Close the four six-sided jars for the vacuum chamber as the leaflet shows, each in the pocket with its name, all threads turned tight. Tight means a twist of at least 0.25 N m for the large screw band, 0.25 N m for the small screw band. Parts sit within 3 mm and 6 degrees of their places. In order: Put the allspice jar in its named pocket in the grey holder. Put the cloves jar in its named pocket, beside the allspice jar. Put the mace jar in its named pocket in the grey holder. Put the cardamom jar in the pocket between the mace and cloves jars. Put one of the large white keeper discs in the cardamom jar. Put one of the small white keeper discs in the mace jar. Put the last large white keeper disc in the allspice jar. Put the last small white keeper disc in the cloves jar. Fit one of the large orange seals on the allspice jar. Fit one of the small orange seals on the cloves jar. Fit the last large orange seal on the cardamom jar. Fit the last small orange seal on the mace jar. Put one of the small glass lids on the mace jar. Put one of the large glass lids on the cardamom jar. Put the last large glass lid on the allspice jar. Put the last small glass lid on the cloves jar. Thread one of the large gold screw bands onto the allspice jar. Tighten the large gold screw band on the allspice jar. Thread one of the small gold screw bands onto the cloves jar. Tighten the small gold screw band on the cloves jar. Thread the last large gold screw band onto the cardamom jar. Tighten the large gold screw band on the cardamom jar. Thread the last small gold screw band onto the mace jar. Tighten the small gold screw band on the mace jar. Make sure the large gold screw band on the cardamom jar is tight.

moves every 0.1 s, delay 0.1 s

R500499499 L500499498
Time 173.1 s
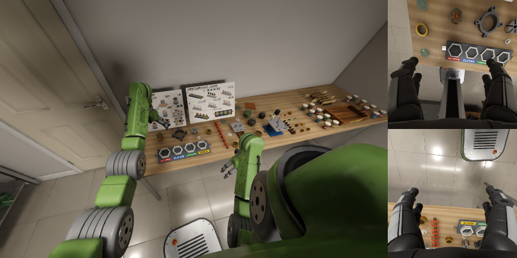C550 R561672323500600500407500464126t518426647i518574647m482574647r482426647e545634252 L446642369500600500593500536126t518574647i518426647m482426647r482574647e450599294

hold
Re501505502 Le500498501
hold
hold
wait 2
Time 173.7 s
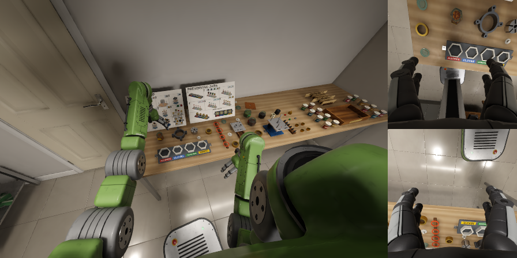C550 R562671323500600500407500464126t518426647i518574647m482574647r482426647e545635253 L446642368500600500593500536126t518574647i518426647m482426647r482574647e450598294

B501499501
B503494504
B506486509
B510478514
L503500502 B514470519
B517463524
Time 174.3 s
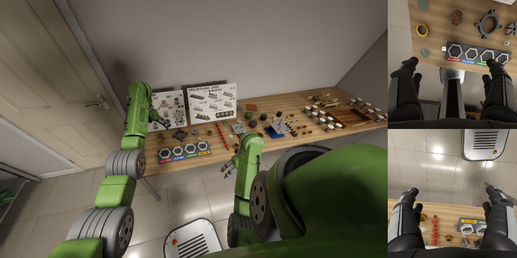C550 R562670324500600500407500464126t518426647i518574647m482574647r482426647e547635256 L447642369500600500593500536126t518574647i518426647m482426647r482574647e452598296

B521456529
B524451532
B525448534
B527444537
B529442539
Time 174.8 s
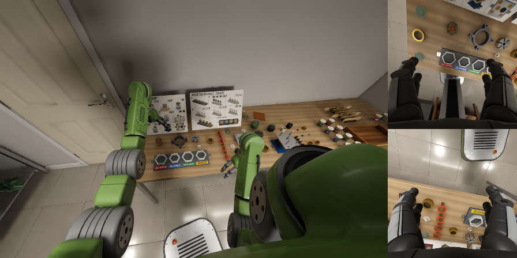C550 R561671324500600500407500464126t518426647i518574647m482574647r482426647e545635253 L446642369500600500593500536126t518574647i518426647m482426647r482574647e450598294

R500500499 B529441539
B528441539
B528441538
B527444537
B526448535
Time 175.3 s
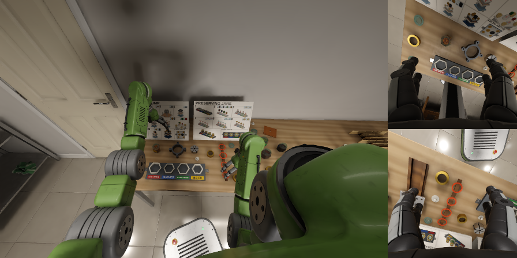C550 R561671323500600500407500464126t518426647i518574647m482574647r482426647e544635253 L446642369500600500593500536126t518574647i518426647m482426647r482574647e450598294

B523453531
B520458527
B517464523
B514471519
B509479514
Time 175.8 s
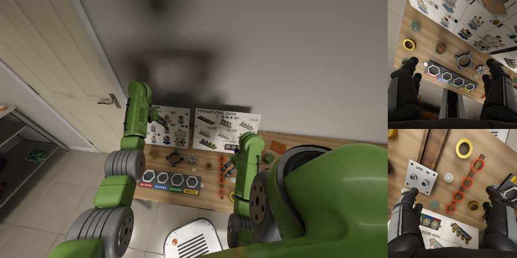C550 R561671323500600500407500464126t518426647i518574647m482574647r482426647e544634251 L446642368500600500593500536126t518574647i518426647m482426647r482574647e449598293

B505488509
B502495504
hold
hold
hold
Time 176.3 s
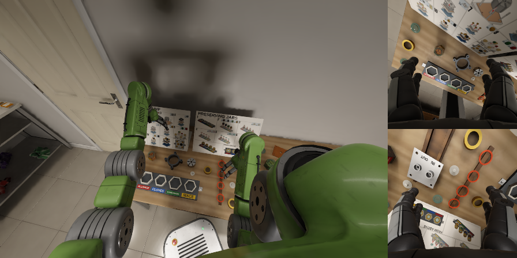C550 R561671323500600500407500464126t518426647i518574647m482574647r482426647e544634252 L446642368500600500593500536126t518574647i518426647m482426647r482574647e449598293

hold
hold
hold
hold
hold
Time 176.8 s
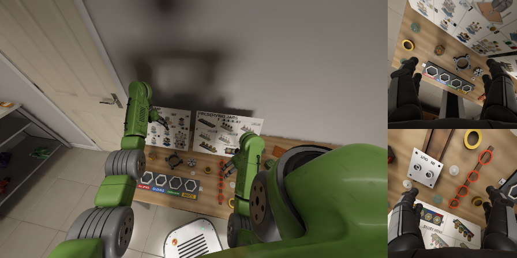C550 R561671323500600500407500464126t518426647i518574647m482574647r482426647e545635253 L446642369500600500593500536126t518574647i518426647m482426647r482574647e450598294

R501499498
R511501497t500506500i500494500m500494500r500506500
R523503496t500512500i500489500m500489500r500511500
R536505494t500511500i500489500m500489500r500511500
R546507493t500509499i500489499m500489499r500510499
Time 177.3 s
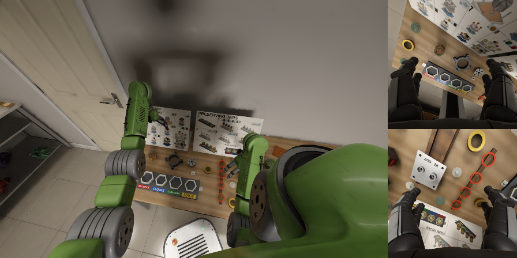C550 R567672323500600500407500464119t518433647i518567647m482567647r482433647e545635254 L446642369500600500593500536126t518574647i518426647m482426647r482574647e450598294

R551508492t500506500i500489500m500489500r500511500
R552507492t500505500i500489500m500489500r500511500
R552506492t500505500i500488500m500488500r500512500
R552507492t500507500i500489500m500489500r500511500
R551507492t500508500i500496500m500496500r500504500
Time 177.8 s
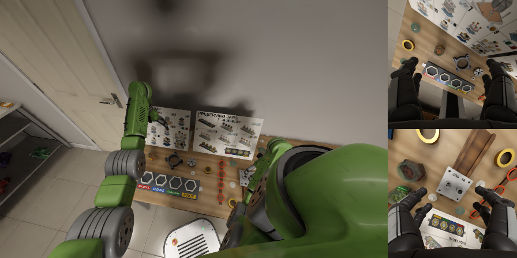C550 R593676320499600500407499464090t518444647i518550647m482550647r482450647e548636261 L446642369500600500593500536126t518574647i518426647m482426647r482574647e450598294

R551508492t500509500i500495500m500495500r500505500
R548508492t500509500i500496500m500496500r500504500
R543509493t500499500i500494500m500494500r500506500
R532510494t500511499i500477496m500477496r500523496
R520510496t500502500i500499500m500499500r500501500
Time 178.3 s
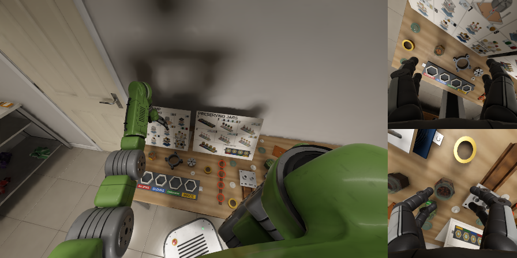C550 R619681316499600500407499464070t518456647i518541647m482541647r482458647e560636270 L446642368500600500593500536126t518574647i518426647m482426647r482574647e450598294

R509507498t500510499i500493499m500493499r500508499
R502503499t500498500i500511501m500511501r500489501
Re496490498
Re497491498
hold
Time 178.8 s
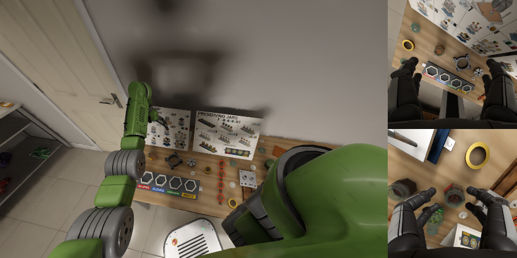C550 R624685316500600500407499464058t518461646i518535646m482535646r482465646e563636271 L446642368500600500593500536126t518574647i518426647m482426647r482574647e450598294

hold
hold
hold
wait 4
R499499498
R499498497
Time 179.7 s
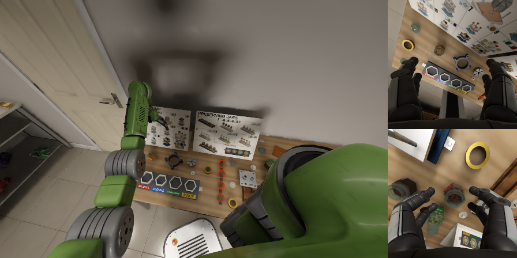C550 R624685316500600500407500464066t518459646i518540646m482540646r482459646e563635271 L446642368500600500593500536126t518574647i518426647m482426647r482574647e450598294

hold
hold
hold
R498501502500506499500
R496504505500513499500
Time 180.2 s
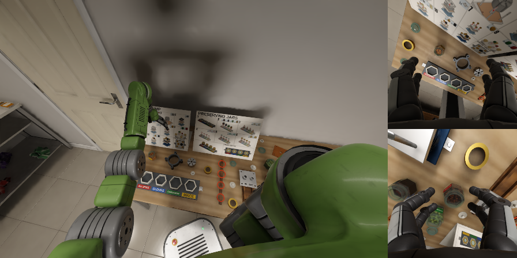C550 R624684315500600500406500465066t518459646i518540646m482540646r482459646e563635270 L446642369500600500593500536126t518574647i518426647m482426647r482574647e450598294

R494506506500517500500
R494507507501519500500
R495511506501518500500
R496515504500514500500
R497517502500508500500
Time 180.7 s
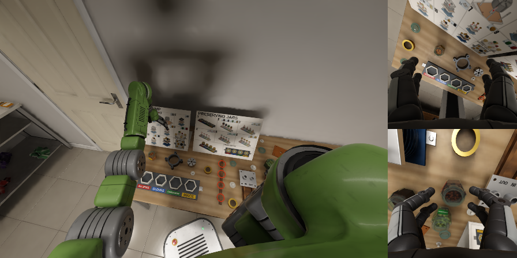C550 R622689319500600500400500495066t518459646i518540646m482540646r482459646e562637271 L446642368500600500593500536126t518574647i518426647m482426647r482574647e450598294

R498516501
R499516499
R499514498
R499508498
R500502499
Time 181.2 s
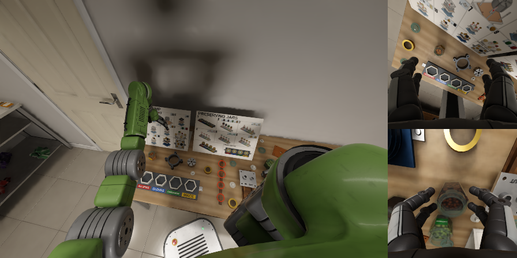C550 R621698320500600500400500500066t518459646i518540646m482540646r482459646e561639271 L446642368500600500593500536126t518574647i518426647m482426647r482574647e450598294

hold
Rt500503500i500497500m500497500r500503500
Rt500509500i500491500m500491500r500509500
Rt500512500i500488500m500488500r500512500
Rt500512500i500488500m500488500r500512500
Rt500502500i500496500m500496500r500504500
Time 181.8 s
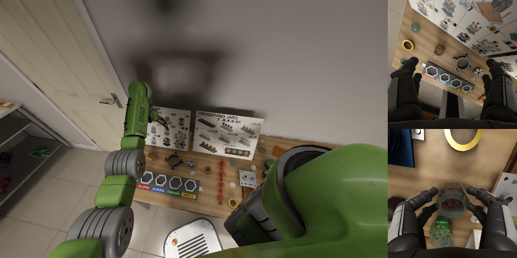C550 R621698320500600500400500500051t518467647i518533646m482533646r482466646e561640271 L446642368500600500593500536126t518574647i518426647m482426647r482574647e450598294

Rt500506498i500491498m500491498r500509498
Rt500511496i500483495m500483495r500516495
Rt500514496i500480494m500480494r500519494
hold
Rt500512497m500482495r500518495
Ri500482495
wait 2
R499485499 L494502490500491500500
R497471499 L488505481500482500500
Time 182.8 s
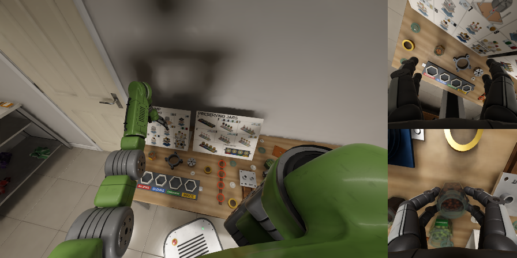C550 R621699320500600500400500500042t519471646i518529646m482529646r482471646e561640271 L446642368500600500593500536126t518574647i518426647m482426647r482574647e450598294

R488461503500497500500 L481509471500473500500
R475457507500493500500e499495502 L476510465500466500500e491515472
R462464512500489500500e497500502 L474511462500462500500e491509467
R453476516500486500500e494503501 L475512462500461500500e492508468
R448488518500485501500e493504500 L476513463499462500500e493509469
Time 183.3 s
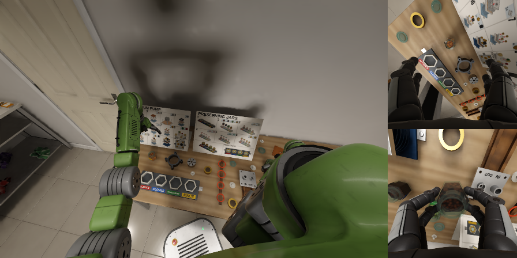C550 R612681323501600500400501491042t519471646i518529646m482529646r482471646e558639270 L436647354500600501563500578126t518574647i518426647m482426647r482574647e446607280

R447495520500484501500e493504499 L475512463499462500500e493509470
R446499520500484500500 L475512463499461500500e494509470
R445499519501484500500 L475512463499461500500e495510471
R445499518501484501500 L475512462499462500500e495510472
R445499518500484501500 L475512462499462500500e496510473
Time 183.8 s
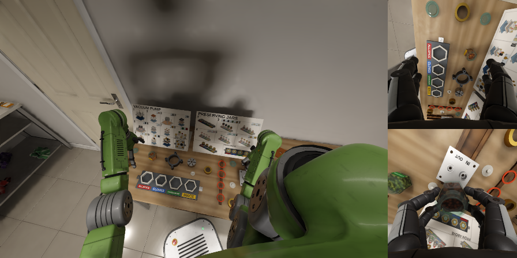C550 R584678334502600500407502463042t519471646i518529646m482529646r482471646e551641268 L424654335500600501497499600126t518574647i518426647m482426647r482574647e443613263

R445499519500484501500 L475512463499461500500e497511474
R446499519500484501500 L475512463499461500500e498509475
R446499518500484501500 L475513463499462500500e499510476
R445499516501484501500 L475512463499462500500
R444499513501483501500 L476512463499462500500
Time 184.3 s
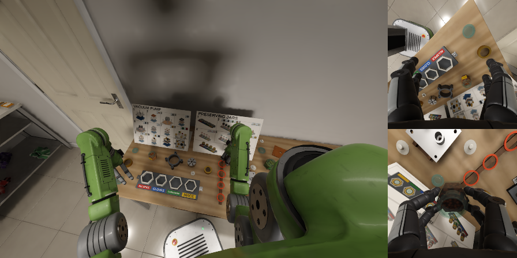C550 R555678344502600500422501438042t519471646i518529646m482529646r482471646e548641271 L411660316500600501432499573126t518574647i518426647m482426647r482574647e442619248

R443499509500483501500 L476512463499462500500
R443498505500483501500 L475512463499462500500e501509481
R443498502501483501500 L475512463499462500500e502507483
R443499498501483501500e492501505 L476512463499462500500e502509485
R443499494500483501500 L477512463500462500500
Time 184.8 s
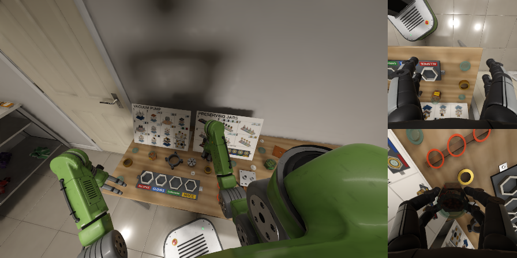C550 R528678348501600500442501419042t519471646i518529646m482529646r482471646e542641277 L399665298500600500402500518126t518574647i518426647m482426647r482574647e443625237

R443498491500483501500 L477511463500463501500
R444498488500483501500 L478511466499465501500
R445499484500484501500 L482509473499472500500
R446499481500484501500 L488506480499480500500
R446498480500484501500 L494502489499489500500
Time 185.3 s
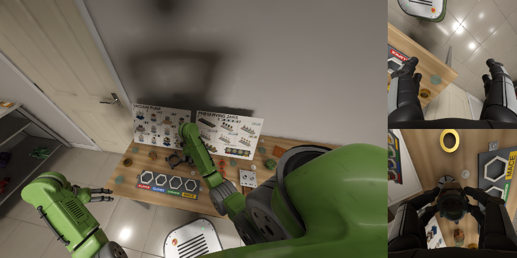C550 R495677343501600501472501404042t519471646i518529646m482529646r482471646e533639280 L387671278500600500414501448126t518574647i518426647m482426647r482574647e444630232

R447498480500484501500
R447499479500484501500 L501499499500500501500
R447499479500484501500
R446499479500484501500
R447498480500484501500
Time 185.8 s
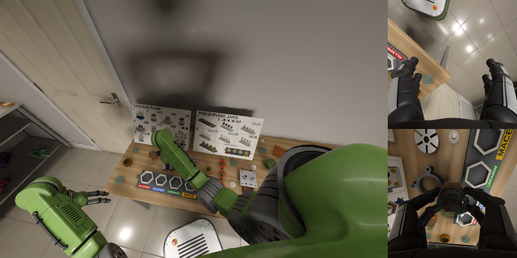C550 R470678333501600501498501400042t519471646i518529646m482529646r482471646e521636282 L385672276500600500420500440126t518574647i518426647m482426647r482574647e444631231

R448499480500484501500
R449500481500485501500
R451502482500485502500
R456506483500487502500
R472515488500491501500
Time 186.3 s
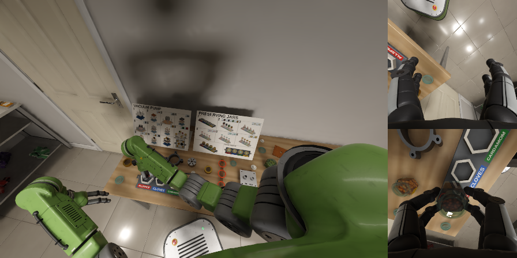C550 R439678322501600501529500404042t519471646i518529646m482529646r482471646e505630284 L385672276500600500420500440126t518574647i518426647m482426647r482574647e445631231

R488521494
R497519498500498502500
R500511499
hold
R502500499
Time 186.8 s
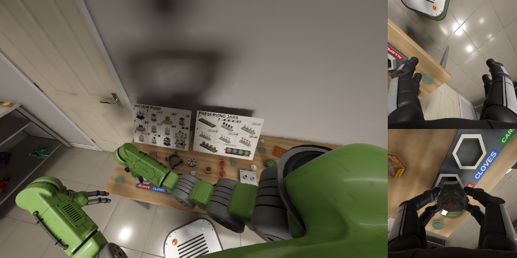C550 R431687319500600500537500407042t519471646i518529646m482529646r482471646e500628283 L385672276500600500420500440126t518574647i518426647m482426647r482574647e445631231

hold
hold
R501499500
Rt499512497i501482495m501482495r501518496
Ri501482495m501482495r501518496
Ri501482495m501482495r501518495 L503498499
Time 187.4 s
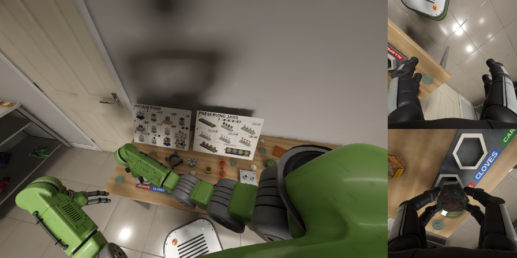C550 R431688319500600501537501407042t519471646i518529646m482529646r482471646e500629283 L385672276500600500420500440126t518574647i518426647m482426647r482574647e445631231

Ri501482495m501482495r501518495
Ri501482495m501482495r501518495
hold
hold
R501499500500501500500
R502500503500502500500
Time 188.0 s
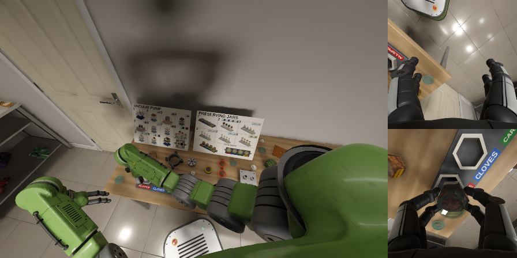C550 R431688319500600501537501407042t518471646i518529646m482529646r482471646e500629283 L386672276500600500420500440126t518574647i518426647m482426647r482574647e445631231

R503500505500503500500
R503501505501503500500
R502502503501502500500
R502503502500502500500
R502503501
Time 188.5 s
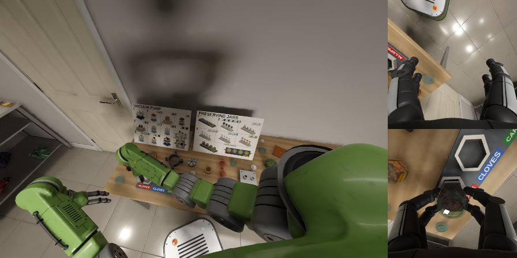C550 R432689321500600501533501406042t518471646i518529646m482529646r482471646e500628284 L386672276500600500420500440126t518574647i518426647m482426647r482574647e445631231

R501504500
R501504499
R501503499
R501503500
R501504500
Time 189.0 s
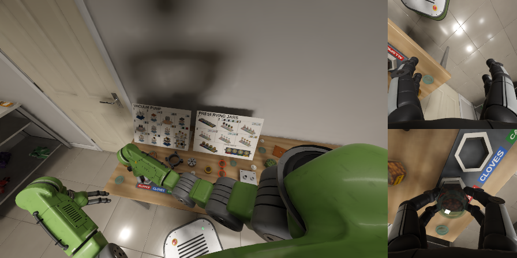C550 R432691322500600501532501405042t518471646i518529646m482529646r482471646e500628284 L386672276500600500420500440126t518574647i518426647m482426647r482574647e445631231

R502504499
R502504499
R502504499
R501503499
R501502499
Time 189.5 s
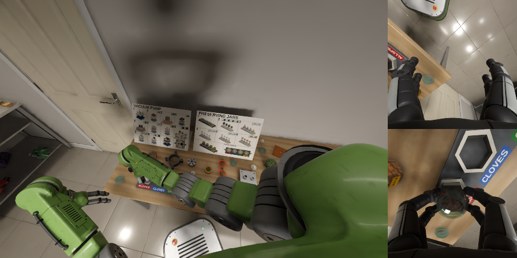C550 R432694322500600501532501405042t518471646i518529646m482529646r482471646e500629284 L386672276500600500420500440126t518574647i518426647m482426647r482574647e445631231

hold
hold
Rt500507498i501489497m501489497r501511497
R502499500500499500500t500501500i500498500m500498500r500502500
Rt500499500i500501500m500501500r500499500
R501500500500501500500t500499500i500501500m500501500r500499500
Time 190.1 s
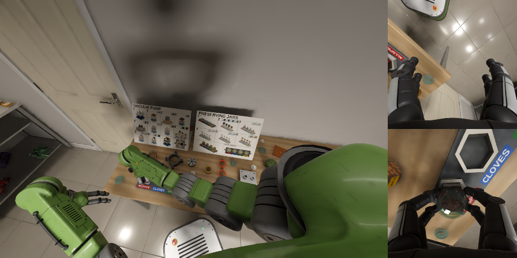C550 R432695322500600501533501406044t519470646i518530646m482529646r482470646e500629284 L386672276500600500420500440126t518574647i518426647m482426647r482574647e445631231

R501500499t500498500i500502500m500502500r500498500
Rt500498500i500502500m500502500r500498500
Rt500494500i500506500m500506500r500494500
Ri500505500m500505500r500494500
Rr500496500
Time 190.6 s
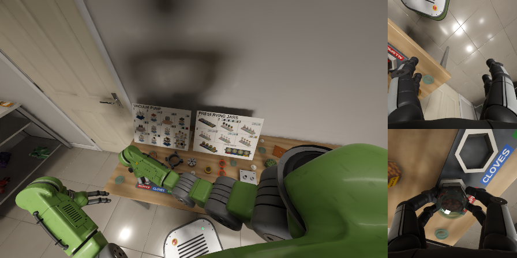C550 R432695322500600501532501405054t519465646i518534646m482534646r482466646e500629284 L385672276500600500420500440126t518574647i518426647m482426647r482574647e445631231

hold
R503499500
hold
hold
R502499500
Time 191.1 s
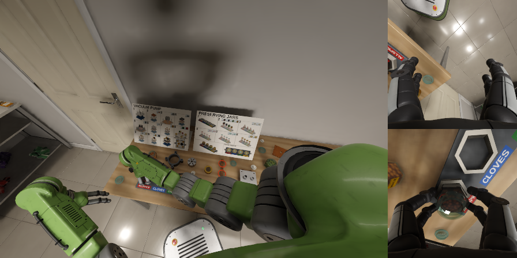C550 R432695322500600501532501405058t519463646i518536646m482536646r482463646e500629284 L385672276500600500420500440126t518574647i518426647m482426647r482574647e445631231

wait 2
R501486499
R504473500i500499500m500499500r500501500
R516464502t500501500i500500501m500500501r500500501
R530464504500502500500
R543472505500503500500
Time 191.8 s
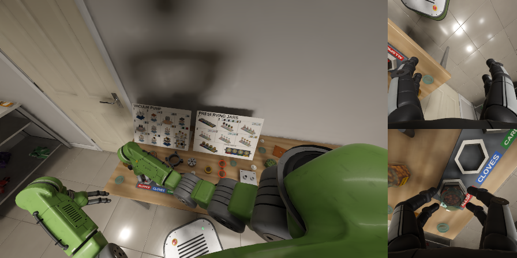C550 R435686322500600501532501405058t519463646i518536646m482536646r482464646e503630284 L386672276500600500420500440126t518574647i518426647m482426647r482574647e445631231

R552483507499503499500
R556492508499503499500
R556497509500503499500
R557500508500503498500
R556501508499503498500
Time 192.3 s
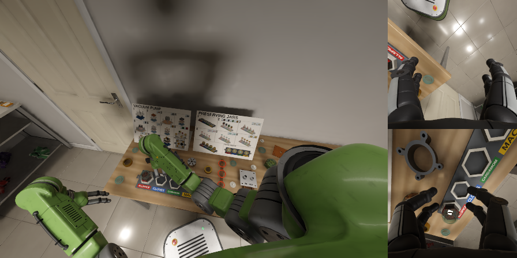C550 R460677327499600501527502404057t519464646i518537647m482536647r482463647e519636280 L385672276500600500420500440126t518574647i518426647m482426647r482574647e444631231

R556501508499504499500
R557501508500504499500
R558501508500503499500
R557501508500503499500
R557502508500503499500
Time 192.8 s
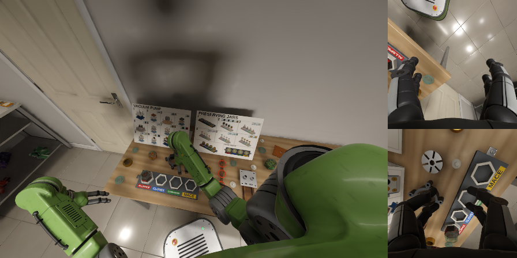C550 R487678331499600501521501402057t519464646i518537647m482536647r482463647e535639273 L385672276500600500420500440126t518574647i518426647m482426647r482574647e444631231

R557502508500504499500
R557501508500504499500
R557501508500503499500
R557501507500503499500
R557501505500503498500
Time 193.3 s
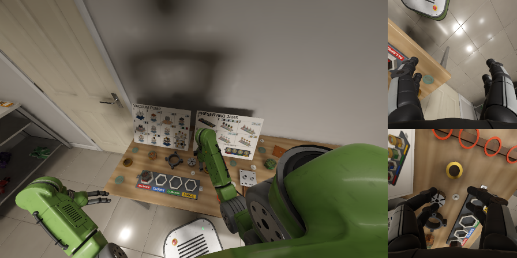C550 R519678337499600501514501401057t519464646i518537647m482536647r482463647e544639267 L385672276500600500420500440126t518574647i518426647m482426647r482574647e444631231

R557501504500503498500
R557501502500504499500
R557500501500504499500
R557500500500503499500
R557501498500503499500
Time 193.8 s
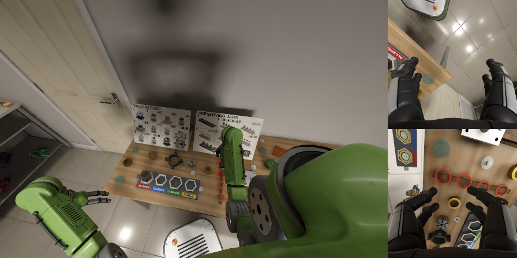C550 R549679339499600501508501400057t519464646i518537647m482536647r482463647e547638265 L385672276500600500420500440126t518574647i518426647m482426647r482574647e444631231

R558501496500503499500
R558501495500503499500
R557500494500504499500
R557500492500504499500
R557500492500503498500
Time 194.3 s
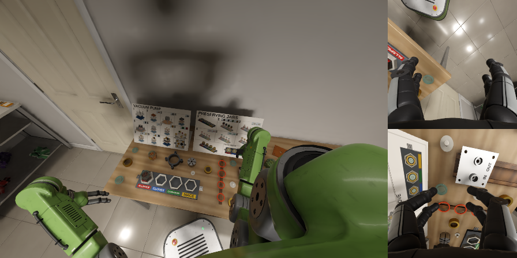C550 R579679338499600501502501400057t519464646i518537647m482536647r482463647e551637269 L385672276500600500420500440126t518574647i518426647m482426647r482574647e444631231

R557501491500503499500
R556501491500503499500
R556500491500503499500
R556500491500503499500
R557500491500504499500
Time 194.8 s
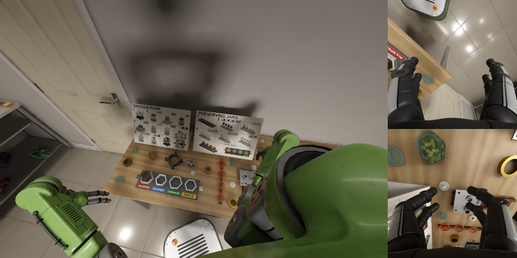C550 R608680335499600500496500400057t519464646i518537647m482536647r482463647e561635276 L385672276500600500420500440126t518574647i518426647m482426647r482574647e444631231

R557500491500504499500
R556500491500503499500
R556500491500503499500
R555500491500503498500
R554500491501504498500
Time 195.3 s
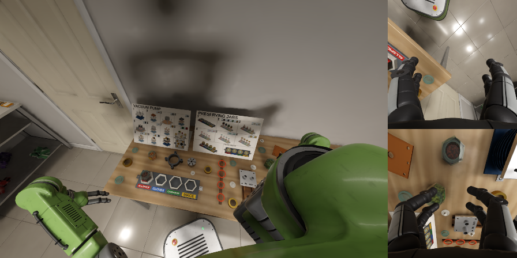C550 R638681331499600500490500400057t519464646i518537647m482536647r482463647e579629284 L385672276500600500420500440126t518574647i518426647m482426647r482574647e444631231

R552501491501504499500
R549502492501503499500
R537505494
R523507495500501498500
R510506497
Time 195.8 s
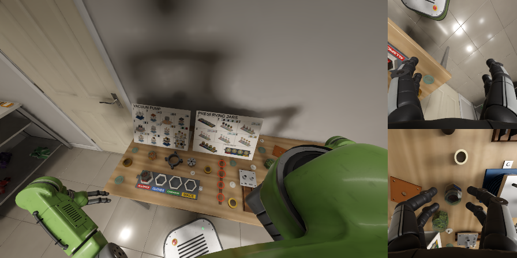C550 R663683328499600500485500401057t519464646i518537647m482536647r482463647e597619289 L385672276500600500420500440126t518574647i518426647m482426647r482574647e443631231

R503503499
hold
hold
hold
hold
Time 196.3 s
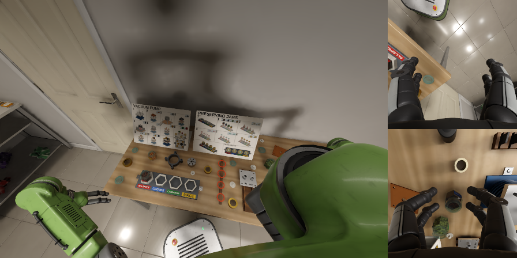C550 R667685327500600500484500401057t519464646i518537647m482536647r482463647e599618289 L385672276500600500420500440126t518574647i518426647m482426647r482574647e444631231

hold
hold
R497499498
hold
hold
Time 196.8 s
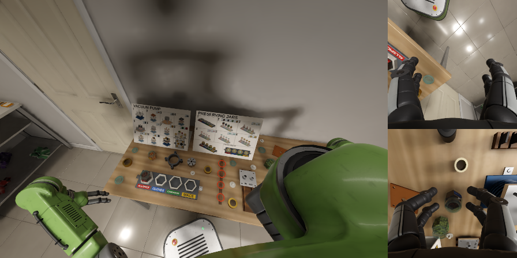C550 R666685327501600500484500401057t519464646i518537647m482536647r482463647e599619289 L385672276500600500420500440126t518574647i518426647m482426647r482574647e443631231

hold
hold
R495499499500494500500
R489499500500487501500
R485499501500483501500
R484499501500481500500
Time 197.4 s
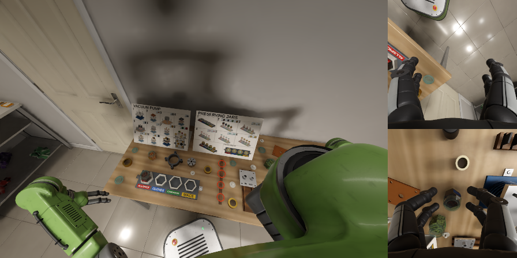C550 R664685327500600500493500400057t519464646i518537647m482536647r482463647e597620288 L385672276500600500420499440126t518574647i518426647m482426647r482574647e443631231

R484502501500481500500
R486506501500482501500
R490511500500487501500
R494516499500493500500
R497518499
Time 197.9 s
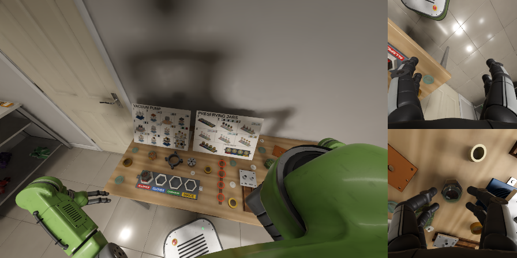C550 R657687328500600500523500403057t519464646i518537647m482536647r482463647e592623287 L385672276500600500420500440126t518574647i518426647m482426647r482574647e444631231

R499517499
R500515499501500500500
R499514499
R499508499
R499502499
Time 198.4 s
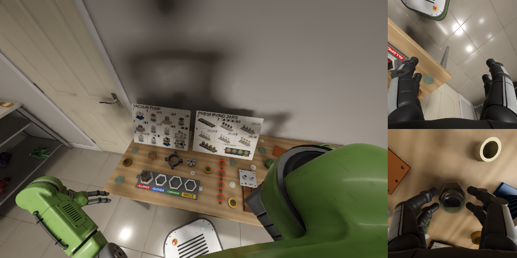C550 R656697328499600500527500404057t519464646i518537647m482536647r482463647e592625287 L385672276500600500420500440126t518574647i518426647m482426647r482574647e444631231

hold
Rt500502501i500497500m500497500r500503500
Rt500508501i500491500m500491500r500509500
Rt500512500i500487499m500487499r500513499
Rt500513500i500487500m500487500r500513500
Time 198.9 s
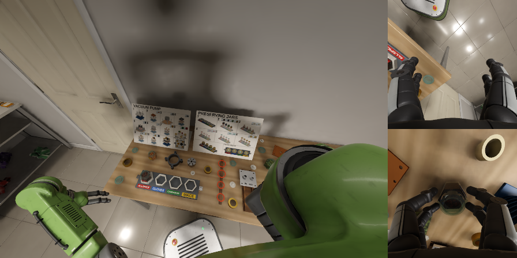C550 R656698328499600500527500404052t519466647i518534647m482534647r482466647e591625287 L385672276500600500420500440126t518574647i518426647m482426647r482574647e444631231

Rt500504499i500494499m500494499r500507499
Rt500507498i500489497m500491497r500509497
Rt500509496i500485494m500488495r500512495
Ri500486495m500489496r500511496
Ri500487496
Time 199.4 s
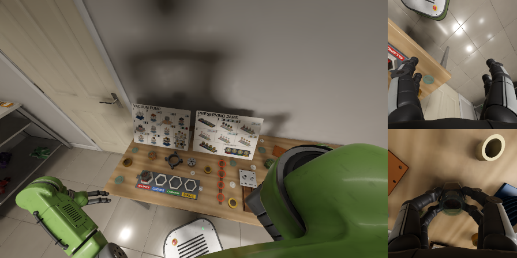C550 R656698328499600500527500404036t519474646i518526646m482524646r482476646e591625287 L385672276500600500420499440126t518574647i518426647m482426647r482574647e444631231

hold
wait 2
R500486499
R498472499
R488461500500502500500t500510497i500486496m500489497r500511496
R475458502500503500500t500511497i500484495m500487496r500514496
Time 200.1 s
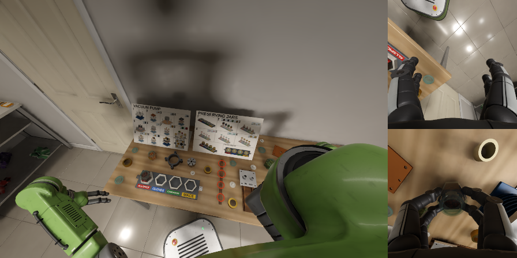C550 R656692328500600500527501404036t519474646i518526646m482523646r482476646e591625287 L385672276500600500420499440126t518574647i518426647m482426647r482574647e443631231

R462465504500505500500t500513496i500482494m500485495r500516495
R452476505499506501500i500481494m500484495
R446487506499507501500
R445494507500508501500
R445498506500508501500
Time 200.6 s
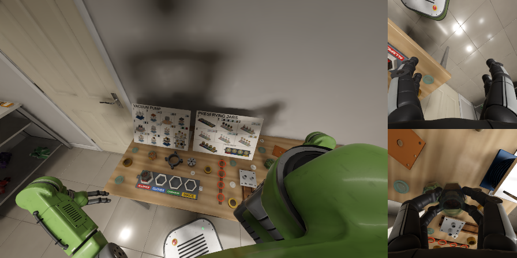C550 R636677331501600501518500402035t519474646i518525646m482523646r482477646e576629283 L385672276500600500420499440126t518574647i518426647m482426647r482574647e444631231

R444499506500507502500
R443500506500507502500
R444500506499508501500
R444500506499508501500
R444499506500508501500
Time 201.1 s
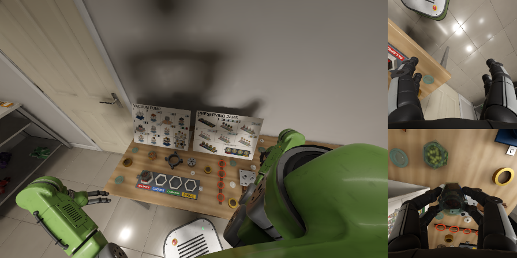C550 R606677334500600500504500400035t519474646i518525646m482523646r482477646e560634276 L385672276500600500420499440126t518574647i518426647m482426647r482574647e444631231

R444499506500508501500
R444500505500507501500
R444500504500507501500
R443500503500508501500
R443500501500508501500
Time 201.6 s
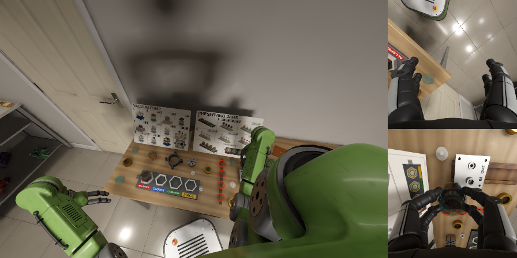C550 R580677337501600500491500400035t519474646i518525646m482523646r482477646e550636268 L385672276500600500420499440126t518574647i518426647m482426647r482574647e444631231

R444500499501508502500
R444500498501508502500e495501491
R444500496500507501500e496500494
R444499494500507501500e497501497
R444499493500508501500e497500499
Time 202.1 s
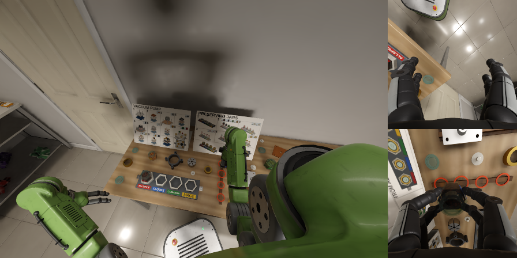C550 R547677337501600501476501403035t519474646i518525646m482523646r482477646e546638263 L385672276500600500420500440126t518574647i518426647m482426647r482574647e444631231

R444499491500508501500e497499500
R445500490500508501500e496500502
R445500488500508502500e495500504
R445499487500507502500e493500507
R445499487500507501500e490501510
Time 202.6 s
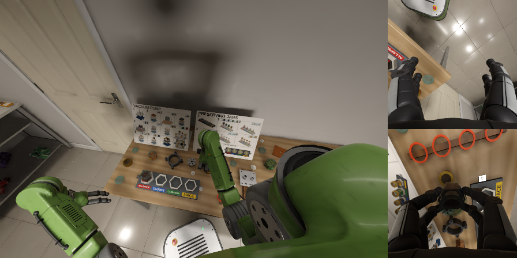C550 R518677332501600501462501407035t519474646i518525646m482523646r482477646e545638264 L385672276500600500420500440126t518574647i518426647m482426647r482574647e444631231

R445500487500508501500
R445499488500508502500
R445499488500508502500
R446499487500507501500
R446499487500507501500
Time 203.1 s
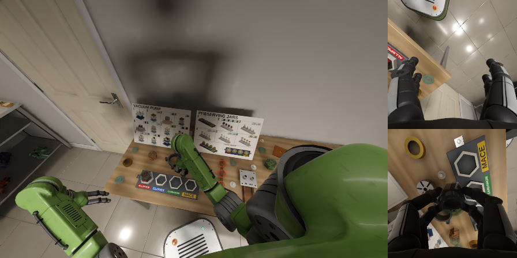C550 R492677327500600501451501413035t519474646i518525646m482523646r482477646e537639270 L385672276500600500420500440126t518574647i518426647m482426647r482574647e444631231

R447499488500507501500
R447501488500508501500
R450504488500507501500
R456508489500506502500
R472516492500504502500
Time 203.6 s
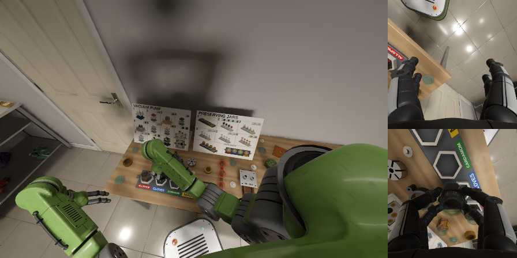C550 R463678320501600501440502420035t519474646i518525646m482523646r482477646e521637277 L385672276500600500420500440126t518574647i518426647m482426647r482574647e445631231

R488521496
R499518499
R502511499
hold
hold
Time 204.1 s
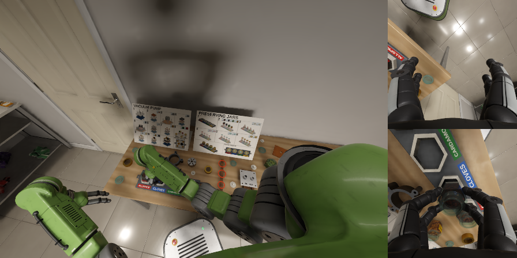C550 R453686318500600501436501423035t519474646i518525646m482523646r482477646e518639277 L386672276500600500420500440126t518574647i518426647m482426647r482574647e445631231

hold
hold
hold
hold
R502500500t499513496i501481494m501485495r501516495
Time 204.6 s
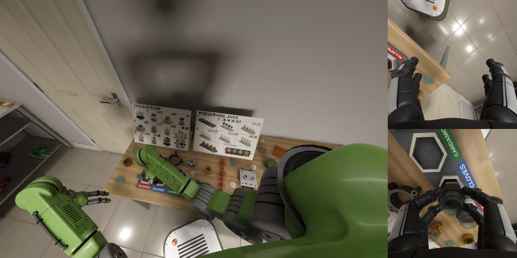C550 R453687318500600501436501423035t519474646i518525646m482523646r482477646e518639277 L385672276500600500420500440126t518574647i518426647m482426647r482574647e445631231

R503500500
hold
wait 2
R502500500
R503502500499501500500
R504503500
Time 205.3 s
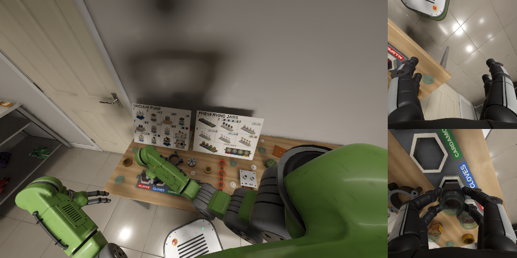C550 R453687318500600501436501423035t518474646i518525646m482523646r482477646e518639277 L385672276500600500420500440126t518574647i518426647m482426647r482574647e445631231

R504504500
R503504500
R502504500
R501504499
R501505499
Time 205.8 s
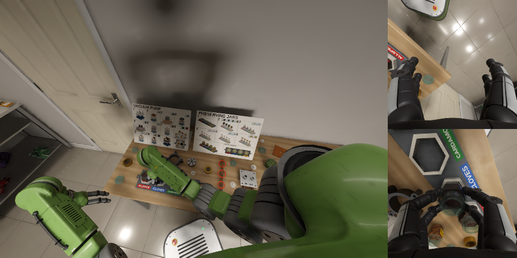C550 R454690318500600500435500424035t518474646i518525646m482523646r482477646e519640277 L385672276500600500420500440126t518574647i518426647m482426647r482574647e445631231

R501504500
R501504500
R502505499
R502505499
R502505499
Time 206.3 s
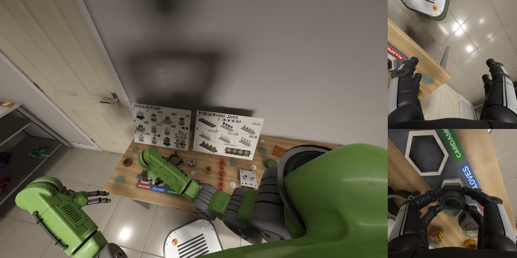C550 R454693318500600500435500424035t518474646i518525646m482523646r482477646e519640277 L385672276500600500420500440126t518574647i518426647m482426647r482574647e445631231

R502504499
hold
hold
Rt500510497i501484495m501488496r501512496
R502500499500499499500t500504499i500494499m500495499r500505499
Rt500499500i500501500m500501500r500499500
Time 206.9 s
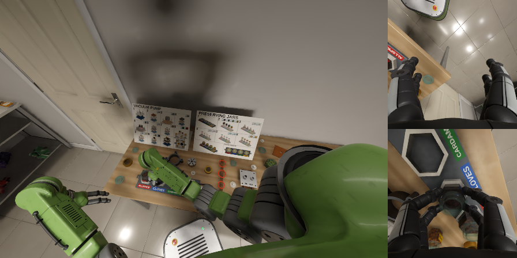C550 R454695318500600500435500424035t518474646i518525646m482523646r482477646e519640277 L385672276500600500420500440126t518574647i518426647m482426647r482574647e445631231

R502499499500501500500i500501500m500501500r500499500
Rt500498500i500501500m500501500r500498500
Rt500498500i500502500m500502500r500498500
Rt500495500i500504500m500505500r500494500
Rt500496500i500504500m500507500r500494500
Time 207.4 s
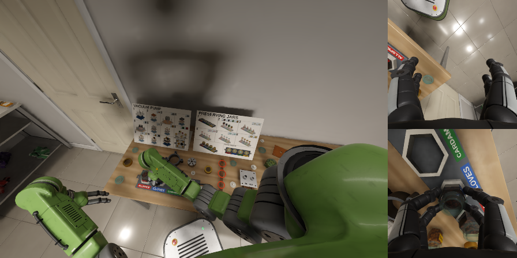C550 R454695318500600500435500424041t519472646i518528646m482526646r482474646e519640277 L385672276500600500420500440126t518574647i518426647m482426647r482574647e445631231

R501500500
Rm500503500
hold
hold
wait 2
R502488499 L509500510t500497500i500503500m500504500r500496500
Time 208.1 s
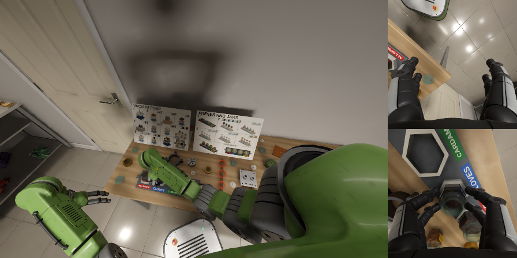C550 R454695318500600500435500424048t519468646i518532646m482533646r482468646e519640277 L385672276500600500420500440126t518574647i518426647m482426647r482574647e445631231

R504475500 L517502522t500491500i500509500m500509500r500491500
R512466504500502500500 L525503533t500488500i500512500m500512500r500488500
R523464508500505500500 L530503541t500490500i500511500m500511500r500489500
R535468512500508500500 L533504545t500493500i500511500m500511500r500489500
R544477514499510499500 L533504545t500494500i500511500m500511500r500489500
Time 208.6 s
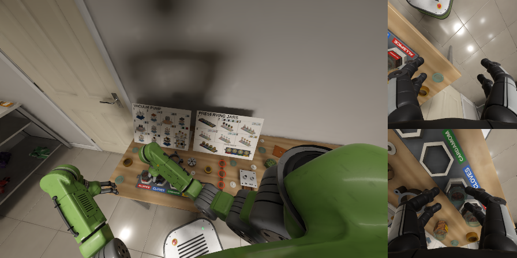C550 R459682320499600501433500426048t519468646i518532646m482533646r482468646e521639277 L394673289500600499420499440108t518562647i518438647m482439647r482561647e445632235

R549486515499511499500 L533504545t500495500i500511500m500511500r500489500
R550491516500512499500 L533504546501501499500t500494500i500511500m500511500r500489500
R550494517500512499500 L533504545t500493500i500511500m500511500r500489500
R551496517499512499500 L533504545t500492500i500511500m500511500r500489500
R551496517500512499500 L533504545t500491500i500505500m500505500r500495500
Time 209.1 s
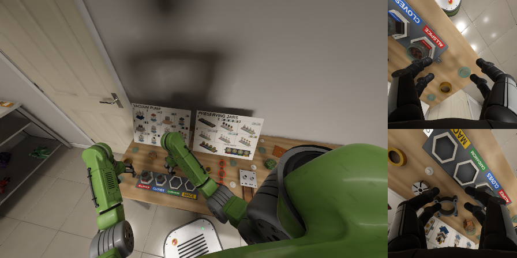C550 R483674328499600500419499441048t519468646i518532646m482533646r482468646e532638275 L411676313500600499419499441082t518552647i518455647m482455647r482545647e443633247

R551496516500512499500 L533504546t500491500i500505500m500505500r500495500
R550497515500511499500 L532504545t500491500
R547497514500511499500 L532504544t500502500i500503500m500503500r500497500
R537497512500509499500 L530505542t500493499i500516498m500515498r500485498
R526497508500506499500 L527506539t500497500i500501500m500501500r500499500
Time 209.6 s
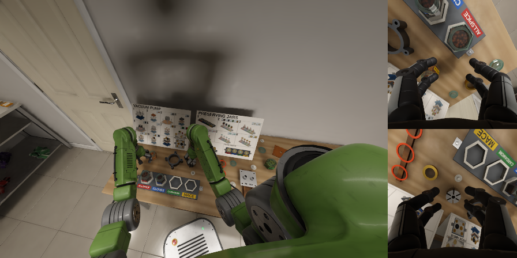C550 R509673337499600500409499459048t519468646i518532646m482533646r482468646e540637272 L428679338500600498419499441062t518540647i518462647m482463647r482537647e445630265

R514498504 L520509530t500494499i500506499m500506499r500494499
R505499500 L513510518t500499500i500493500m500493500r500506500
L506507507i500495500m500495500r500505500
L501503501
hold
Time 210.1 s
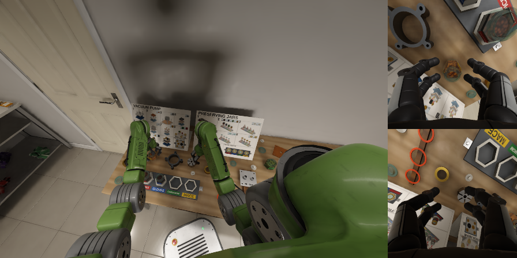C550 R516672339499600499407499464048t519468646i518532646m482533646r482468646e541637272 L437684351500600499419499441055t518536646i518466646m482466646r482534646e447626275

hold
hold
hold
hold
hold
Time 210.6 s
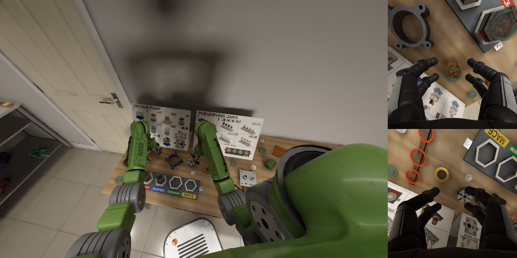C550 R516672340500600500407500464048t519468646i518532646m482533646r482468646e541637272 L437684352500600500419500441057t518536647i518464646m482464646r482536646e447626275

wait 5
R499500499 L499499498
L498499498
R499499499
hold
hold
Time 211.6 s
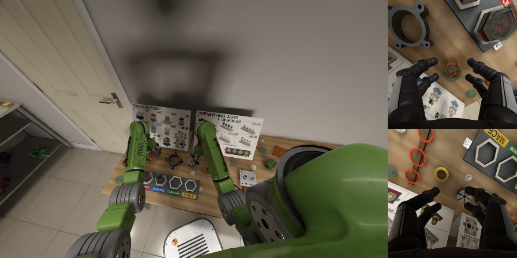C550 R516672340500600500407500464048t519468646i518532646m482533646r482468646e541637272 L437684352500600500419500441057t518536647i518464646m482464646r482536646e447627275

L494501508
L488504516500499500500
L487510517501498500500
L491516512
L495519506501499501500
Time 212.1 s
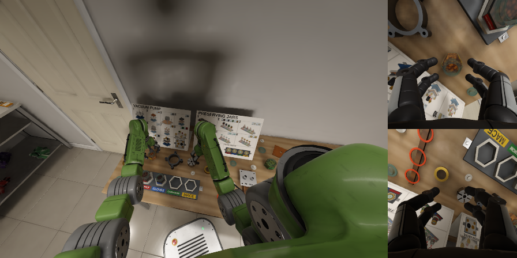C550 R515672340500600500407500464048t519468646i518532646m482533646r482468646e541637272 L433688357500600500420500440057t518536647i518464646m482464646r482536646e445623281

L498519501
L500518499
L500516499
L500510498
hold
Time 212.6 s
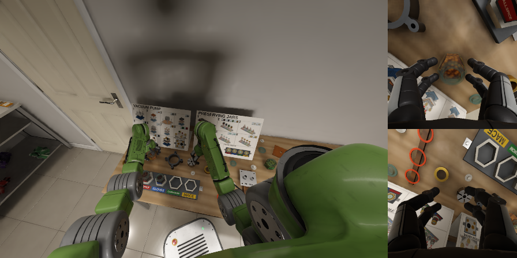C550 R515672340500600500407500464048t519468646i518532646m482533646r482468646e541637272 L432697359500600500421500439057t518536647i518464646m482464646r482536646e444621284

hold
Lt500497500i500503500m500503500r500497500
Lt500492500i500508500m500508500r500492500
Lt500488500i500512500m500512500r500488500
Lt500488500i500512500m500512500r500488500
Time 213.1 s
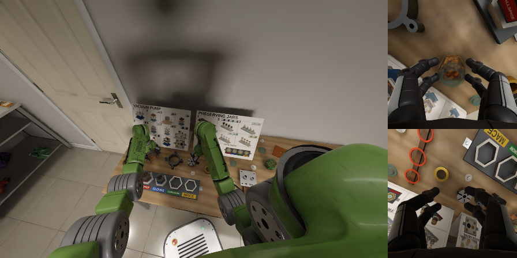C550 R515672340500600500407500464048t519468646i518532646m482533646r482468646e541637272 L432698359499600500421500439047t518531647i518468647m482468646r482532646e444622283

Lt500498500i500503500m500503500r500497500
Lt500495498i500509498m500507498r500493498
Lt500490496i500516495m500514495r500487496
L500499499t500491497i500513496m500511497r500489497
hold
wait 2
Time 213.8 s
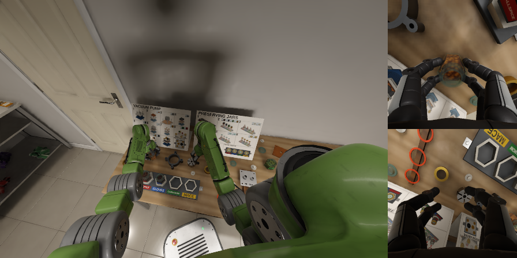C550 R515672340500600500407500464048t519468646i518532646m482533646r482468646e541637272 L432698359499600500421500439035t519525646i518474646m482476646r482524646e444622283

hold
hold
L500498499
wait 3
L502488496
L505477493
L514471484t500491497i500513496m500511497r500490497
L522469474499501500500t500490497i500515495m500513496r500488496
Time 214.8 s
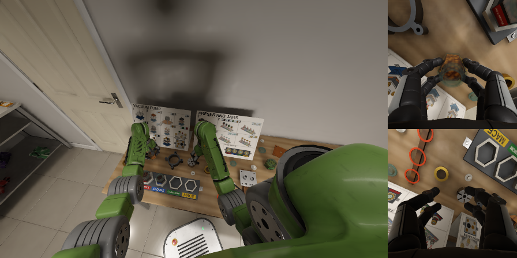C550 R516672339500600500407500464048t519468646i518532646m482533646r482468646e541637272 L433691357499600501421500439035t519525646i518474646m482476646r482524646e445623281

L527471468499501500500t500488496i500517494m500515495r500486495
L530473466i500518494r500485495
L531477465499501500500m500515495
L531479465
L530480465
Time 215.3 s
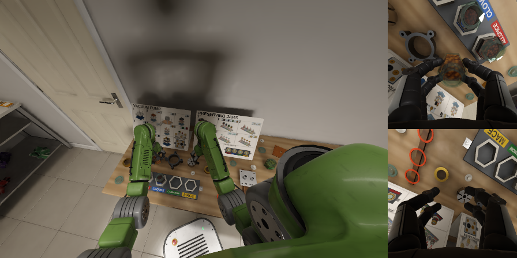C550 R515672340500600500407500464048t519468646i518532646m482533646r482468646e541637272 L446678343499600501420500440034t519525646i518475646m482476646r482523646e452631266

L529481467499501500500
L523484473
L516489481
L509494490
hold
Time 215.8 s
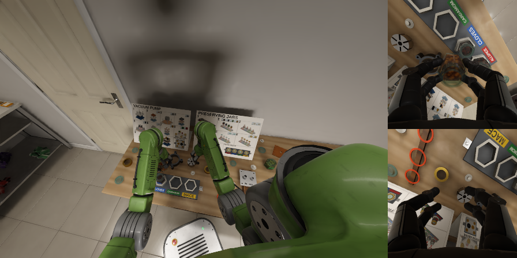C550 R515672340500600500407500464048t519468646i518532646m482533646r482468646e541637273 L460670328499600501419500441034t519525646i518475646m482476646r482523646e456632255

hold
hold
L500499498
hold
B499497502
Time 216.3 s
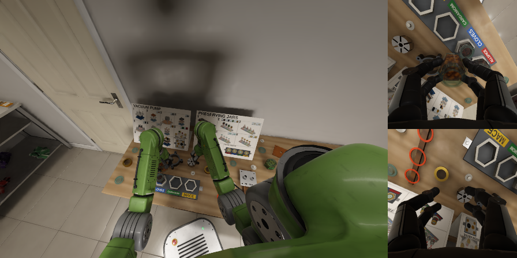C550 R515672340500600500407500464048t519468646i518532646m482533646r482468646e541637272 L460670327499600500419499441034t519525646i518475646m482476646r482523646e456632254

L500499499 B494490506
B488479513
B482467521
B477457527
B472450531
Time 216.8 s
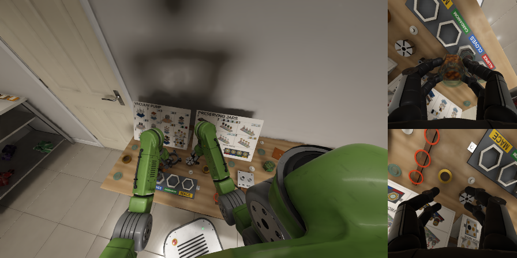C550 R517672339500600500407500464048t519468646i518532646m482533646r482468646e542637272 L462670327500600500419500441034t519525646i518475646m482476646r482523646e457632254

B470445534
B470444535
B470445535
B472448533
B475453530
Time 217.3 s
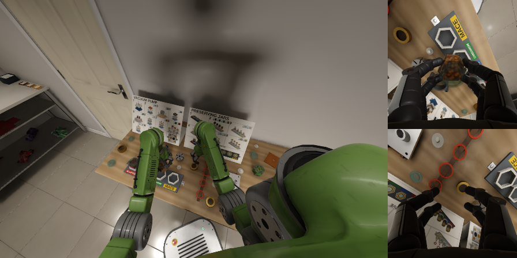C550 R515672340500600500407499464048t519468646i518532646m482533646r482468646e537637273 L460669328499600500419499441034t519525646i518475646m482476646r482523646e453632256

B479461525
B484470518
B490482511
B496493505
R495500499500500499500
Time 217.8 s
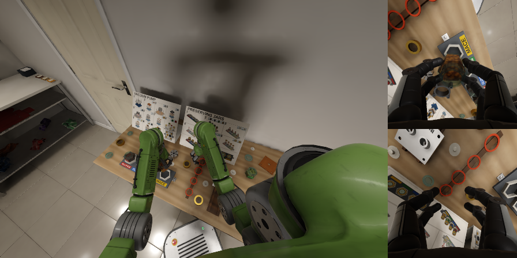C550 R514672340499600500407499464048t519468646i518532646m482533646r482468646e538637273 L459669328498600501419499441034t519525646i518475646m482476646r482523646e454632255

hold
hold
R503499499
hold
hold
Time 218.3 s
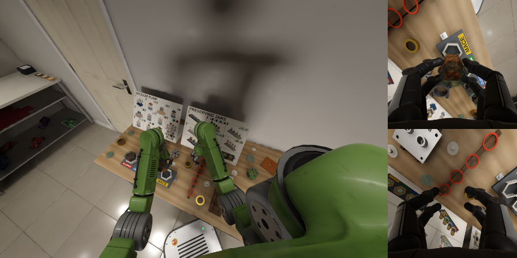C550 R516672340500600500407500464048t519468646i518532646m482533646r482468646e542637272 L461670327499600500419499441034t519525646i518475646m482476646r482523646e457632254

hold
hold
hold
L498508498
L499518498e499507495
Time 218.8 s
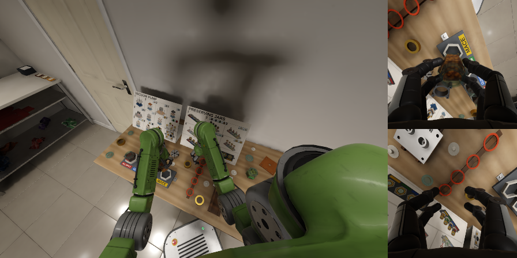C550 R515672340500600500407500464048t519468646i518532646m482533646r482468646e541637272 L460670327499600500419499441034t519525646i518475646m482476646r482523646e457632254

L499528497500499499500e498509494
L498532497
L498528498
L498519499t499488496i501518494m501515495r501485495
L499512499i501518494m501515495r501485495
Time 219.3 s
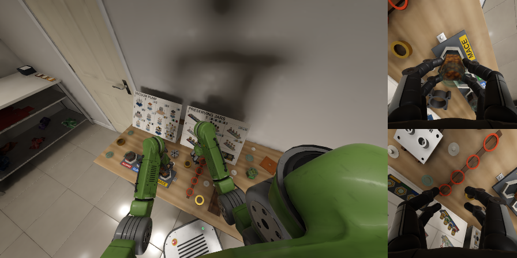C550 R515672340500600500407500464048t519468646i518532646m482533646r482468646e541636273 L459684327500600500419500441034t519525646i518475646m482476646r482523646e456636252

L500507499i501518494m501515496r501485496
Li501518494m501515496r501485496
L500500498i501518494m501515495r501486495
Li501518494m501515495r501485495
Li501518494m501515495r501485495
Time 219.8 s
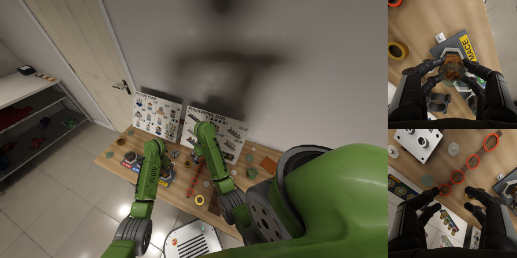C550 R515672340500600500407500464048t519468646i518532646m482533646r482468646e541636272 L459687327500600500419500441035t518525646i518475646m482476646r482523646e456638251

Li501518494m501515495r501486495
hold
L500499499500499500500
hold
L500499499
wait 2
L500500499
L502502499
L504504499
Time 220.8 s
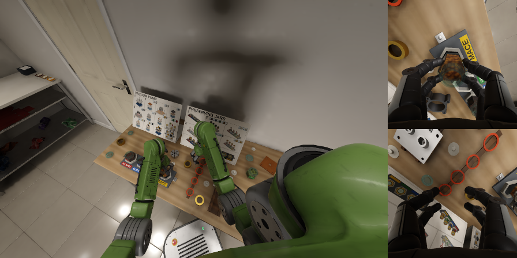C550 R515672340500600500407500464048t519468646i518532646m482533646r482468646e541636273 L459687327500600500420500440035t518525646i518475646m482476646r482523646e456638251

L503504499500499500500
L502504499
L501504499
L500504499
L500504499
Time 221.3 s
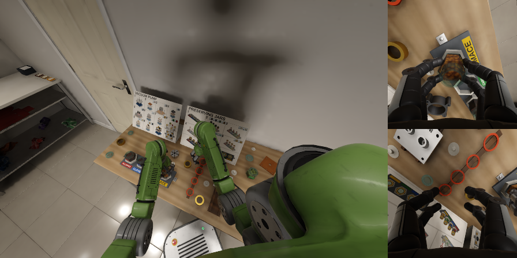C550 R515672340500600500407500464048t519468646i518532646m482533646r482468646e541636272 L461690327500600500421500439035t518525646i518475646m482476646r482523646e456639251

L500504499
L500505498
L500507498t500487496i501517495m501514496r501485496
L500499499
hold
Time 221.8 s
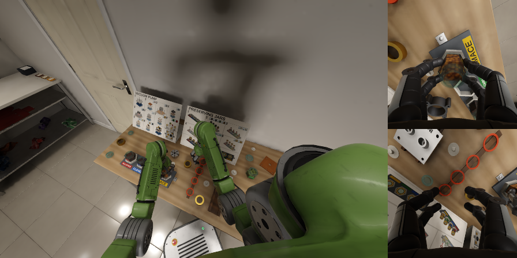C550 R515672340500600500407500464048t519468646i518532646m482533646r482468646e541636273 L460691328500600501421500439034t518526646i518475645m482477645r482524646e456639251

hold
hold
hold
hold
hold
L501499498500501501500
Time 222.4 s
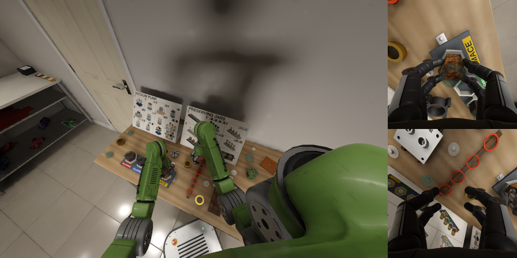C550 R515672340500600500407500464048t519468646i518532646m482533646r482468646e541636273 L460691327500600500421500439034t519525646i518475646m482476646r482524646e456639251

L501498497i501517494m501514495r501485495
L500499498i501517494m501514495r501485495
L500501499501500500500i501517494m501514495r501485495
L500503499i501517495m501514496r501485495
L500505499
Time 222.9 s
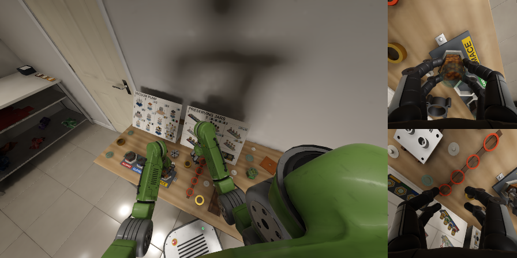C550 R515672340500600500407500464048t519468646i518532646m482533646r482468646e541636272 L461691327499600500420500440034t519525646i518475645m482477645r482524646e456639250

L500506498
L500499499
hold
Li501517494m501514495r501485495
Li501517494m501514495r501485495
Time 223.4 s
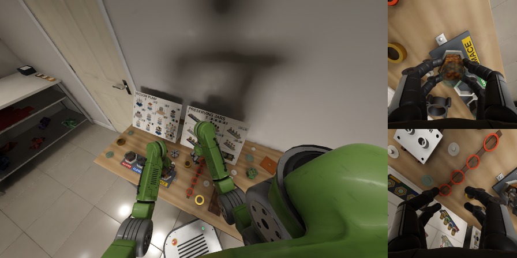C550 R515672340500600500407500464048t519468646i518532646m482533646r482468646e541636273 L461691327499600501420500440034t519525646i518475646m482476646r482523646e456639250

Li501517495m501514496r501485495
Li501517495m501514496r501485495
hold
L499498499500501500500i501517495m501514496r501485495
L497497499500502500500i501517495m501514496r501485495
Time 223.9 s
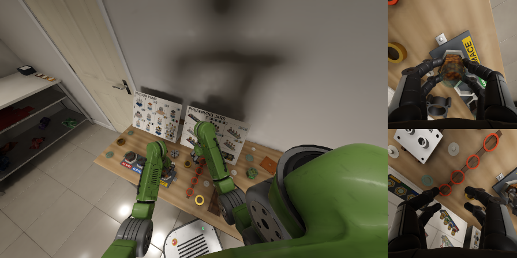C550 R515672340500600500407500464048t519468646i518532646m482533646r482468646e541636273 L461691327499600501420500440034t519525646i518475645m482476646r482523646e456639250

L497499500500502500500i501518495m501515496r501485495
L498502500i501518494m501515495r501485495
L499504499i501518494m501515495r501485495
L500504499i501518494m501515495r501485495
L500505499i501517495m501514496r501485495
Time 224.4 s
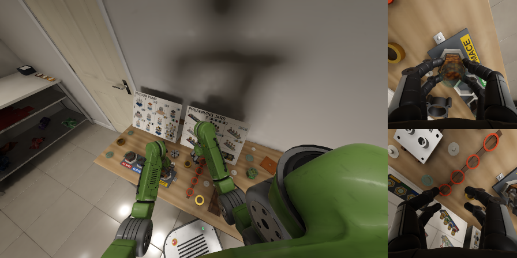C550 R515672340500600500407500464048t519468646i518532646m482533646r482468646e541636272 L460691327499600500419499442034t519525646i518475646m482476646r482523646e456639250

L500505499i501517495m501514496r501485495
L500504499i501517495m501514496r501485495
L500503499i501518494m501515495r501485495
L500502499i501518494m501515495r501485495
Li501518494m501515495r501485495
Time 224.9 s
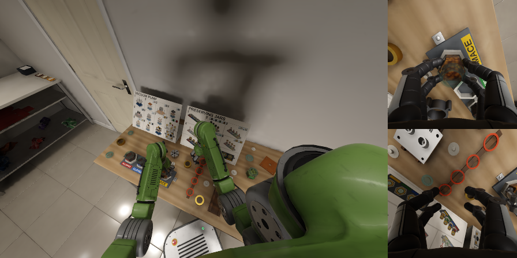C550 R515672340500600500407500464048t519468646i518532646m482533646r482468646e541636272 L459694327499600500419499442034t519525646i518475646m482476646r482523646e456640250

Li501518494m501514495r501485495
Li501518494m501514495r501485495
Lt500491498i501513497m501510497r501490497
L500500499500501500500t500497499i500504499m500503499r500497499
Lt500501500i500499500m500499500r500501500
Lt500501500i500499500m500499500r500501500
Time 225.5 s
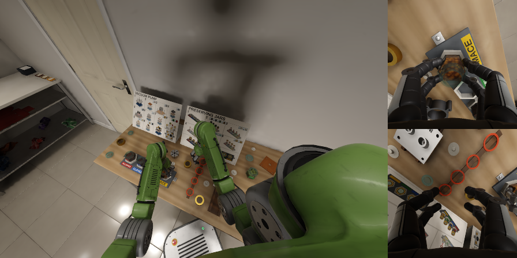C550 R515672340500600500407500464048t519468646i518532646m482533646r482468646e541636273 L459695327499600500418499442035t519525646i518474646m482476645r482524646e456640250

Lt500502500i500499500m500498500r500502500
L500500498500499500500t500502500i500498500m500498500r500502500
Lt500504500i500496500m500496500r500504500
L500500499t500503500i500496500
Li500498500m500497500
R503499499t500496500i500504500m500504500r500496500 L500496499t500501500m500497500r500503500
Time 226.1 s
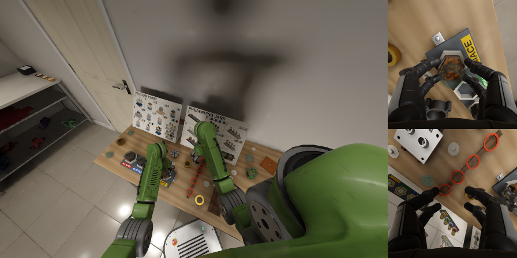C550 R515672340500600500407500464048t519468646i518532646m482533646r482468646e541636273 L460695327499600500419499442045t519530646i518469646m482471646r482528646e456640250

R513501501t500491500i500509500m500508500r500491500 L500486499i500499501m500498501r500503501
R526502503e506495496 L497474497t500501501m500498501e500498502
R539503505 L487465492500501500500
R549504506 L477462486
R553505504 L466469479499502500500t500501500
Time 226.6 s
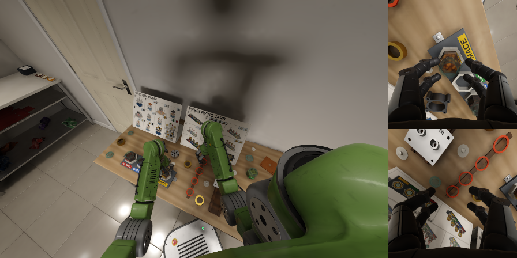C550 R525673341500600499407500464065t519460646i518540646m482540646r482460646e543635271 L457686326499600501418500442048t519532647i518468647m482468646r482532647e455639249

R554504502 L458479475499502500500
R554504500 L454488472499502500500
R554505497 L452492472499502500500
R554505492 L451495471499503501500
R553505487 L452496471499503501500
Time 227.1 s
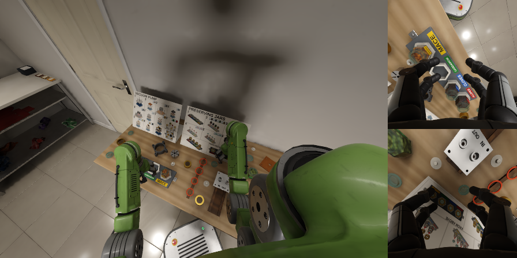C550 R554676343499600500407499464066t519459646i518541646m482540646r482459646e547636270 L436675313500600501416501445049t519533647i518468647m482468647r482532647e451636241

R551505482 L453496471
R549505477 L452496471500502501500
R547505472 L453497472500503501500
R545506470 L456497474
R542507470 L465497479499501501500
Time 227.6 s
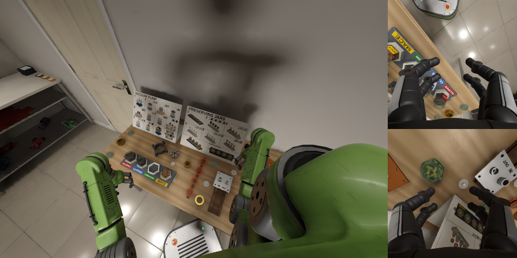C550 R581679334499600500407499464066t519459646i518541646m482540646r482459646e550636266 L411673299500600501414501449049t519533647i518468647m482468647r482532647e448634234

R537508473 L476498485499501501500
R528510479 L487499491
R517510487
R508507494
hold
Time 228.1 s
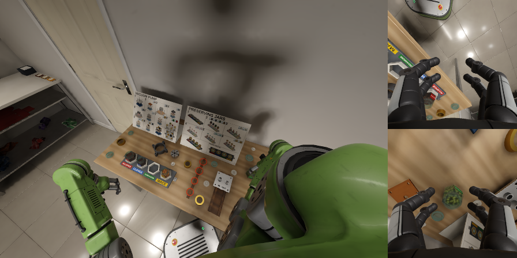C550 R598683322499600500407499464066t519459646i518541646m482540646r482459646e551637264 L400672292500600501413500451049t519533647i518468647m482468647r482532647e446633234

R500501499
hold
Re498492497 Le501493499
Re498492497
hold
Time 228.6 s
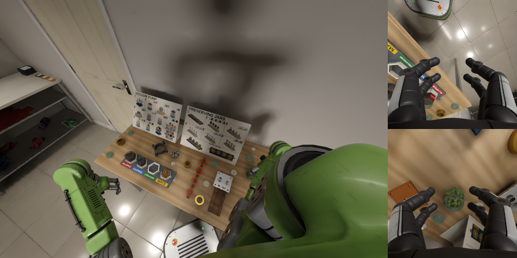C550 R599684322500600500407500464066t519459646i518541646m482540646r482459646e551637264 L400672292499600500413500451049t519533647i518468647m482468647r482532647e446632234

hold
R497500505501493500500
R495501510501487500500
R493503513500483500500
R493506514500483500500
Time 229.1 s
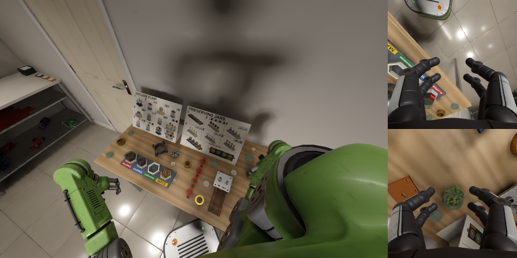C550 R597685324500600500410500456066t519459646i518541646m482540646r482459646e551636265 L400672292499600500413500451049t519533647i518468647m482468647r482532647e446631234

R495511510500487500500
R497515506501491500500
R498518502
R499517500
R500516499
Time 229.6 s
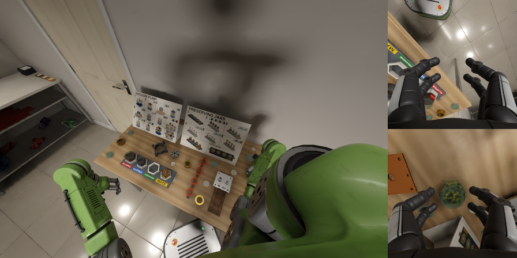C550 R595692329500600500422500438066t519459646i518541646m482540646r482459646e551637266 L400672292500600500413500451049t519533647i518468647m482468647r482532647e446631234

R500514499
R500508499
hold
hold
Rt500503500i500497500m500497500r500503500
Rt500509500i500492500m500491500r500509500
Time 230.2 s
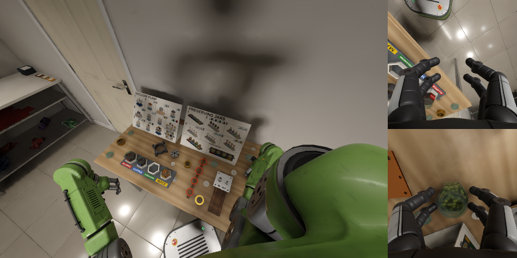C550 R595697329500600500422500438066t519459646i518541646m482540646r482459646e551639266 L400672292500600500413500451049t519533647i518468647m482468647r482532647e446631234

Rt500512500i500488500m500488500r500512500
Rt500512500i500488500m500488500r500512500
Rt500502500i500496500m500497500r500503500
Rt500505499i500492498m500491498r500509498
Rt500510497i500484496m500483496r500516496
R500500499500499500500t500513497i500481495m500480495r500519495
Rt500512497r500519495
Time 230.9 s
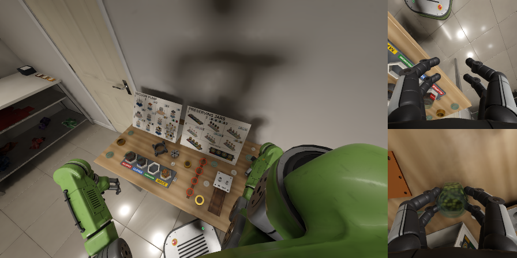C550 R595697329500600500422500438043t519471646i518529646m482530646r482470646e551639266 L400672292500600500413500451049t519533647i518468647m482468647r482532647e446631234

hold
hold
R499487499
R496474500
R483465505
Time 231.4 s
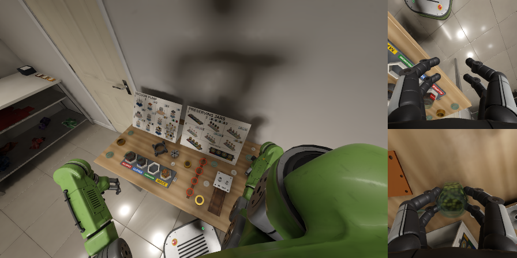C550 R594694329500600501422500437042t519471646i518529646m482529646r482471646e551638265 L400672292499600500413500451049t519533647i518468647m482468647r482532647e446631234

R468465508
R456472511500501500500
R449482514
R446490515
R445493515
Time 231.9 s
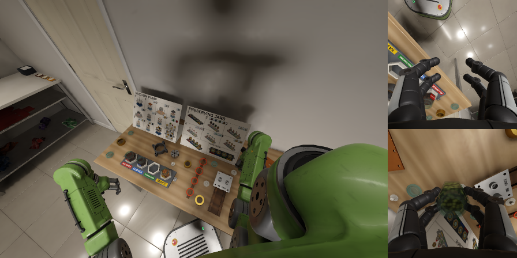C550 R577681334501600501422501438042t519471646i518529646m482529646r482471646e548635264 L400672292499600500413500451049t519533647i518468647m482468647r482532647e446631234

R446495515e497498504
R446495515e497498508
R445495514e496500511
R445496512500501501500e495501513
R444495511e493500515
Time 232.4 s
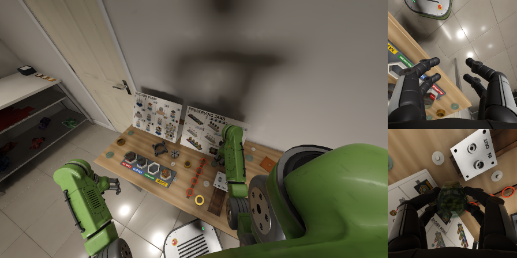C550 R548679342501600500422501438042t519471646i518529646m482529646r482471646e546635267 L400672292499600500413500451049t519533647i518468647m482468647r482532647e446631233

R444495510e491499516
R444495507
R444495505
R443495503501501502500
R443495500
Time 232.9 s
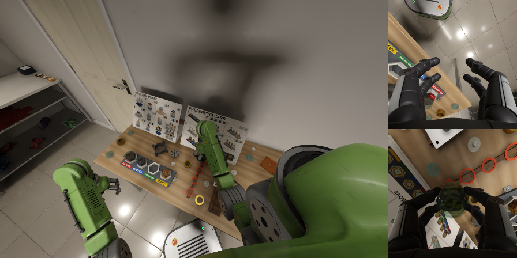C550 R519677346501600500421501439042t519471646i518529646m482529646r482471646e541634275 L400672292499600500413500451049t519533647i518468647m482468647r482532647e446631233

R443495498
R443495496
R444494494
R444494492
R444495491500501501500
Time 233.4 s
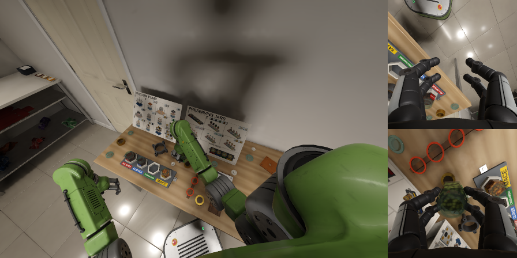C550 R486675345501600501420501439042t519471646i518529646m482529646r482471646e530633283 L400672292499600500413500451049t519533647i518468647m482468647r482532647e446631233

R444495490
R444495490
R445495490
R446497490
R449501491
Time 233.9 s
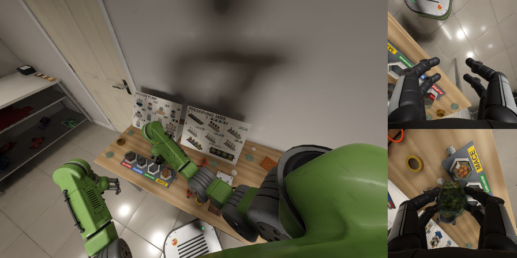C550 R456673340501600500420501440042t519471646i518529646m482529646r482471646e514628289 L401672292499600500413500451049t519533647i518468647m482468647r482532647e447631233

R456509492501501501500
R466518494
R481525496
R494526498
R501519499
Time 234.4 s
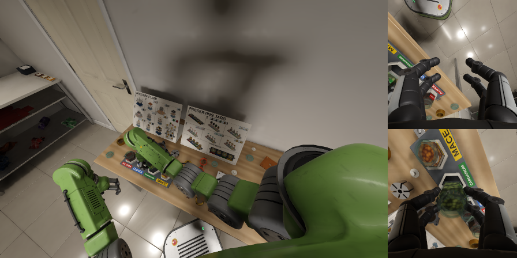C550 R439682337501600501419502441042t519471646i518529646m482529646r482471646e501624291 L401672292500600500413500451049t519533647i518468647m482468647r482532647e447631233

R502510500
R502504500
hold
hold
hold
hold
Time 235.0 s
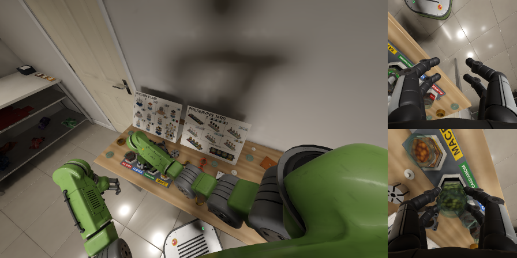C550 R438687337500600501419501441042t519471646i518529646m482529646r482471646e501625291 L401672292500600500413500451049t519533647i518468647m482468647r482532647e447631233

hold
R502498499
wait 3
R502500499
R503501498
R504503498499500500500
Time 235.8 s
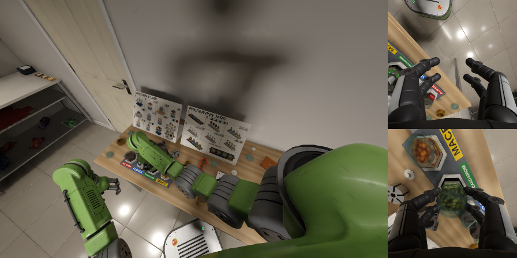C550 R439687336500600501419501441042t519471646i518529646m482529646r482471646e502625291 L401672292500600500413500451049t519533647i518468647m482468647r482532647e447631233

R504503498
R503504499
R502504499
R501504499
R501504499
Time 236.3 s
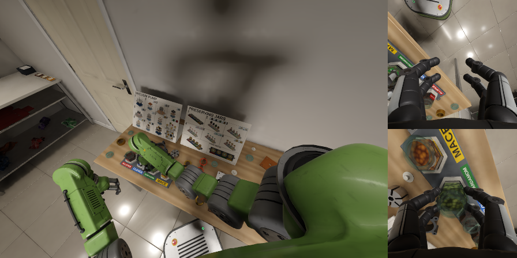C550 R440690336500600500419500441042t519471646i518529646m482529646r482471646e502626291 L401672292500600500413500451049t519533647i518468647m482468647r482532647e447631233

R501504499i501483496m501482495r501519495
R501504500
R502504500i501483496m501482495r501519495
R502504499i501483495m501482495r501518495
R502504499
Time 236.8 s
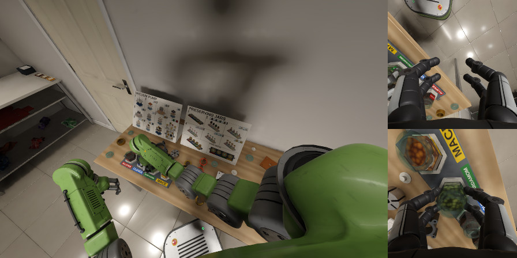C550 R440693336500600500419500441042t519471646i518529646m482529646r482471646e502626291 L401672292500600500413500451049t519533647i518468647m482468647r482532647e447631233

R501503499
hold
hold
R502499500500499501500t499509498i501488497m501486497r501514497
Rt500503499i500496499m500495499r500505499
Rt500499500i500501500m500501500r500499500
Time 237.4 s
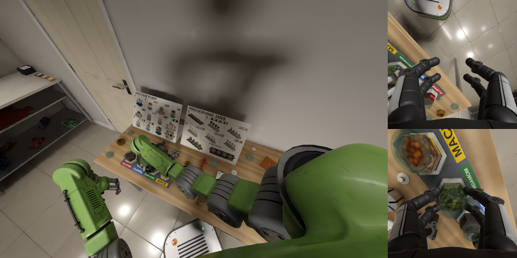C550 R439694336500600500420500440042t519471646i518529646m482529646r482471646e502627291 L401672292500600500413500451049t519533647i518468647m482468647r482532647e447631233

Rt500498500i500501500m500501500
R501500499500501500500t500498500i500501500m500501500r500498500
Rt500498500i500502500m500502500r500498500
Rt500494500i500506500m500505500r500494500
Rm500506500r500494500
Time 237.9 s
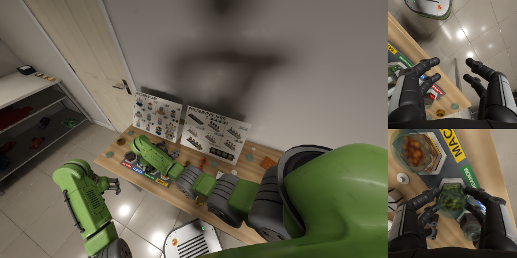C550 R439694336500600500419500441048t519468646i518532646m482532646r482468646e502627291 L401672292500600500413500451049t519533647i518468647m482468647r482532647e447631233

Rm500504500r500496500
R501495499
R502484499
R507473499500501500500t500504500i500496500m500496500r500504500
R519467500500503499500t500509500i500490500m500491500r500509500
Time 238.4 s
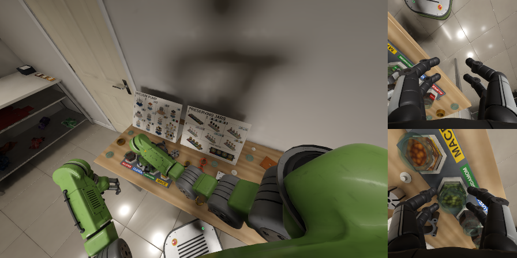C550 R440690336500600500419500441057t519463646i518537646m482537646r482463646e503627290 L401672292500600500413500451049t519533647i518468647m482468647r482532647e447631233

R532467500500506499500t500512500i500488500m500488500r500512500
R544476499500508500500t500511500i500488500m500488500r500512500
R552486499499509500500t500501500i500497500m500497500r500503500
R555495499499510499500t500499500i500499500
R556500500499511499500t500503500i500497500m500497500r500503500
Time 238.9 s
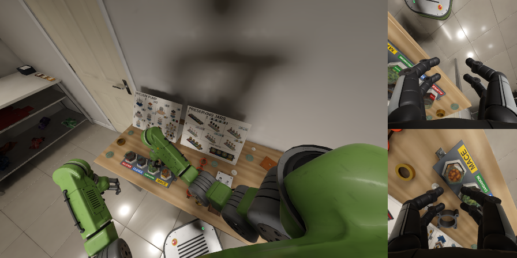C550 R460677336499600501413499452033t519475646i518524647m482525646r482475646e515632286 L401672292500600500413500451049t519533647i518468647m482468647r482532647e447631233

R556502499499511499500t500506499i500492498m500492498r500508498
R556502499500510498500t499500500i500499500m500500501r500500501
R555503499500510498500t500499500i500500501m500501500r500499500
R555503499499511499500t500504499i500494499m500494499r500506499
R556503499499511499500t500502500i500500501m500498500r500502500
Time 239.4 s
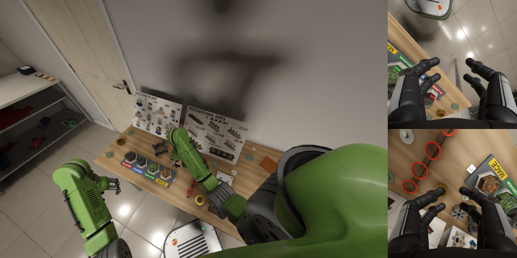C550 R488678337499600501405499469029t518477646i518521647m482523646r482477646e532637278 L400672292500600500413500451049t519533647i518468647m482468647r482532647e446631233

R556503499500511499500t500503500i500494498m500494499r500506499
R556502499500510499500t500499501i500503501m500502501r500498501
R556503499499510499500
R556503499500511499500i500504501m500503501
R555503499500511499500
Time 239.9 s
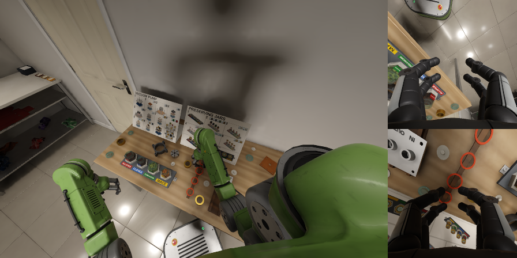C550 R514679337499600500401499486024t519479646i518519646m482519646r482481646e543639268 L400672292500600500413500451049t519533647i518468647m482468647r482532647e446631234

R555502499500510499500
R555502499500510498500
R556503499499511498500e504497495
R555503499499511499500e503497499
R554505499500510499500e503499501
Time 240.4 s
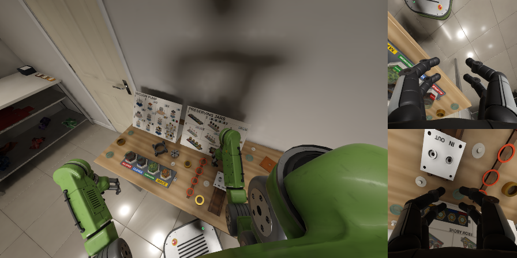C550 R546681337499600500400499508026t519479646i518521647m482521647r482479646e546640263 L400672292500600500413500451049t519533647i518468647m482468647r482532647e446632234

R551509499500509499500e503502503
R547515499500509499500e504503505
R538519499500508499500
R523521498
R511519499500502498500
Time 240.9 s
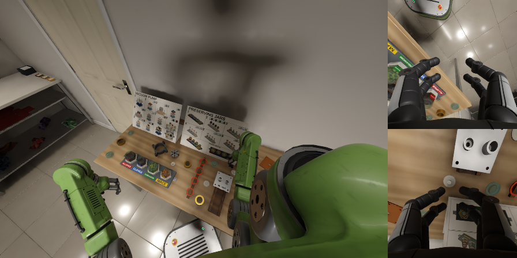C550 R568687337498600500403498522026t519479646i518521647m482521647r482479646e548640265 L400672292500600500413500451049t519533647i518468647m482468647r482532647e446631234

R504512499
R501504499
hold
hold
R500500499
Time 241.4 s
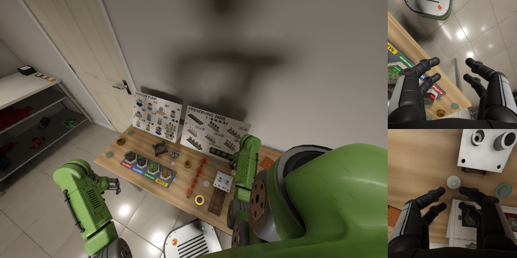C550 R571692337500600500403500524026t519479646i518521647m482521647r482479646e548641265 L400672292500600500413500451049t519533647i518468647m482468647r482532647e446631234

hold
R500503499
R498512499
R497520499
R497521498
R499517499501500500500
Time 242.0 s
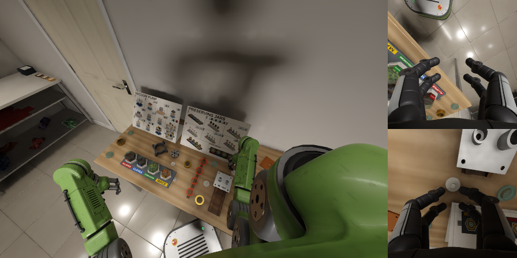C550 R570697337500600499403500524026t519479646i518521647m482521647r482479646e548643264 L400672292500600500413500451049t519533647i518468647m482468647r482532647e446631234

R500509499
hold
hold
Rt500503500i500496500m500496500r500504500
R500500499t500504500i500495500m500495500r500505500
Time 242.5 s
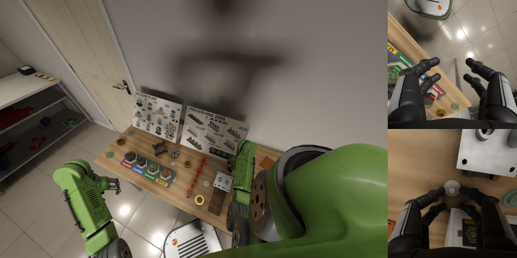C550 R570702337500600500403500524026t519479646i518521647m482521647r482480646e548644263 L400672292500600500413500451049t519533647i518468647m482468647r482532647e446631234

Rt500504500i500495500m500495500
Rt500504500i500494500m500495500r500505500
Rt500504500i500495500m500495500r500505500
Rt500504500i500494500m500495500r500505500
Rt500504500i500494500m500495500r500505500
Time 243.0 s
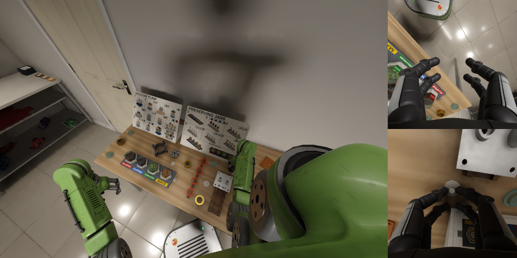C550 R570702337500600500403500524011t519486646i518513647m482513647r482487647e548644263 L400672292500600500413500451049t519533647i518468647m482468647r482532647e446631234

Rt500499500i500499500m500495500r500505500
Rt500499500m500495500r500505500
Rm500494500r500505500
Rt500503499i500494498m500497499r500502499
Rt500507498i500489496m500493496r500506496
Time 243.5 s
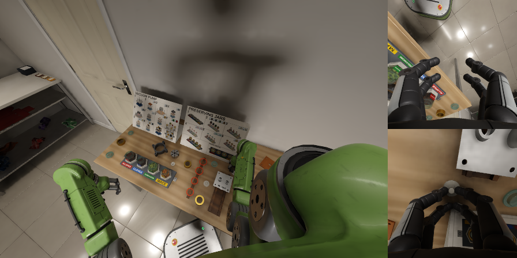C550 R570702337500600500403500524011t519485647i518512647m482507647r482493647e548644263 L400672292500600500413500451049t519533647i518468647m482468647r482532647e446631234

Rt500510497i500485494m500489494r500511494
Rt500510496i500486494m500489494r500512494
Rt500510496i500485494m500489495
hold
hold
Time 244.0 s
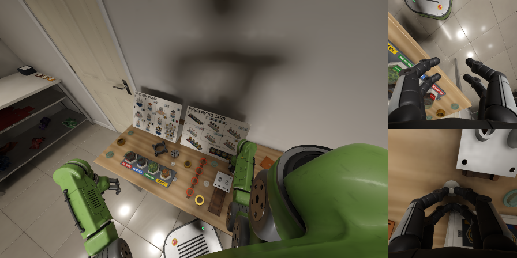C550 R570702337500600500403500524007t519487647i518510647m482505646r482494645e548644263 L400672292500600500413500451049t519533647i518468647m482468647r482532647e446631234

hold
hold
R499500499
hold
hold
R498488499
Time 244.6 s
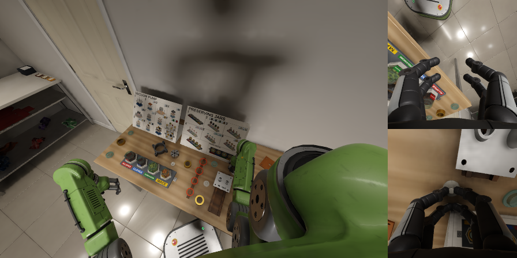C550 R570702337500600500403500524007t519487647i518510647m482505646r482494645e548644263 L400672292500600500413500451049t519533647i518468647m482468647r482532647e446631234

R495476499
R483469500500498500500
R469469500500497500500
R457475501500496501500
R450482501500495501500
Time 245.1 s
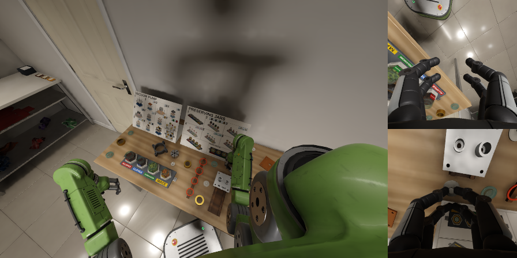C550 R562691337500600501402500522007t519487647i518510647m482505646r482494645e547642262 L400672292499600500413500451049t519533647i518468647m482468647r482532647e446631234

R447488501499495501500
R447492501499495501500
R447493502500495501500
R447493501500495501500
R447493501500495501500
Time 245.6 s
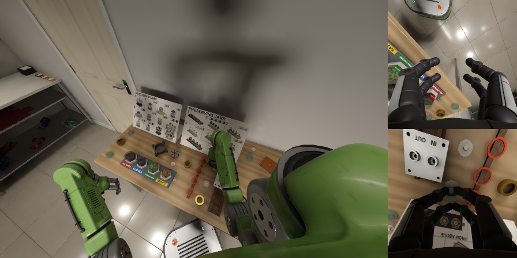C550 R535684338501600500401500513007t519487647i518510647m482505646r482494645e546641264 L400672292499600500413500451049t519533647i518468647m482468647r482532647e446631234

R446493501500495501500
R446493501500495501500
R447493501500495501500
R447493502500495501500
R447493502500495501500
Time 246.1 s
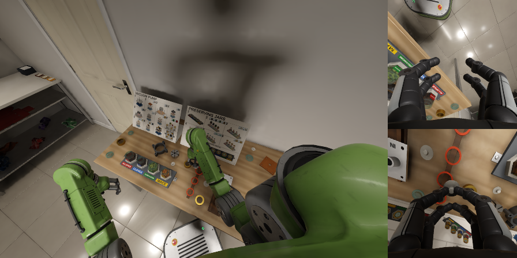C550 R507681339501600500400501504007t519487647i518510647m482505646r482494645e540639272 L400672292499600500413500451049t519533647i518468647m482468647r482532647e446631234

R447493501500495501500
R447492501500495502500
R447492501500494502500
R447493502500494501500
R447493501500495501500
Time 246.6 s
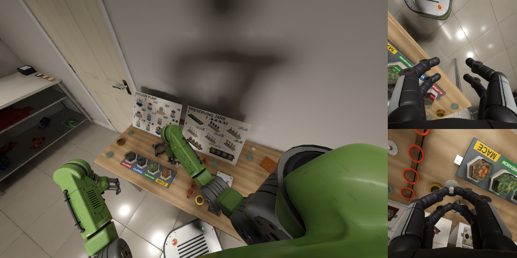C550 R478677339500600500400500494007t519487647i518510647m482505646r482494645e526636283 L400672292499600500413500451049t519533647i518468647m482468647r482532647e446631233

R448493501501495501500
R448494501501495501500
R449497501500495501500
R452502501500496501500
R459509501501496502500
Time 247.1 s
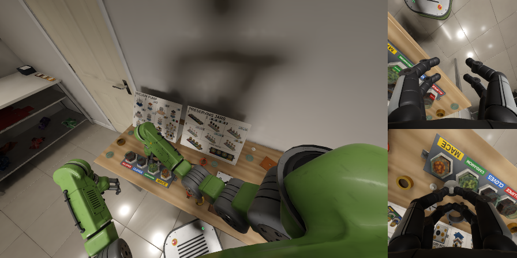C550 R448675340501600500401501484007t519487647i518510647m482505646r482494645e508628291 L401672292499600500413500451049t519533647i518468647m482468647r482532647e447631233

R473515501501497502500
R487518500
R496512499
hold
hold
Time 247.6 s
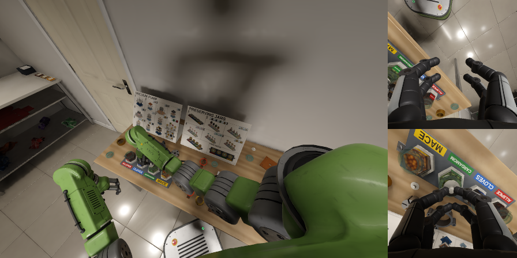C550 R438682340500600500402500481007t519487647i518510647m482505646r482494645e500623294 L401672292500600500413500451049t519533647i518468647m482468647r482532647e447631233

hold
R501499500
hold
R502499500
R502499500
R502499500
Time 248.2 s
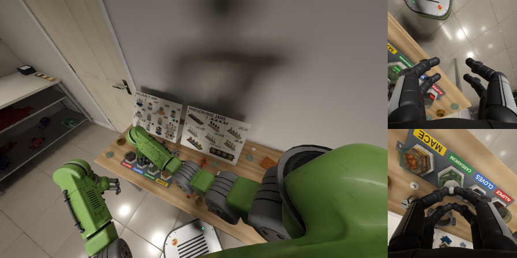C550 R437682340500600500402500481007t519487647i518510647m482505646r482494645e500623294 L401672292500600500413500451049t519533647i518468647m482468647r482532647e447631233

hold
hold
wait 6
R502501499
R503504499
R503505500
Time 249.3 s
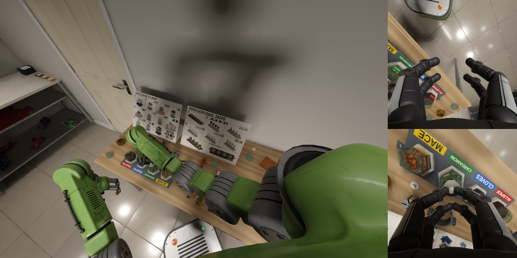C550 R438682340499600500402500481007t519487647i518510647m482505646r482494645e500623294 L401672292500600500413500451049t519533647i518468647m482468647r482532647e447631233

R502504500
R501504500
R501504499
R502503499
hold
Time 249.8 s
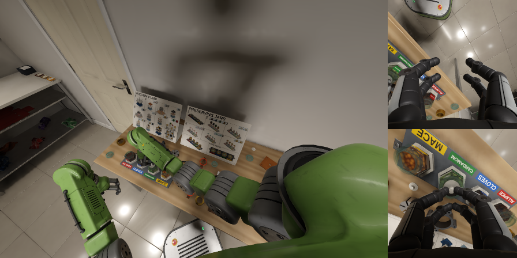C550 R438685341500600500402500481007t519487647i518510647m482505646r482494645e500624294 L401672292500600500413500451049t519533647i518468647m482468647r482532647e447631233

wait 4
R501499499
hold
hold
Rt500508497i500489495m500491496r500509496
R502498499t500503499i500496499m500497499r500504499
Rt500499500i500501500m500501500r500499500
R501497499t500499500i500501500m500501500r500499500
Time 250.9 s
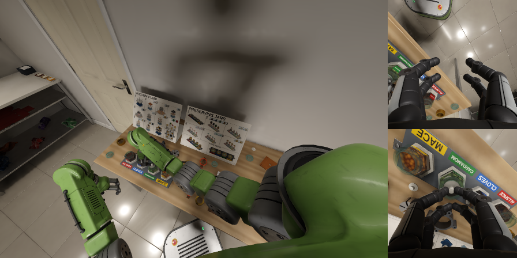C550 R438685340499600500402500481008t519487647i518510647m482506646r482493646e500624294 L401672292500600500413500451049t519533647i518468647m482468647r482532647e447631233

Rt500498500i500501500m500502500r500498500
Rt500498500i500502500m500502500r500498500
Rt500496500i500505500m500505500r500495500
Ri500505499m500508500r500493500
Rt500500499
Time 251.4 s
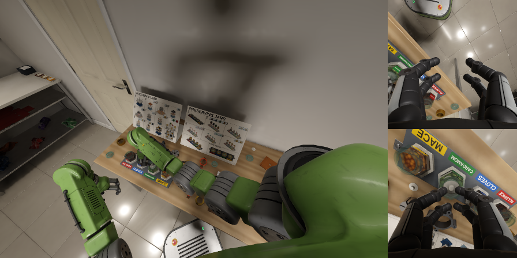C550 R438685340499600500402500481014t519483647i518513647m482509646r482490646e500624294 L401672292500600500413500451049t519533647i518468647m482468647r482532647e447631233

Rt500501500r500496501
R502496499t500498500i500504500m500506501r500495501
R504484500t500496500i500504500m500506500r500494500
R510473501r500495500
R525467503i500502500
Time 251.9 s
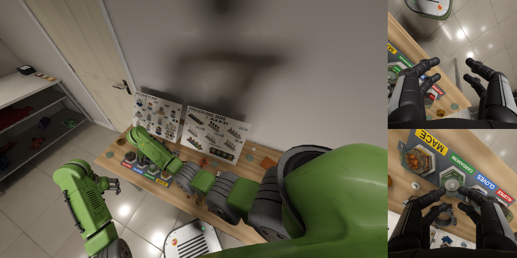C550 R439680340499600501402499481024t519480647i518520647m482519647r482481646e501624293 L401672292500600500413500451049t519533647i518468647m482468647r482532647e447631233

R540467506m500501500
R550473508499501499500
R554479508
R556484509
R557486509499501499500
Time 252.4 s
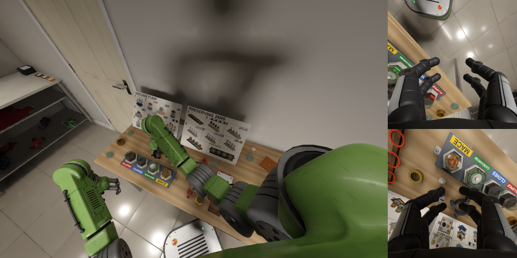C550 R461666344499600501402499481026t519479646i518521647m482521646r482479647e512627292 L400672292500600500413500451049t519533647i518468647m482468647r482532647e447631233

R557487509
R556487509
R556487508500501498500
R557487508
R557487509500501499500
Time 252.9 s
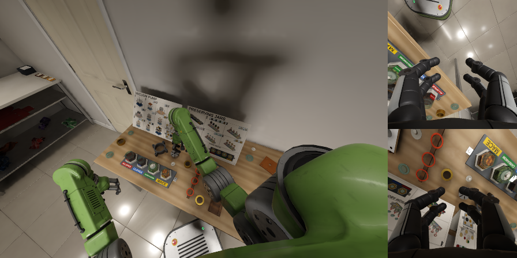C550 R487660349499600500402499483026t519479646i518521647m482521646r482479647e527625289 L400672292500600500413500451049t519533647i518468647m482468647r482532647e446631233

R557486509
R557486509499501499500
R557487508
R557487508
R556487508500501499500
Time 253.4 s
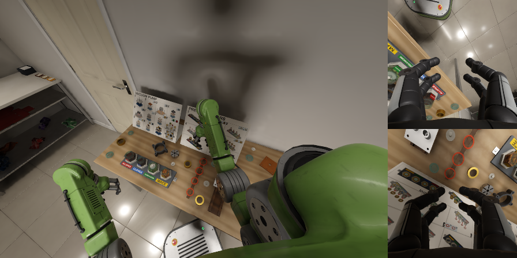C550 R520652355499600500401499484026t519479646i518521647m482521646r482479647e538618286 L400672292500600500413500451049t519533647i518468647m482468647r482532647e446631233

R556487508
R557486509500501499500
R556486508
R556486508500501499500e515480508 Le500501501
R556486508
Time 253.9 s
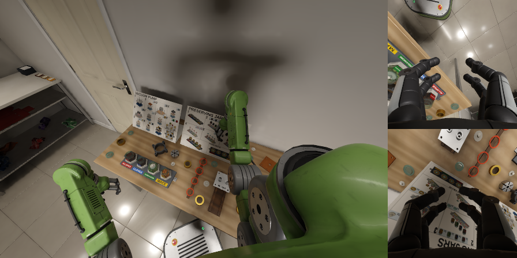C550 R549645360499600500401499485026t519479646i518521647m482521646r482479647e547611288 L400672292500600500413500451049t519533647i518468647m482468647r482532647e446631233

R556486508500501499500
R555487508
R555486508501501499500
R555486508
R555487508501501499500
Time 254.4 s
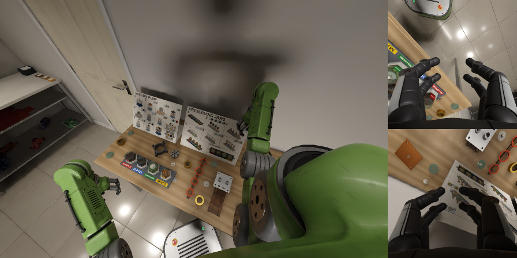C550 R576640365499600499401499487026t519479646i518521647m482521646r482479647e557602295 L400673292500600500413500451049t519533647i518468647m482468647r482532647e446632233

R555490508500501499500
R553496508
R549508507501501498500
R542522506
R531534504501501499500
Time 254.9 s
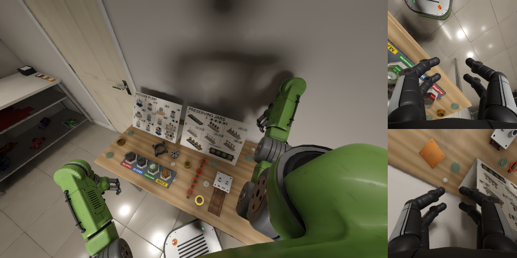C550 R606639370499600499401499489026t519479646i518521647m482521646r482479647e570597305 L400673292500600500413500451049t519533647i518468647m482468647r482532647e446632233

R520540502
R511543501
R506544501
R502544500
R499543499
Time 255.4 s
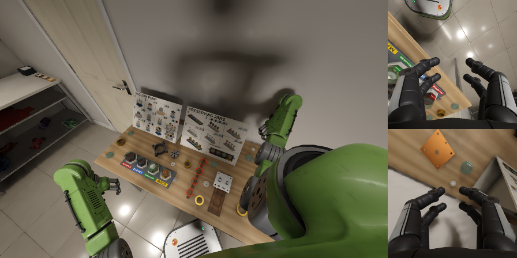C550 R615661372499600499401499489026t519479646i518521647m482521646r482479647e576609307 L400673292500600500413500451049t519533647i518468647m482468647r482532647e446632233

R499543499
R499543499
R498543499
R497541499
R498534499
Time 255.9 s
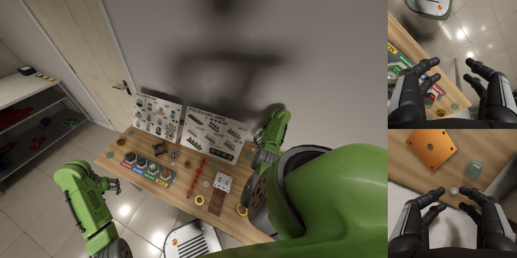C550 R615684372499600499401499489026t519479646i518521647m482521646r482479647e575618306 L400673292499600500413500451049t519533647i518468647m482468647r482532647e446632233

R498524499
R498513499
R498505499
R499500499
hold
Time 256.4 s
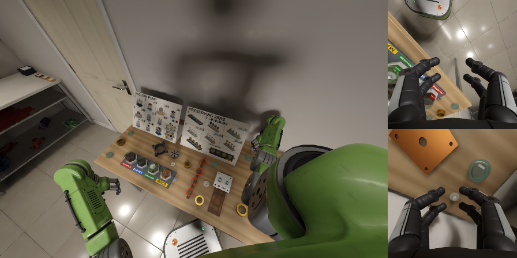C550 R615693372500600499401500489026t519479646i518521647m482521646r482479647e575621306 L400673292499600500413500451049t519533647i518468647m482468647r482532647e446632233

hold
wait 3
R498499498
R497499498
hold
hold
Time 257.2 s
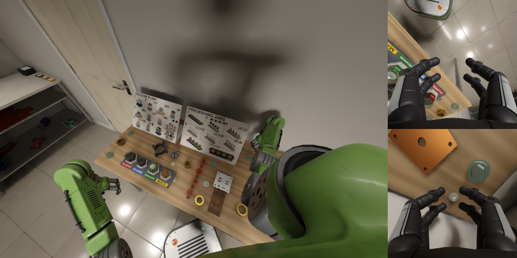C550 R614693372500600500401500489026t519479646i518521647m482521646r482479647e575622306 L400673292499600500413500451049t519533647i518468647m482468647r482532647e446632233

R497509501
R495519503
R496521502
R498517501
R499510499
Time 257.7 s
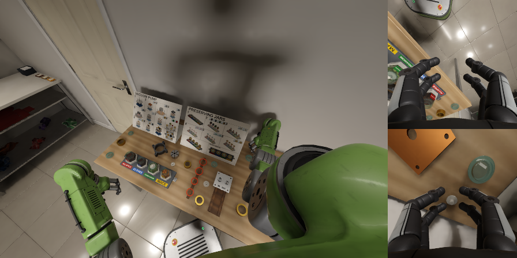C550 R613701373500600499401500489026t519479646i518521647m482521646r482479647e575622308 L400673292499600500413500451049t519533647i518468647m482468647r482532647e446632233

hold
hold
R499499498t500502500i500497500m500498500r500503500
Rt500505500i500495500m500496500r500505500
Ri500495500m500496500
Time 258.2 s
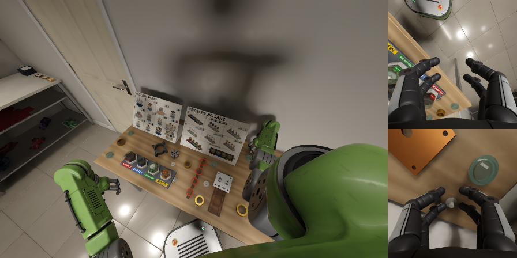C550 R613703373500600500401500489024t519480646i518520647m482520646r482480647e575623308 L400673292499600500413500451049t519533647i518468647m482468647r482532647e446632233

R500499499t500505500i500495500m500496500r500505500
Rt500505500i500495500m500496500r500505500
Rt500505500i500495500m500496500r500505500
Rt500505500i500495500m500496500r500505500
Rt500505500i500495500m500496500r500505500
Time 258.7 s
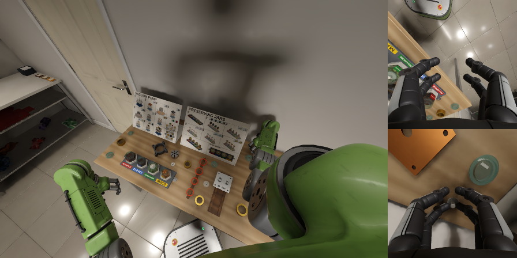C550 R613703373500600500401500489008t519488646i518512647m482514646r482488647e575623308 L400673292499600500413500451049t519533647i518468647m482468647r482532647e446632233

Rt500505500i500495500m500501500r500501500
Rt500505500i500494500m500501500r500500499
Rt500501500i500498499m500497499r500504499
Rt500503498i500494497m500491497r500509497
Rt500502498i500495497m500492498r500508498
Rt500505497i500492496m500489496r500511496
Rt500501499i500497498m500494498r500506498
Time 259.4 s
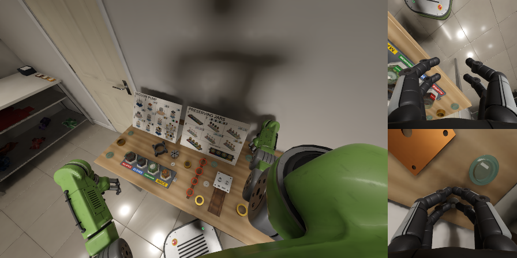C550 R613703373500600500401500489000t519494646i518506646m482513647r482490647e575623308 L400673292499600500413500451049t519533647i518468647m482468647r482532647e446632233

R500497499
R500487499
R500474499i500497499
R499460499
R499451498500500500500
R499445499
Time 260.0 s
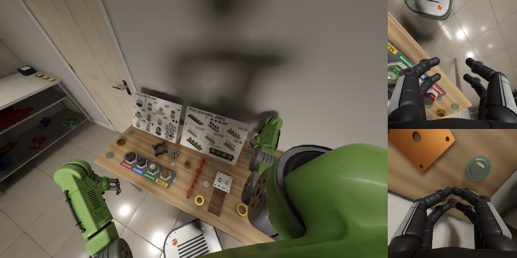C550 R613693373500600500401500489000t519493646i518506646m482514647r482490647e574622306 L400673292499600500413500451049t519533647i518468647m482468647r482532647e446632233

R499444499
R499444499
R499445499 L500500499
R497445498
R493445497
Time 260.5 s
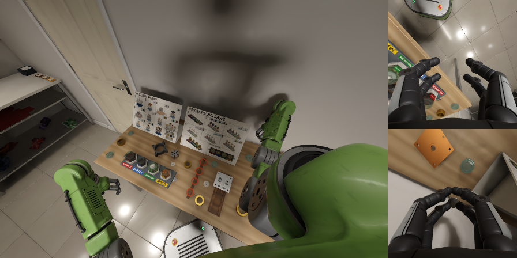C550 R613664373500600501401501489000t519493646i518506646m482514647r482490647e574614306 L400673292499600500413500451049t519533647i518468647m482468647r482532647e446632233

R485447494
R477451492
R465463489
R456476486499499501500
R450491483499498501500
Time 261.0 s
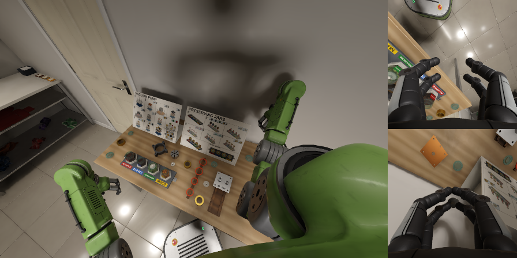C550 R604639370501600501401501489000t519493646i518506646m482514647r482490647e570601304 L400673292499600500413500451049t519533647i518468647m482468647r482532647e446632233

R448504482
R448511483
R448513483499499501500
R449515483
R449515483499499501500
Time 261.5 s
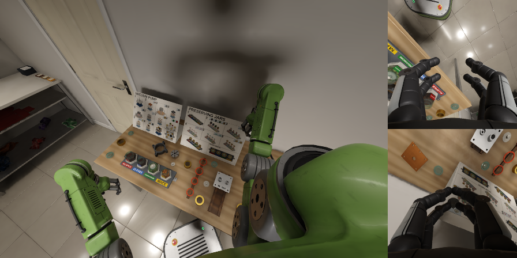C550 R580639362501600501401501488000t519493646i518506646m482514647r482490647e556606292 L400673292499600500413500451049t519533647i518468647m482468647r482532647e446632233

R449514483
R448514483499499501500
R448515483
R449515483499499501500
R449515483
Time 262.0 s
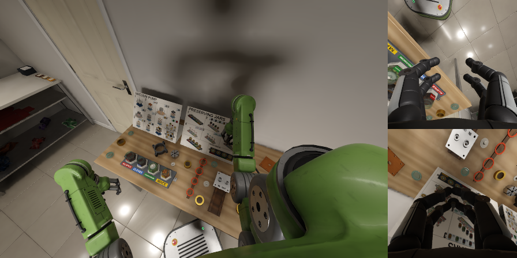C550 R550647353501600501401501486000t519493646i518506646m482514647r482490647e547613281 L400673292499600500413500451049t519533647i518468647m482468647r482532647e446632233

R449515483499499501500
R449514482
R449514482500499501500e492508491 Le500501500
R450514483500499501500e492507493
R450514483e492506496
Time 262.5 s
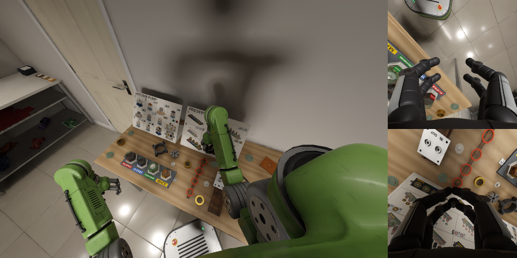C550 R524655344501600500401501484000t519493646i518506646m482514647r482490647e542619274 L400673292500600500413500451049t519533647i518468647m482468647r482532647e446632233

R450513483500499501500e491504498
R450514483e490503500
R450514483500499501500e488503502
R449514483
R450514483500499501500
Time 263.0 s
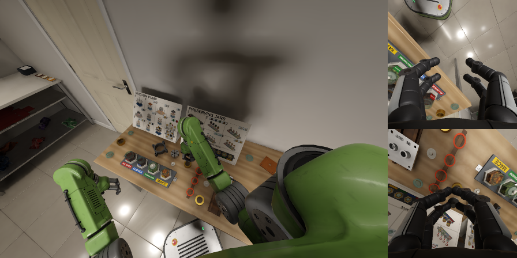C550 R497661335501600500401501483000t519493646i518506646m482514647r482490647e537620273 L400672292499600500413500451049t519533647i518468647m482468647r482532647e446632234

R450514484
R452515484500499502500
R454517485500499502500
R459521486
R465524488500499501500
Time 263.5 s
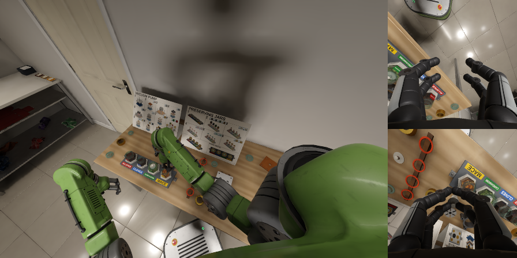C550 R471670327501600500402501481000t519493646i518506646m482514647r482490647e526625277 L400672292499600500413500451049t519533647i518468647m482468647r482532647e446632234

R477525492
R489522496
R497514498
hold
R502500499
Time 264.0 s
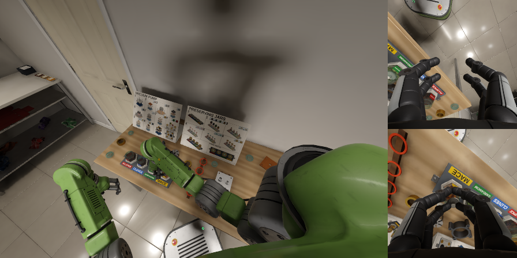C550 R460681323501600500402501481000t519493646i518506646m482514647r482490647e521630278 L401672292500600500413500451049t519533647i518468647m482468647r482532647e447632234

hold
hold
hold
R502500500
hold
R502500500
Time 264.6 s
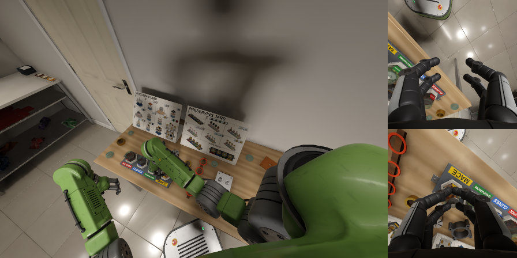C550 R460681323500600500402500481000t519493646i518506646m482514647r482490647e522630278 L401672292500600500413500451049t519533647i518468647m482468647r482532647e446632234

hold
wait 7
R502500499
R504502499
R505503498
R504503498
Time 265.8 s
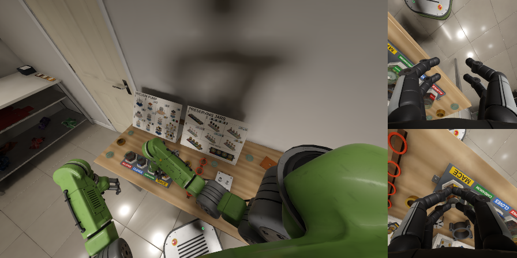C550 R461682323500600500402500481000t519493646i518506646m482514647r482490647e522630277 L401672292500600500413500451049t519533647i518468647m482468647r482532647e446632234

R502504499500500501500
R501504499
R501503499
hold
hold
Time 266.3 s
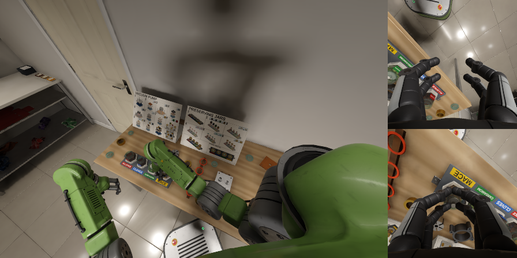C550 R461684323499600500402499481000t519493646i518506646m482514647r482490647e523631277 L401672292500600500413500451049t519533647i518468647m482468647r482532647e446632234

hold
Ri500498499r500505498
Rt500497500i500503500m500497499r500501499
R501500500t500493501i500508501m500501500r500496500
Rt500491501i500510501m500503500r500494500
hold
Rr500495499
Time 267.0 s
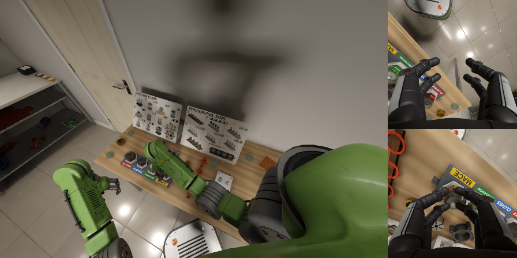C550 R461684323499600500402499481010t519487647i518512646m482515647r482487647e523631277 L401672292500600500413500451049t519533647i518468647m482468647r482532647e446632234

hold
Rr500499500
hold
hold
R505489500r500501500 Lt500495500i500506500m500505500r500495500
R511480502 Lt500489500i500511500m500511500r500489500
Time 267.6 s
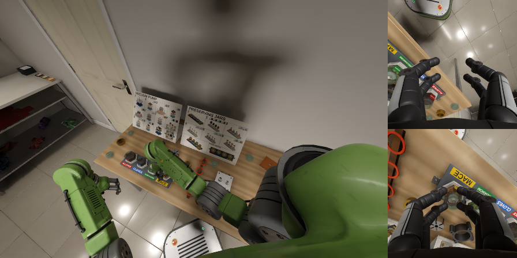C550 R462684323500600500402499481018t519483647i518517647m482516647r482483647e523631277 L401672292500600500413500451049t519533647i518468647m482468647r482532647e446632234

R525478506 Lt500497499i500504499m500504499r500496499
R539482510e519492495 Lt500493498i500511497m500511497r500489497e500501501
R548488513 Lt500496500i500504500m500503500r500496500
R550493514 Lt500497500i500504500m500503500r500496500
R551496514500499499500 Lt500493499i500510498m500509498r500491498
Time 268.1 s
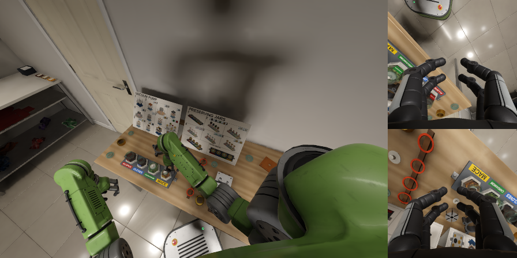C550 R479676328499600500402499481018t519483647i518517647m482516647r482483647e531629274 L401673292500600500413500451027t519522646i518479646m482479645r482521646e446633234

R551497514 Lt499500500i500501500m500500501r500500501
R551498514 Lt500495499i500506498m500506499r500494498
R551498514 Lt500502501i500495502m500496502r500505502
R551498513
R551498513500499499500
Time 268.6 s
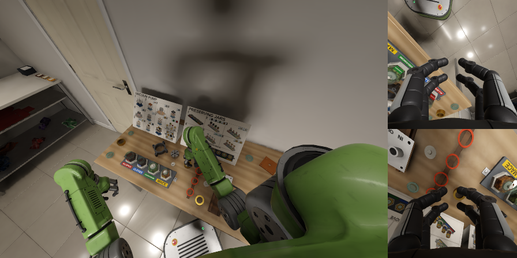C550 R505674336499600500402498480018t519483647i518517647m482516647r482483647e541629270 L400673292500600500413500451020t519519646i518483646m482482646r482518646e446633234

R551497514
R551497514
R550498514 Li500499500
R546498513
R537498510
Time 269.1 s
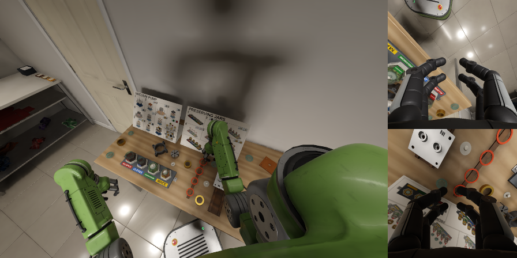C550 R531673344498600500402498479018t519483647i518517647m482516647r482483647e544627269 L400673292500600500413500451025t519521646i518480647m482479647r482521647e446633234

R527499506501499498500
R514499503
R505499501500500499500
hold
hold
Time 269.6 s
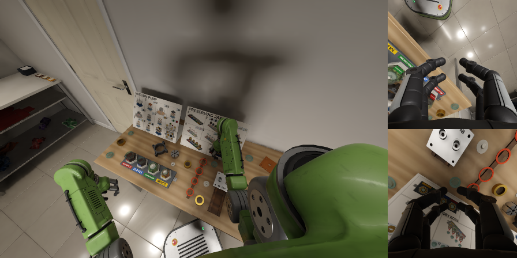C550 R541673347500600500402500478018t519483647i518517647m482516647r482483647e546626271 L400673292500600500413500451025t519521646i518479647m482479647r482521647e446633234

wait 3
R500500498
hold
R500499499
hold
hold
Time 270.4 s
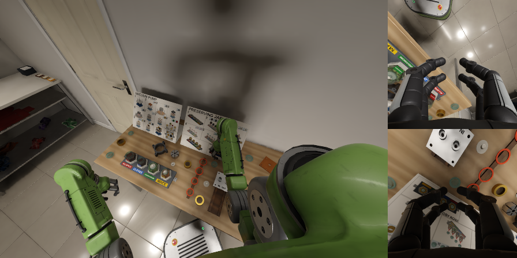C550 R541673346500600500402500478018t519483647i518517647m482516647r482483647e546626271 L400673292500600500413500451025t519521646i518479647m482479647r482521647e446633234

B499499495
B498497482
B495494464
R502500499 B493491449
B491489441
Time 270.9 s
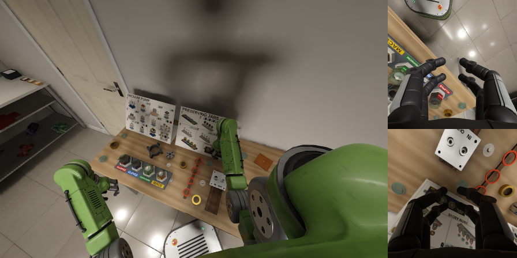C550 R541673346500600500402500478018t519483647i518517647m482516647r482483647e547626271 L401673292500600500413500451025t519521646i518479647m482479647r482521647e447633234

B492489440
B493491447
B495494461
B497497480
hold
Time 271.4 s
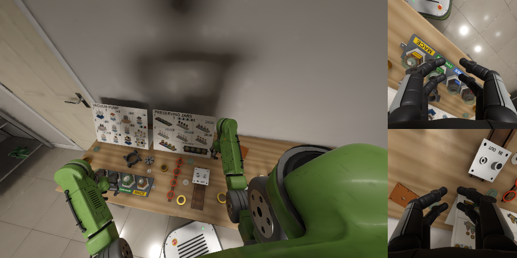C550 R540673346499600500402499478018t519483647i518517647m482516647r482483647e543626272 L400672292499600500413499451026t519521646i518479647m482479647r482521647e444633233

hold
hold
hold
hold
hold
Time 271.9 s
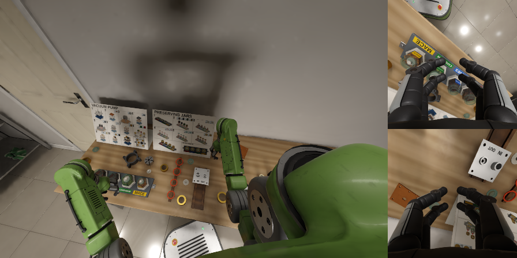C550 R541673346500600500402500478018t519483647i518517647m482516647r482483647e546626271 L401673292500600500413500451026t519521646i518479647m482479647r482521647e447633234

hold
hold
hold
L512502503500499500500
L526504507500498500500
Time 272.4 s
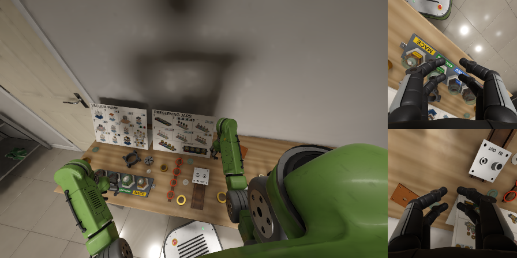C550 R541673347500600500402500478018t519483647i518517647m482516647r482483647e546626271 L400673292500600500413500451026t519521646i518479647m482479647r482521647e446633234

L539507511500496500500
L548509513500495500500
L553509515500495500500
L553510515500495499500
L552510515501495499500
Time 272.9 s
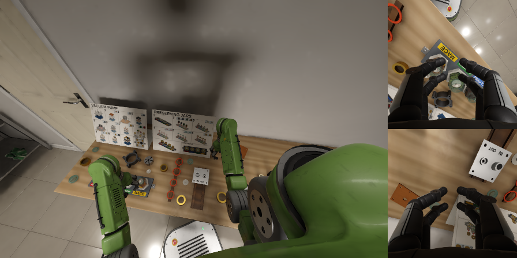C550 R541673346500600500402500478018t519483647i518517647m482516647r482483647e545626271 L424677299499600500417499444026t519521646i518479647m482479647r482521647e451637231

L552510516501495499500
L553510516501495499500
L553509515500495498500
L553509515500495498500
L553510516501495499500
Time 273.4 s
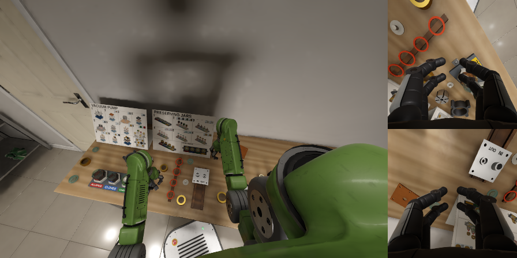C550 R541673346500600500402500478018t519483647i518517647m482516647r482483647e546626271 L449682307499600500422499437026t519521646i518479647m482479647r482521647e454641234

L553510516501495499500
L551510515501495499500
L549510514500495499500
L545511513501496499500
L534512510501497499500
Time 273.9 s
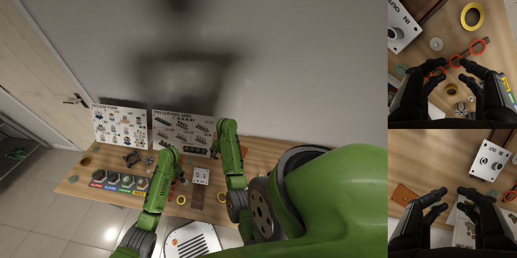C550 R541673346500600500402500478018t519483647i518517647m482516647r482483647e545626271 L479689317499600499429498430026t519521646i518479647m482479647r482521647e459642243

L522512506501498498500
L510508503
L502504500
hold
hold
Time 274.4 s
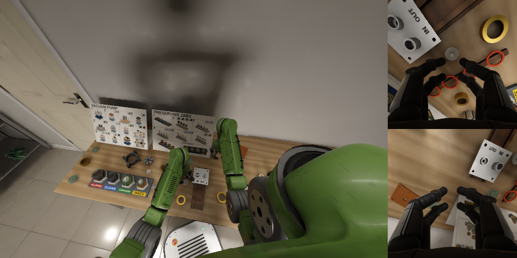C550 R541673346500600500402500478018t519483647i518517647m482516647r482483647e545626271 L487693319500600500431500428026t519521646i518479647m482479647r482521647e462642247

L499499499500499500500
hold
hold
L500510500
L500519500
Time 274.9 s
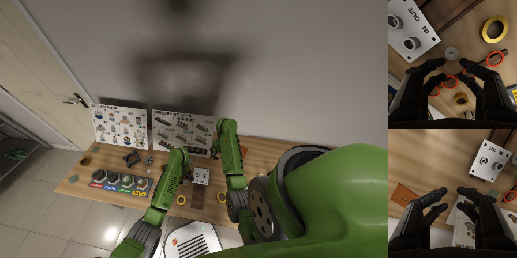C550 R541673346500600500402500478018t519483647i518517647m482516647r482483647e545626271 L487694320500600500431500427026t519521646i518479647m482479647r482521647e462642247

L500522500
L500518500
L500510499
L500503499
L500500498
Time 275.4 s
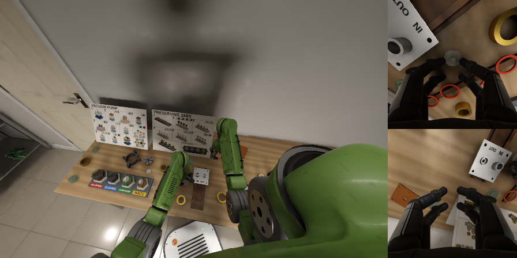C550 R541673346500600500402500478018t519483647i518517647m482516647r482483647e545626271 L487703320500600500431500427026t519521646i518479647m482479647r482521647e462643247

Lt500498500i500503500m500503500r500497500
Lt500496500i500505500m500505500r500495500
Lt500496500i500505500m500505500r500494500
Lt500496500i500505500m500505500r500494500
Lt500496500i500505500m500505500r500494500
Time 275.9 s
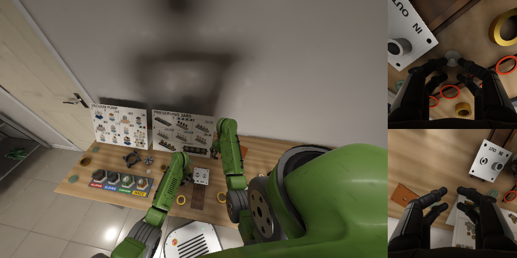C550 R541673346500600500402500478018t519483647i518517647m482516647r482483647e545626271 L487703320500600500431500427018t519517646i518483647m482483647r482517647e462643247

Lt500496500i500505500m500505500r500494500
Lt500496501i500505500m500505500r500494500
Lt500496500i500506500m500505500r500494500
Lt500501500i500501500m500505500r500494500
Li500500499m500505500
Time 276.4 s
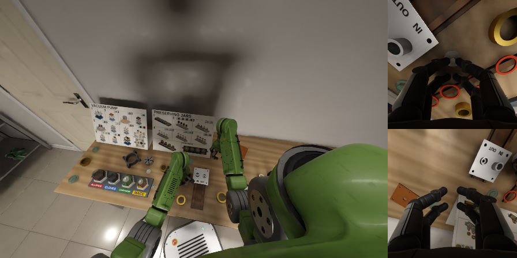C550 R541673346500600500402500478018t519483647i518517647m482516647r482483647e545626271 L487703320500600500431500427009t519513647i518488648m482491647r482508647e462643247

Lt500496498i500506497m500503498r500497498
Lt500491497i500511496m500507496r500492496
Lt500488496i500516494m500512494r500488493
Li500516493m500512494r500487493
Lr500488494
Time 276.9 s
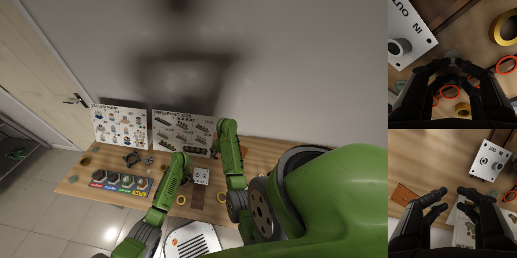C550 R541673346500600500402500478018t519483647i518517647m482516647r482483647e545626271 L487703320500600500431500427007t519512647i518489647m482493646r482505646e462643247

hold
hold
L499487499
L497474499
L488463500500501500500
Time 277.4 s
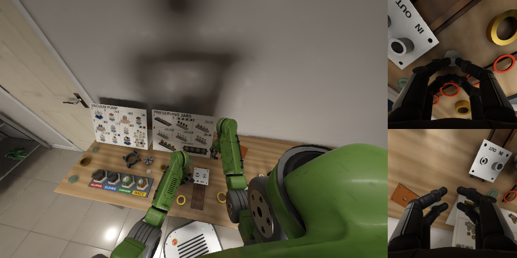C550 R541673346500600500402500478018t519483647i518517647m482516647r482483647e545626271 L487701320500600500431500427006t519512647i518489647m482493646r482505646e462643247

L477459500500502500500
L465465501500502500500
L455475502500502501500
L448484502499503501500
L445490502499503501500
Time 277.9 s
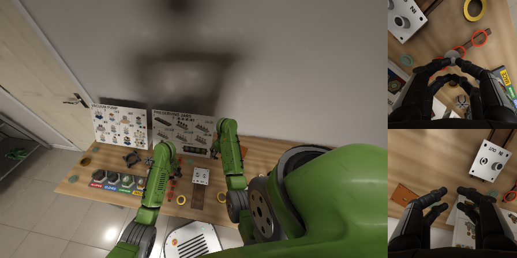C550 R541673346500600500402500478018t519483647i518517647m482516647r482483647e545626271 L470682321500600501429501430006t519512647i518490646m482493646r482505646e459641247

L444493503500503501500
L444495502500503501500
L445496502500503501500
L445496502500503501500
L445495503500504501500
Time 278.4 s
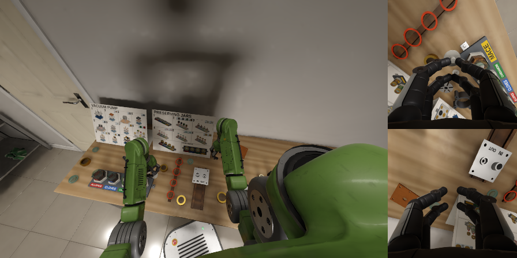C550 R541673346500600500402500478018t519483647i518517647m482516647r482483647e545626271 L441679322501600501425501434006t519512647i518490646m482493646r482505646e452639248

L445495502500504501500
L445495502500503501500
L445495502500503501500
L445495502500503501500t500489495i500514494
L445495502500503501500
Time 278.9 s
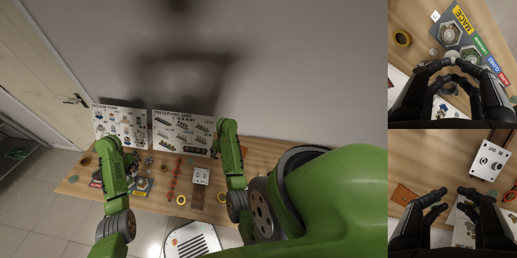C550 R541673346500600500402500478018t519483647i518517647m482516647r482483647e546626271 L415677324501600500421501439006t519512647i518490646m482493646r482505646e442635254

L446495502500503501500
L446495502500503501500
L446495502501503501500
L446495503501503501500
L448496503500503501500
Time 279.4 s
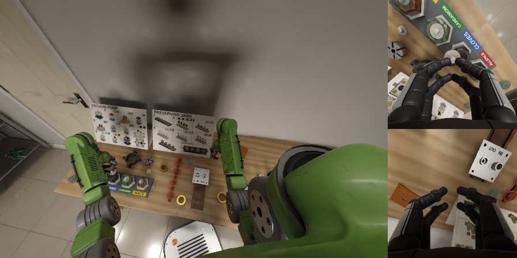C550 R541673346500600500402500478018t519483647i518517647m482516647r482483647e546626271 L383675325501600500417501444006t519512647i518490646m482493646r482505646e428628262

L449499502500503501500
L452505502501503501500
L457510502501502501500
L472516501501501501500
L487518501
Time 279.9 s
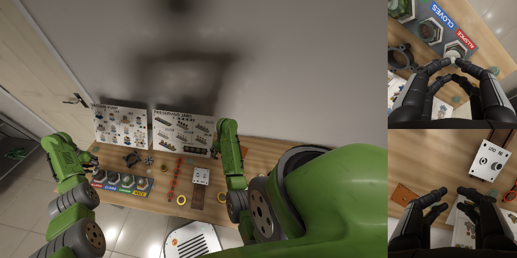C550 R541673346500600500402500478018t519483647i518517647m482516647r482483647e546626271 L357678326501600499415501448006t519512647i518490646m482493646r482505646e411617269

L497513500
L501503500
hold
hold
hold
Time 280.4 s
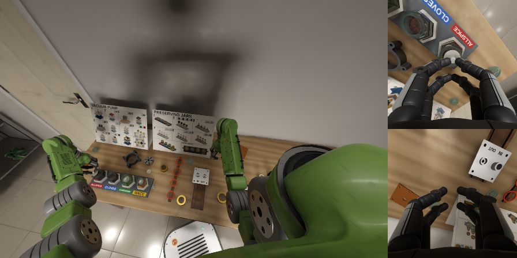C550 R541673346500600500402500478018t519483647i518517647m482516647r482483647e546626271 L355683326500600500415500448006t519512647i518490646m482493646r482505646e409615270

hold
hold
hold
L502499499
hold
hold
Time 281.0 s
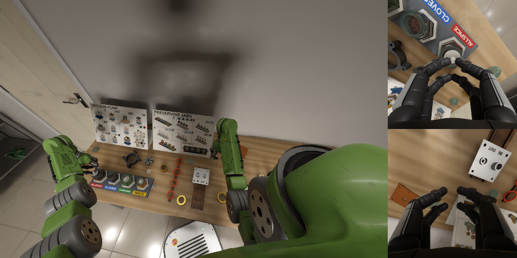C550 R541673346500600500402500478018t519483647i518517647m482516647r482483647e546626271 L356683326500600500415500448006t519512647i518490646m482493646r482505646e409616270

hold
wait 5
L501500500
L502502501500501500500
L502503501t500488495i500513495
L502504500
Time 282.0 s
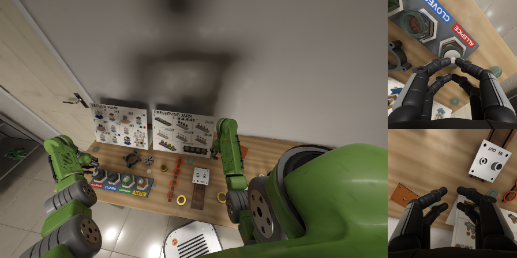C550 R541673346500600500402500478018t519483647i518517647m482516647r482483647e546626271 L356683327500600500414500449006t519512647i518490646m482493646r482505646e409615271

L502504500
L501504499
L501503499
L501502499
hold
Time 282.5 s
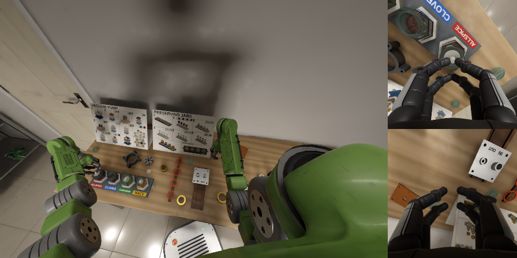C550 R541673346500600500402500478018t519483647i518517647m482516647r482483647e546626271 L356686327500600500414500449006t519511647i518489647m482493646r482505646e409615271

hold
Lt500490496i500513495m500510495r500490495
L501498499t500496498i500506498m500505498r500495498
L501497499t500501500i500499500m500499500r500501500
L501497499
Lt500501500i500498500m500498500r500501500
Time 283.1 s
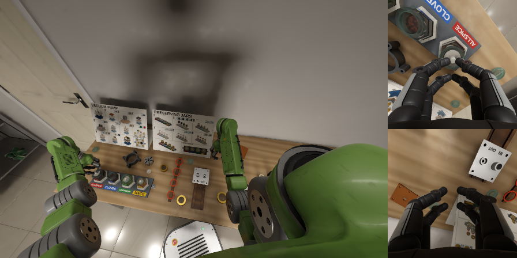C550 R541673346500600500402500478018t519483647i518517647m482516647r482483647e546626271 L356686327500600500414500449008t519513647i518489647m482493646r482505646e409615271

L501498499t500502500i500498500m500498500r500502500
Lt500504500i500496500m500496500r500504500
Lm500494500r500509500
Li500498499m500494500
Lt500502500
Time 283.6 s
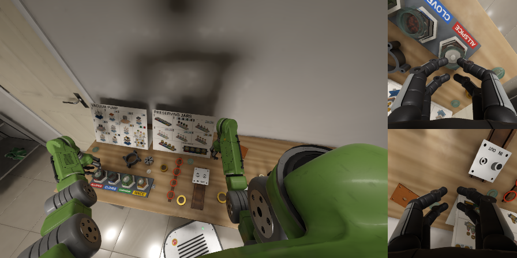C550 R541673346500600500402500478018t519483647i518517647m482516647r482483647e546626271 L356685327500600500414500449015t519516647i518484647m482488646r482510646e409615271

L503496499t500504500i500498500m500495501r500505501
L508486499500502501500t500507500i500495500m500494501r500506501
L517480499500505501500t500504500r500505500
L535483499500510500500m500497500
L550490500500513499500t500499500
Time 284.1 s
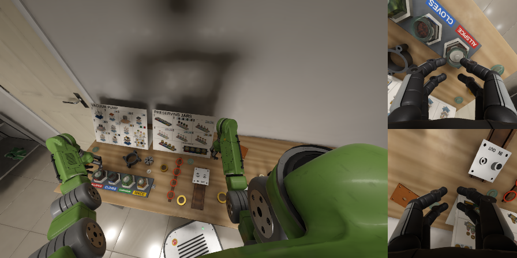C550 R541673346500600500402500478018t519483647i518517647m482516647r482483647e546626271 L360681327499600500413500451025t519522647i518480647m482480647r482519647e412618269

L557497500499515499500
L559501500499516500500
L559504500500516500500
L558505501500516499500
L557505500499516499500
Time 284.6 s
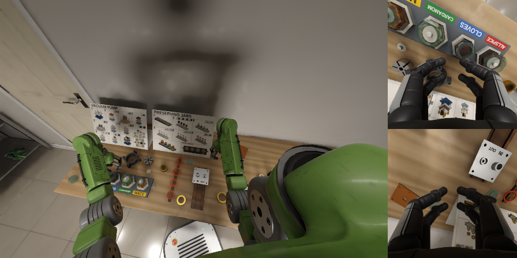C550 R541673346500600500402500478018t519483647i518517647m482516647r482483647e546626271 L390679328499600501402499479026t519521647i518479647m482479647r482521646e429629263

Re500501501 L557505500499516499500e525505490
L556507500499516499500
L553510500500515499500
L548517500500514499500
L540520500500511499500
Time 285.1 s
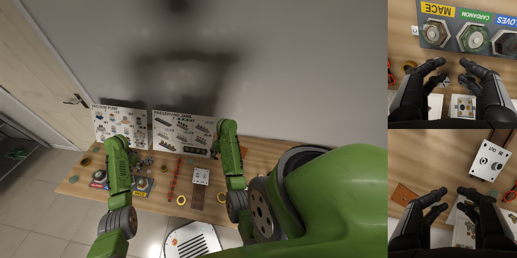C550 R541674346500600500402500478018t519483647i518517647m482516647r482483647e546627271 L420685329499600500400499508026t519521647i518479647m482479647r482521646e442634257

L525522499500507499500
L511520499
L503512499
L500504499
hold
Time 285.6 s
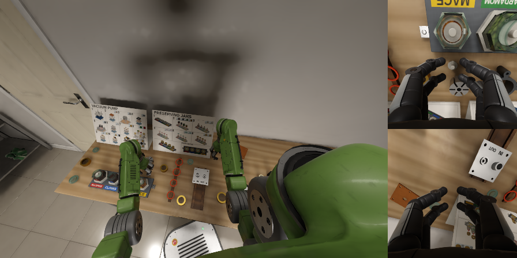C550 R541674346500600500402500478018t519483647i518517647m482516647r482483647e546627271 L429694329500600500401500516026t519521647i518479647m482479647r482521646e447638254

hold
hold
L500500499
L500503499
L500512499497500501500
L500519498495500501500
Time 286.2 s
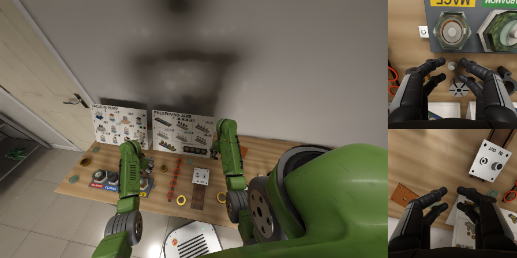C550 R541674346500600500402500478018t519483647i518517647m482516647r482483647e546627271 L429695329500600500401500516026t519521647i518479647m482479647r482521646e447638254

L499521499496500501500
L500517499
L500509499
L500503498500500500500
hold
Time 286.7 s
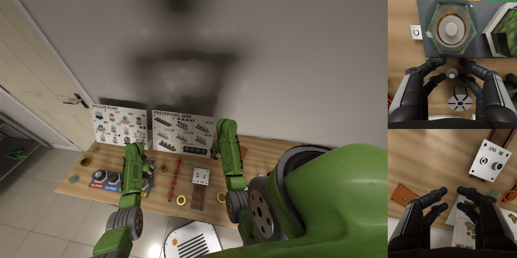C550 R541674346500600500402500478018t519483647i518517647m482516647r482483647e545627271 L429703329499600494401500516025t519521647i518479646m482479647r482521646e446638257

L500500498t500496500i500503500m500504500r500497500
Lt500495500i500504500m500505500r500496500
Lt500495500m500505500r500496500
Lt500495500i500504500m500505500r500495500
Lt500495500i500504500m500505500r500496500
Lt500495500i500505500m500505500r500495500
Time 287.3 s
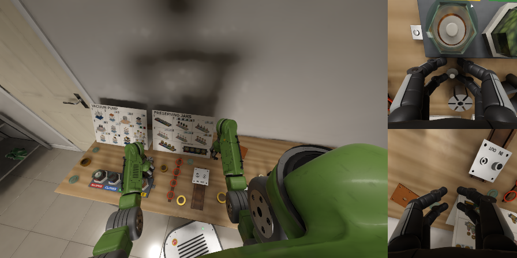C550 R541674346500600500402500478018t519483647i518517647m482516647r482483647e545627271 L429703329499600494401500516017t519515647i518482646m482484647r482516646e446638257

Lt500495500m500505500r500495500
Lt500495500i500505500m500505500r500495500
Lt500495500i500505500m500500499r500501500
Lt500495500i500505500m500500499
L500501498i500505500r500501499
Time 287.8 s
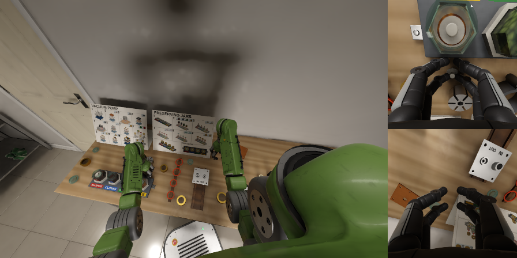C550 R541674346500600500402500478018t519483647i518517647m482516647r482483647e545627271 L429703329499600494401500516004t519507647i518488647m482488647r482513647e446638257

Li500505500
Li500505500
Lt500498499i500501499
Lt500495498i500506497m500506498r500494498
Lt500491496i500511495m500511496r500489496
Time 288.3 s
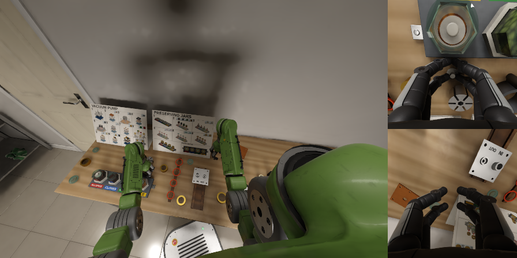C550 R541674346500600500402500478018t519483647i518517647m482516647r482483647e545627271 L429703329499600494401500516000t518505647i518491647m482488647r482514646e446638257

Lt500490495i500514494m500513494r500486495
hold
Lr500488495
hold
hold
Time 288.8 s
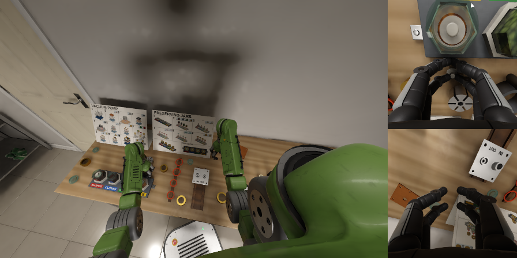C550 R541674346500600500402500478018t519483647i518517647m482516647r482483647e545627271 L429703329499600494401500516000t518503646i518492646m482490646r482512646e446638257

L499488498
L497475497
L490463496500498500500t500493497i500511495m500510496r500490496
L480457494500496500500t500492496i500512494m500511495r500489495
L468460491500493500500i500513494m500512495r500488495
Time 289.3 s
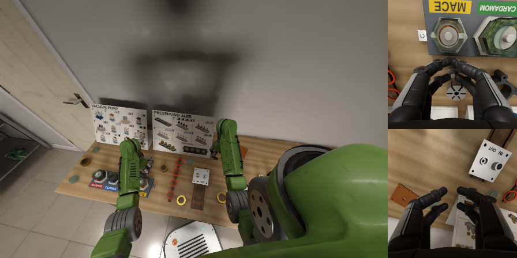C550 R541674346500600500402500478018t519483647i518517647m482516647r482483647e546627271 L426692328499600494401500514000t518503646i518492646m482490646r482512646e446636257

L459468488499491500500
L452477486499490500500
L449483485500490500500
L449488485500490500500t500494497i500509496m500508497r500492497
L450491485499489501500t500498499i500504499m500503499r500497499
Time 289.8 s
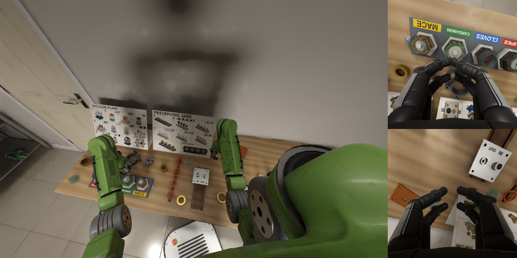C550 R541674346500600500402500478018t519483647i518517647m482516647r482483647e546627271 L403679321501600495400500497000t518503646i518492646m482490646r482512646e438632257

L453498485499489501500i500503499
L458505487500491501500
L472513491500494501500t500498498
L486517495500497501500
L496512498
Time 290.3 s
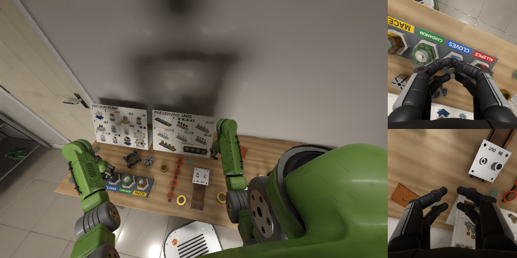C550 R541674346500600500402500478018t519483647i518517647m482516647r482483647e546627271 L383682315501600494402500482000t518504646i518491647m482489646r482513646e428630258

L500503499
hold
Li500503498
hold
hold
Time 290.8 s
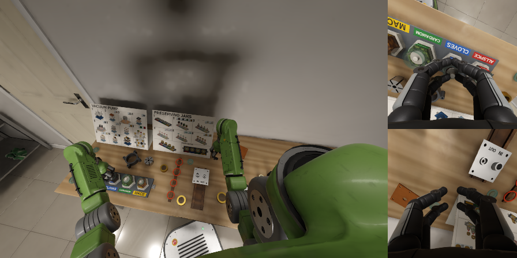C550 R541674346500600500402500478018t519483647i518517647m482516647r482483647e546627271 L382684315501600494402499482000t518504646i518491646m482489646r482513646e428631258

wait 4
L501500499
L501502500
L501504501
L501504500
L501504499
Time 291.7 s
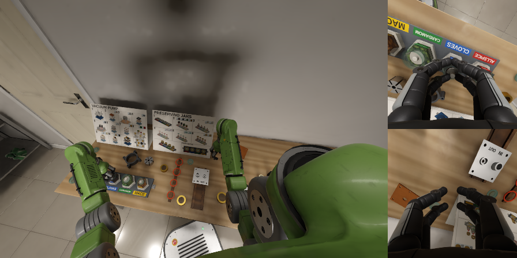C550 R541674346500600500402500478018t519483647i518517647m482516647r482483647e546627271 L382685315500600494402499482000t518504646i518491646m482489646r482513646e428631258

L501503499
hold
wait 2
Lt500500499i500502500m500503499r500497499
Lt500506500i500497500m500500499r500500499
Lt500512501i500492501m500496500r500503500
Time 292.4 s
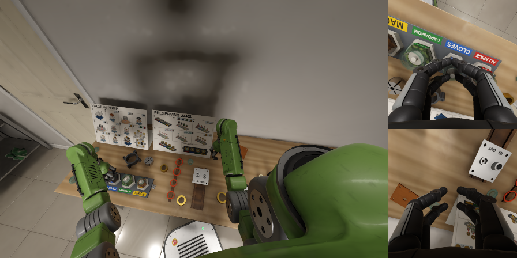C550 R541674346500600500402500478018t519483647i518517647m482516647r482483647e546627271 L382686315501600494402499482000t518505646i518491646m482489646r482513646e428631258

Lt500512501i500491501m500495501
Lt500507501m500495501r500503501
Li500497500m500497500
hold
hold
L502489499t500503500i500497500m500496500r500504500
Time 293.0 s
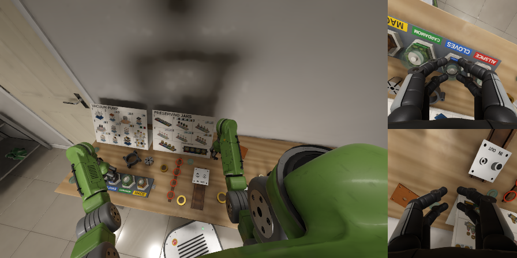C550 R541674346500600500402500478018t519483647i518517647m482516647r482483647e546627271 L382686316500600494402499482019t518517647i518483647m482484646r482516647e428631258

L507478501t500508500i500492500m500491500r500511500
L522476507501501499500t500513500i500487500m500486500r500515500
L537482512t500514500i500485500m500485500r500515500
L547491515500502500500
L550499516501503500500
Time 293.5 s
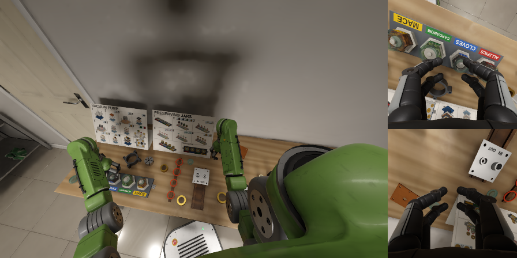C550 R541674346500600500402500478018t519483647i518517647m482516647r482483647e546627271 L391678319501600495402500482043t518530647i518471647m482471646r482530647e432630258

L551505517501503500500
L550508517501502499500t500501500
L549509516501502499500
L549508515501503499500
L550508516501503499500
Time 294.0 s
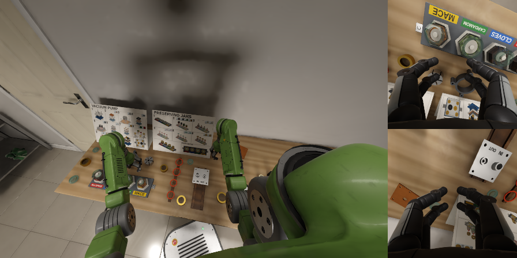C550 R541674346500600500402500478018t519483647i518517647m482516647r482483647e546627271 L417680328500600496401499487054t518535647i518465647m482465646r482535647e442633259

L550508516501503500500
L549508516502502500500
L549508516502502499500
L549508516501503499500
L549508516501503499500
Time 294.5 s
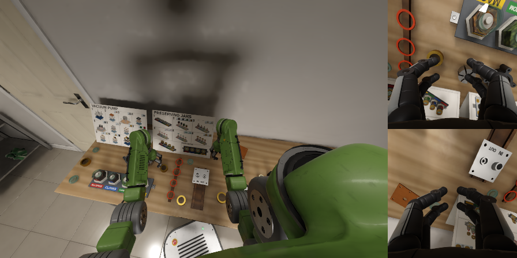C550 R541674346500600500402500478018t519483647i518517647m482516647r482483647e545627271 L441684336499600498400499491054t518535647i518465647m482465646r482535647e451634263

L548508516502502499500
L547508515502502499500
L546509514502503500500
L541510513
L530511510501501499500
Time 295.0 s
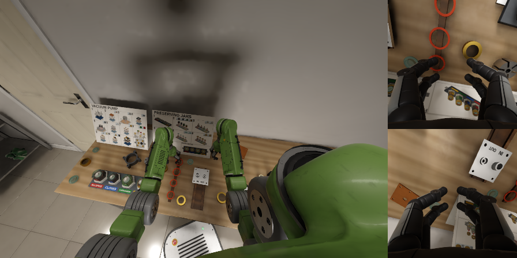C550 R541674346500600500402500478018t519483647i518517647m482516647r482483647e545627271 L469690346499600499400499497054t518535647i518465647m482465646r482535647e460631270

L518510506501501499500
L507507502
L501503500
L498501498501500499500
hold
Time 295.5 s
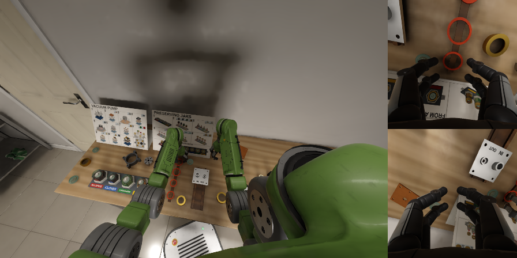C550 R541674346500600500402500478018t519483647i518517647m482516647r482483647e545627271 L478695350499600499400499498054t518535647i518465647m482465646r482535647e464629274

hold
hold
L500500499
L500501499
L499506499
L499513498
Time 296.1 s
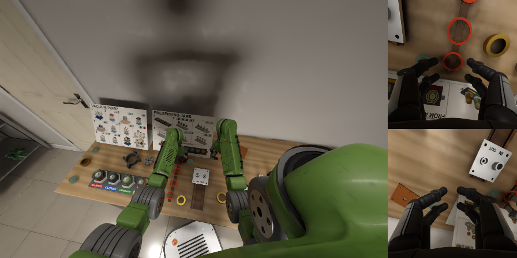C550 R541674346500600500402500478018t519483647i518517647m482516647r482483647e545627271 L478695350500600500400500498054t518535647i518465647m482465646r482535647e464629274

L499516498
L500516499
L499515499
L499513498
L500506499
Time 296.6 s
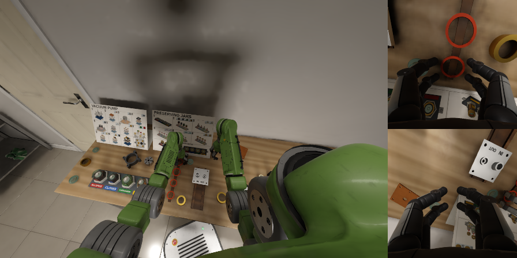C550 R541674346500600500402500478018t519483647i518517647m482516647r482483647e545627271 L478703350500600500400500498054t518535647i518465647m482465646r482535647e464630275

L500501499
hold
Lt500497500i500503500m500502500r500497500
Lt500495500i500505500m500505500r500495500
Lt500494500
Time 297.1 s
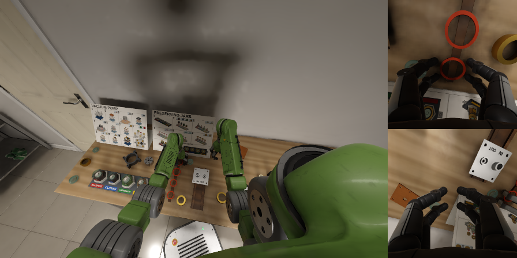C550 R541674346500600500402500478018t519483647i518517647m482516647r482483647e545627271 L478705350500600500400500498052t518534647i518466647m482466646r482535647e464630275

Lt500494500i500505500m500505500r500495500
Lt500495500i500505500m500505500r500495500
Li500505500m500505500r500495500
Lr500495500
Lt500498499i500501500m500501500r500500499
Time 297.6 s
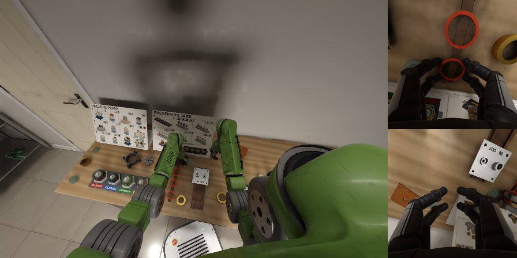C550 R541674346500600500402500478018t519483647i518517647m482516647r482483647e545627271 L478705350500600500400500498039t518527647i518472647m482473646r482528647e464630275

Lt500497499i500501500r500499500
Lm500501500
Li500501500
hold
hold
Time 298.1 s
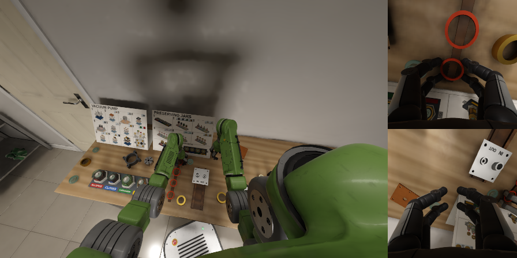C550 R541674346500600500402500478018t519483647i518517647m482516647r482483647e545627271 L478705350500600500400500498036t518525646i518472646m482474646r482527646e464630275

L499496498t500499500
L499490498
L496480499
L490473497t500499500i500501500
L476470493500499500500
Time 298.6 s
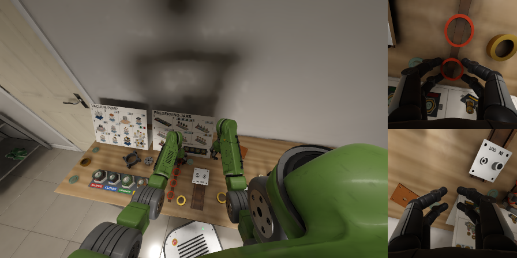C550 R541674346500600500402500478018t519483647i518517647m482516647r482483647e545627271 L478701350500600500400500498036t518524646i518473646m482474646r482527646e463630274

L461472490500498500500t500499500
L451479489499498500500i500502500
L446486488499498501500t500499500m500501500
L444492488499498501500
L444494487499498500500
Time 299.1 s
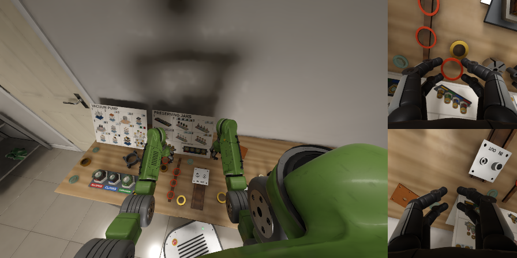C550 R541674346500600500402500478018t519483647i518517647m482516647r482483647e546627271 L455688345500600501400500495034t518524646i518474647m482475646r482527646e456633268

L445495487500497500500t500499500r500499500
L445495487500497501500
L444495487499498501500
L445494488500498501500t500499500
L445495488500498501500
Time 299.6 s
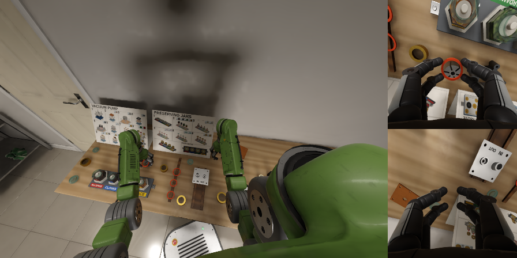C550 R541674346500600500402500478018t519483647i518517647m482516647r482483647e546627271 L425686338500600500400501491033t518523647i518474647m482475646r482526646e445634264

L445495487500498501500
L445494487500498500500t500499500
L446495488500497500500
L446495487500497501500
L446494487m500501500
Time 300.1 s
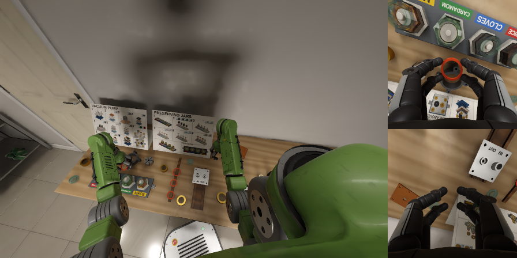C550 R541674346500600500402500478018t519483647i518517647m482516647r482483647e546627271 L396683332501600501401501487033t518523647i518474647m482475646r482526646e433631264

L447494487500498501500
L447495488500497501500
L449495488t500499500i500501500
L452496489500498501500r500499500
L462500491
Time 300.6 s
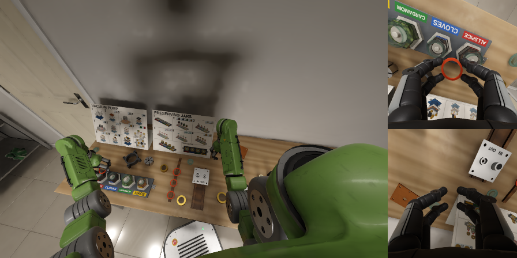C550 R541674346500600500402500478018t519483647i518517647m482516647r482483647e546627271 L368681325501600500401501483032t518522647i518474647m482476646r482526646e419624266

L474505493500499501500i500502500
L488507496
L497506499t500499500
L501504499
hold
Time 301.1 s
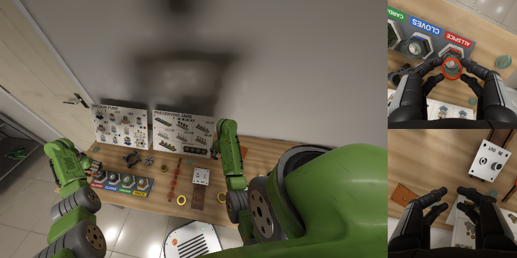C550 R541674346500600500402500478018t519483647i518517647m482516647r482483647e546627271 L358684323500600500402500482031t518522647i518475647m482476646r482525646e412620267

hold
L502503499
L502507499
L502509499
L501507499
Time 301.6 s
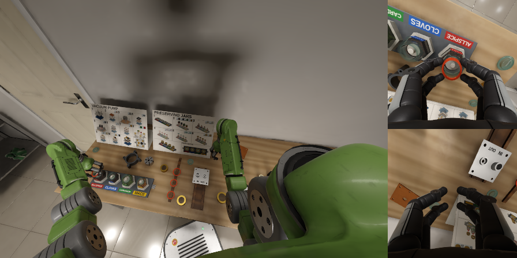C550 R541674346500600500402500478018t519483647i518517647m482516647r482483647e546627271 L359686323500600500402500482031t518522647i518475647m482476646r482525646e412621267

Lt500501500i500499500m500499500r500501500
Lt500506500i500496500m500496500r500504500
Lt500508500i500495500m500494500r500505500
Lt500508500
hold
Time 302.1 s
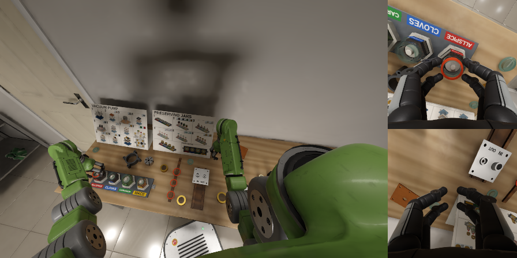C550 R541674346500600500402500478018t519483647i518517647m482516647r482483647e546627271 L359688323500600500402500482041t518528647i518471647m482472646r482529646e412621267

L501499499
L501499499i500499500m500499500r500501500
hold
L501500499
L501502499t500497500i500502500m500502500r500498500
Lt500498500i500503500r500497500
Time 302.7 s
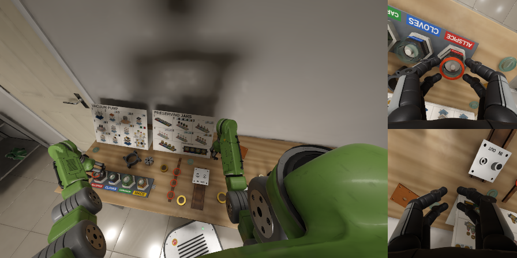C550 R541674346500600500402500478018t519483647i518517647m482516647r482483647e546627271 L359688323500600500402500482045t518531647i518470647m482470646r482530646e412621267

Lt500498500i500502500r500498500
L501500499t500498500i500503500m500503500r500497500
Lt500503500i500497500m500497500r500503500
L501499499t500505500i500494500m500495500r500506500
hold
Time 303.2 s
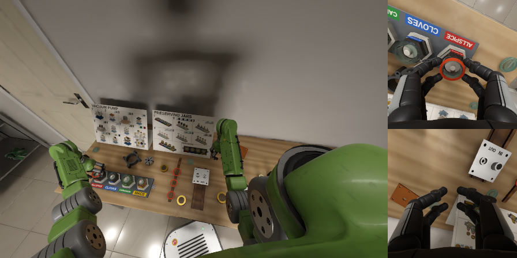C550 R541674346500600500402500478018t519483647i518517647m482516647r482483647e546627271 L359689323500600500402500482040t518528647i518472647m482472646r482528646e412621267

Lr500503500
Li500499500r500501500
Lm500499500
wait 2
L506488499
L514478498t500497500i500503500m500502500r500497500
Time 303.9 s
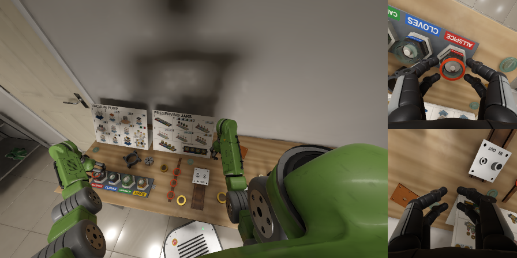C550 R541674346500600500402500478018t519483647i518517647m482516647r482483647e546627271 L359689323500600500402500482050t518533647i518467647m482467646r482533646e412621267

L529478497500502500500t500498500
L545484496500504499500t500498500r500498500
L555489495500505499500t500498500i500503500m500503500r500497500
L557494495500505500500t500499500i500501500m500501500r500499500
L558498495499505500500
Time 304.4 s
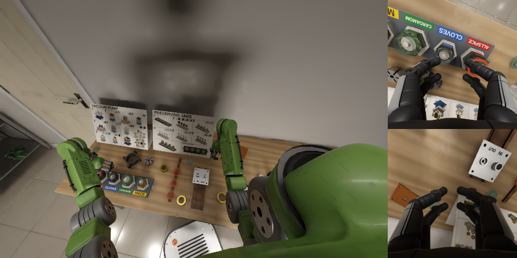C550 R541674346500600500402500478018t519483647i518517647m482516647r482483647e546627271 L379680322500600501401500487044t518530647i518470647m482469646r482530647e424628261

L557499495499506499500i500499500r500501500
L557499495499506499500
L557499495499505499500
L557499495499505499500
L557499495500505499500
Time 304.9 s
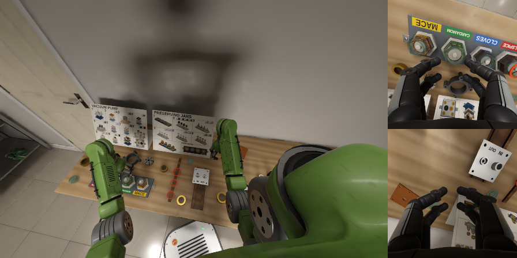C550 R541674346500600500402500478018t519483647i518517647m482516647r482483647e546627271 L409679320499600501400499496044t518530647i518470647m482469646r482530647e440635252

L557499495500505499500
L556499494500505499500
L557499494500505499500
L556500495499505499500
L555500495499505499500
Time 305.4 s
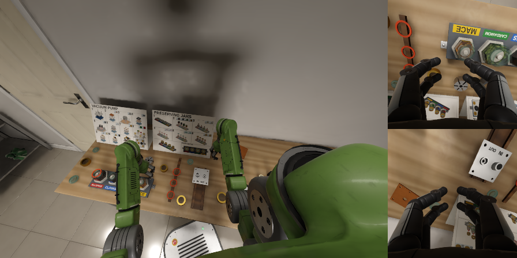C550 R541674346500600500402500478018t519483647i518517647m482516647r482483647e545627271 L435679318499600501400499504045t518530647i518469647m482469646r482530647e450638245

L555501495500505499500
L554505495500505499500
L550511495500504499500
L541520496500504499500
L532528496500503499500
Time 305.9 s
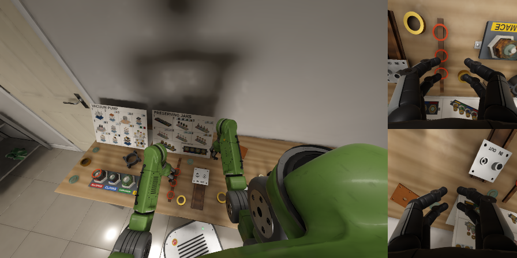C550 R541674346500600500402500478018t519483647i518517647m482516647r482483647e545627271 L466683316499600500401499513045t518530647i518469647m482469646r482530647e456640242

L518529497
L507524498501501499500
L501514499
L500506499
hold
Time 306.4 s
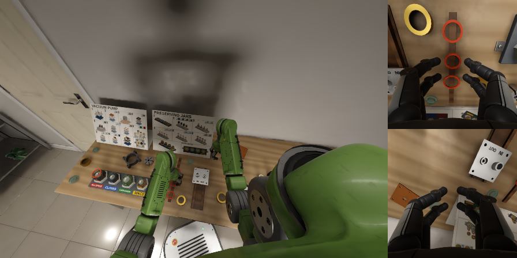C550 R541674346500600500402500478018t519483647i518517647m482516647r482483647e545627271 L473694315500600500401500516045t518530647i518469647m482469646r482530647e458643241

L499500499
hold
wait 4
L499500498
hold
hold
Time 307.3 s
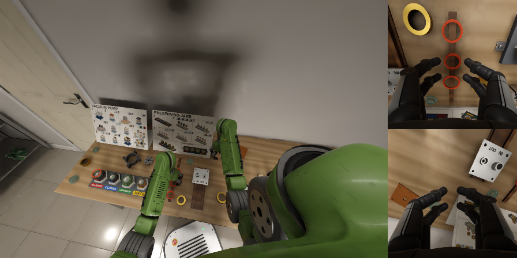C550 R541674346500600500402500478018t519483647i518517647m482516647r482483647e545627271 L472695315500600500401500516045t518530647i518469647m482469646r482530647e458644240

L500499499
hold
L500503499
L500510499
L500515499
L500517499
L499516500500500499500
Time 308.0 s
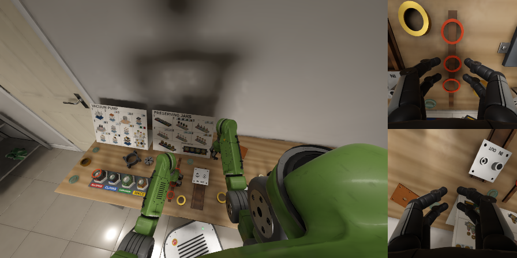C550 R541674346500600500402500478018t519483647i518517647m482516647r482483647e545627271 L472699315500600500401500516045t518530647i518469647m482469646r482530647e457644240

L499514499
L500510499
hold
L500500499
Lt500497500i500503500m500502500r500498500
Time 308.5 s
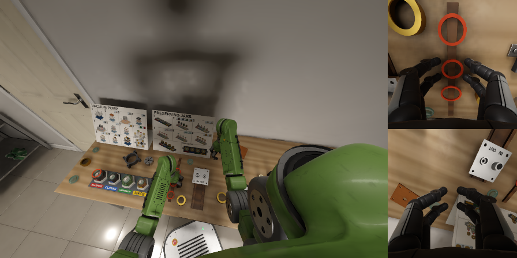C550 R541674346500600500402500478018t519483647i518517647m482516647r482483647e545627271 L472705316501600500401501516044t518530647i518470647m482469646r482530646e457645240

Lt500495500i500505500m500505500r500495500
Lt500495500i500505500
Lt500495500i500505500m500505500r500495500
Lt500495500i500505500m500505500r500495500
Li500505500m500505500
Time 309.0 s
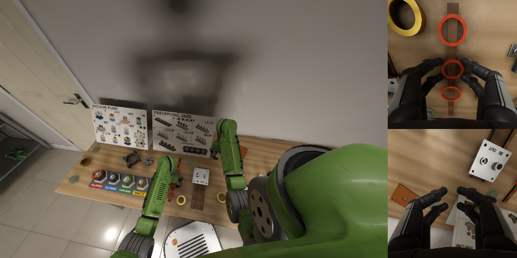C550 R541674346500600500402500478018t519483647i518517647m482516647r482483647e545627271 L472705315501600500401501516033t518524647i518474647m482475646r482525646e457645240

Lt500499500i500502500m500501500r500499500
hold
Lt500498500i500502500m500501500r500499500
hold
hold
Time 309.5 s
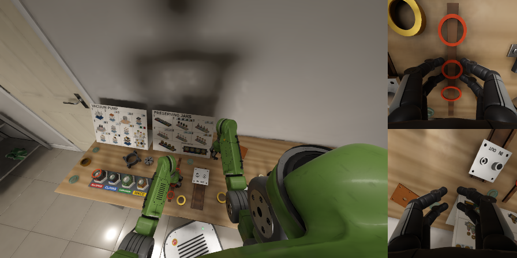C550 R541674346500600500402500478018t519483647i518517647m482516647r482483647e545627271 L472705315501600500401501516029t518522647i518477647m482477646r482523646e457645240

Lt500498499i500503499r500499500
Lt500498499m500502500r500499500
hold
L499495499r500499500
L499489499
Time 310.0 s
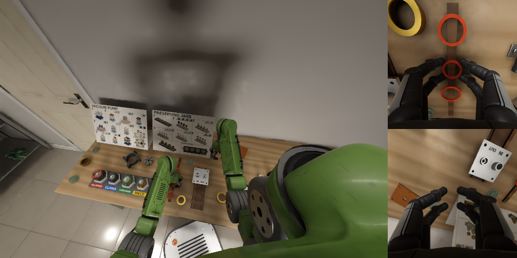C550 R541674346500600500402500478018t519483647i518517647m482516647r482483647e545627271 L472705315501600500401501516026t518520646i518478646m482479647r482521646e457645240

L499481499
L497473499
L486465500500498500500
L474462501499497500500
L461468501499496500500
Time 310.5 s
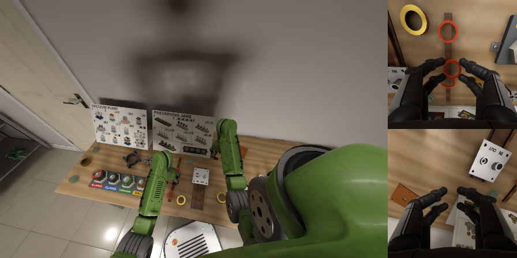C550 R541674346500600500402500478018t519483647i518517647m482516647r482483647e545627271 L468691316501600501401501514025t518520646i518479646m482480646r482521646e457644240

L452477502499495501500
L447487502500494501500
L445493502500494500500
L444497502499494500500
L444497503499494501500t500499500
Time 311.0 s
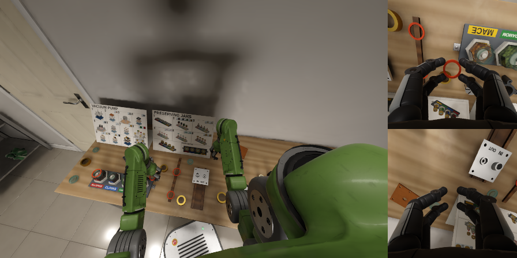C550 R541674346500600500402500478018t519483647i518517647m482516647r482483647e545627271 L442682317502600500400502505025t518520646i518479646m482480646r482521646e452640242

L444497503500493501500
L444497502500493501500
L445497501500494501500
L445497502500494501500
L446497502500494501500
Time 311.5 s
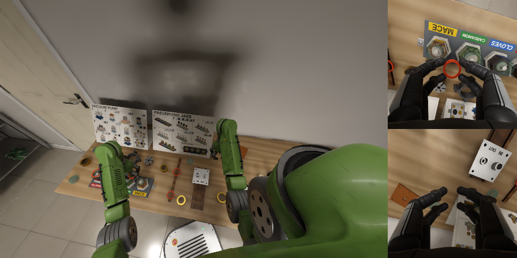C550 R541674346500600500402500478018t519483647i518517647m482516647r482483647e546627271 L413681318502600500400502493025t518520646i518479646m482480646r482521646e443638249

L446497502500494501500
L448497502501495501500
L452498502501495501500
L463502501500496501500
L475506500500497501500
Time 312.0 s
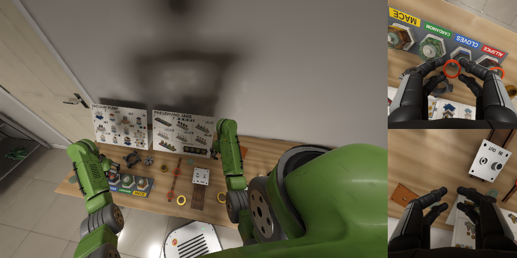C550 R541674346500600500402500478018t519483647i518517647m482516647r482483647e546627271 L388681319502600500401502484025t518520646i518479646m482480646r482521646e430633257

L489508500
L497507499
L501504499m500499500
hold
hold
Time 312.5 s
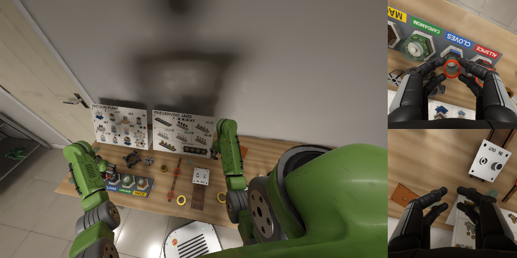C550 R541674346500600500402500478018t519483647i518517647m482516647r482483647e546627271 L381684320501600500402501481025t518520646i518479646m482480646r482521646e427632259

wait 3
L501499499
hold
hold
L502503499
L502508499501499501500
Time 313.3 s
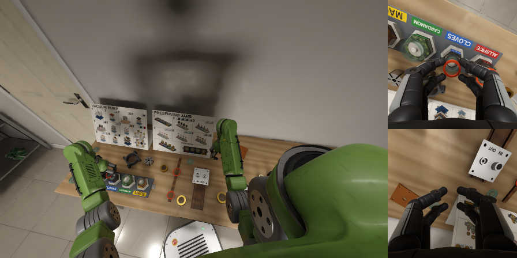C550 R541674346500600500402500478018t519483647i518517647m482516647r482483647e546627271 L381684320501600500402501481025t518520646i518479646m482479647r482521646e427632259

L501509499
L500508499i500501500
L500505499t500501500i500499500m500499500r500501500
Lt500504500i500497500m500497500r500503500
L501500499t500506500i500496500m500496500r500505500
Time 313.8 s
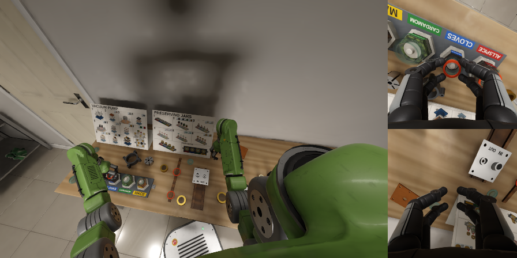C550 R541674346500600500402500478018t519483647i518517647m482516647r482483647e546627271 L381688320500600501402500481025t518520646i518479646m482479647r482521646e428633258

Lt500506500m500496500
hold
Lt500501500
L500501499
L500502499t500498500i500502500m500503500r500498500
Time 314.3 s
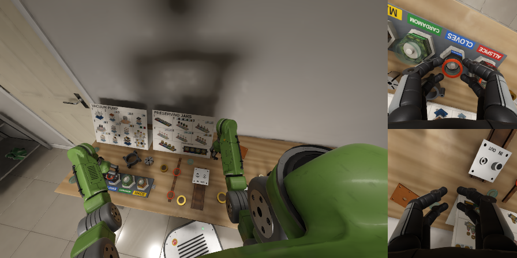C550 R541674346500600500402500478018t519483647i518517647m482516647r482483647e546627271 L382688320500600501402500481035t518526646i518475646m482474647r482526646e428633258

L501502499t500499500
Lt500499500i500502500
hold
Lt500499500i500502500m500502500r500498500
Li500501500m500500501r500499500
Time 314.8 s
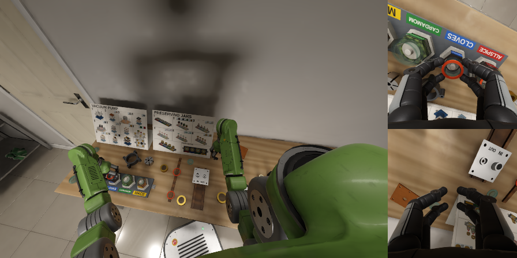C550 R541674346500600500402500478018t519483647i518517647m482516647r482483647e546627271 L382689320500600501402500481032t518525646i518477646m482477647r482524646e428633258

Li500502500m500502500r500498500
Lm500502499
Lt500499500m500503499
Lt500501500i500500499m500500499r500501500
Lt500503500i500496500m500495500r500504500
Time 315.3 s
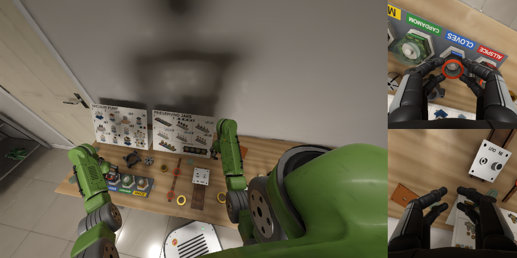C550 R541674346500600500402500478018t519483647i518517647m482516647r482483647e546627271 L382689320500600501402500481031t518524646i518478647m482479646r482523646e428633258

Lt500504500i500494500m500492500r500506500
hold
Lt500502500i500496500
hold
hold
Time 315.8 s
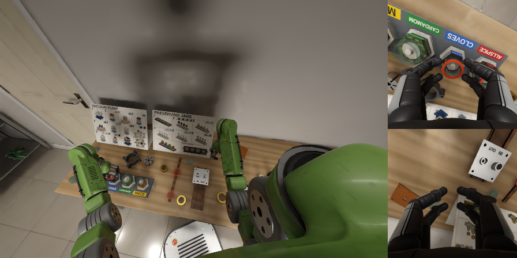C550 R541674346500600500402500478018t519483647i518517647m482516647r482483647e546627271 L382689320500600501402500481041t518529646i518472646m482471646r482528646e428633258

hold
L505488499500501500500
L513479500500502500500t500503500i500497500m500497500r500504500
L530480503500503500500t500506500i500494500m500494500r500506500
L546486505499504500500r500506500
L554492506499506500500
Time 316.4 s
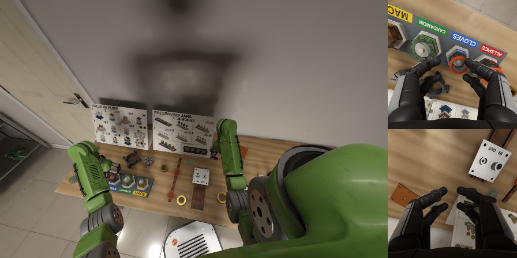C550 R541674346500600500402500478018t519483647i518517647m482516647r482483647e546627271 L388683320500600501401500483047t518532646i518469646m482469646r482531646e431634257

L556497507500506500500
L556500507500506499500
L556501507500506499500
L556502506500506499500
L556502506500506499500
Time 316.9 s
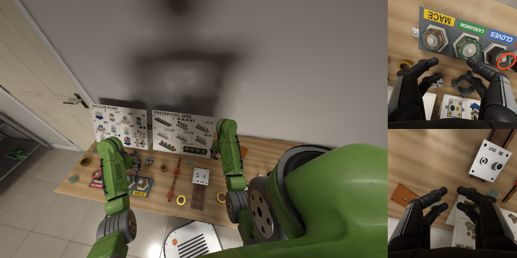C550 R541674346500600500402500478018t519483647i518517647m482516647r482483647e545627271 L417681325500600500400500494053t518535646i518465646m482465646r482535646e443637254

L556501506500506500500
L556502506500506500500
L555502506500506499500
L554502506500506499500
L554504506500506499500
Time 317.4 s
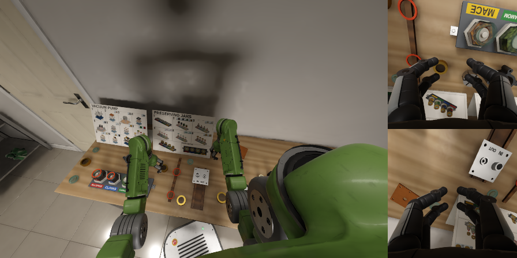C550 R541674346500600500402500478018t519483647i518517647m482516647r482483647e545627271 L447683329499600500400499505053t518535646i518465646m482465646r482535646e452638254

L552506506501505499500
L547513505500505499500
L540518504500504499500
L527521502501503499500
L512521501
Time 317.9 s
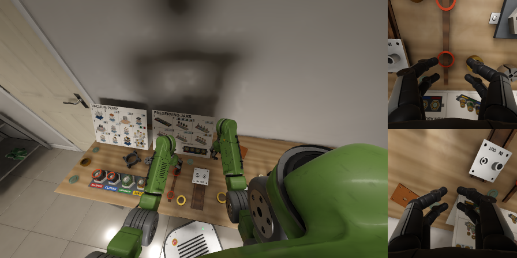C550 R541674346500600500402500478018t519483647i518517647m482516647r482483647e545627271 L471687332499600499401499514053t518535646i518465646m482465646r482535646e460638257

L502514500
L499506499
hold
hold
hold
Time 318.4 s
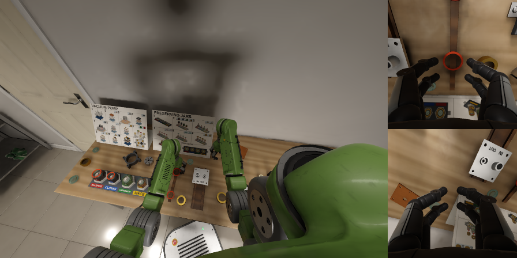C550 R541674346500600500402500478018t519483647i518517647m482516647r482483647e545627271 L476695333500600500401500516053t518535646i518465646m482465646r482535646e461639257

hold
L499499499
L498499499
hold
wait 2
L499507498
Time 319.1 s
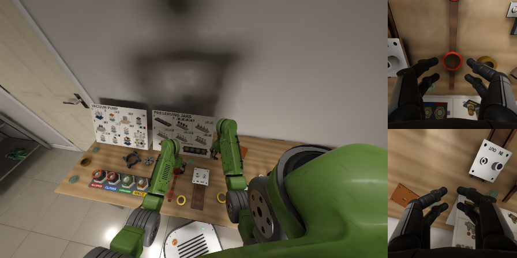C550 R541674346500600500402500478018t519483647i518517647m482516647r482483647e545627271 L476695333500600500401500516053t518535646i518465646m482465646r482535646e461639257

L499514498
L499517499
L499517500500500500500
L499516499
L500512499
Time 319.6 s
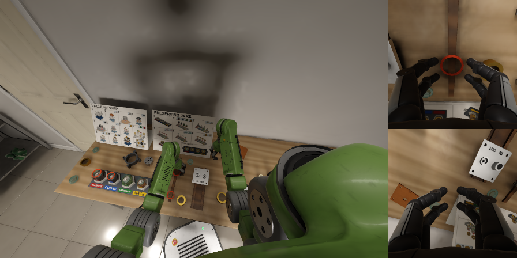C550 R541674346500600500402500478018t519483647i518517647m482516647r482483647e545627271 L475702333500600500401500516053t518535646i518465646m482465646r482535646e461640257

L500506498
hold
hold
Lt500498500i500502500m500502500r500497500
Lt500495500i500505500m500505500r500495500
hold
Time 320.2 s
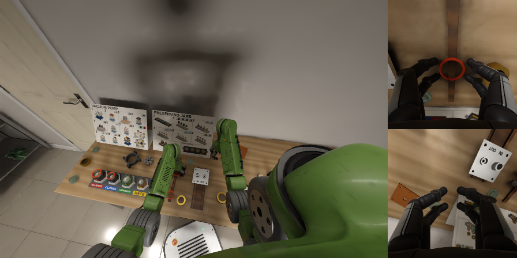C550 R541674346500600500402500478018t519483647i518517647m482516647r482483647e545627271 L475705333500600500401500516053t518534646i518465646m482465646r482535646e461640257

Lt500495500i500505500m500505500r500495500
Lt500496500i500505500m500504500r500495500
Lt500496500m500504500r500495500
Lt500499500i500501500m500501500r500499500
Lt500499500i500501500m500501500r500499500
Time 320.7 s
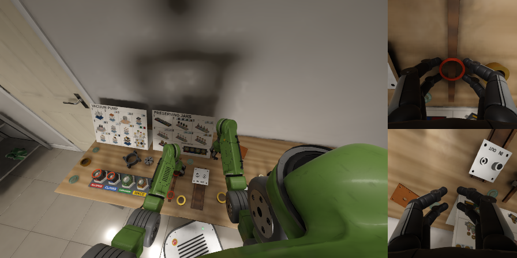C550 R541674346500600500402500478018t519483647i518517647m482516647r482483647e545627271 L475705333500600500401500516040t518527646i518471646m482472646r482528646e461640257

Li500502500m500501500r500499500
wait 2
L499496499t500499500m500501500
L499491499
L499482499m500501500r500499500
L497475498t500499500m500501500
L489467497500499500500
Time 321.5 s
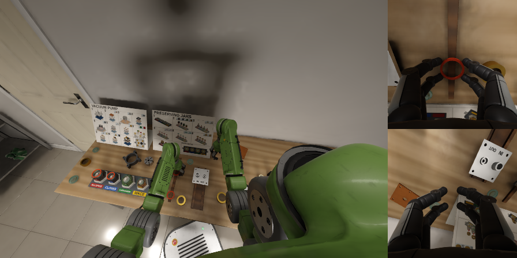C550 R541674346500600500402500478018t519483647i518517647m482516647r482483647e545627271 L475701332500600500401500516038t518526646i518473646m482473646r482527646e461640256

L479462495499497500500t500499500m500501500
L466466492499495500500i500502500r500499500
L457475490499494500500t500499500
L451485488499493500500m500501500
L449491488500493500500
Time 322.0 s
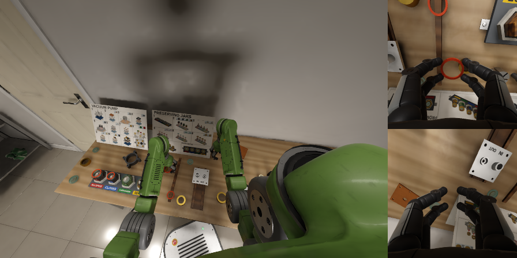C550 R541674346500600500402500478018t519483647i518517647m482516647r482483647e545627271 L462685330500600500400500509036t518526647i518473646m482474646r482526646e456639254

L448495488500493501500t500498500m500501500r500499500
L448496488499493501500
L449497487499493501500i500502500m500501500
L449497487500493501500
L449497488500493501500
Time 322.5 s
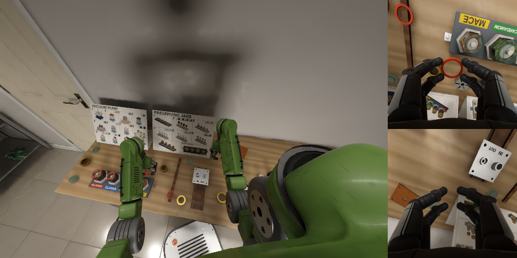C550 R541674346500600500402500478018t519483647i518517647m482516647r482483647e546627271 L435682323501600500400501497034t518524647i518474647m482475646r482525646e449639250

L450497488499493501500r500499500
L452498489499493501500
L456499489500494501500
L467503491500495501500t500499500
L480506494500497501500
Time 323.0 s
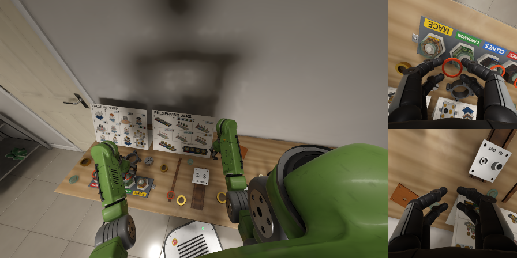C550 R541674346500600500402500478018t519483647i518517647m482516647r482483647e546627271 L409681317501600500401500484033t518524647i518475647m482476646r482524646e441637250

L491507497
L497507499m500501500
hold
L501501499t500501500m500499500
Lt500499500m500501500
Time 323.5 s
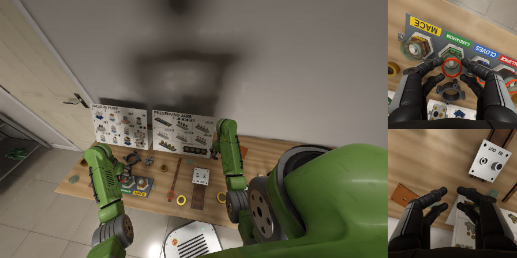C550 R541674346500600500402500478018t519483647i518517647m482516647r482483647e546627271 L403684316500600499402500482033t518524647i518475647m482477646r482524646e440638250

hold
Lm500501500
hold
L501499499i500502499
hold
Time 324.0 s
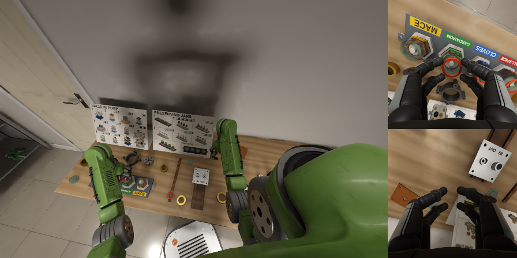C550 R541674346500600500402500478018t519483647i518517647m482516647r482483647e546627271 L404684316500600500402500482032t518523647i518475647m482477646r482524646e440638250

Li500502500
Li500501500
Lt500499499
Lr500499500
L501502499
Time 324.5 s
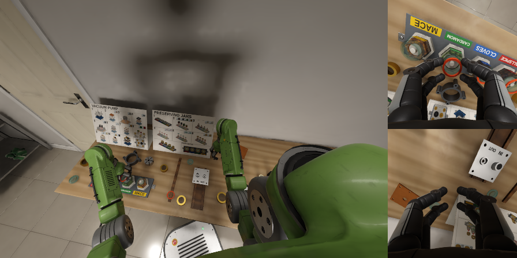C550 R541674346500600500402500478018t519483647i518517647m482516647r482483647e546627271 L404684316500600500402500482031t518523647i518476646m482477646r482524646e440638250

L501506499501499500500t500499500
L501508499
L500508499
L500506499t500500501m500499500r500501500
L500503500t500503500i500498500m500497500r500503500
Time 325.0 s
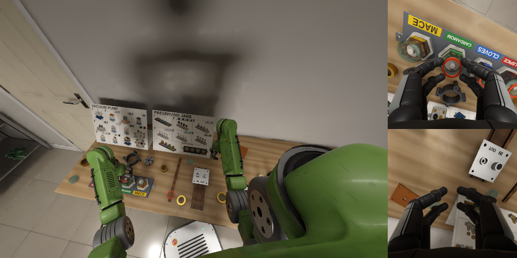C550 R541674346500600500402500478018t519483647i518517647m482516647r482483647e546627271 L404687316500600500402500481031t518523646i518476646m482477646r482523646e440639249

Lt500507500i500495500m500494500r500506500
Lt500507500i500494501m500493501r500507501
Lt500506500i500495500
Lt500502500r500503500
L500500499m500499500
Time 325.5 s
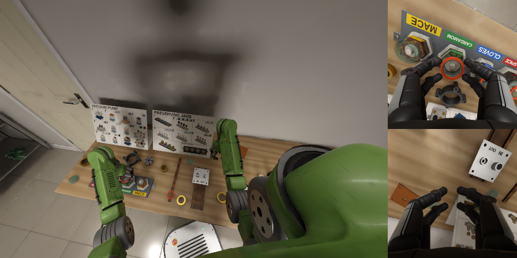C550 R541674346500600500402500478018t519483647i518517647m482516647r482483647e546627271 L404688316500600500402500481043t518530647i518471647m482470647r482530647e440639249

L501501498
L501502498t500499500i500502500m500503500r500498500
Lt500498500i500503500m500504500r500497500
Lt500499500i500501500m500501500r500499500
L500499500t500498500i500502500m500503500r500498500
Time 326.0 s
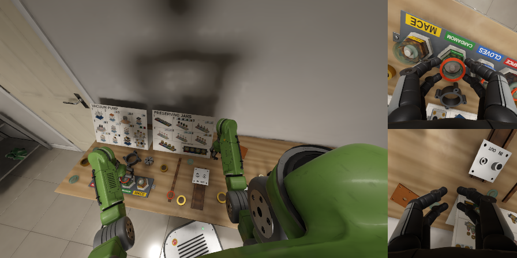C550 R541674346500600500402500478018t519483647i518517647m482516647r482483647e546627271 L404689316500600500402500481043t518530647i518471646m482472647r482529646e440640249

Lm500501500
Lt500501500i500499500m500498500r500501500
Lt500504500i500496500m500495500r500505500
Lt500505500i500495500m500494500r500506500
Li500496500r500504500
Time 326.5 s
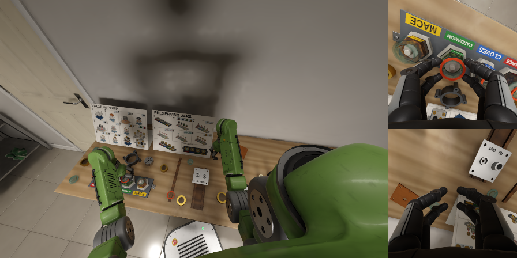C550 R541674346500600500402500478018t519483647i518517647m482516647r482483647e546627271 L404689316500600500402500481042t518529647i518471646m482472647r482528646e440640249

hold
hold
hold
L505489498500501500500
L512480496500503500500t500497500i500502500m500503500r500497500
L527480491500507500500t500495500i500505500m500505500r500495500
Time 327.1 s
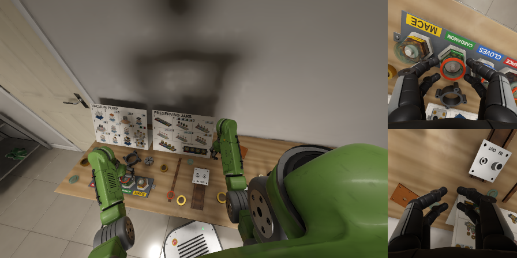C550 R541674346500600500402500478018t519483647i518517647m482516647r482483647e546627271 L405688316500600500402500481050t518533647i518467646m482467647r482533646e441639249

L542487487500511499500t500495500m500505500
L551494484499514499500t500499500i500501500m500502500r500499500
L553498484499514500500t500498500i500502500m500503499r500497500
L553501484499514500500m500502500r500498500
L553503484500514499500i500503500m500503500
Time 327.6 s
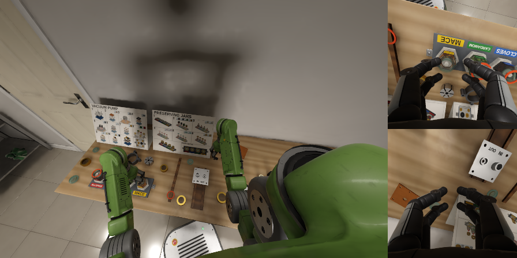C550 R541674346500600500402500478018t519483647i518517647m482516647r482483647e545627271 L426681310499600500400499501042t518529647i518471646m482472647r482529646e449640239

L553504484500514499500i500501500m500501500
L553504484499514499500
L551506485499514499500m500499500
L549509485500514499500
L545515486500512499500
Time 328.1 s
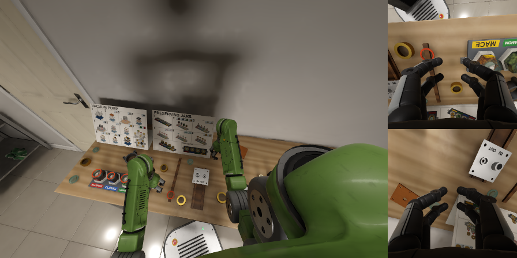C550 R541674346500600500402500478018t519483647i518517647m482516647r482483647e545627271 L454683303499600500403499526038t518527647i518473646m482474647r482527646e454642229

L539520488500510498500
L525522492500506498500
L511521496500503499500
L504514498
L501506499
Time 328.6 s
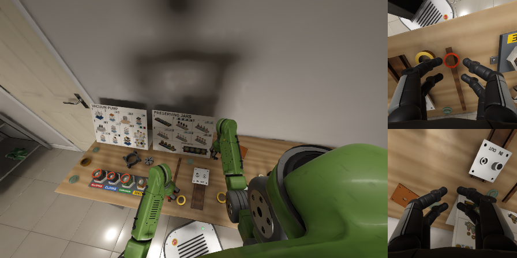C550 R541674347500600500402500478018t519483647i518517647m482516647r482483647e545627271 L470693298500600500409500540038t518527647i518473646m482473647r482527646e454645224

hold
hold
hold
L500507498
L500514498
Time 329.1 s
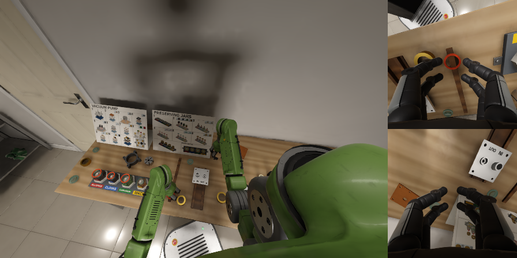C550 R541674347500600500402500478018t519483647i518517647m482516647r482483647e545627271 L470695298500600500409500541038t518527647i518473646m482473647r482527646e454645224

L500517498
L500517499
L499515499
L499512498
L500507498
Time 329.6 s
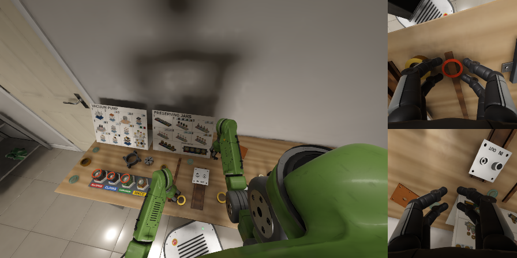C550 R541674346500600500402500478018t519483647i518517647m482516647r482483647e545627271 L470704298500600500409500541038t518527647i518473646m482473647r482527646e454646223

hold
hold
Lt500497500i500502500m500502500r500498500
Lt500495500i500504500m500505500r500496500
Lt500495500
Lt500496500i500504500m500505500r500496500
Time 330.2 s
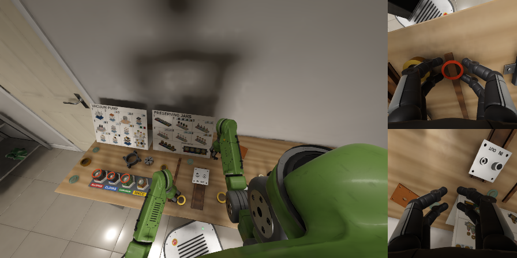C550 R541674347500600500402500478018t519483647i518517647m482516647r482483647e545627272 L470705298500600500409500541036t518526647i518474646m482474646r482526646e454646223

Lt500499500i500501500m500501500r500499500
hold
hold
L500496498
L499490499
L497482500500499500500
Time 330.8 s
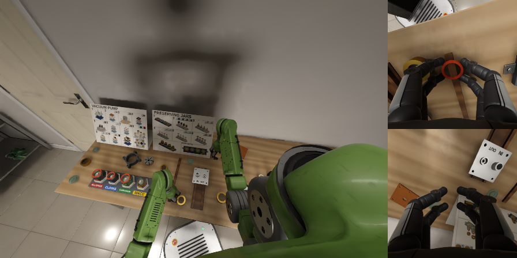C550 R541674347500600500402500478018t519483647i518517647m482516647r482483647e545627271 L470704298500600500409500541030t519523647i518477646m482477647r482523646e454646222

L493475501500497500500
L482469505500493500500
L469468510500488500500
L459473513500484500500t500499500i500501500m500502500r500499500
L454479516499481501500
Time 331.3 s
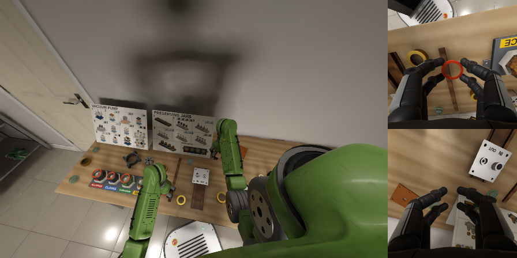C550 R541674347500600500402500478018t519483647i518517647m482516647r482483647e545627272 L462691300501600501405501531030t519523647i518477646m482477647r482523646e454645225

L451484517499480501500
L450486516500480501500
L451488515500481501500
L455490514500482501500
L465496511500486501500
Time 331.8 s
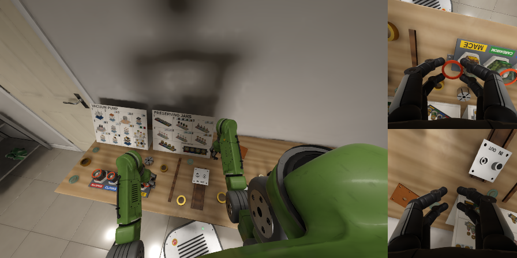C550 R541674346500600500402500478018t519483647i518517647m482516647r482483647e545627271 L437683309501600500400501497029t519522647i518478646m482478647r482523647e452642236

L477502507500491501500
L489506503500495501500
L497507500
hold
hold
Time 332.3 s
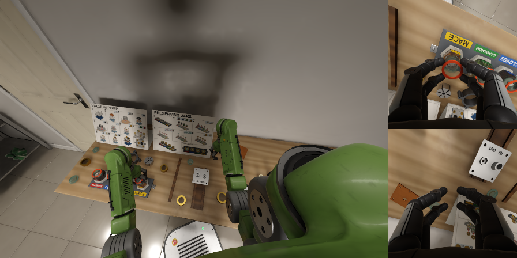C550 R541674346500600500402500478018t519483647i518517647m482516647r482483647e546627271 L427683312501600500402500481029t519522647i518478646m482478647r482523647e449641241

L500500499
hold
Lt500499499r500498499
L500503500501501500500i500501499m500502499
L500507500t500498499i500502499m500503499r500497499
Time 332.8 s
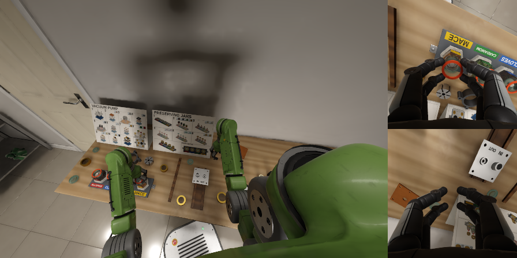C550 R541674346500600500402500478018t519483647i518517647m482516647r482483647e546627271 L426684312500600500402500481029t519522647i518478646m482478647r482523646e449642241

L500509500t500498500i500502500r500498500
L500508499
L500505499t500501500i500499500m500501500r500500501
Lt500504500i500497500m500497500r500502500
Lt500505500i500495500m500495500r500504500
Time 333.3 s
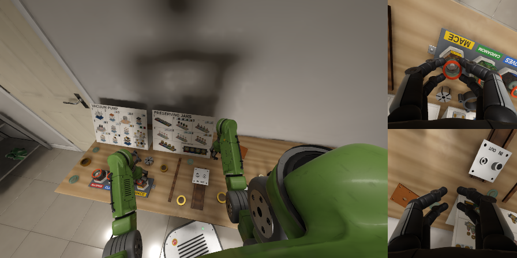C550 R541674346500600500402500478018t519483647i518517647m482516647r482483647e546627271 L426688313500600501402500482025t519520646i518479646m482479646r482522646e449643240

Lt500504501i500495501
hold
Li500499500
L500501499
L501503499t500498500i500503500m500502500r500498500
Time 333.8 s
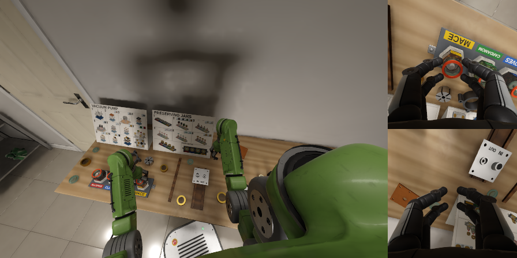C550 R541674346500600500402500478018t519483647i518517647m482516647r482483647e546627271 L426688313500600501402500482035t519525647i518474647m482474646r482526646e449643240

Li500502500
Lt500498500i500502500r500497500
Lr500499500
Lt500498500i500502500m500502500r500498500
Lt500500499i500501500m500499500r500501500
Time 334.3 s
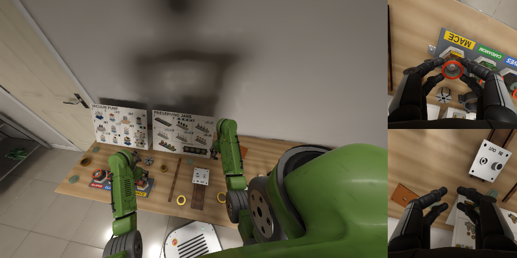C550 R541674346500600500402500478018t519483647i518517647m482516647r482483647e546627271 L427689313500600501402500482031t519523647i518476646m482476646r482523646e449643240

Lt500503499i500497500m500497500r500504500
Lt500506500i500495500m500495500r500506500
Li500495500
Lm500497500
hold
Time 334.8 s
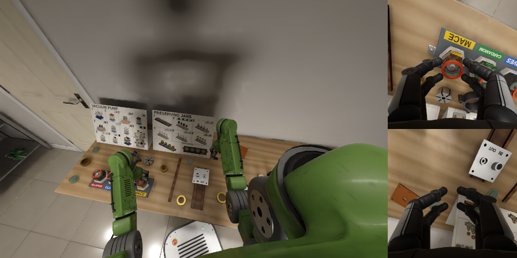C550 R541674346500600500402500478018t519483647i518517647m482516647r482483647e546627271 L427689313500600501402500482039t519528647i518473646m482473646r482528646e449643240

hold
L504489501
L510480504500501500500t500503500i500497500m500497500r500503500
L524481512500502500500
L539487520500503500500
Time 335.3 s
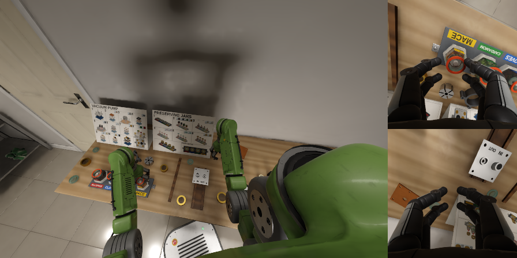C550 R541674346500600500402500478018t519483647i518517647m482516647r482483647e546627271 L430684314500600501401500483044t519530647i518470646m482470646r482530646e449642241

L546492524500503500500
L548497524500503499500i500499500
L548500524500503499500
L548501525500503499500
L548502525501503499500
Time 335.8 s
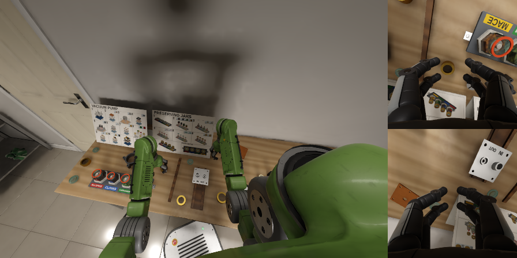C550 R541674346500600500402500478018t519483647i518517647m482516647r482483647e545627271 L454682328500600500401500489047t519532647i518468646m482468646r482532646e453639251

L548502524501503499500
L548502524501504499500
L548502524501504499500
L547503524501503499500
L544506523501503499500
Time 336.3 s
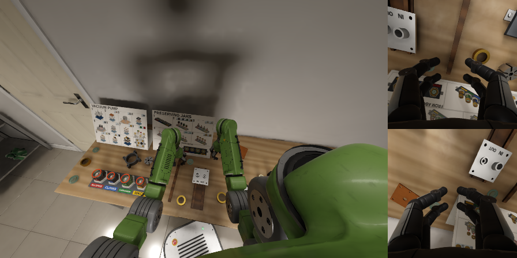C550 R541674346500600500402500478018t519483647i518517647m482516647r482483647e545627271 L477683340500600500400500494048t519532647i518468646m482468646r482532646e462634265

L540512521501503499500
L535518518501502499500
L523520511501501499500
L510519504
L501513500
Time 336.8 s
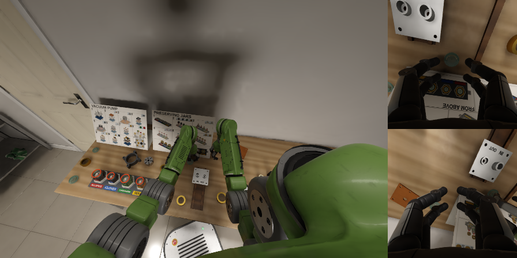C550 R540674346500600500402500478018t519483647i518517647m482516647r482483647e545627271 L496691350500600499400500499048t519532647i518468646m482468646r482532646e472626277

L498506499
hold
L499500499
hold
hold
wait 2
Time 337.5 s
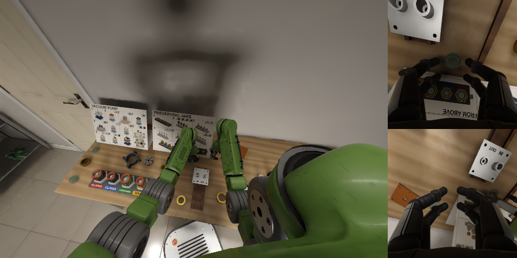C550 R541674346500600500402500478018t519483647i518517647m482516647r482483647e545627271 L497694351500600500400500499048t519532647i518468646m482468646r482532646e472626278

hold
L498499498
hold
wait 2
L499507499
L499514498
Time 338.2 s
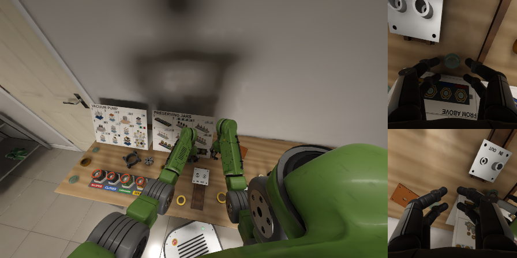C550 R541674346500600500402500478018t519483647i518517647m482516647r482483647e545627271 L497694351500600500400500499048t519532647i518468646m482468646r482532646e472626278

L499518498500500501500
L500516499
L500515498
L500512499
L499507498
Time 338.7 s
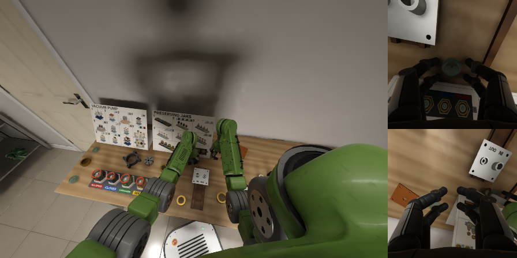C550 R541674346500600500402500478018t519483647i518517647m482516647r482483647e545627271 L497703351499600500400499499048t519532647i518468646m482468646r482532646e473625279

hold
hold
Lt500497500i500502500m500502500r500498500
Lt500491500i500508500m500508500r500492500
Lt500489500i500512500m500511500r500489500
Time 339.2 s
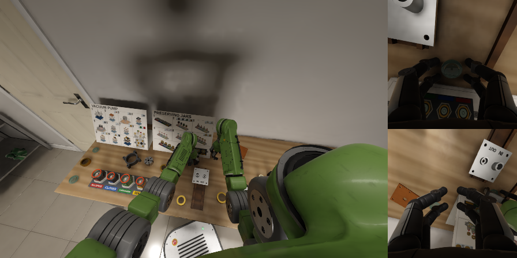C550 R541674346500600500402500478018t519483647i518517647m482516647r482483647e545627271 L497705351500600500400500499047t519531647i518468646m482469646r482531646e473625279

Lt500495500m500506500r500494500
Lt500496500i500504500m500504500r500495500
Lm500501500r500499500
Lt500494498i500505498m500506498r500494498
Lt500491497i500511497m500511497r500489497
L500500499t500491497i500513496m500513496r500488496
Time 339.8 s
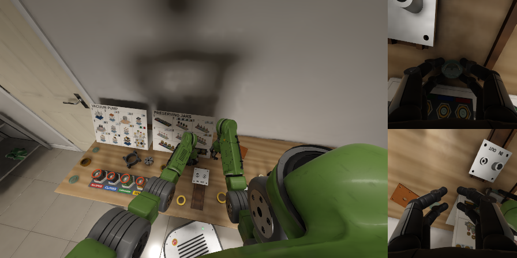C550 R541674346500600500402500478018t519483647i518517647m482516647r482483647e545627271 L497705351499600500400499499027t519521646i518478646m482478646r482521646e473625279

hold
hold
L498488498
L495475497
L485466492
L473465484500498500500
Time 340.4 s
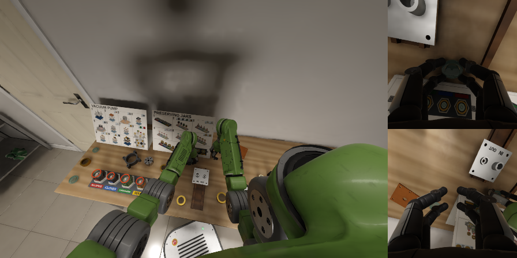C550 R540674346500600500402500478018t519483647i518517647m482516647r482483647e545627271 L496702351499600500400499499024t519520646i518479646m482480646r482520646e472626277

L462471478499497500500
L455480476499497500500
L452486474499497500500
L452490474499497501500
L452492474499496501500
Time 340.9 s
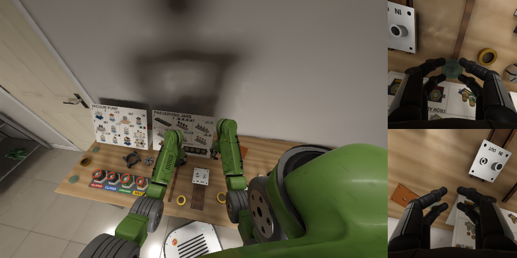C550 R541674346500600500402500478018t519483647i518517647m482516647r482483647e545627271 L477687340500600501400500494024t519520646i518479646m482480646r482520646e462636264

L451493474499496501500
L451493473499497501500
L451492473499497501500
L452492473499497501500
L452493474500497501500
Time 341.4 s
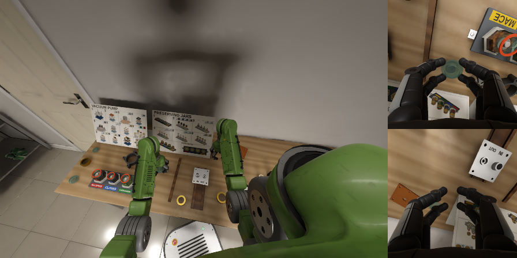C550 R541674346500600500402500478018t519483647i518517647m482516647r482483647e545627271 L451683326500600501401500488024t519520646i518479646m482480646r482520646e453640251

L453494475500497500500
L457495477499497500500
L466500482499497501500
L477505487
L488507493
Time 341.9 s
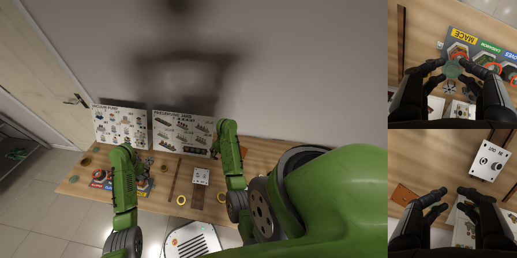C550 R541674346500600500402500478018t519483647i518517647m482516647r482483647e546627271 L429681315500600501402500483024t519520646i518479646m482480646r482520646e449641243

L497507497
L500504499
hold
hold
hold
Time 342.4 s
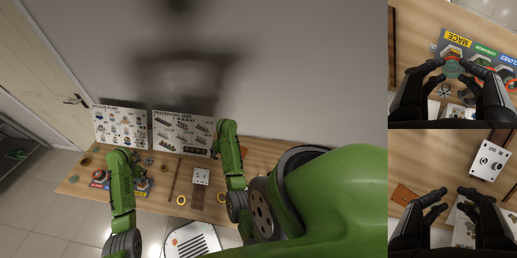C550 R541674346500600500402500478018t519483647i518517647m482516647r482483647e546627271 L426684313499600500402499482024t519520646i518479646m482480646r482520646e448642242

hold
hold
L501500499
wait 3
L500500499
L501503498500499500500
L501505498
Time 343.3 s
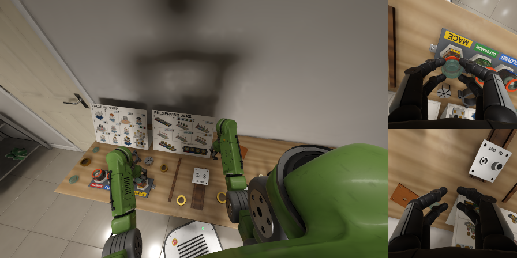C550 R541674346500600500402500478018t519483647i518517647m482516647r482483647e546627271 L426684313499600500402499482024t519520646i518479646m482480646r482520646e449642241

L501505499
L500504499
L500504499
L500505499
hold
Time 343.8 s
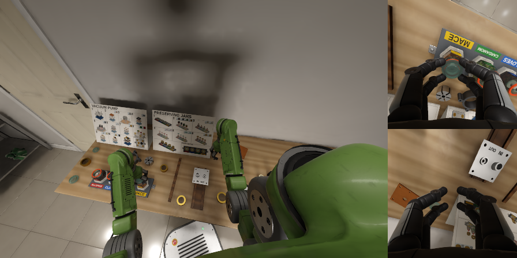C550 R541674346500600500402500478018t519483647i518517647m482516647r482483647e546627271 L427687313499600500402499481024t519520646i518479646m482480646r482520646e449643241

hold
hold
Lt499493498i501509497m501510497r501491497
L500501499500501500500t500497499i500504499m500504499r500496499
L500501499500500500500t500501500i500499500m500499500r500501500
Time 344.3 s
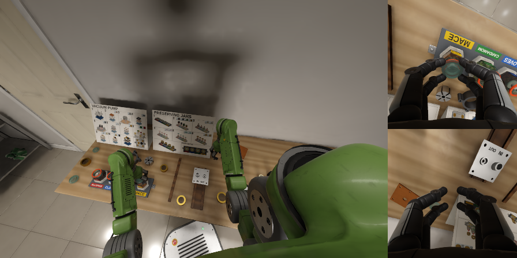C550 R541674346500600500402500478018t519483647i518517647m482516647r482483647e545627271 L426688313499600500402499481024t519519646i518480645m482480646r482520646e449643241

hold
Lt500502500i500499500m500499500r500501500
Lt500502500i500498500m500498500r500502500
Lt500504500i500496500m500496500r500504500
Lt500508500i500492500m500492500r500508500
Li500493500r500506500
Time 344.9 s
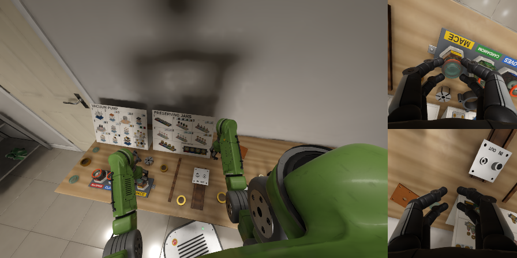C550 R541674346500600500402500478018t519483647i518517647m482516647r482483647e546627271 L427688313499600500402499481031t519523646i518476646m482477646r482523646e449643241

Li500497501m500496501
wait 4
Lt499500501
L500500499500501500500
L500500499500508500500
L500500499500517500500
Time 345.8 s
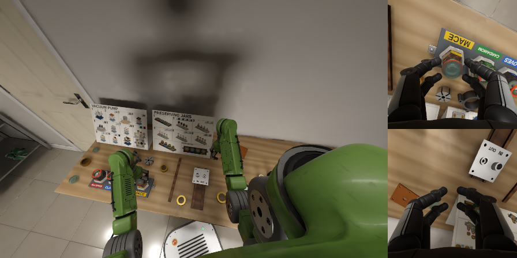C550 R541674346500600500402500478018t519483647i518517647m482516647r482483647e546627271 L427688313499600500402499482043t518530647i518471647m482470647r482529646e449643241

L500500499500526500500
L500500499500531499500
L500500499500534499500
L500500499500535500500
L500501498500535500500
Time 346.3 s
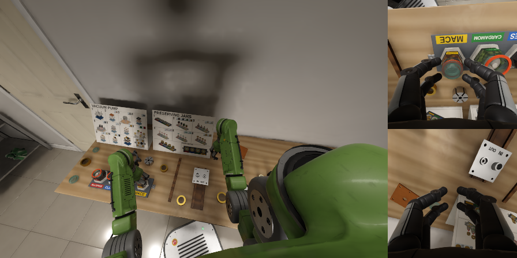C550 R541674346500600500402500478018t519483647i518517647m482516647r482483647e546627271 L427688313500600500404500529043t518530647i518471647m482470647r482529646e449642241

L500501499501535500500
L500501499501535500500
L500500499500535500500
L500500499500535500500
L500500499500532500500
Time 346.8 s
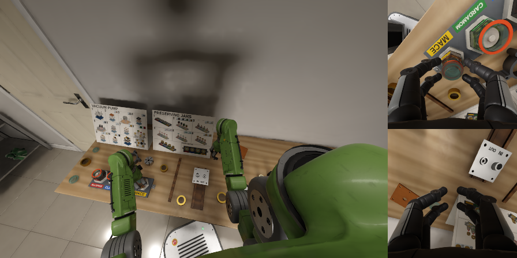C550 R541674346500600500402500478018t519483647i518517647m482516647r482483647e546627271 L427689313500600500442500581043t518530647i518471647m482470647r482529646e449641240

L500500499500525500500
L500500499500517500500
L500500499500509500500
Lt500496500i500503500m500504500r500497501
L500499499t500494500i500505500m500506500r500496501
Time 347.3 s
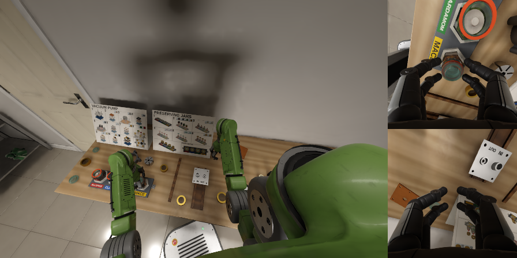C550 R541674346500600500402500478018t519483647i518517647m482516647r482483647e546627271 L426689313500600500479501598043t518530647i518471647m482470647r482529646e449640240

Lt500494499i500505500r500496500
Lt500497499i500502499m500503499
Lt500497499i500503499m500504499r500496499
Lt501500500i500501500m500501500r500499500
Lt500504500i500497500m500497500r500503500
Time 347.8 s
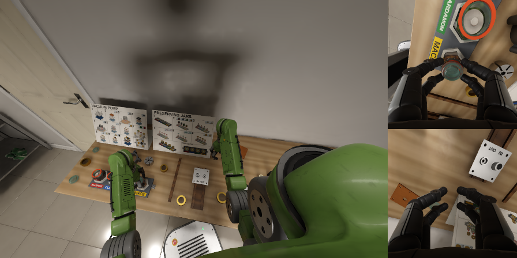C550 R541674346500600500402500478018t519483647i518517647m482516647r482483647e546627271 L426689313500600500479500598032t518523646i518476646m482476646r482525646e449640240

Lt500506500i500494501m500494500r500506500
hold
Lt500503500
hold
Lm500499500
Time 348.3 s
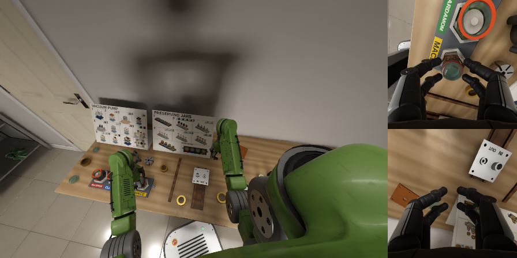C550 R541674346500600500402500478018t519483647i518517647m482516647r482483647e546627271 L426689313500600500479500598041t518529646i518471647m482471646r482529646e449640240

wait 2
R505502509500495500500t500497500i500503500m500503500r500497500 L500489499500497500500
R511506521500490500500t500491500i500509500m500509500r500491500 L500478498500492500500
R516510533500485500500t500486500i500514500m500514500r500486500 L499476497500482500500
R520513540501482500500t500484500i500517500m500517500r500483500 L499481496500472500500
R522516543501481500500 L498487495500466500500
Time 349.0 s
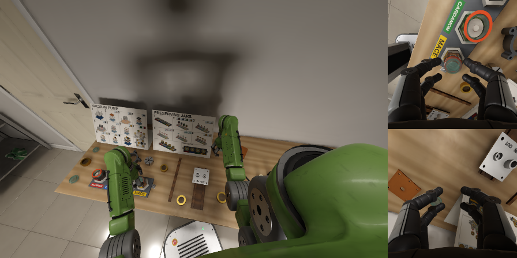C550 R545677355500600499406500466034t519475647i518524647m482524647r482476647e546627280 L426682312500600500466500594042t518529646i518471647m482471646r482530646e449638241

R521518541501481500500 L498491495500465500500
R519522537502482500500 L498493494499465499500
R516525530502485500500t500499500 L498494494499465499500
R510524519502491499500 L498495494500465500500
R504520508502496499500 L498495494500465500500
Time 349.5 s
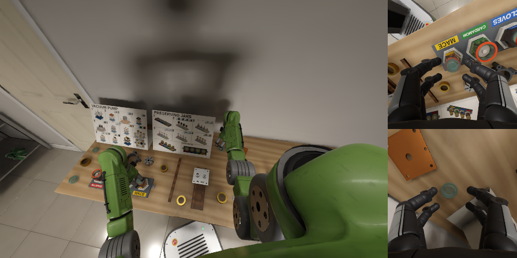C550 R555689376499600498423499436057t519464647i518536647m482536647r482464647e549625299 L425677309500600500413500549042t518529646i518471647m482471646r482530646e448638239

R501512501 L497495494500464500500
R500505499 L497495494500465500500
L498495494500466500500
L498496495500468499500
L498497496499474499500
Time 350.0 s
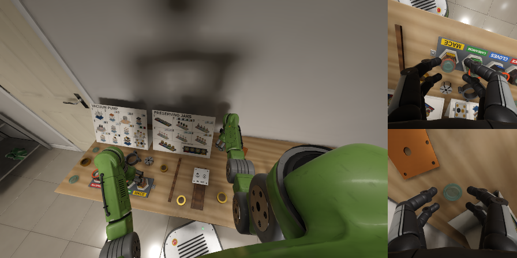C550 R556694378500600500424500435057t519464647i518536647m482536647r482464647e550626301 L424674307500600501401500486042t518529646i518471647m482471646r482530646e449640239

L499497497499482500500
L499498498500491500500
hold
hold
hold
hold
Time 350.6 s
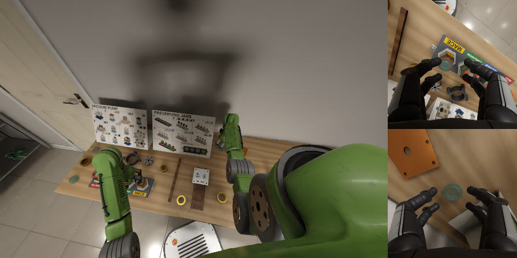C550 R556694378500600500424500435057t519464647i518536647m482536647r482464647e550626301 L423674306500600501407500464042t518529646i518471647m482471646r482530646e448639238

R498507500500496500500
R497514502500493501500
R497517502500494501500
R498517500501496500500
R499516499
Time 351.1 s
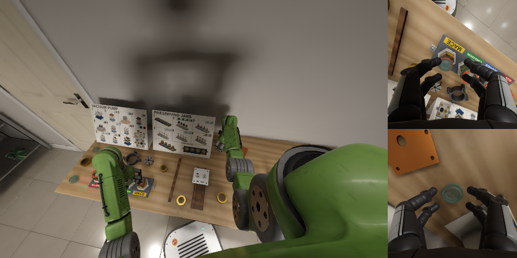C550 R555699379499600500429499430057t519464647i518536647m482536647r482464647e550627302 L423674306500600501407500464042t518529646i518471647m482471646r482530646e448639238

R499513498
R500506499
R500501499
hold
Rt500503500i500497500m500497500r500503500 L500500499
Rt500509500i500492500m500491500r500508500
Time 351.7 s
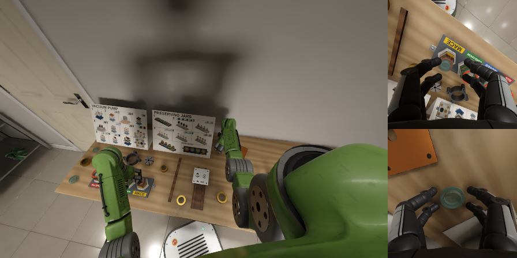C550 R555705379500600500430500428057t519464647i518536647m482536647r482464647e549628303 L424674306500600501407500464042t518529646i518471647m482471646r482530646e448639238

Rt500502500i500497500m500497500r500502500
Rt500505499i500491499m500491499r500508499
R500500499t500509498i500486497m500486497r500514497
Rt500511497i500485496m500485496r500515496
Rt500509498i500487497m500488497r500513497
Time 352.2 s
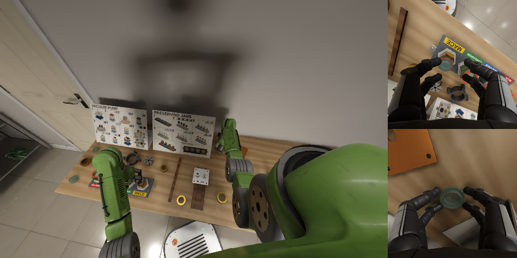C550 R554705379500600500430500429039t519472646i518527646m482526646r482473646e549628303 L424674306500600501407500464042t518529646i518471647m482471646r482530646e448639238

Rm500489497
hold
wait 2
R500488498
R499477495
R498468485500501500500
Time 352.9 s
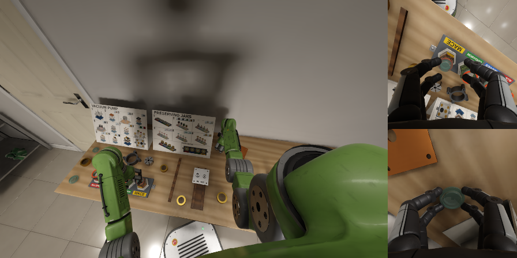C550 R554704378500600500430500428035t519474646i518525646m482525646r482475646e549628302 L424674306500600500407500464042t518529646i518471647m482471646r482530646e448639238

R495465474499503500500
R490463469499504500500
R484464469500505500500
R477465478499506500500
R473467489499506500500
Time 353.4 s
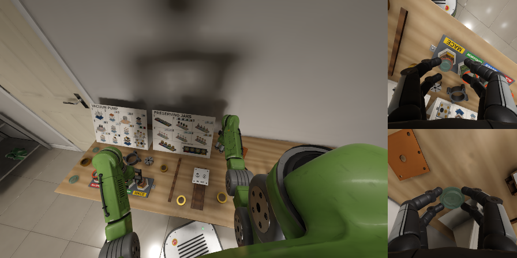C550 R551686367500600502426501432035t519474646i518525646m482525646r482475646e547628289 L424674306500600500407500464042t518529646i518471647m482471646r482530646e448639238

R476473497499504500500
R482482500499503500500
R490490500
hold
R500499498499500501500
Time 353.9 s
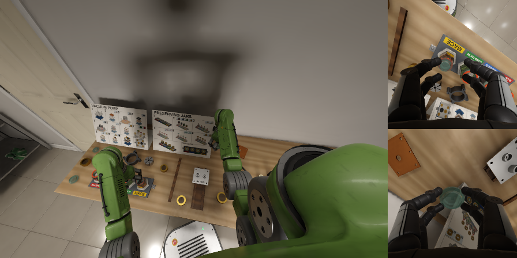C550 R540674364500600501422501438035t519474646i518525646m482525646r482475646e545625287 L424674306500600500407500464042t518529646i518471647m482471646r482530646e449639238

hold
hold
hold
B500504498
B500510494
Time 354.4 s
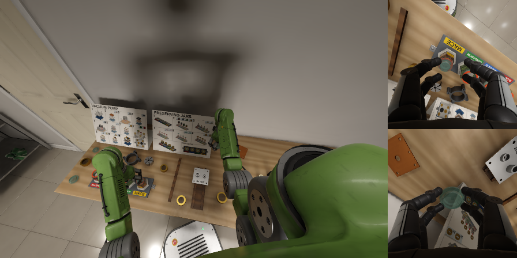C550 R540674364499600500422500438035t519474646i518525646m482525646r482475646e545624288 L424674306500600501407500464042t518529646i518471647m482471646r482530646e448639239

B501518489
L497500497500500500500 B502525485
B502533482
B502540478
B503545474
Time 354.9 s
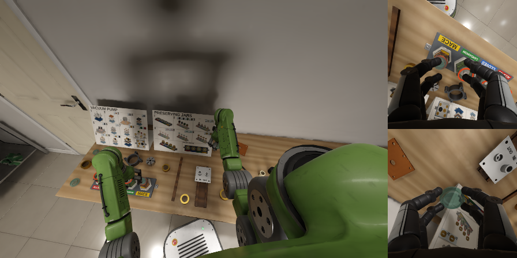C550 R539674364499600500422499438035t519474646i518525646m482525646r482475646e543624288 L423674306500600500407500464042t518529646i518471647m482471646r482530646e447639238

B503550471
B504555468
B504559466
B505562464
R499499499 B505565462
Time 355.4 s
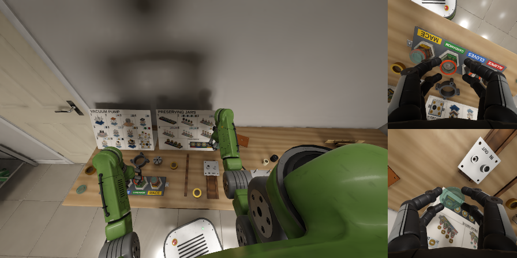C550 R540674364499600500422499438035t519474646i518525646m482525646r482475646e542624287 L423674306500600500407500464042t518529646i518471647m482471646r482530646e445639238

B505566462
B505567462
B505567462
B505566462
B505563463
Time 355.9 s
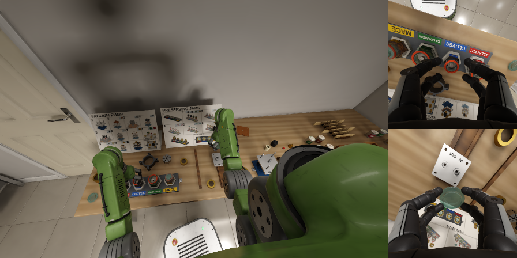C550 R540674364499600500422500438035t519474646i518525646m482525646r482475646e545624289 L424674306500600500407500464042t518529646i518471647m482471646r482530646e449639239

B504560464
B504557467
B504554469
B503548472
L501499500 B502542476
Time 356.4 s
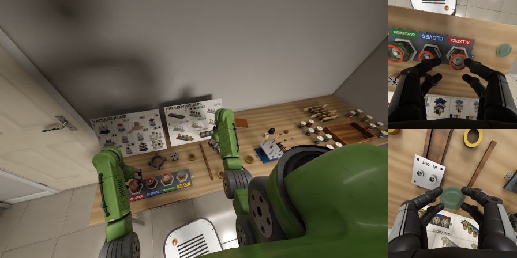C550 R540674364500600500422500438035t519474646i518525646m482525646r482475646e545624289 L424674306500600500407500464042t518529646i518471647m482471646r482530646e449639239

B502536480
R503500500500500500500 B502530483
B501522487
B501514491
B500507496
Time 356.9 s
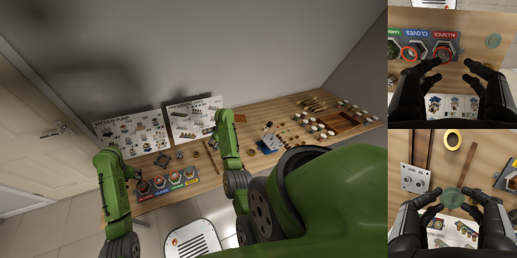C550 R541673364500600500422500438035t519474646i518525646m482525646r482475646e546624289 L424674306500600500407500464042t518529646i518471647m482471646r482530646e450639239

hold
hold
hold
hold
hold
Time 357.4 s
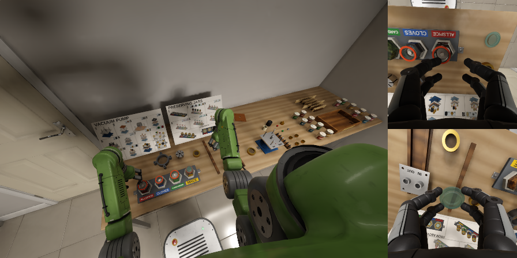C550 R540674364500600500422500438035t519474646i518525646m482525646r482475646e544624288 L423674306500600500407500464042t518529646i518471647m482471646r482530646e448639238

R489500492
R478501485500501500500
R467502478500503500500
R460502474500503500500
R456503471500503500500
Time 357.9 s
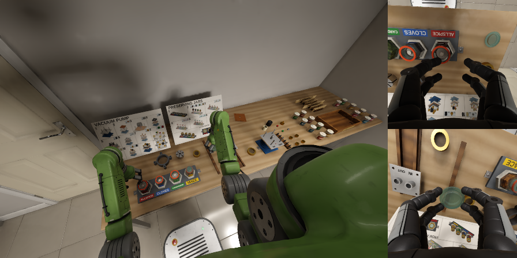C550 R532674359500600500420500439035t519474646i518525646m482525646r482475646e543626283 L424674306500600500407500464042t518529646i518471647m482471646r482530646e449639238

R454503470500503500500
R454503471500503501500
R454504471500503501500
R455504471
R455503471499502501500
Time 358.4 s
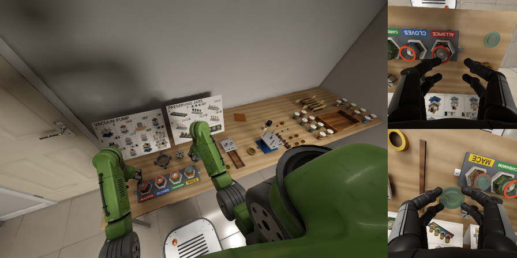C550 R508676344501600501417501444035t519474646i518525646m482525646r482475646e539630275 L424674306500600500407500464042t518529646i518471647m482471646r482530646e449639239

R455503471499503501500
R456503471500503501500
R458503473500503501500
R461504475500503501500
R469507480
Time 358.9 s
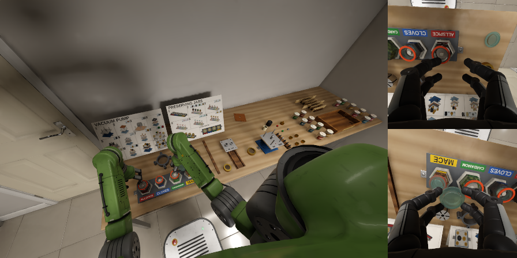C550 R484679329501600501415501448035t519474646i518525646m482525645r482475646e535632272 L424674306500600500407500464042t518529646i518471647m482471646r482530646e449639239

R480510487499501501500
R491509494
R497507498
hold
hold
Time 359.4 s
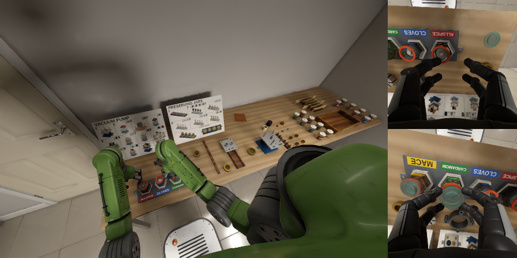C550 R475683322501600500414501450035t519474646i518525646m482525645r482475646e532634272 L424674306500600500407500464042t518529646i518471647m482471646r482530646e449639239

R501499499
Ri501489497m501490498r501512497
R501500499
R502502499
R503504499
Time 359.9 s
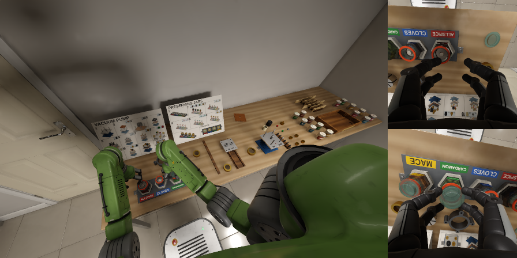C550 R475684322500600500414500450035t519474646i518525646m482525646r482475646e532634272 L424674306500600500407500464042t518529646i518471647m482471646r482530646e449639239

R503504499501501500500
R502504500
R501504499
R501504499
R500504499
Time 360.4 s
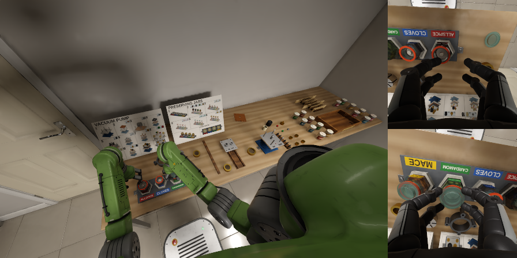C550 R476686322500600501413501450035t519474646i518525646m482525646r482475646e532636271 L424674306500600500407500464042t518529646i518471647m482471646r482530646e449639239

R500504500
R501504499
hold
hold
R501501499500499500500t500504500i501494499m501494499r501507499
Rt500501500i500499500m500499500r500501500
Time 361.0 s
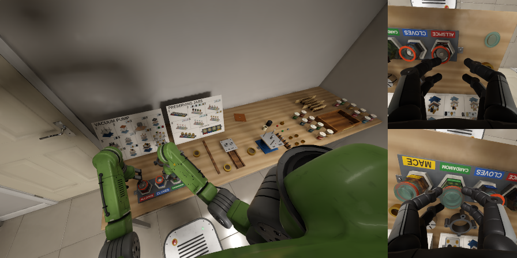C550 R475688323500600501413500450035t519474646i518525646m482525646r482475646e533636271 L424674306500600500407500464042t518529646i518471647m482471646r482530646e449639239

Rt500499500i500501500m500501500r500499500
Rt500498500i500501500m500502500r500499500
Rt500498500i500502500m500502500r500498500
Rt500497500i500503500m500503500r500497500
Rt500494500i500507500m500508500r500493500
Ri500507500m500508500r500493500
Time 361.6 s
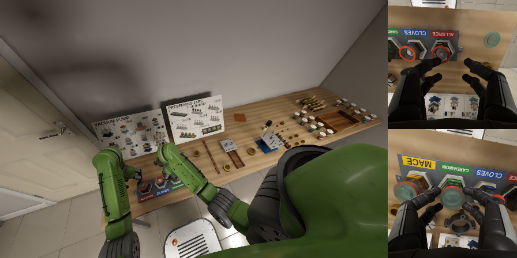C550 R475688322500600501414500450041t519471646i518528646m482528646r482472646e533636271 L424674306500600500407500464042t518529646i518471647m482471646r482530646e449639239

Rm500505500r500495500
R501497499 L498501497t500504500i500495500m500496500r500504500
R502489500500501500500i500501501 L491505491t500507500i500492500m500493500r500507500
R506481501 L482510483i500493500e500503490
R515476505t500499501e501495501 L473516475e501501484
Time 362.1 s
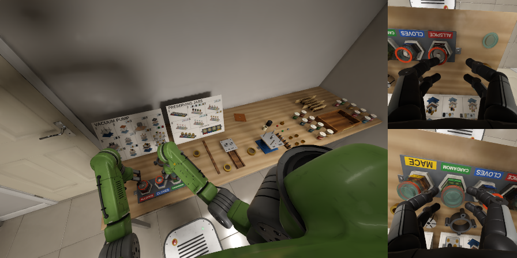C550 R476685323500600501413500450053t519466646i518535646m482534646r482466646e533636271 L421675304500600500407500464052t518534646i518466647m482466646r482534646e448640238

R524476508 L468520471
R530480510 L466522469
R530485510 L466521469
R525490508 L468522471
R517494505 L471522475
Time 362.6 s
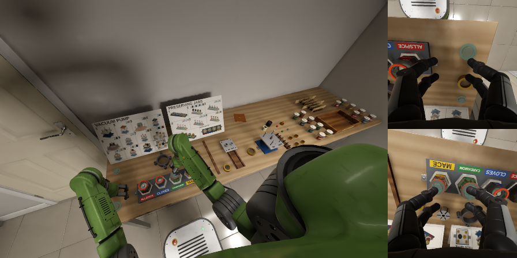C550 R489676328499600501413500450054t519465647i518535647m482534646r482465646e537634270 L403687289501600501407501464057t518536646i518464647m482464646r482536646e449643230

R508497502 L480519482
L489514489
R501500500 L495508495
Re500492500 L499503498e500502500
hold
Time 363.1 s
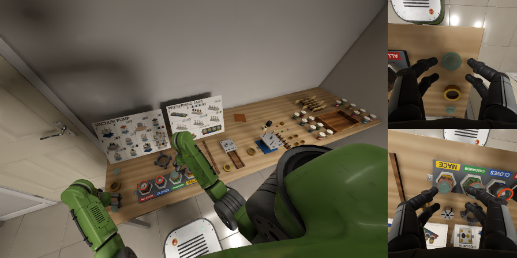C550 R492675329500600501413500450054t519465647i518535647m482534646r482465646e538633270 L396695282501600500407501464057t518536646i518464647m482464646r482536646e450645228

hold
hold
hold
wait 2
L502500500
hold
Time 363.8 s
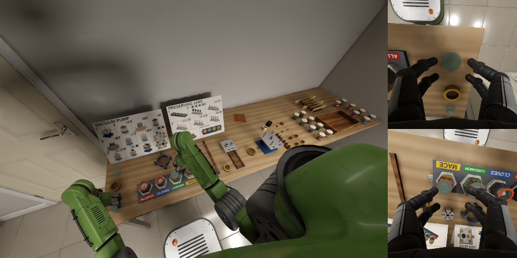C550 R492675329500600501413501450054t519465647i518535647m482534646r482465646e538631270 L396695282500600500407500464057t518536646i518464647m482464646r482536646e450645228

hold
hold
L501507500
L502514501
L502517501
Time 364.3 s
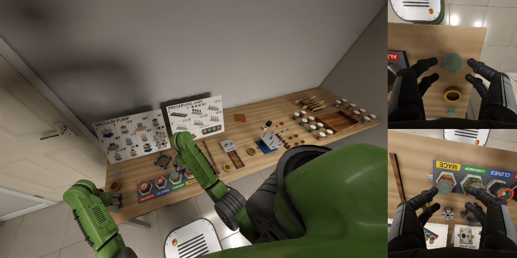C550 R492675329500600501413500450054t519465647i518535647m482534646r482465646e538631270 L396698282500600500407500464057t518536646i518464647m482464646r482536646e450646228

L501516500500499500500
L501515499
L501513499
L500507500
hold
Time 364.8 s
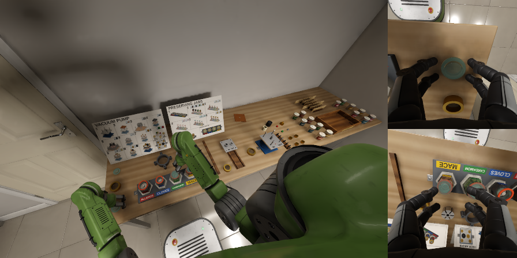C550 R492675329500600501413500450054t519465647i518535647m482534646r482465646e538631270 L396706283501600500407500463057t518536646i518464647m482464646r482536646e450647228

L501500499
Lt500498500i500503500m500503500r500498500
Lt500492500i500508500m500508500r500492500
Lt500498500i500502500m500501500r500498500
Lt500496499i500508499m500507499r500493499
Lt500492499i500513498m500512498r500488498
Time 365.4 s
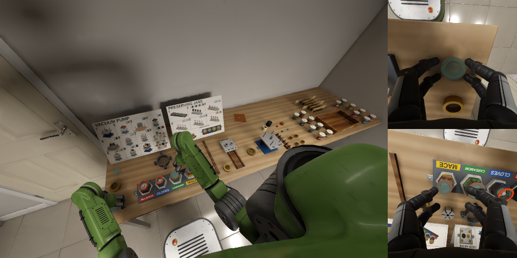C550 R492675329500600501413500450054t519465647i518535647m482534646r482465646e538631270 L396706283500600500407500463049t518532646i518467647m482468646r482532646e450647228

Lt500490498i500515497m500515497r500486497
Lt500491499i500512498m500512498r500488498
Lt500492499i500511498m500510498r500489498
hold
Lt500493498i500511497
Lm500510497
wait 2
L503488501
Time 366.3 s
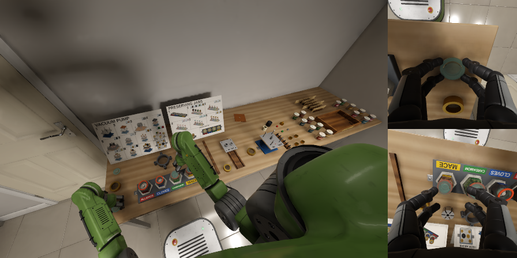C550 R492675329500600501413500450054t519465647i518535647m482534646r482465646e538631270 L396706283500600500407500463035t519526646i518475646m482476646r482525646e450647228

L508475504
L519467512
L531466519
L538467524
L541470526
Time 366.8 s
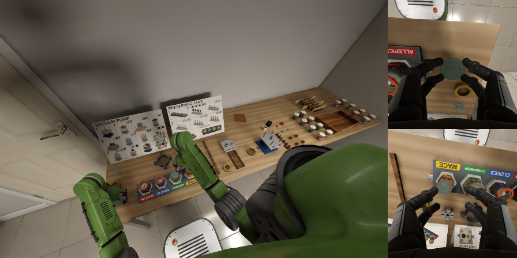C550 R492675329500600501413501450054t519465647i518535647m482534646r482465646e538631270 L406692289500600500407500463035t519526646i518475646m482476646r482526646e451645228

L542472527
L542475527
L541479527
L538484524
L527500516
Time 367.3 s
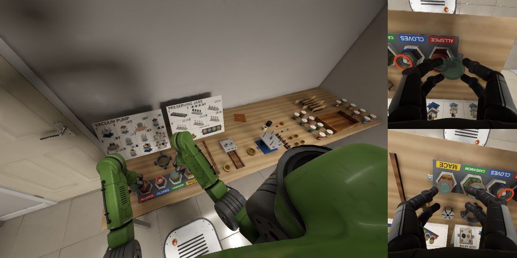C550 R492675329500600501413501450054t519465647i518535647m482534646r482465646e538631270 L427679304499600500407499463035t519526646i518475646m482476646r482526646e451642234

L514515508500500499500
L505517502
L501510500
L500504499
hold
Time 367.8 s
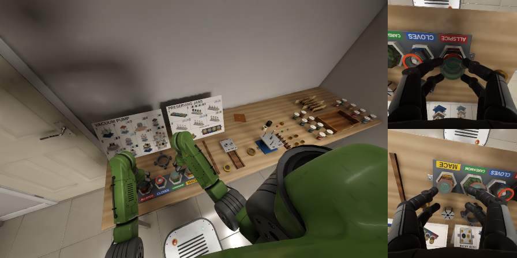C550 R492675329500600501413500450054t519465647i518535647m482534646r482465646e538631269 L432685307500600499407500463035t519526646i518475646m482476646r482526646e451644236

hold
hold
L500500499
L500503499
L500505499500501500500
L500505499
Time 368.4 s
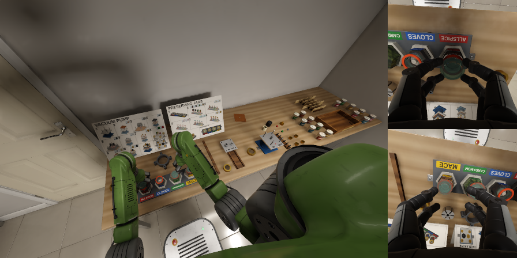C550 R492675329500600501413500450054t519465647i518535647m482534646r482465646e538631269 L432685307500600500407500463035t519526646i518475646m482476646r482526646e451644236

L500505499
L500505499
L501504499
L500503499
hold
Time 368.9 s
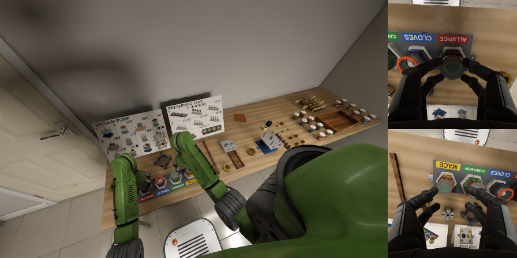C550 R492675329500600501413500450054t519465647i518535647m482534646r482465646e538631269 L432689307500600499407500464035t519526646i518475646m482476646r482526646e451645235

hold
Lt500495499i500508498m500507499r500492498
L500500500500501500500t500499500i500502500m500502500r500498500
Lt500501500i500499500m500499500r500501500
L501500499500499500500t500501500i500499500m500499500r500501500
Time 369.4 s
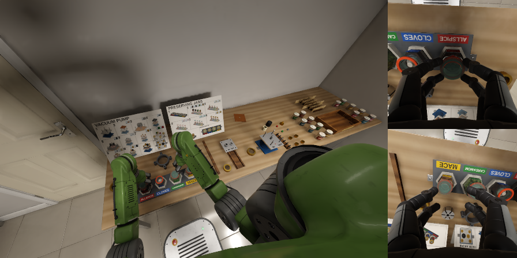C550 R492675329500600501413500450054t519465647i518535647m482534646r482465646e538631270 L432689307501600499406500465037t519527646i518474646m482475646r482526646e451645235

Lt500502500i500498500m500498500r500502500
Lt500502500i500498500m500498500r500502500
Lt500506500i500493500m500493500r500506500
Lt500506500m500493500r500506500
hold
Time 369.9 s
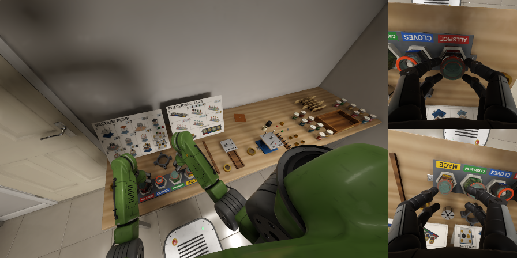C550 R492675329500600501413500450054t519465647i518535647m482534646r482465646e538631269 L432689307501600499407500464046t519532646i518469646m482470646r482531646e451645235

L500495499t500499500i500500501m500500501r500500501
L498484500
L492476503m500501500
L476477511i500501500
L461485519
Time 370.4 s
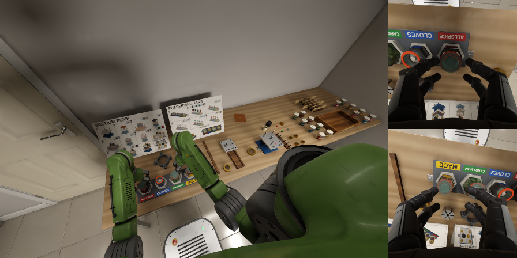C550 R492675329500600501413500450054t519465647i518535647m482534646r482465646e538631270 L429682308501600500407500464048t519532646i518468647m482468647r482532647e450643237

L452497523
L450507524
L450512524
L451513523
R501499498 L452514522
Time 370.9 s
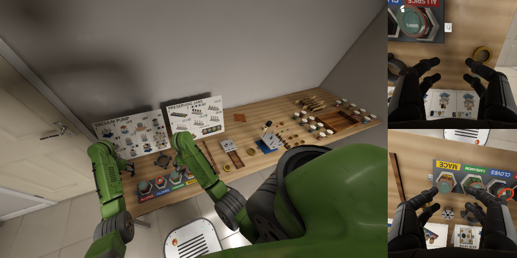C550 R492675329500600501413500450054t519465647i518535647m482534646r482465646e538631269 L404684320502600498407501464048t519532646i518468647m482468646r482532647e439638253

L453514521502500502500
L455515521
L461516519
L472515514
L484513508
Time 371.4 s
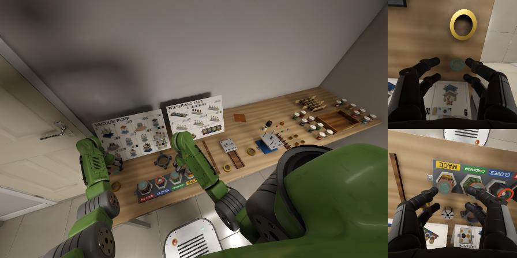C550 R492675328500600501413501450054t519465647i518535647m482534646r482465646e539631269 L380692331501600499407500464048t519532646i518468647m482468646r482532647e425629267

L494508503
L499503500
L501500500
hold
hold
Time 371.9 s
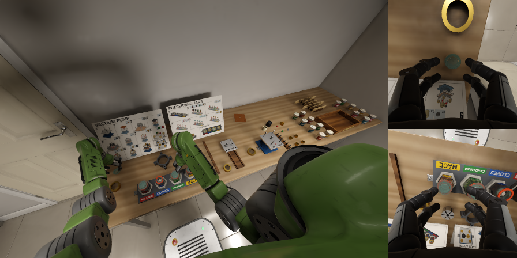C550 R492675328500600501413501450054t519465647i518535647m482534646r482465646e538631269 L377695333500600500407500464048t519532646i518468647m482468646r482532647e421626270

L500507500
L500515500
L501518499
L500516500
L501515499
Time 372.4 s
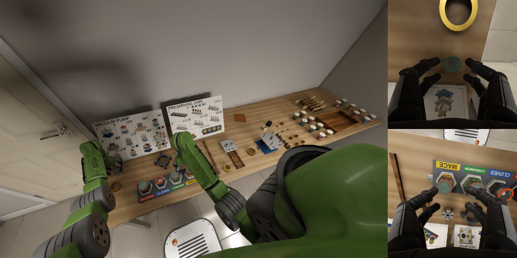C550 R492675328500600501413501450054t519465647i518535647m482534646r482465646e539631269 L377701333500600500407500464048t519532646i518468647m482468646r482532647e421625271

L501512499
L502507499
L501501499
Lt500495501i500506500m500505501r500494500
Lt500490501i500511500m500511501r500488500
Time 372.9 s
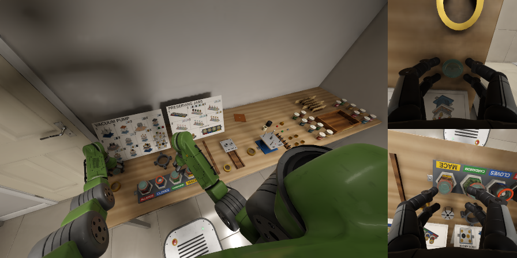C550 R492675328500600501413500450054t519465647i518535647m482534646r482465646e538631269 L377706333500600500407500464047t519532646i518468647m482468646r482532647e420624272

Lt500492500i500508500m500508500r500492500
Li500507498m500507498r500493498
Lt500492497i500512496m500513496r500488496
Lt500490497i500515496m500515496r500486496
Li500513497m500512497
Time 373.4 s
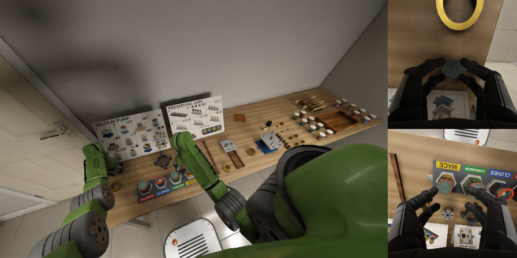C550 R492675328500600501413500450054t519465647i518535647m482534646r482465646e538631269 L377706333500600500407500464027t519522646i518479645m482480645r482520645e420624272

Li500511497m500510498
hold
Lm500509497
hold
R505500502 L503494499
R513500506500502500500 L507483498
R523499511500504500500 L517474496
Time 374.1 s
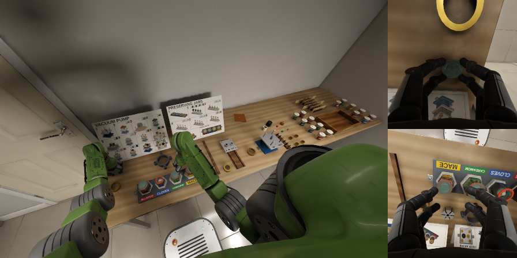C550 R493675329500600501413501450054t519465647i518535647m482534646r482465646e539631269 L377706333500600500407500464025t519521646i518480646m482481646r482520646e421625271

R532499516500506500500 L532471491
R536499518500507500500 L545473488
R537500518500507500500 L551478487
R532500516500506500500 L552482487
R524500513500504499500 L552484487
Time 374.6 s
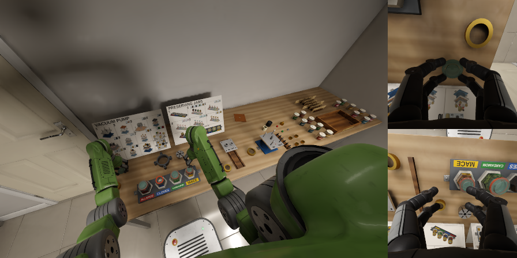C550 R508675337500600500408500460054t519465647i518535647m482534646r482465646e541631270 L394692329499600501407500464025t519521646i518480646m482481646r482520646e433635261

R514500507500502499500 L551484487
R505499502 L551485487
R501499500 L552485487
R500499499 L553484486
L552485486
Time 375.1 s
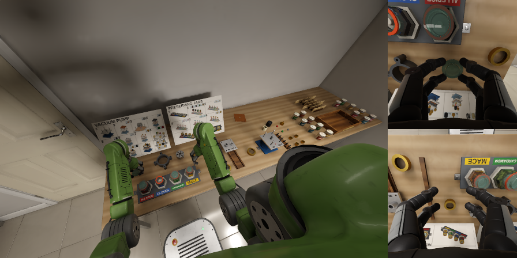C550 R515675341500600499407500464054t519465647i518535647m482534646r482465646e542630271 L419685323499600501407499464025t519521646i518480646m482481646r482520646e445641251

L551486487
L550489488
L548492488
L538501490
L521515494
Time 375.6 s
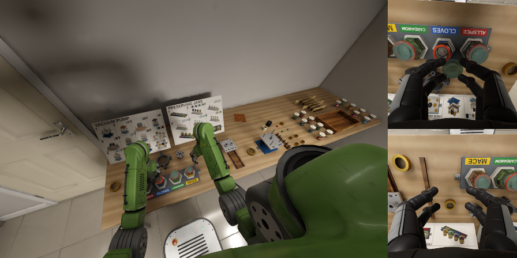C550 R514675342500600500407500463054t519465647i518535647m482534646r482465646e541630272 L448678316499600501407499464025t519521646i518480646m482481646r482520646e453641243

L508519498
L501514499
L500507499
hold
hold
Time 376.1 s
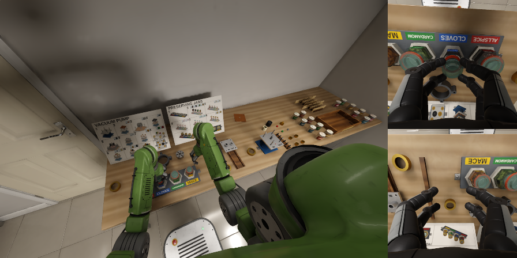C550 R514675342500600500407500463054t519465647i518535647m482534646r482465646e541630272 L454685315500600500407500464025t519521646i518480646m482481646r482520646e454644241

hold
hold
hold
L499500499
hold
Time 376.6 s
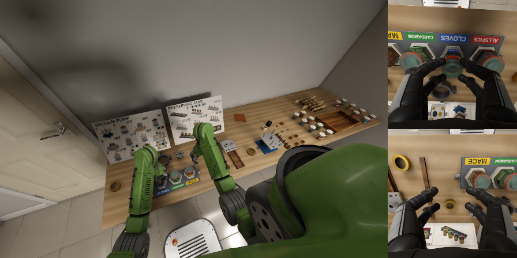C550 R514675342500600500407500463054t519465647i518535647m482534646r482465646e541630272 L454685315500600500407500464025t519521646i518480646m482481646r482520646e454644241

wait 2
L500500499
L500503498
L500505498
L501505498t499493498i501511497m501510497r501488496
L500504499
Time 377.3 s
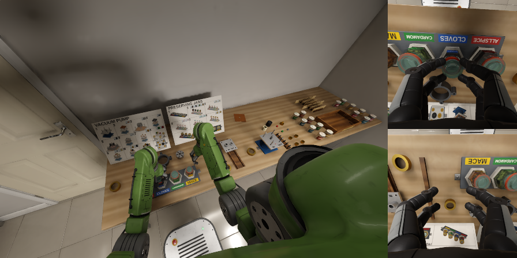C550 R514675342500600500407500463054t519465647i518535647m482534646r482465646e541630272 L453686315500600500407500464025t519521646i518480646m482481646r482520646e454645240

L500505499
L500505499
L500503499
hold
hold
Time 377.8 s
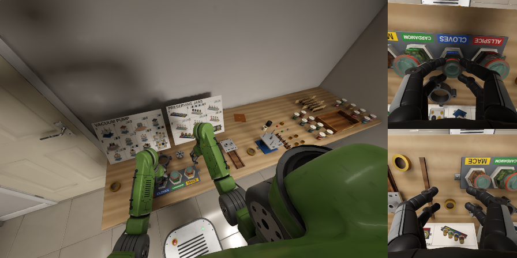C550 R514675342500600500407500463054t519465647i518535647m482534646r482465646e541630272 L453689315500600500407500464025t519521646i518480646m482481646r482519646e454645240

L500500499500501500500t500496499i501508498m501506498r501493498
Lt500499500i500502500m500502500r500498500
Lt500501500i500499500m500499500r500501500
L500500499500499500500t500501500i500499500m500499500r500501500
Lt500502500i500498500m500498500r500502500
Lt500502500i500498500m500498500r500502500
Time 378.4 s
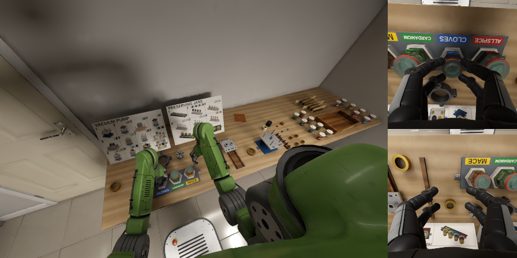C550 R514675342500600500407500463054t519465647i518535647m482534646r482465646e541630272 L453689315500600500407500464028t519523646i518478646m482479646r482521646e454645240

Lt500506500i500493500m500493500r500507500
Lt500506500i500493500m500491500r500507500
Li500495500m500494500
hold
L500496499t499503500i500496500m500496500r500504500
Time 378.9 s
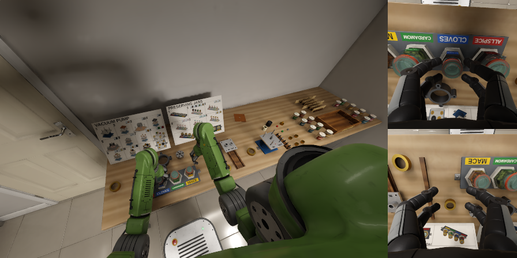C550 R514675342500600500407500463054t519465647i518535647m482534646r482465646e541630272 L453689315500600500407500464042t519529647i518471646m482471646r482528646e454645240

L498484499t499509500i500491500m500491500r500509500
L491474499500498500500t500509500i500490500m500491500r500510500
L474474497500495500500i500493500
L457480496500492500500
L447490495500491500500t500501500
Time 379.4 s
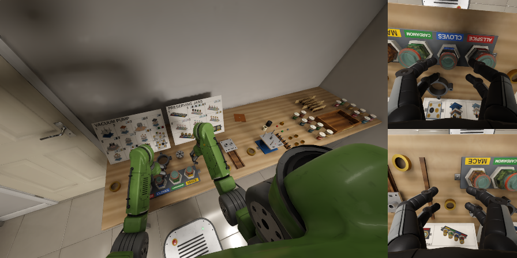C550 R514675342500600500407500463054t519465647i518535647m482534646r482465646e541630272 L448680314500600500408500461061t519538647i518462646m482462646r482538646e453643241

L444499495500490500500
L442505495499490501500
L443507495499490501500
L444508495500490501500
L445509495500489501500
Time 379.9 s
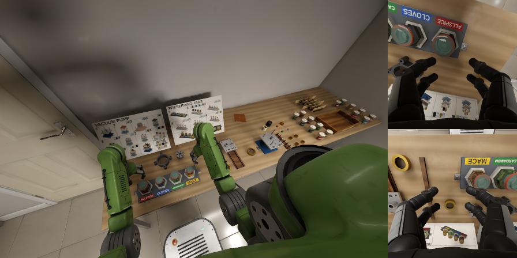C550 R514675342500600500407500463054t519465647i518535647m482534646r482465646e542630272 L419680312501600500417501445062t519539647i518461646m482461646r482539646e446641244

L445510495500490501500
L448512495500491501500
L453517496501491501500
L461522497501492501500
L476523498
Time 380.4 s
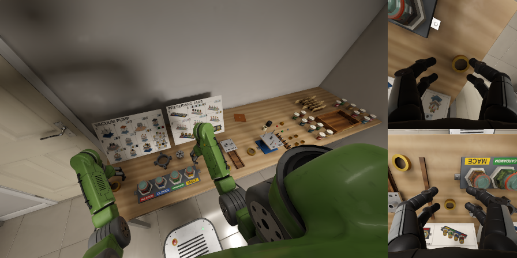C550 R515675342500600500407500463054t519465647i518535647m482534646r482465646e542630272 L391686309501600500428501431062t519539647i518461646m482461646r482539646e435640249

L490520498500498502500
L498512499
L501504500
L501500500
L501500499
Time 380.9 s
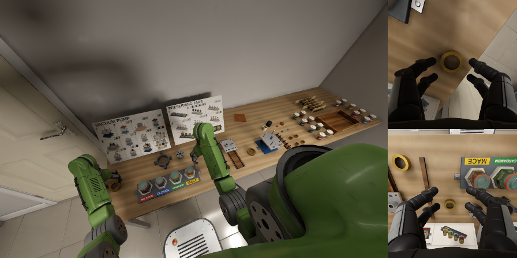C550 R515675341500600500407500463054t519465647i518535647m482534646r482465646e542630272 L384695309500600500431500428062t519539646i518461646m482461646r482539646e433641249

hold
hold
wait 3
L502499500
hold
hold
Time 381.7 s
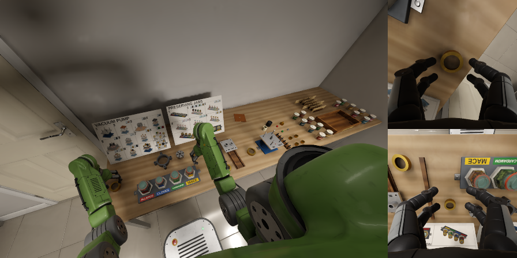C550 R515675341500600500407500463054t519465647i518535647m482534646r482465646e542630272 L384695309500600500431500428062t519539646i518461646m482461646r482539646e433641249

hold
L500507499
L500514500501500499500
L500518500
L500517500
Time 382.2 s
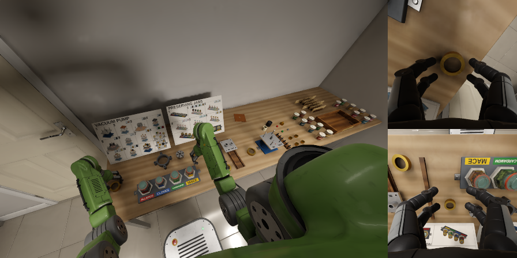C550 R515675342500600500407500463054t519465647i518535647m482534646r482465646e542630272 L384698309500600500431500428062t519539646i518461646m482461646r482539646e433641249

L502516499
L501512500
L501507499
hold
hold
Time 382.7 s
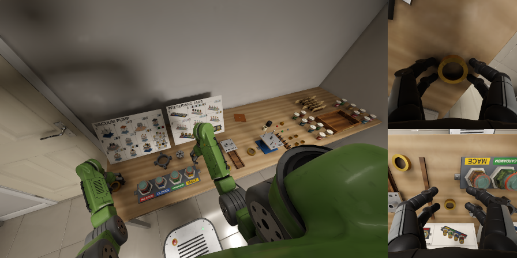C550 R515675341500600500407500463054t519465647i518535647m482534646r482465646e542630272 L384706309501600500431501428062t519539646i518461646m482461646r482539646e433641249

Lt500497500i500503500m500503500r500497500
Lt500492500i500508500m500508500r500492500
Lt500488500i500512500m500512500r500488500
Lt500496500i500503500m500503500r500496500
Lt500496499i500507499m500506499r500493499
Lt500492498i500512498m500512498r500489498
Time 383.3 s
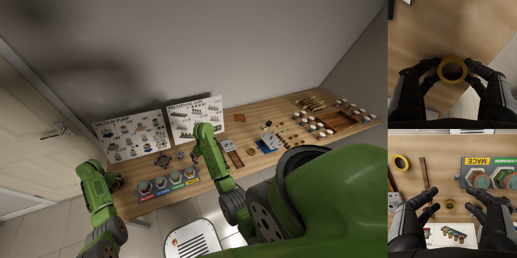C550 R515675342500600500407500463054t519465647i518535647m482534646r482465646e542630272 L384706309500600501431501428046t519531647i518469647m482469646r482532646e433641249

Lt500488497i500517496m500517496r500484496
hold
hold
L503487498500498500500
L507475494500494500500
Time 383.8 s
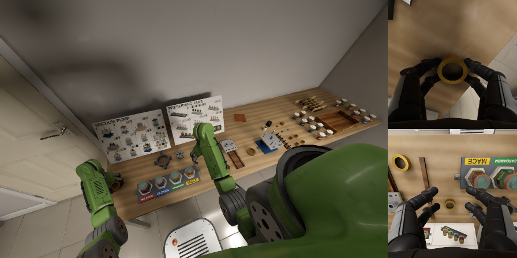C550 R515675341500600500407500463054t519465647i518535647m482534646r482465646e542630272 L385706309501600500431501427043t519529646i518471646m482471646r482530646e433641249

L518469485500485500500
L529470475500475500500
L538473470499468500500
L542477471499464499500
L544479481499463499500
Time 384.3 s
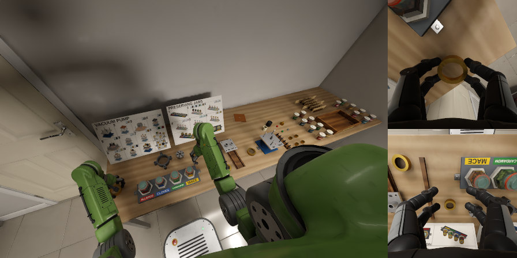C550 R515675341500600500407500463054t519465647i518535647m482534646r482465646e542630272 L398690299499600501465501406043t519529646i518471646m482471646r482530646e442645240

L545480491499462499500
L545480504499462499500
L545481515500462499500
L544485522500464499500
L542490524500467499500
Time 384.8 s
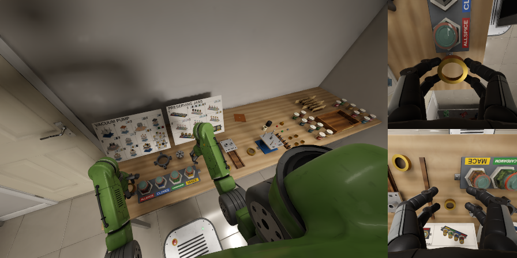C550 R514675342500600500407500463054t519465647i518535647m482534646r482465646e541630272 L421680300499600501532501405043t519529646i518471646m482471646r482530646e450646233

L530502517500476499500e502495509
L517511509500487499500e502499502
L507510503501494499500e501501500
L502504500501498499500
hold
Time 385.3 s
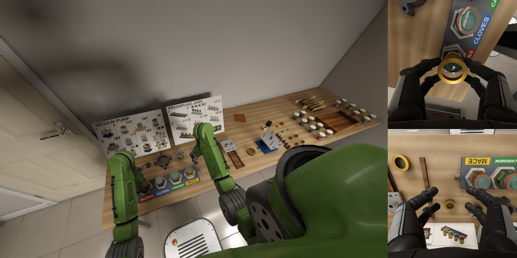C550 R514675342500600500407500463054t519465647i518535647m482534646r482465646e541631272 L432682307499600500559500420043t519529646i518471646m482471646r482530646e451644236

hold
hold
hold
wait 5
L501500499500498500500
L501502499500493500500
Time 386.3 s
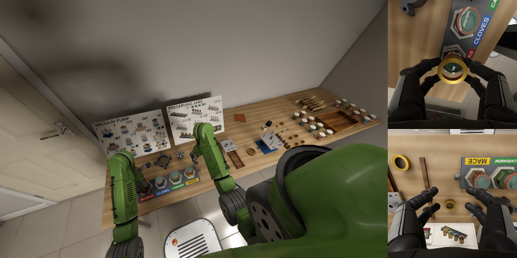C550 R514675342500600500407500463054t519465647i518535647m482534646r482465646e541630272 L432682307500600500560501420043t519529646i518471646m482471646r482530646e451644236

L500505499500490500500
L500506499499487500500
L500505499500485500500
L500505499500484500500
L501505498500483500500
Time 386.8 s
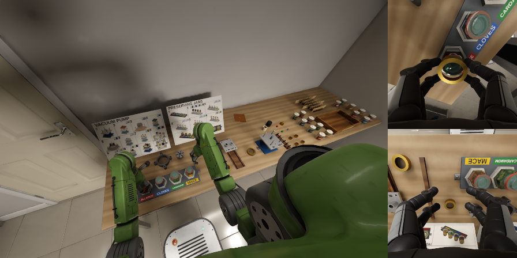C550 R514675342500600500407500463054t519465647i518535647m482534646r482465646e541630272 L432685307500600500576500435043t519529646i518471646m482471646r482530646e451645236

L501505499500483500500
L500505499501483500500
L500505499501487500500
L500505499500494500500
L501504499
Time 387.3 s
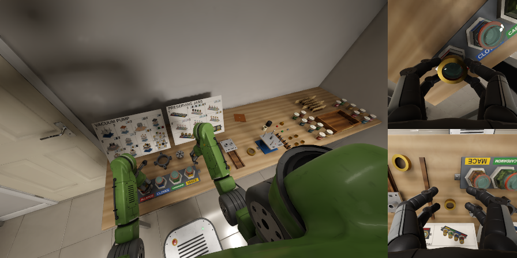C550 R514675342500600500407500463054t519465647i518535647m482534646r482465646e541630272 L432688307500600500591500458043t519529646i518471646m482471646r482530646e451647235

L500502499
hold
hold
L500501499500506500500
L500500499500518500500
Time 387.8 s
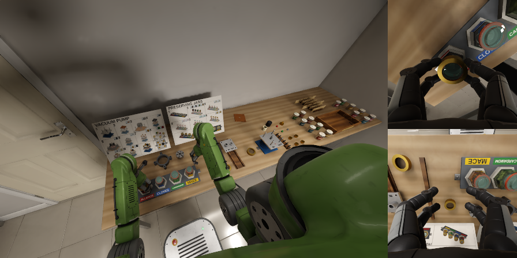C550 R514675342500600500407500463054t519465647i518535647m482534646r482465646e541631272 L432689307500600500591500458042t519529646i518471646m482471646r482530646e451647236

L500500499500533500500
L500500499500546500500
L500500499500554500500
L500500499500556500500
L500500499500556500500
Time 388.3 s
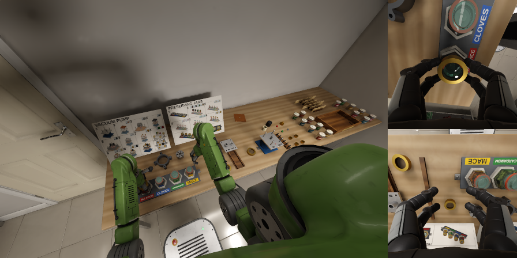C550 R514675342500600500407500463054t519465647i518535647m482534646r482465646e541630272 L432689307500600500538500407042t519529646i518471646m482471646r482530646e451646235

L500500499500556500500
L500500499500556500500
L500500499500556500500
L500500499500556500500
L500500500500556500500
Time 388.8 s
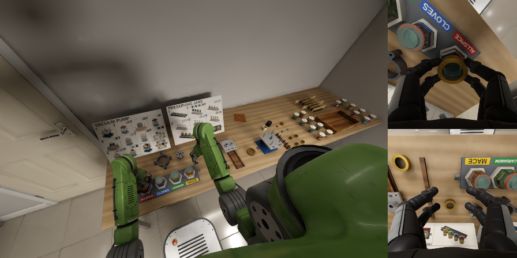C550 R514675342500600500407500463054t519465647i518535647m482534646r482465646e541630272 L432689307500600500448500414042t519529646i518471646m482471646r482530646e451645234

L500501500500556500500
L500500499500556500500
L500500499500556500500
L500500500500556500500
L500500500500556501500
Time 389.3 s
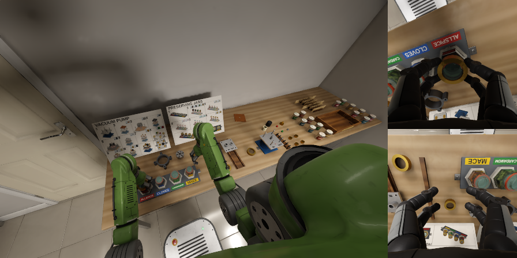C550 R514675342500600500407500463054t519465647i518535647m482534646r482465646e541630272 L432689307501600500400501501042t519529646i518471646m482471646r482530646e451643235

L500501499501556500500
L500500499501556500500
L500500500500556500500
L500500500500556500500
L500500500501556500500
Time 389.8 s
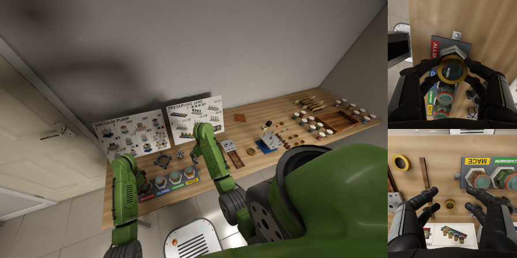C550 R514675342500600500407500463054t519465647i518535647m482534646r482465646e541631272 L432689307500600499459501591042t519529646i518471646m482471646r482530646e451640234

L500500500501556500500
L500499500501556500500
L500499500500556500500
L500500500500556500500i501515497m501515497r501485497
L500500499501556500500i501514497m501515497r501485497
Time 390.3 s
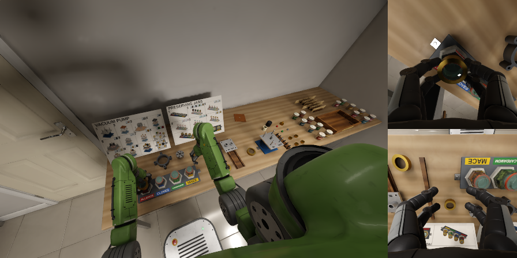C550 R514675342500600500407500463054t519465647i518535647m482534646r482465646e541630272 L432689307500600499549501587042t519529646i518471646m482471646r482530646e451637234

L500500499501556500500i501515497m501515497r501485497
L500500499501554500500i501515496m501515496r501485497
L500500500500551500500i501515496m501515496r501485497
L500501500500538500500i501514496m501515496r501485496
L500500500500519500500i501514496m501515496r501485496
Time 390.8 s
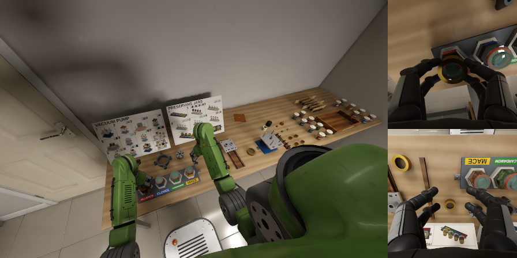C550 R514675342500600500407500463054t519465647i518535647m482534646r482465646e541631272 L432689307500600500600500498042t519529646i518471646m482471646r482530646e452634233

Li501514496m501514496r501485496
Li501514496m501514496r501485496
Li501514496m501514496r501485496
Lt499495499i501507499m501507499r501492499
L500500499500498500500t500501500i500500501m500500501r500500501
L500500499500496500500i500499500m500499500r500501500
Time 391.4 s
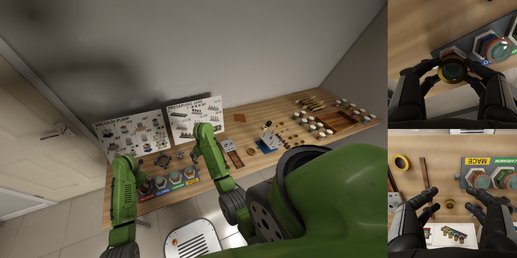C550 R514675342500600500407500463054t519465647i518535647m482534646r482465646e541630272 L432689307500600500599500489043t519530646i518471646m482471646r482531646e452634233

L500501499500496500500t500501500i500499500m500499500r500501500
L500501499501489500500t500501500i500498500m500498500r500501500
L500500499501477500500t500502500i500497500m500497500r500502500
L500499499500464500500t500504500i500496500m500496500r500504500
L501499499500453500500t500503500
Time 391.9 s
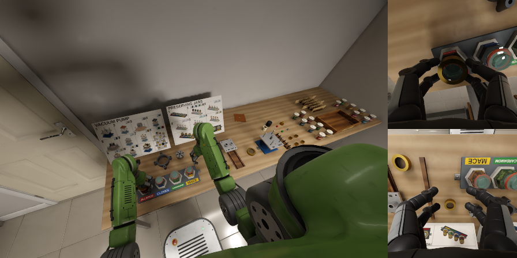C550 R514675342500600500407500463054t519465647i518535647m482534646r482465646e541630272 L432689307500600500599500514049t519533646i518468646m482468646r482533647e452634233

L501499499500446500500r500502500
L501500499500444500500i500498500
L500499499500443500500m500499500
L500499499500444500500
L500499499500444500500t499501500
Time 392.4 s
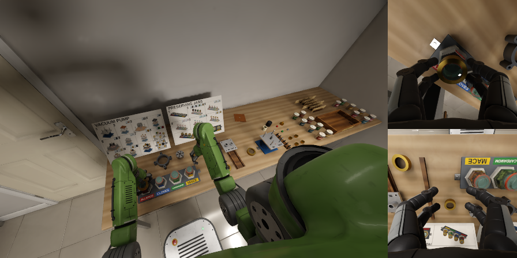C550 R514675342500600500407500463054t519465647i518535647m482534646r482465646e541630272 L432689307500600500541500591054t519535646i518465646m482465646r482536647e452637233

L500500499500444500500
L500500499500443500500
L501500499500443500500
L500499499500443500500
L500499499500444500500
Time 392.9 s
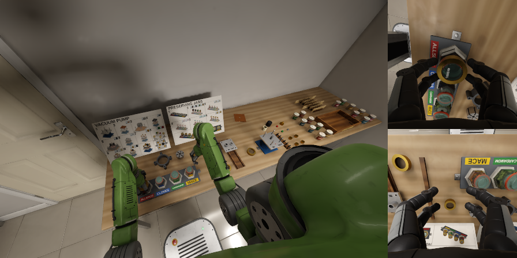C550 R514675342500600500407500463054t519465647i518535647m482534646r482465646e541630272 L432689307500600500442500581055t518536646i518464646m482465646r482536647e452640233

L500499499500443500500
L501500499500443500500
L501500499500444500500
L500499499500444500500
L500499499500444500500
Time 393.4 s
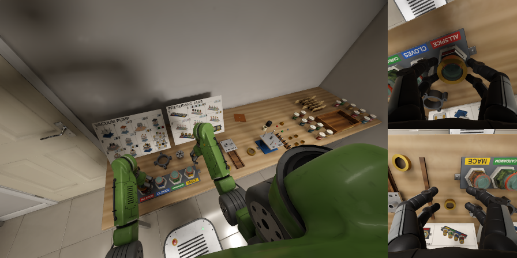C550 R514675342500600500407500463054t519465647i518535647m482534646r482465646e541630272 L432689307500600500400500490056t518536646i518464646m482465646r482536647e451643234

L500499499500443500500
L500499499500443499500
L500499499500443499500
L500500499500444500500
L500500499500444500500
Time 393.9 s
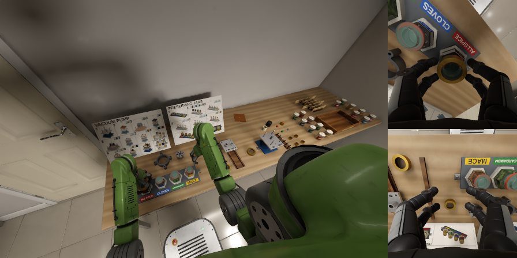C550 R514675342500600500407500463054t519465647i518535647m482534646r482465646e541630272 L432689307500600500459500409056t518536646i518464646m482465646r482536647e451645234

L501500499500444500500
L500499499500443500500
L500499499500444500500
L500499499500444500500
L501500499500453500500t500495500i500505500m500505500r500495500
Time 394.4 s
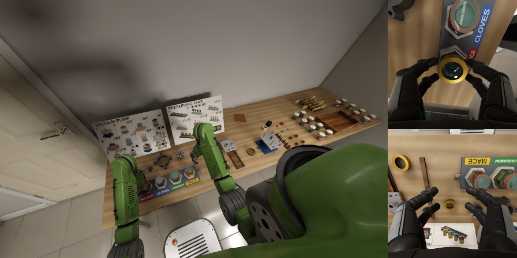C550 R514675342500600500407500463054t519465647i518535647m482534646r482465646e541630272 L432689307500600500558500419056t518536646i518464646m482465646r482536647e451646235

L500499500500470500500t500490500
L500499499500485500500t500495500i500505500r500495500
Lt501500500i500505500m500505500r500495500
Li500500501r500495500
Lt500499500i500501500m500501500r500499500
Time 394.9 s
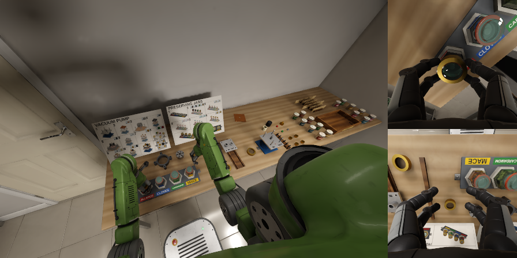C550 R514675342500600500407500463054t519465647i518535647m482534646r482465646e541630272 L432689307500600500585500448046t518531647i518469647m482469646r482531647e451647235

Lt500494499i500507499m500506499r500493499
Lt500490498i500513497m500512497r500487497
Lt500489497i500516496m500515496r500484496
L500500499
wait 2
L500500499500506500500
L500500499500518500500
L500500499500532500500
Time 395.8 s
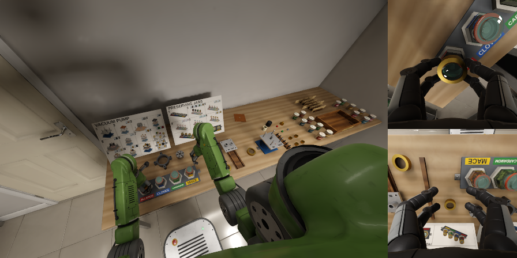C550 R514675342500600500407500463054t519465647i518535647m482534646r482465646e541630272 L432689307500600500581500442042t519529646i518471646m482471646r482529647e451647235

L500500499500546500500
L500501499500553500500
L500500499501556500500
L500500499500556500500
L500500499500556500500
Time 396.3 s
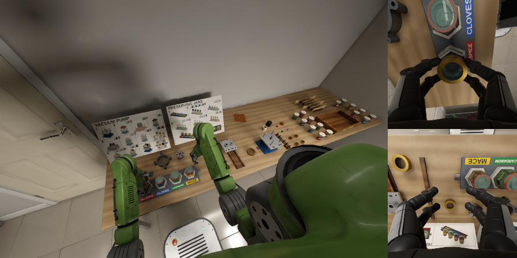C550 R514675342500600500407500463054t519465647i518535647m482534646r482465646e541630272 L432689307500600500506500400042t519529646i518471646m482471646r482529646e451646235

L499500499500556500500
L499500499500556500500
L500501499500556500500
L500501499500556500500
L499500499500556500500
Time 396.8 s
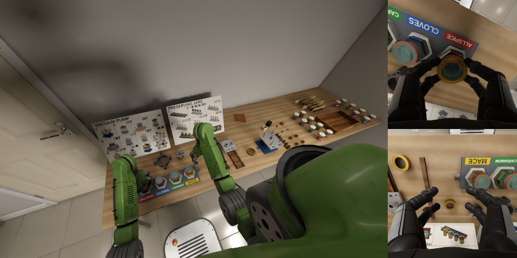C550 R514675342500600500407500463054t519465647i518535647m482534646r482465646e541630272 L432690307500600500423500436042t519529646i518471646m482471646r482529646e451644234

L499500499500556500500
L499500499501556500500
L500500499501556500500
L500500499500556500500
L499500499500556501500
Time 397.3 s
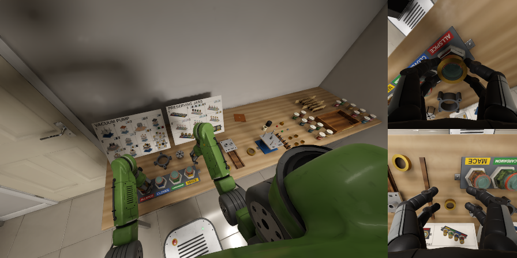C550 R514675342500600500407500463054t519465647i518535647m482534646r482465646e541630272 L432690307500600500410500543042t519529646i518471646m482471646r482529646e451642234

L499500499500557500500
L499500499500556500500
L499500499501556500500
L499500499501556500500
L499500499500556500500
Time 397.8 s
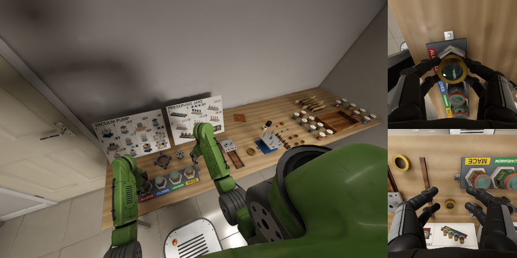C550 R514675342500600500407500463054t519465647i518535647m482534646r482465646e541630272 L432690307500600500491500600042t519529646i518471646m482471646r482529646e451640233

L499500499500556500500
L499500499501556500500
L499500499501556500500
L500501499500555501500
L500501499500555501500
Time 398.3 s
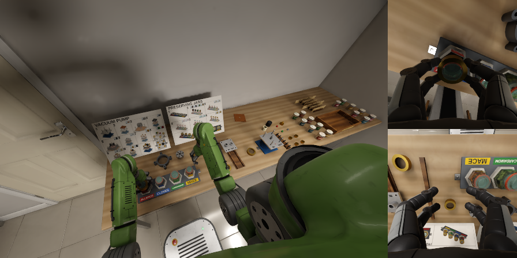C550 R514675342500600500407500463054t519465647i518535647m482534646r482465646e541630272 L432690307500600500575500566042t519529646i518471646m482471646r482529646e451637233

L499500499500554500500
L499500499500551500500
L499500500500537500500
L499500499500518500500
hold
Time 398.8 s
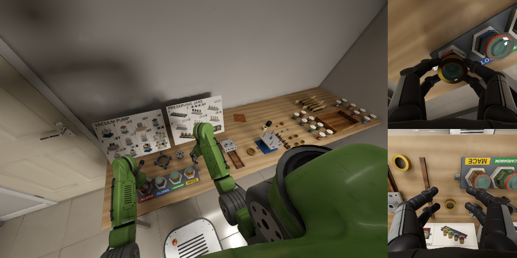C550 R514675342500600500407500463054t519465647i518535647m482534646r482465646e541630272 L432690307500600500598500482042t519529646i518471646m482471646r482529646e452634233

hold
L499499499500498500500t499493499i500511498m500510498r500489498
L499499499501497500500t500498499i500504499m500504499r500496499
L499500499501496500500t500501500i500499500m500499500r500501500
L500500499500494500500t500501500r500501500
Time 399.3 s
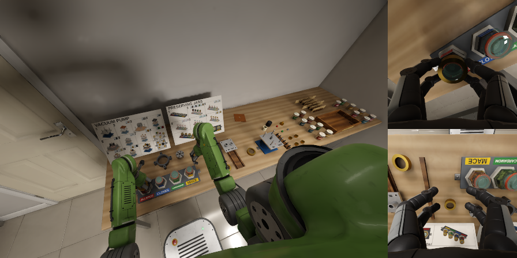C550 R514675342500600500407500463054t519465647i518535647m482534646r482465646e541630272 L432690307500600500598500479044t519530646i518470646m482471646r482530647e452634232

L500500499500484500500t500501500i500498500m500498500r500501500
L500500499500471500500t500502500i500497500m500497500r500502500
L500499499500457500500t500504500i500495500m500495500r500505500
L500499500500447500500t500504500i500495500r500505500
L501499500500443500500i500497500r500503500
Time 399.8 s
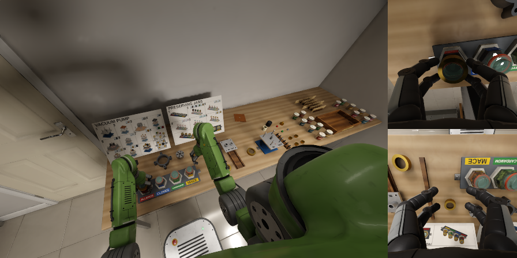C550 R514675342500600500407500463054t519465647i518535647m482534646r482465646e541630272 L432690307500600500595500530052t519534646i518466646m482467646r482534647e452635233

L501499499500443500500
L500499499500443500500
L500500499500442500500
L500499499500442500500
L501500499500442500500
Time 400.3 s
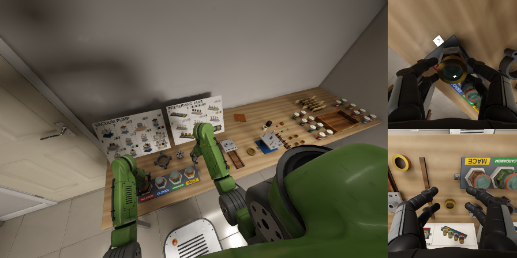C550 R514675342500600500407500463054t519465647i518535647m482534646r482465646e541630272 L432690307500600500520500598056t519536646i518464646m482465646r482536647e452638233

L500499499500442500500
L500499499500442500500
L500499500500443500500
L501500499500443500500
L501500499500443500500
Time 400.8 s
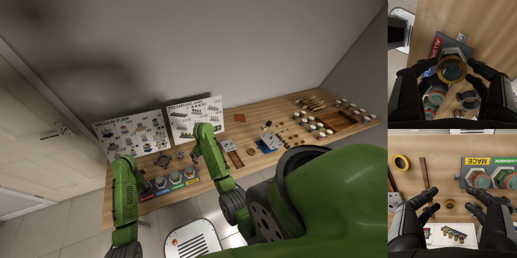C550 R514675342500600500407500463054t519465647i518535647m482534646r482465646e541630272 L432690307500600500424500565056t519536646i518464646m482465646r482536647e452641233

L500500499500442500500
L500499499500442499500
L500499499500442499500
L500499500500443500500
L500500499500443500500
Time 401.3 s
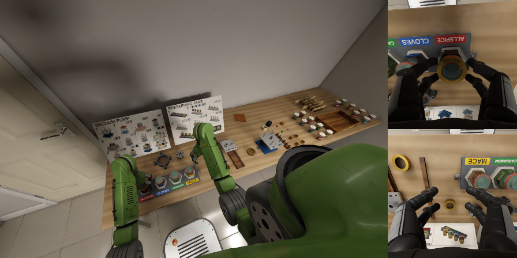C550 R514675342500600500407500463054t519465647i518535647m482534646r482465646e541630272 L432690307500600500404500474056t519536646i518464646m482465646r482536647e451644234

L500499499500443500500
L501499499500442500500
L501499499500442500500
L500500499500443500500
L500500499500442499500
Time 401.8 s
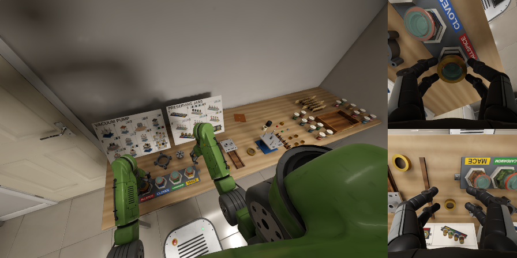C550 R514675342500600500407500463054t519465647i518535647m482534646r482465646e541630272 L432690307500600500486500401056t519536646i518464646m482465646r482536647e451645234

L500499499500442499500
L500499499500443500500
L500499499500446500500t499498500i500503500m500502500r500497500
L500500499500461500500t499492500i500505500m500504500r500495500
L500499499500478500500t500490500r500495500
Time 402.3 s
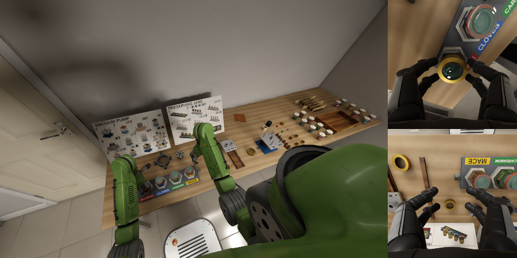C550 R514675342500600500407500463054t519465647i518535647m482534646r482465646e541630272 L432689307500600500577500437054t518535646i518465646m482466646r482535647e451647235

L501499499500490501500t500495500i500505500m500504500r500495500
Lt500502500i500505500m500504501r500495500
L500500499i500499500m500504501r500495500
Lt500497500i500503500m500502500r500497500
L500500499500503499500t500490498i500511497m500510497r500489497
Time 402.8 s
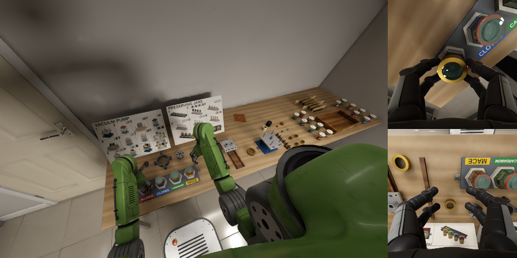C550 R514675342500600500407500463054t519465647i518535647m482534646r482465646e541630272 L432689307500600500585500448048t518533647i518469647m482470647r482530647e451647235

L500500499500513499500t500485497i500519495m500517495r500481495
L500500499500525500500t500485496i500521494m500520494r500478493
L500500499501539500500
L500500499501550500500r500480494
L500500499500555500500
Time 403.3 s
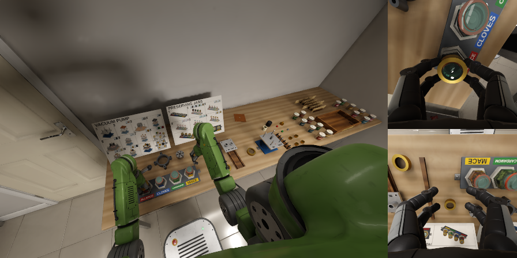C550 R514675342500600500407500463054t519465647i518535647m482534646r482465646e541630272 L432690307500600500554500416042t519529646i518471646m482472646r482528646e451647234

L500500499500556501500
L500500500500556500500
L500500499500556500500
L500500499500556500500
L500500499500556500500
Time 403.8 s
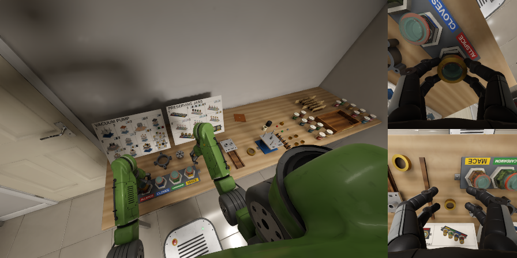C550 R514675342500600500407500463054t519465647i518535647m482534646r482465646e541630272 L432690307500600500455500410042t519529646i518471646m482472646r482528646e451645234

L500500499500556500500
L500500499500556500500
L499500499501556500500
L499500499501556500500
L500500498500556500500
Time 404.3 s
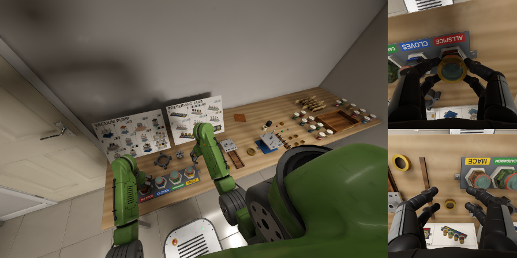C550 R514675342500600500407500463054t519465647i518535647m482534646r482465646e541630272 L432690307500600500400500493042t519529646i518471646m482471646r482528646e451643234

L500500498500556500500
L499500499500556500500
L499500499500554500500
L499500498500543501500m500518495
L499500498501532500500
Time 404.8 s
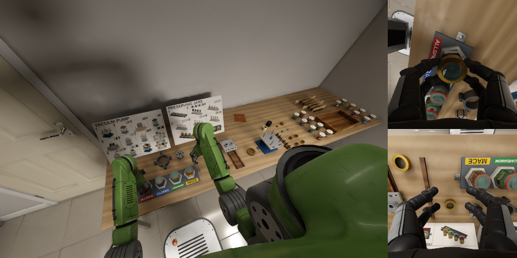C550 R514675342500600500407500463054t519465647i518535647m482534646r482465646e541630272 L432690307500600499441501580042t519529646i518471646m482471646r482528646e451641234

L499500499501527500500
L499501499500526500500
L499501499500526501500
L499501499500525501500
L499500499500525500500
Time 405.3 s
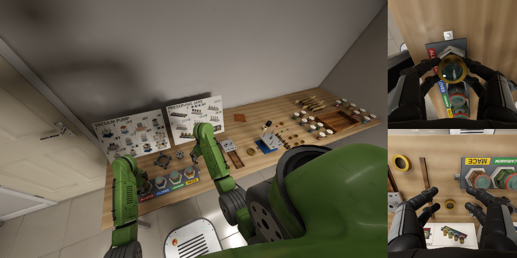C550 R514675342500600500407500463054t519465647i518535647m482534646r482465646e541630272 L432690307500600500483500598042t519529646i518471646m482471646r482528646e451640233

L499500499500525500500
L499500499500526500500
L499500499500525500500
L498500499500519500500
L498500499501512500500
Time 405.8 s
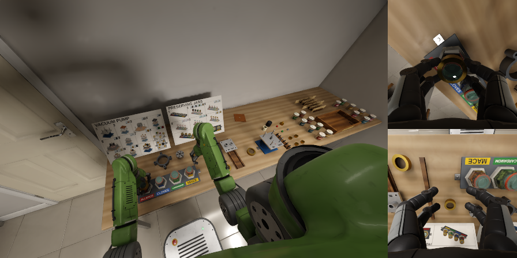C550 R514675342500600500407500463054t519465647i518535647m482534646r482465646e541630272 L432690307500600500528500596042t519529646i518471646m482472646r482528646e451639233

L500500499500500500500
hold
hold
hold
hold
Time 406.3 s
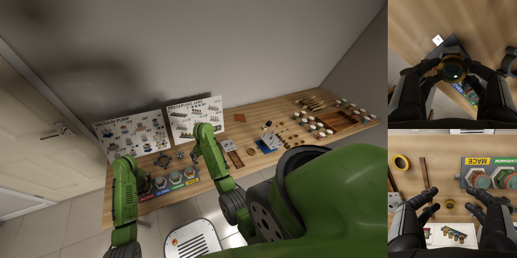C550 R514675342500600500407500463054t519465647i518535647m482534646r482465646e541630272 L432690307500600499533500594042t519528646i518471646m482472646r482528646e452639233

L499499499500499500500t499488497i501519495m501516496r501482495
Lt499495498i500509498m500507498r500492498
Lt500501500i500499500m500499500r500500501
L500500499500501500500r500501500
Lt500501500i500498500m500499500r500501500
L500500499500501500500t500502500i500498500m500498500r500502500
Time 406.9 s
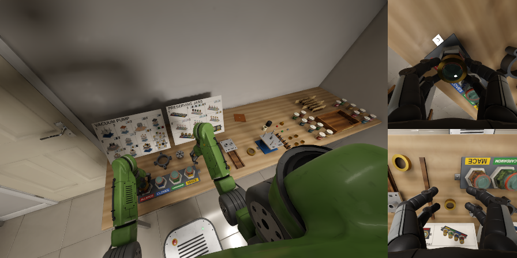C550 R514675342500600500407500463054t519465647i518535647m482534646r482465646e541630272 L432690307500600499532500595045t519530646i518469646m482470646r482530647e451639233

Lt500504500i500496500m500496500r500503500
Lt500505500i500495500m500494500r500506500
Lt499504500i500497500
R500500500500498500500 L500496499500499500500m500497500r500503500
R499504506500492500500 L498486498500496500500
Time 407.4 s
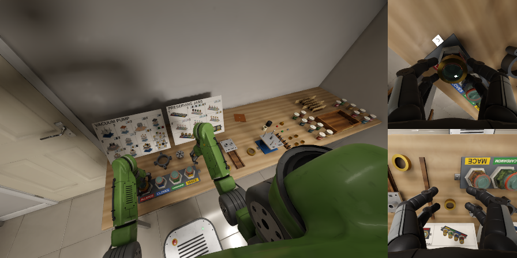C550 R514675342500600500407500463054t519465647i518535647m482534646r482465646e541630272 L432690307501600499533500594055t519535646i518465646m482465646r482535647e452639233

R497509514500485500500 L495478497500490500500
R494515522500477500500 L490478495500478500500
R493518527501471500500 L485483494500468500500
R493520529501469500500 L483489493500463500500
R493521529501469501500 L483493492499463501500
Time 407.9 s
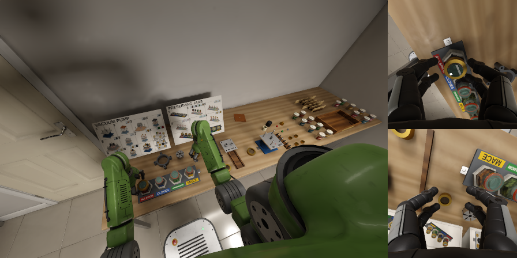C550 R512681351501600499424500436054t519465647i518535647m482534646r482465646e538631280 L428681305501600500503500600056t518536646i518465646m482464646r482536647e451637234

R493521528501470501500 L483495491499463501500
R494520525501473500500 L483496492500463500500
R496518517501480500500 L483496492500462500500
R498515510501488501500 L482496491499462500500
R499509504 L483496491499463500500
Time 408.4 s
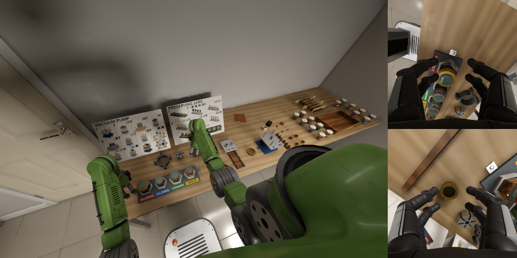C550 R508693364501600499466499406054t519465647i518535647m482534646r482465646e534629292 L418678300500600500432500574056t518536646i518465646m482464646r482536647e450638233

R500503500 L483496492500463501500
R500500499501499500500 L483496492500463501500e496499503
Re500499501 L483496492500462500500e496494502
R500499499501500500500 L483496492500462500500
R501500499 L483496492500463500500
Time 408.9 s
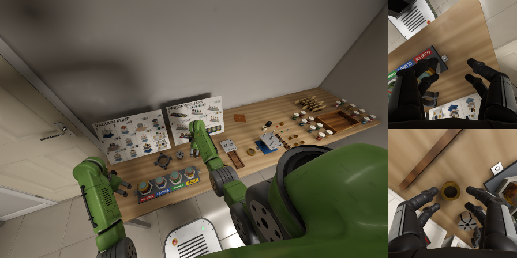C550 R508696366500600500469500405054t519465647i518535647m482534646r482465646e534631293 L408678296500600500401500512056t518536646i518465646m482464646r482536647e448638234

L483496492500464500500
L484496492500466501500
L487497494500473501500
L492498495500481500500
L496498497500490500500
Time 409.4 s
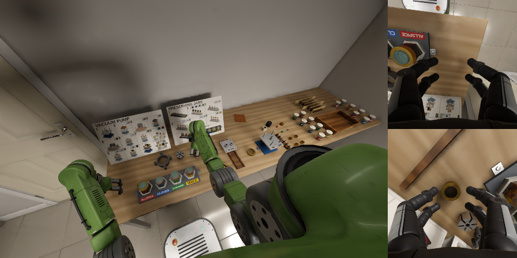C550 R508696365500600500468500405054t519465647i518535647m482534646r482465646e534631293 L400676293500600500411500455056t518536646i518465646m482464646r482536647e445639235

hold
hold
R500500499
R500507501
R500514502
R501517502
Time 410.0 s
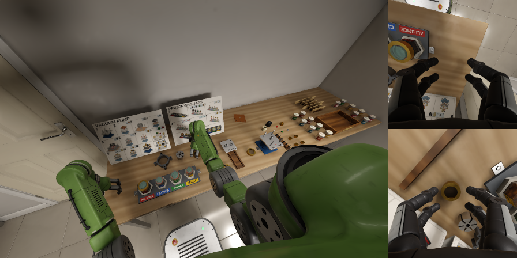C550 R508697366500600500468500405054t519465647i518535647m482534646r482465646e534631293 L399676293500600500413500450056t518536646i518465646m482464646r482536647e445639235

R500516502
R501515500
R501512499
R501507498
hold
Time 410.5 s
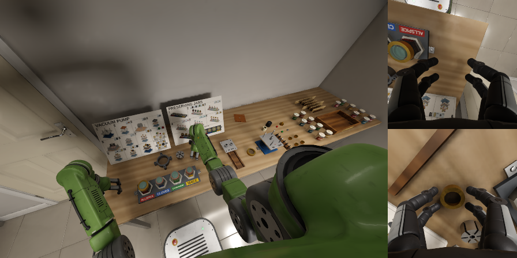C550 R508705367500600500468500405054t519465647i518535647m482534646r482465646e534632294 L399676293500600500413500450056t518536646i518465646m482464646r482536647e445639235

hold
Rt499504500i500497500m500498501r500502501
Rt499509500i500491500m500492501r500508501
Rt500512499i500488499m500488500r500512500
Rt500506500i500493500m500489500r500511500
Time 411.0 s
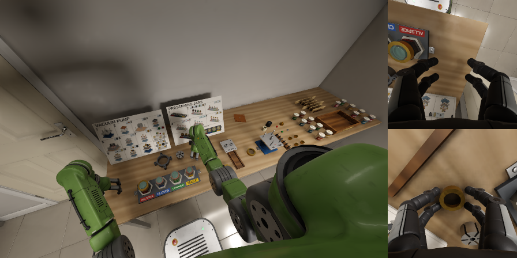C550 R508707367500600500468500405043t518471647i518530647m482530647r482470647e534633294 L399676293500600500413500450056t518536646i518465646m482464646r482536647e445639235

Rt500505500i500495500m500494500r500506500
Rt500503499i500496499m500496499r500503499
Rt500508498i500490497m500490497r500509497
Rt500512496i500484495m500483494r500516495
Rt500513496i500483495m500482494r500517495
Rr500516495
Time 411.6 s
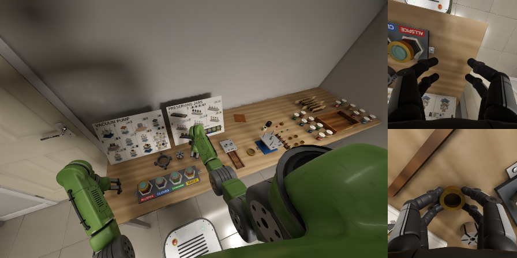C550 R508707366500600500468500405032t519476647i518524646m482524647r482476646e534633294 L399676293500600500413500450056t518536646i518465646m482464646r482536647e445639235

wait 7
R497488498500497501500
R491477497500492501500
R479473493500480500500
R468475488500469499500
R462479486500464500500
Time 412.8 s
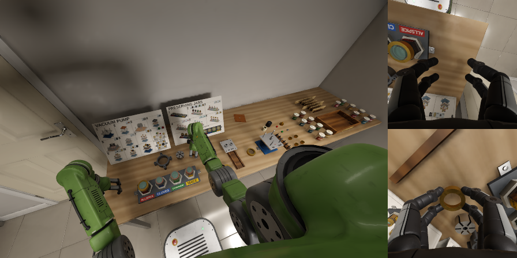C550 R504699365500600500482500402032t519476647i518524646m482524647r482476646e533631293 L399676293500600500413500450056t518536646i518465646m482464646r482536647e444639235

R461484487499462500500
R462487486499462500500
R463488485500462500500
R466489482500463500500
R468488479499463501500
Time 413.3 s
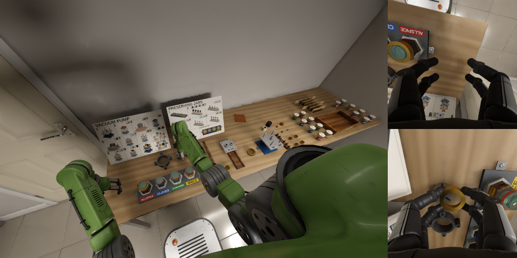C550 R485691359500600500543500410032t519476647i518524646m482524646r482476646e525627293 L399676293500600500413500450056t518536646i518465646m482464646r482536647e445639235

R471488476499463501500
R473488474500462501500
R476488472500462500500
R478489470500463500500
R481489467499463500500
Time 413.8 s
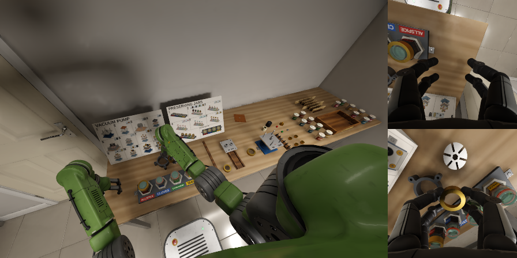C550 R468685345501600500594500466032t519476647i518524646m482524646r482476646e520624288 L399676293500600500413500450056t518536646i518465646m482464646r482536647e445639235

R483489463499462500500
R485489462499463501500
R486491463499464501500
R487494464500465500500
R488499467500467500500
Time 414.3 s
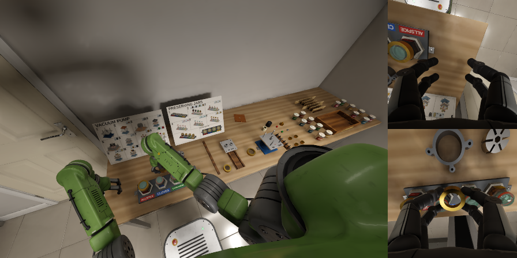C550 R458679326500600500594500533032t519476647i518524646m482524646r482476646e520622279 L399676293500600500413500450056t518536646i518465646m482464646r482536647e445639236

R491508475499476500500
R495514485499486500500
R499510494
R500503498
hold
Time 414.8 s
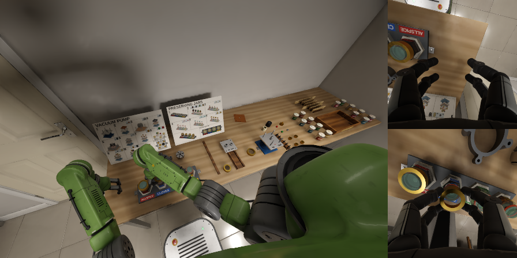C550 R454683315501600500575499566032t519476647i518524646m482524646r482476646e520623275 L399676293500600500413500450056t518536646i518465646m482464646r482536647e445639236

hold
R502499499
hold
R501499500500499500500
hold
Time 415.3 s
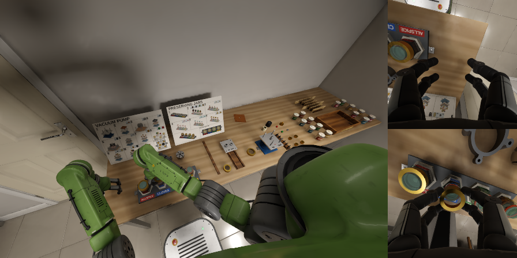C550 R454683315500600500576500565032t519476647i518524646m482524646r482476646e520623275 L399676293500600500413500450056t518536646i518465646m482464646r482536647e445639236

hold
hold
Rt499512496i501484495m501484495r501515495
R501501499500498500500
R501503498500493501500
R501504498500489501500
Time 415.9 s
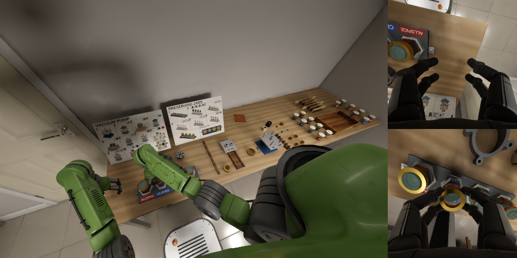C550 R454683315501600500574500567032t518476647i518524646m482525647r482476646e519623275 L399676293500600500413500450056t518536646i518465646m482464646r482536647e445639236

R501505498500486501500e501498499
R501505498500483500500e500497500
R501505499500482500500e500498500
R501505500500481500500
R501505500500481500500
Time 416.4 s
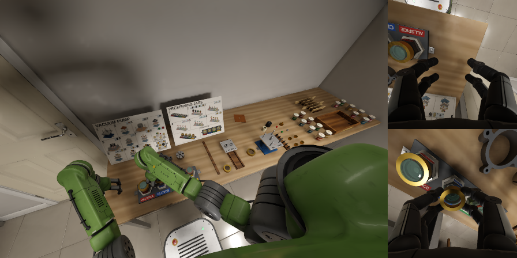C550 R454687315500600500550500586032t518476647i518524646m482525647r482476646e520623275 L399676293500600500413500450056t518536646i518465646m482464646r482536647e445639236

R501504499500482501500
R501499499500501500500
hold
hold
hold
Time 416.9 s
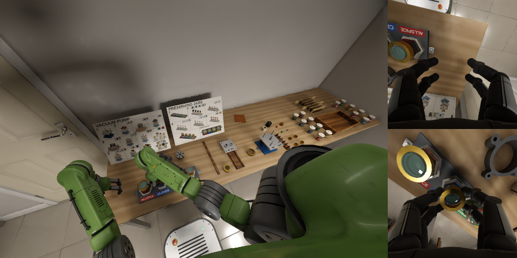C550 R453688315500600499541500591032t518477647i518524646m482525646r482476646e519623275 L399676293500600500413500450056t518536646i518465646m482464646r482536647e445639236

hold
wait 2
R501499500500499500500
R501499500500498500500
R501499500500498500500
R501499499500498500500
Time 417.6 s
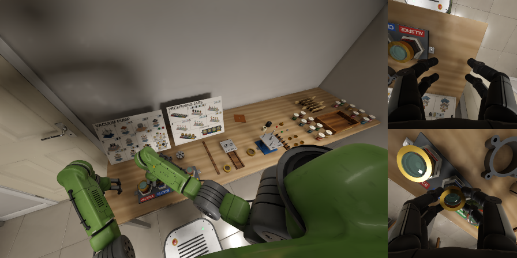C550 R453688315500600499540500592032t518477647i518524646m482525646r482476646e519623275 L399676293500600500413500450056t518536646i518465646m482464646r482536647e445639236

R501499499500498501500
R502499499500498501500
R502499500500498500500
R501499499500498500500
R501499499500498500500
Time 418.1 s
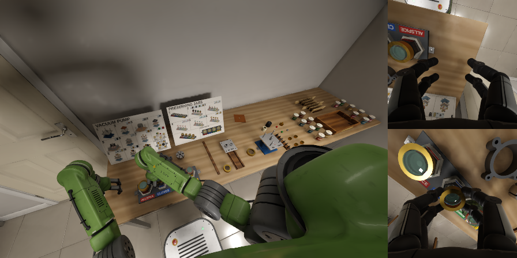C550 R454688315500600499536501593032t518477647i518524646m482525646r482476646e520623275 L399676293500600500413500450056t518536646i518465646m482464646r482536647e445639236

R501499499500497500500
hold
R501499500500498500500
R501499500500498500500i501484495m501483495r501514496
R501499499500498500500
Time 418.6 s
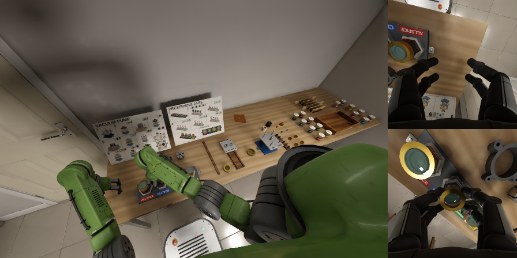C550 R454687315500600499532501595032t518477647i518524646m482525646r482476646e520622275 L399676293500600500413500450056t518536646i518465646m482464646r482536647e445639236

R501499499501497500500
hold
R501499499500498500500
R502499499500498500500
R502499500500498500500
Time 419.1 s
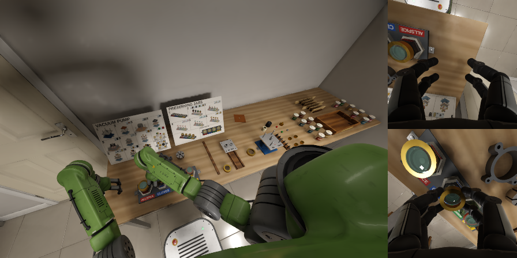C550 R453687315501600500528500596032t518477647i518524646m482525646r482476646e520622275 L399676293500600500413500450056t518536646i518465646m482464646r482536647e445639236

R501500500500498501500
R501499499500498501500
R501499499500497500500
hold
R501499499500498500500
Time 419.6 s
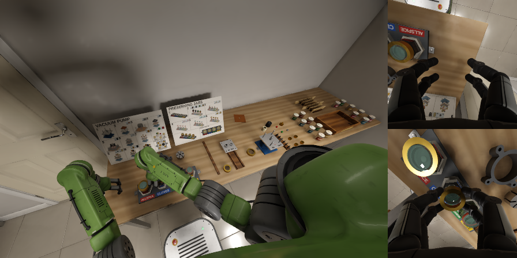C550 R453687315500600500524500597032t518477647i518524646m482525646r482476646e520622275 L399676293500600500413500450056t518536646i518465646m482464646r482536647e445639236

R502499499500498500500
R501499499500498500500i501484495m501484495r501514496
R501499500500498500500
R501499500500497500500i501484495m501483495r501514496
Ri501484495m501483495r501514496
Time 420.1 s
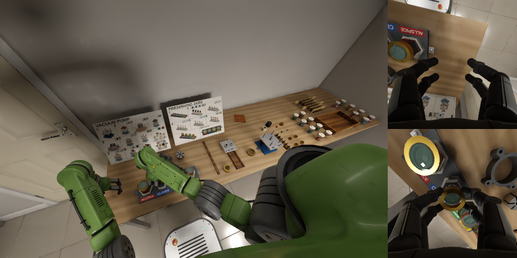C550 R454687315500600500520500598032t518477647i518524646m482525646r482476646e520622275 L399676293500600500413500450056t518536646i518465646m482464646r482536647e445639236

R501499499500498500500i501484495m501484495r501514496
R501499499500497500500i501484495m501484495r501514496
Ri501484495m501484495r501514496
R501499499500499501500i501484495m501484495r501514496
Ri501484495m501484495r501514496
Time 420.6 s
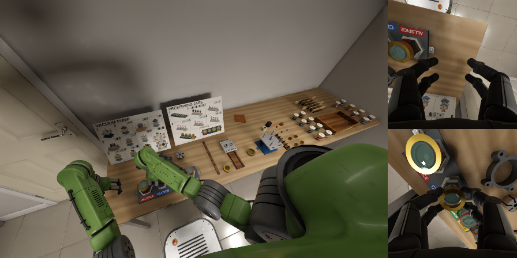C550 R454687315500600500517500599032t518477647i518524646m482525646r482476646e520622275 L399676293500600500413500450056t518536646i518465646m482464646r482536647e445639236

Ri501484495m501484495r501514496
Ri501484495m501484495r501514496
Ri501484495m501484495r501514496
Ri501484495m501484495r501514496
R502500500i501484495m501484495r501514496
Ri501484495m501484495r501514496
Ri501484495m501484495r501514496
Ri501484495m501484495r501514496
Ri501484495m501484495r501514496
Ri501484495m501484495r501514496
R501499499500499500500i501484495m501484495r501514496
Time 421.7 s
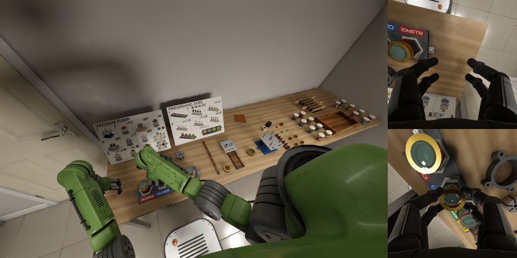C550 R454687315500600500516500599032t518477647i518524646m482525646r482476646e520622275 L399676293500600500413500450056t518536646i518465646m482464646r482536647e445639236

Ri501484495m501484495r501514496
R502499499500498500500i501484495m501484495r501514496
R502499499500498500500i501484495m501484495r501514496
R501499500500498500500i501484495m501484495r501514496
R501500500500498500500i501484495m501484495r501514496
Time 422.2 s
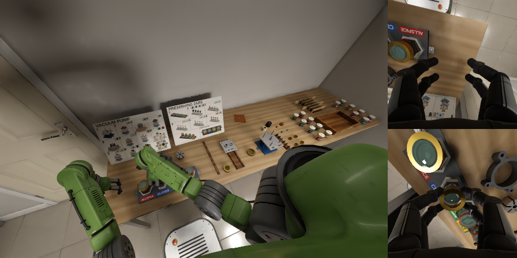C550 R454687315500600499514501599032t518477647i518524646m482525646r482476646e520622275 L399676293500600500413500450056t518536646i518465646m482464646r482536647e445639236

R501500499500498500500i501484495m501484495r501514496
R501499499500497500500i501484495m501484495r501514496
R501499499i501484495m501484495r501514496
R502499499501498500500i501484495m501484495r501514496
R502500499501498500500i501484495m501484495r501514496
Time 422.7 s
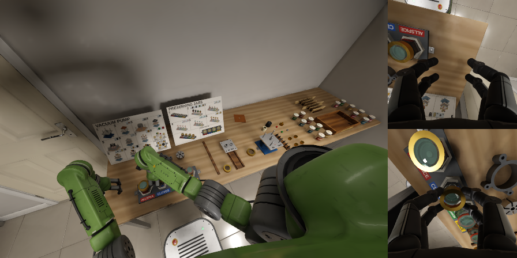C550 R454687315500600500509500600032t518477647i518524646m482525646r482476646e520621275 L399676293500600500413500450056t518536646i518465646m482464646r482536647e445639236

R501499500500498500500i501484495m501484495r501514496
R501499500500498500500i501484495m501484495r501514496
R501499499500497501500i501484495m501484495r501514496
Ri501484495m501484495r501514496
R501500499500498500500i501484495m501484495r501514496
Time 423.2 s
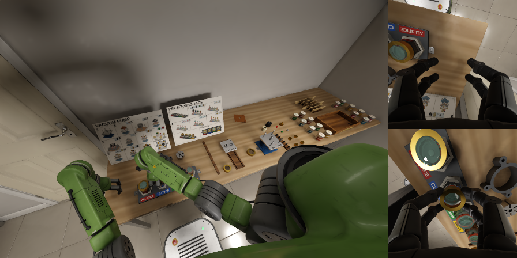C550 R454687315500600500505500600032t518477647i518524646m482525646r482476646e520621275 L399676293500600500413500450056t518536646i518465646m482464646r482536647e445639236

R502500500500498500500i501484495m501484495r501514496
R502500500500498500500i501484495m501484495r501514496
R501499500500497500500i501484495m501484495r501514496
R501499499i501484495m501484495r501514496
R501499499500498500500i501484495m501484495r501514496
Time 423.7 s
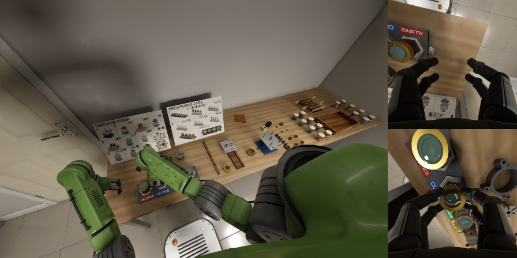C550 R454687315500600500501500600032t518477647i518524646m482525646r482476646e520621275 L399676293500600500413500450056t518536646i518465646m482464646r482536647e445639236

R501499499500498500500i501484495m501484495r501514496
R501499499500498500500i501484495m501484495r501514496
R501499499500498500500i501484495m501484495r501514496
R501500500501497500500i501484495m501484495r501514496
R501501500i501484495m501484495r501514496
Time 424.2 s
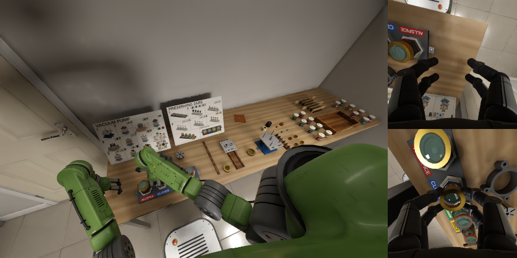C550 R454687315500600500497500600032t518477647i518524646m482525646r482476646e520621275 L399676293500600500413500450056t518536646i518465646m482464646r482536647e445639236

R501502499500498501500i501484495m501484495r501514496
R501503499500498501500i501484495m501484495r501514496
R502505499500498500500i501484495m501484495r501514496
R502507499i501484495m501484495r501514496
R502499499500500500500i501483495m501484495r501514497
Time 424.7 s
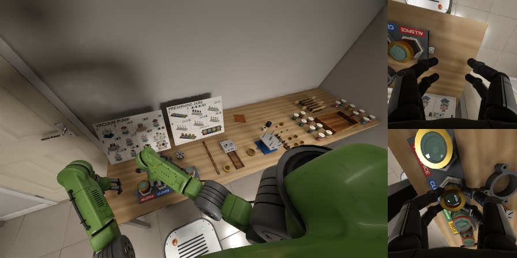C550 R454688315499600500493500600032t518477646i518524646m482525646r482476646e520622275 L399676293500600500413500450056t518536646i518465646m482464646r482536647e445639236

R502498499i501483495m501483495r501513497
Ri501483494m501483495r501514496
Ri501483495m501483495r501514496
Ri501484495m501483495r501514496
Ri501484495m501483495r501514496
R501499499i501484495m501483495r501514496
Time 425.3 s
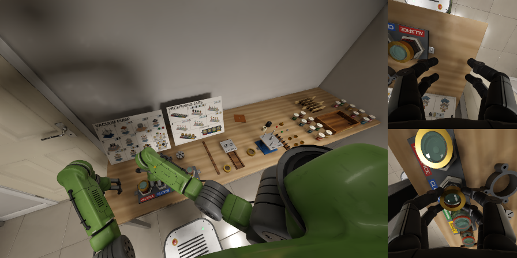C550 R454688315499600500493500600032t518477646i518524646m482525647r482476647e520621275 L399676293500600500413500450056t518536646i518465646m482464646r482536647e445639236

R501498499500499499500i501484495m501483495r501514496
R501498498i501484495m501483495r501514496
R501500499500499500500i501484495m501483495r501514496
R501503499500499500500i501484495m501483495r501514496
R501504500500499500500i501484495m501483495r501514496
R501505499500499500500i501484495m501483495r501514496
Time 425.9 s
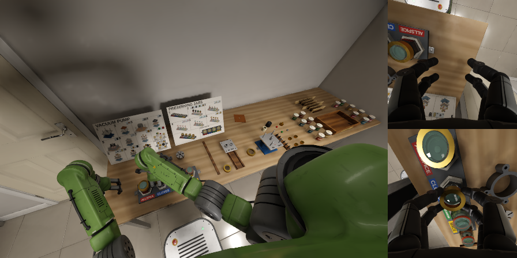C550 R454688314500600500492500600032t518477646i518524646m482525647r482476647e520621275 L399676293500600500413500450056t518536646i518465646m482464646r482536647e445639236

R501499499500500500500i501484495m501483495r501514496
Ri501485495m501484495r501515495
Ri501484495m501484495r501515495
Ri501484495m501484495r501515495
Ri501484495m501484495r501514496
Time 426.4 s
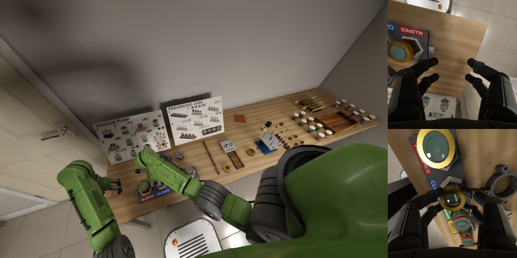C550 R454688314500600500491500600032t518476646i518524646m482525646r482476647e520621275 L399676293500600500413500450056t518536646i518465646m482464646r482536647e445639236

R502499499i501484495m501484495r501514496
Ri501484495m501484495r501514496
R502498499500499500500i501484496m501484495r501514496
Ri501484496m501484495r501514496
R501500500i501484495m501484495r501514496
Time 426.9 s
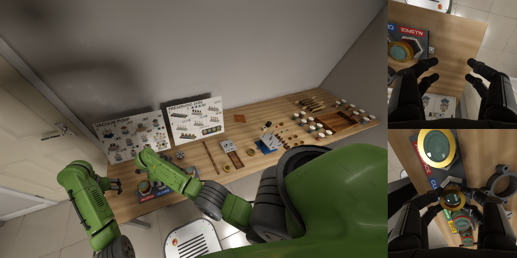C550 R454688314500600500490500600032t518476646i518524646m482525646r482476647e520621275 L399676293500600500413500450056t518536646i518465646m482464646r482536647e445639236

R501502500i501484495m501484495r501514496
R501503500i501484495m501484495r501514496
R501503499i501484495m501484495r501514496
R501504499i501484495m501484495r501514496
R502505499499499500500i501484495m501484495r501515496
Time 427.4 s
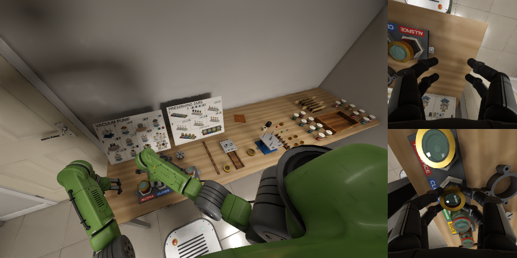C550 R454689314500600500490500600032t518476646i518524646m482525646r482476647e520622275 L399676293500600500413500450056t518536646i518465646m482464646r482536647e445639236

Ri501484495m501484495r501514496
Ri501484495m501484495r501515496
Ri501484495m501484495r501515496
Ri501484495m501484495r501515496
R501501499501501500500i501484495m501484495r501515496
R501501499501511500500i501484495m501484495r501515496
R501500499500524500500i501484495m501484495r501515496
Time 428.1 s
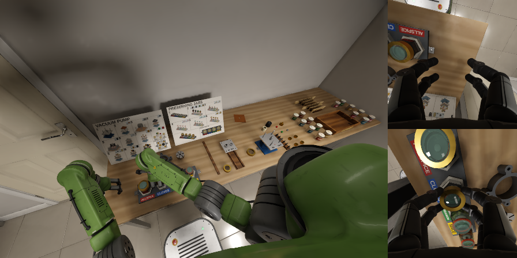C550 R454690314500600500492500600032t518476646i518524646m482525646r482476647e520622275 L399676293500600500413500450056t518536646i518465646m482464646r482536647e445639236

R501500499500538500500i501484495m501484495r501514496
R501501499500550500500i501484495m501483495r501514496
R501500499500555500500i501484495m501484495r501514496
R501500499501556500500i501484495m501484495r501514496
R501501499501556500500i501484495m501484495r501514495
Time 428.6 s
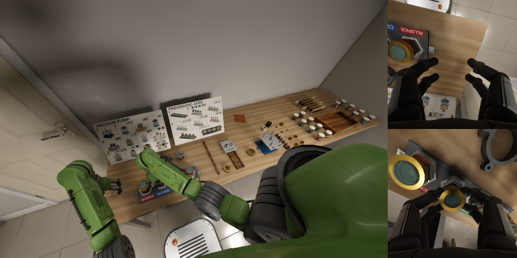C550 R454690314500600500567500574032t518476646i518524646m482525647r482476647e520625275 L399676293500600500413500450056t518536646i518465646m482464646r482536647e445639236

R501500499500556500500i501484495m501483495r501514496
R501500499500556499500i501484495m501483495r501514496
R501501499500556499500i501484495m501484495r501514496
R501501499500556500500i501484495m501484495r501514496
R502500499500556500500i501484495m501483495r501514496
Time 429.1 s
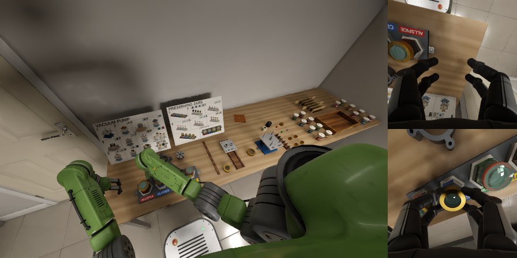C550 R454690314501600500600499491032t518477646i518524646m482525647r482476646e520628275 L399676293500600500413500450056t518536646i518465646m482464646r482536647e445639236

R501500499500556499500i501484495m501483495r501514496
R501501499500557499500i501484495m501484495r501514496
R501501498500556500500i501484495m501484495r501514496
R501500498500556500500i501484495m501484495r501514496
R501501499500556499500i501484495m501484495r501514496
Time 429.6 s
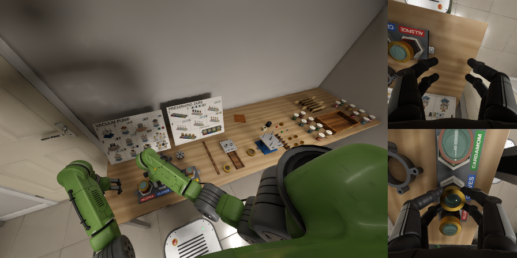C550 R454690314500600499542499409032t518476646i518524646m482525647r482476646e520631275 L399676293500600500413500450056t518536646i518465646m482464646r482536647e445639236

R501501499500557499500i501484495m501484495r501514496
R501500499500556500500i501484495m501484495r501514496
R501500499500556500500i501484495m501484495r501514496
R501501499500556500500i501484495m501484495r501514496
R501501499500556500500i501484495m501484495r501514496
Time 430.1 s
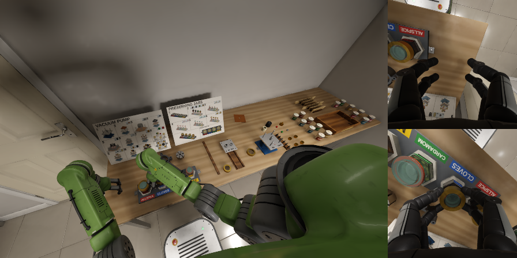C550 R454690315500600499444500417032t518476646i518524646m482525647r482476646e520634275 L399676293500600500413500450056t518536646i518465646m482464646r482536647e445639236

R501501499500556500500i501484495m501484495r501514496
R501500499500556500500i501484495m501484495r501514496
R501500499500556500500i501484495m501484495r501514496
R501501499500556500500i501484495m501484495r501514496
R501501499500556500500i501484495m501484495r501514496
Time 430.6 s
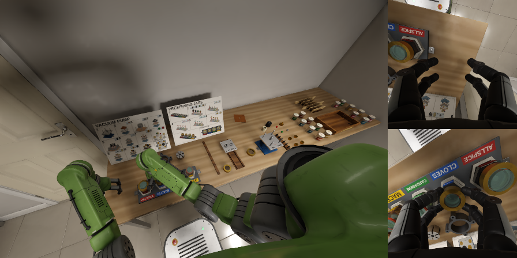C550 R454690314500600500401500517032t518476646i518524646m482525646r482476646e520637275 L399676293500600500413500450056t518536646i518465646m482464646r482536647e445639236

R501500499500556500500i501484495m501484495r501514496
R501500499500553500500i501484495m501484495r501514496
R501500499500548500500i501484495m501484495r501514496
R501500499500531500500i501484495m501484495r501514496
Ri501484495m501484495r501514496
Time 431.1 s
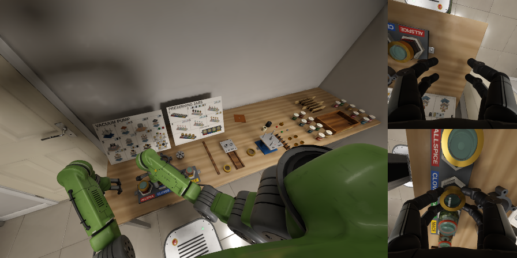C550 R454691314500600500456500590032t518476646i518524646m482525646r482476646e520639275 L399676293500600500413500450056t518536646i518465646m482464646r482536647e445639236

Ri501484495m501484495r501514496
Ri501484495m501484495r501514496
Rt500510497i501487496m501487496r501512497
Rt500504499i500495499m500495499r500505499
R501500499500498500500t500499500i500501500m500501500r500499500
R501500499500497500500i500501500m500501500
R501500499500495500500t500498500i500501500m500501500r500498500
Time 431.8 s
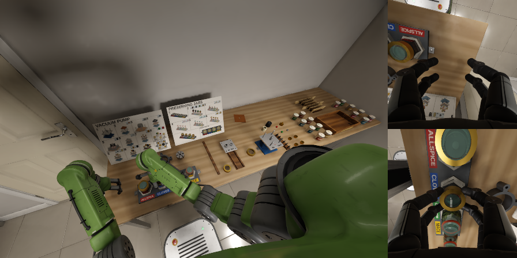C550 R454691314500600500459500591033t519476646i518525646m482526647r482476647e519639275 L399676293500600500413500450056t518536646i518465646m482464646r482536647e445639236

R501500500500485501500t500497500i500501500m500502500r500498500
R501500500500472501500t500494500i500504500m500505500r500494500
R501500500500458500500t500494500i500506500m500505500
R501499500500448500500t500497500m500503500
R501499499500444501500t500499500i500502500
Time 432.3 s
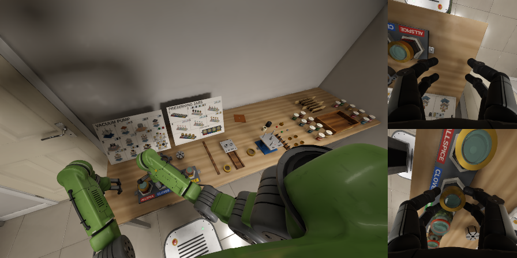C550 R454691314500600499426500567045t519470647i518530646m482531647r482470647e520638275 L399676293500600500413500450056t518536646i518465646m482464646r482536647e445639236

R501499499500443501500
R501499499500442500500i500499500
R501499500500442500500
R501499500500442500500
R501499500500442500500
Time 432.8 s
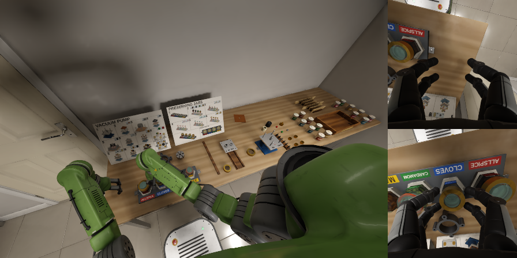C550 R454691314500600499405500469047t519469647i518532646m482531647r482468647e520637275 L399676293500600500413500450056t518536646i518465646m482464646r482536647e445639236

R501499499500442501500
R501500499500442501500
R502500499500442500500
R501499499500442500500
R501499500500443500500
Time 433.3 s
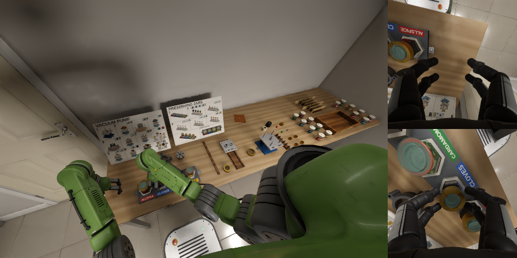C550 R454691314500600499483499402047t519469647i518532646m482531647r482468647e520634275 L399676293500600500413500450056t518536646i518465646m482464646r482536647e445639236

R501499500500443500500
R501499499500442501500
R501499499500442501500
R502499499500442500500e501491499 Le500501501
R501499500500442500500
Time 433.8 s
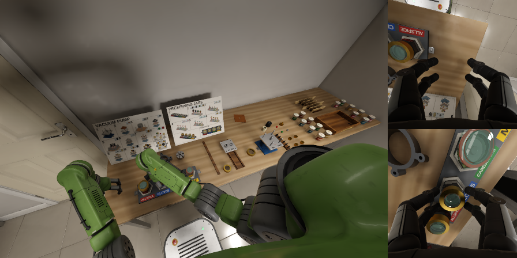C550 R454691314501600499571499429047t519469647i518532646m482531647r482468647e520632275 L399676293500600500413500450056t518536646i518465646m482464646r482536647e445639236

R501499500500442501500
R502500499500443501500
R502500499500443500500
R501499499501442500500
R501499499500442501500
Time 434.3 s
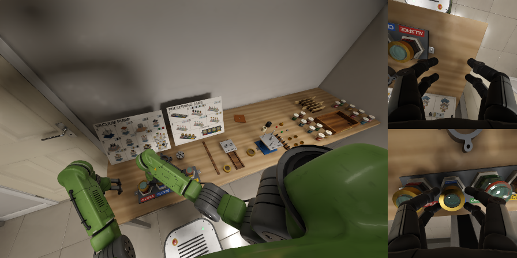C550 R454691314501600500593499538047t519469647i518532646m482531647r482468647e520629275 L399677293500600500413500450056t518536646i518465646m482464646r482536647e445640236

R501499500500442501500
R501500500500442500500
R501500499500444500500t500502500i500498500m500497500r500502500
R501499499500459500500t500508500i500492500m500492500r500508500
R501499500500476500500t500505500i500495500m500495500r500505500
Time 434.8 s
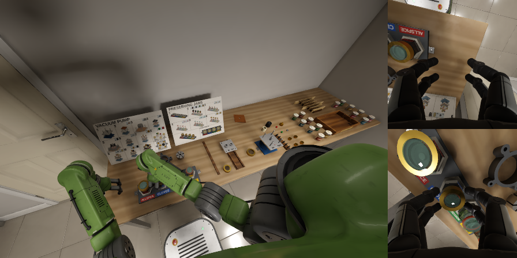C550 R454691314500600500512500599047t519469647i518531646m482531647r482469647e520626275 L399677293500600500413500450056t518536646i518465646m482464646r482536647e445640236

R501499500500489500500t500504499i500493499m500493499r500507499
Rt500507498i500489497m500489497r500511497
Rt500510497i500485495m500485495r500515495
Ri500486496
R501499499500502500500
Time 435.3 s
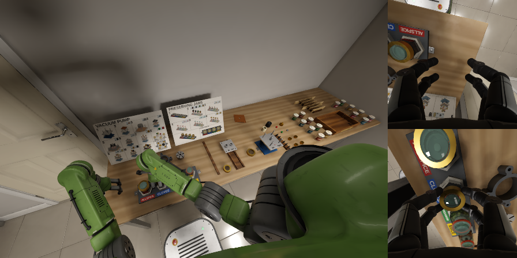C550 R454691314500600500489500599033t519475646i518524646m482524646r482476646e520625275 L399677293500600500413500450056t518536646i518465646m482464646r482536647e445640236

R501499499500511500500r500513496
R501500499500523500500
R501500499500538500500
R501501499500550500500
R501501499501555500500
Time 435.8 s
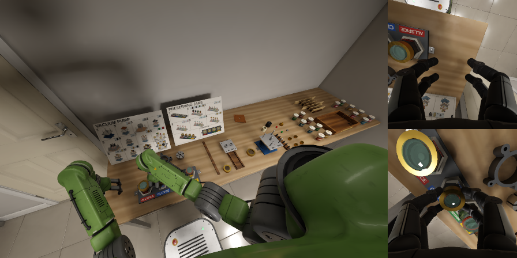C550 R454691314500600500532500595033t519476646i518524646m482524646r482476646e520626275 L399677293500600500413500450056t518536646i518465646m482464646r482536647e445640236

R501501499501556500500
R501500499500556500500
R501500499500556500500
R501501499500556500500
R501501499500556500500
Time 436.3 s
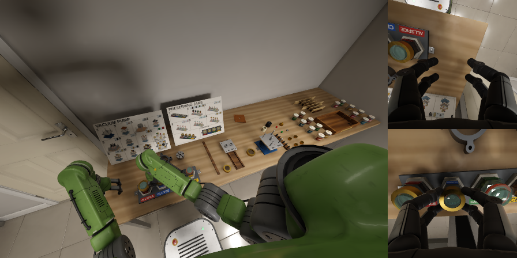C550 R454692314501600500598499522033t519476646i518524646m482524646r482476646e520630275 L399677293500600500413500450056t518536646i518465646m482464646r482536647e445640236

R501500499500556500500
R501500499500556500500
R501500499500556500500
R501500499500556500500
R501501499500557500500
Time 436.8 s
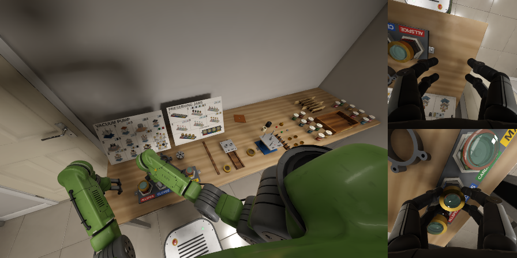C550 R454692314500600500576500435033t519476646i518524646m482524646r482476646e520633275 L399677293500600500413500450056t518536646i518465646m482464646r482536647e445640236

R501501499500556500500
R501500499500556500500
R501500499500556500500
R501500499500556500500
R501500499500556500500
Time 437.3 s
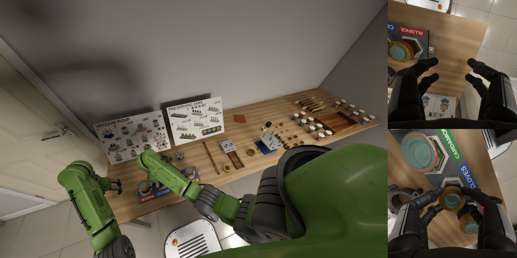C550 R454692315500600500482500402033t519476646i518524646m482524646r482476646e520635275 L399677293500600500413500450056t518536646i518465646m482464646r482536647e445640236

R502501499500556500500
R502501499500556500500
R501500499500556501500
R501500499500557501500
R501500499500556500500
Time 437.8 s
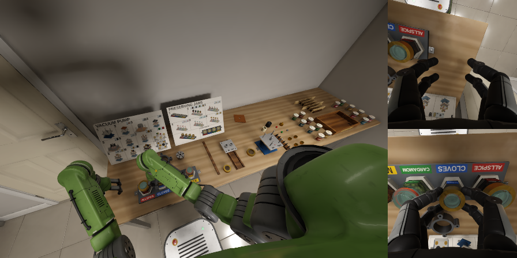C550 R454692315500600500403500476033t519476646i518524646m482524646r482476646e520637275 L399677293500600500413500450056t518536646i518465646m482464646r482536647e445640236

R501500499500556500500
R501500499500556501500
R501500499500555501500
R501500499500553500500
R501500499500548500500
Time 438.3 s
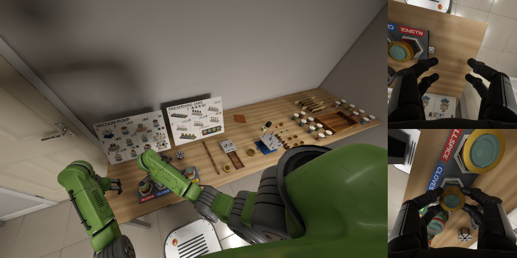C550 R454692315500600500429500571033t519476646i518524646m482524646r482476646e520639275 L399677293500600500413500450056t518536646i518465646m482464646r482536647e445640236

R501500499500531500500
hold
hold
hold
R501500499500499500500t500505498i500493498m500493498r500507498
R501500499500498500500t500501500i500499500m500499500r500501500
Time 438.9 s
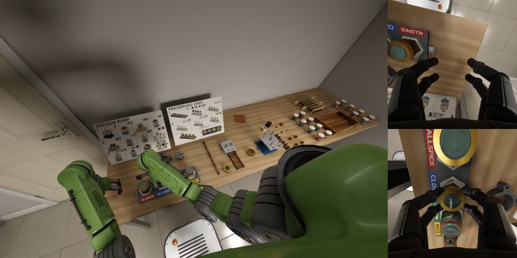C550 R454692315500600500459500591033t519476646i518524646m482524646r482476646e520640275 L399677293500600500413500450056t518536646i518465646m482464646r482536647e445640236

R501500499500497500500t500499500i500501500m500501500r500499500
R501500499500494500500t500498500i500501500m500501500r500499500
R501500499500483500500t500498500i500501500m500502500r500498500
R501500499500471501500t500497500i500502500m500502500r500497500
R501499500500458501500t500496500i500503500m500504500r500496500
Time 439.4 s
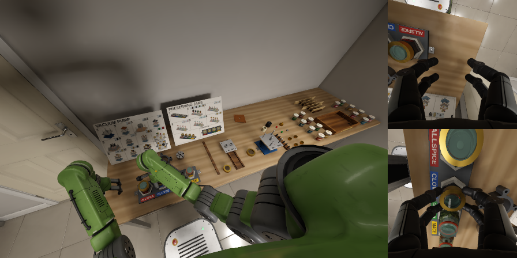C550 R454692314500600500452500588037t519474646i518527646m482526646r482474646e520640275 L399677293500600500413500450056t518536646i518465646m482464646r482536647e445640236

R501498500500448500500t500497500i500503500
R501499499500443500500
R501500499500442500500t500499500r500499500
R501499500500442500500m500501500r500499500
R501499500500442500500i500501500
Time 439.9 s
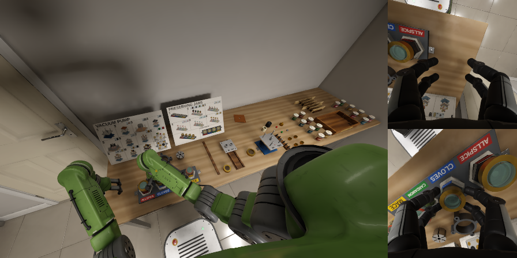C550 R454692314500600499400500509045t519470646i518530646m482530646r482470646e520639275 L399677293500600500413500450056t518536646i518465646m482464646r482536647e445640236

R501499499500442500500
R501499499500442500500
R501499499500442500500t499499501
R501499499500443501500
R501499499500442500500
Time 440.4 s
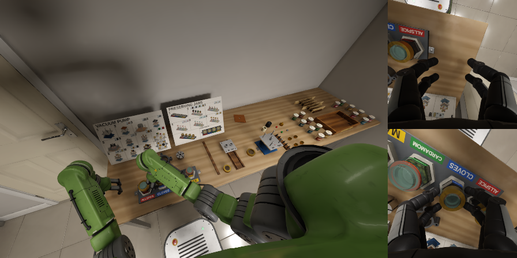C550 R454692314500600499436500423046t519469646i518531646m482531646r482469646e520637275 L399677293500600500413500450056t518536646i518465646m482464646r482536647e445640236

R501499500500442500500
R502500500500442500500
R502500500500443500500
R501499499500443501500
R501499499500442501500
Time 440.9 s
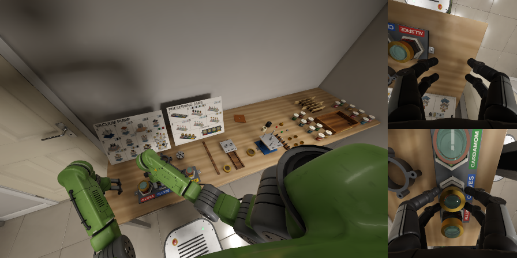C550 R454692315501600500546499411047t518468647i518531646m482531646r482469646e520634275 L399677293500600500413500450056t518536646i518465646m482464646r482536647e445640236

R501499499500442500500
R501499500501442500500
R501499500500442500500
R501499499500442500500
R501499499500443501500
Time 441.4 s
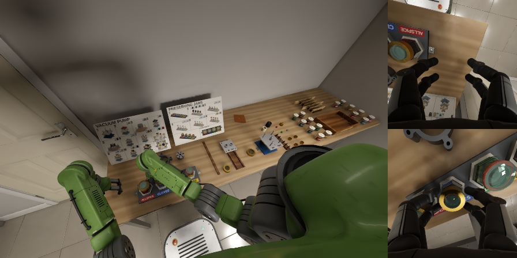C550 R454692315501600500600499498047t518468647i518531646m482531646r482469646e520632275 L399677293500600500413500450056t518536646i518465646m482464646r482536647e445640236

R502499499500443500500
R502499500500443500500
R501499500500442500500
R501499499500442500500
R501499499500445500500t500503500i500498501m500498501r500502501
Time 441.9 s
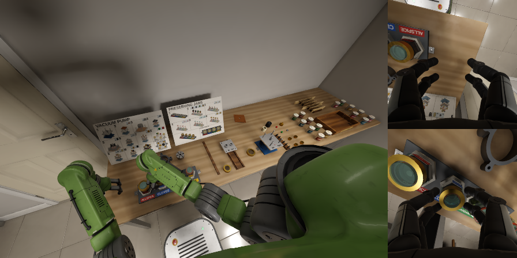C550 R454692315500600501550499587047t518468647i518531646m482531646r482469646e520629275 L399677293500600500413500450056t518536646i518465646m482464646r482536647e445640236

R501500500500460501500t500509500i500492501m500492501r500507501
R501499500500478501500t500503499i500499500m500499500r500501500
R501500499500491500500t500506498i500492498m500492498r500508498
R501499499t500509497i500486496m500486496r500514496
Rt500515495i500479493m500479493r500521493
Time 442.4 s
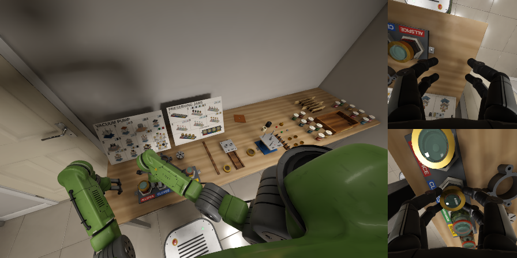C550 R454692314500600501491499600037t518474646i518527646m482527646r482473646e521628274 L399677293500600500413500450056t518536646i518465646m482464646r482536647e445640236

Rt500514496i500481494r500519494
hold
hold
hold
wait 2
R501498499500506500500
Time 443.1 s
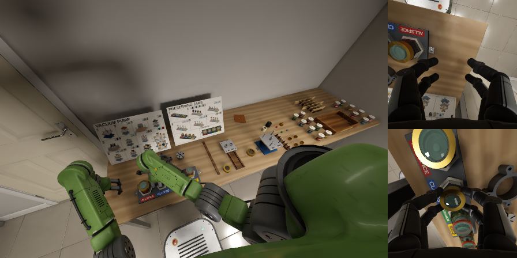C550 R454692314500600500491500600032t518476646i518524646m482524646r482476646e521628274 L399677293500600500413500450056t518536646i518465646m482464646r482536647e445640236

R501499499500518500500
R501500500500533500500
R501501499500546500500
R501500499500553500500
R502501499500556500500
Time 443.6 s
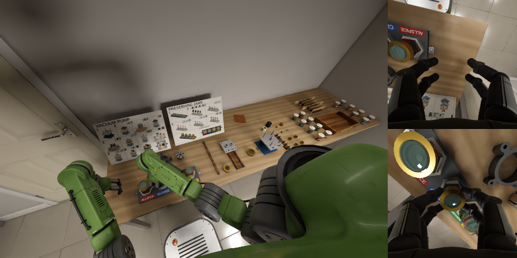C550 R454692314500600500535500594032t518476646i518524646m482524646r482476646e520629275 L399677293500600500413500450056t518536646i518465646m482464646r482536647e445640236

R502501499500556500500
R501501499500556500500
R501501499500556500500
R502501499500556500500
R501501499500556500500
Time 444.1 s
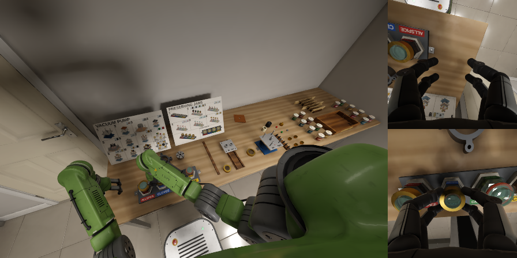C550 R454692315500600500598500519032t518476646i518524646m482524646r482476646e520632275 L399677293500600500413500450056t518536646i518465646m482464646r482536647e445640236

R501501499500556500500
R501501498500556500500
R501500498500556500500
R501500499500556500500
R501501499500556500500
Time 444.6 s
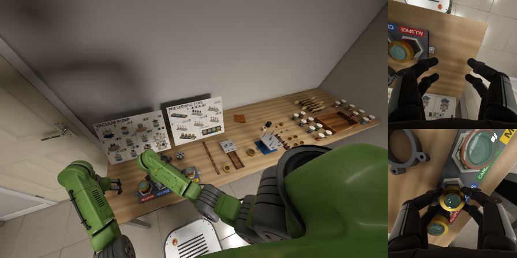C550 R454692315500600500566500425032t518476646i518524646m482524646r482476646e520635275 L399677293500600500413500450056t518536646i518465646m482464646r482536647e445640236

R501500498500556500500
R501500499499556500500
R501500499499549500500
R501500499500538500500
R501501499500529500500
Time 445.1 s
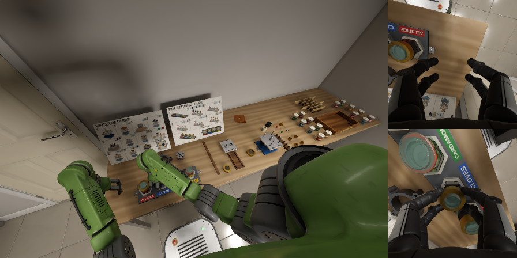C550 R454692315500600499472499404032t518476646i518524646m482524646r482476646e520637275 L399677293500600500413500450056t518536646i518465646m482464646r482536647e445640236

R501500499500526500500
R501500499500525500500
R501500499500525500500
R501500499500525501500
R501501499500526501500
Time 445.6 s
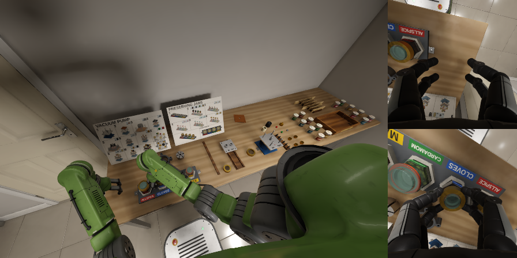C550 R454692315500600500429500429032t518476646i518524646m482524646r482476646e520638275 L399677293500600500413500450056t518536646i518465646m482464646r482536647e445640236

R501500499500526500500
R501500499500525500500
R501500499500526500500
R501500499500526500500
R501499499500495500500i501484495m501481494r501517495
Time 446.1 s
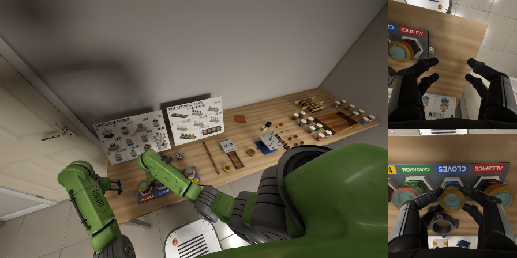C550 R454693315500600500405500469032t518476646i518523646m482525646r482476646e520639275 L399677293500600500413500450056t518536646i518465646m482464646r482536647e445640236

hold
hold
hold
hold
R501499500500499500500t499509497i501489496m501487496r501513496
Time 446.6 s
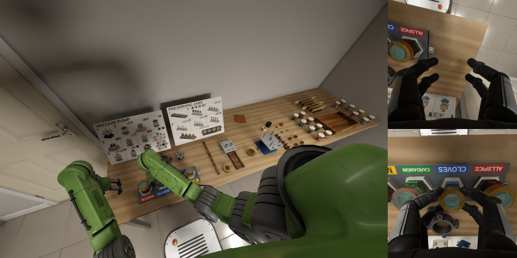C550 R454692314500600500407500465031t519477646i518523646m482525646r482476646e520638275 L399677293500600500413500450056t518536646i518465646m482464646r482536647e445640236

Rt500503499i500497499m500496499r500504499
Rt500499500i500501500m500501500r500499500
R501500500500501501500t500499500i500501500m500501500r500499500
Rt500498500i500501500m500502500r500498500
Rt500498500i500502500m500502500r500498500
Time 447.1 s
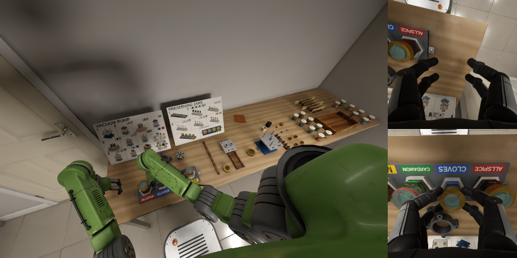C550 R454692315500600500407500464034t519475646i518525646m482526646r482474646e520638275 L399677293500600500413500450056t518536646i518465646m482464646r482536647e445640236

Rt500495500i500505500m500505500r500495500
R501499499t499495500i500506500r500495500
R501499499m500503500r500497500
R501495499t499496500i500504500m500503500r500497500
R502484500t500492500i500508500m500508500r500492500
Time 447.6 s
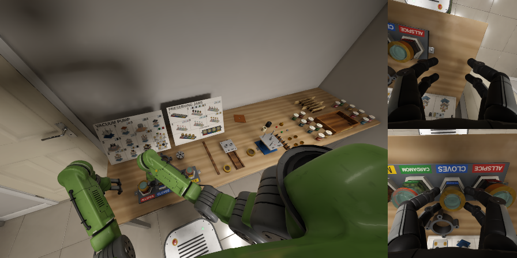C550 R454692314500600499407499464046t519469646i518531646m482531646r482469646e520638275 L399677293500600500413500450056t518536646i518465646m482464646r482536647e445640236

R508474502500499500500t500492501i500508501
R523470507500496500500
R538472512500494500500t500498500
R549482517500493499500
R554492519500492499500
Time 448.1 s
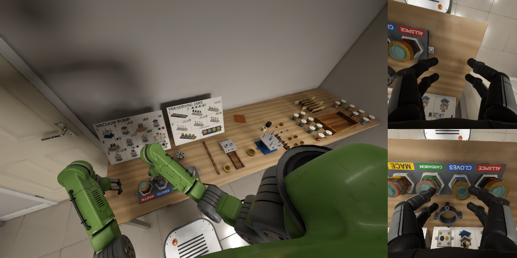C550 R463680318499600500408499460063t518461647i518539647m482539646r482461646e525637275 L400677293500600500413500450056t518536646i518465646m482464646r482536647e445640236

R555499519500491499500
R555503519500491499500
R555504519500491499500
R554504519500491499500
R555504518500491499500
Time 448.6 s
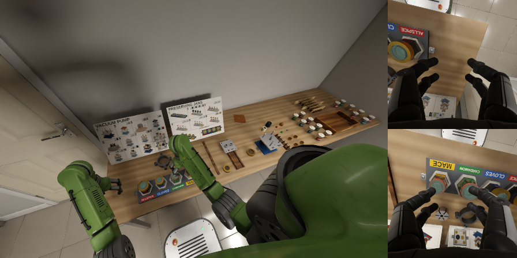C550 R487679327498600499415498447063t518461646i518540647m482539646r482461646e537637270 L399677293500600500413500450056t518536646i518465646m482464646r482536647e444640236

R555503518501492499500
R555503519501492499500
R555503519501491498500
R555504518500491498500
R555504519500491499500
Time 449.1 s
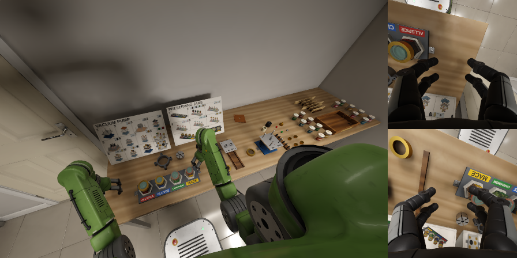C550 R519681339499600500426499433063t518461646i518540647m482539646r482461646e543636268 L399677293500600500413500450056t518536646i518465646m482464646r482536647e444640236

R555504519501491499500
R555504519501491499500
R555503518500492499500
R555503519500492499500
R554503519501491499500
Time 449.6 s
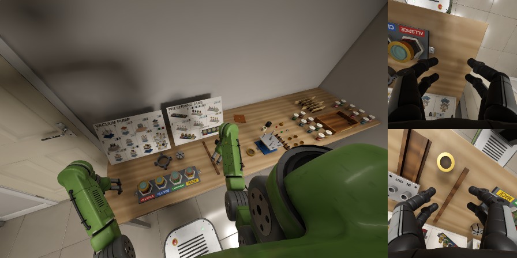C550 R547683349499600499437498422063t518461646i518540647m482539646r482461646e547635274 L399677293500600500413500450056t518536646i518465646m482464646r482536647e444640236

R555503518501491499500
R555503518501491499500
R555503518501491499500
R554503519501492499500
R554503518501492499500
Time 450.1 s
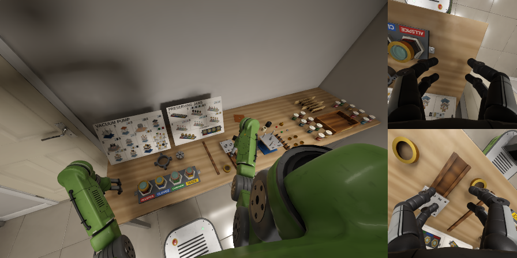C550 R572685359498600499450499414063t518461646i518540647m482539646r482461646e555631287 L399677293500600500413500450056t518536646i518465646m482464646r482536647e444640236

R553505518501491499500
R551508517501492499500
R547513515501493499500
R539518512501494499500
R524521507501496499500
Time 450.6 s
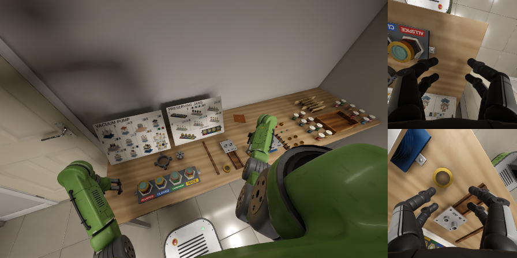C550 R602689370498600499464498407063t518461646i518540647m482539646r482461646e568625301 L399677293500600500413500450056t518536646i518465646m482464646r482536647e444640235

R511519503
R503512500
R501504499
R500500499501500499500
hold
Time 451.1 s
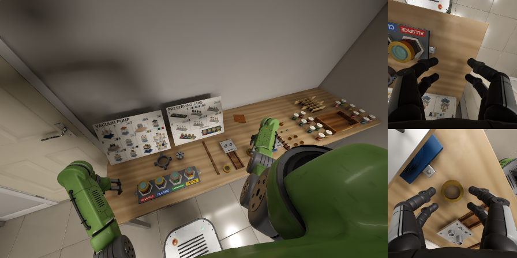C550 R609697372499600499467499405063t518461646i518540647m482539646r482461646e572624305 L399677293500600500413500450056t518536646i518465646m482464646r482536647e444640235

hold
hold
hold
R499499498
R498499498
hold
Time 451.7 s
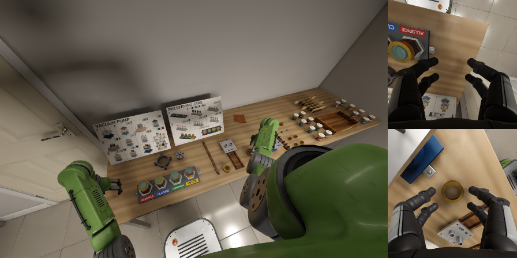C550 R609698372499600500468500405063t518461646i518540647m482539646r482461646e572624305 L399677293500600500413500450056t518536646i518465646m482464646r482536647e444640235

hold
hold
R498506499
R497514499
R497517499500500499500
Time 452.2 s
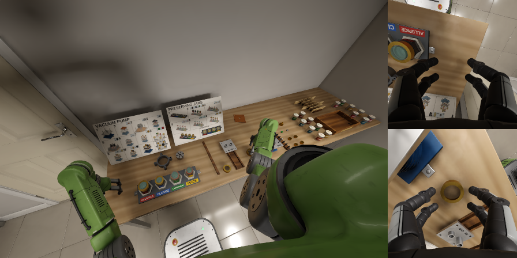C550 R608700372499600500468499405063t518461646i518540647m482539646r482461646e572624305 L399677293500600500413500450056t518536646i518465646m482464646r482536647e444640235

R498516500
R498515499
R499512499
R500506498
hold
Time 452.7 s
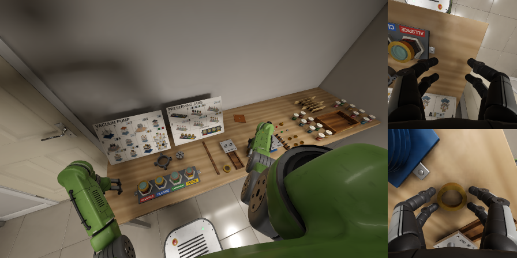C550 R607708372500600499468499405063t518461646i518540647m482539646r482461646e572625306 L399677293500600500413500450056t518536646i518465646m482464646r482536647e444640235

hold
R499499499t500503500i500497499m500497500r500503500
Rt500508500i500492499m500492500r500508500
Rt500512500i500488500m500488500r500512500
Rt500511500i500488500m500489500r500511500
Rt500503500i500496500m500496500r500504500
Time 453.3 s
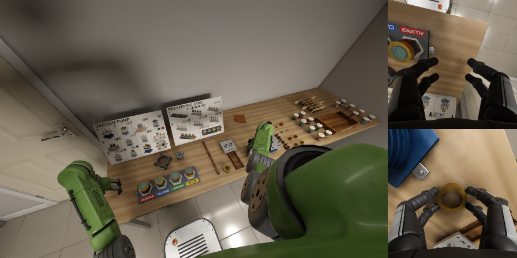C550 R607708372500600500468500405049t518468647i518533646m482533646r482468646e572625306 L399677293500600500413500450056t518536646i518465646m482464646r482536647e444640235

Rt500506498i500490497m500492498r500508498
Rt500510497i500483496m500485496r500514496
Rt500511497i500483496
Ri500484496
Rm500487497
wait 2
R499486498500499500500
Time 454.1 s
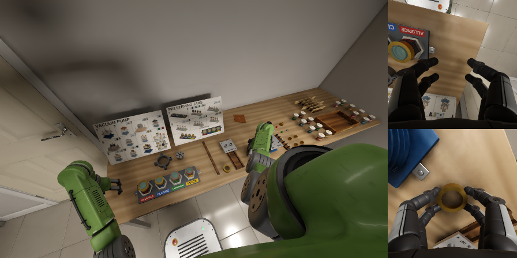C550 R607708372500600500468500405044t519470646i518530646m482528646r482471646e572625306 L399677293500600500413500450056t518536646i518465646m482464646r482536647e444640235

R495474497500497500500
R482467493500490500500
R468466487500481500500
R457472483500475500500e475504476
R451481481499471500500
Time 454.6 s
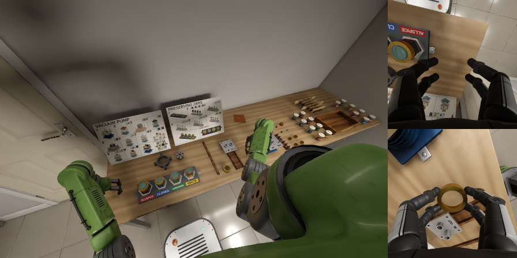C550 R598694369501600501487501401044t519470646i518530646m482528646r482471646e566628300 L399677292500600500413500450056t518536646i518465646m482464646r482536647e444640235

R449488481499469501500
R448492480499468501500
R447493480499468501500
R447494480499468501500
R447493480499468501500
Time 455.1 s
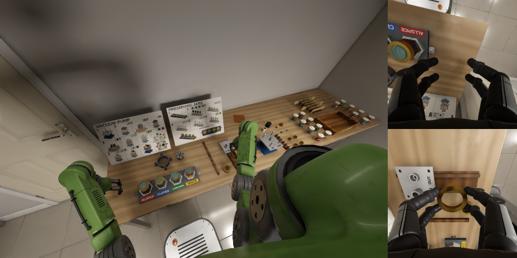C550 R574690360501600501537500407044t519470646i518530646m482528646r482471646e554631285 L399678293500600500413500450056t518536646i518465646m482464646r482536647e444641235

R447493480499468500500
R447494480500468500500
R448494480500469501500
R448493480499469501500
R448493480499468501500
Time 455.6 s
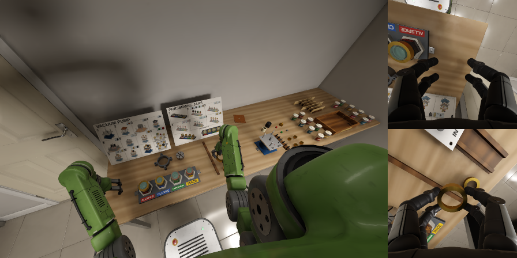C550 R544686349501600501585500447044t519470646i518530646m482528646r482471646e546631272 L399678293500600500413500450056t518536646i518465646m482464646r482536647e445641236

R448494480499468501500
R448494480499468501500
R448493480500468501500
R447493480500468501500
R447493480499468501500
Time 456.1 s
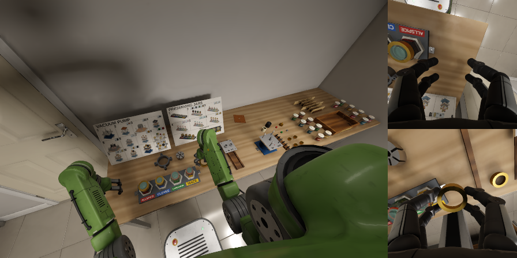C550 R516683338501600501600499503044t519470646i518530646m482528646r482471646e544629267 L399678293500600500413500450056t518536646i518465646m482464646r482536647e445641236

R448494480499468501500
R448494481500468501500
R449494480499468501500
R451495480499468501500
R454498482499467502500
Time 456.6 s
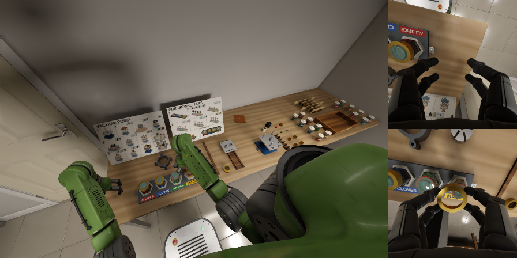C550 R489680328501600500582499558044t519470646i518530646m482528646r482471646e539627269 L399678293500600500413500450056t518536646i518465646m482464646r482536647e445641236

R463503486500468502500
R474508490500470501500
R486512493500474501500
R496513497500480501500
R501508499500489501500
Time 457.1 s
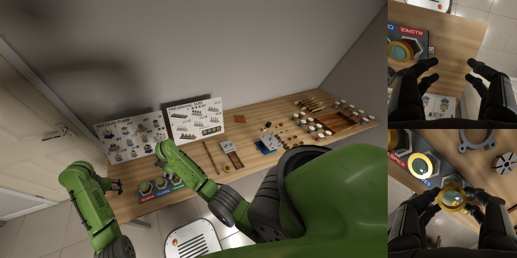C550 R475684323501600500541500591044t519470646i518530646m482528646r482471646e532626272 L399678293500600500413500450056t518536646i518465646m482464646r482536647e445641236

hold
hold
hold
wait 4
R502500499
hold
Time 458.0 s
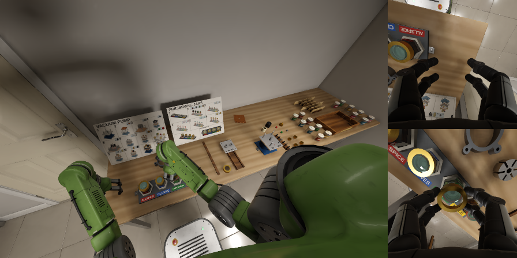C550 R475685323500600500536500593044t519470646i518530646m482528646r482471646e533626271 L399678293500600500413500450056t518536646i518465646m482464646r482536647e445641236

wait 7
R501500500
R502502499500498500500
R503504499500496500500
R503505498500495500500
R502505499500495500500
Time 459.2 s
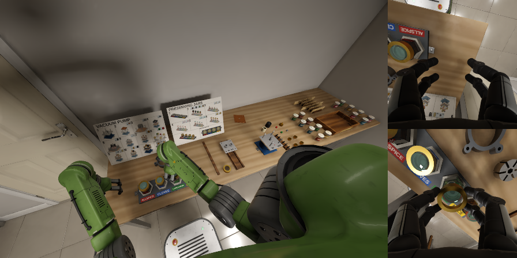C550 R475686323500600500533500594044t519470646i518530646m482528646r482471646e533627271 L399678293500600500413500450056t518536646i518465646m482464646r482536647e445641236

R502505499500494500500
R501505500500494500500
R501505499500494500500
R500505499500494500500
R501505499500495500500
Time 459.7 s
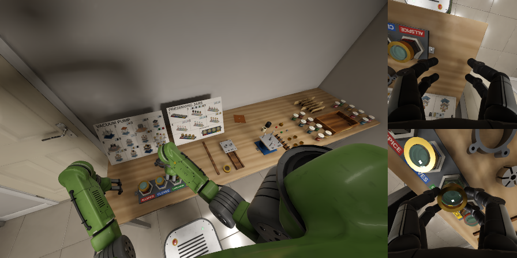C550 R476689323500600500523500597044t519470646i518530646m482528646r482471646e533627271 L399678293500600500413500450056t518536646i518465646m482464646r482536647e445641236

R501505500
R501504499
R501502499
R501499499
R501498499
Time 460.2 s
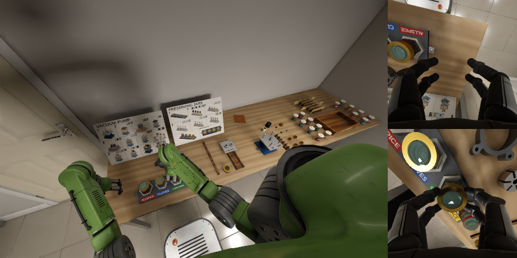C550 R476691323500600500519500598044t519470646i518530646m482528646r482471646e533628271 L399678293500600500413500450056t518536646i518465646m482464646r482536647e445641236

hold
hold
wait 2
R501498499500502500500
R501499499500512500500
R500500500501524500500
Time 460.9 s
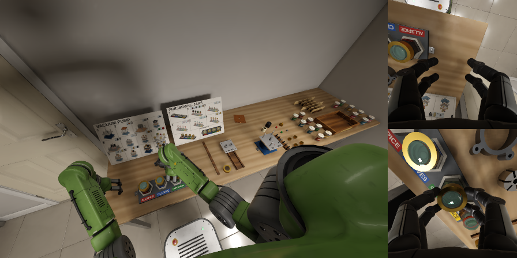C550 R476691322500600500519500598044t519470646i518530646m482528646r482471646e533628271 L399678293500600500413500450056t518536646i518465646m482464646r482536647e445641236

R500501500501539500500
R501502499500550500500
R501502499500555500500
R501502500500556500500
R501501500501556500500
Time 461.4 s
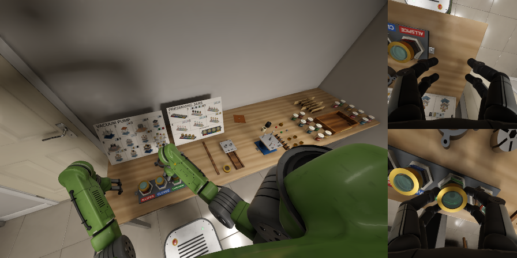C550 R476692323500600500581500559044t519470646i518530646m482528646r482471646e533631271 L399678293500600500413500450056t518536646i518465646m482464646r482536647e445641236

R501501500501557499500
R501501500500556499500
R501501500500556500500
R502501500500556500500
R502501500500556500500
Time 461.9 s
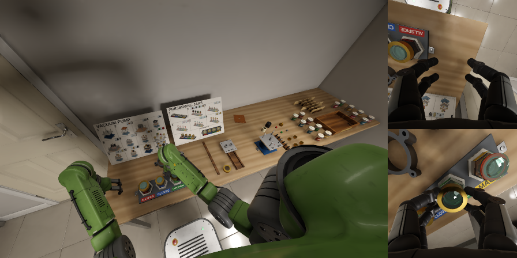C550 R475692323501600500592499461044t519470646i518530646m482529646r482471646e533634272 L399678293500600500413500450056t518536646i518465646m482464646r482536647e445641236

R502501500500556499500
R502501500500556499500
R502501500500557499500
R502501499500557500500
R502501499500556500500
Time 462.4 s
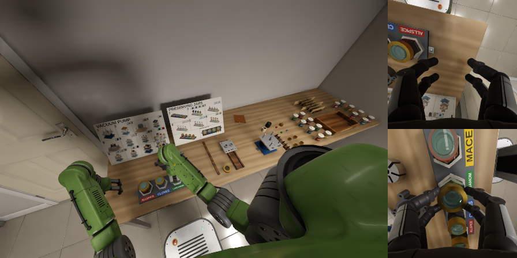C550 R476692323501600500513499401044t519470646i518530646m482529646r482471646e532637272 L399678293500600500413500450056t518536646i518465646m482464646r482536647e445641236

R503501499500556499500
R503501499500556499500
R502501499500556500500
R502501499500556500500i501485496m501488497r501513497
R502501498500556500500
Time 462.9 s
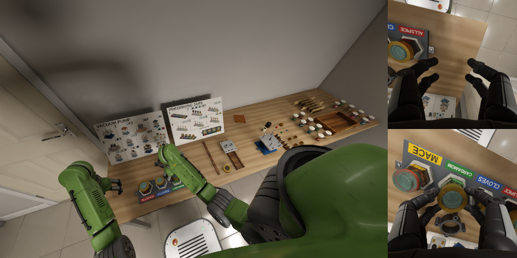C550 R476692323501600499421500438044t519470646i518530646m482529646r482471646e532640272 L400678293500600500413500450056t518536646i518465646m482464646r482536647e445641236

R502501498500556500500i501484496m501487497r501513497
R502501498500556500500i501484496m501487497r501513497
R502501498500556500500i501484496m501487497r501513497
R501500498500556500500i501484496m501487497r501513497
R501500498500556500500i501484496m501487497r501513497
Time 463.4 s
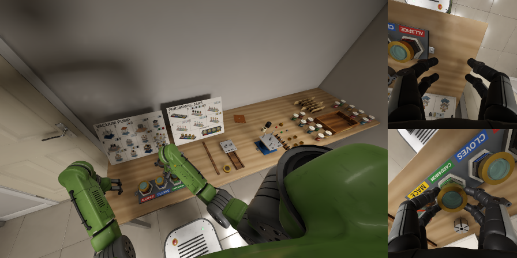C550 R476692323500600500407500536044t519470646i518530646m482529646r482472646e532642272 L399678293500600500413500450056t518536646i518465646m482464646r482536647e445641235

R501501498500555500500i501484496m501487497r501513497
R501501499500550500500i501484496m501487497r501513497
R501501499500541500500i501484496m501487497r501513497
R501501499500524500500i501484496m501488497r501513497
R500500499500509500500i501484496m501488497r501513497
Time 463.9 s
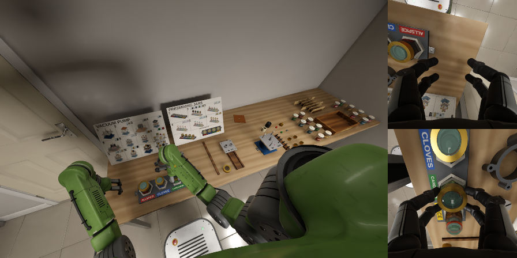C550 R476692323500600500474500597044t519470646i518530646m482529646r482472646e532644272 L399678293500600500413500450056t518536646i518465646m482464646r482536647e445641236

Ri501484496m501487497r501513497
Ri501484496m501487497r501513497
Rt500508498i501488497m501491498r501510498
R500501499500498500500t500503499i500496499m500497499r500503499
R500501499500497500500t500499500i500501500m500501500r500499500
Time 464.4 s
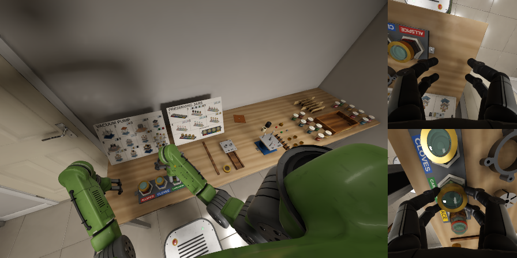C550 R476692323500600500482500598045t519470646i518530646m482529646r482471646e532644272 L399678293500600500413500450056t518536646i518465646m482464646r482536647e445641236

R501500499500496500500t500499500i500501500m500501500r500499500
R501500499500493500500t500498500i500501500m500502500r500498500
R500500499500483500500t500497500i500502500m500502500r500498500
R500500499500471500500t500496500i500503500m500504500r500496500
R501499499500457500500
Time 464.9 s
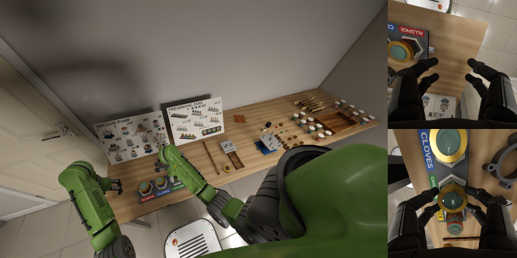C550 R476692322500600500470500595050t519468646i518533646m482531646r482469646e532644272 L399678293500600500413500450056t518536646i518465646m482464646r482536647e445641236

R501499499499447501500
R501499499499443501500m500502500r500498500
R501500500500443500500
R500500500500442500500m500501501r500498501
R500499499500442500500m500501501
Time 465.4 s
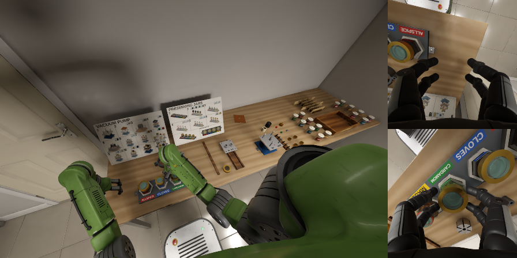C550 R476693323500600499402501522055t519465646i518535646m482535646r482465646e532642272 L399678293500600500413500450056t518536646i518465646m482464646r482536647e445641236

R501499499500442500500
R501499499500442501500
R501500499500442500500
R501499500500443500500
R501499499500443500500
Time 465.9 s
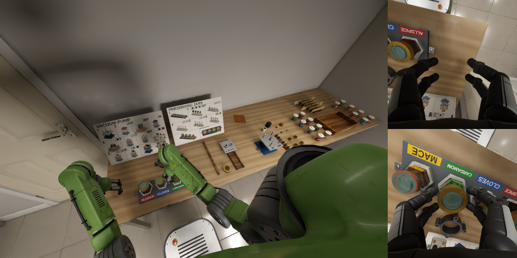C550 R476692322501600499427500432055t519465646i518535646m482536647r482464647e532640272 L399678293500600500413500450056t518536646i518465646m482464646r482536647e445641236

R501499500500442500500
R500499500500442500500
R501500499500442500500
R501499499500442501500
R501499499500442501500
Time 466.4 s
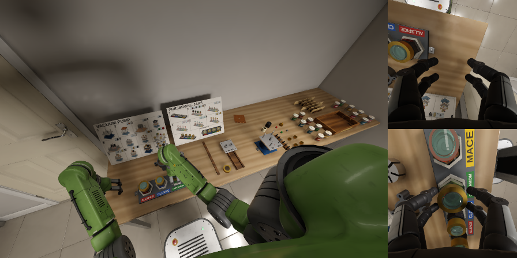C550 R476692322501600500525500403055t519465646i518535646m482536647r482464647e532638272 L399678293500600500413500450056t518536646i518465646m482464646r482536647e445641236

R501499499500443500500
R501499499500442500500
R501500499500442500500
R501500500500442500500
R501499500500442500500
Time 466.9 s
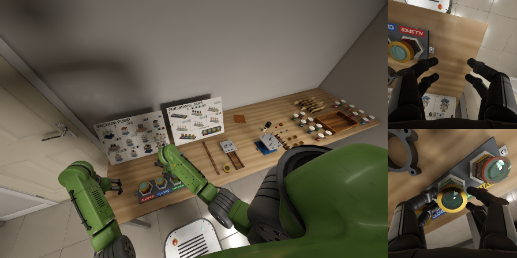C550 R476692322501600500597499475055t519465646i518535646m482536647r482464647e533635271 L399678293500600500413500450056t518536646i518465646m482464646r482536647e445641236

R501499499500443501500
R501499499500443501500
R501499499500442500500
R501499500500442500500
R501500499500445500500t500502501i500498501m500497500r500503500
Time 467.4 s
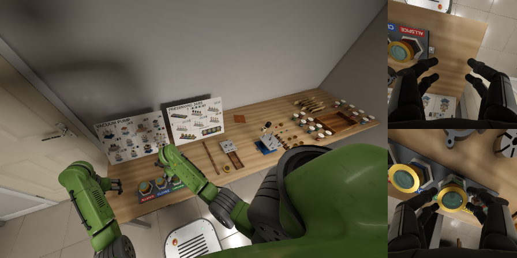C550 R475692323500600500560500580055t519465646i518535646m482536647r482464647e533632271 L399678293500600500413500450056t518536646i518465646m482464646r482536647e445641236

R501500499500461500500t500508501i500492501m500491500r500509500
R500499499500478501500t500501500i500498500m500498500r500503500
R501499500500490501500t500506498i500491498m500491498r500509498
R501500499500497500500t500509498i500486497m500487497r500513497
R501500499t500512497i500484496m500484496r500516496
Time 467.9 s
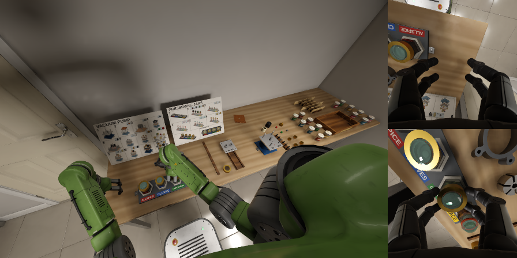C550 R476692323499600500513500599045t519469646i518530646m482530646r482470646e533630271 L399678293500600500413500450056t518536646i518465646m482464646r482536647e445641236

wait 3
R501500499
R501501499
hold
hold
R501501499500505500500
R501501499500516500500
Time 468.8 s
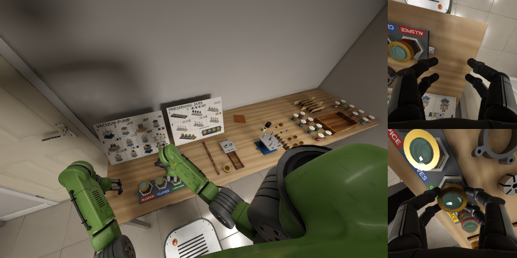C550 R475692323499600500514500599043t519471646i518529646m482529646r482471646e533631271 L399678293500600500413500450056t518536646i518465646m482464646r482536647e445641236

R501501499500530500500
R501501499500543500500
R501500500500552500500
R501500500500556500500
R501500500500557500500
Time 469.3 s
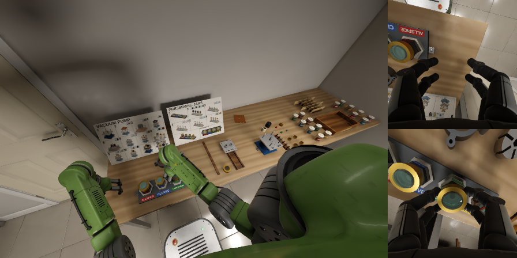C550 R476692323500600500567500574043t519471646i518529646m482529646r482471646e533632271 L399678293500600500413500450056t518536646i518465646m482464646r482536647e445641236

R501500499500556500500
R501500499500556500500
R501500500500556500500
R501501500500556500500
R501500499500556500500
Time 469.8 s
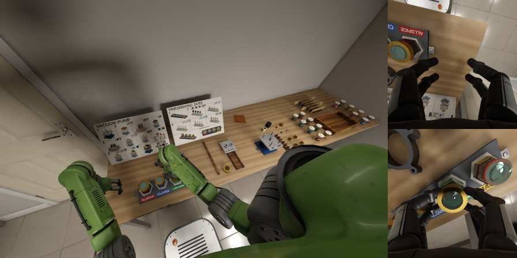C550 R476692322500600500595500469043t519471646i518529646m482529646r482471646e533635271 L399678293500600500413500450056t518536646i518465646m482464646r482536647e445641236

R501500499500556500500
R501501500500557500500
R501501500500556500500
R501500499500556500500
R501500499500556500500
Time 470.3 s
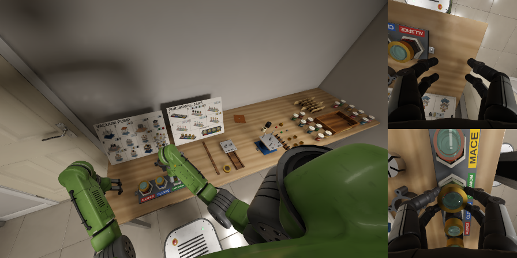C550 R475693323500600500522500403043t519471646i518529646m482529646r482471646e533638271 L399678293500600500413500450056t518536646i518465646m482464646r482536647e445641236

R501500500500556500500
R502501499500556500500
R502500499500556500500
R501500499500556500500
R501501499500556500500
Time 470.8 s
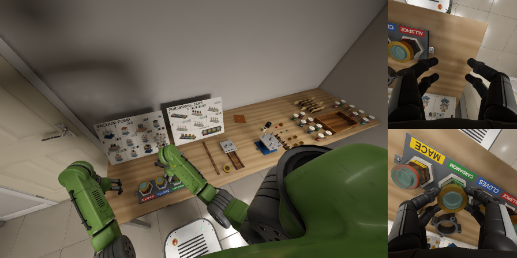C550 R476693323500600500428500431043t519471646i518529646m482529646r482471646e533641272 L399678293500600500413500450056t518536646i518465646m482464646r482536647e445641236

R502500499500557500500
R502500499500556500500
R501501499500556500500
R501500499500556501500
R501500499500556501500
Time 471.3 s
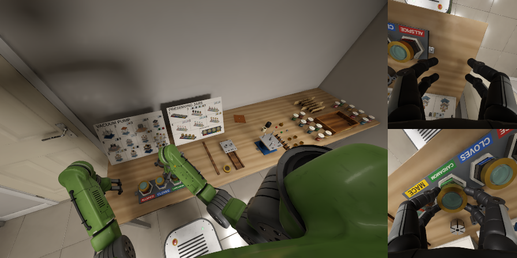C550 R476693323500600500404500528043t519471646i518529646m482529646r482471646e532643272 L399678293500600500413500450056t518536646i518465646m482464646r482536647e445641235

R501501499500556500500
R501500499500555500500
R501500499500552500500
R501500499500542500500
R501500499500523500500
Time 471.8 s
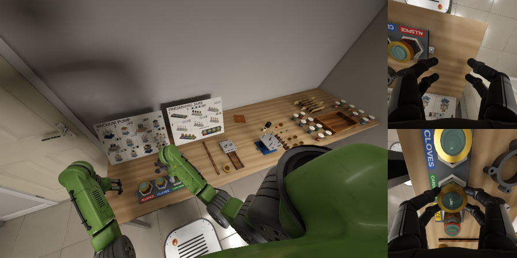C550 R476693323500600500463500593043t519471646i518529646m482529646r482471646e532644272 L399678293500600500413500450056t518536646i518465646m482464646r482536647e445641236

hold
hold
R501500499500498500500t499508498i500488497m500488497r500512497
R501500499500497500500t500503499i500495499m500495499r500505499
R501500499500497500500t500499500i500501500m500501500r500499500
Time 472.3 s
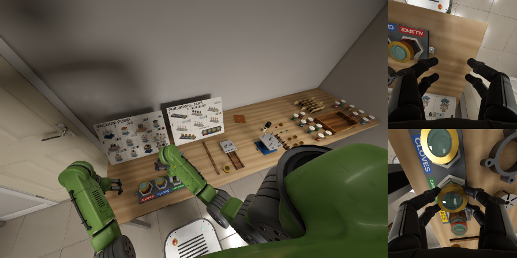C550 R476693322500600500481500598043t519471646i518529646m482529646r482471646e532644272 L399678293500600500413500450056t518536646i518465646m482464646r482536647e445641236

R501500499500494500500t500499500m500501500r500499500
R501500499500483500500t500498500i500501500m500502500r500498500
R501500500500471500500t500498500i500502500m500502500r500498500
R501499500500458501500t500496500i500504500m500504500r500496500
R501499499500448501500t500496500m500504500
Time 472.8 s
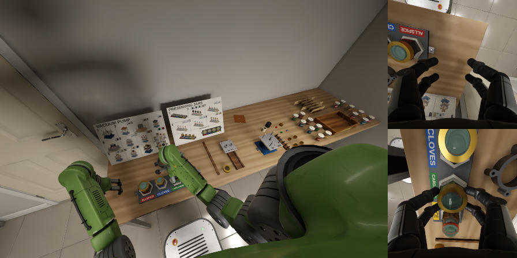C550 R476693322500600500457500590048t519468646i518532646m482531646r482469646e532644272 L399678293500600500413500450056t518536646i518465646m482464646r482536647e445641236

R501499499500443500500i500502500r500497500
R500499500500442500500
R500499500500442500500i500501500
R501500499500442500500
R501499499500442500500i500501501
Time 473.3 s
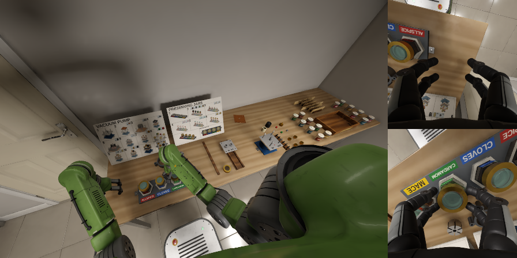C550 R476693323500600499400500500055t519464646i518535646m482535646r482465646e532643272 L399678293500600500413500450056t518536646i518465646m482464646r482536647e445641236

R501499499500443500500
R501499499500442500500r500499500
R501499499500442500500t499500501
R501500499500442500500
R500499500500442501500
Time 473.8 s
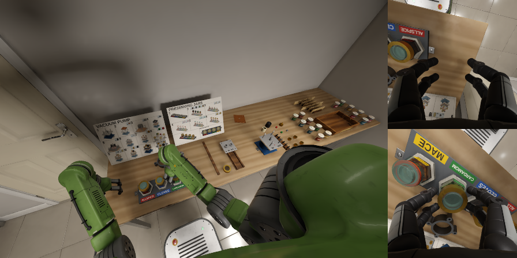C550 R476693322501600499452500412056t519464647i518536647m482535646r482464646e532641272 L399678293500600500413500450056t518536646i518465646m482464646r482536647e445641236

R501499500500443501500m500501501
R501499499500443500500
R501499499501442500500
R501500499501442500500
R501499500500442500500
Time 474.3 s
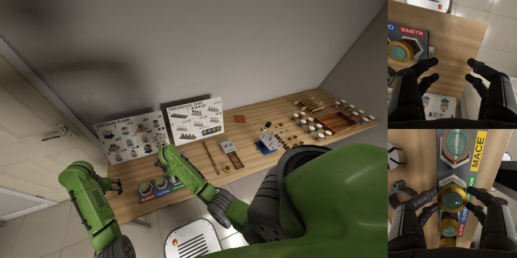C550 R476693322501600500554500416056t518464647i518536647m482536647r482464646e533638271 L399678293500600500413500450056t518536646i518465646m482464646r482536647e445641236

R501499499500442500500
R501499499500442500500
R501499499500443500500
R501500499500442500500
R501499500500442501500
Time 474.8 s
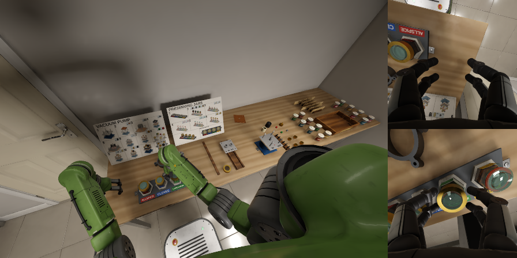C550 R476693322501600500600499496056t518464647i518536647m482536647r482464646e533636271 L399678293500600500413500450056t518536646i518465646m482464646r482536647e445641236

R501499499500442500500
R501499500500442500500
R501500499500443500500
R501500499500445500500t500503500i500497500m500497500r500503501
R500499499500460500500t500509500i500491500m500491500r500508501
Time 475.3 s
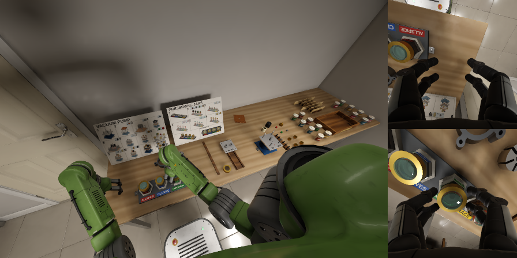C550 R476693322500600500551500586056t518464647i518536647m482536647r482464646e533633271 L399678293500600500413500450056t518536646i518465646m482464646r482536647e445641236

R501499499500478500500t500502499i500497499m500497499r500502500
R501499500500491500500t500507498i500490498m500490498r500510498
Rt500511497i500484496m500484496r500516496
Rt500515496i500479494m500480494r500521494
R501499499m500482495r500519495
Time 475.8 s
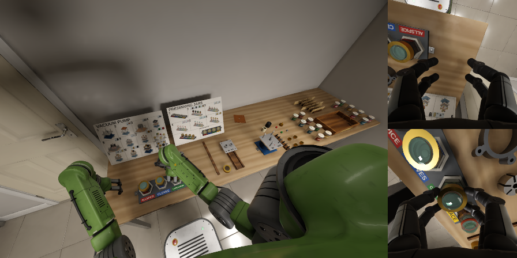C550 R476693322500600500513500599043t518470646i518529646m482529646r482471646e533632271 L399678293500600500413500450056t518536646i518465646m482464646r482536647e445641236

Ri500481495
R501499499500503501500
R501499499500513501500
R501500499500526500500
R500501499500541500500
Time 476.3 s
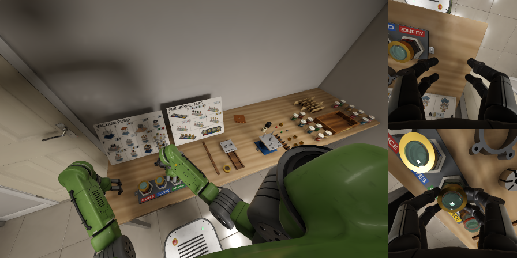C550 R476693322499600500526500597042t518471646i518529646m482529646r482471646e534632271 L399678293500600500413500450056t518536646i518465646m482464646r482536647e445641236

R501501499500551500500
R501501499500555500500
R501501499500556500500
R501501499500556500500
R501500500500557500500
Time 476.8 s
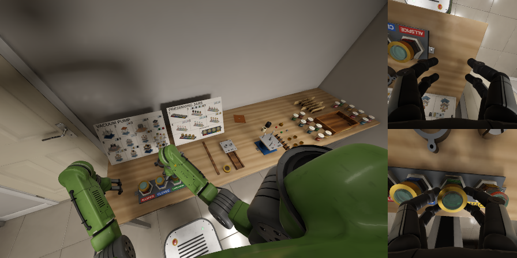C550 R476693323500600500590500544042t518471646i518529646m482529646r482471646e533635271 L399678293500600500413500450056t518536646i518465646m482464646r482536647e445641236

R501500500500556500500
R501501499500556500500
R501501499500556500500
R501500499500556500500
R501500500500556500500
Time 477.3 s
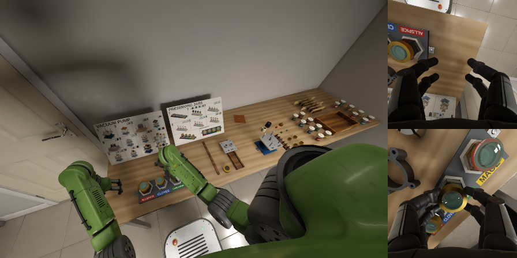C550 R475693323500600500584500445042t518471646i518529646m482529646r482471646e533638271 L399678293500600500413500450056t518536646i518465646m482464646r482536647e445641236

R501501499500556500500
R501500499500556500500
R501500499500556500500
R501500499500556500500
R501500499500556500500
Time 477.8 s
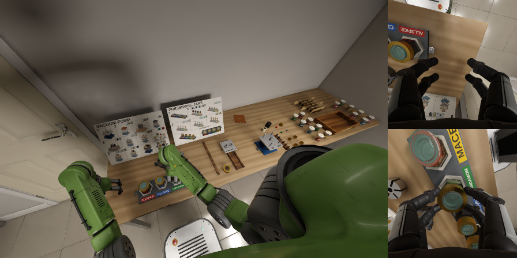C550 R475693322500600500485500401042t518471646i518529646m482529646r482471646e533640271 L399678293500600500413500450056t518536646i518465646m482464646r482536647e445641236

R502500499500557500500
R501501499500553500500
R501501499500542500500
R501500499500532500500
R501500499500527500500
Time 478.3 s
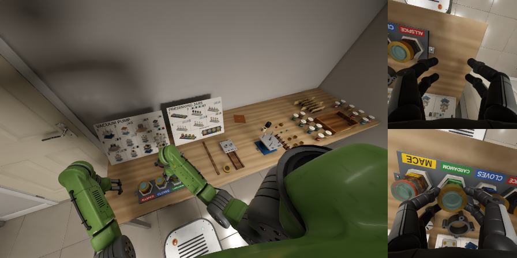C550 R475693323500600500413500451042t518471646i518529646m482529646r482471646e532642272 L399678293500600500413500450056t518536646i518465646m482464646r482536647e445641236

R501500499500525500500
R501501499500525500500
R501499499500499500500
hold
hold
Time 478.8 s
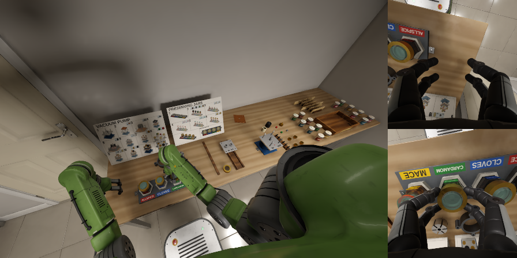C550 R476693322500600500404500472042t518471646i518529646m482529646r482471646e532642272 L399678293500600500413500450056t518536646i518465646m482464646r482536647e445641236

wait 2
R501498499t500512497i501483495m501484496r501517495
R501497499500499500500t500505499i500492498m500493498r500508498
Rt500499500i500500501m500501500r500499500
R501498500500500500500i500501500
R501498499500501500500t500498500i500501500m500501500r500499500
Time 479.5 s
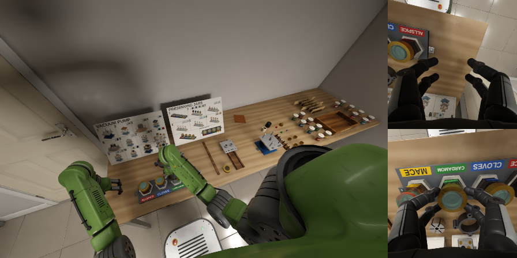C550 R476693322500600500404500471044t519470646i518530646m482530646r482470646e532642272 L399678293500600500413500450056t518536646i518465646m482464646r482536647e445641235

Rt500498500i500502499m500502500r500498500
R500499499t500496500i500503500m500504500r500497500
Rt500496500i500504500m500505500r500495500
hold
R501496500
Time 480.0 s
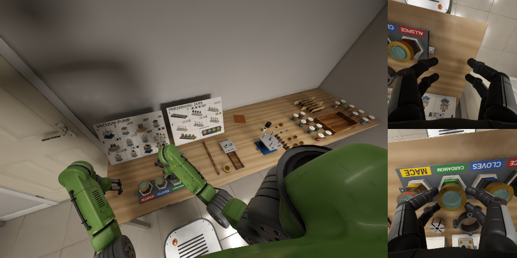C550 R475693322500600500404500471052t519466646i518534646m482534646r482467646e532642272 L399678293500600500413500450056t518536646i518465646m482464646r482536647e445641236

R502486500r500499500
R507477500500496500500
R521473503500486500500t500501500m500499500r500501500
R535476506500477500500
R545487509500471500500
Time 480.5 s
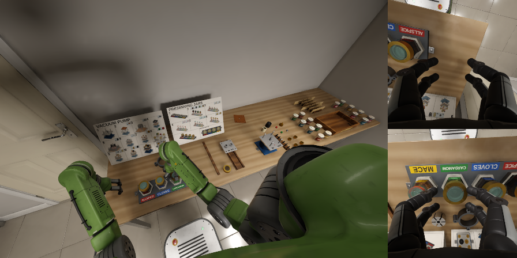C550 R479684323500600500407500463055t519464646i518535646m482536646r482464646e534640271 L400678293500600500413500450056t518536646i518465646m482464646r482536647e445641235

R550498510500467500500
R552505510500465499500
R551508510500465499500
R551510509500465499500
R551510509501466499500
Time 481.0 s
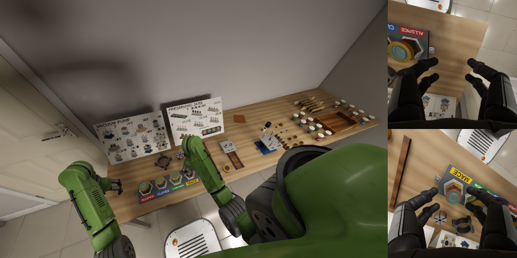C550 R504683329499600499444499417054t519465646i518535646m482535646r482465646e543638265 L399678293500600500413500450056t518536646i518465646m482464646r482536647e444641236

R551510509501466499500
R551510509501466499500
R552510510501465499500
R551510510500465499500
R550510509500466499500
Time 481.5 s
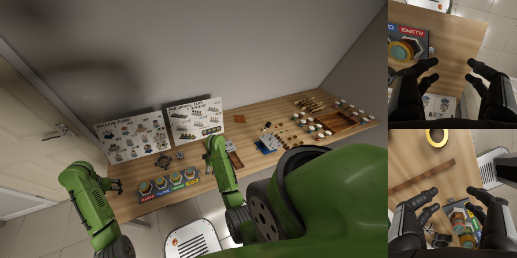C550 R531688335499600500503500400054t519465646i518535646m482535646r482465646e546637260 L399678293500600500413500450056t518536646i518465646m482464646r482536647e444641236

R549511509501467499500
R547511509501469499500
R541512507501473499500
R529513505501480499500
R517511503501488499500
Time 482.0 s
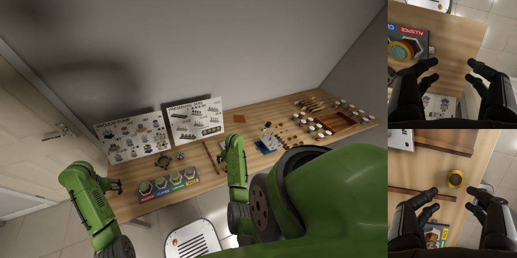C550 R555694340499600499557500418054t519465646i518535646m482535646r482465646e547636264 L399678293500600500413500450056t518536646i518465646m482464646r482536647e444641236

R508507500500495499500
R503503499
hold
hold
R500508500
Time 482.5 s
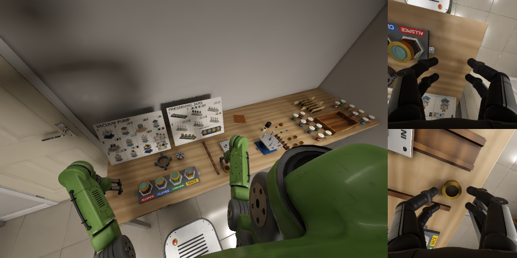C550 R559698341500600499566500425054t519465646i518535646m482535646r482465646e547636265 L399678293500600500413500450056t518536646i518465646m482464646r482536647e444641236

R501516500501500500500
R501519500
R501518499
R500516499
R500514499
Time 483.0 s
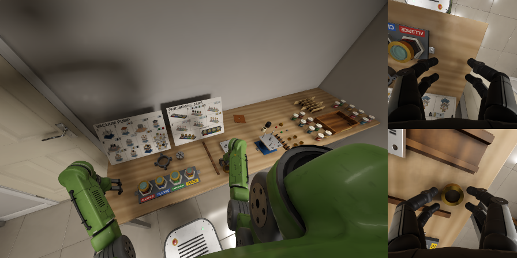C550 R560705341500600500566500425054t519465646i518535646m482535646r482465646e547638265 L399678293500600500413500450056t518536646i518465646m482464646r482536647e444641236

R500508499
hold
hold
Rt500502500i500497500m500498500r500503500
Rt500508500i500492500m500492500r500508500
Rt500511500i500488500m500489500r500512500
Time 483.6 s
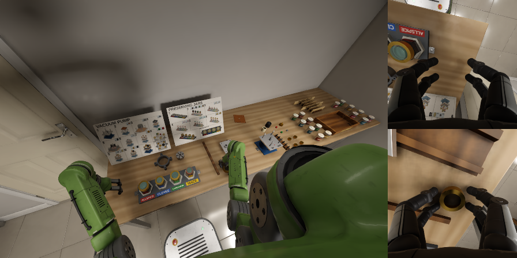C550 R560709341500600500566500425054t519466646i518535646m482535646r482465646e547639265 L399678293500600500413500450056t518536646i518465646m482464646r482536647e444641236

Rt500511500i500488500m500489500r500512500
Rt500501500i500497500m500497500r500503500
Rt500504499i500493498m500493498r500507498
Rt500508497i500487496m500486496r500513496
Rt500511497i500485495m500484495r500516495
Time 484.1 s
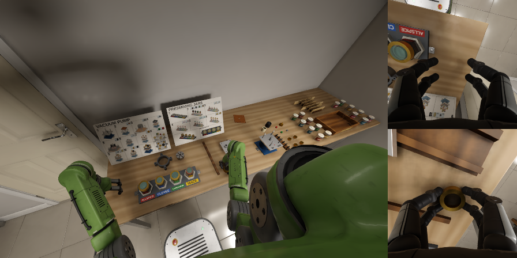C550 R560709341500600500566500425035t519474646i518526647m482526646r482474647e547639265 L399678293500600500413500450056t518536646i518465646m482464646r482536647e444641236

hold
Ri500487496
hold
Rt499509497
hold
R500498499
R498489499500498500500
R492479498500494500500
R480473496500485500500
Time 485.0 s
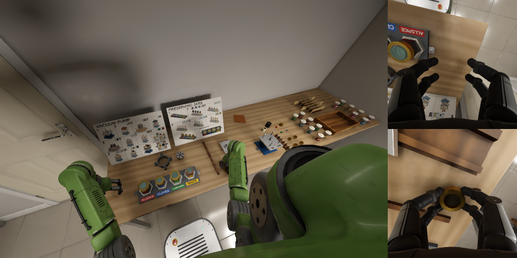C550 R559707341500600500567500425032t519476646i518524646m482525646r482475646e547639265 L399678293500600500413500450056t518536646i518465646m482464646r482536647e444641235

R467472494500477500500
R458475493500471500500
R454478492500468500500
R452481492499467501500
R452482492499466501500
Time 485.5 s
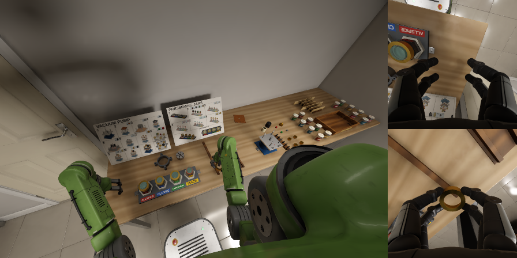C550 R542694338501600501592500460032t519476646i518524646m482525646r482475646e546635261 L399678293500600500413500450056t518536646i518465646m482464646r482536647e444641236

R453483492499466501500
R452483492499466501500
R452484492500466501500
R454484493500467501500
R458487493500468501500
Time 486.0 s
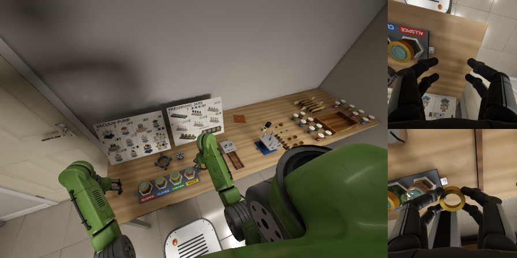C550 R519686334501600500599499515032t519476646i518524646m482525646r482475646e545631263 L399678293500600500413500450056t518536646i518465646m482464646r482536647e444641236

R461490494499468501500
R470497495499469501500
R479504496500472501500
R489509497500477501500
R497511499500483501500
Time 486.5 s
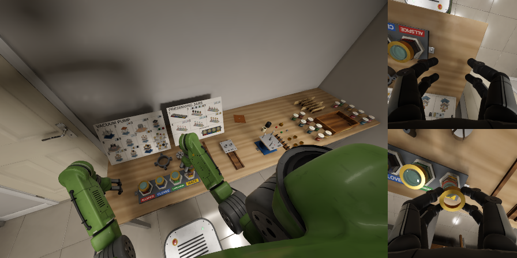C550 R498682331500600500571500570032t519476646i518524646m482525646r482475646e541628267 L399678293500600500413500450056t518536646i518465646m482464646r482536647e445641236

R501508499500491501500
hold
hold
hold
hold
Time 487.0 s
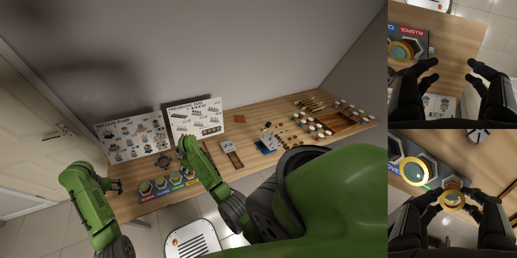C550 R497685331500600500559500581032t519476646i518524646m482525646r482475646e541629267 L399678293500600500413500450056t518536646i518465646m482464646r482536647e445641236

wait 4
R500500500500499500500
R500503500500497500500
R499505499500496500500
R500505499501496500500
R500505499501496500500
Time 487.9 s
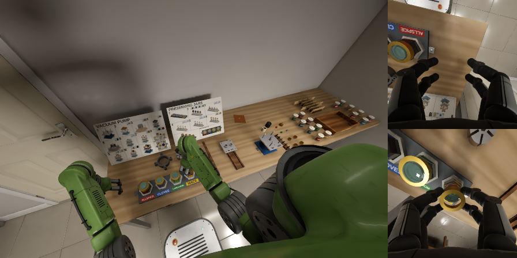C550 R497686331500600500556501583032t519476646i518524646m482525646r482475646e541629268 L399678293500600500413500450056t518536646i518465646m482464646r482536647e445641236

R501505499500495500500
R501505499500494500500
R501505499500494500500
R500505499500494500500
R500505500500495500500
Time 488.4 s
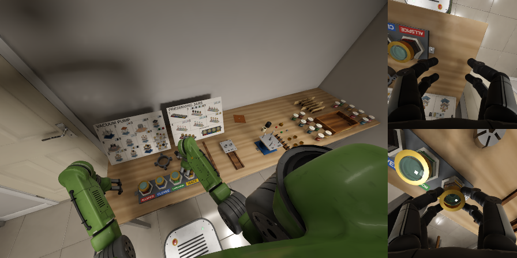C550 R497690331500600500547500588032t519476646i518524646m482525646r482475646e541630267 L399678293500600500413500450056t518536646i518465646m482464646r482536647e445641236

R501505500
R501505499
R501499499
R501497499
hold
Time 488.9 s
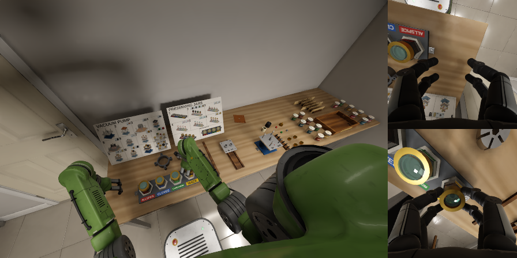C550 R496690331500600500544500590032t519476646i518524646m482525646r482475646e540630268 L399678293500600500413500450056t518536646i518465646m482464646r482536647e445641236

hold
R501499499
hold
R501498499
R501497499
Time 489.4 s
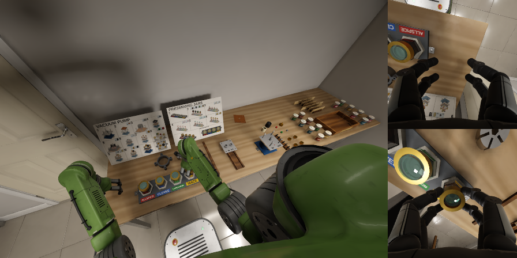C550 R497690331500600500544500590032t519476646i518524646m482525646r482475646e541630268 L399678293500600500413500450056t518536646i518465646m482464646r482536647e445641236

R501497499500499500500
R501498499500498500500
R501498499500498500500
R501499499500498500500
R501500499501498501500
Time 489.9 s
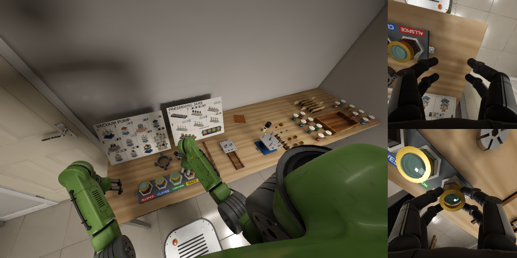C550 R497689331500600500542500591032t519476646i518524646m482525646r482475646e541630267 L399678293500600500413500450056t518536646i518465646m482464646r482536647e445641236

R501502499501498501500
R501504499500498500500
R501504499
R501504499
hold
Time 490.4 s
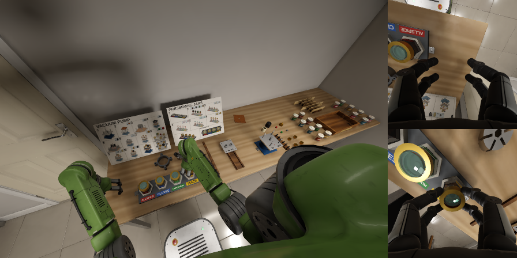C550 R497691331500600500539500592032t519476646i518524646m482525646r482475646e541630267 L399678293500600500413500450056t518536646i518465646m482464646r482536647e445641236

hold
hold
R500500500500507500500
R500501500500518500500
R501501500500532500500
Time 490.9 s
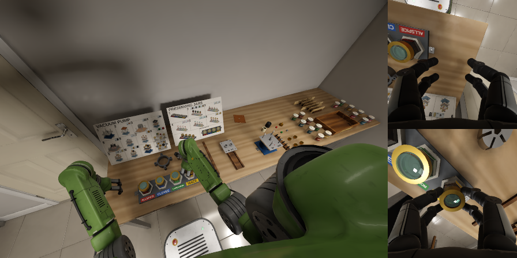C550 R497692331500600500546500589032t519476646i518524646m482525646r482475646e541631267 L399678293500600500413500450056t518536646i518465646m482464646r482536647e445641236

R501501500500546500500
R501501499500554500500
R501501499500556500500
R500500499500557500500
R500500499500557500500
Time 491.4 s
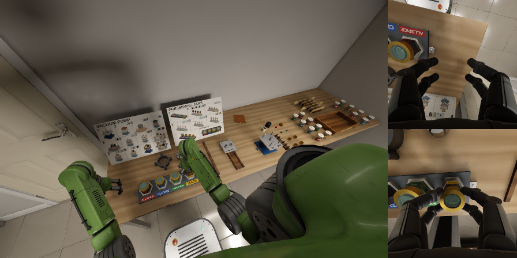C550 R497692331500600500598500521032t519476646i518524646m482525646r482475646e541633267 L399678293500600500413500450056t518536646i518465646m482464646r482536647e445641236

R500501499500556500500
R500501499500556500500
R500500499500556500500
R500500499500556500500
R500501500500557500500
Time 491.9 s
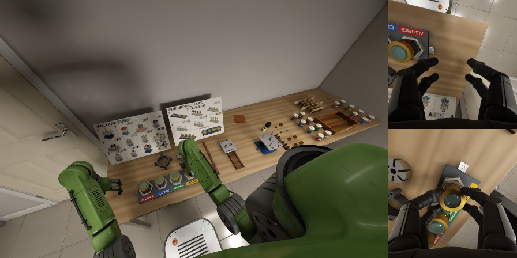C550 R497692331500600501575500434032t519476646i518524646m482525646r482476646e541637267 L399678293500600500413500450056t518536646i518465646m482464646r482536647e444641236

R500501500500557500500
R500500499500556500500
R500500500500556500500
R500500500500556501500
R500500500500556501500
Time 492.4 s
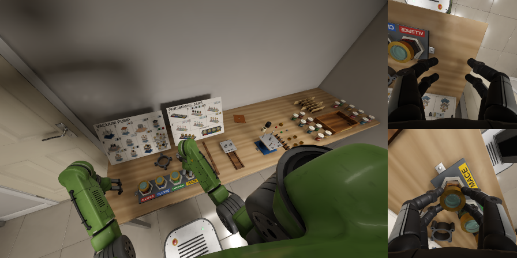C550 R497692331500600500480500402032t519476646i518524646m482525646r482476646e540639268 L399678293500600500413500450056t518536646i518465646m482464646r482536647e444641236

R500500500500556500500
R500500500500556500500
R500500500500556500500
R500501500500556501500
R500501500500556501500
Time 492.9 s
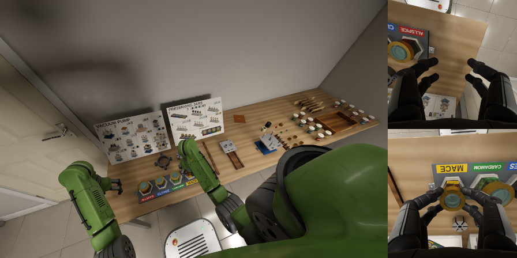C550 R497692331500600500403500477032t519476646i518524646m482525646r482476646e540642268 L399678293500600500413500450056t518536646i518465646m482464646r482536647e444641236

R500500500500556500500
R500500500500556500500
R500501500500556500500
R500500500500556501500
R501500500501556501500
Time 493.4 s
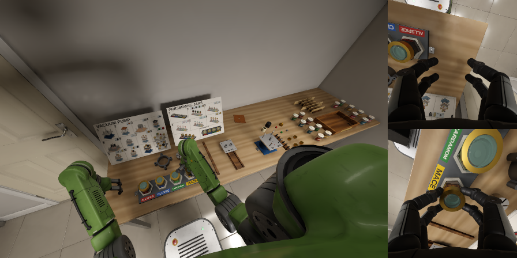C550 R497692331500600500431500572032t519476646i518524646m482525646r482475646e540644269 L399678293500600500413500450056t518536646i518465646m482464646r482536647e444641236

R501500500501554500500
R500500500500551500500
R500500500500538500500
R501500500500518500500
hold
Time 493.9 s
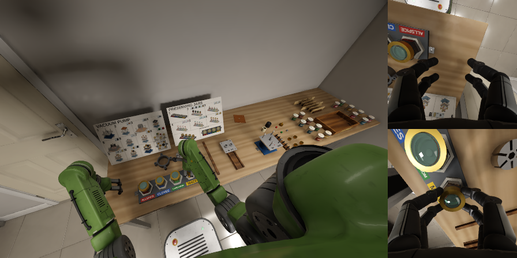C550 R497692331500600500507500600032t519476646i518524646m482525646r482475646e540646269 L399678293500600500413500450056t518536646i518465646m482464646r482536647e445641236

hold
R501500500501499500500t500507498i500491498m500489497r500511497
R501500500501498500500t500502499i500497499m500496499r500504499
R501500500500496500500t500499500i500501500m500501500r500499500
R500500500500494500500t500499500i500501500r500499500
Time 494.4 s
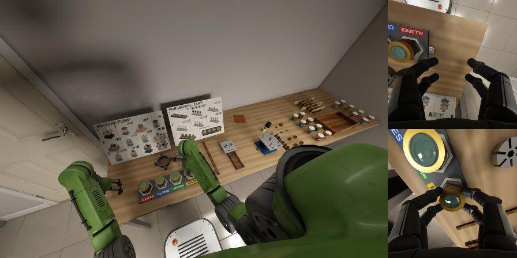C550 R497692331500600500506500600034t519475646i518524646m482525646r482474646e540646269 L399678293500600500413500450056t518536646i518465646m482464646r482536647e445641236

R500500499500484500500t500498500i500502500m500502500r500499500
R501500499500471500500t500498500i500502500m500503500r500499500
R501500499500457500500t500496500i500504500m500504500r500497500
R501500499500447500500t500497500i500503500
R501499499500443500500m500501500
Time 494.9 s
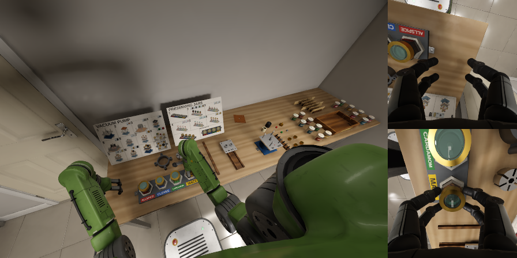C550 R497692331500600500456500590041t519471646i518528646m482529646r482471646e540645268 L399678293500600500413500450056t518536646i518465646m482464646r482536647e445641235

R501499499500443500500i500502500m500501500r500498500
R500499500500442500500t500499500
R500499500500442500500
R501500499500443500500t500499501m500501501
R501500499500442500500i500501501
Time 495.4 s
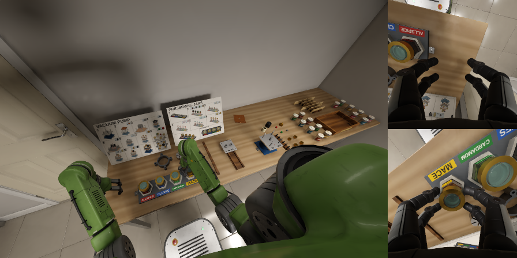C550 R497692331500600500400500505045t519469646i518530646m482531646r482469646e540643268 L399678293500600500413500450056t518536646i518465646m482464646r482536647e445641236

R501499499500442500500
R500499499500443500500i500501500
R501499499500443500500
R501500499500442500500
R501499500500442500500
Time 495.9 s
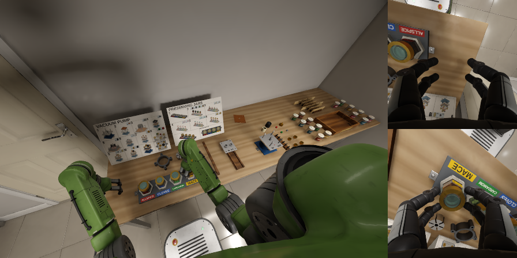C550 R497692331500600500439500421047t519469647i518531647m482532647r482469646e540641268 L399678293500600500413500450056t518536646i518465646m482464646r482536647e445641236

R500499499500442500500
R500499499500442500500
R501500499500442500500
R501499500501442500500
R501499499500443500500
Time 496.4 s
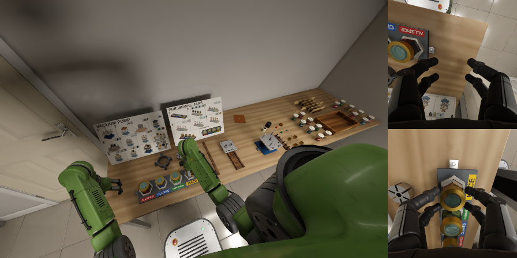C550 R497692331501600500541499409047t519469647i518532646m482532647r482469646e540639268 L399678293500600500413500450056t518536646i518465646m482464646r482536647e445641236

R501499499500442500500
R501500499500442501500
R501500499500443501500
R501499500500442500500
R500499499500442500500
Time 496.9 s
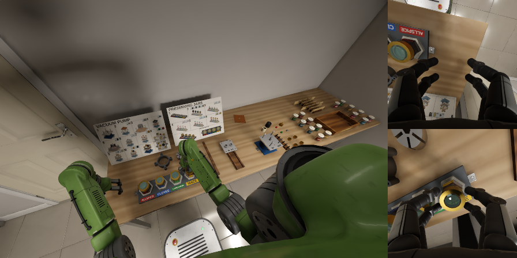C550 R497692331500600500600500502047t519469647i518532646m482532647r482469646e541636267 L399678293500600500413500450056t518536646i518465646m482464646r482536647e445641236

R500499499500442500500
R501499499500442500500
R501499499500445500500t499503500i500498501m500497500r500502501
R501500499500461500500t499509500i500492501m500491500r500508501
R501500499500478501500t500502500i500498500m500498500r500501500
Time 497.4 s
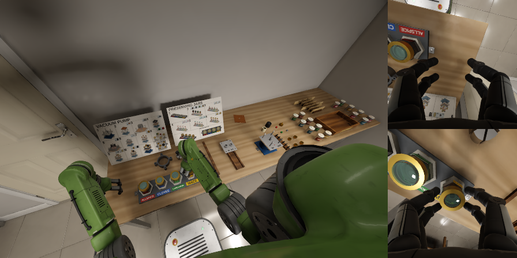C550 R497692331500600500550500587045t518471647i518531647m482530647r482470647e541633267 L399678293500600500413500450056t518536646i518465646m482464646r482536647e445641236

R500499500500490501500t500505499i500492498m500492498r500508498
Rt500508497i500488496m500487496r500512496
Rt500510497i500487496m500486496r500513496
Rt500507498i500492498m500490498r500509498
R501499499501502500500
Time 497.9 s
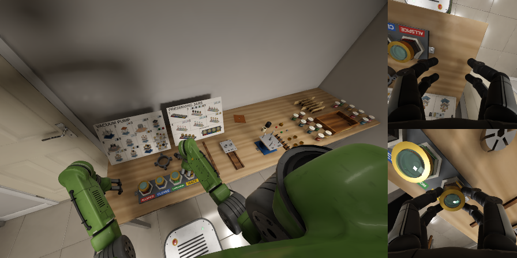C550 R497692331500600500538500593033t519475646i518524646m482525646r482475646e541632267 L399678293500600500413500450056t518536646i518465646m482464646r482536647e445641236

R501499499501513500500i500492498m500490497r500509498
R501500499500525500500
R501501500500539500500t500507498i500491498m500489497r500510498
R500501500500550500500
R500501500500555500500t500508498i500490498m500488497r500511497
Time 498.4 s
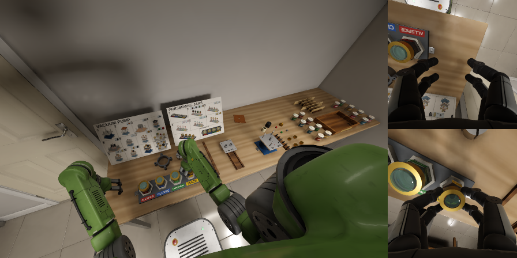C550 R497692331500600500574500567033t519475646i518524646m482525646r482475646e541633267 L399678293500600500413500450056t518536646i518465646m482464646r482536647e445641236

R500501500500556500500t500509497i500489497m500486496r500513496
R501501500500557500500i500488496
R501501499500556500500
R500500500500556500500i500488497
R500500500500556500500
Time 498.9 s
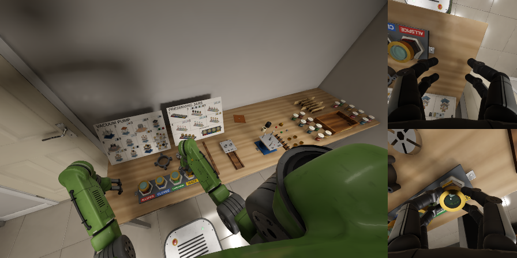C550 R497692331500600500595500470033t519476646i518524646m482525646r482476646e541636268 L399678293500600500413500450056t518536646i518465646m482464646r482536647e445641236

R501500500500556500500
R501501499500556500500
R500500499500556500500
R500500500500556500500
R500500500500556500500
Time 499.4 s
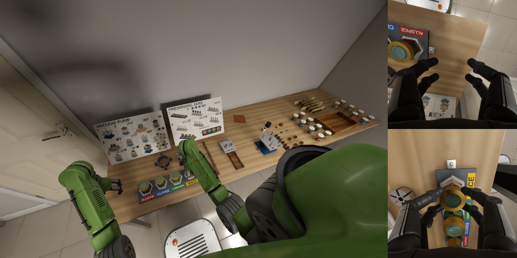C550 R497693331500600500523500403033t519476646i518524646m482525646r482476646e540639268 L399678293500600500413500450056t518536646i518465646m482464646r482536647e445641236

R500500500500556500500
R500501500500556500500
R500500500500556500500
R500500500500556500500
R500501500500556500500
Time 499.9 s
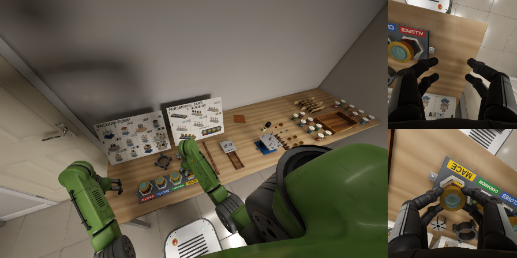C550 R497693331500600500428500431033t519476646i518524646m482525646r482476646e540642268 L399678293500600500413500450056t518536646i518465646m482464646r482536647e444641236

R500500499500556500500
R500500500500556500500
R501500500500557500500
R501500500500556500500
R500500500500556500500
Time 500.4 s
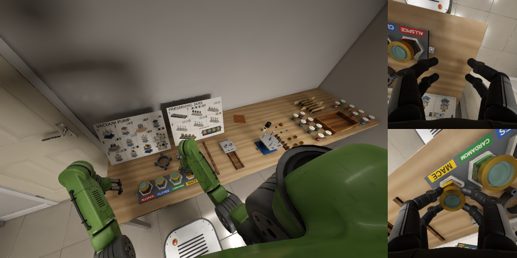C550 R497693331500600500401500517033t519476646i518524646m482525646r482476646e540644269 L399678293500600500413500450056t518536646i518465646m482464646r482536647e444641236

R500500499500556500500
R501500499500556500500
R501501500500556500500
R500500500501553500500
R501500499501546500500
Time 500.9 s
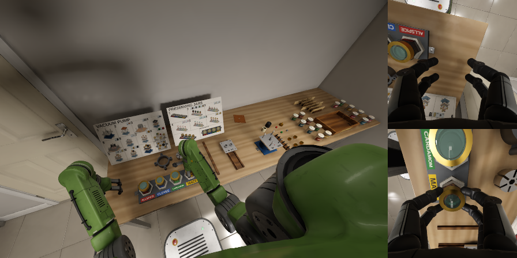C550 R497693331500600500474500596033t519475646i518524646m482524646r482475646e540645269 L399678293500600500413500450056t518536646i518465646m482464646r482536647e445641236

R501501500500528500500
R500500500500511500500
R501500500500502500500
hold
hold
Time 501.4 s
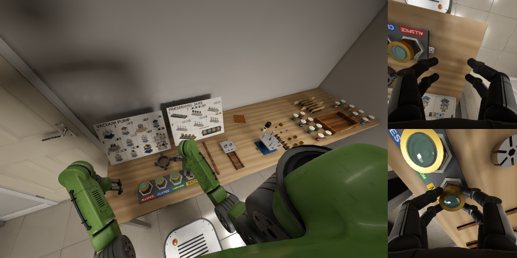C550 R497693331500600500508500600032t519475646i518524646m482524646r482475646e540646269 L399678293500600500413500450056t518536646i518465646m482464646r482536647e445641236

R500500499500499500500t499506499i501493498m501491498r501509498
R500500499500497500500t500501500i500498500m500498500r500502500
R501500499500496500500t500499500i500501500m500501500r500499500
R501501499500494500500t500499500i500501500m500501500r500499500
R500501499500484500500t500498500i500502500m500502500r500498500
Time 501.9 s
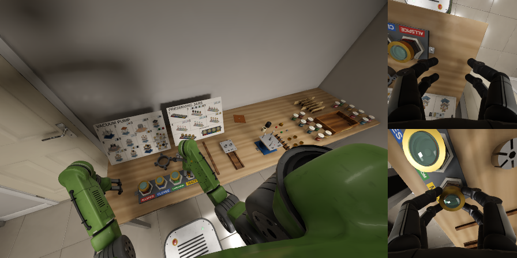C550 R497693331500600500504500600036t519474646i518525646m482526646r482473646e540646269 L399678293500600500413500450056t518536646i518465646m482464646r482536647e444641236

R500500499500471500500t500498500i500502500m500502500r500498500
R501499500500457500500t500496500i500503500m500504500r500497500
R501499500500448500500t500498500m500503500
R501499499500444500500i500503500r500499500
R501499499500442501500t500499500m500502500r500499500
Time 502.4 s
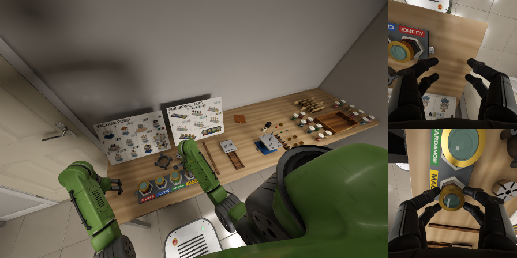C550 R497693331500600500447500585042t519470646i518528646m482529646r482470646e540645269 L399678293500600500413500450056t518536646i518465646m482464646r482536647e445641236

R500499499500442501500i500502500
R501500499500442500500r500499500
R501499500500443500500t500499500
R501500499500442500500i500501500
R500499499500442500500
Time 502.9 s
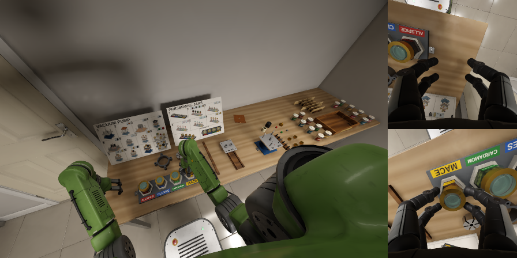C550 R497693331500600499401500484046t519469646i518531646m482531646r482469646e540644268 L399678293500600500413500450056t518536646i518465646m482464646r482536647e445641236

R500499499500442500500
R501499499500442500500
R501499499501442500500
R501500499501443500500
R500500500500442500500
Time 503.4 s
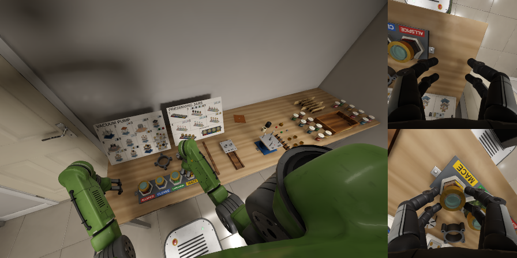C550 R497693330500600500467500405047t519469646i518531646m482531646r482469646e540642268 L399678293500600500413500450056t518536646i518465646m482464646r482536647e445641236

R500499499500442500500
R501499499500442500500
R501499499500442500500
R501499499500442500500
R500499500500442500500
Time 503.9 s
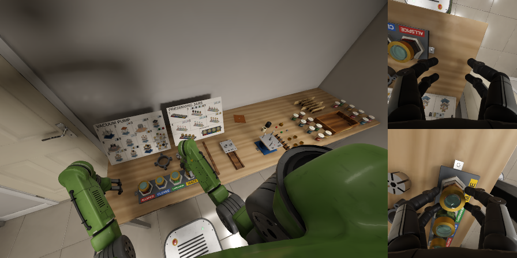C550 R497693331501600500567499426047t519469646i518531646m482531646r482469646e540639268 L399678293500600500413500450056t518536646i518465646m482464646r482536647e445641236

R501500499500443500500
R501500499500443501500
R501499499500442501500
R501499500500442500500
R501499499500442500500
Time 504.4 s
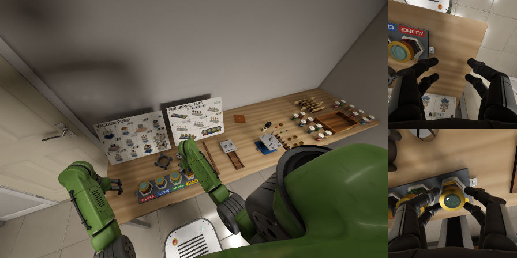C550 R497693331500600500599500513047t519469646i518531646m482531646r482469646e541636267 L399678293500600500413500450056t518536646i518465646m482464646r482536647e445641236

R500499499500442500500
R500499500500445500500t499502500i500498500m500498500r500502500
R501500500500460500500t499508500i500492500m500492500r500508500
R501500499500478501500t500503500i500499500m500499500r500501500
R501499499500491501500t500503499i500494499m500493499r500506499
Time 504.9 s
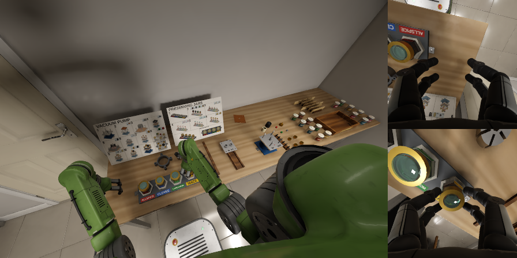C550 R497693331500600500546500589042t518472646i518529646m482529646r482471646e541634267 L399678293500600500413500450056t518536646i518465646m482464646r482536647e445641236

Rt500507498i500488497m500487497r500513497
Rt500512496i500481494m500481494r500519494
Rt500509498i500487497m500486496r500515496
Rt500506499i500492498m500490497r500511497
R500499499500503500500
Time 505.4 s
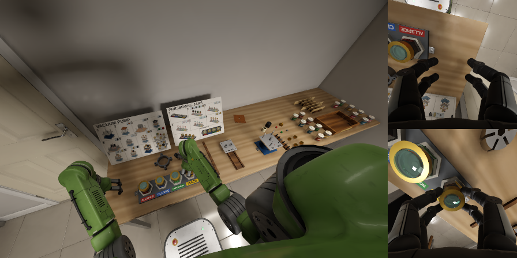C550 R497693331500600500538500592033t519475646i518524645m482524646r482475646e541633267 L399678293500600500413500450056t518536646i518465646m482464646r482536647e445641236

R500500499500514500500
R501501499500528500500t500506498
R501501499500542500500
R501501499500552500500t500507498i500490497m500488496r500512496
R500501499500556500500t500508497i500488496m500486495r500514495
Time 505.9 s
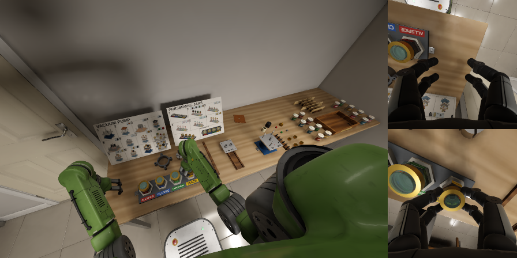C550 R497693331500600500577500564033t519475646i518524646m482525646r482475646e541635267 L399678293500600500413500450056t518536646i518465646m482464646r482536647e445641236

R500501500500556499500t500510497i500486496m500483495r500516495
R500501500500556499500i500485495m500483495r500516495
R500501499500556500500
R500500499500556500500
R501500500500556500500
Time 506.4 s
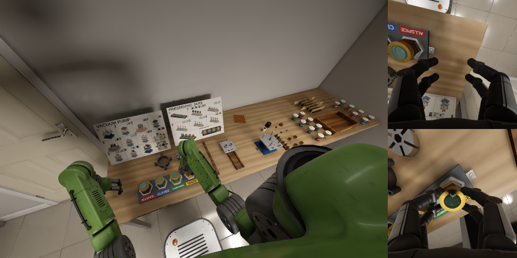C550 R497693331500600500594500466032t519476645i518524645m482525646r482476645e540638268 L399678293500600500413500450056t518536646i518465646m482464646r482536647e444641236

R500500500500556500500
R500500499500556500500
R500500499500556500500
R500500500500556500500
R500500500500556500500
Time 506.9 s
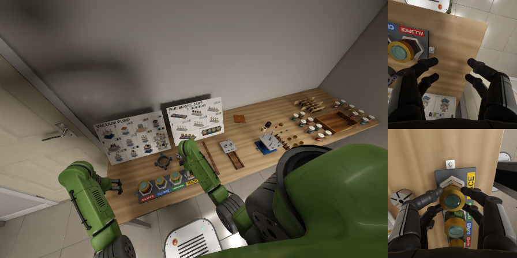C550 R497693331500600500519500402032t519476645i518524645m482525646r482476645e540640268 L399678293500600500413500450056t518536646i518465646m482464646r482536647e444641236

R500500500500557500500
R500500500500556500500
R500500500500552500500
R500500500500541500500
R500500500500531500500
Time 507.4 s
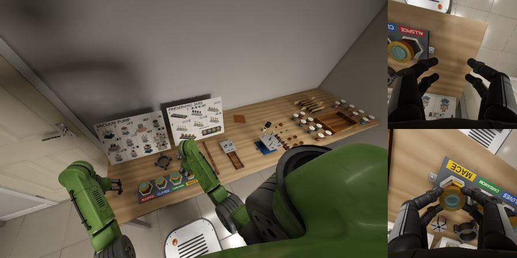C550 R497693331500600499428500430032t519476645i518524645m482525646r482475645e540642268 L399678293500600500413500450056t518536646i518465646m482464646r482536647e444641236

R500500500500526500500
R500500500500526500500
R500500500501526500500
R500500500501525500500
R500500500500525500500
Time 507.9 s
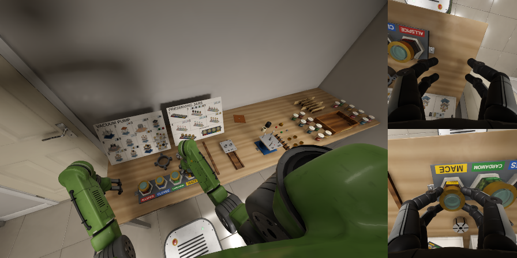C550 R497693331500600500404500473032t519476645i518523645m482524646r482475645e540644268 L399678293500600500413500450056t518536646i518465646m482464646r482536647e444641236

R501500500500525500500
R501500500500526500500
R501500500500524500500
R501501500501517501500
R501499499500497500500i501487496m501484495r501516495
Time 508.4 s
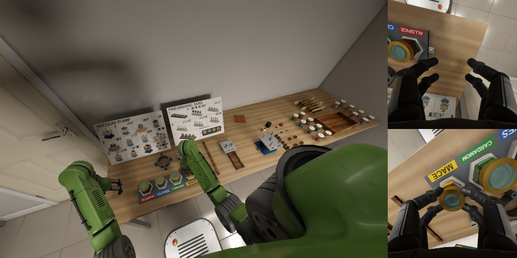C550 R497693331500600499401500516031t519476645i518523645m482524646r482476645e540644269 L399678293500600500413500450056t518536646i518465646m482464646r482536647e445641236

R501499499
hold
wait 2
R501498499500500500500t499507498i501489497m501488497r501512497
R501497499500499500500t500502499i500496499m500496499r500504499
Rt500499500i500501500m500501500r500499500
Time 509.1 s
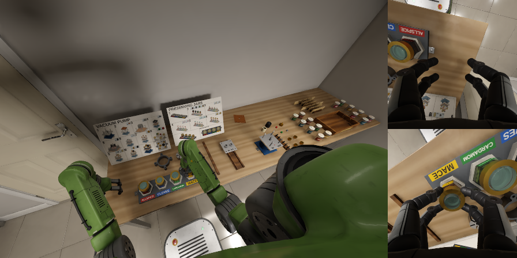C550 R497693330500600499401501510032t519476645i518523645m482524646r482475645e540644268 L399678293500600500413500450056t518536646i518465646m482464646r482536647e445641235

R501498499500501500500t500499500i500501500m500501500r500499500
Rt500498500i500502500m500502500r500499500
Rt500498500i500502500m500502500r500498500
Rt500497500i500503500m500503500r500497500
hold
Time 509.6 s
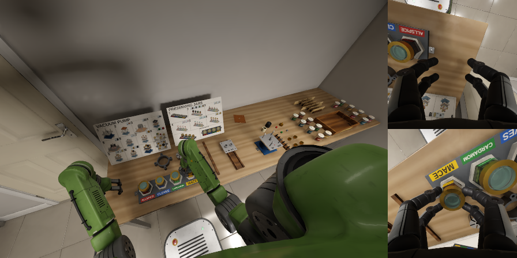C550 R497693330500600499401501510038t520473646i518527646m482528646r482472646e540644268 L399678293500600500413500450056t518536646i518465646m482464646r482536647e445641236

hold
Rt499499500i500502500m500501500
Rt499498500m500502500r500499500
Rt499498501i500502501r500498501
Ri500502501
Rt500501501i500499501m500498501r500501501
Rt500507500i500493500m500492500r500508500
Rt500505500i500496500m500496500r500505500
Rt500505499i500493499m500494499r500507499
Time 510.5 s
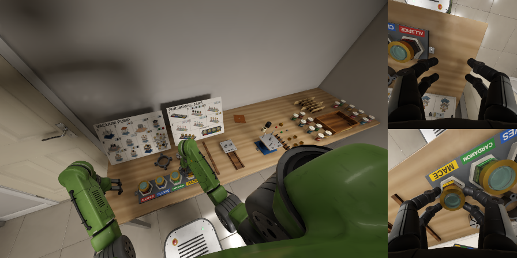C550 R497693330501600499401501510039t519473647i518527647m482527647r482473647e540644269 L399678293500600500413500450056t518536646i518465646m482464646r482536647e445641236

Rt500508497i500487496m500487496r500513496
Rt500514495i500480493m500480493r500520493
Rt500513496
Rt500507498i500489497m500488497r500513496
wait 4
R500499500500508500500
R500499499500517500500
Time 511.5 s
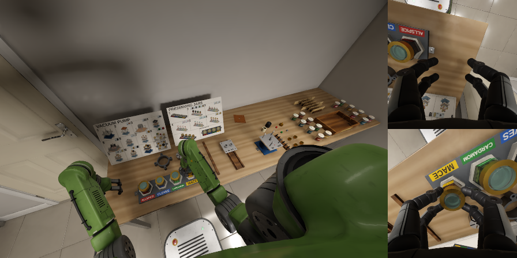C550 R497693330501600499401501510033t519476646i518524646m482525646r482475646e540644268 L399678293500600500413500450056t518536646i518465646m482464646r482536647e445641235

R501499499501520500500t499508498i500488496m500487496
R501499500501519500500t499509497i500486495m500484495r500515495
R501499500500513500500t500510497i500484495m500482494r500517494
Rt500511496m500482494r500518494
Ri500484495
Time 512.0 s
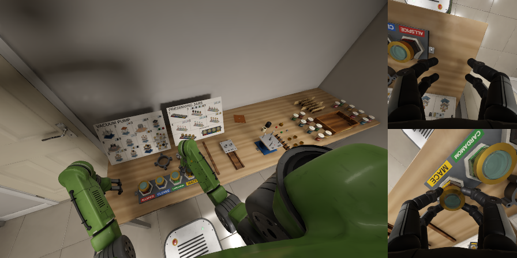C550 R497693330500600499407501537032t518476646i518523645m482524646r482476646e540645269 L399678293500600500413500450056t518536646i518465646m482464646r482536647e445641236

hold
Rt500511497
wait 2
Rt500506499i500492498m500491498r500509498
Rt500500499i500499500m500499500r500501500
Rt500499500i500501500m500501500r500499500
Rt500499500i500501500m500501500r500499500
Rt500499500i500502500m500502500r500498500
Rt500498500i500502500m500502500r500498500
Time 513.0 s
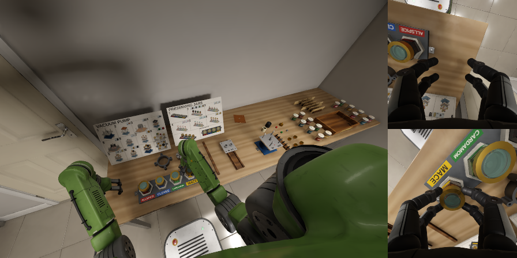C550 R497693330500600499408501538036t519474646i518526646m482526646r482474646e540645269 L399678293500600500413500450056t518536646i518465646m482464646r482536647e445641236

Rt500497500i500503500m500503500r500496500
Rr500497500
Ri500502500m500502500
Rt500498500i500502500m500502500r500499500
Ri500502500r500499500
Rr500499500
hold
Rr500499500
R500494499
R500485499
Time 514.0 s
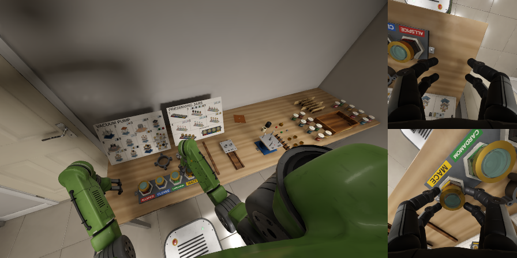C550 R497693330500600499408501539046t519469646i518531646m482531646r482469646e540645269 L399678293500600500413500450056t518536646i518465646m482464646r482536647e445641236

R496479498500498500500t500493500i500507500m500507500r500494500
R488479495500495500500
R477485491500491500500
R468494487500487500500r500497500
R464500486501485501500
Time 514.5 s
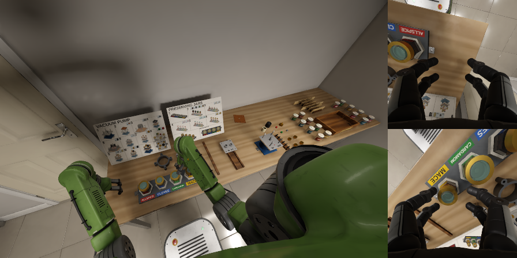C550 R491684328500600499405501532058t519463646i518537646m482537646r482464646e537642270 L399678293500600500413500450056t518536646i518465646m482464646r482536647e444641236

R464502486501485501500
R472507489500489501500
R484514493500494501500
R494518497500497501500
R500518499
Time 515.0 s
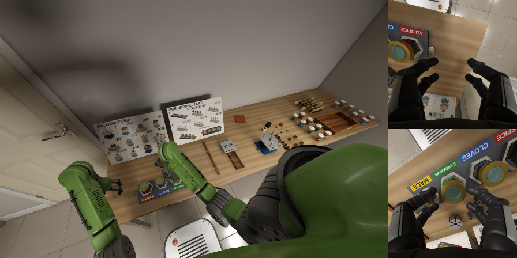C550 R476688323500600500401500511059t519462646i518537646m482537646r482463646e532642272 L400678293500600500413500450056t518536646i518465646m482464646r482536647e445641236

R502513500
R501505500
R501501499
hold
Rt500505500i500495500m500495500r500505500
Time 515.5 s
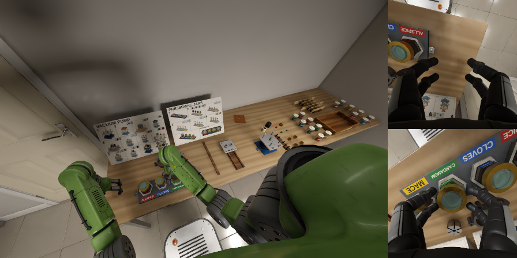C550 R475693322500600500401500510059t519462646i518537646m482537646r482463646e532644272 L399678293500600500413500450056t518536646i518465646m482464646r482536647e445641235

Rt500511500i500489500m500489500r500511500
Rt500511500i500488500m500488500r500512500
Rt500503500i500495500m500495500r500505500
Rt500506498i500489497m500489497r500511497
Rt500511497i500482495m500482495r500518495
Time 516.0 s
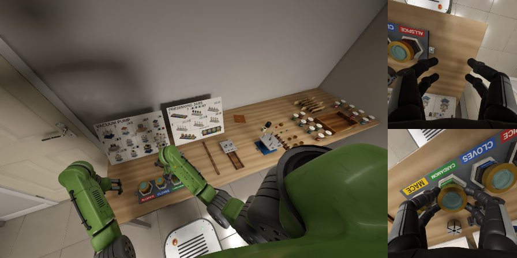C550 R475693322500600500401500510044t519470647i518530647m482530647r482470647e532644272 L399678293500600500413500450056t518536646i518465646m482464646r482536647e445641236

Rt500512497i500481495m500481495r500519495
Rm500482495r500518495
Ri500483495m500483495
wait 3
R501499500500509500500
R501499500500515500500
R501499499500512500500
R501499499
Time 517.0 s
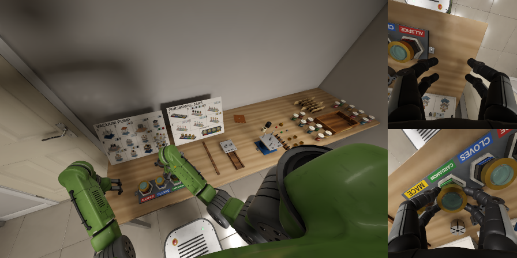C550 R475693323500600500402500521042t519471646i518528646m482529646r482471646e532644272 L399678293500600500413500450056t518536646i518465646m482464646r482536647e445641235

hold
hold
hold
R501499499500509500500
R501499499500516500500
R501499499500513500500
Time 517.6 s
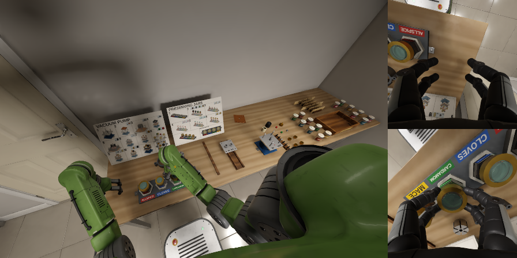C550 R475693322500600500404500528042t519471646i518528646m482529646r482471646e532644272 L399678293500600500413500450056t518536646i518465646m482464646r482536647e445641235

hold
hold
hold
hold
Rt500506498i500492498m500491498r500509498
Rt499500500i500499500m500499500r500501500
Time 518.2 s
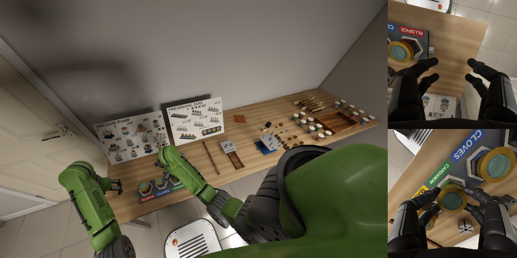C550 R475693322500600500407500536042t519471646i518528646m482529646r482471646e532644272 L399678293500600500413500450056t518536646i518465646m482464646r482536647e445641235

Rt500499500i500501500m500501500r500499500
Rt500498500i500501500m500501500r500499500
R501499500t500498500i500502500m500502500r500499500
Rt500497500i500502500m500502500r500498500
Rt500496500i500505500m500504500r500496500
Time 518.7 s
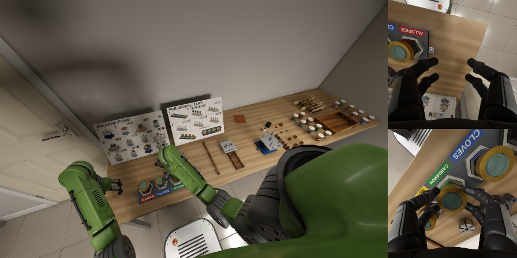C550 R475693323500600500408500538047t519468646i518531646m482532646r482468647e532644272 L399678293500600500413500450056t518536646i518465646m482464646r482536647e445641236

Ri500506500r500496500
Ri500504500
Rr500499500
R501498499
R502489500501499501500
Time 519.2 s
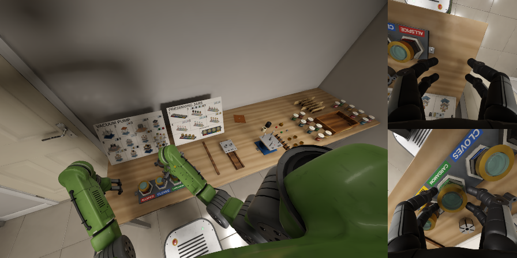C550 R475693322500600500408500539056t519465646i518536646m482535646r482464646e532644272 L399678293500600500413500450056t518536646i518465646m482464646r482536647e445641236

R505479501500496501500t500497500i500503500m500503500r500497500
R514470504500488500500t500491500i500508500m500509500r500491500
R523464507500481499500t500488500i500511500m500512500r500488500
R529463510500475500500
R532465512500471500500e509473499
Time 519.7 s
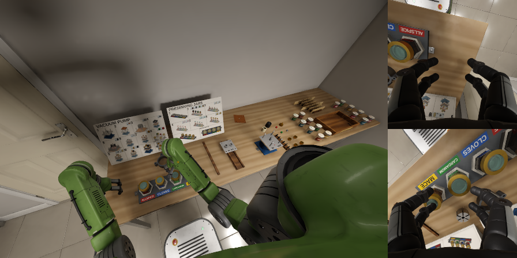C550 R482679325499600501402499519074t519455646i518544646m482545646r482455647e534641272 L399678293500600500413500450056t518536646i518465646m482464646r482536647e445641235

R534467512500470499500e511464497
R533469511500472499500e510463497
R525477508500478499500e507471498
R517484506500485499500e504478499
R509492503500492499500e502487500
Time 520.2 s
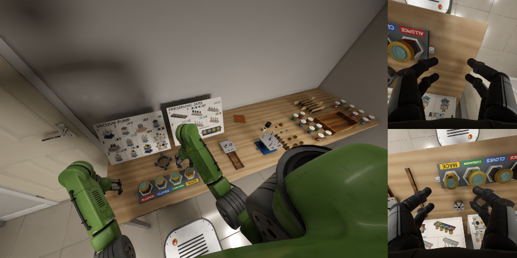C550 R497664331499600500404499472079t519452646i518547646m482548646r482452646e539626270 L399678293500600500413500450056t518536646i518465646m482464646r482536647e444641236

R504496501500496499500e501492500
hold
R501499499
hold
hold
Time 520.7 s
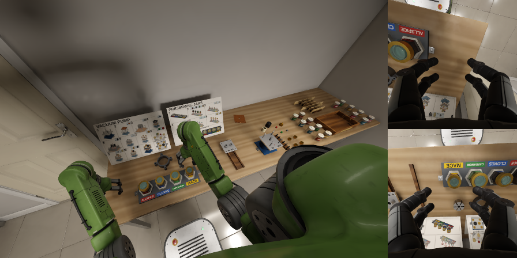C550 R499663332500600500406500467079t519452646i518547646m482548646r482452646e539622270 L399678293500600500413500450056t518536646i518465646m482464646r482536647e445641236

hold
hold
hold
hold
hold
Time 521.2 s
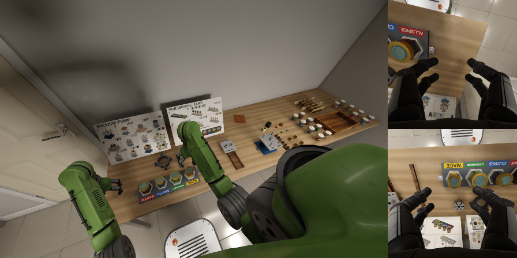C550 R499663332500600500406500467079t519452646i518547646m482548646r482452646e539622270 L399678293500600500413500450056t518536646i518465646m482464646r482536647e445641236

done
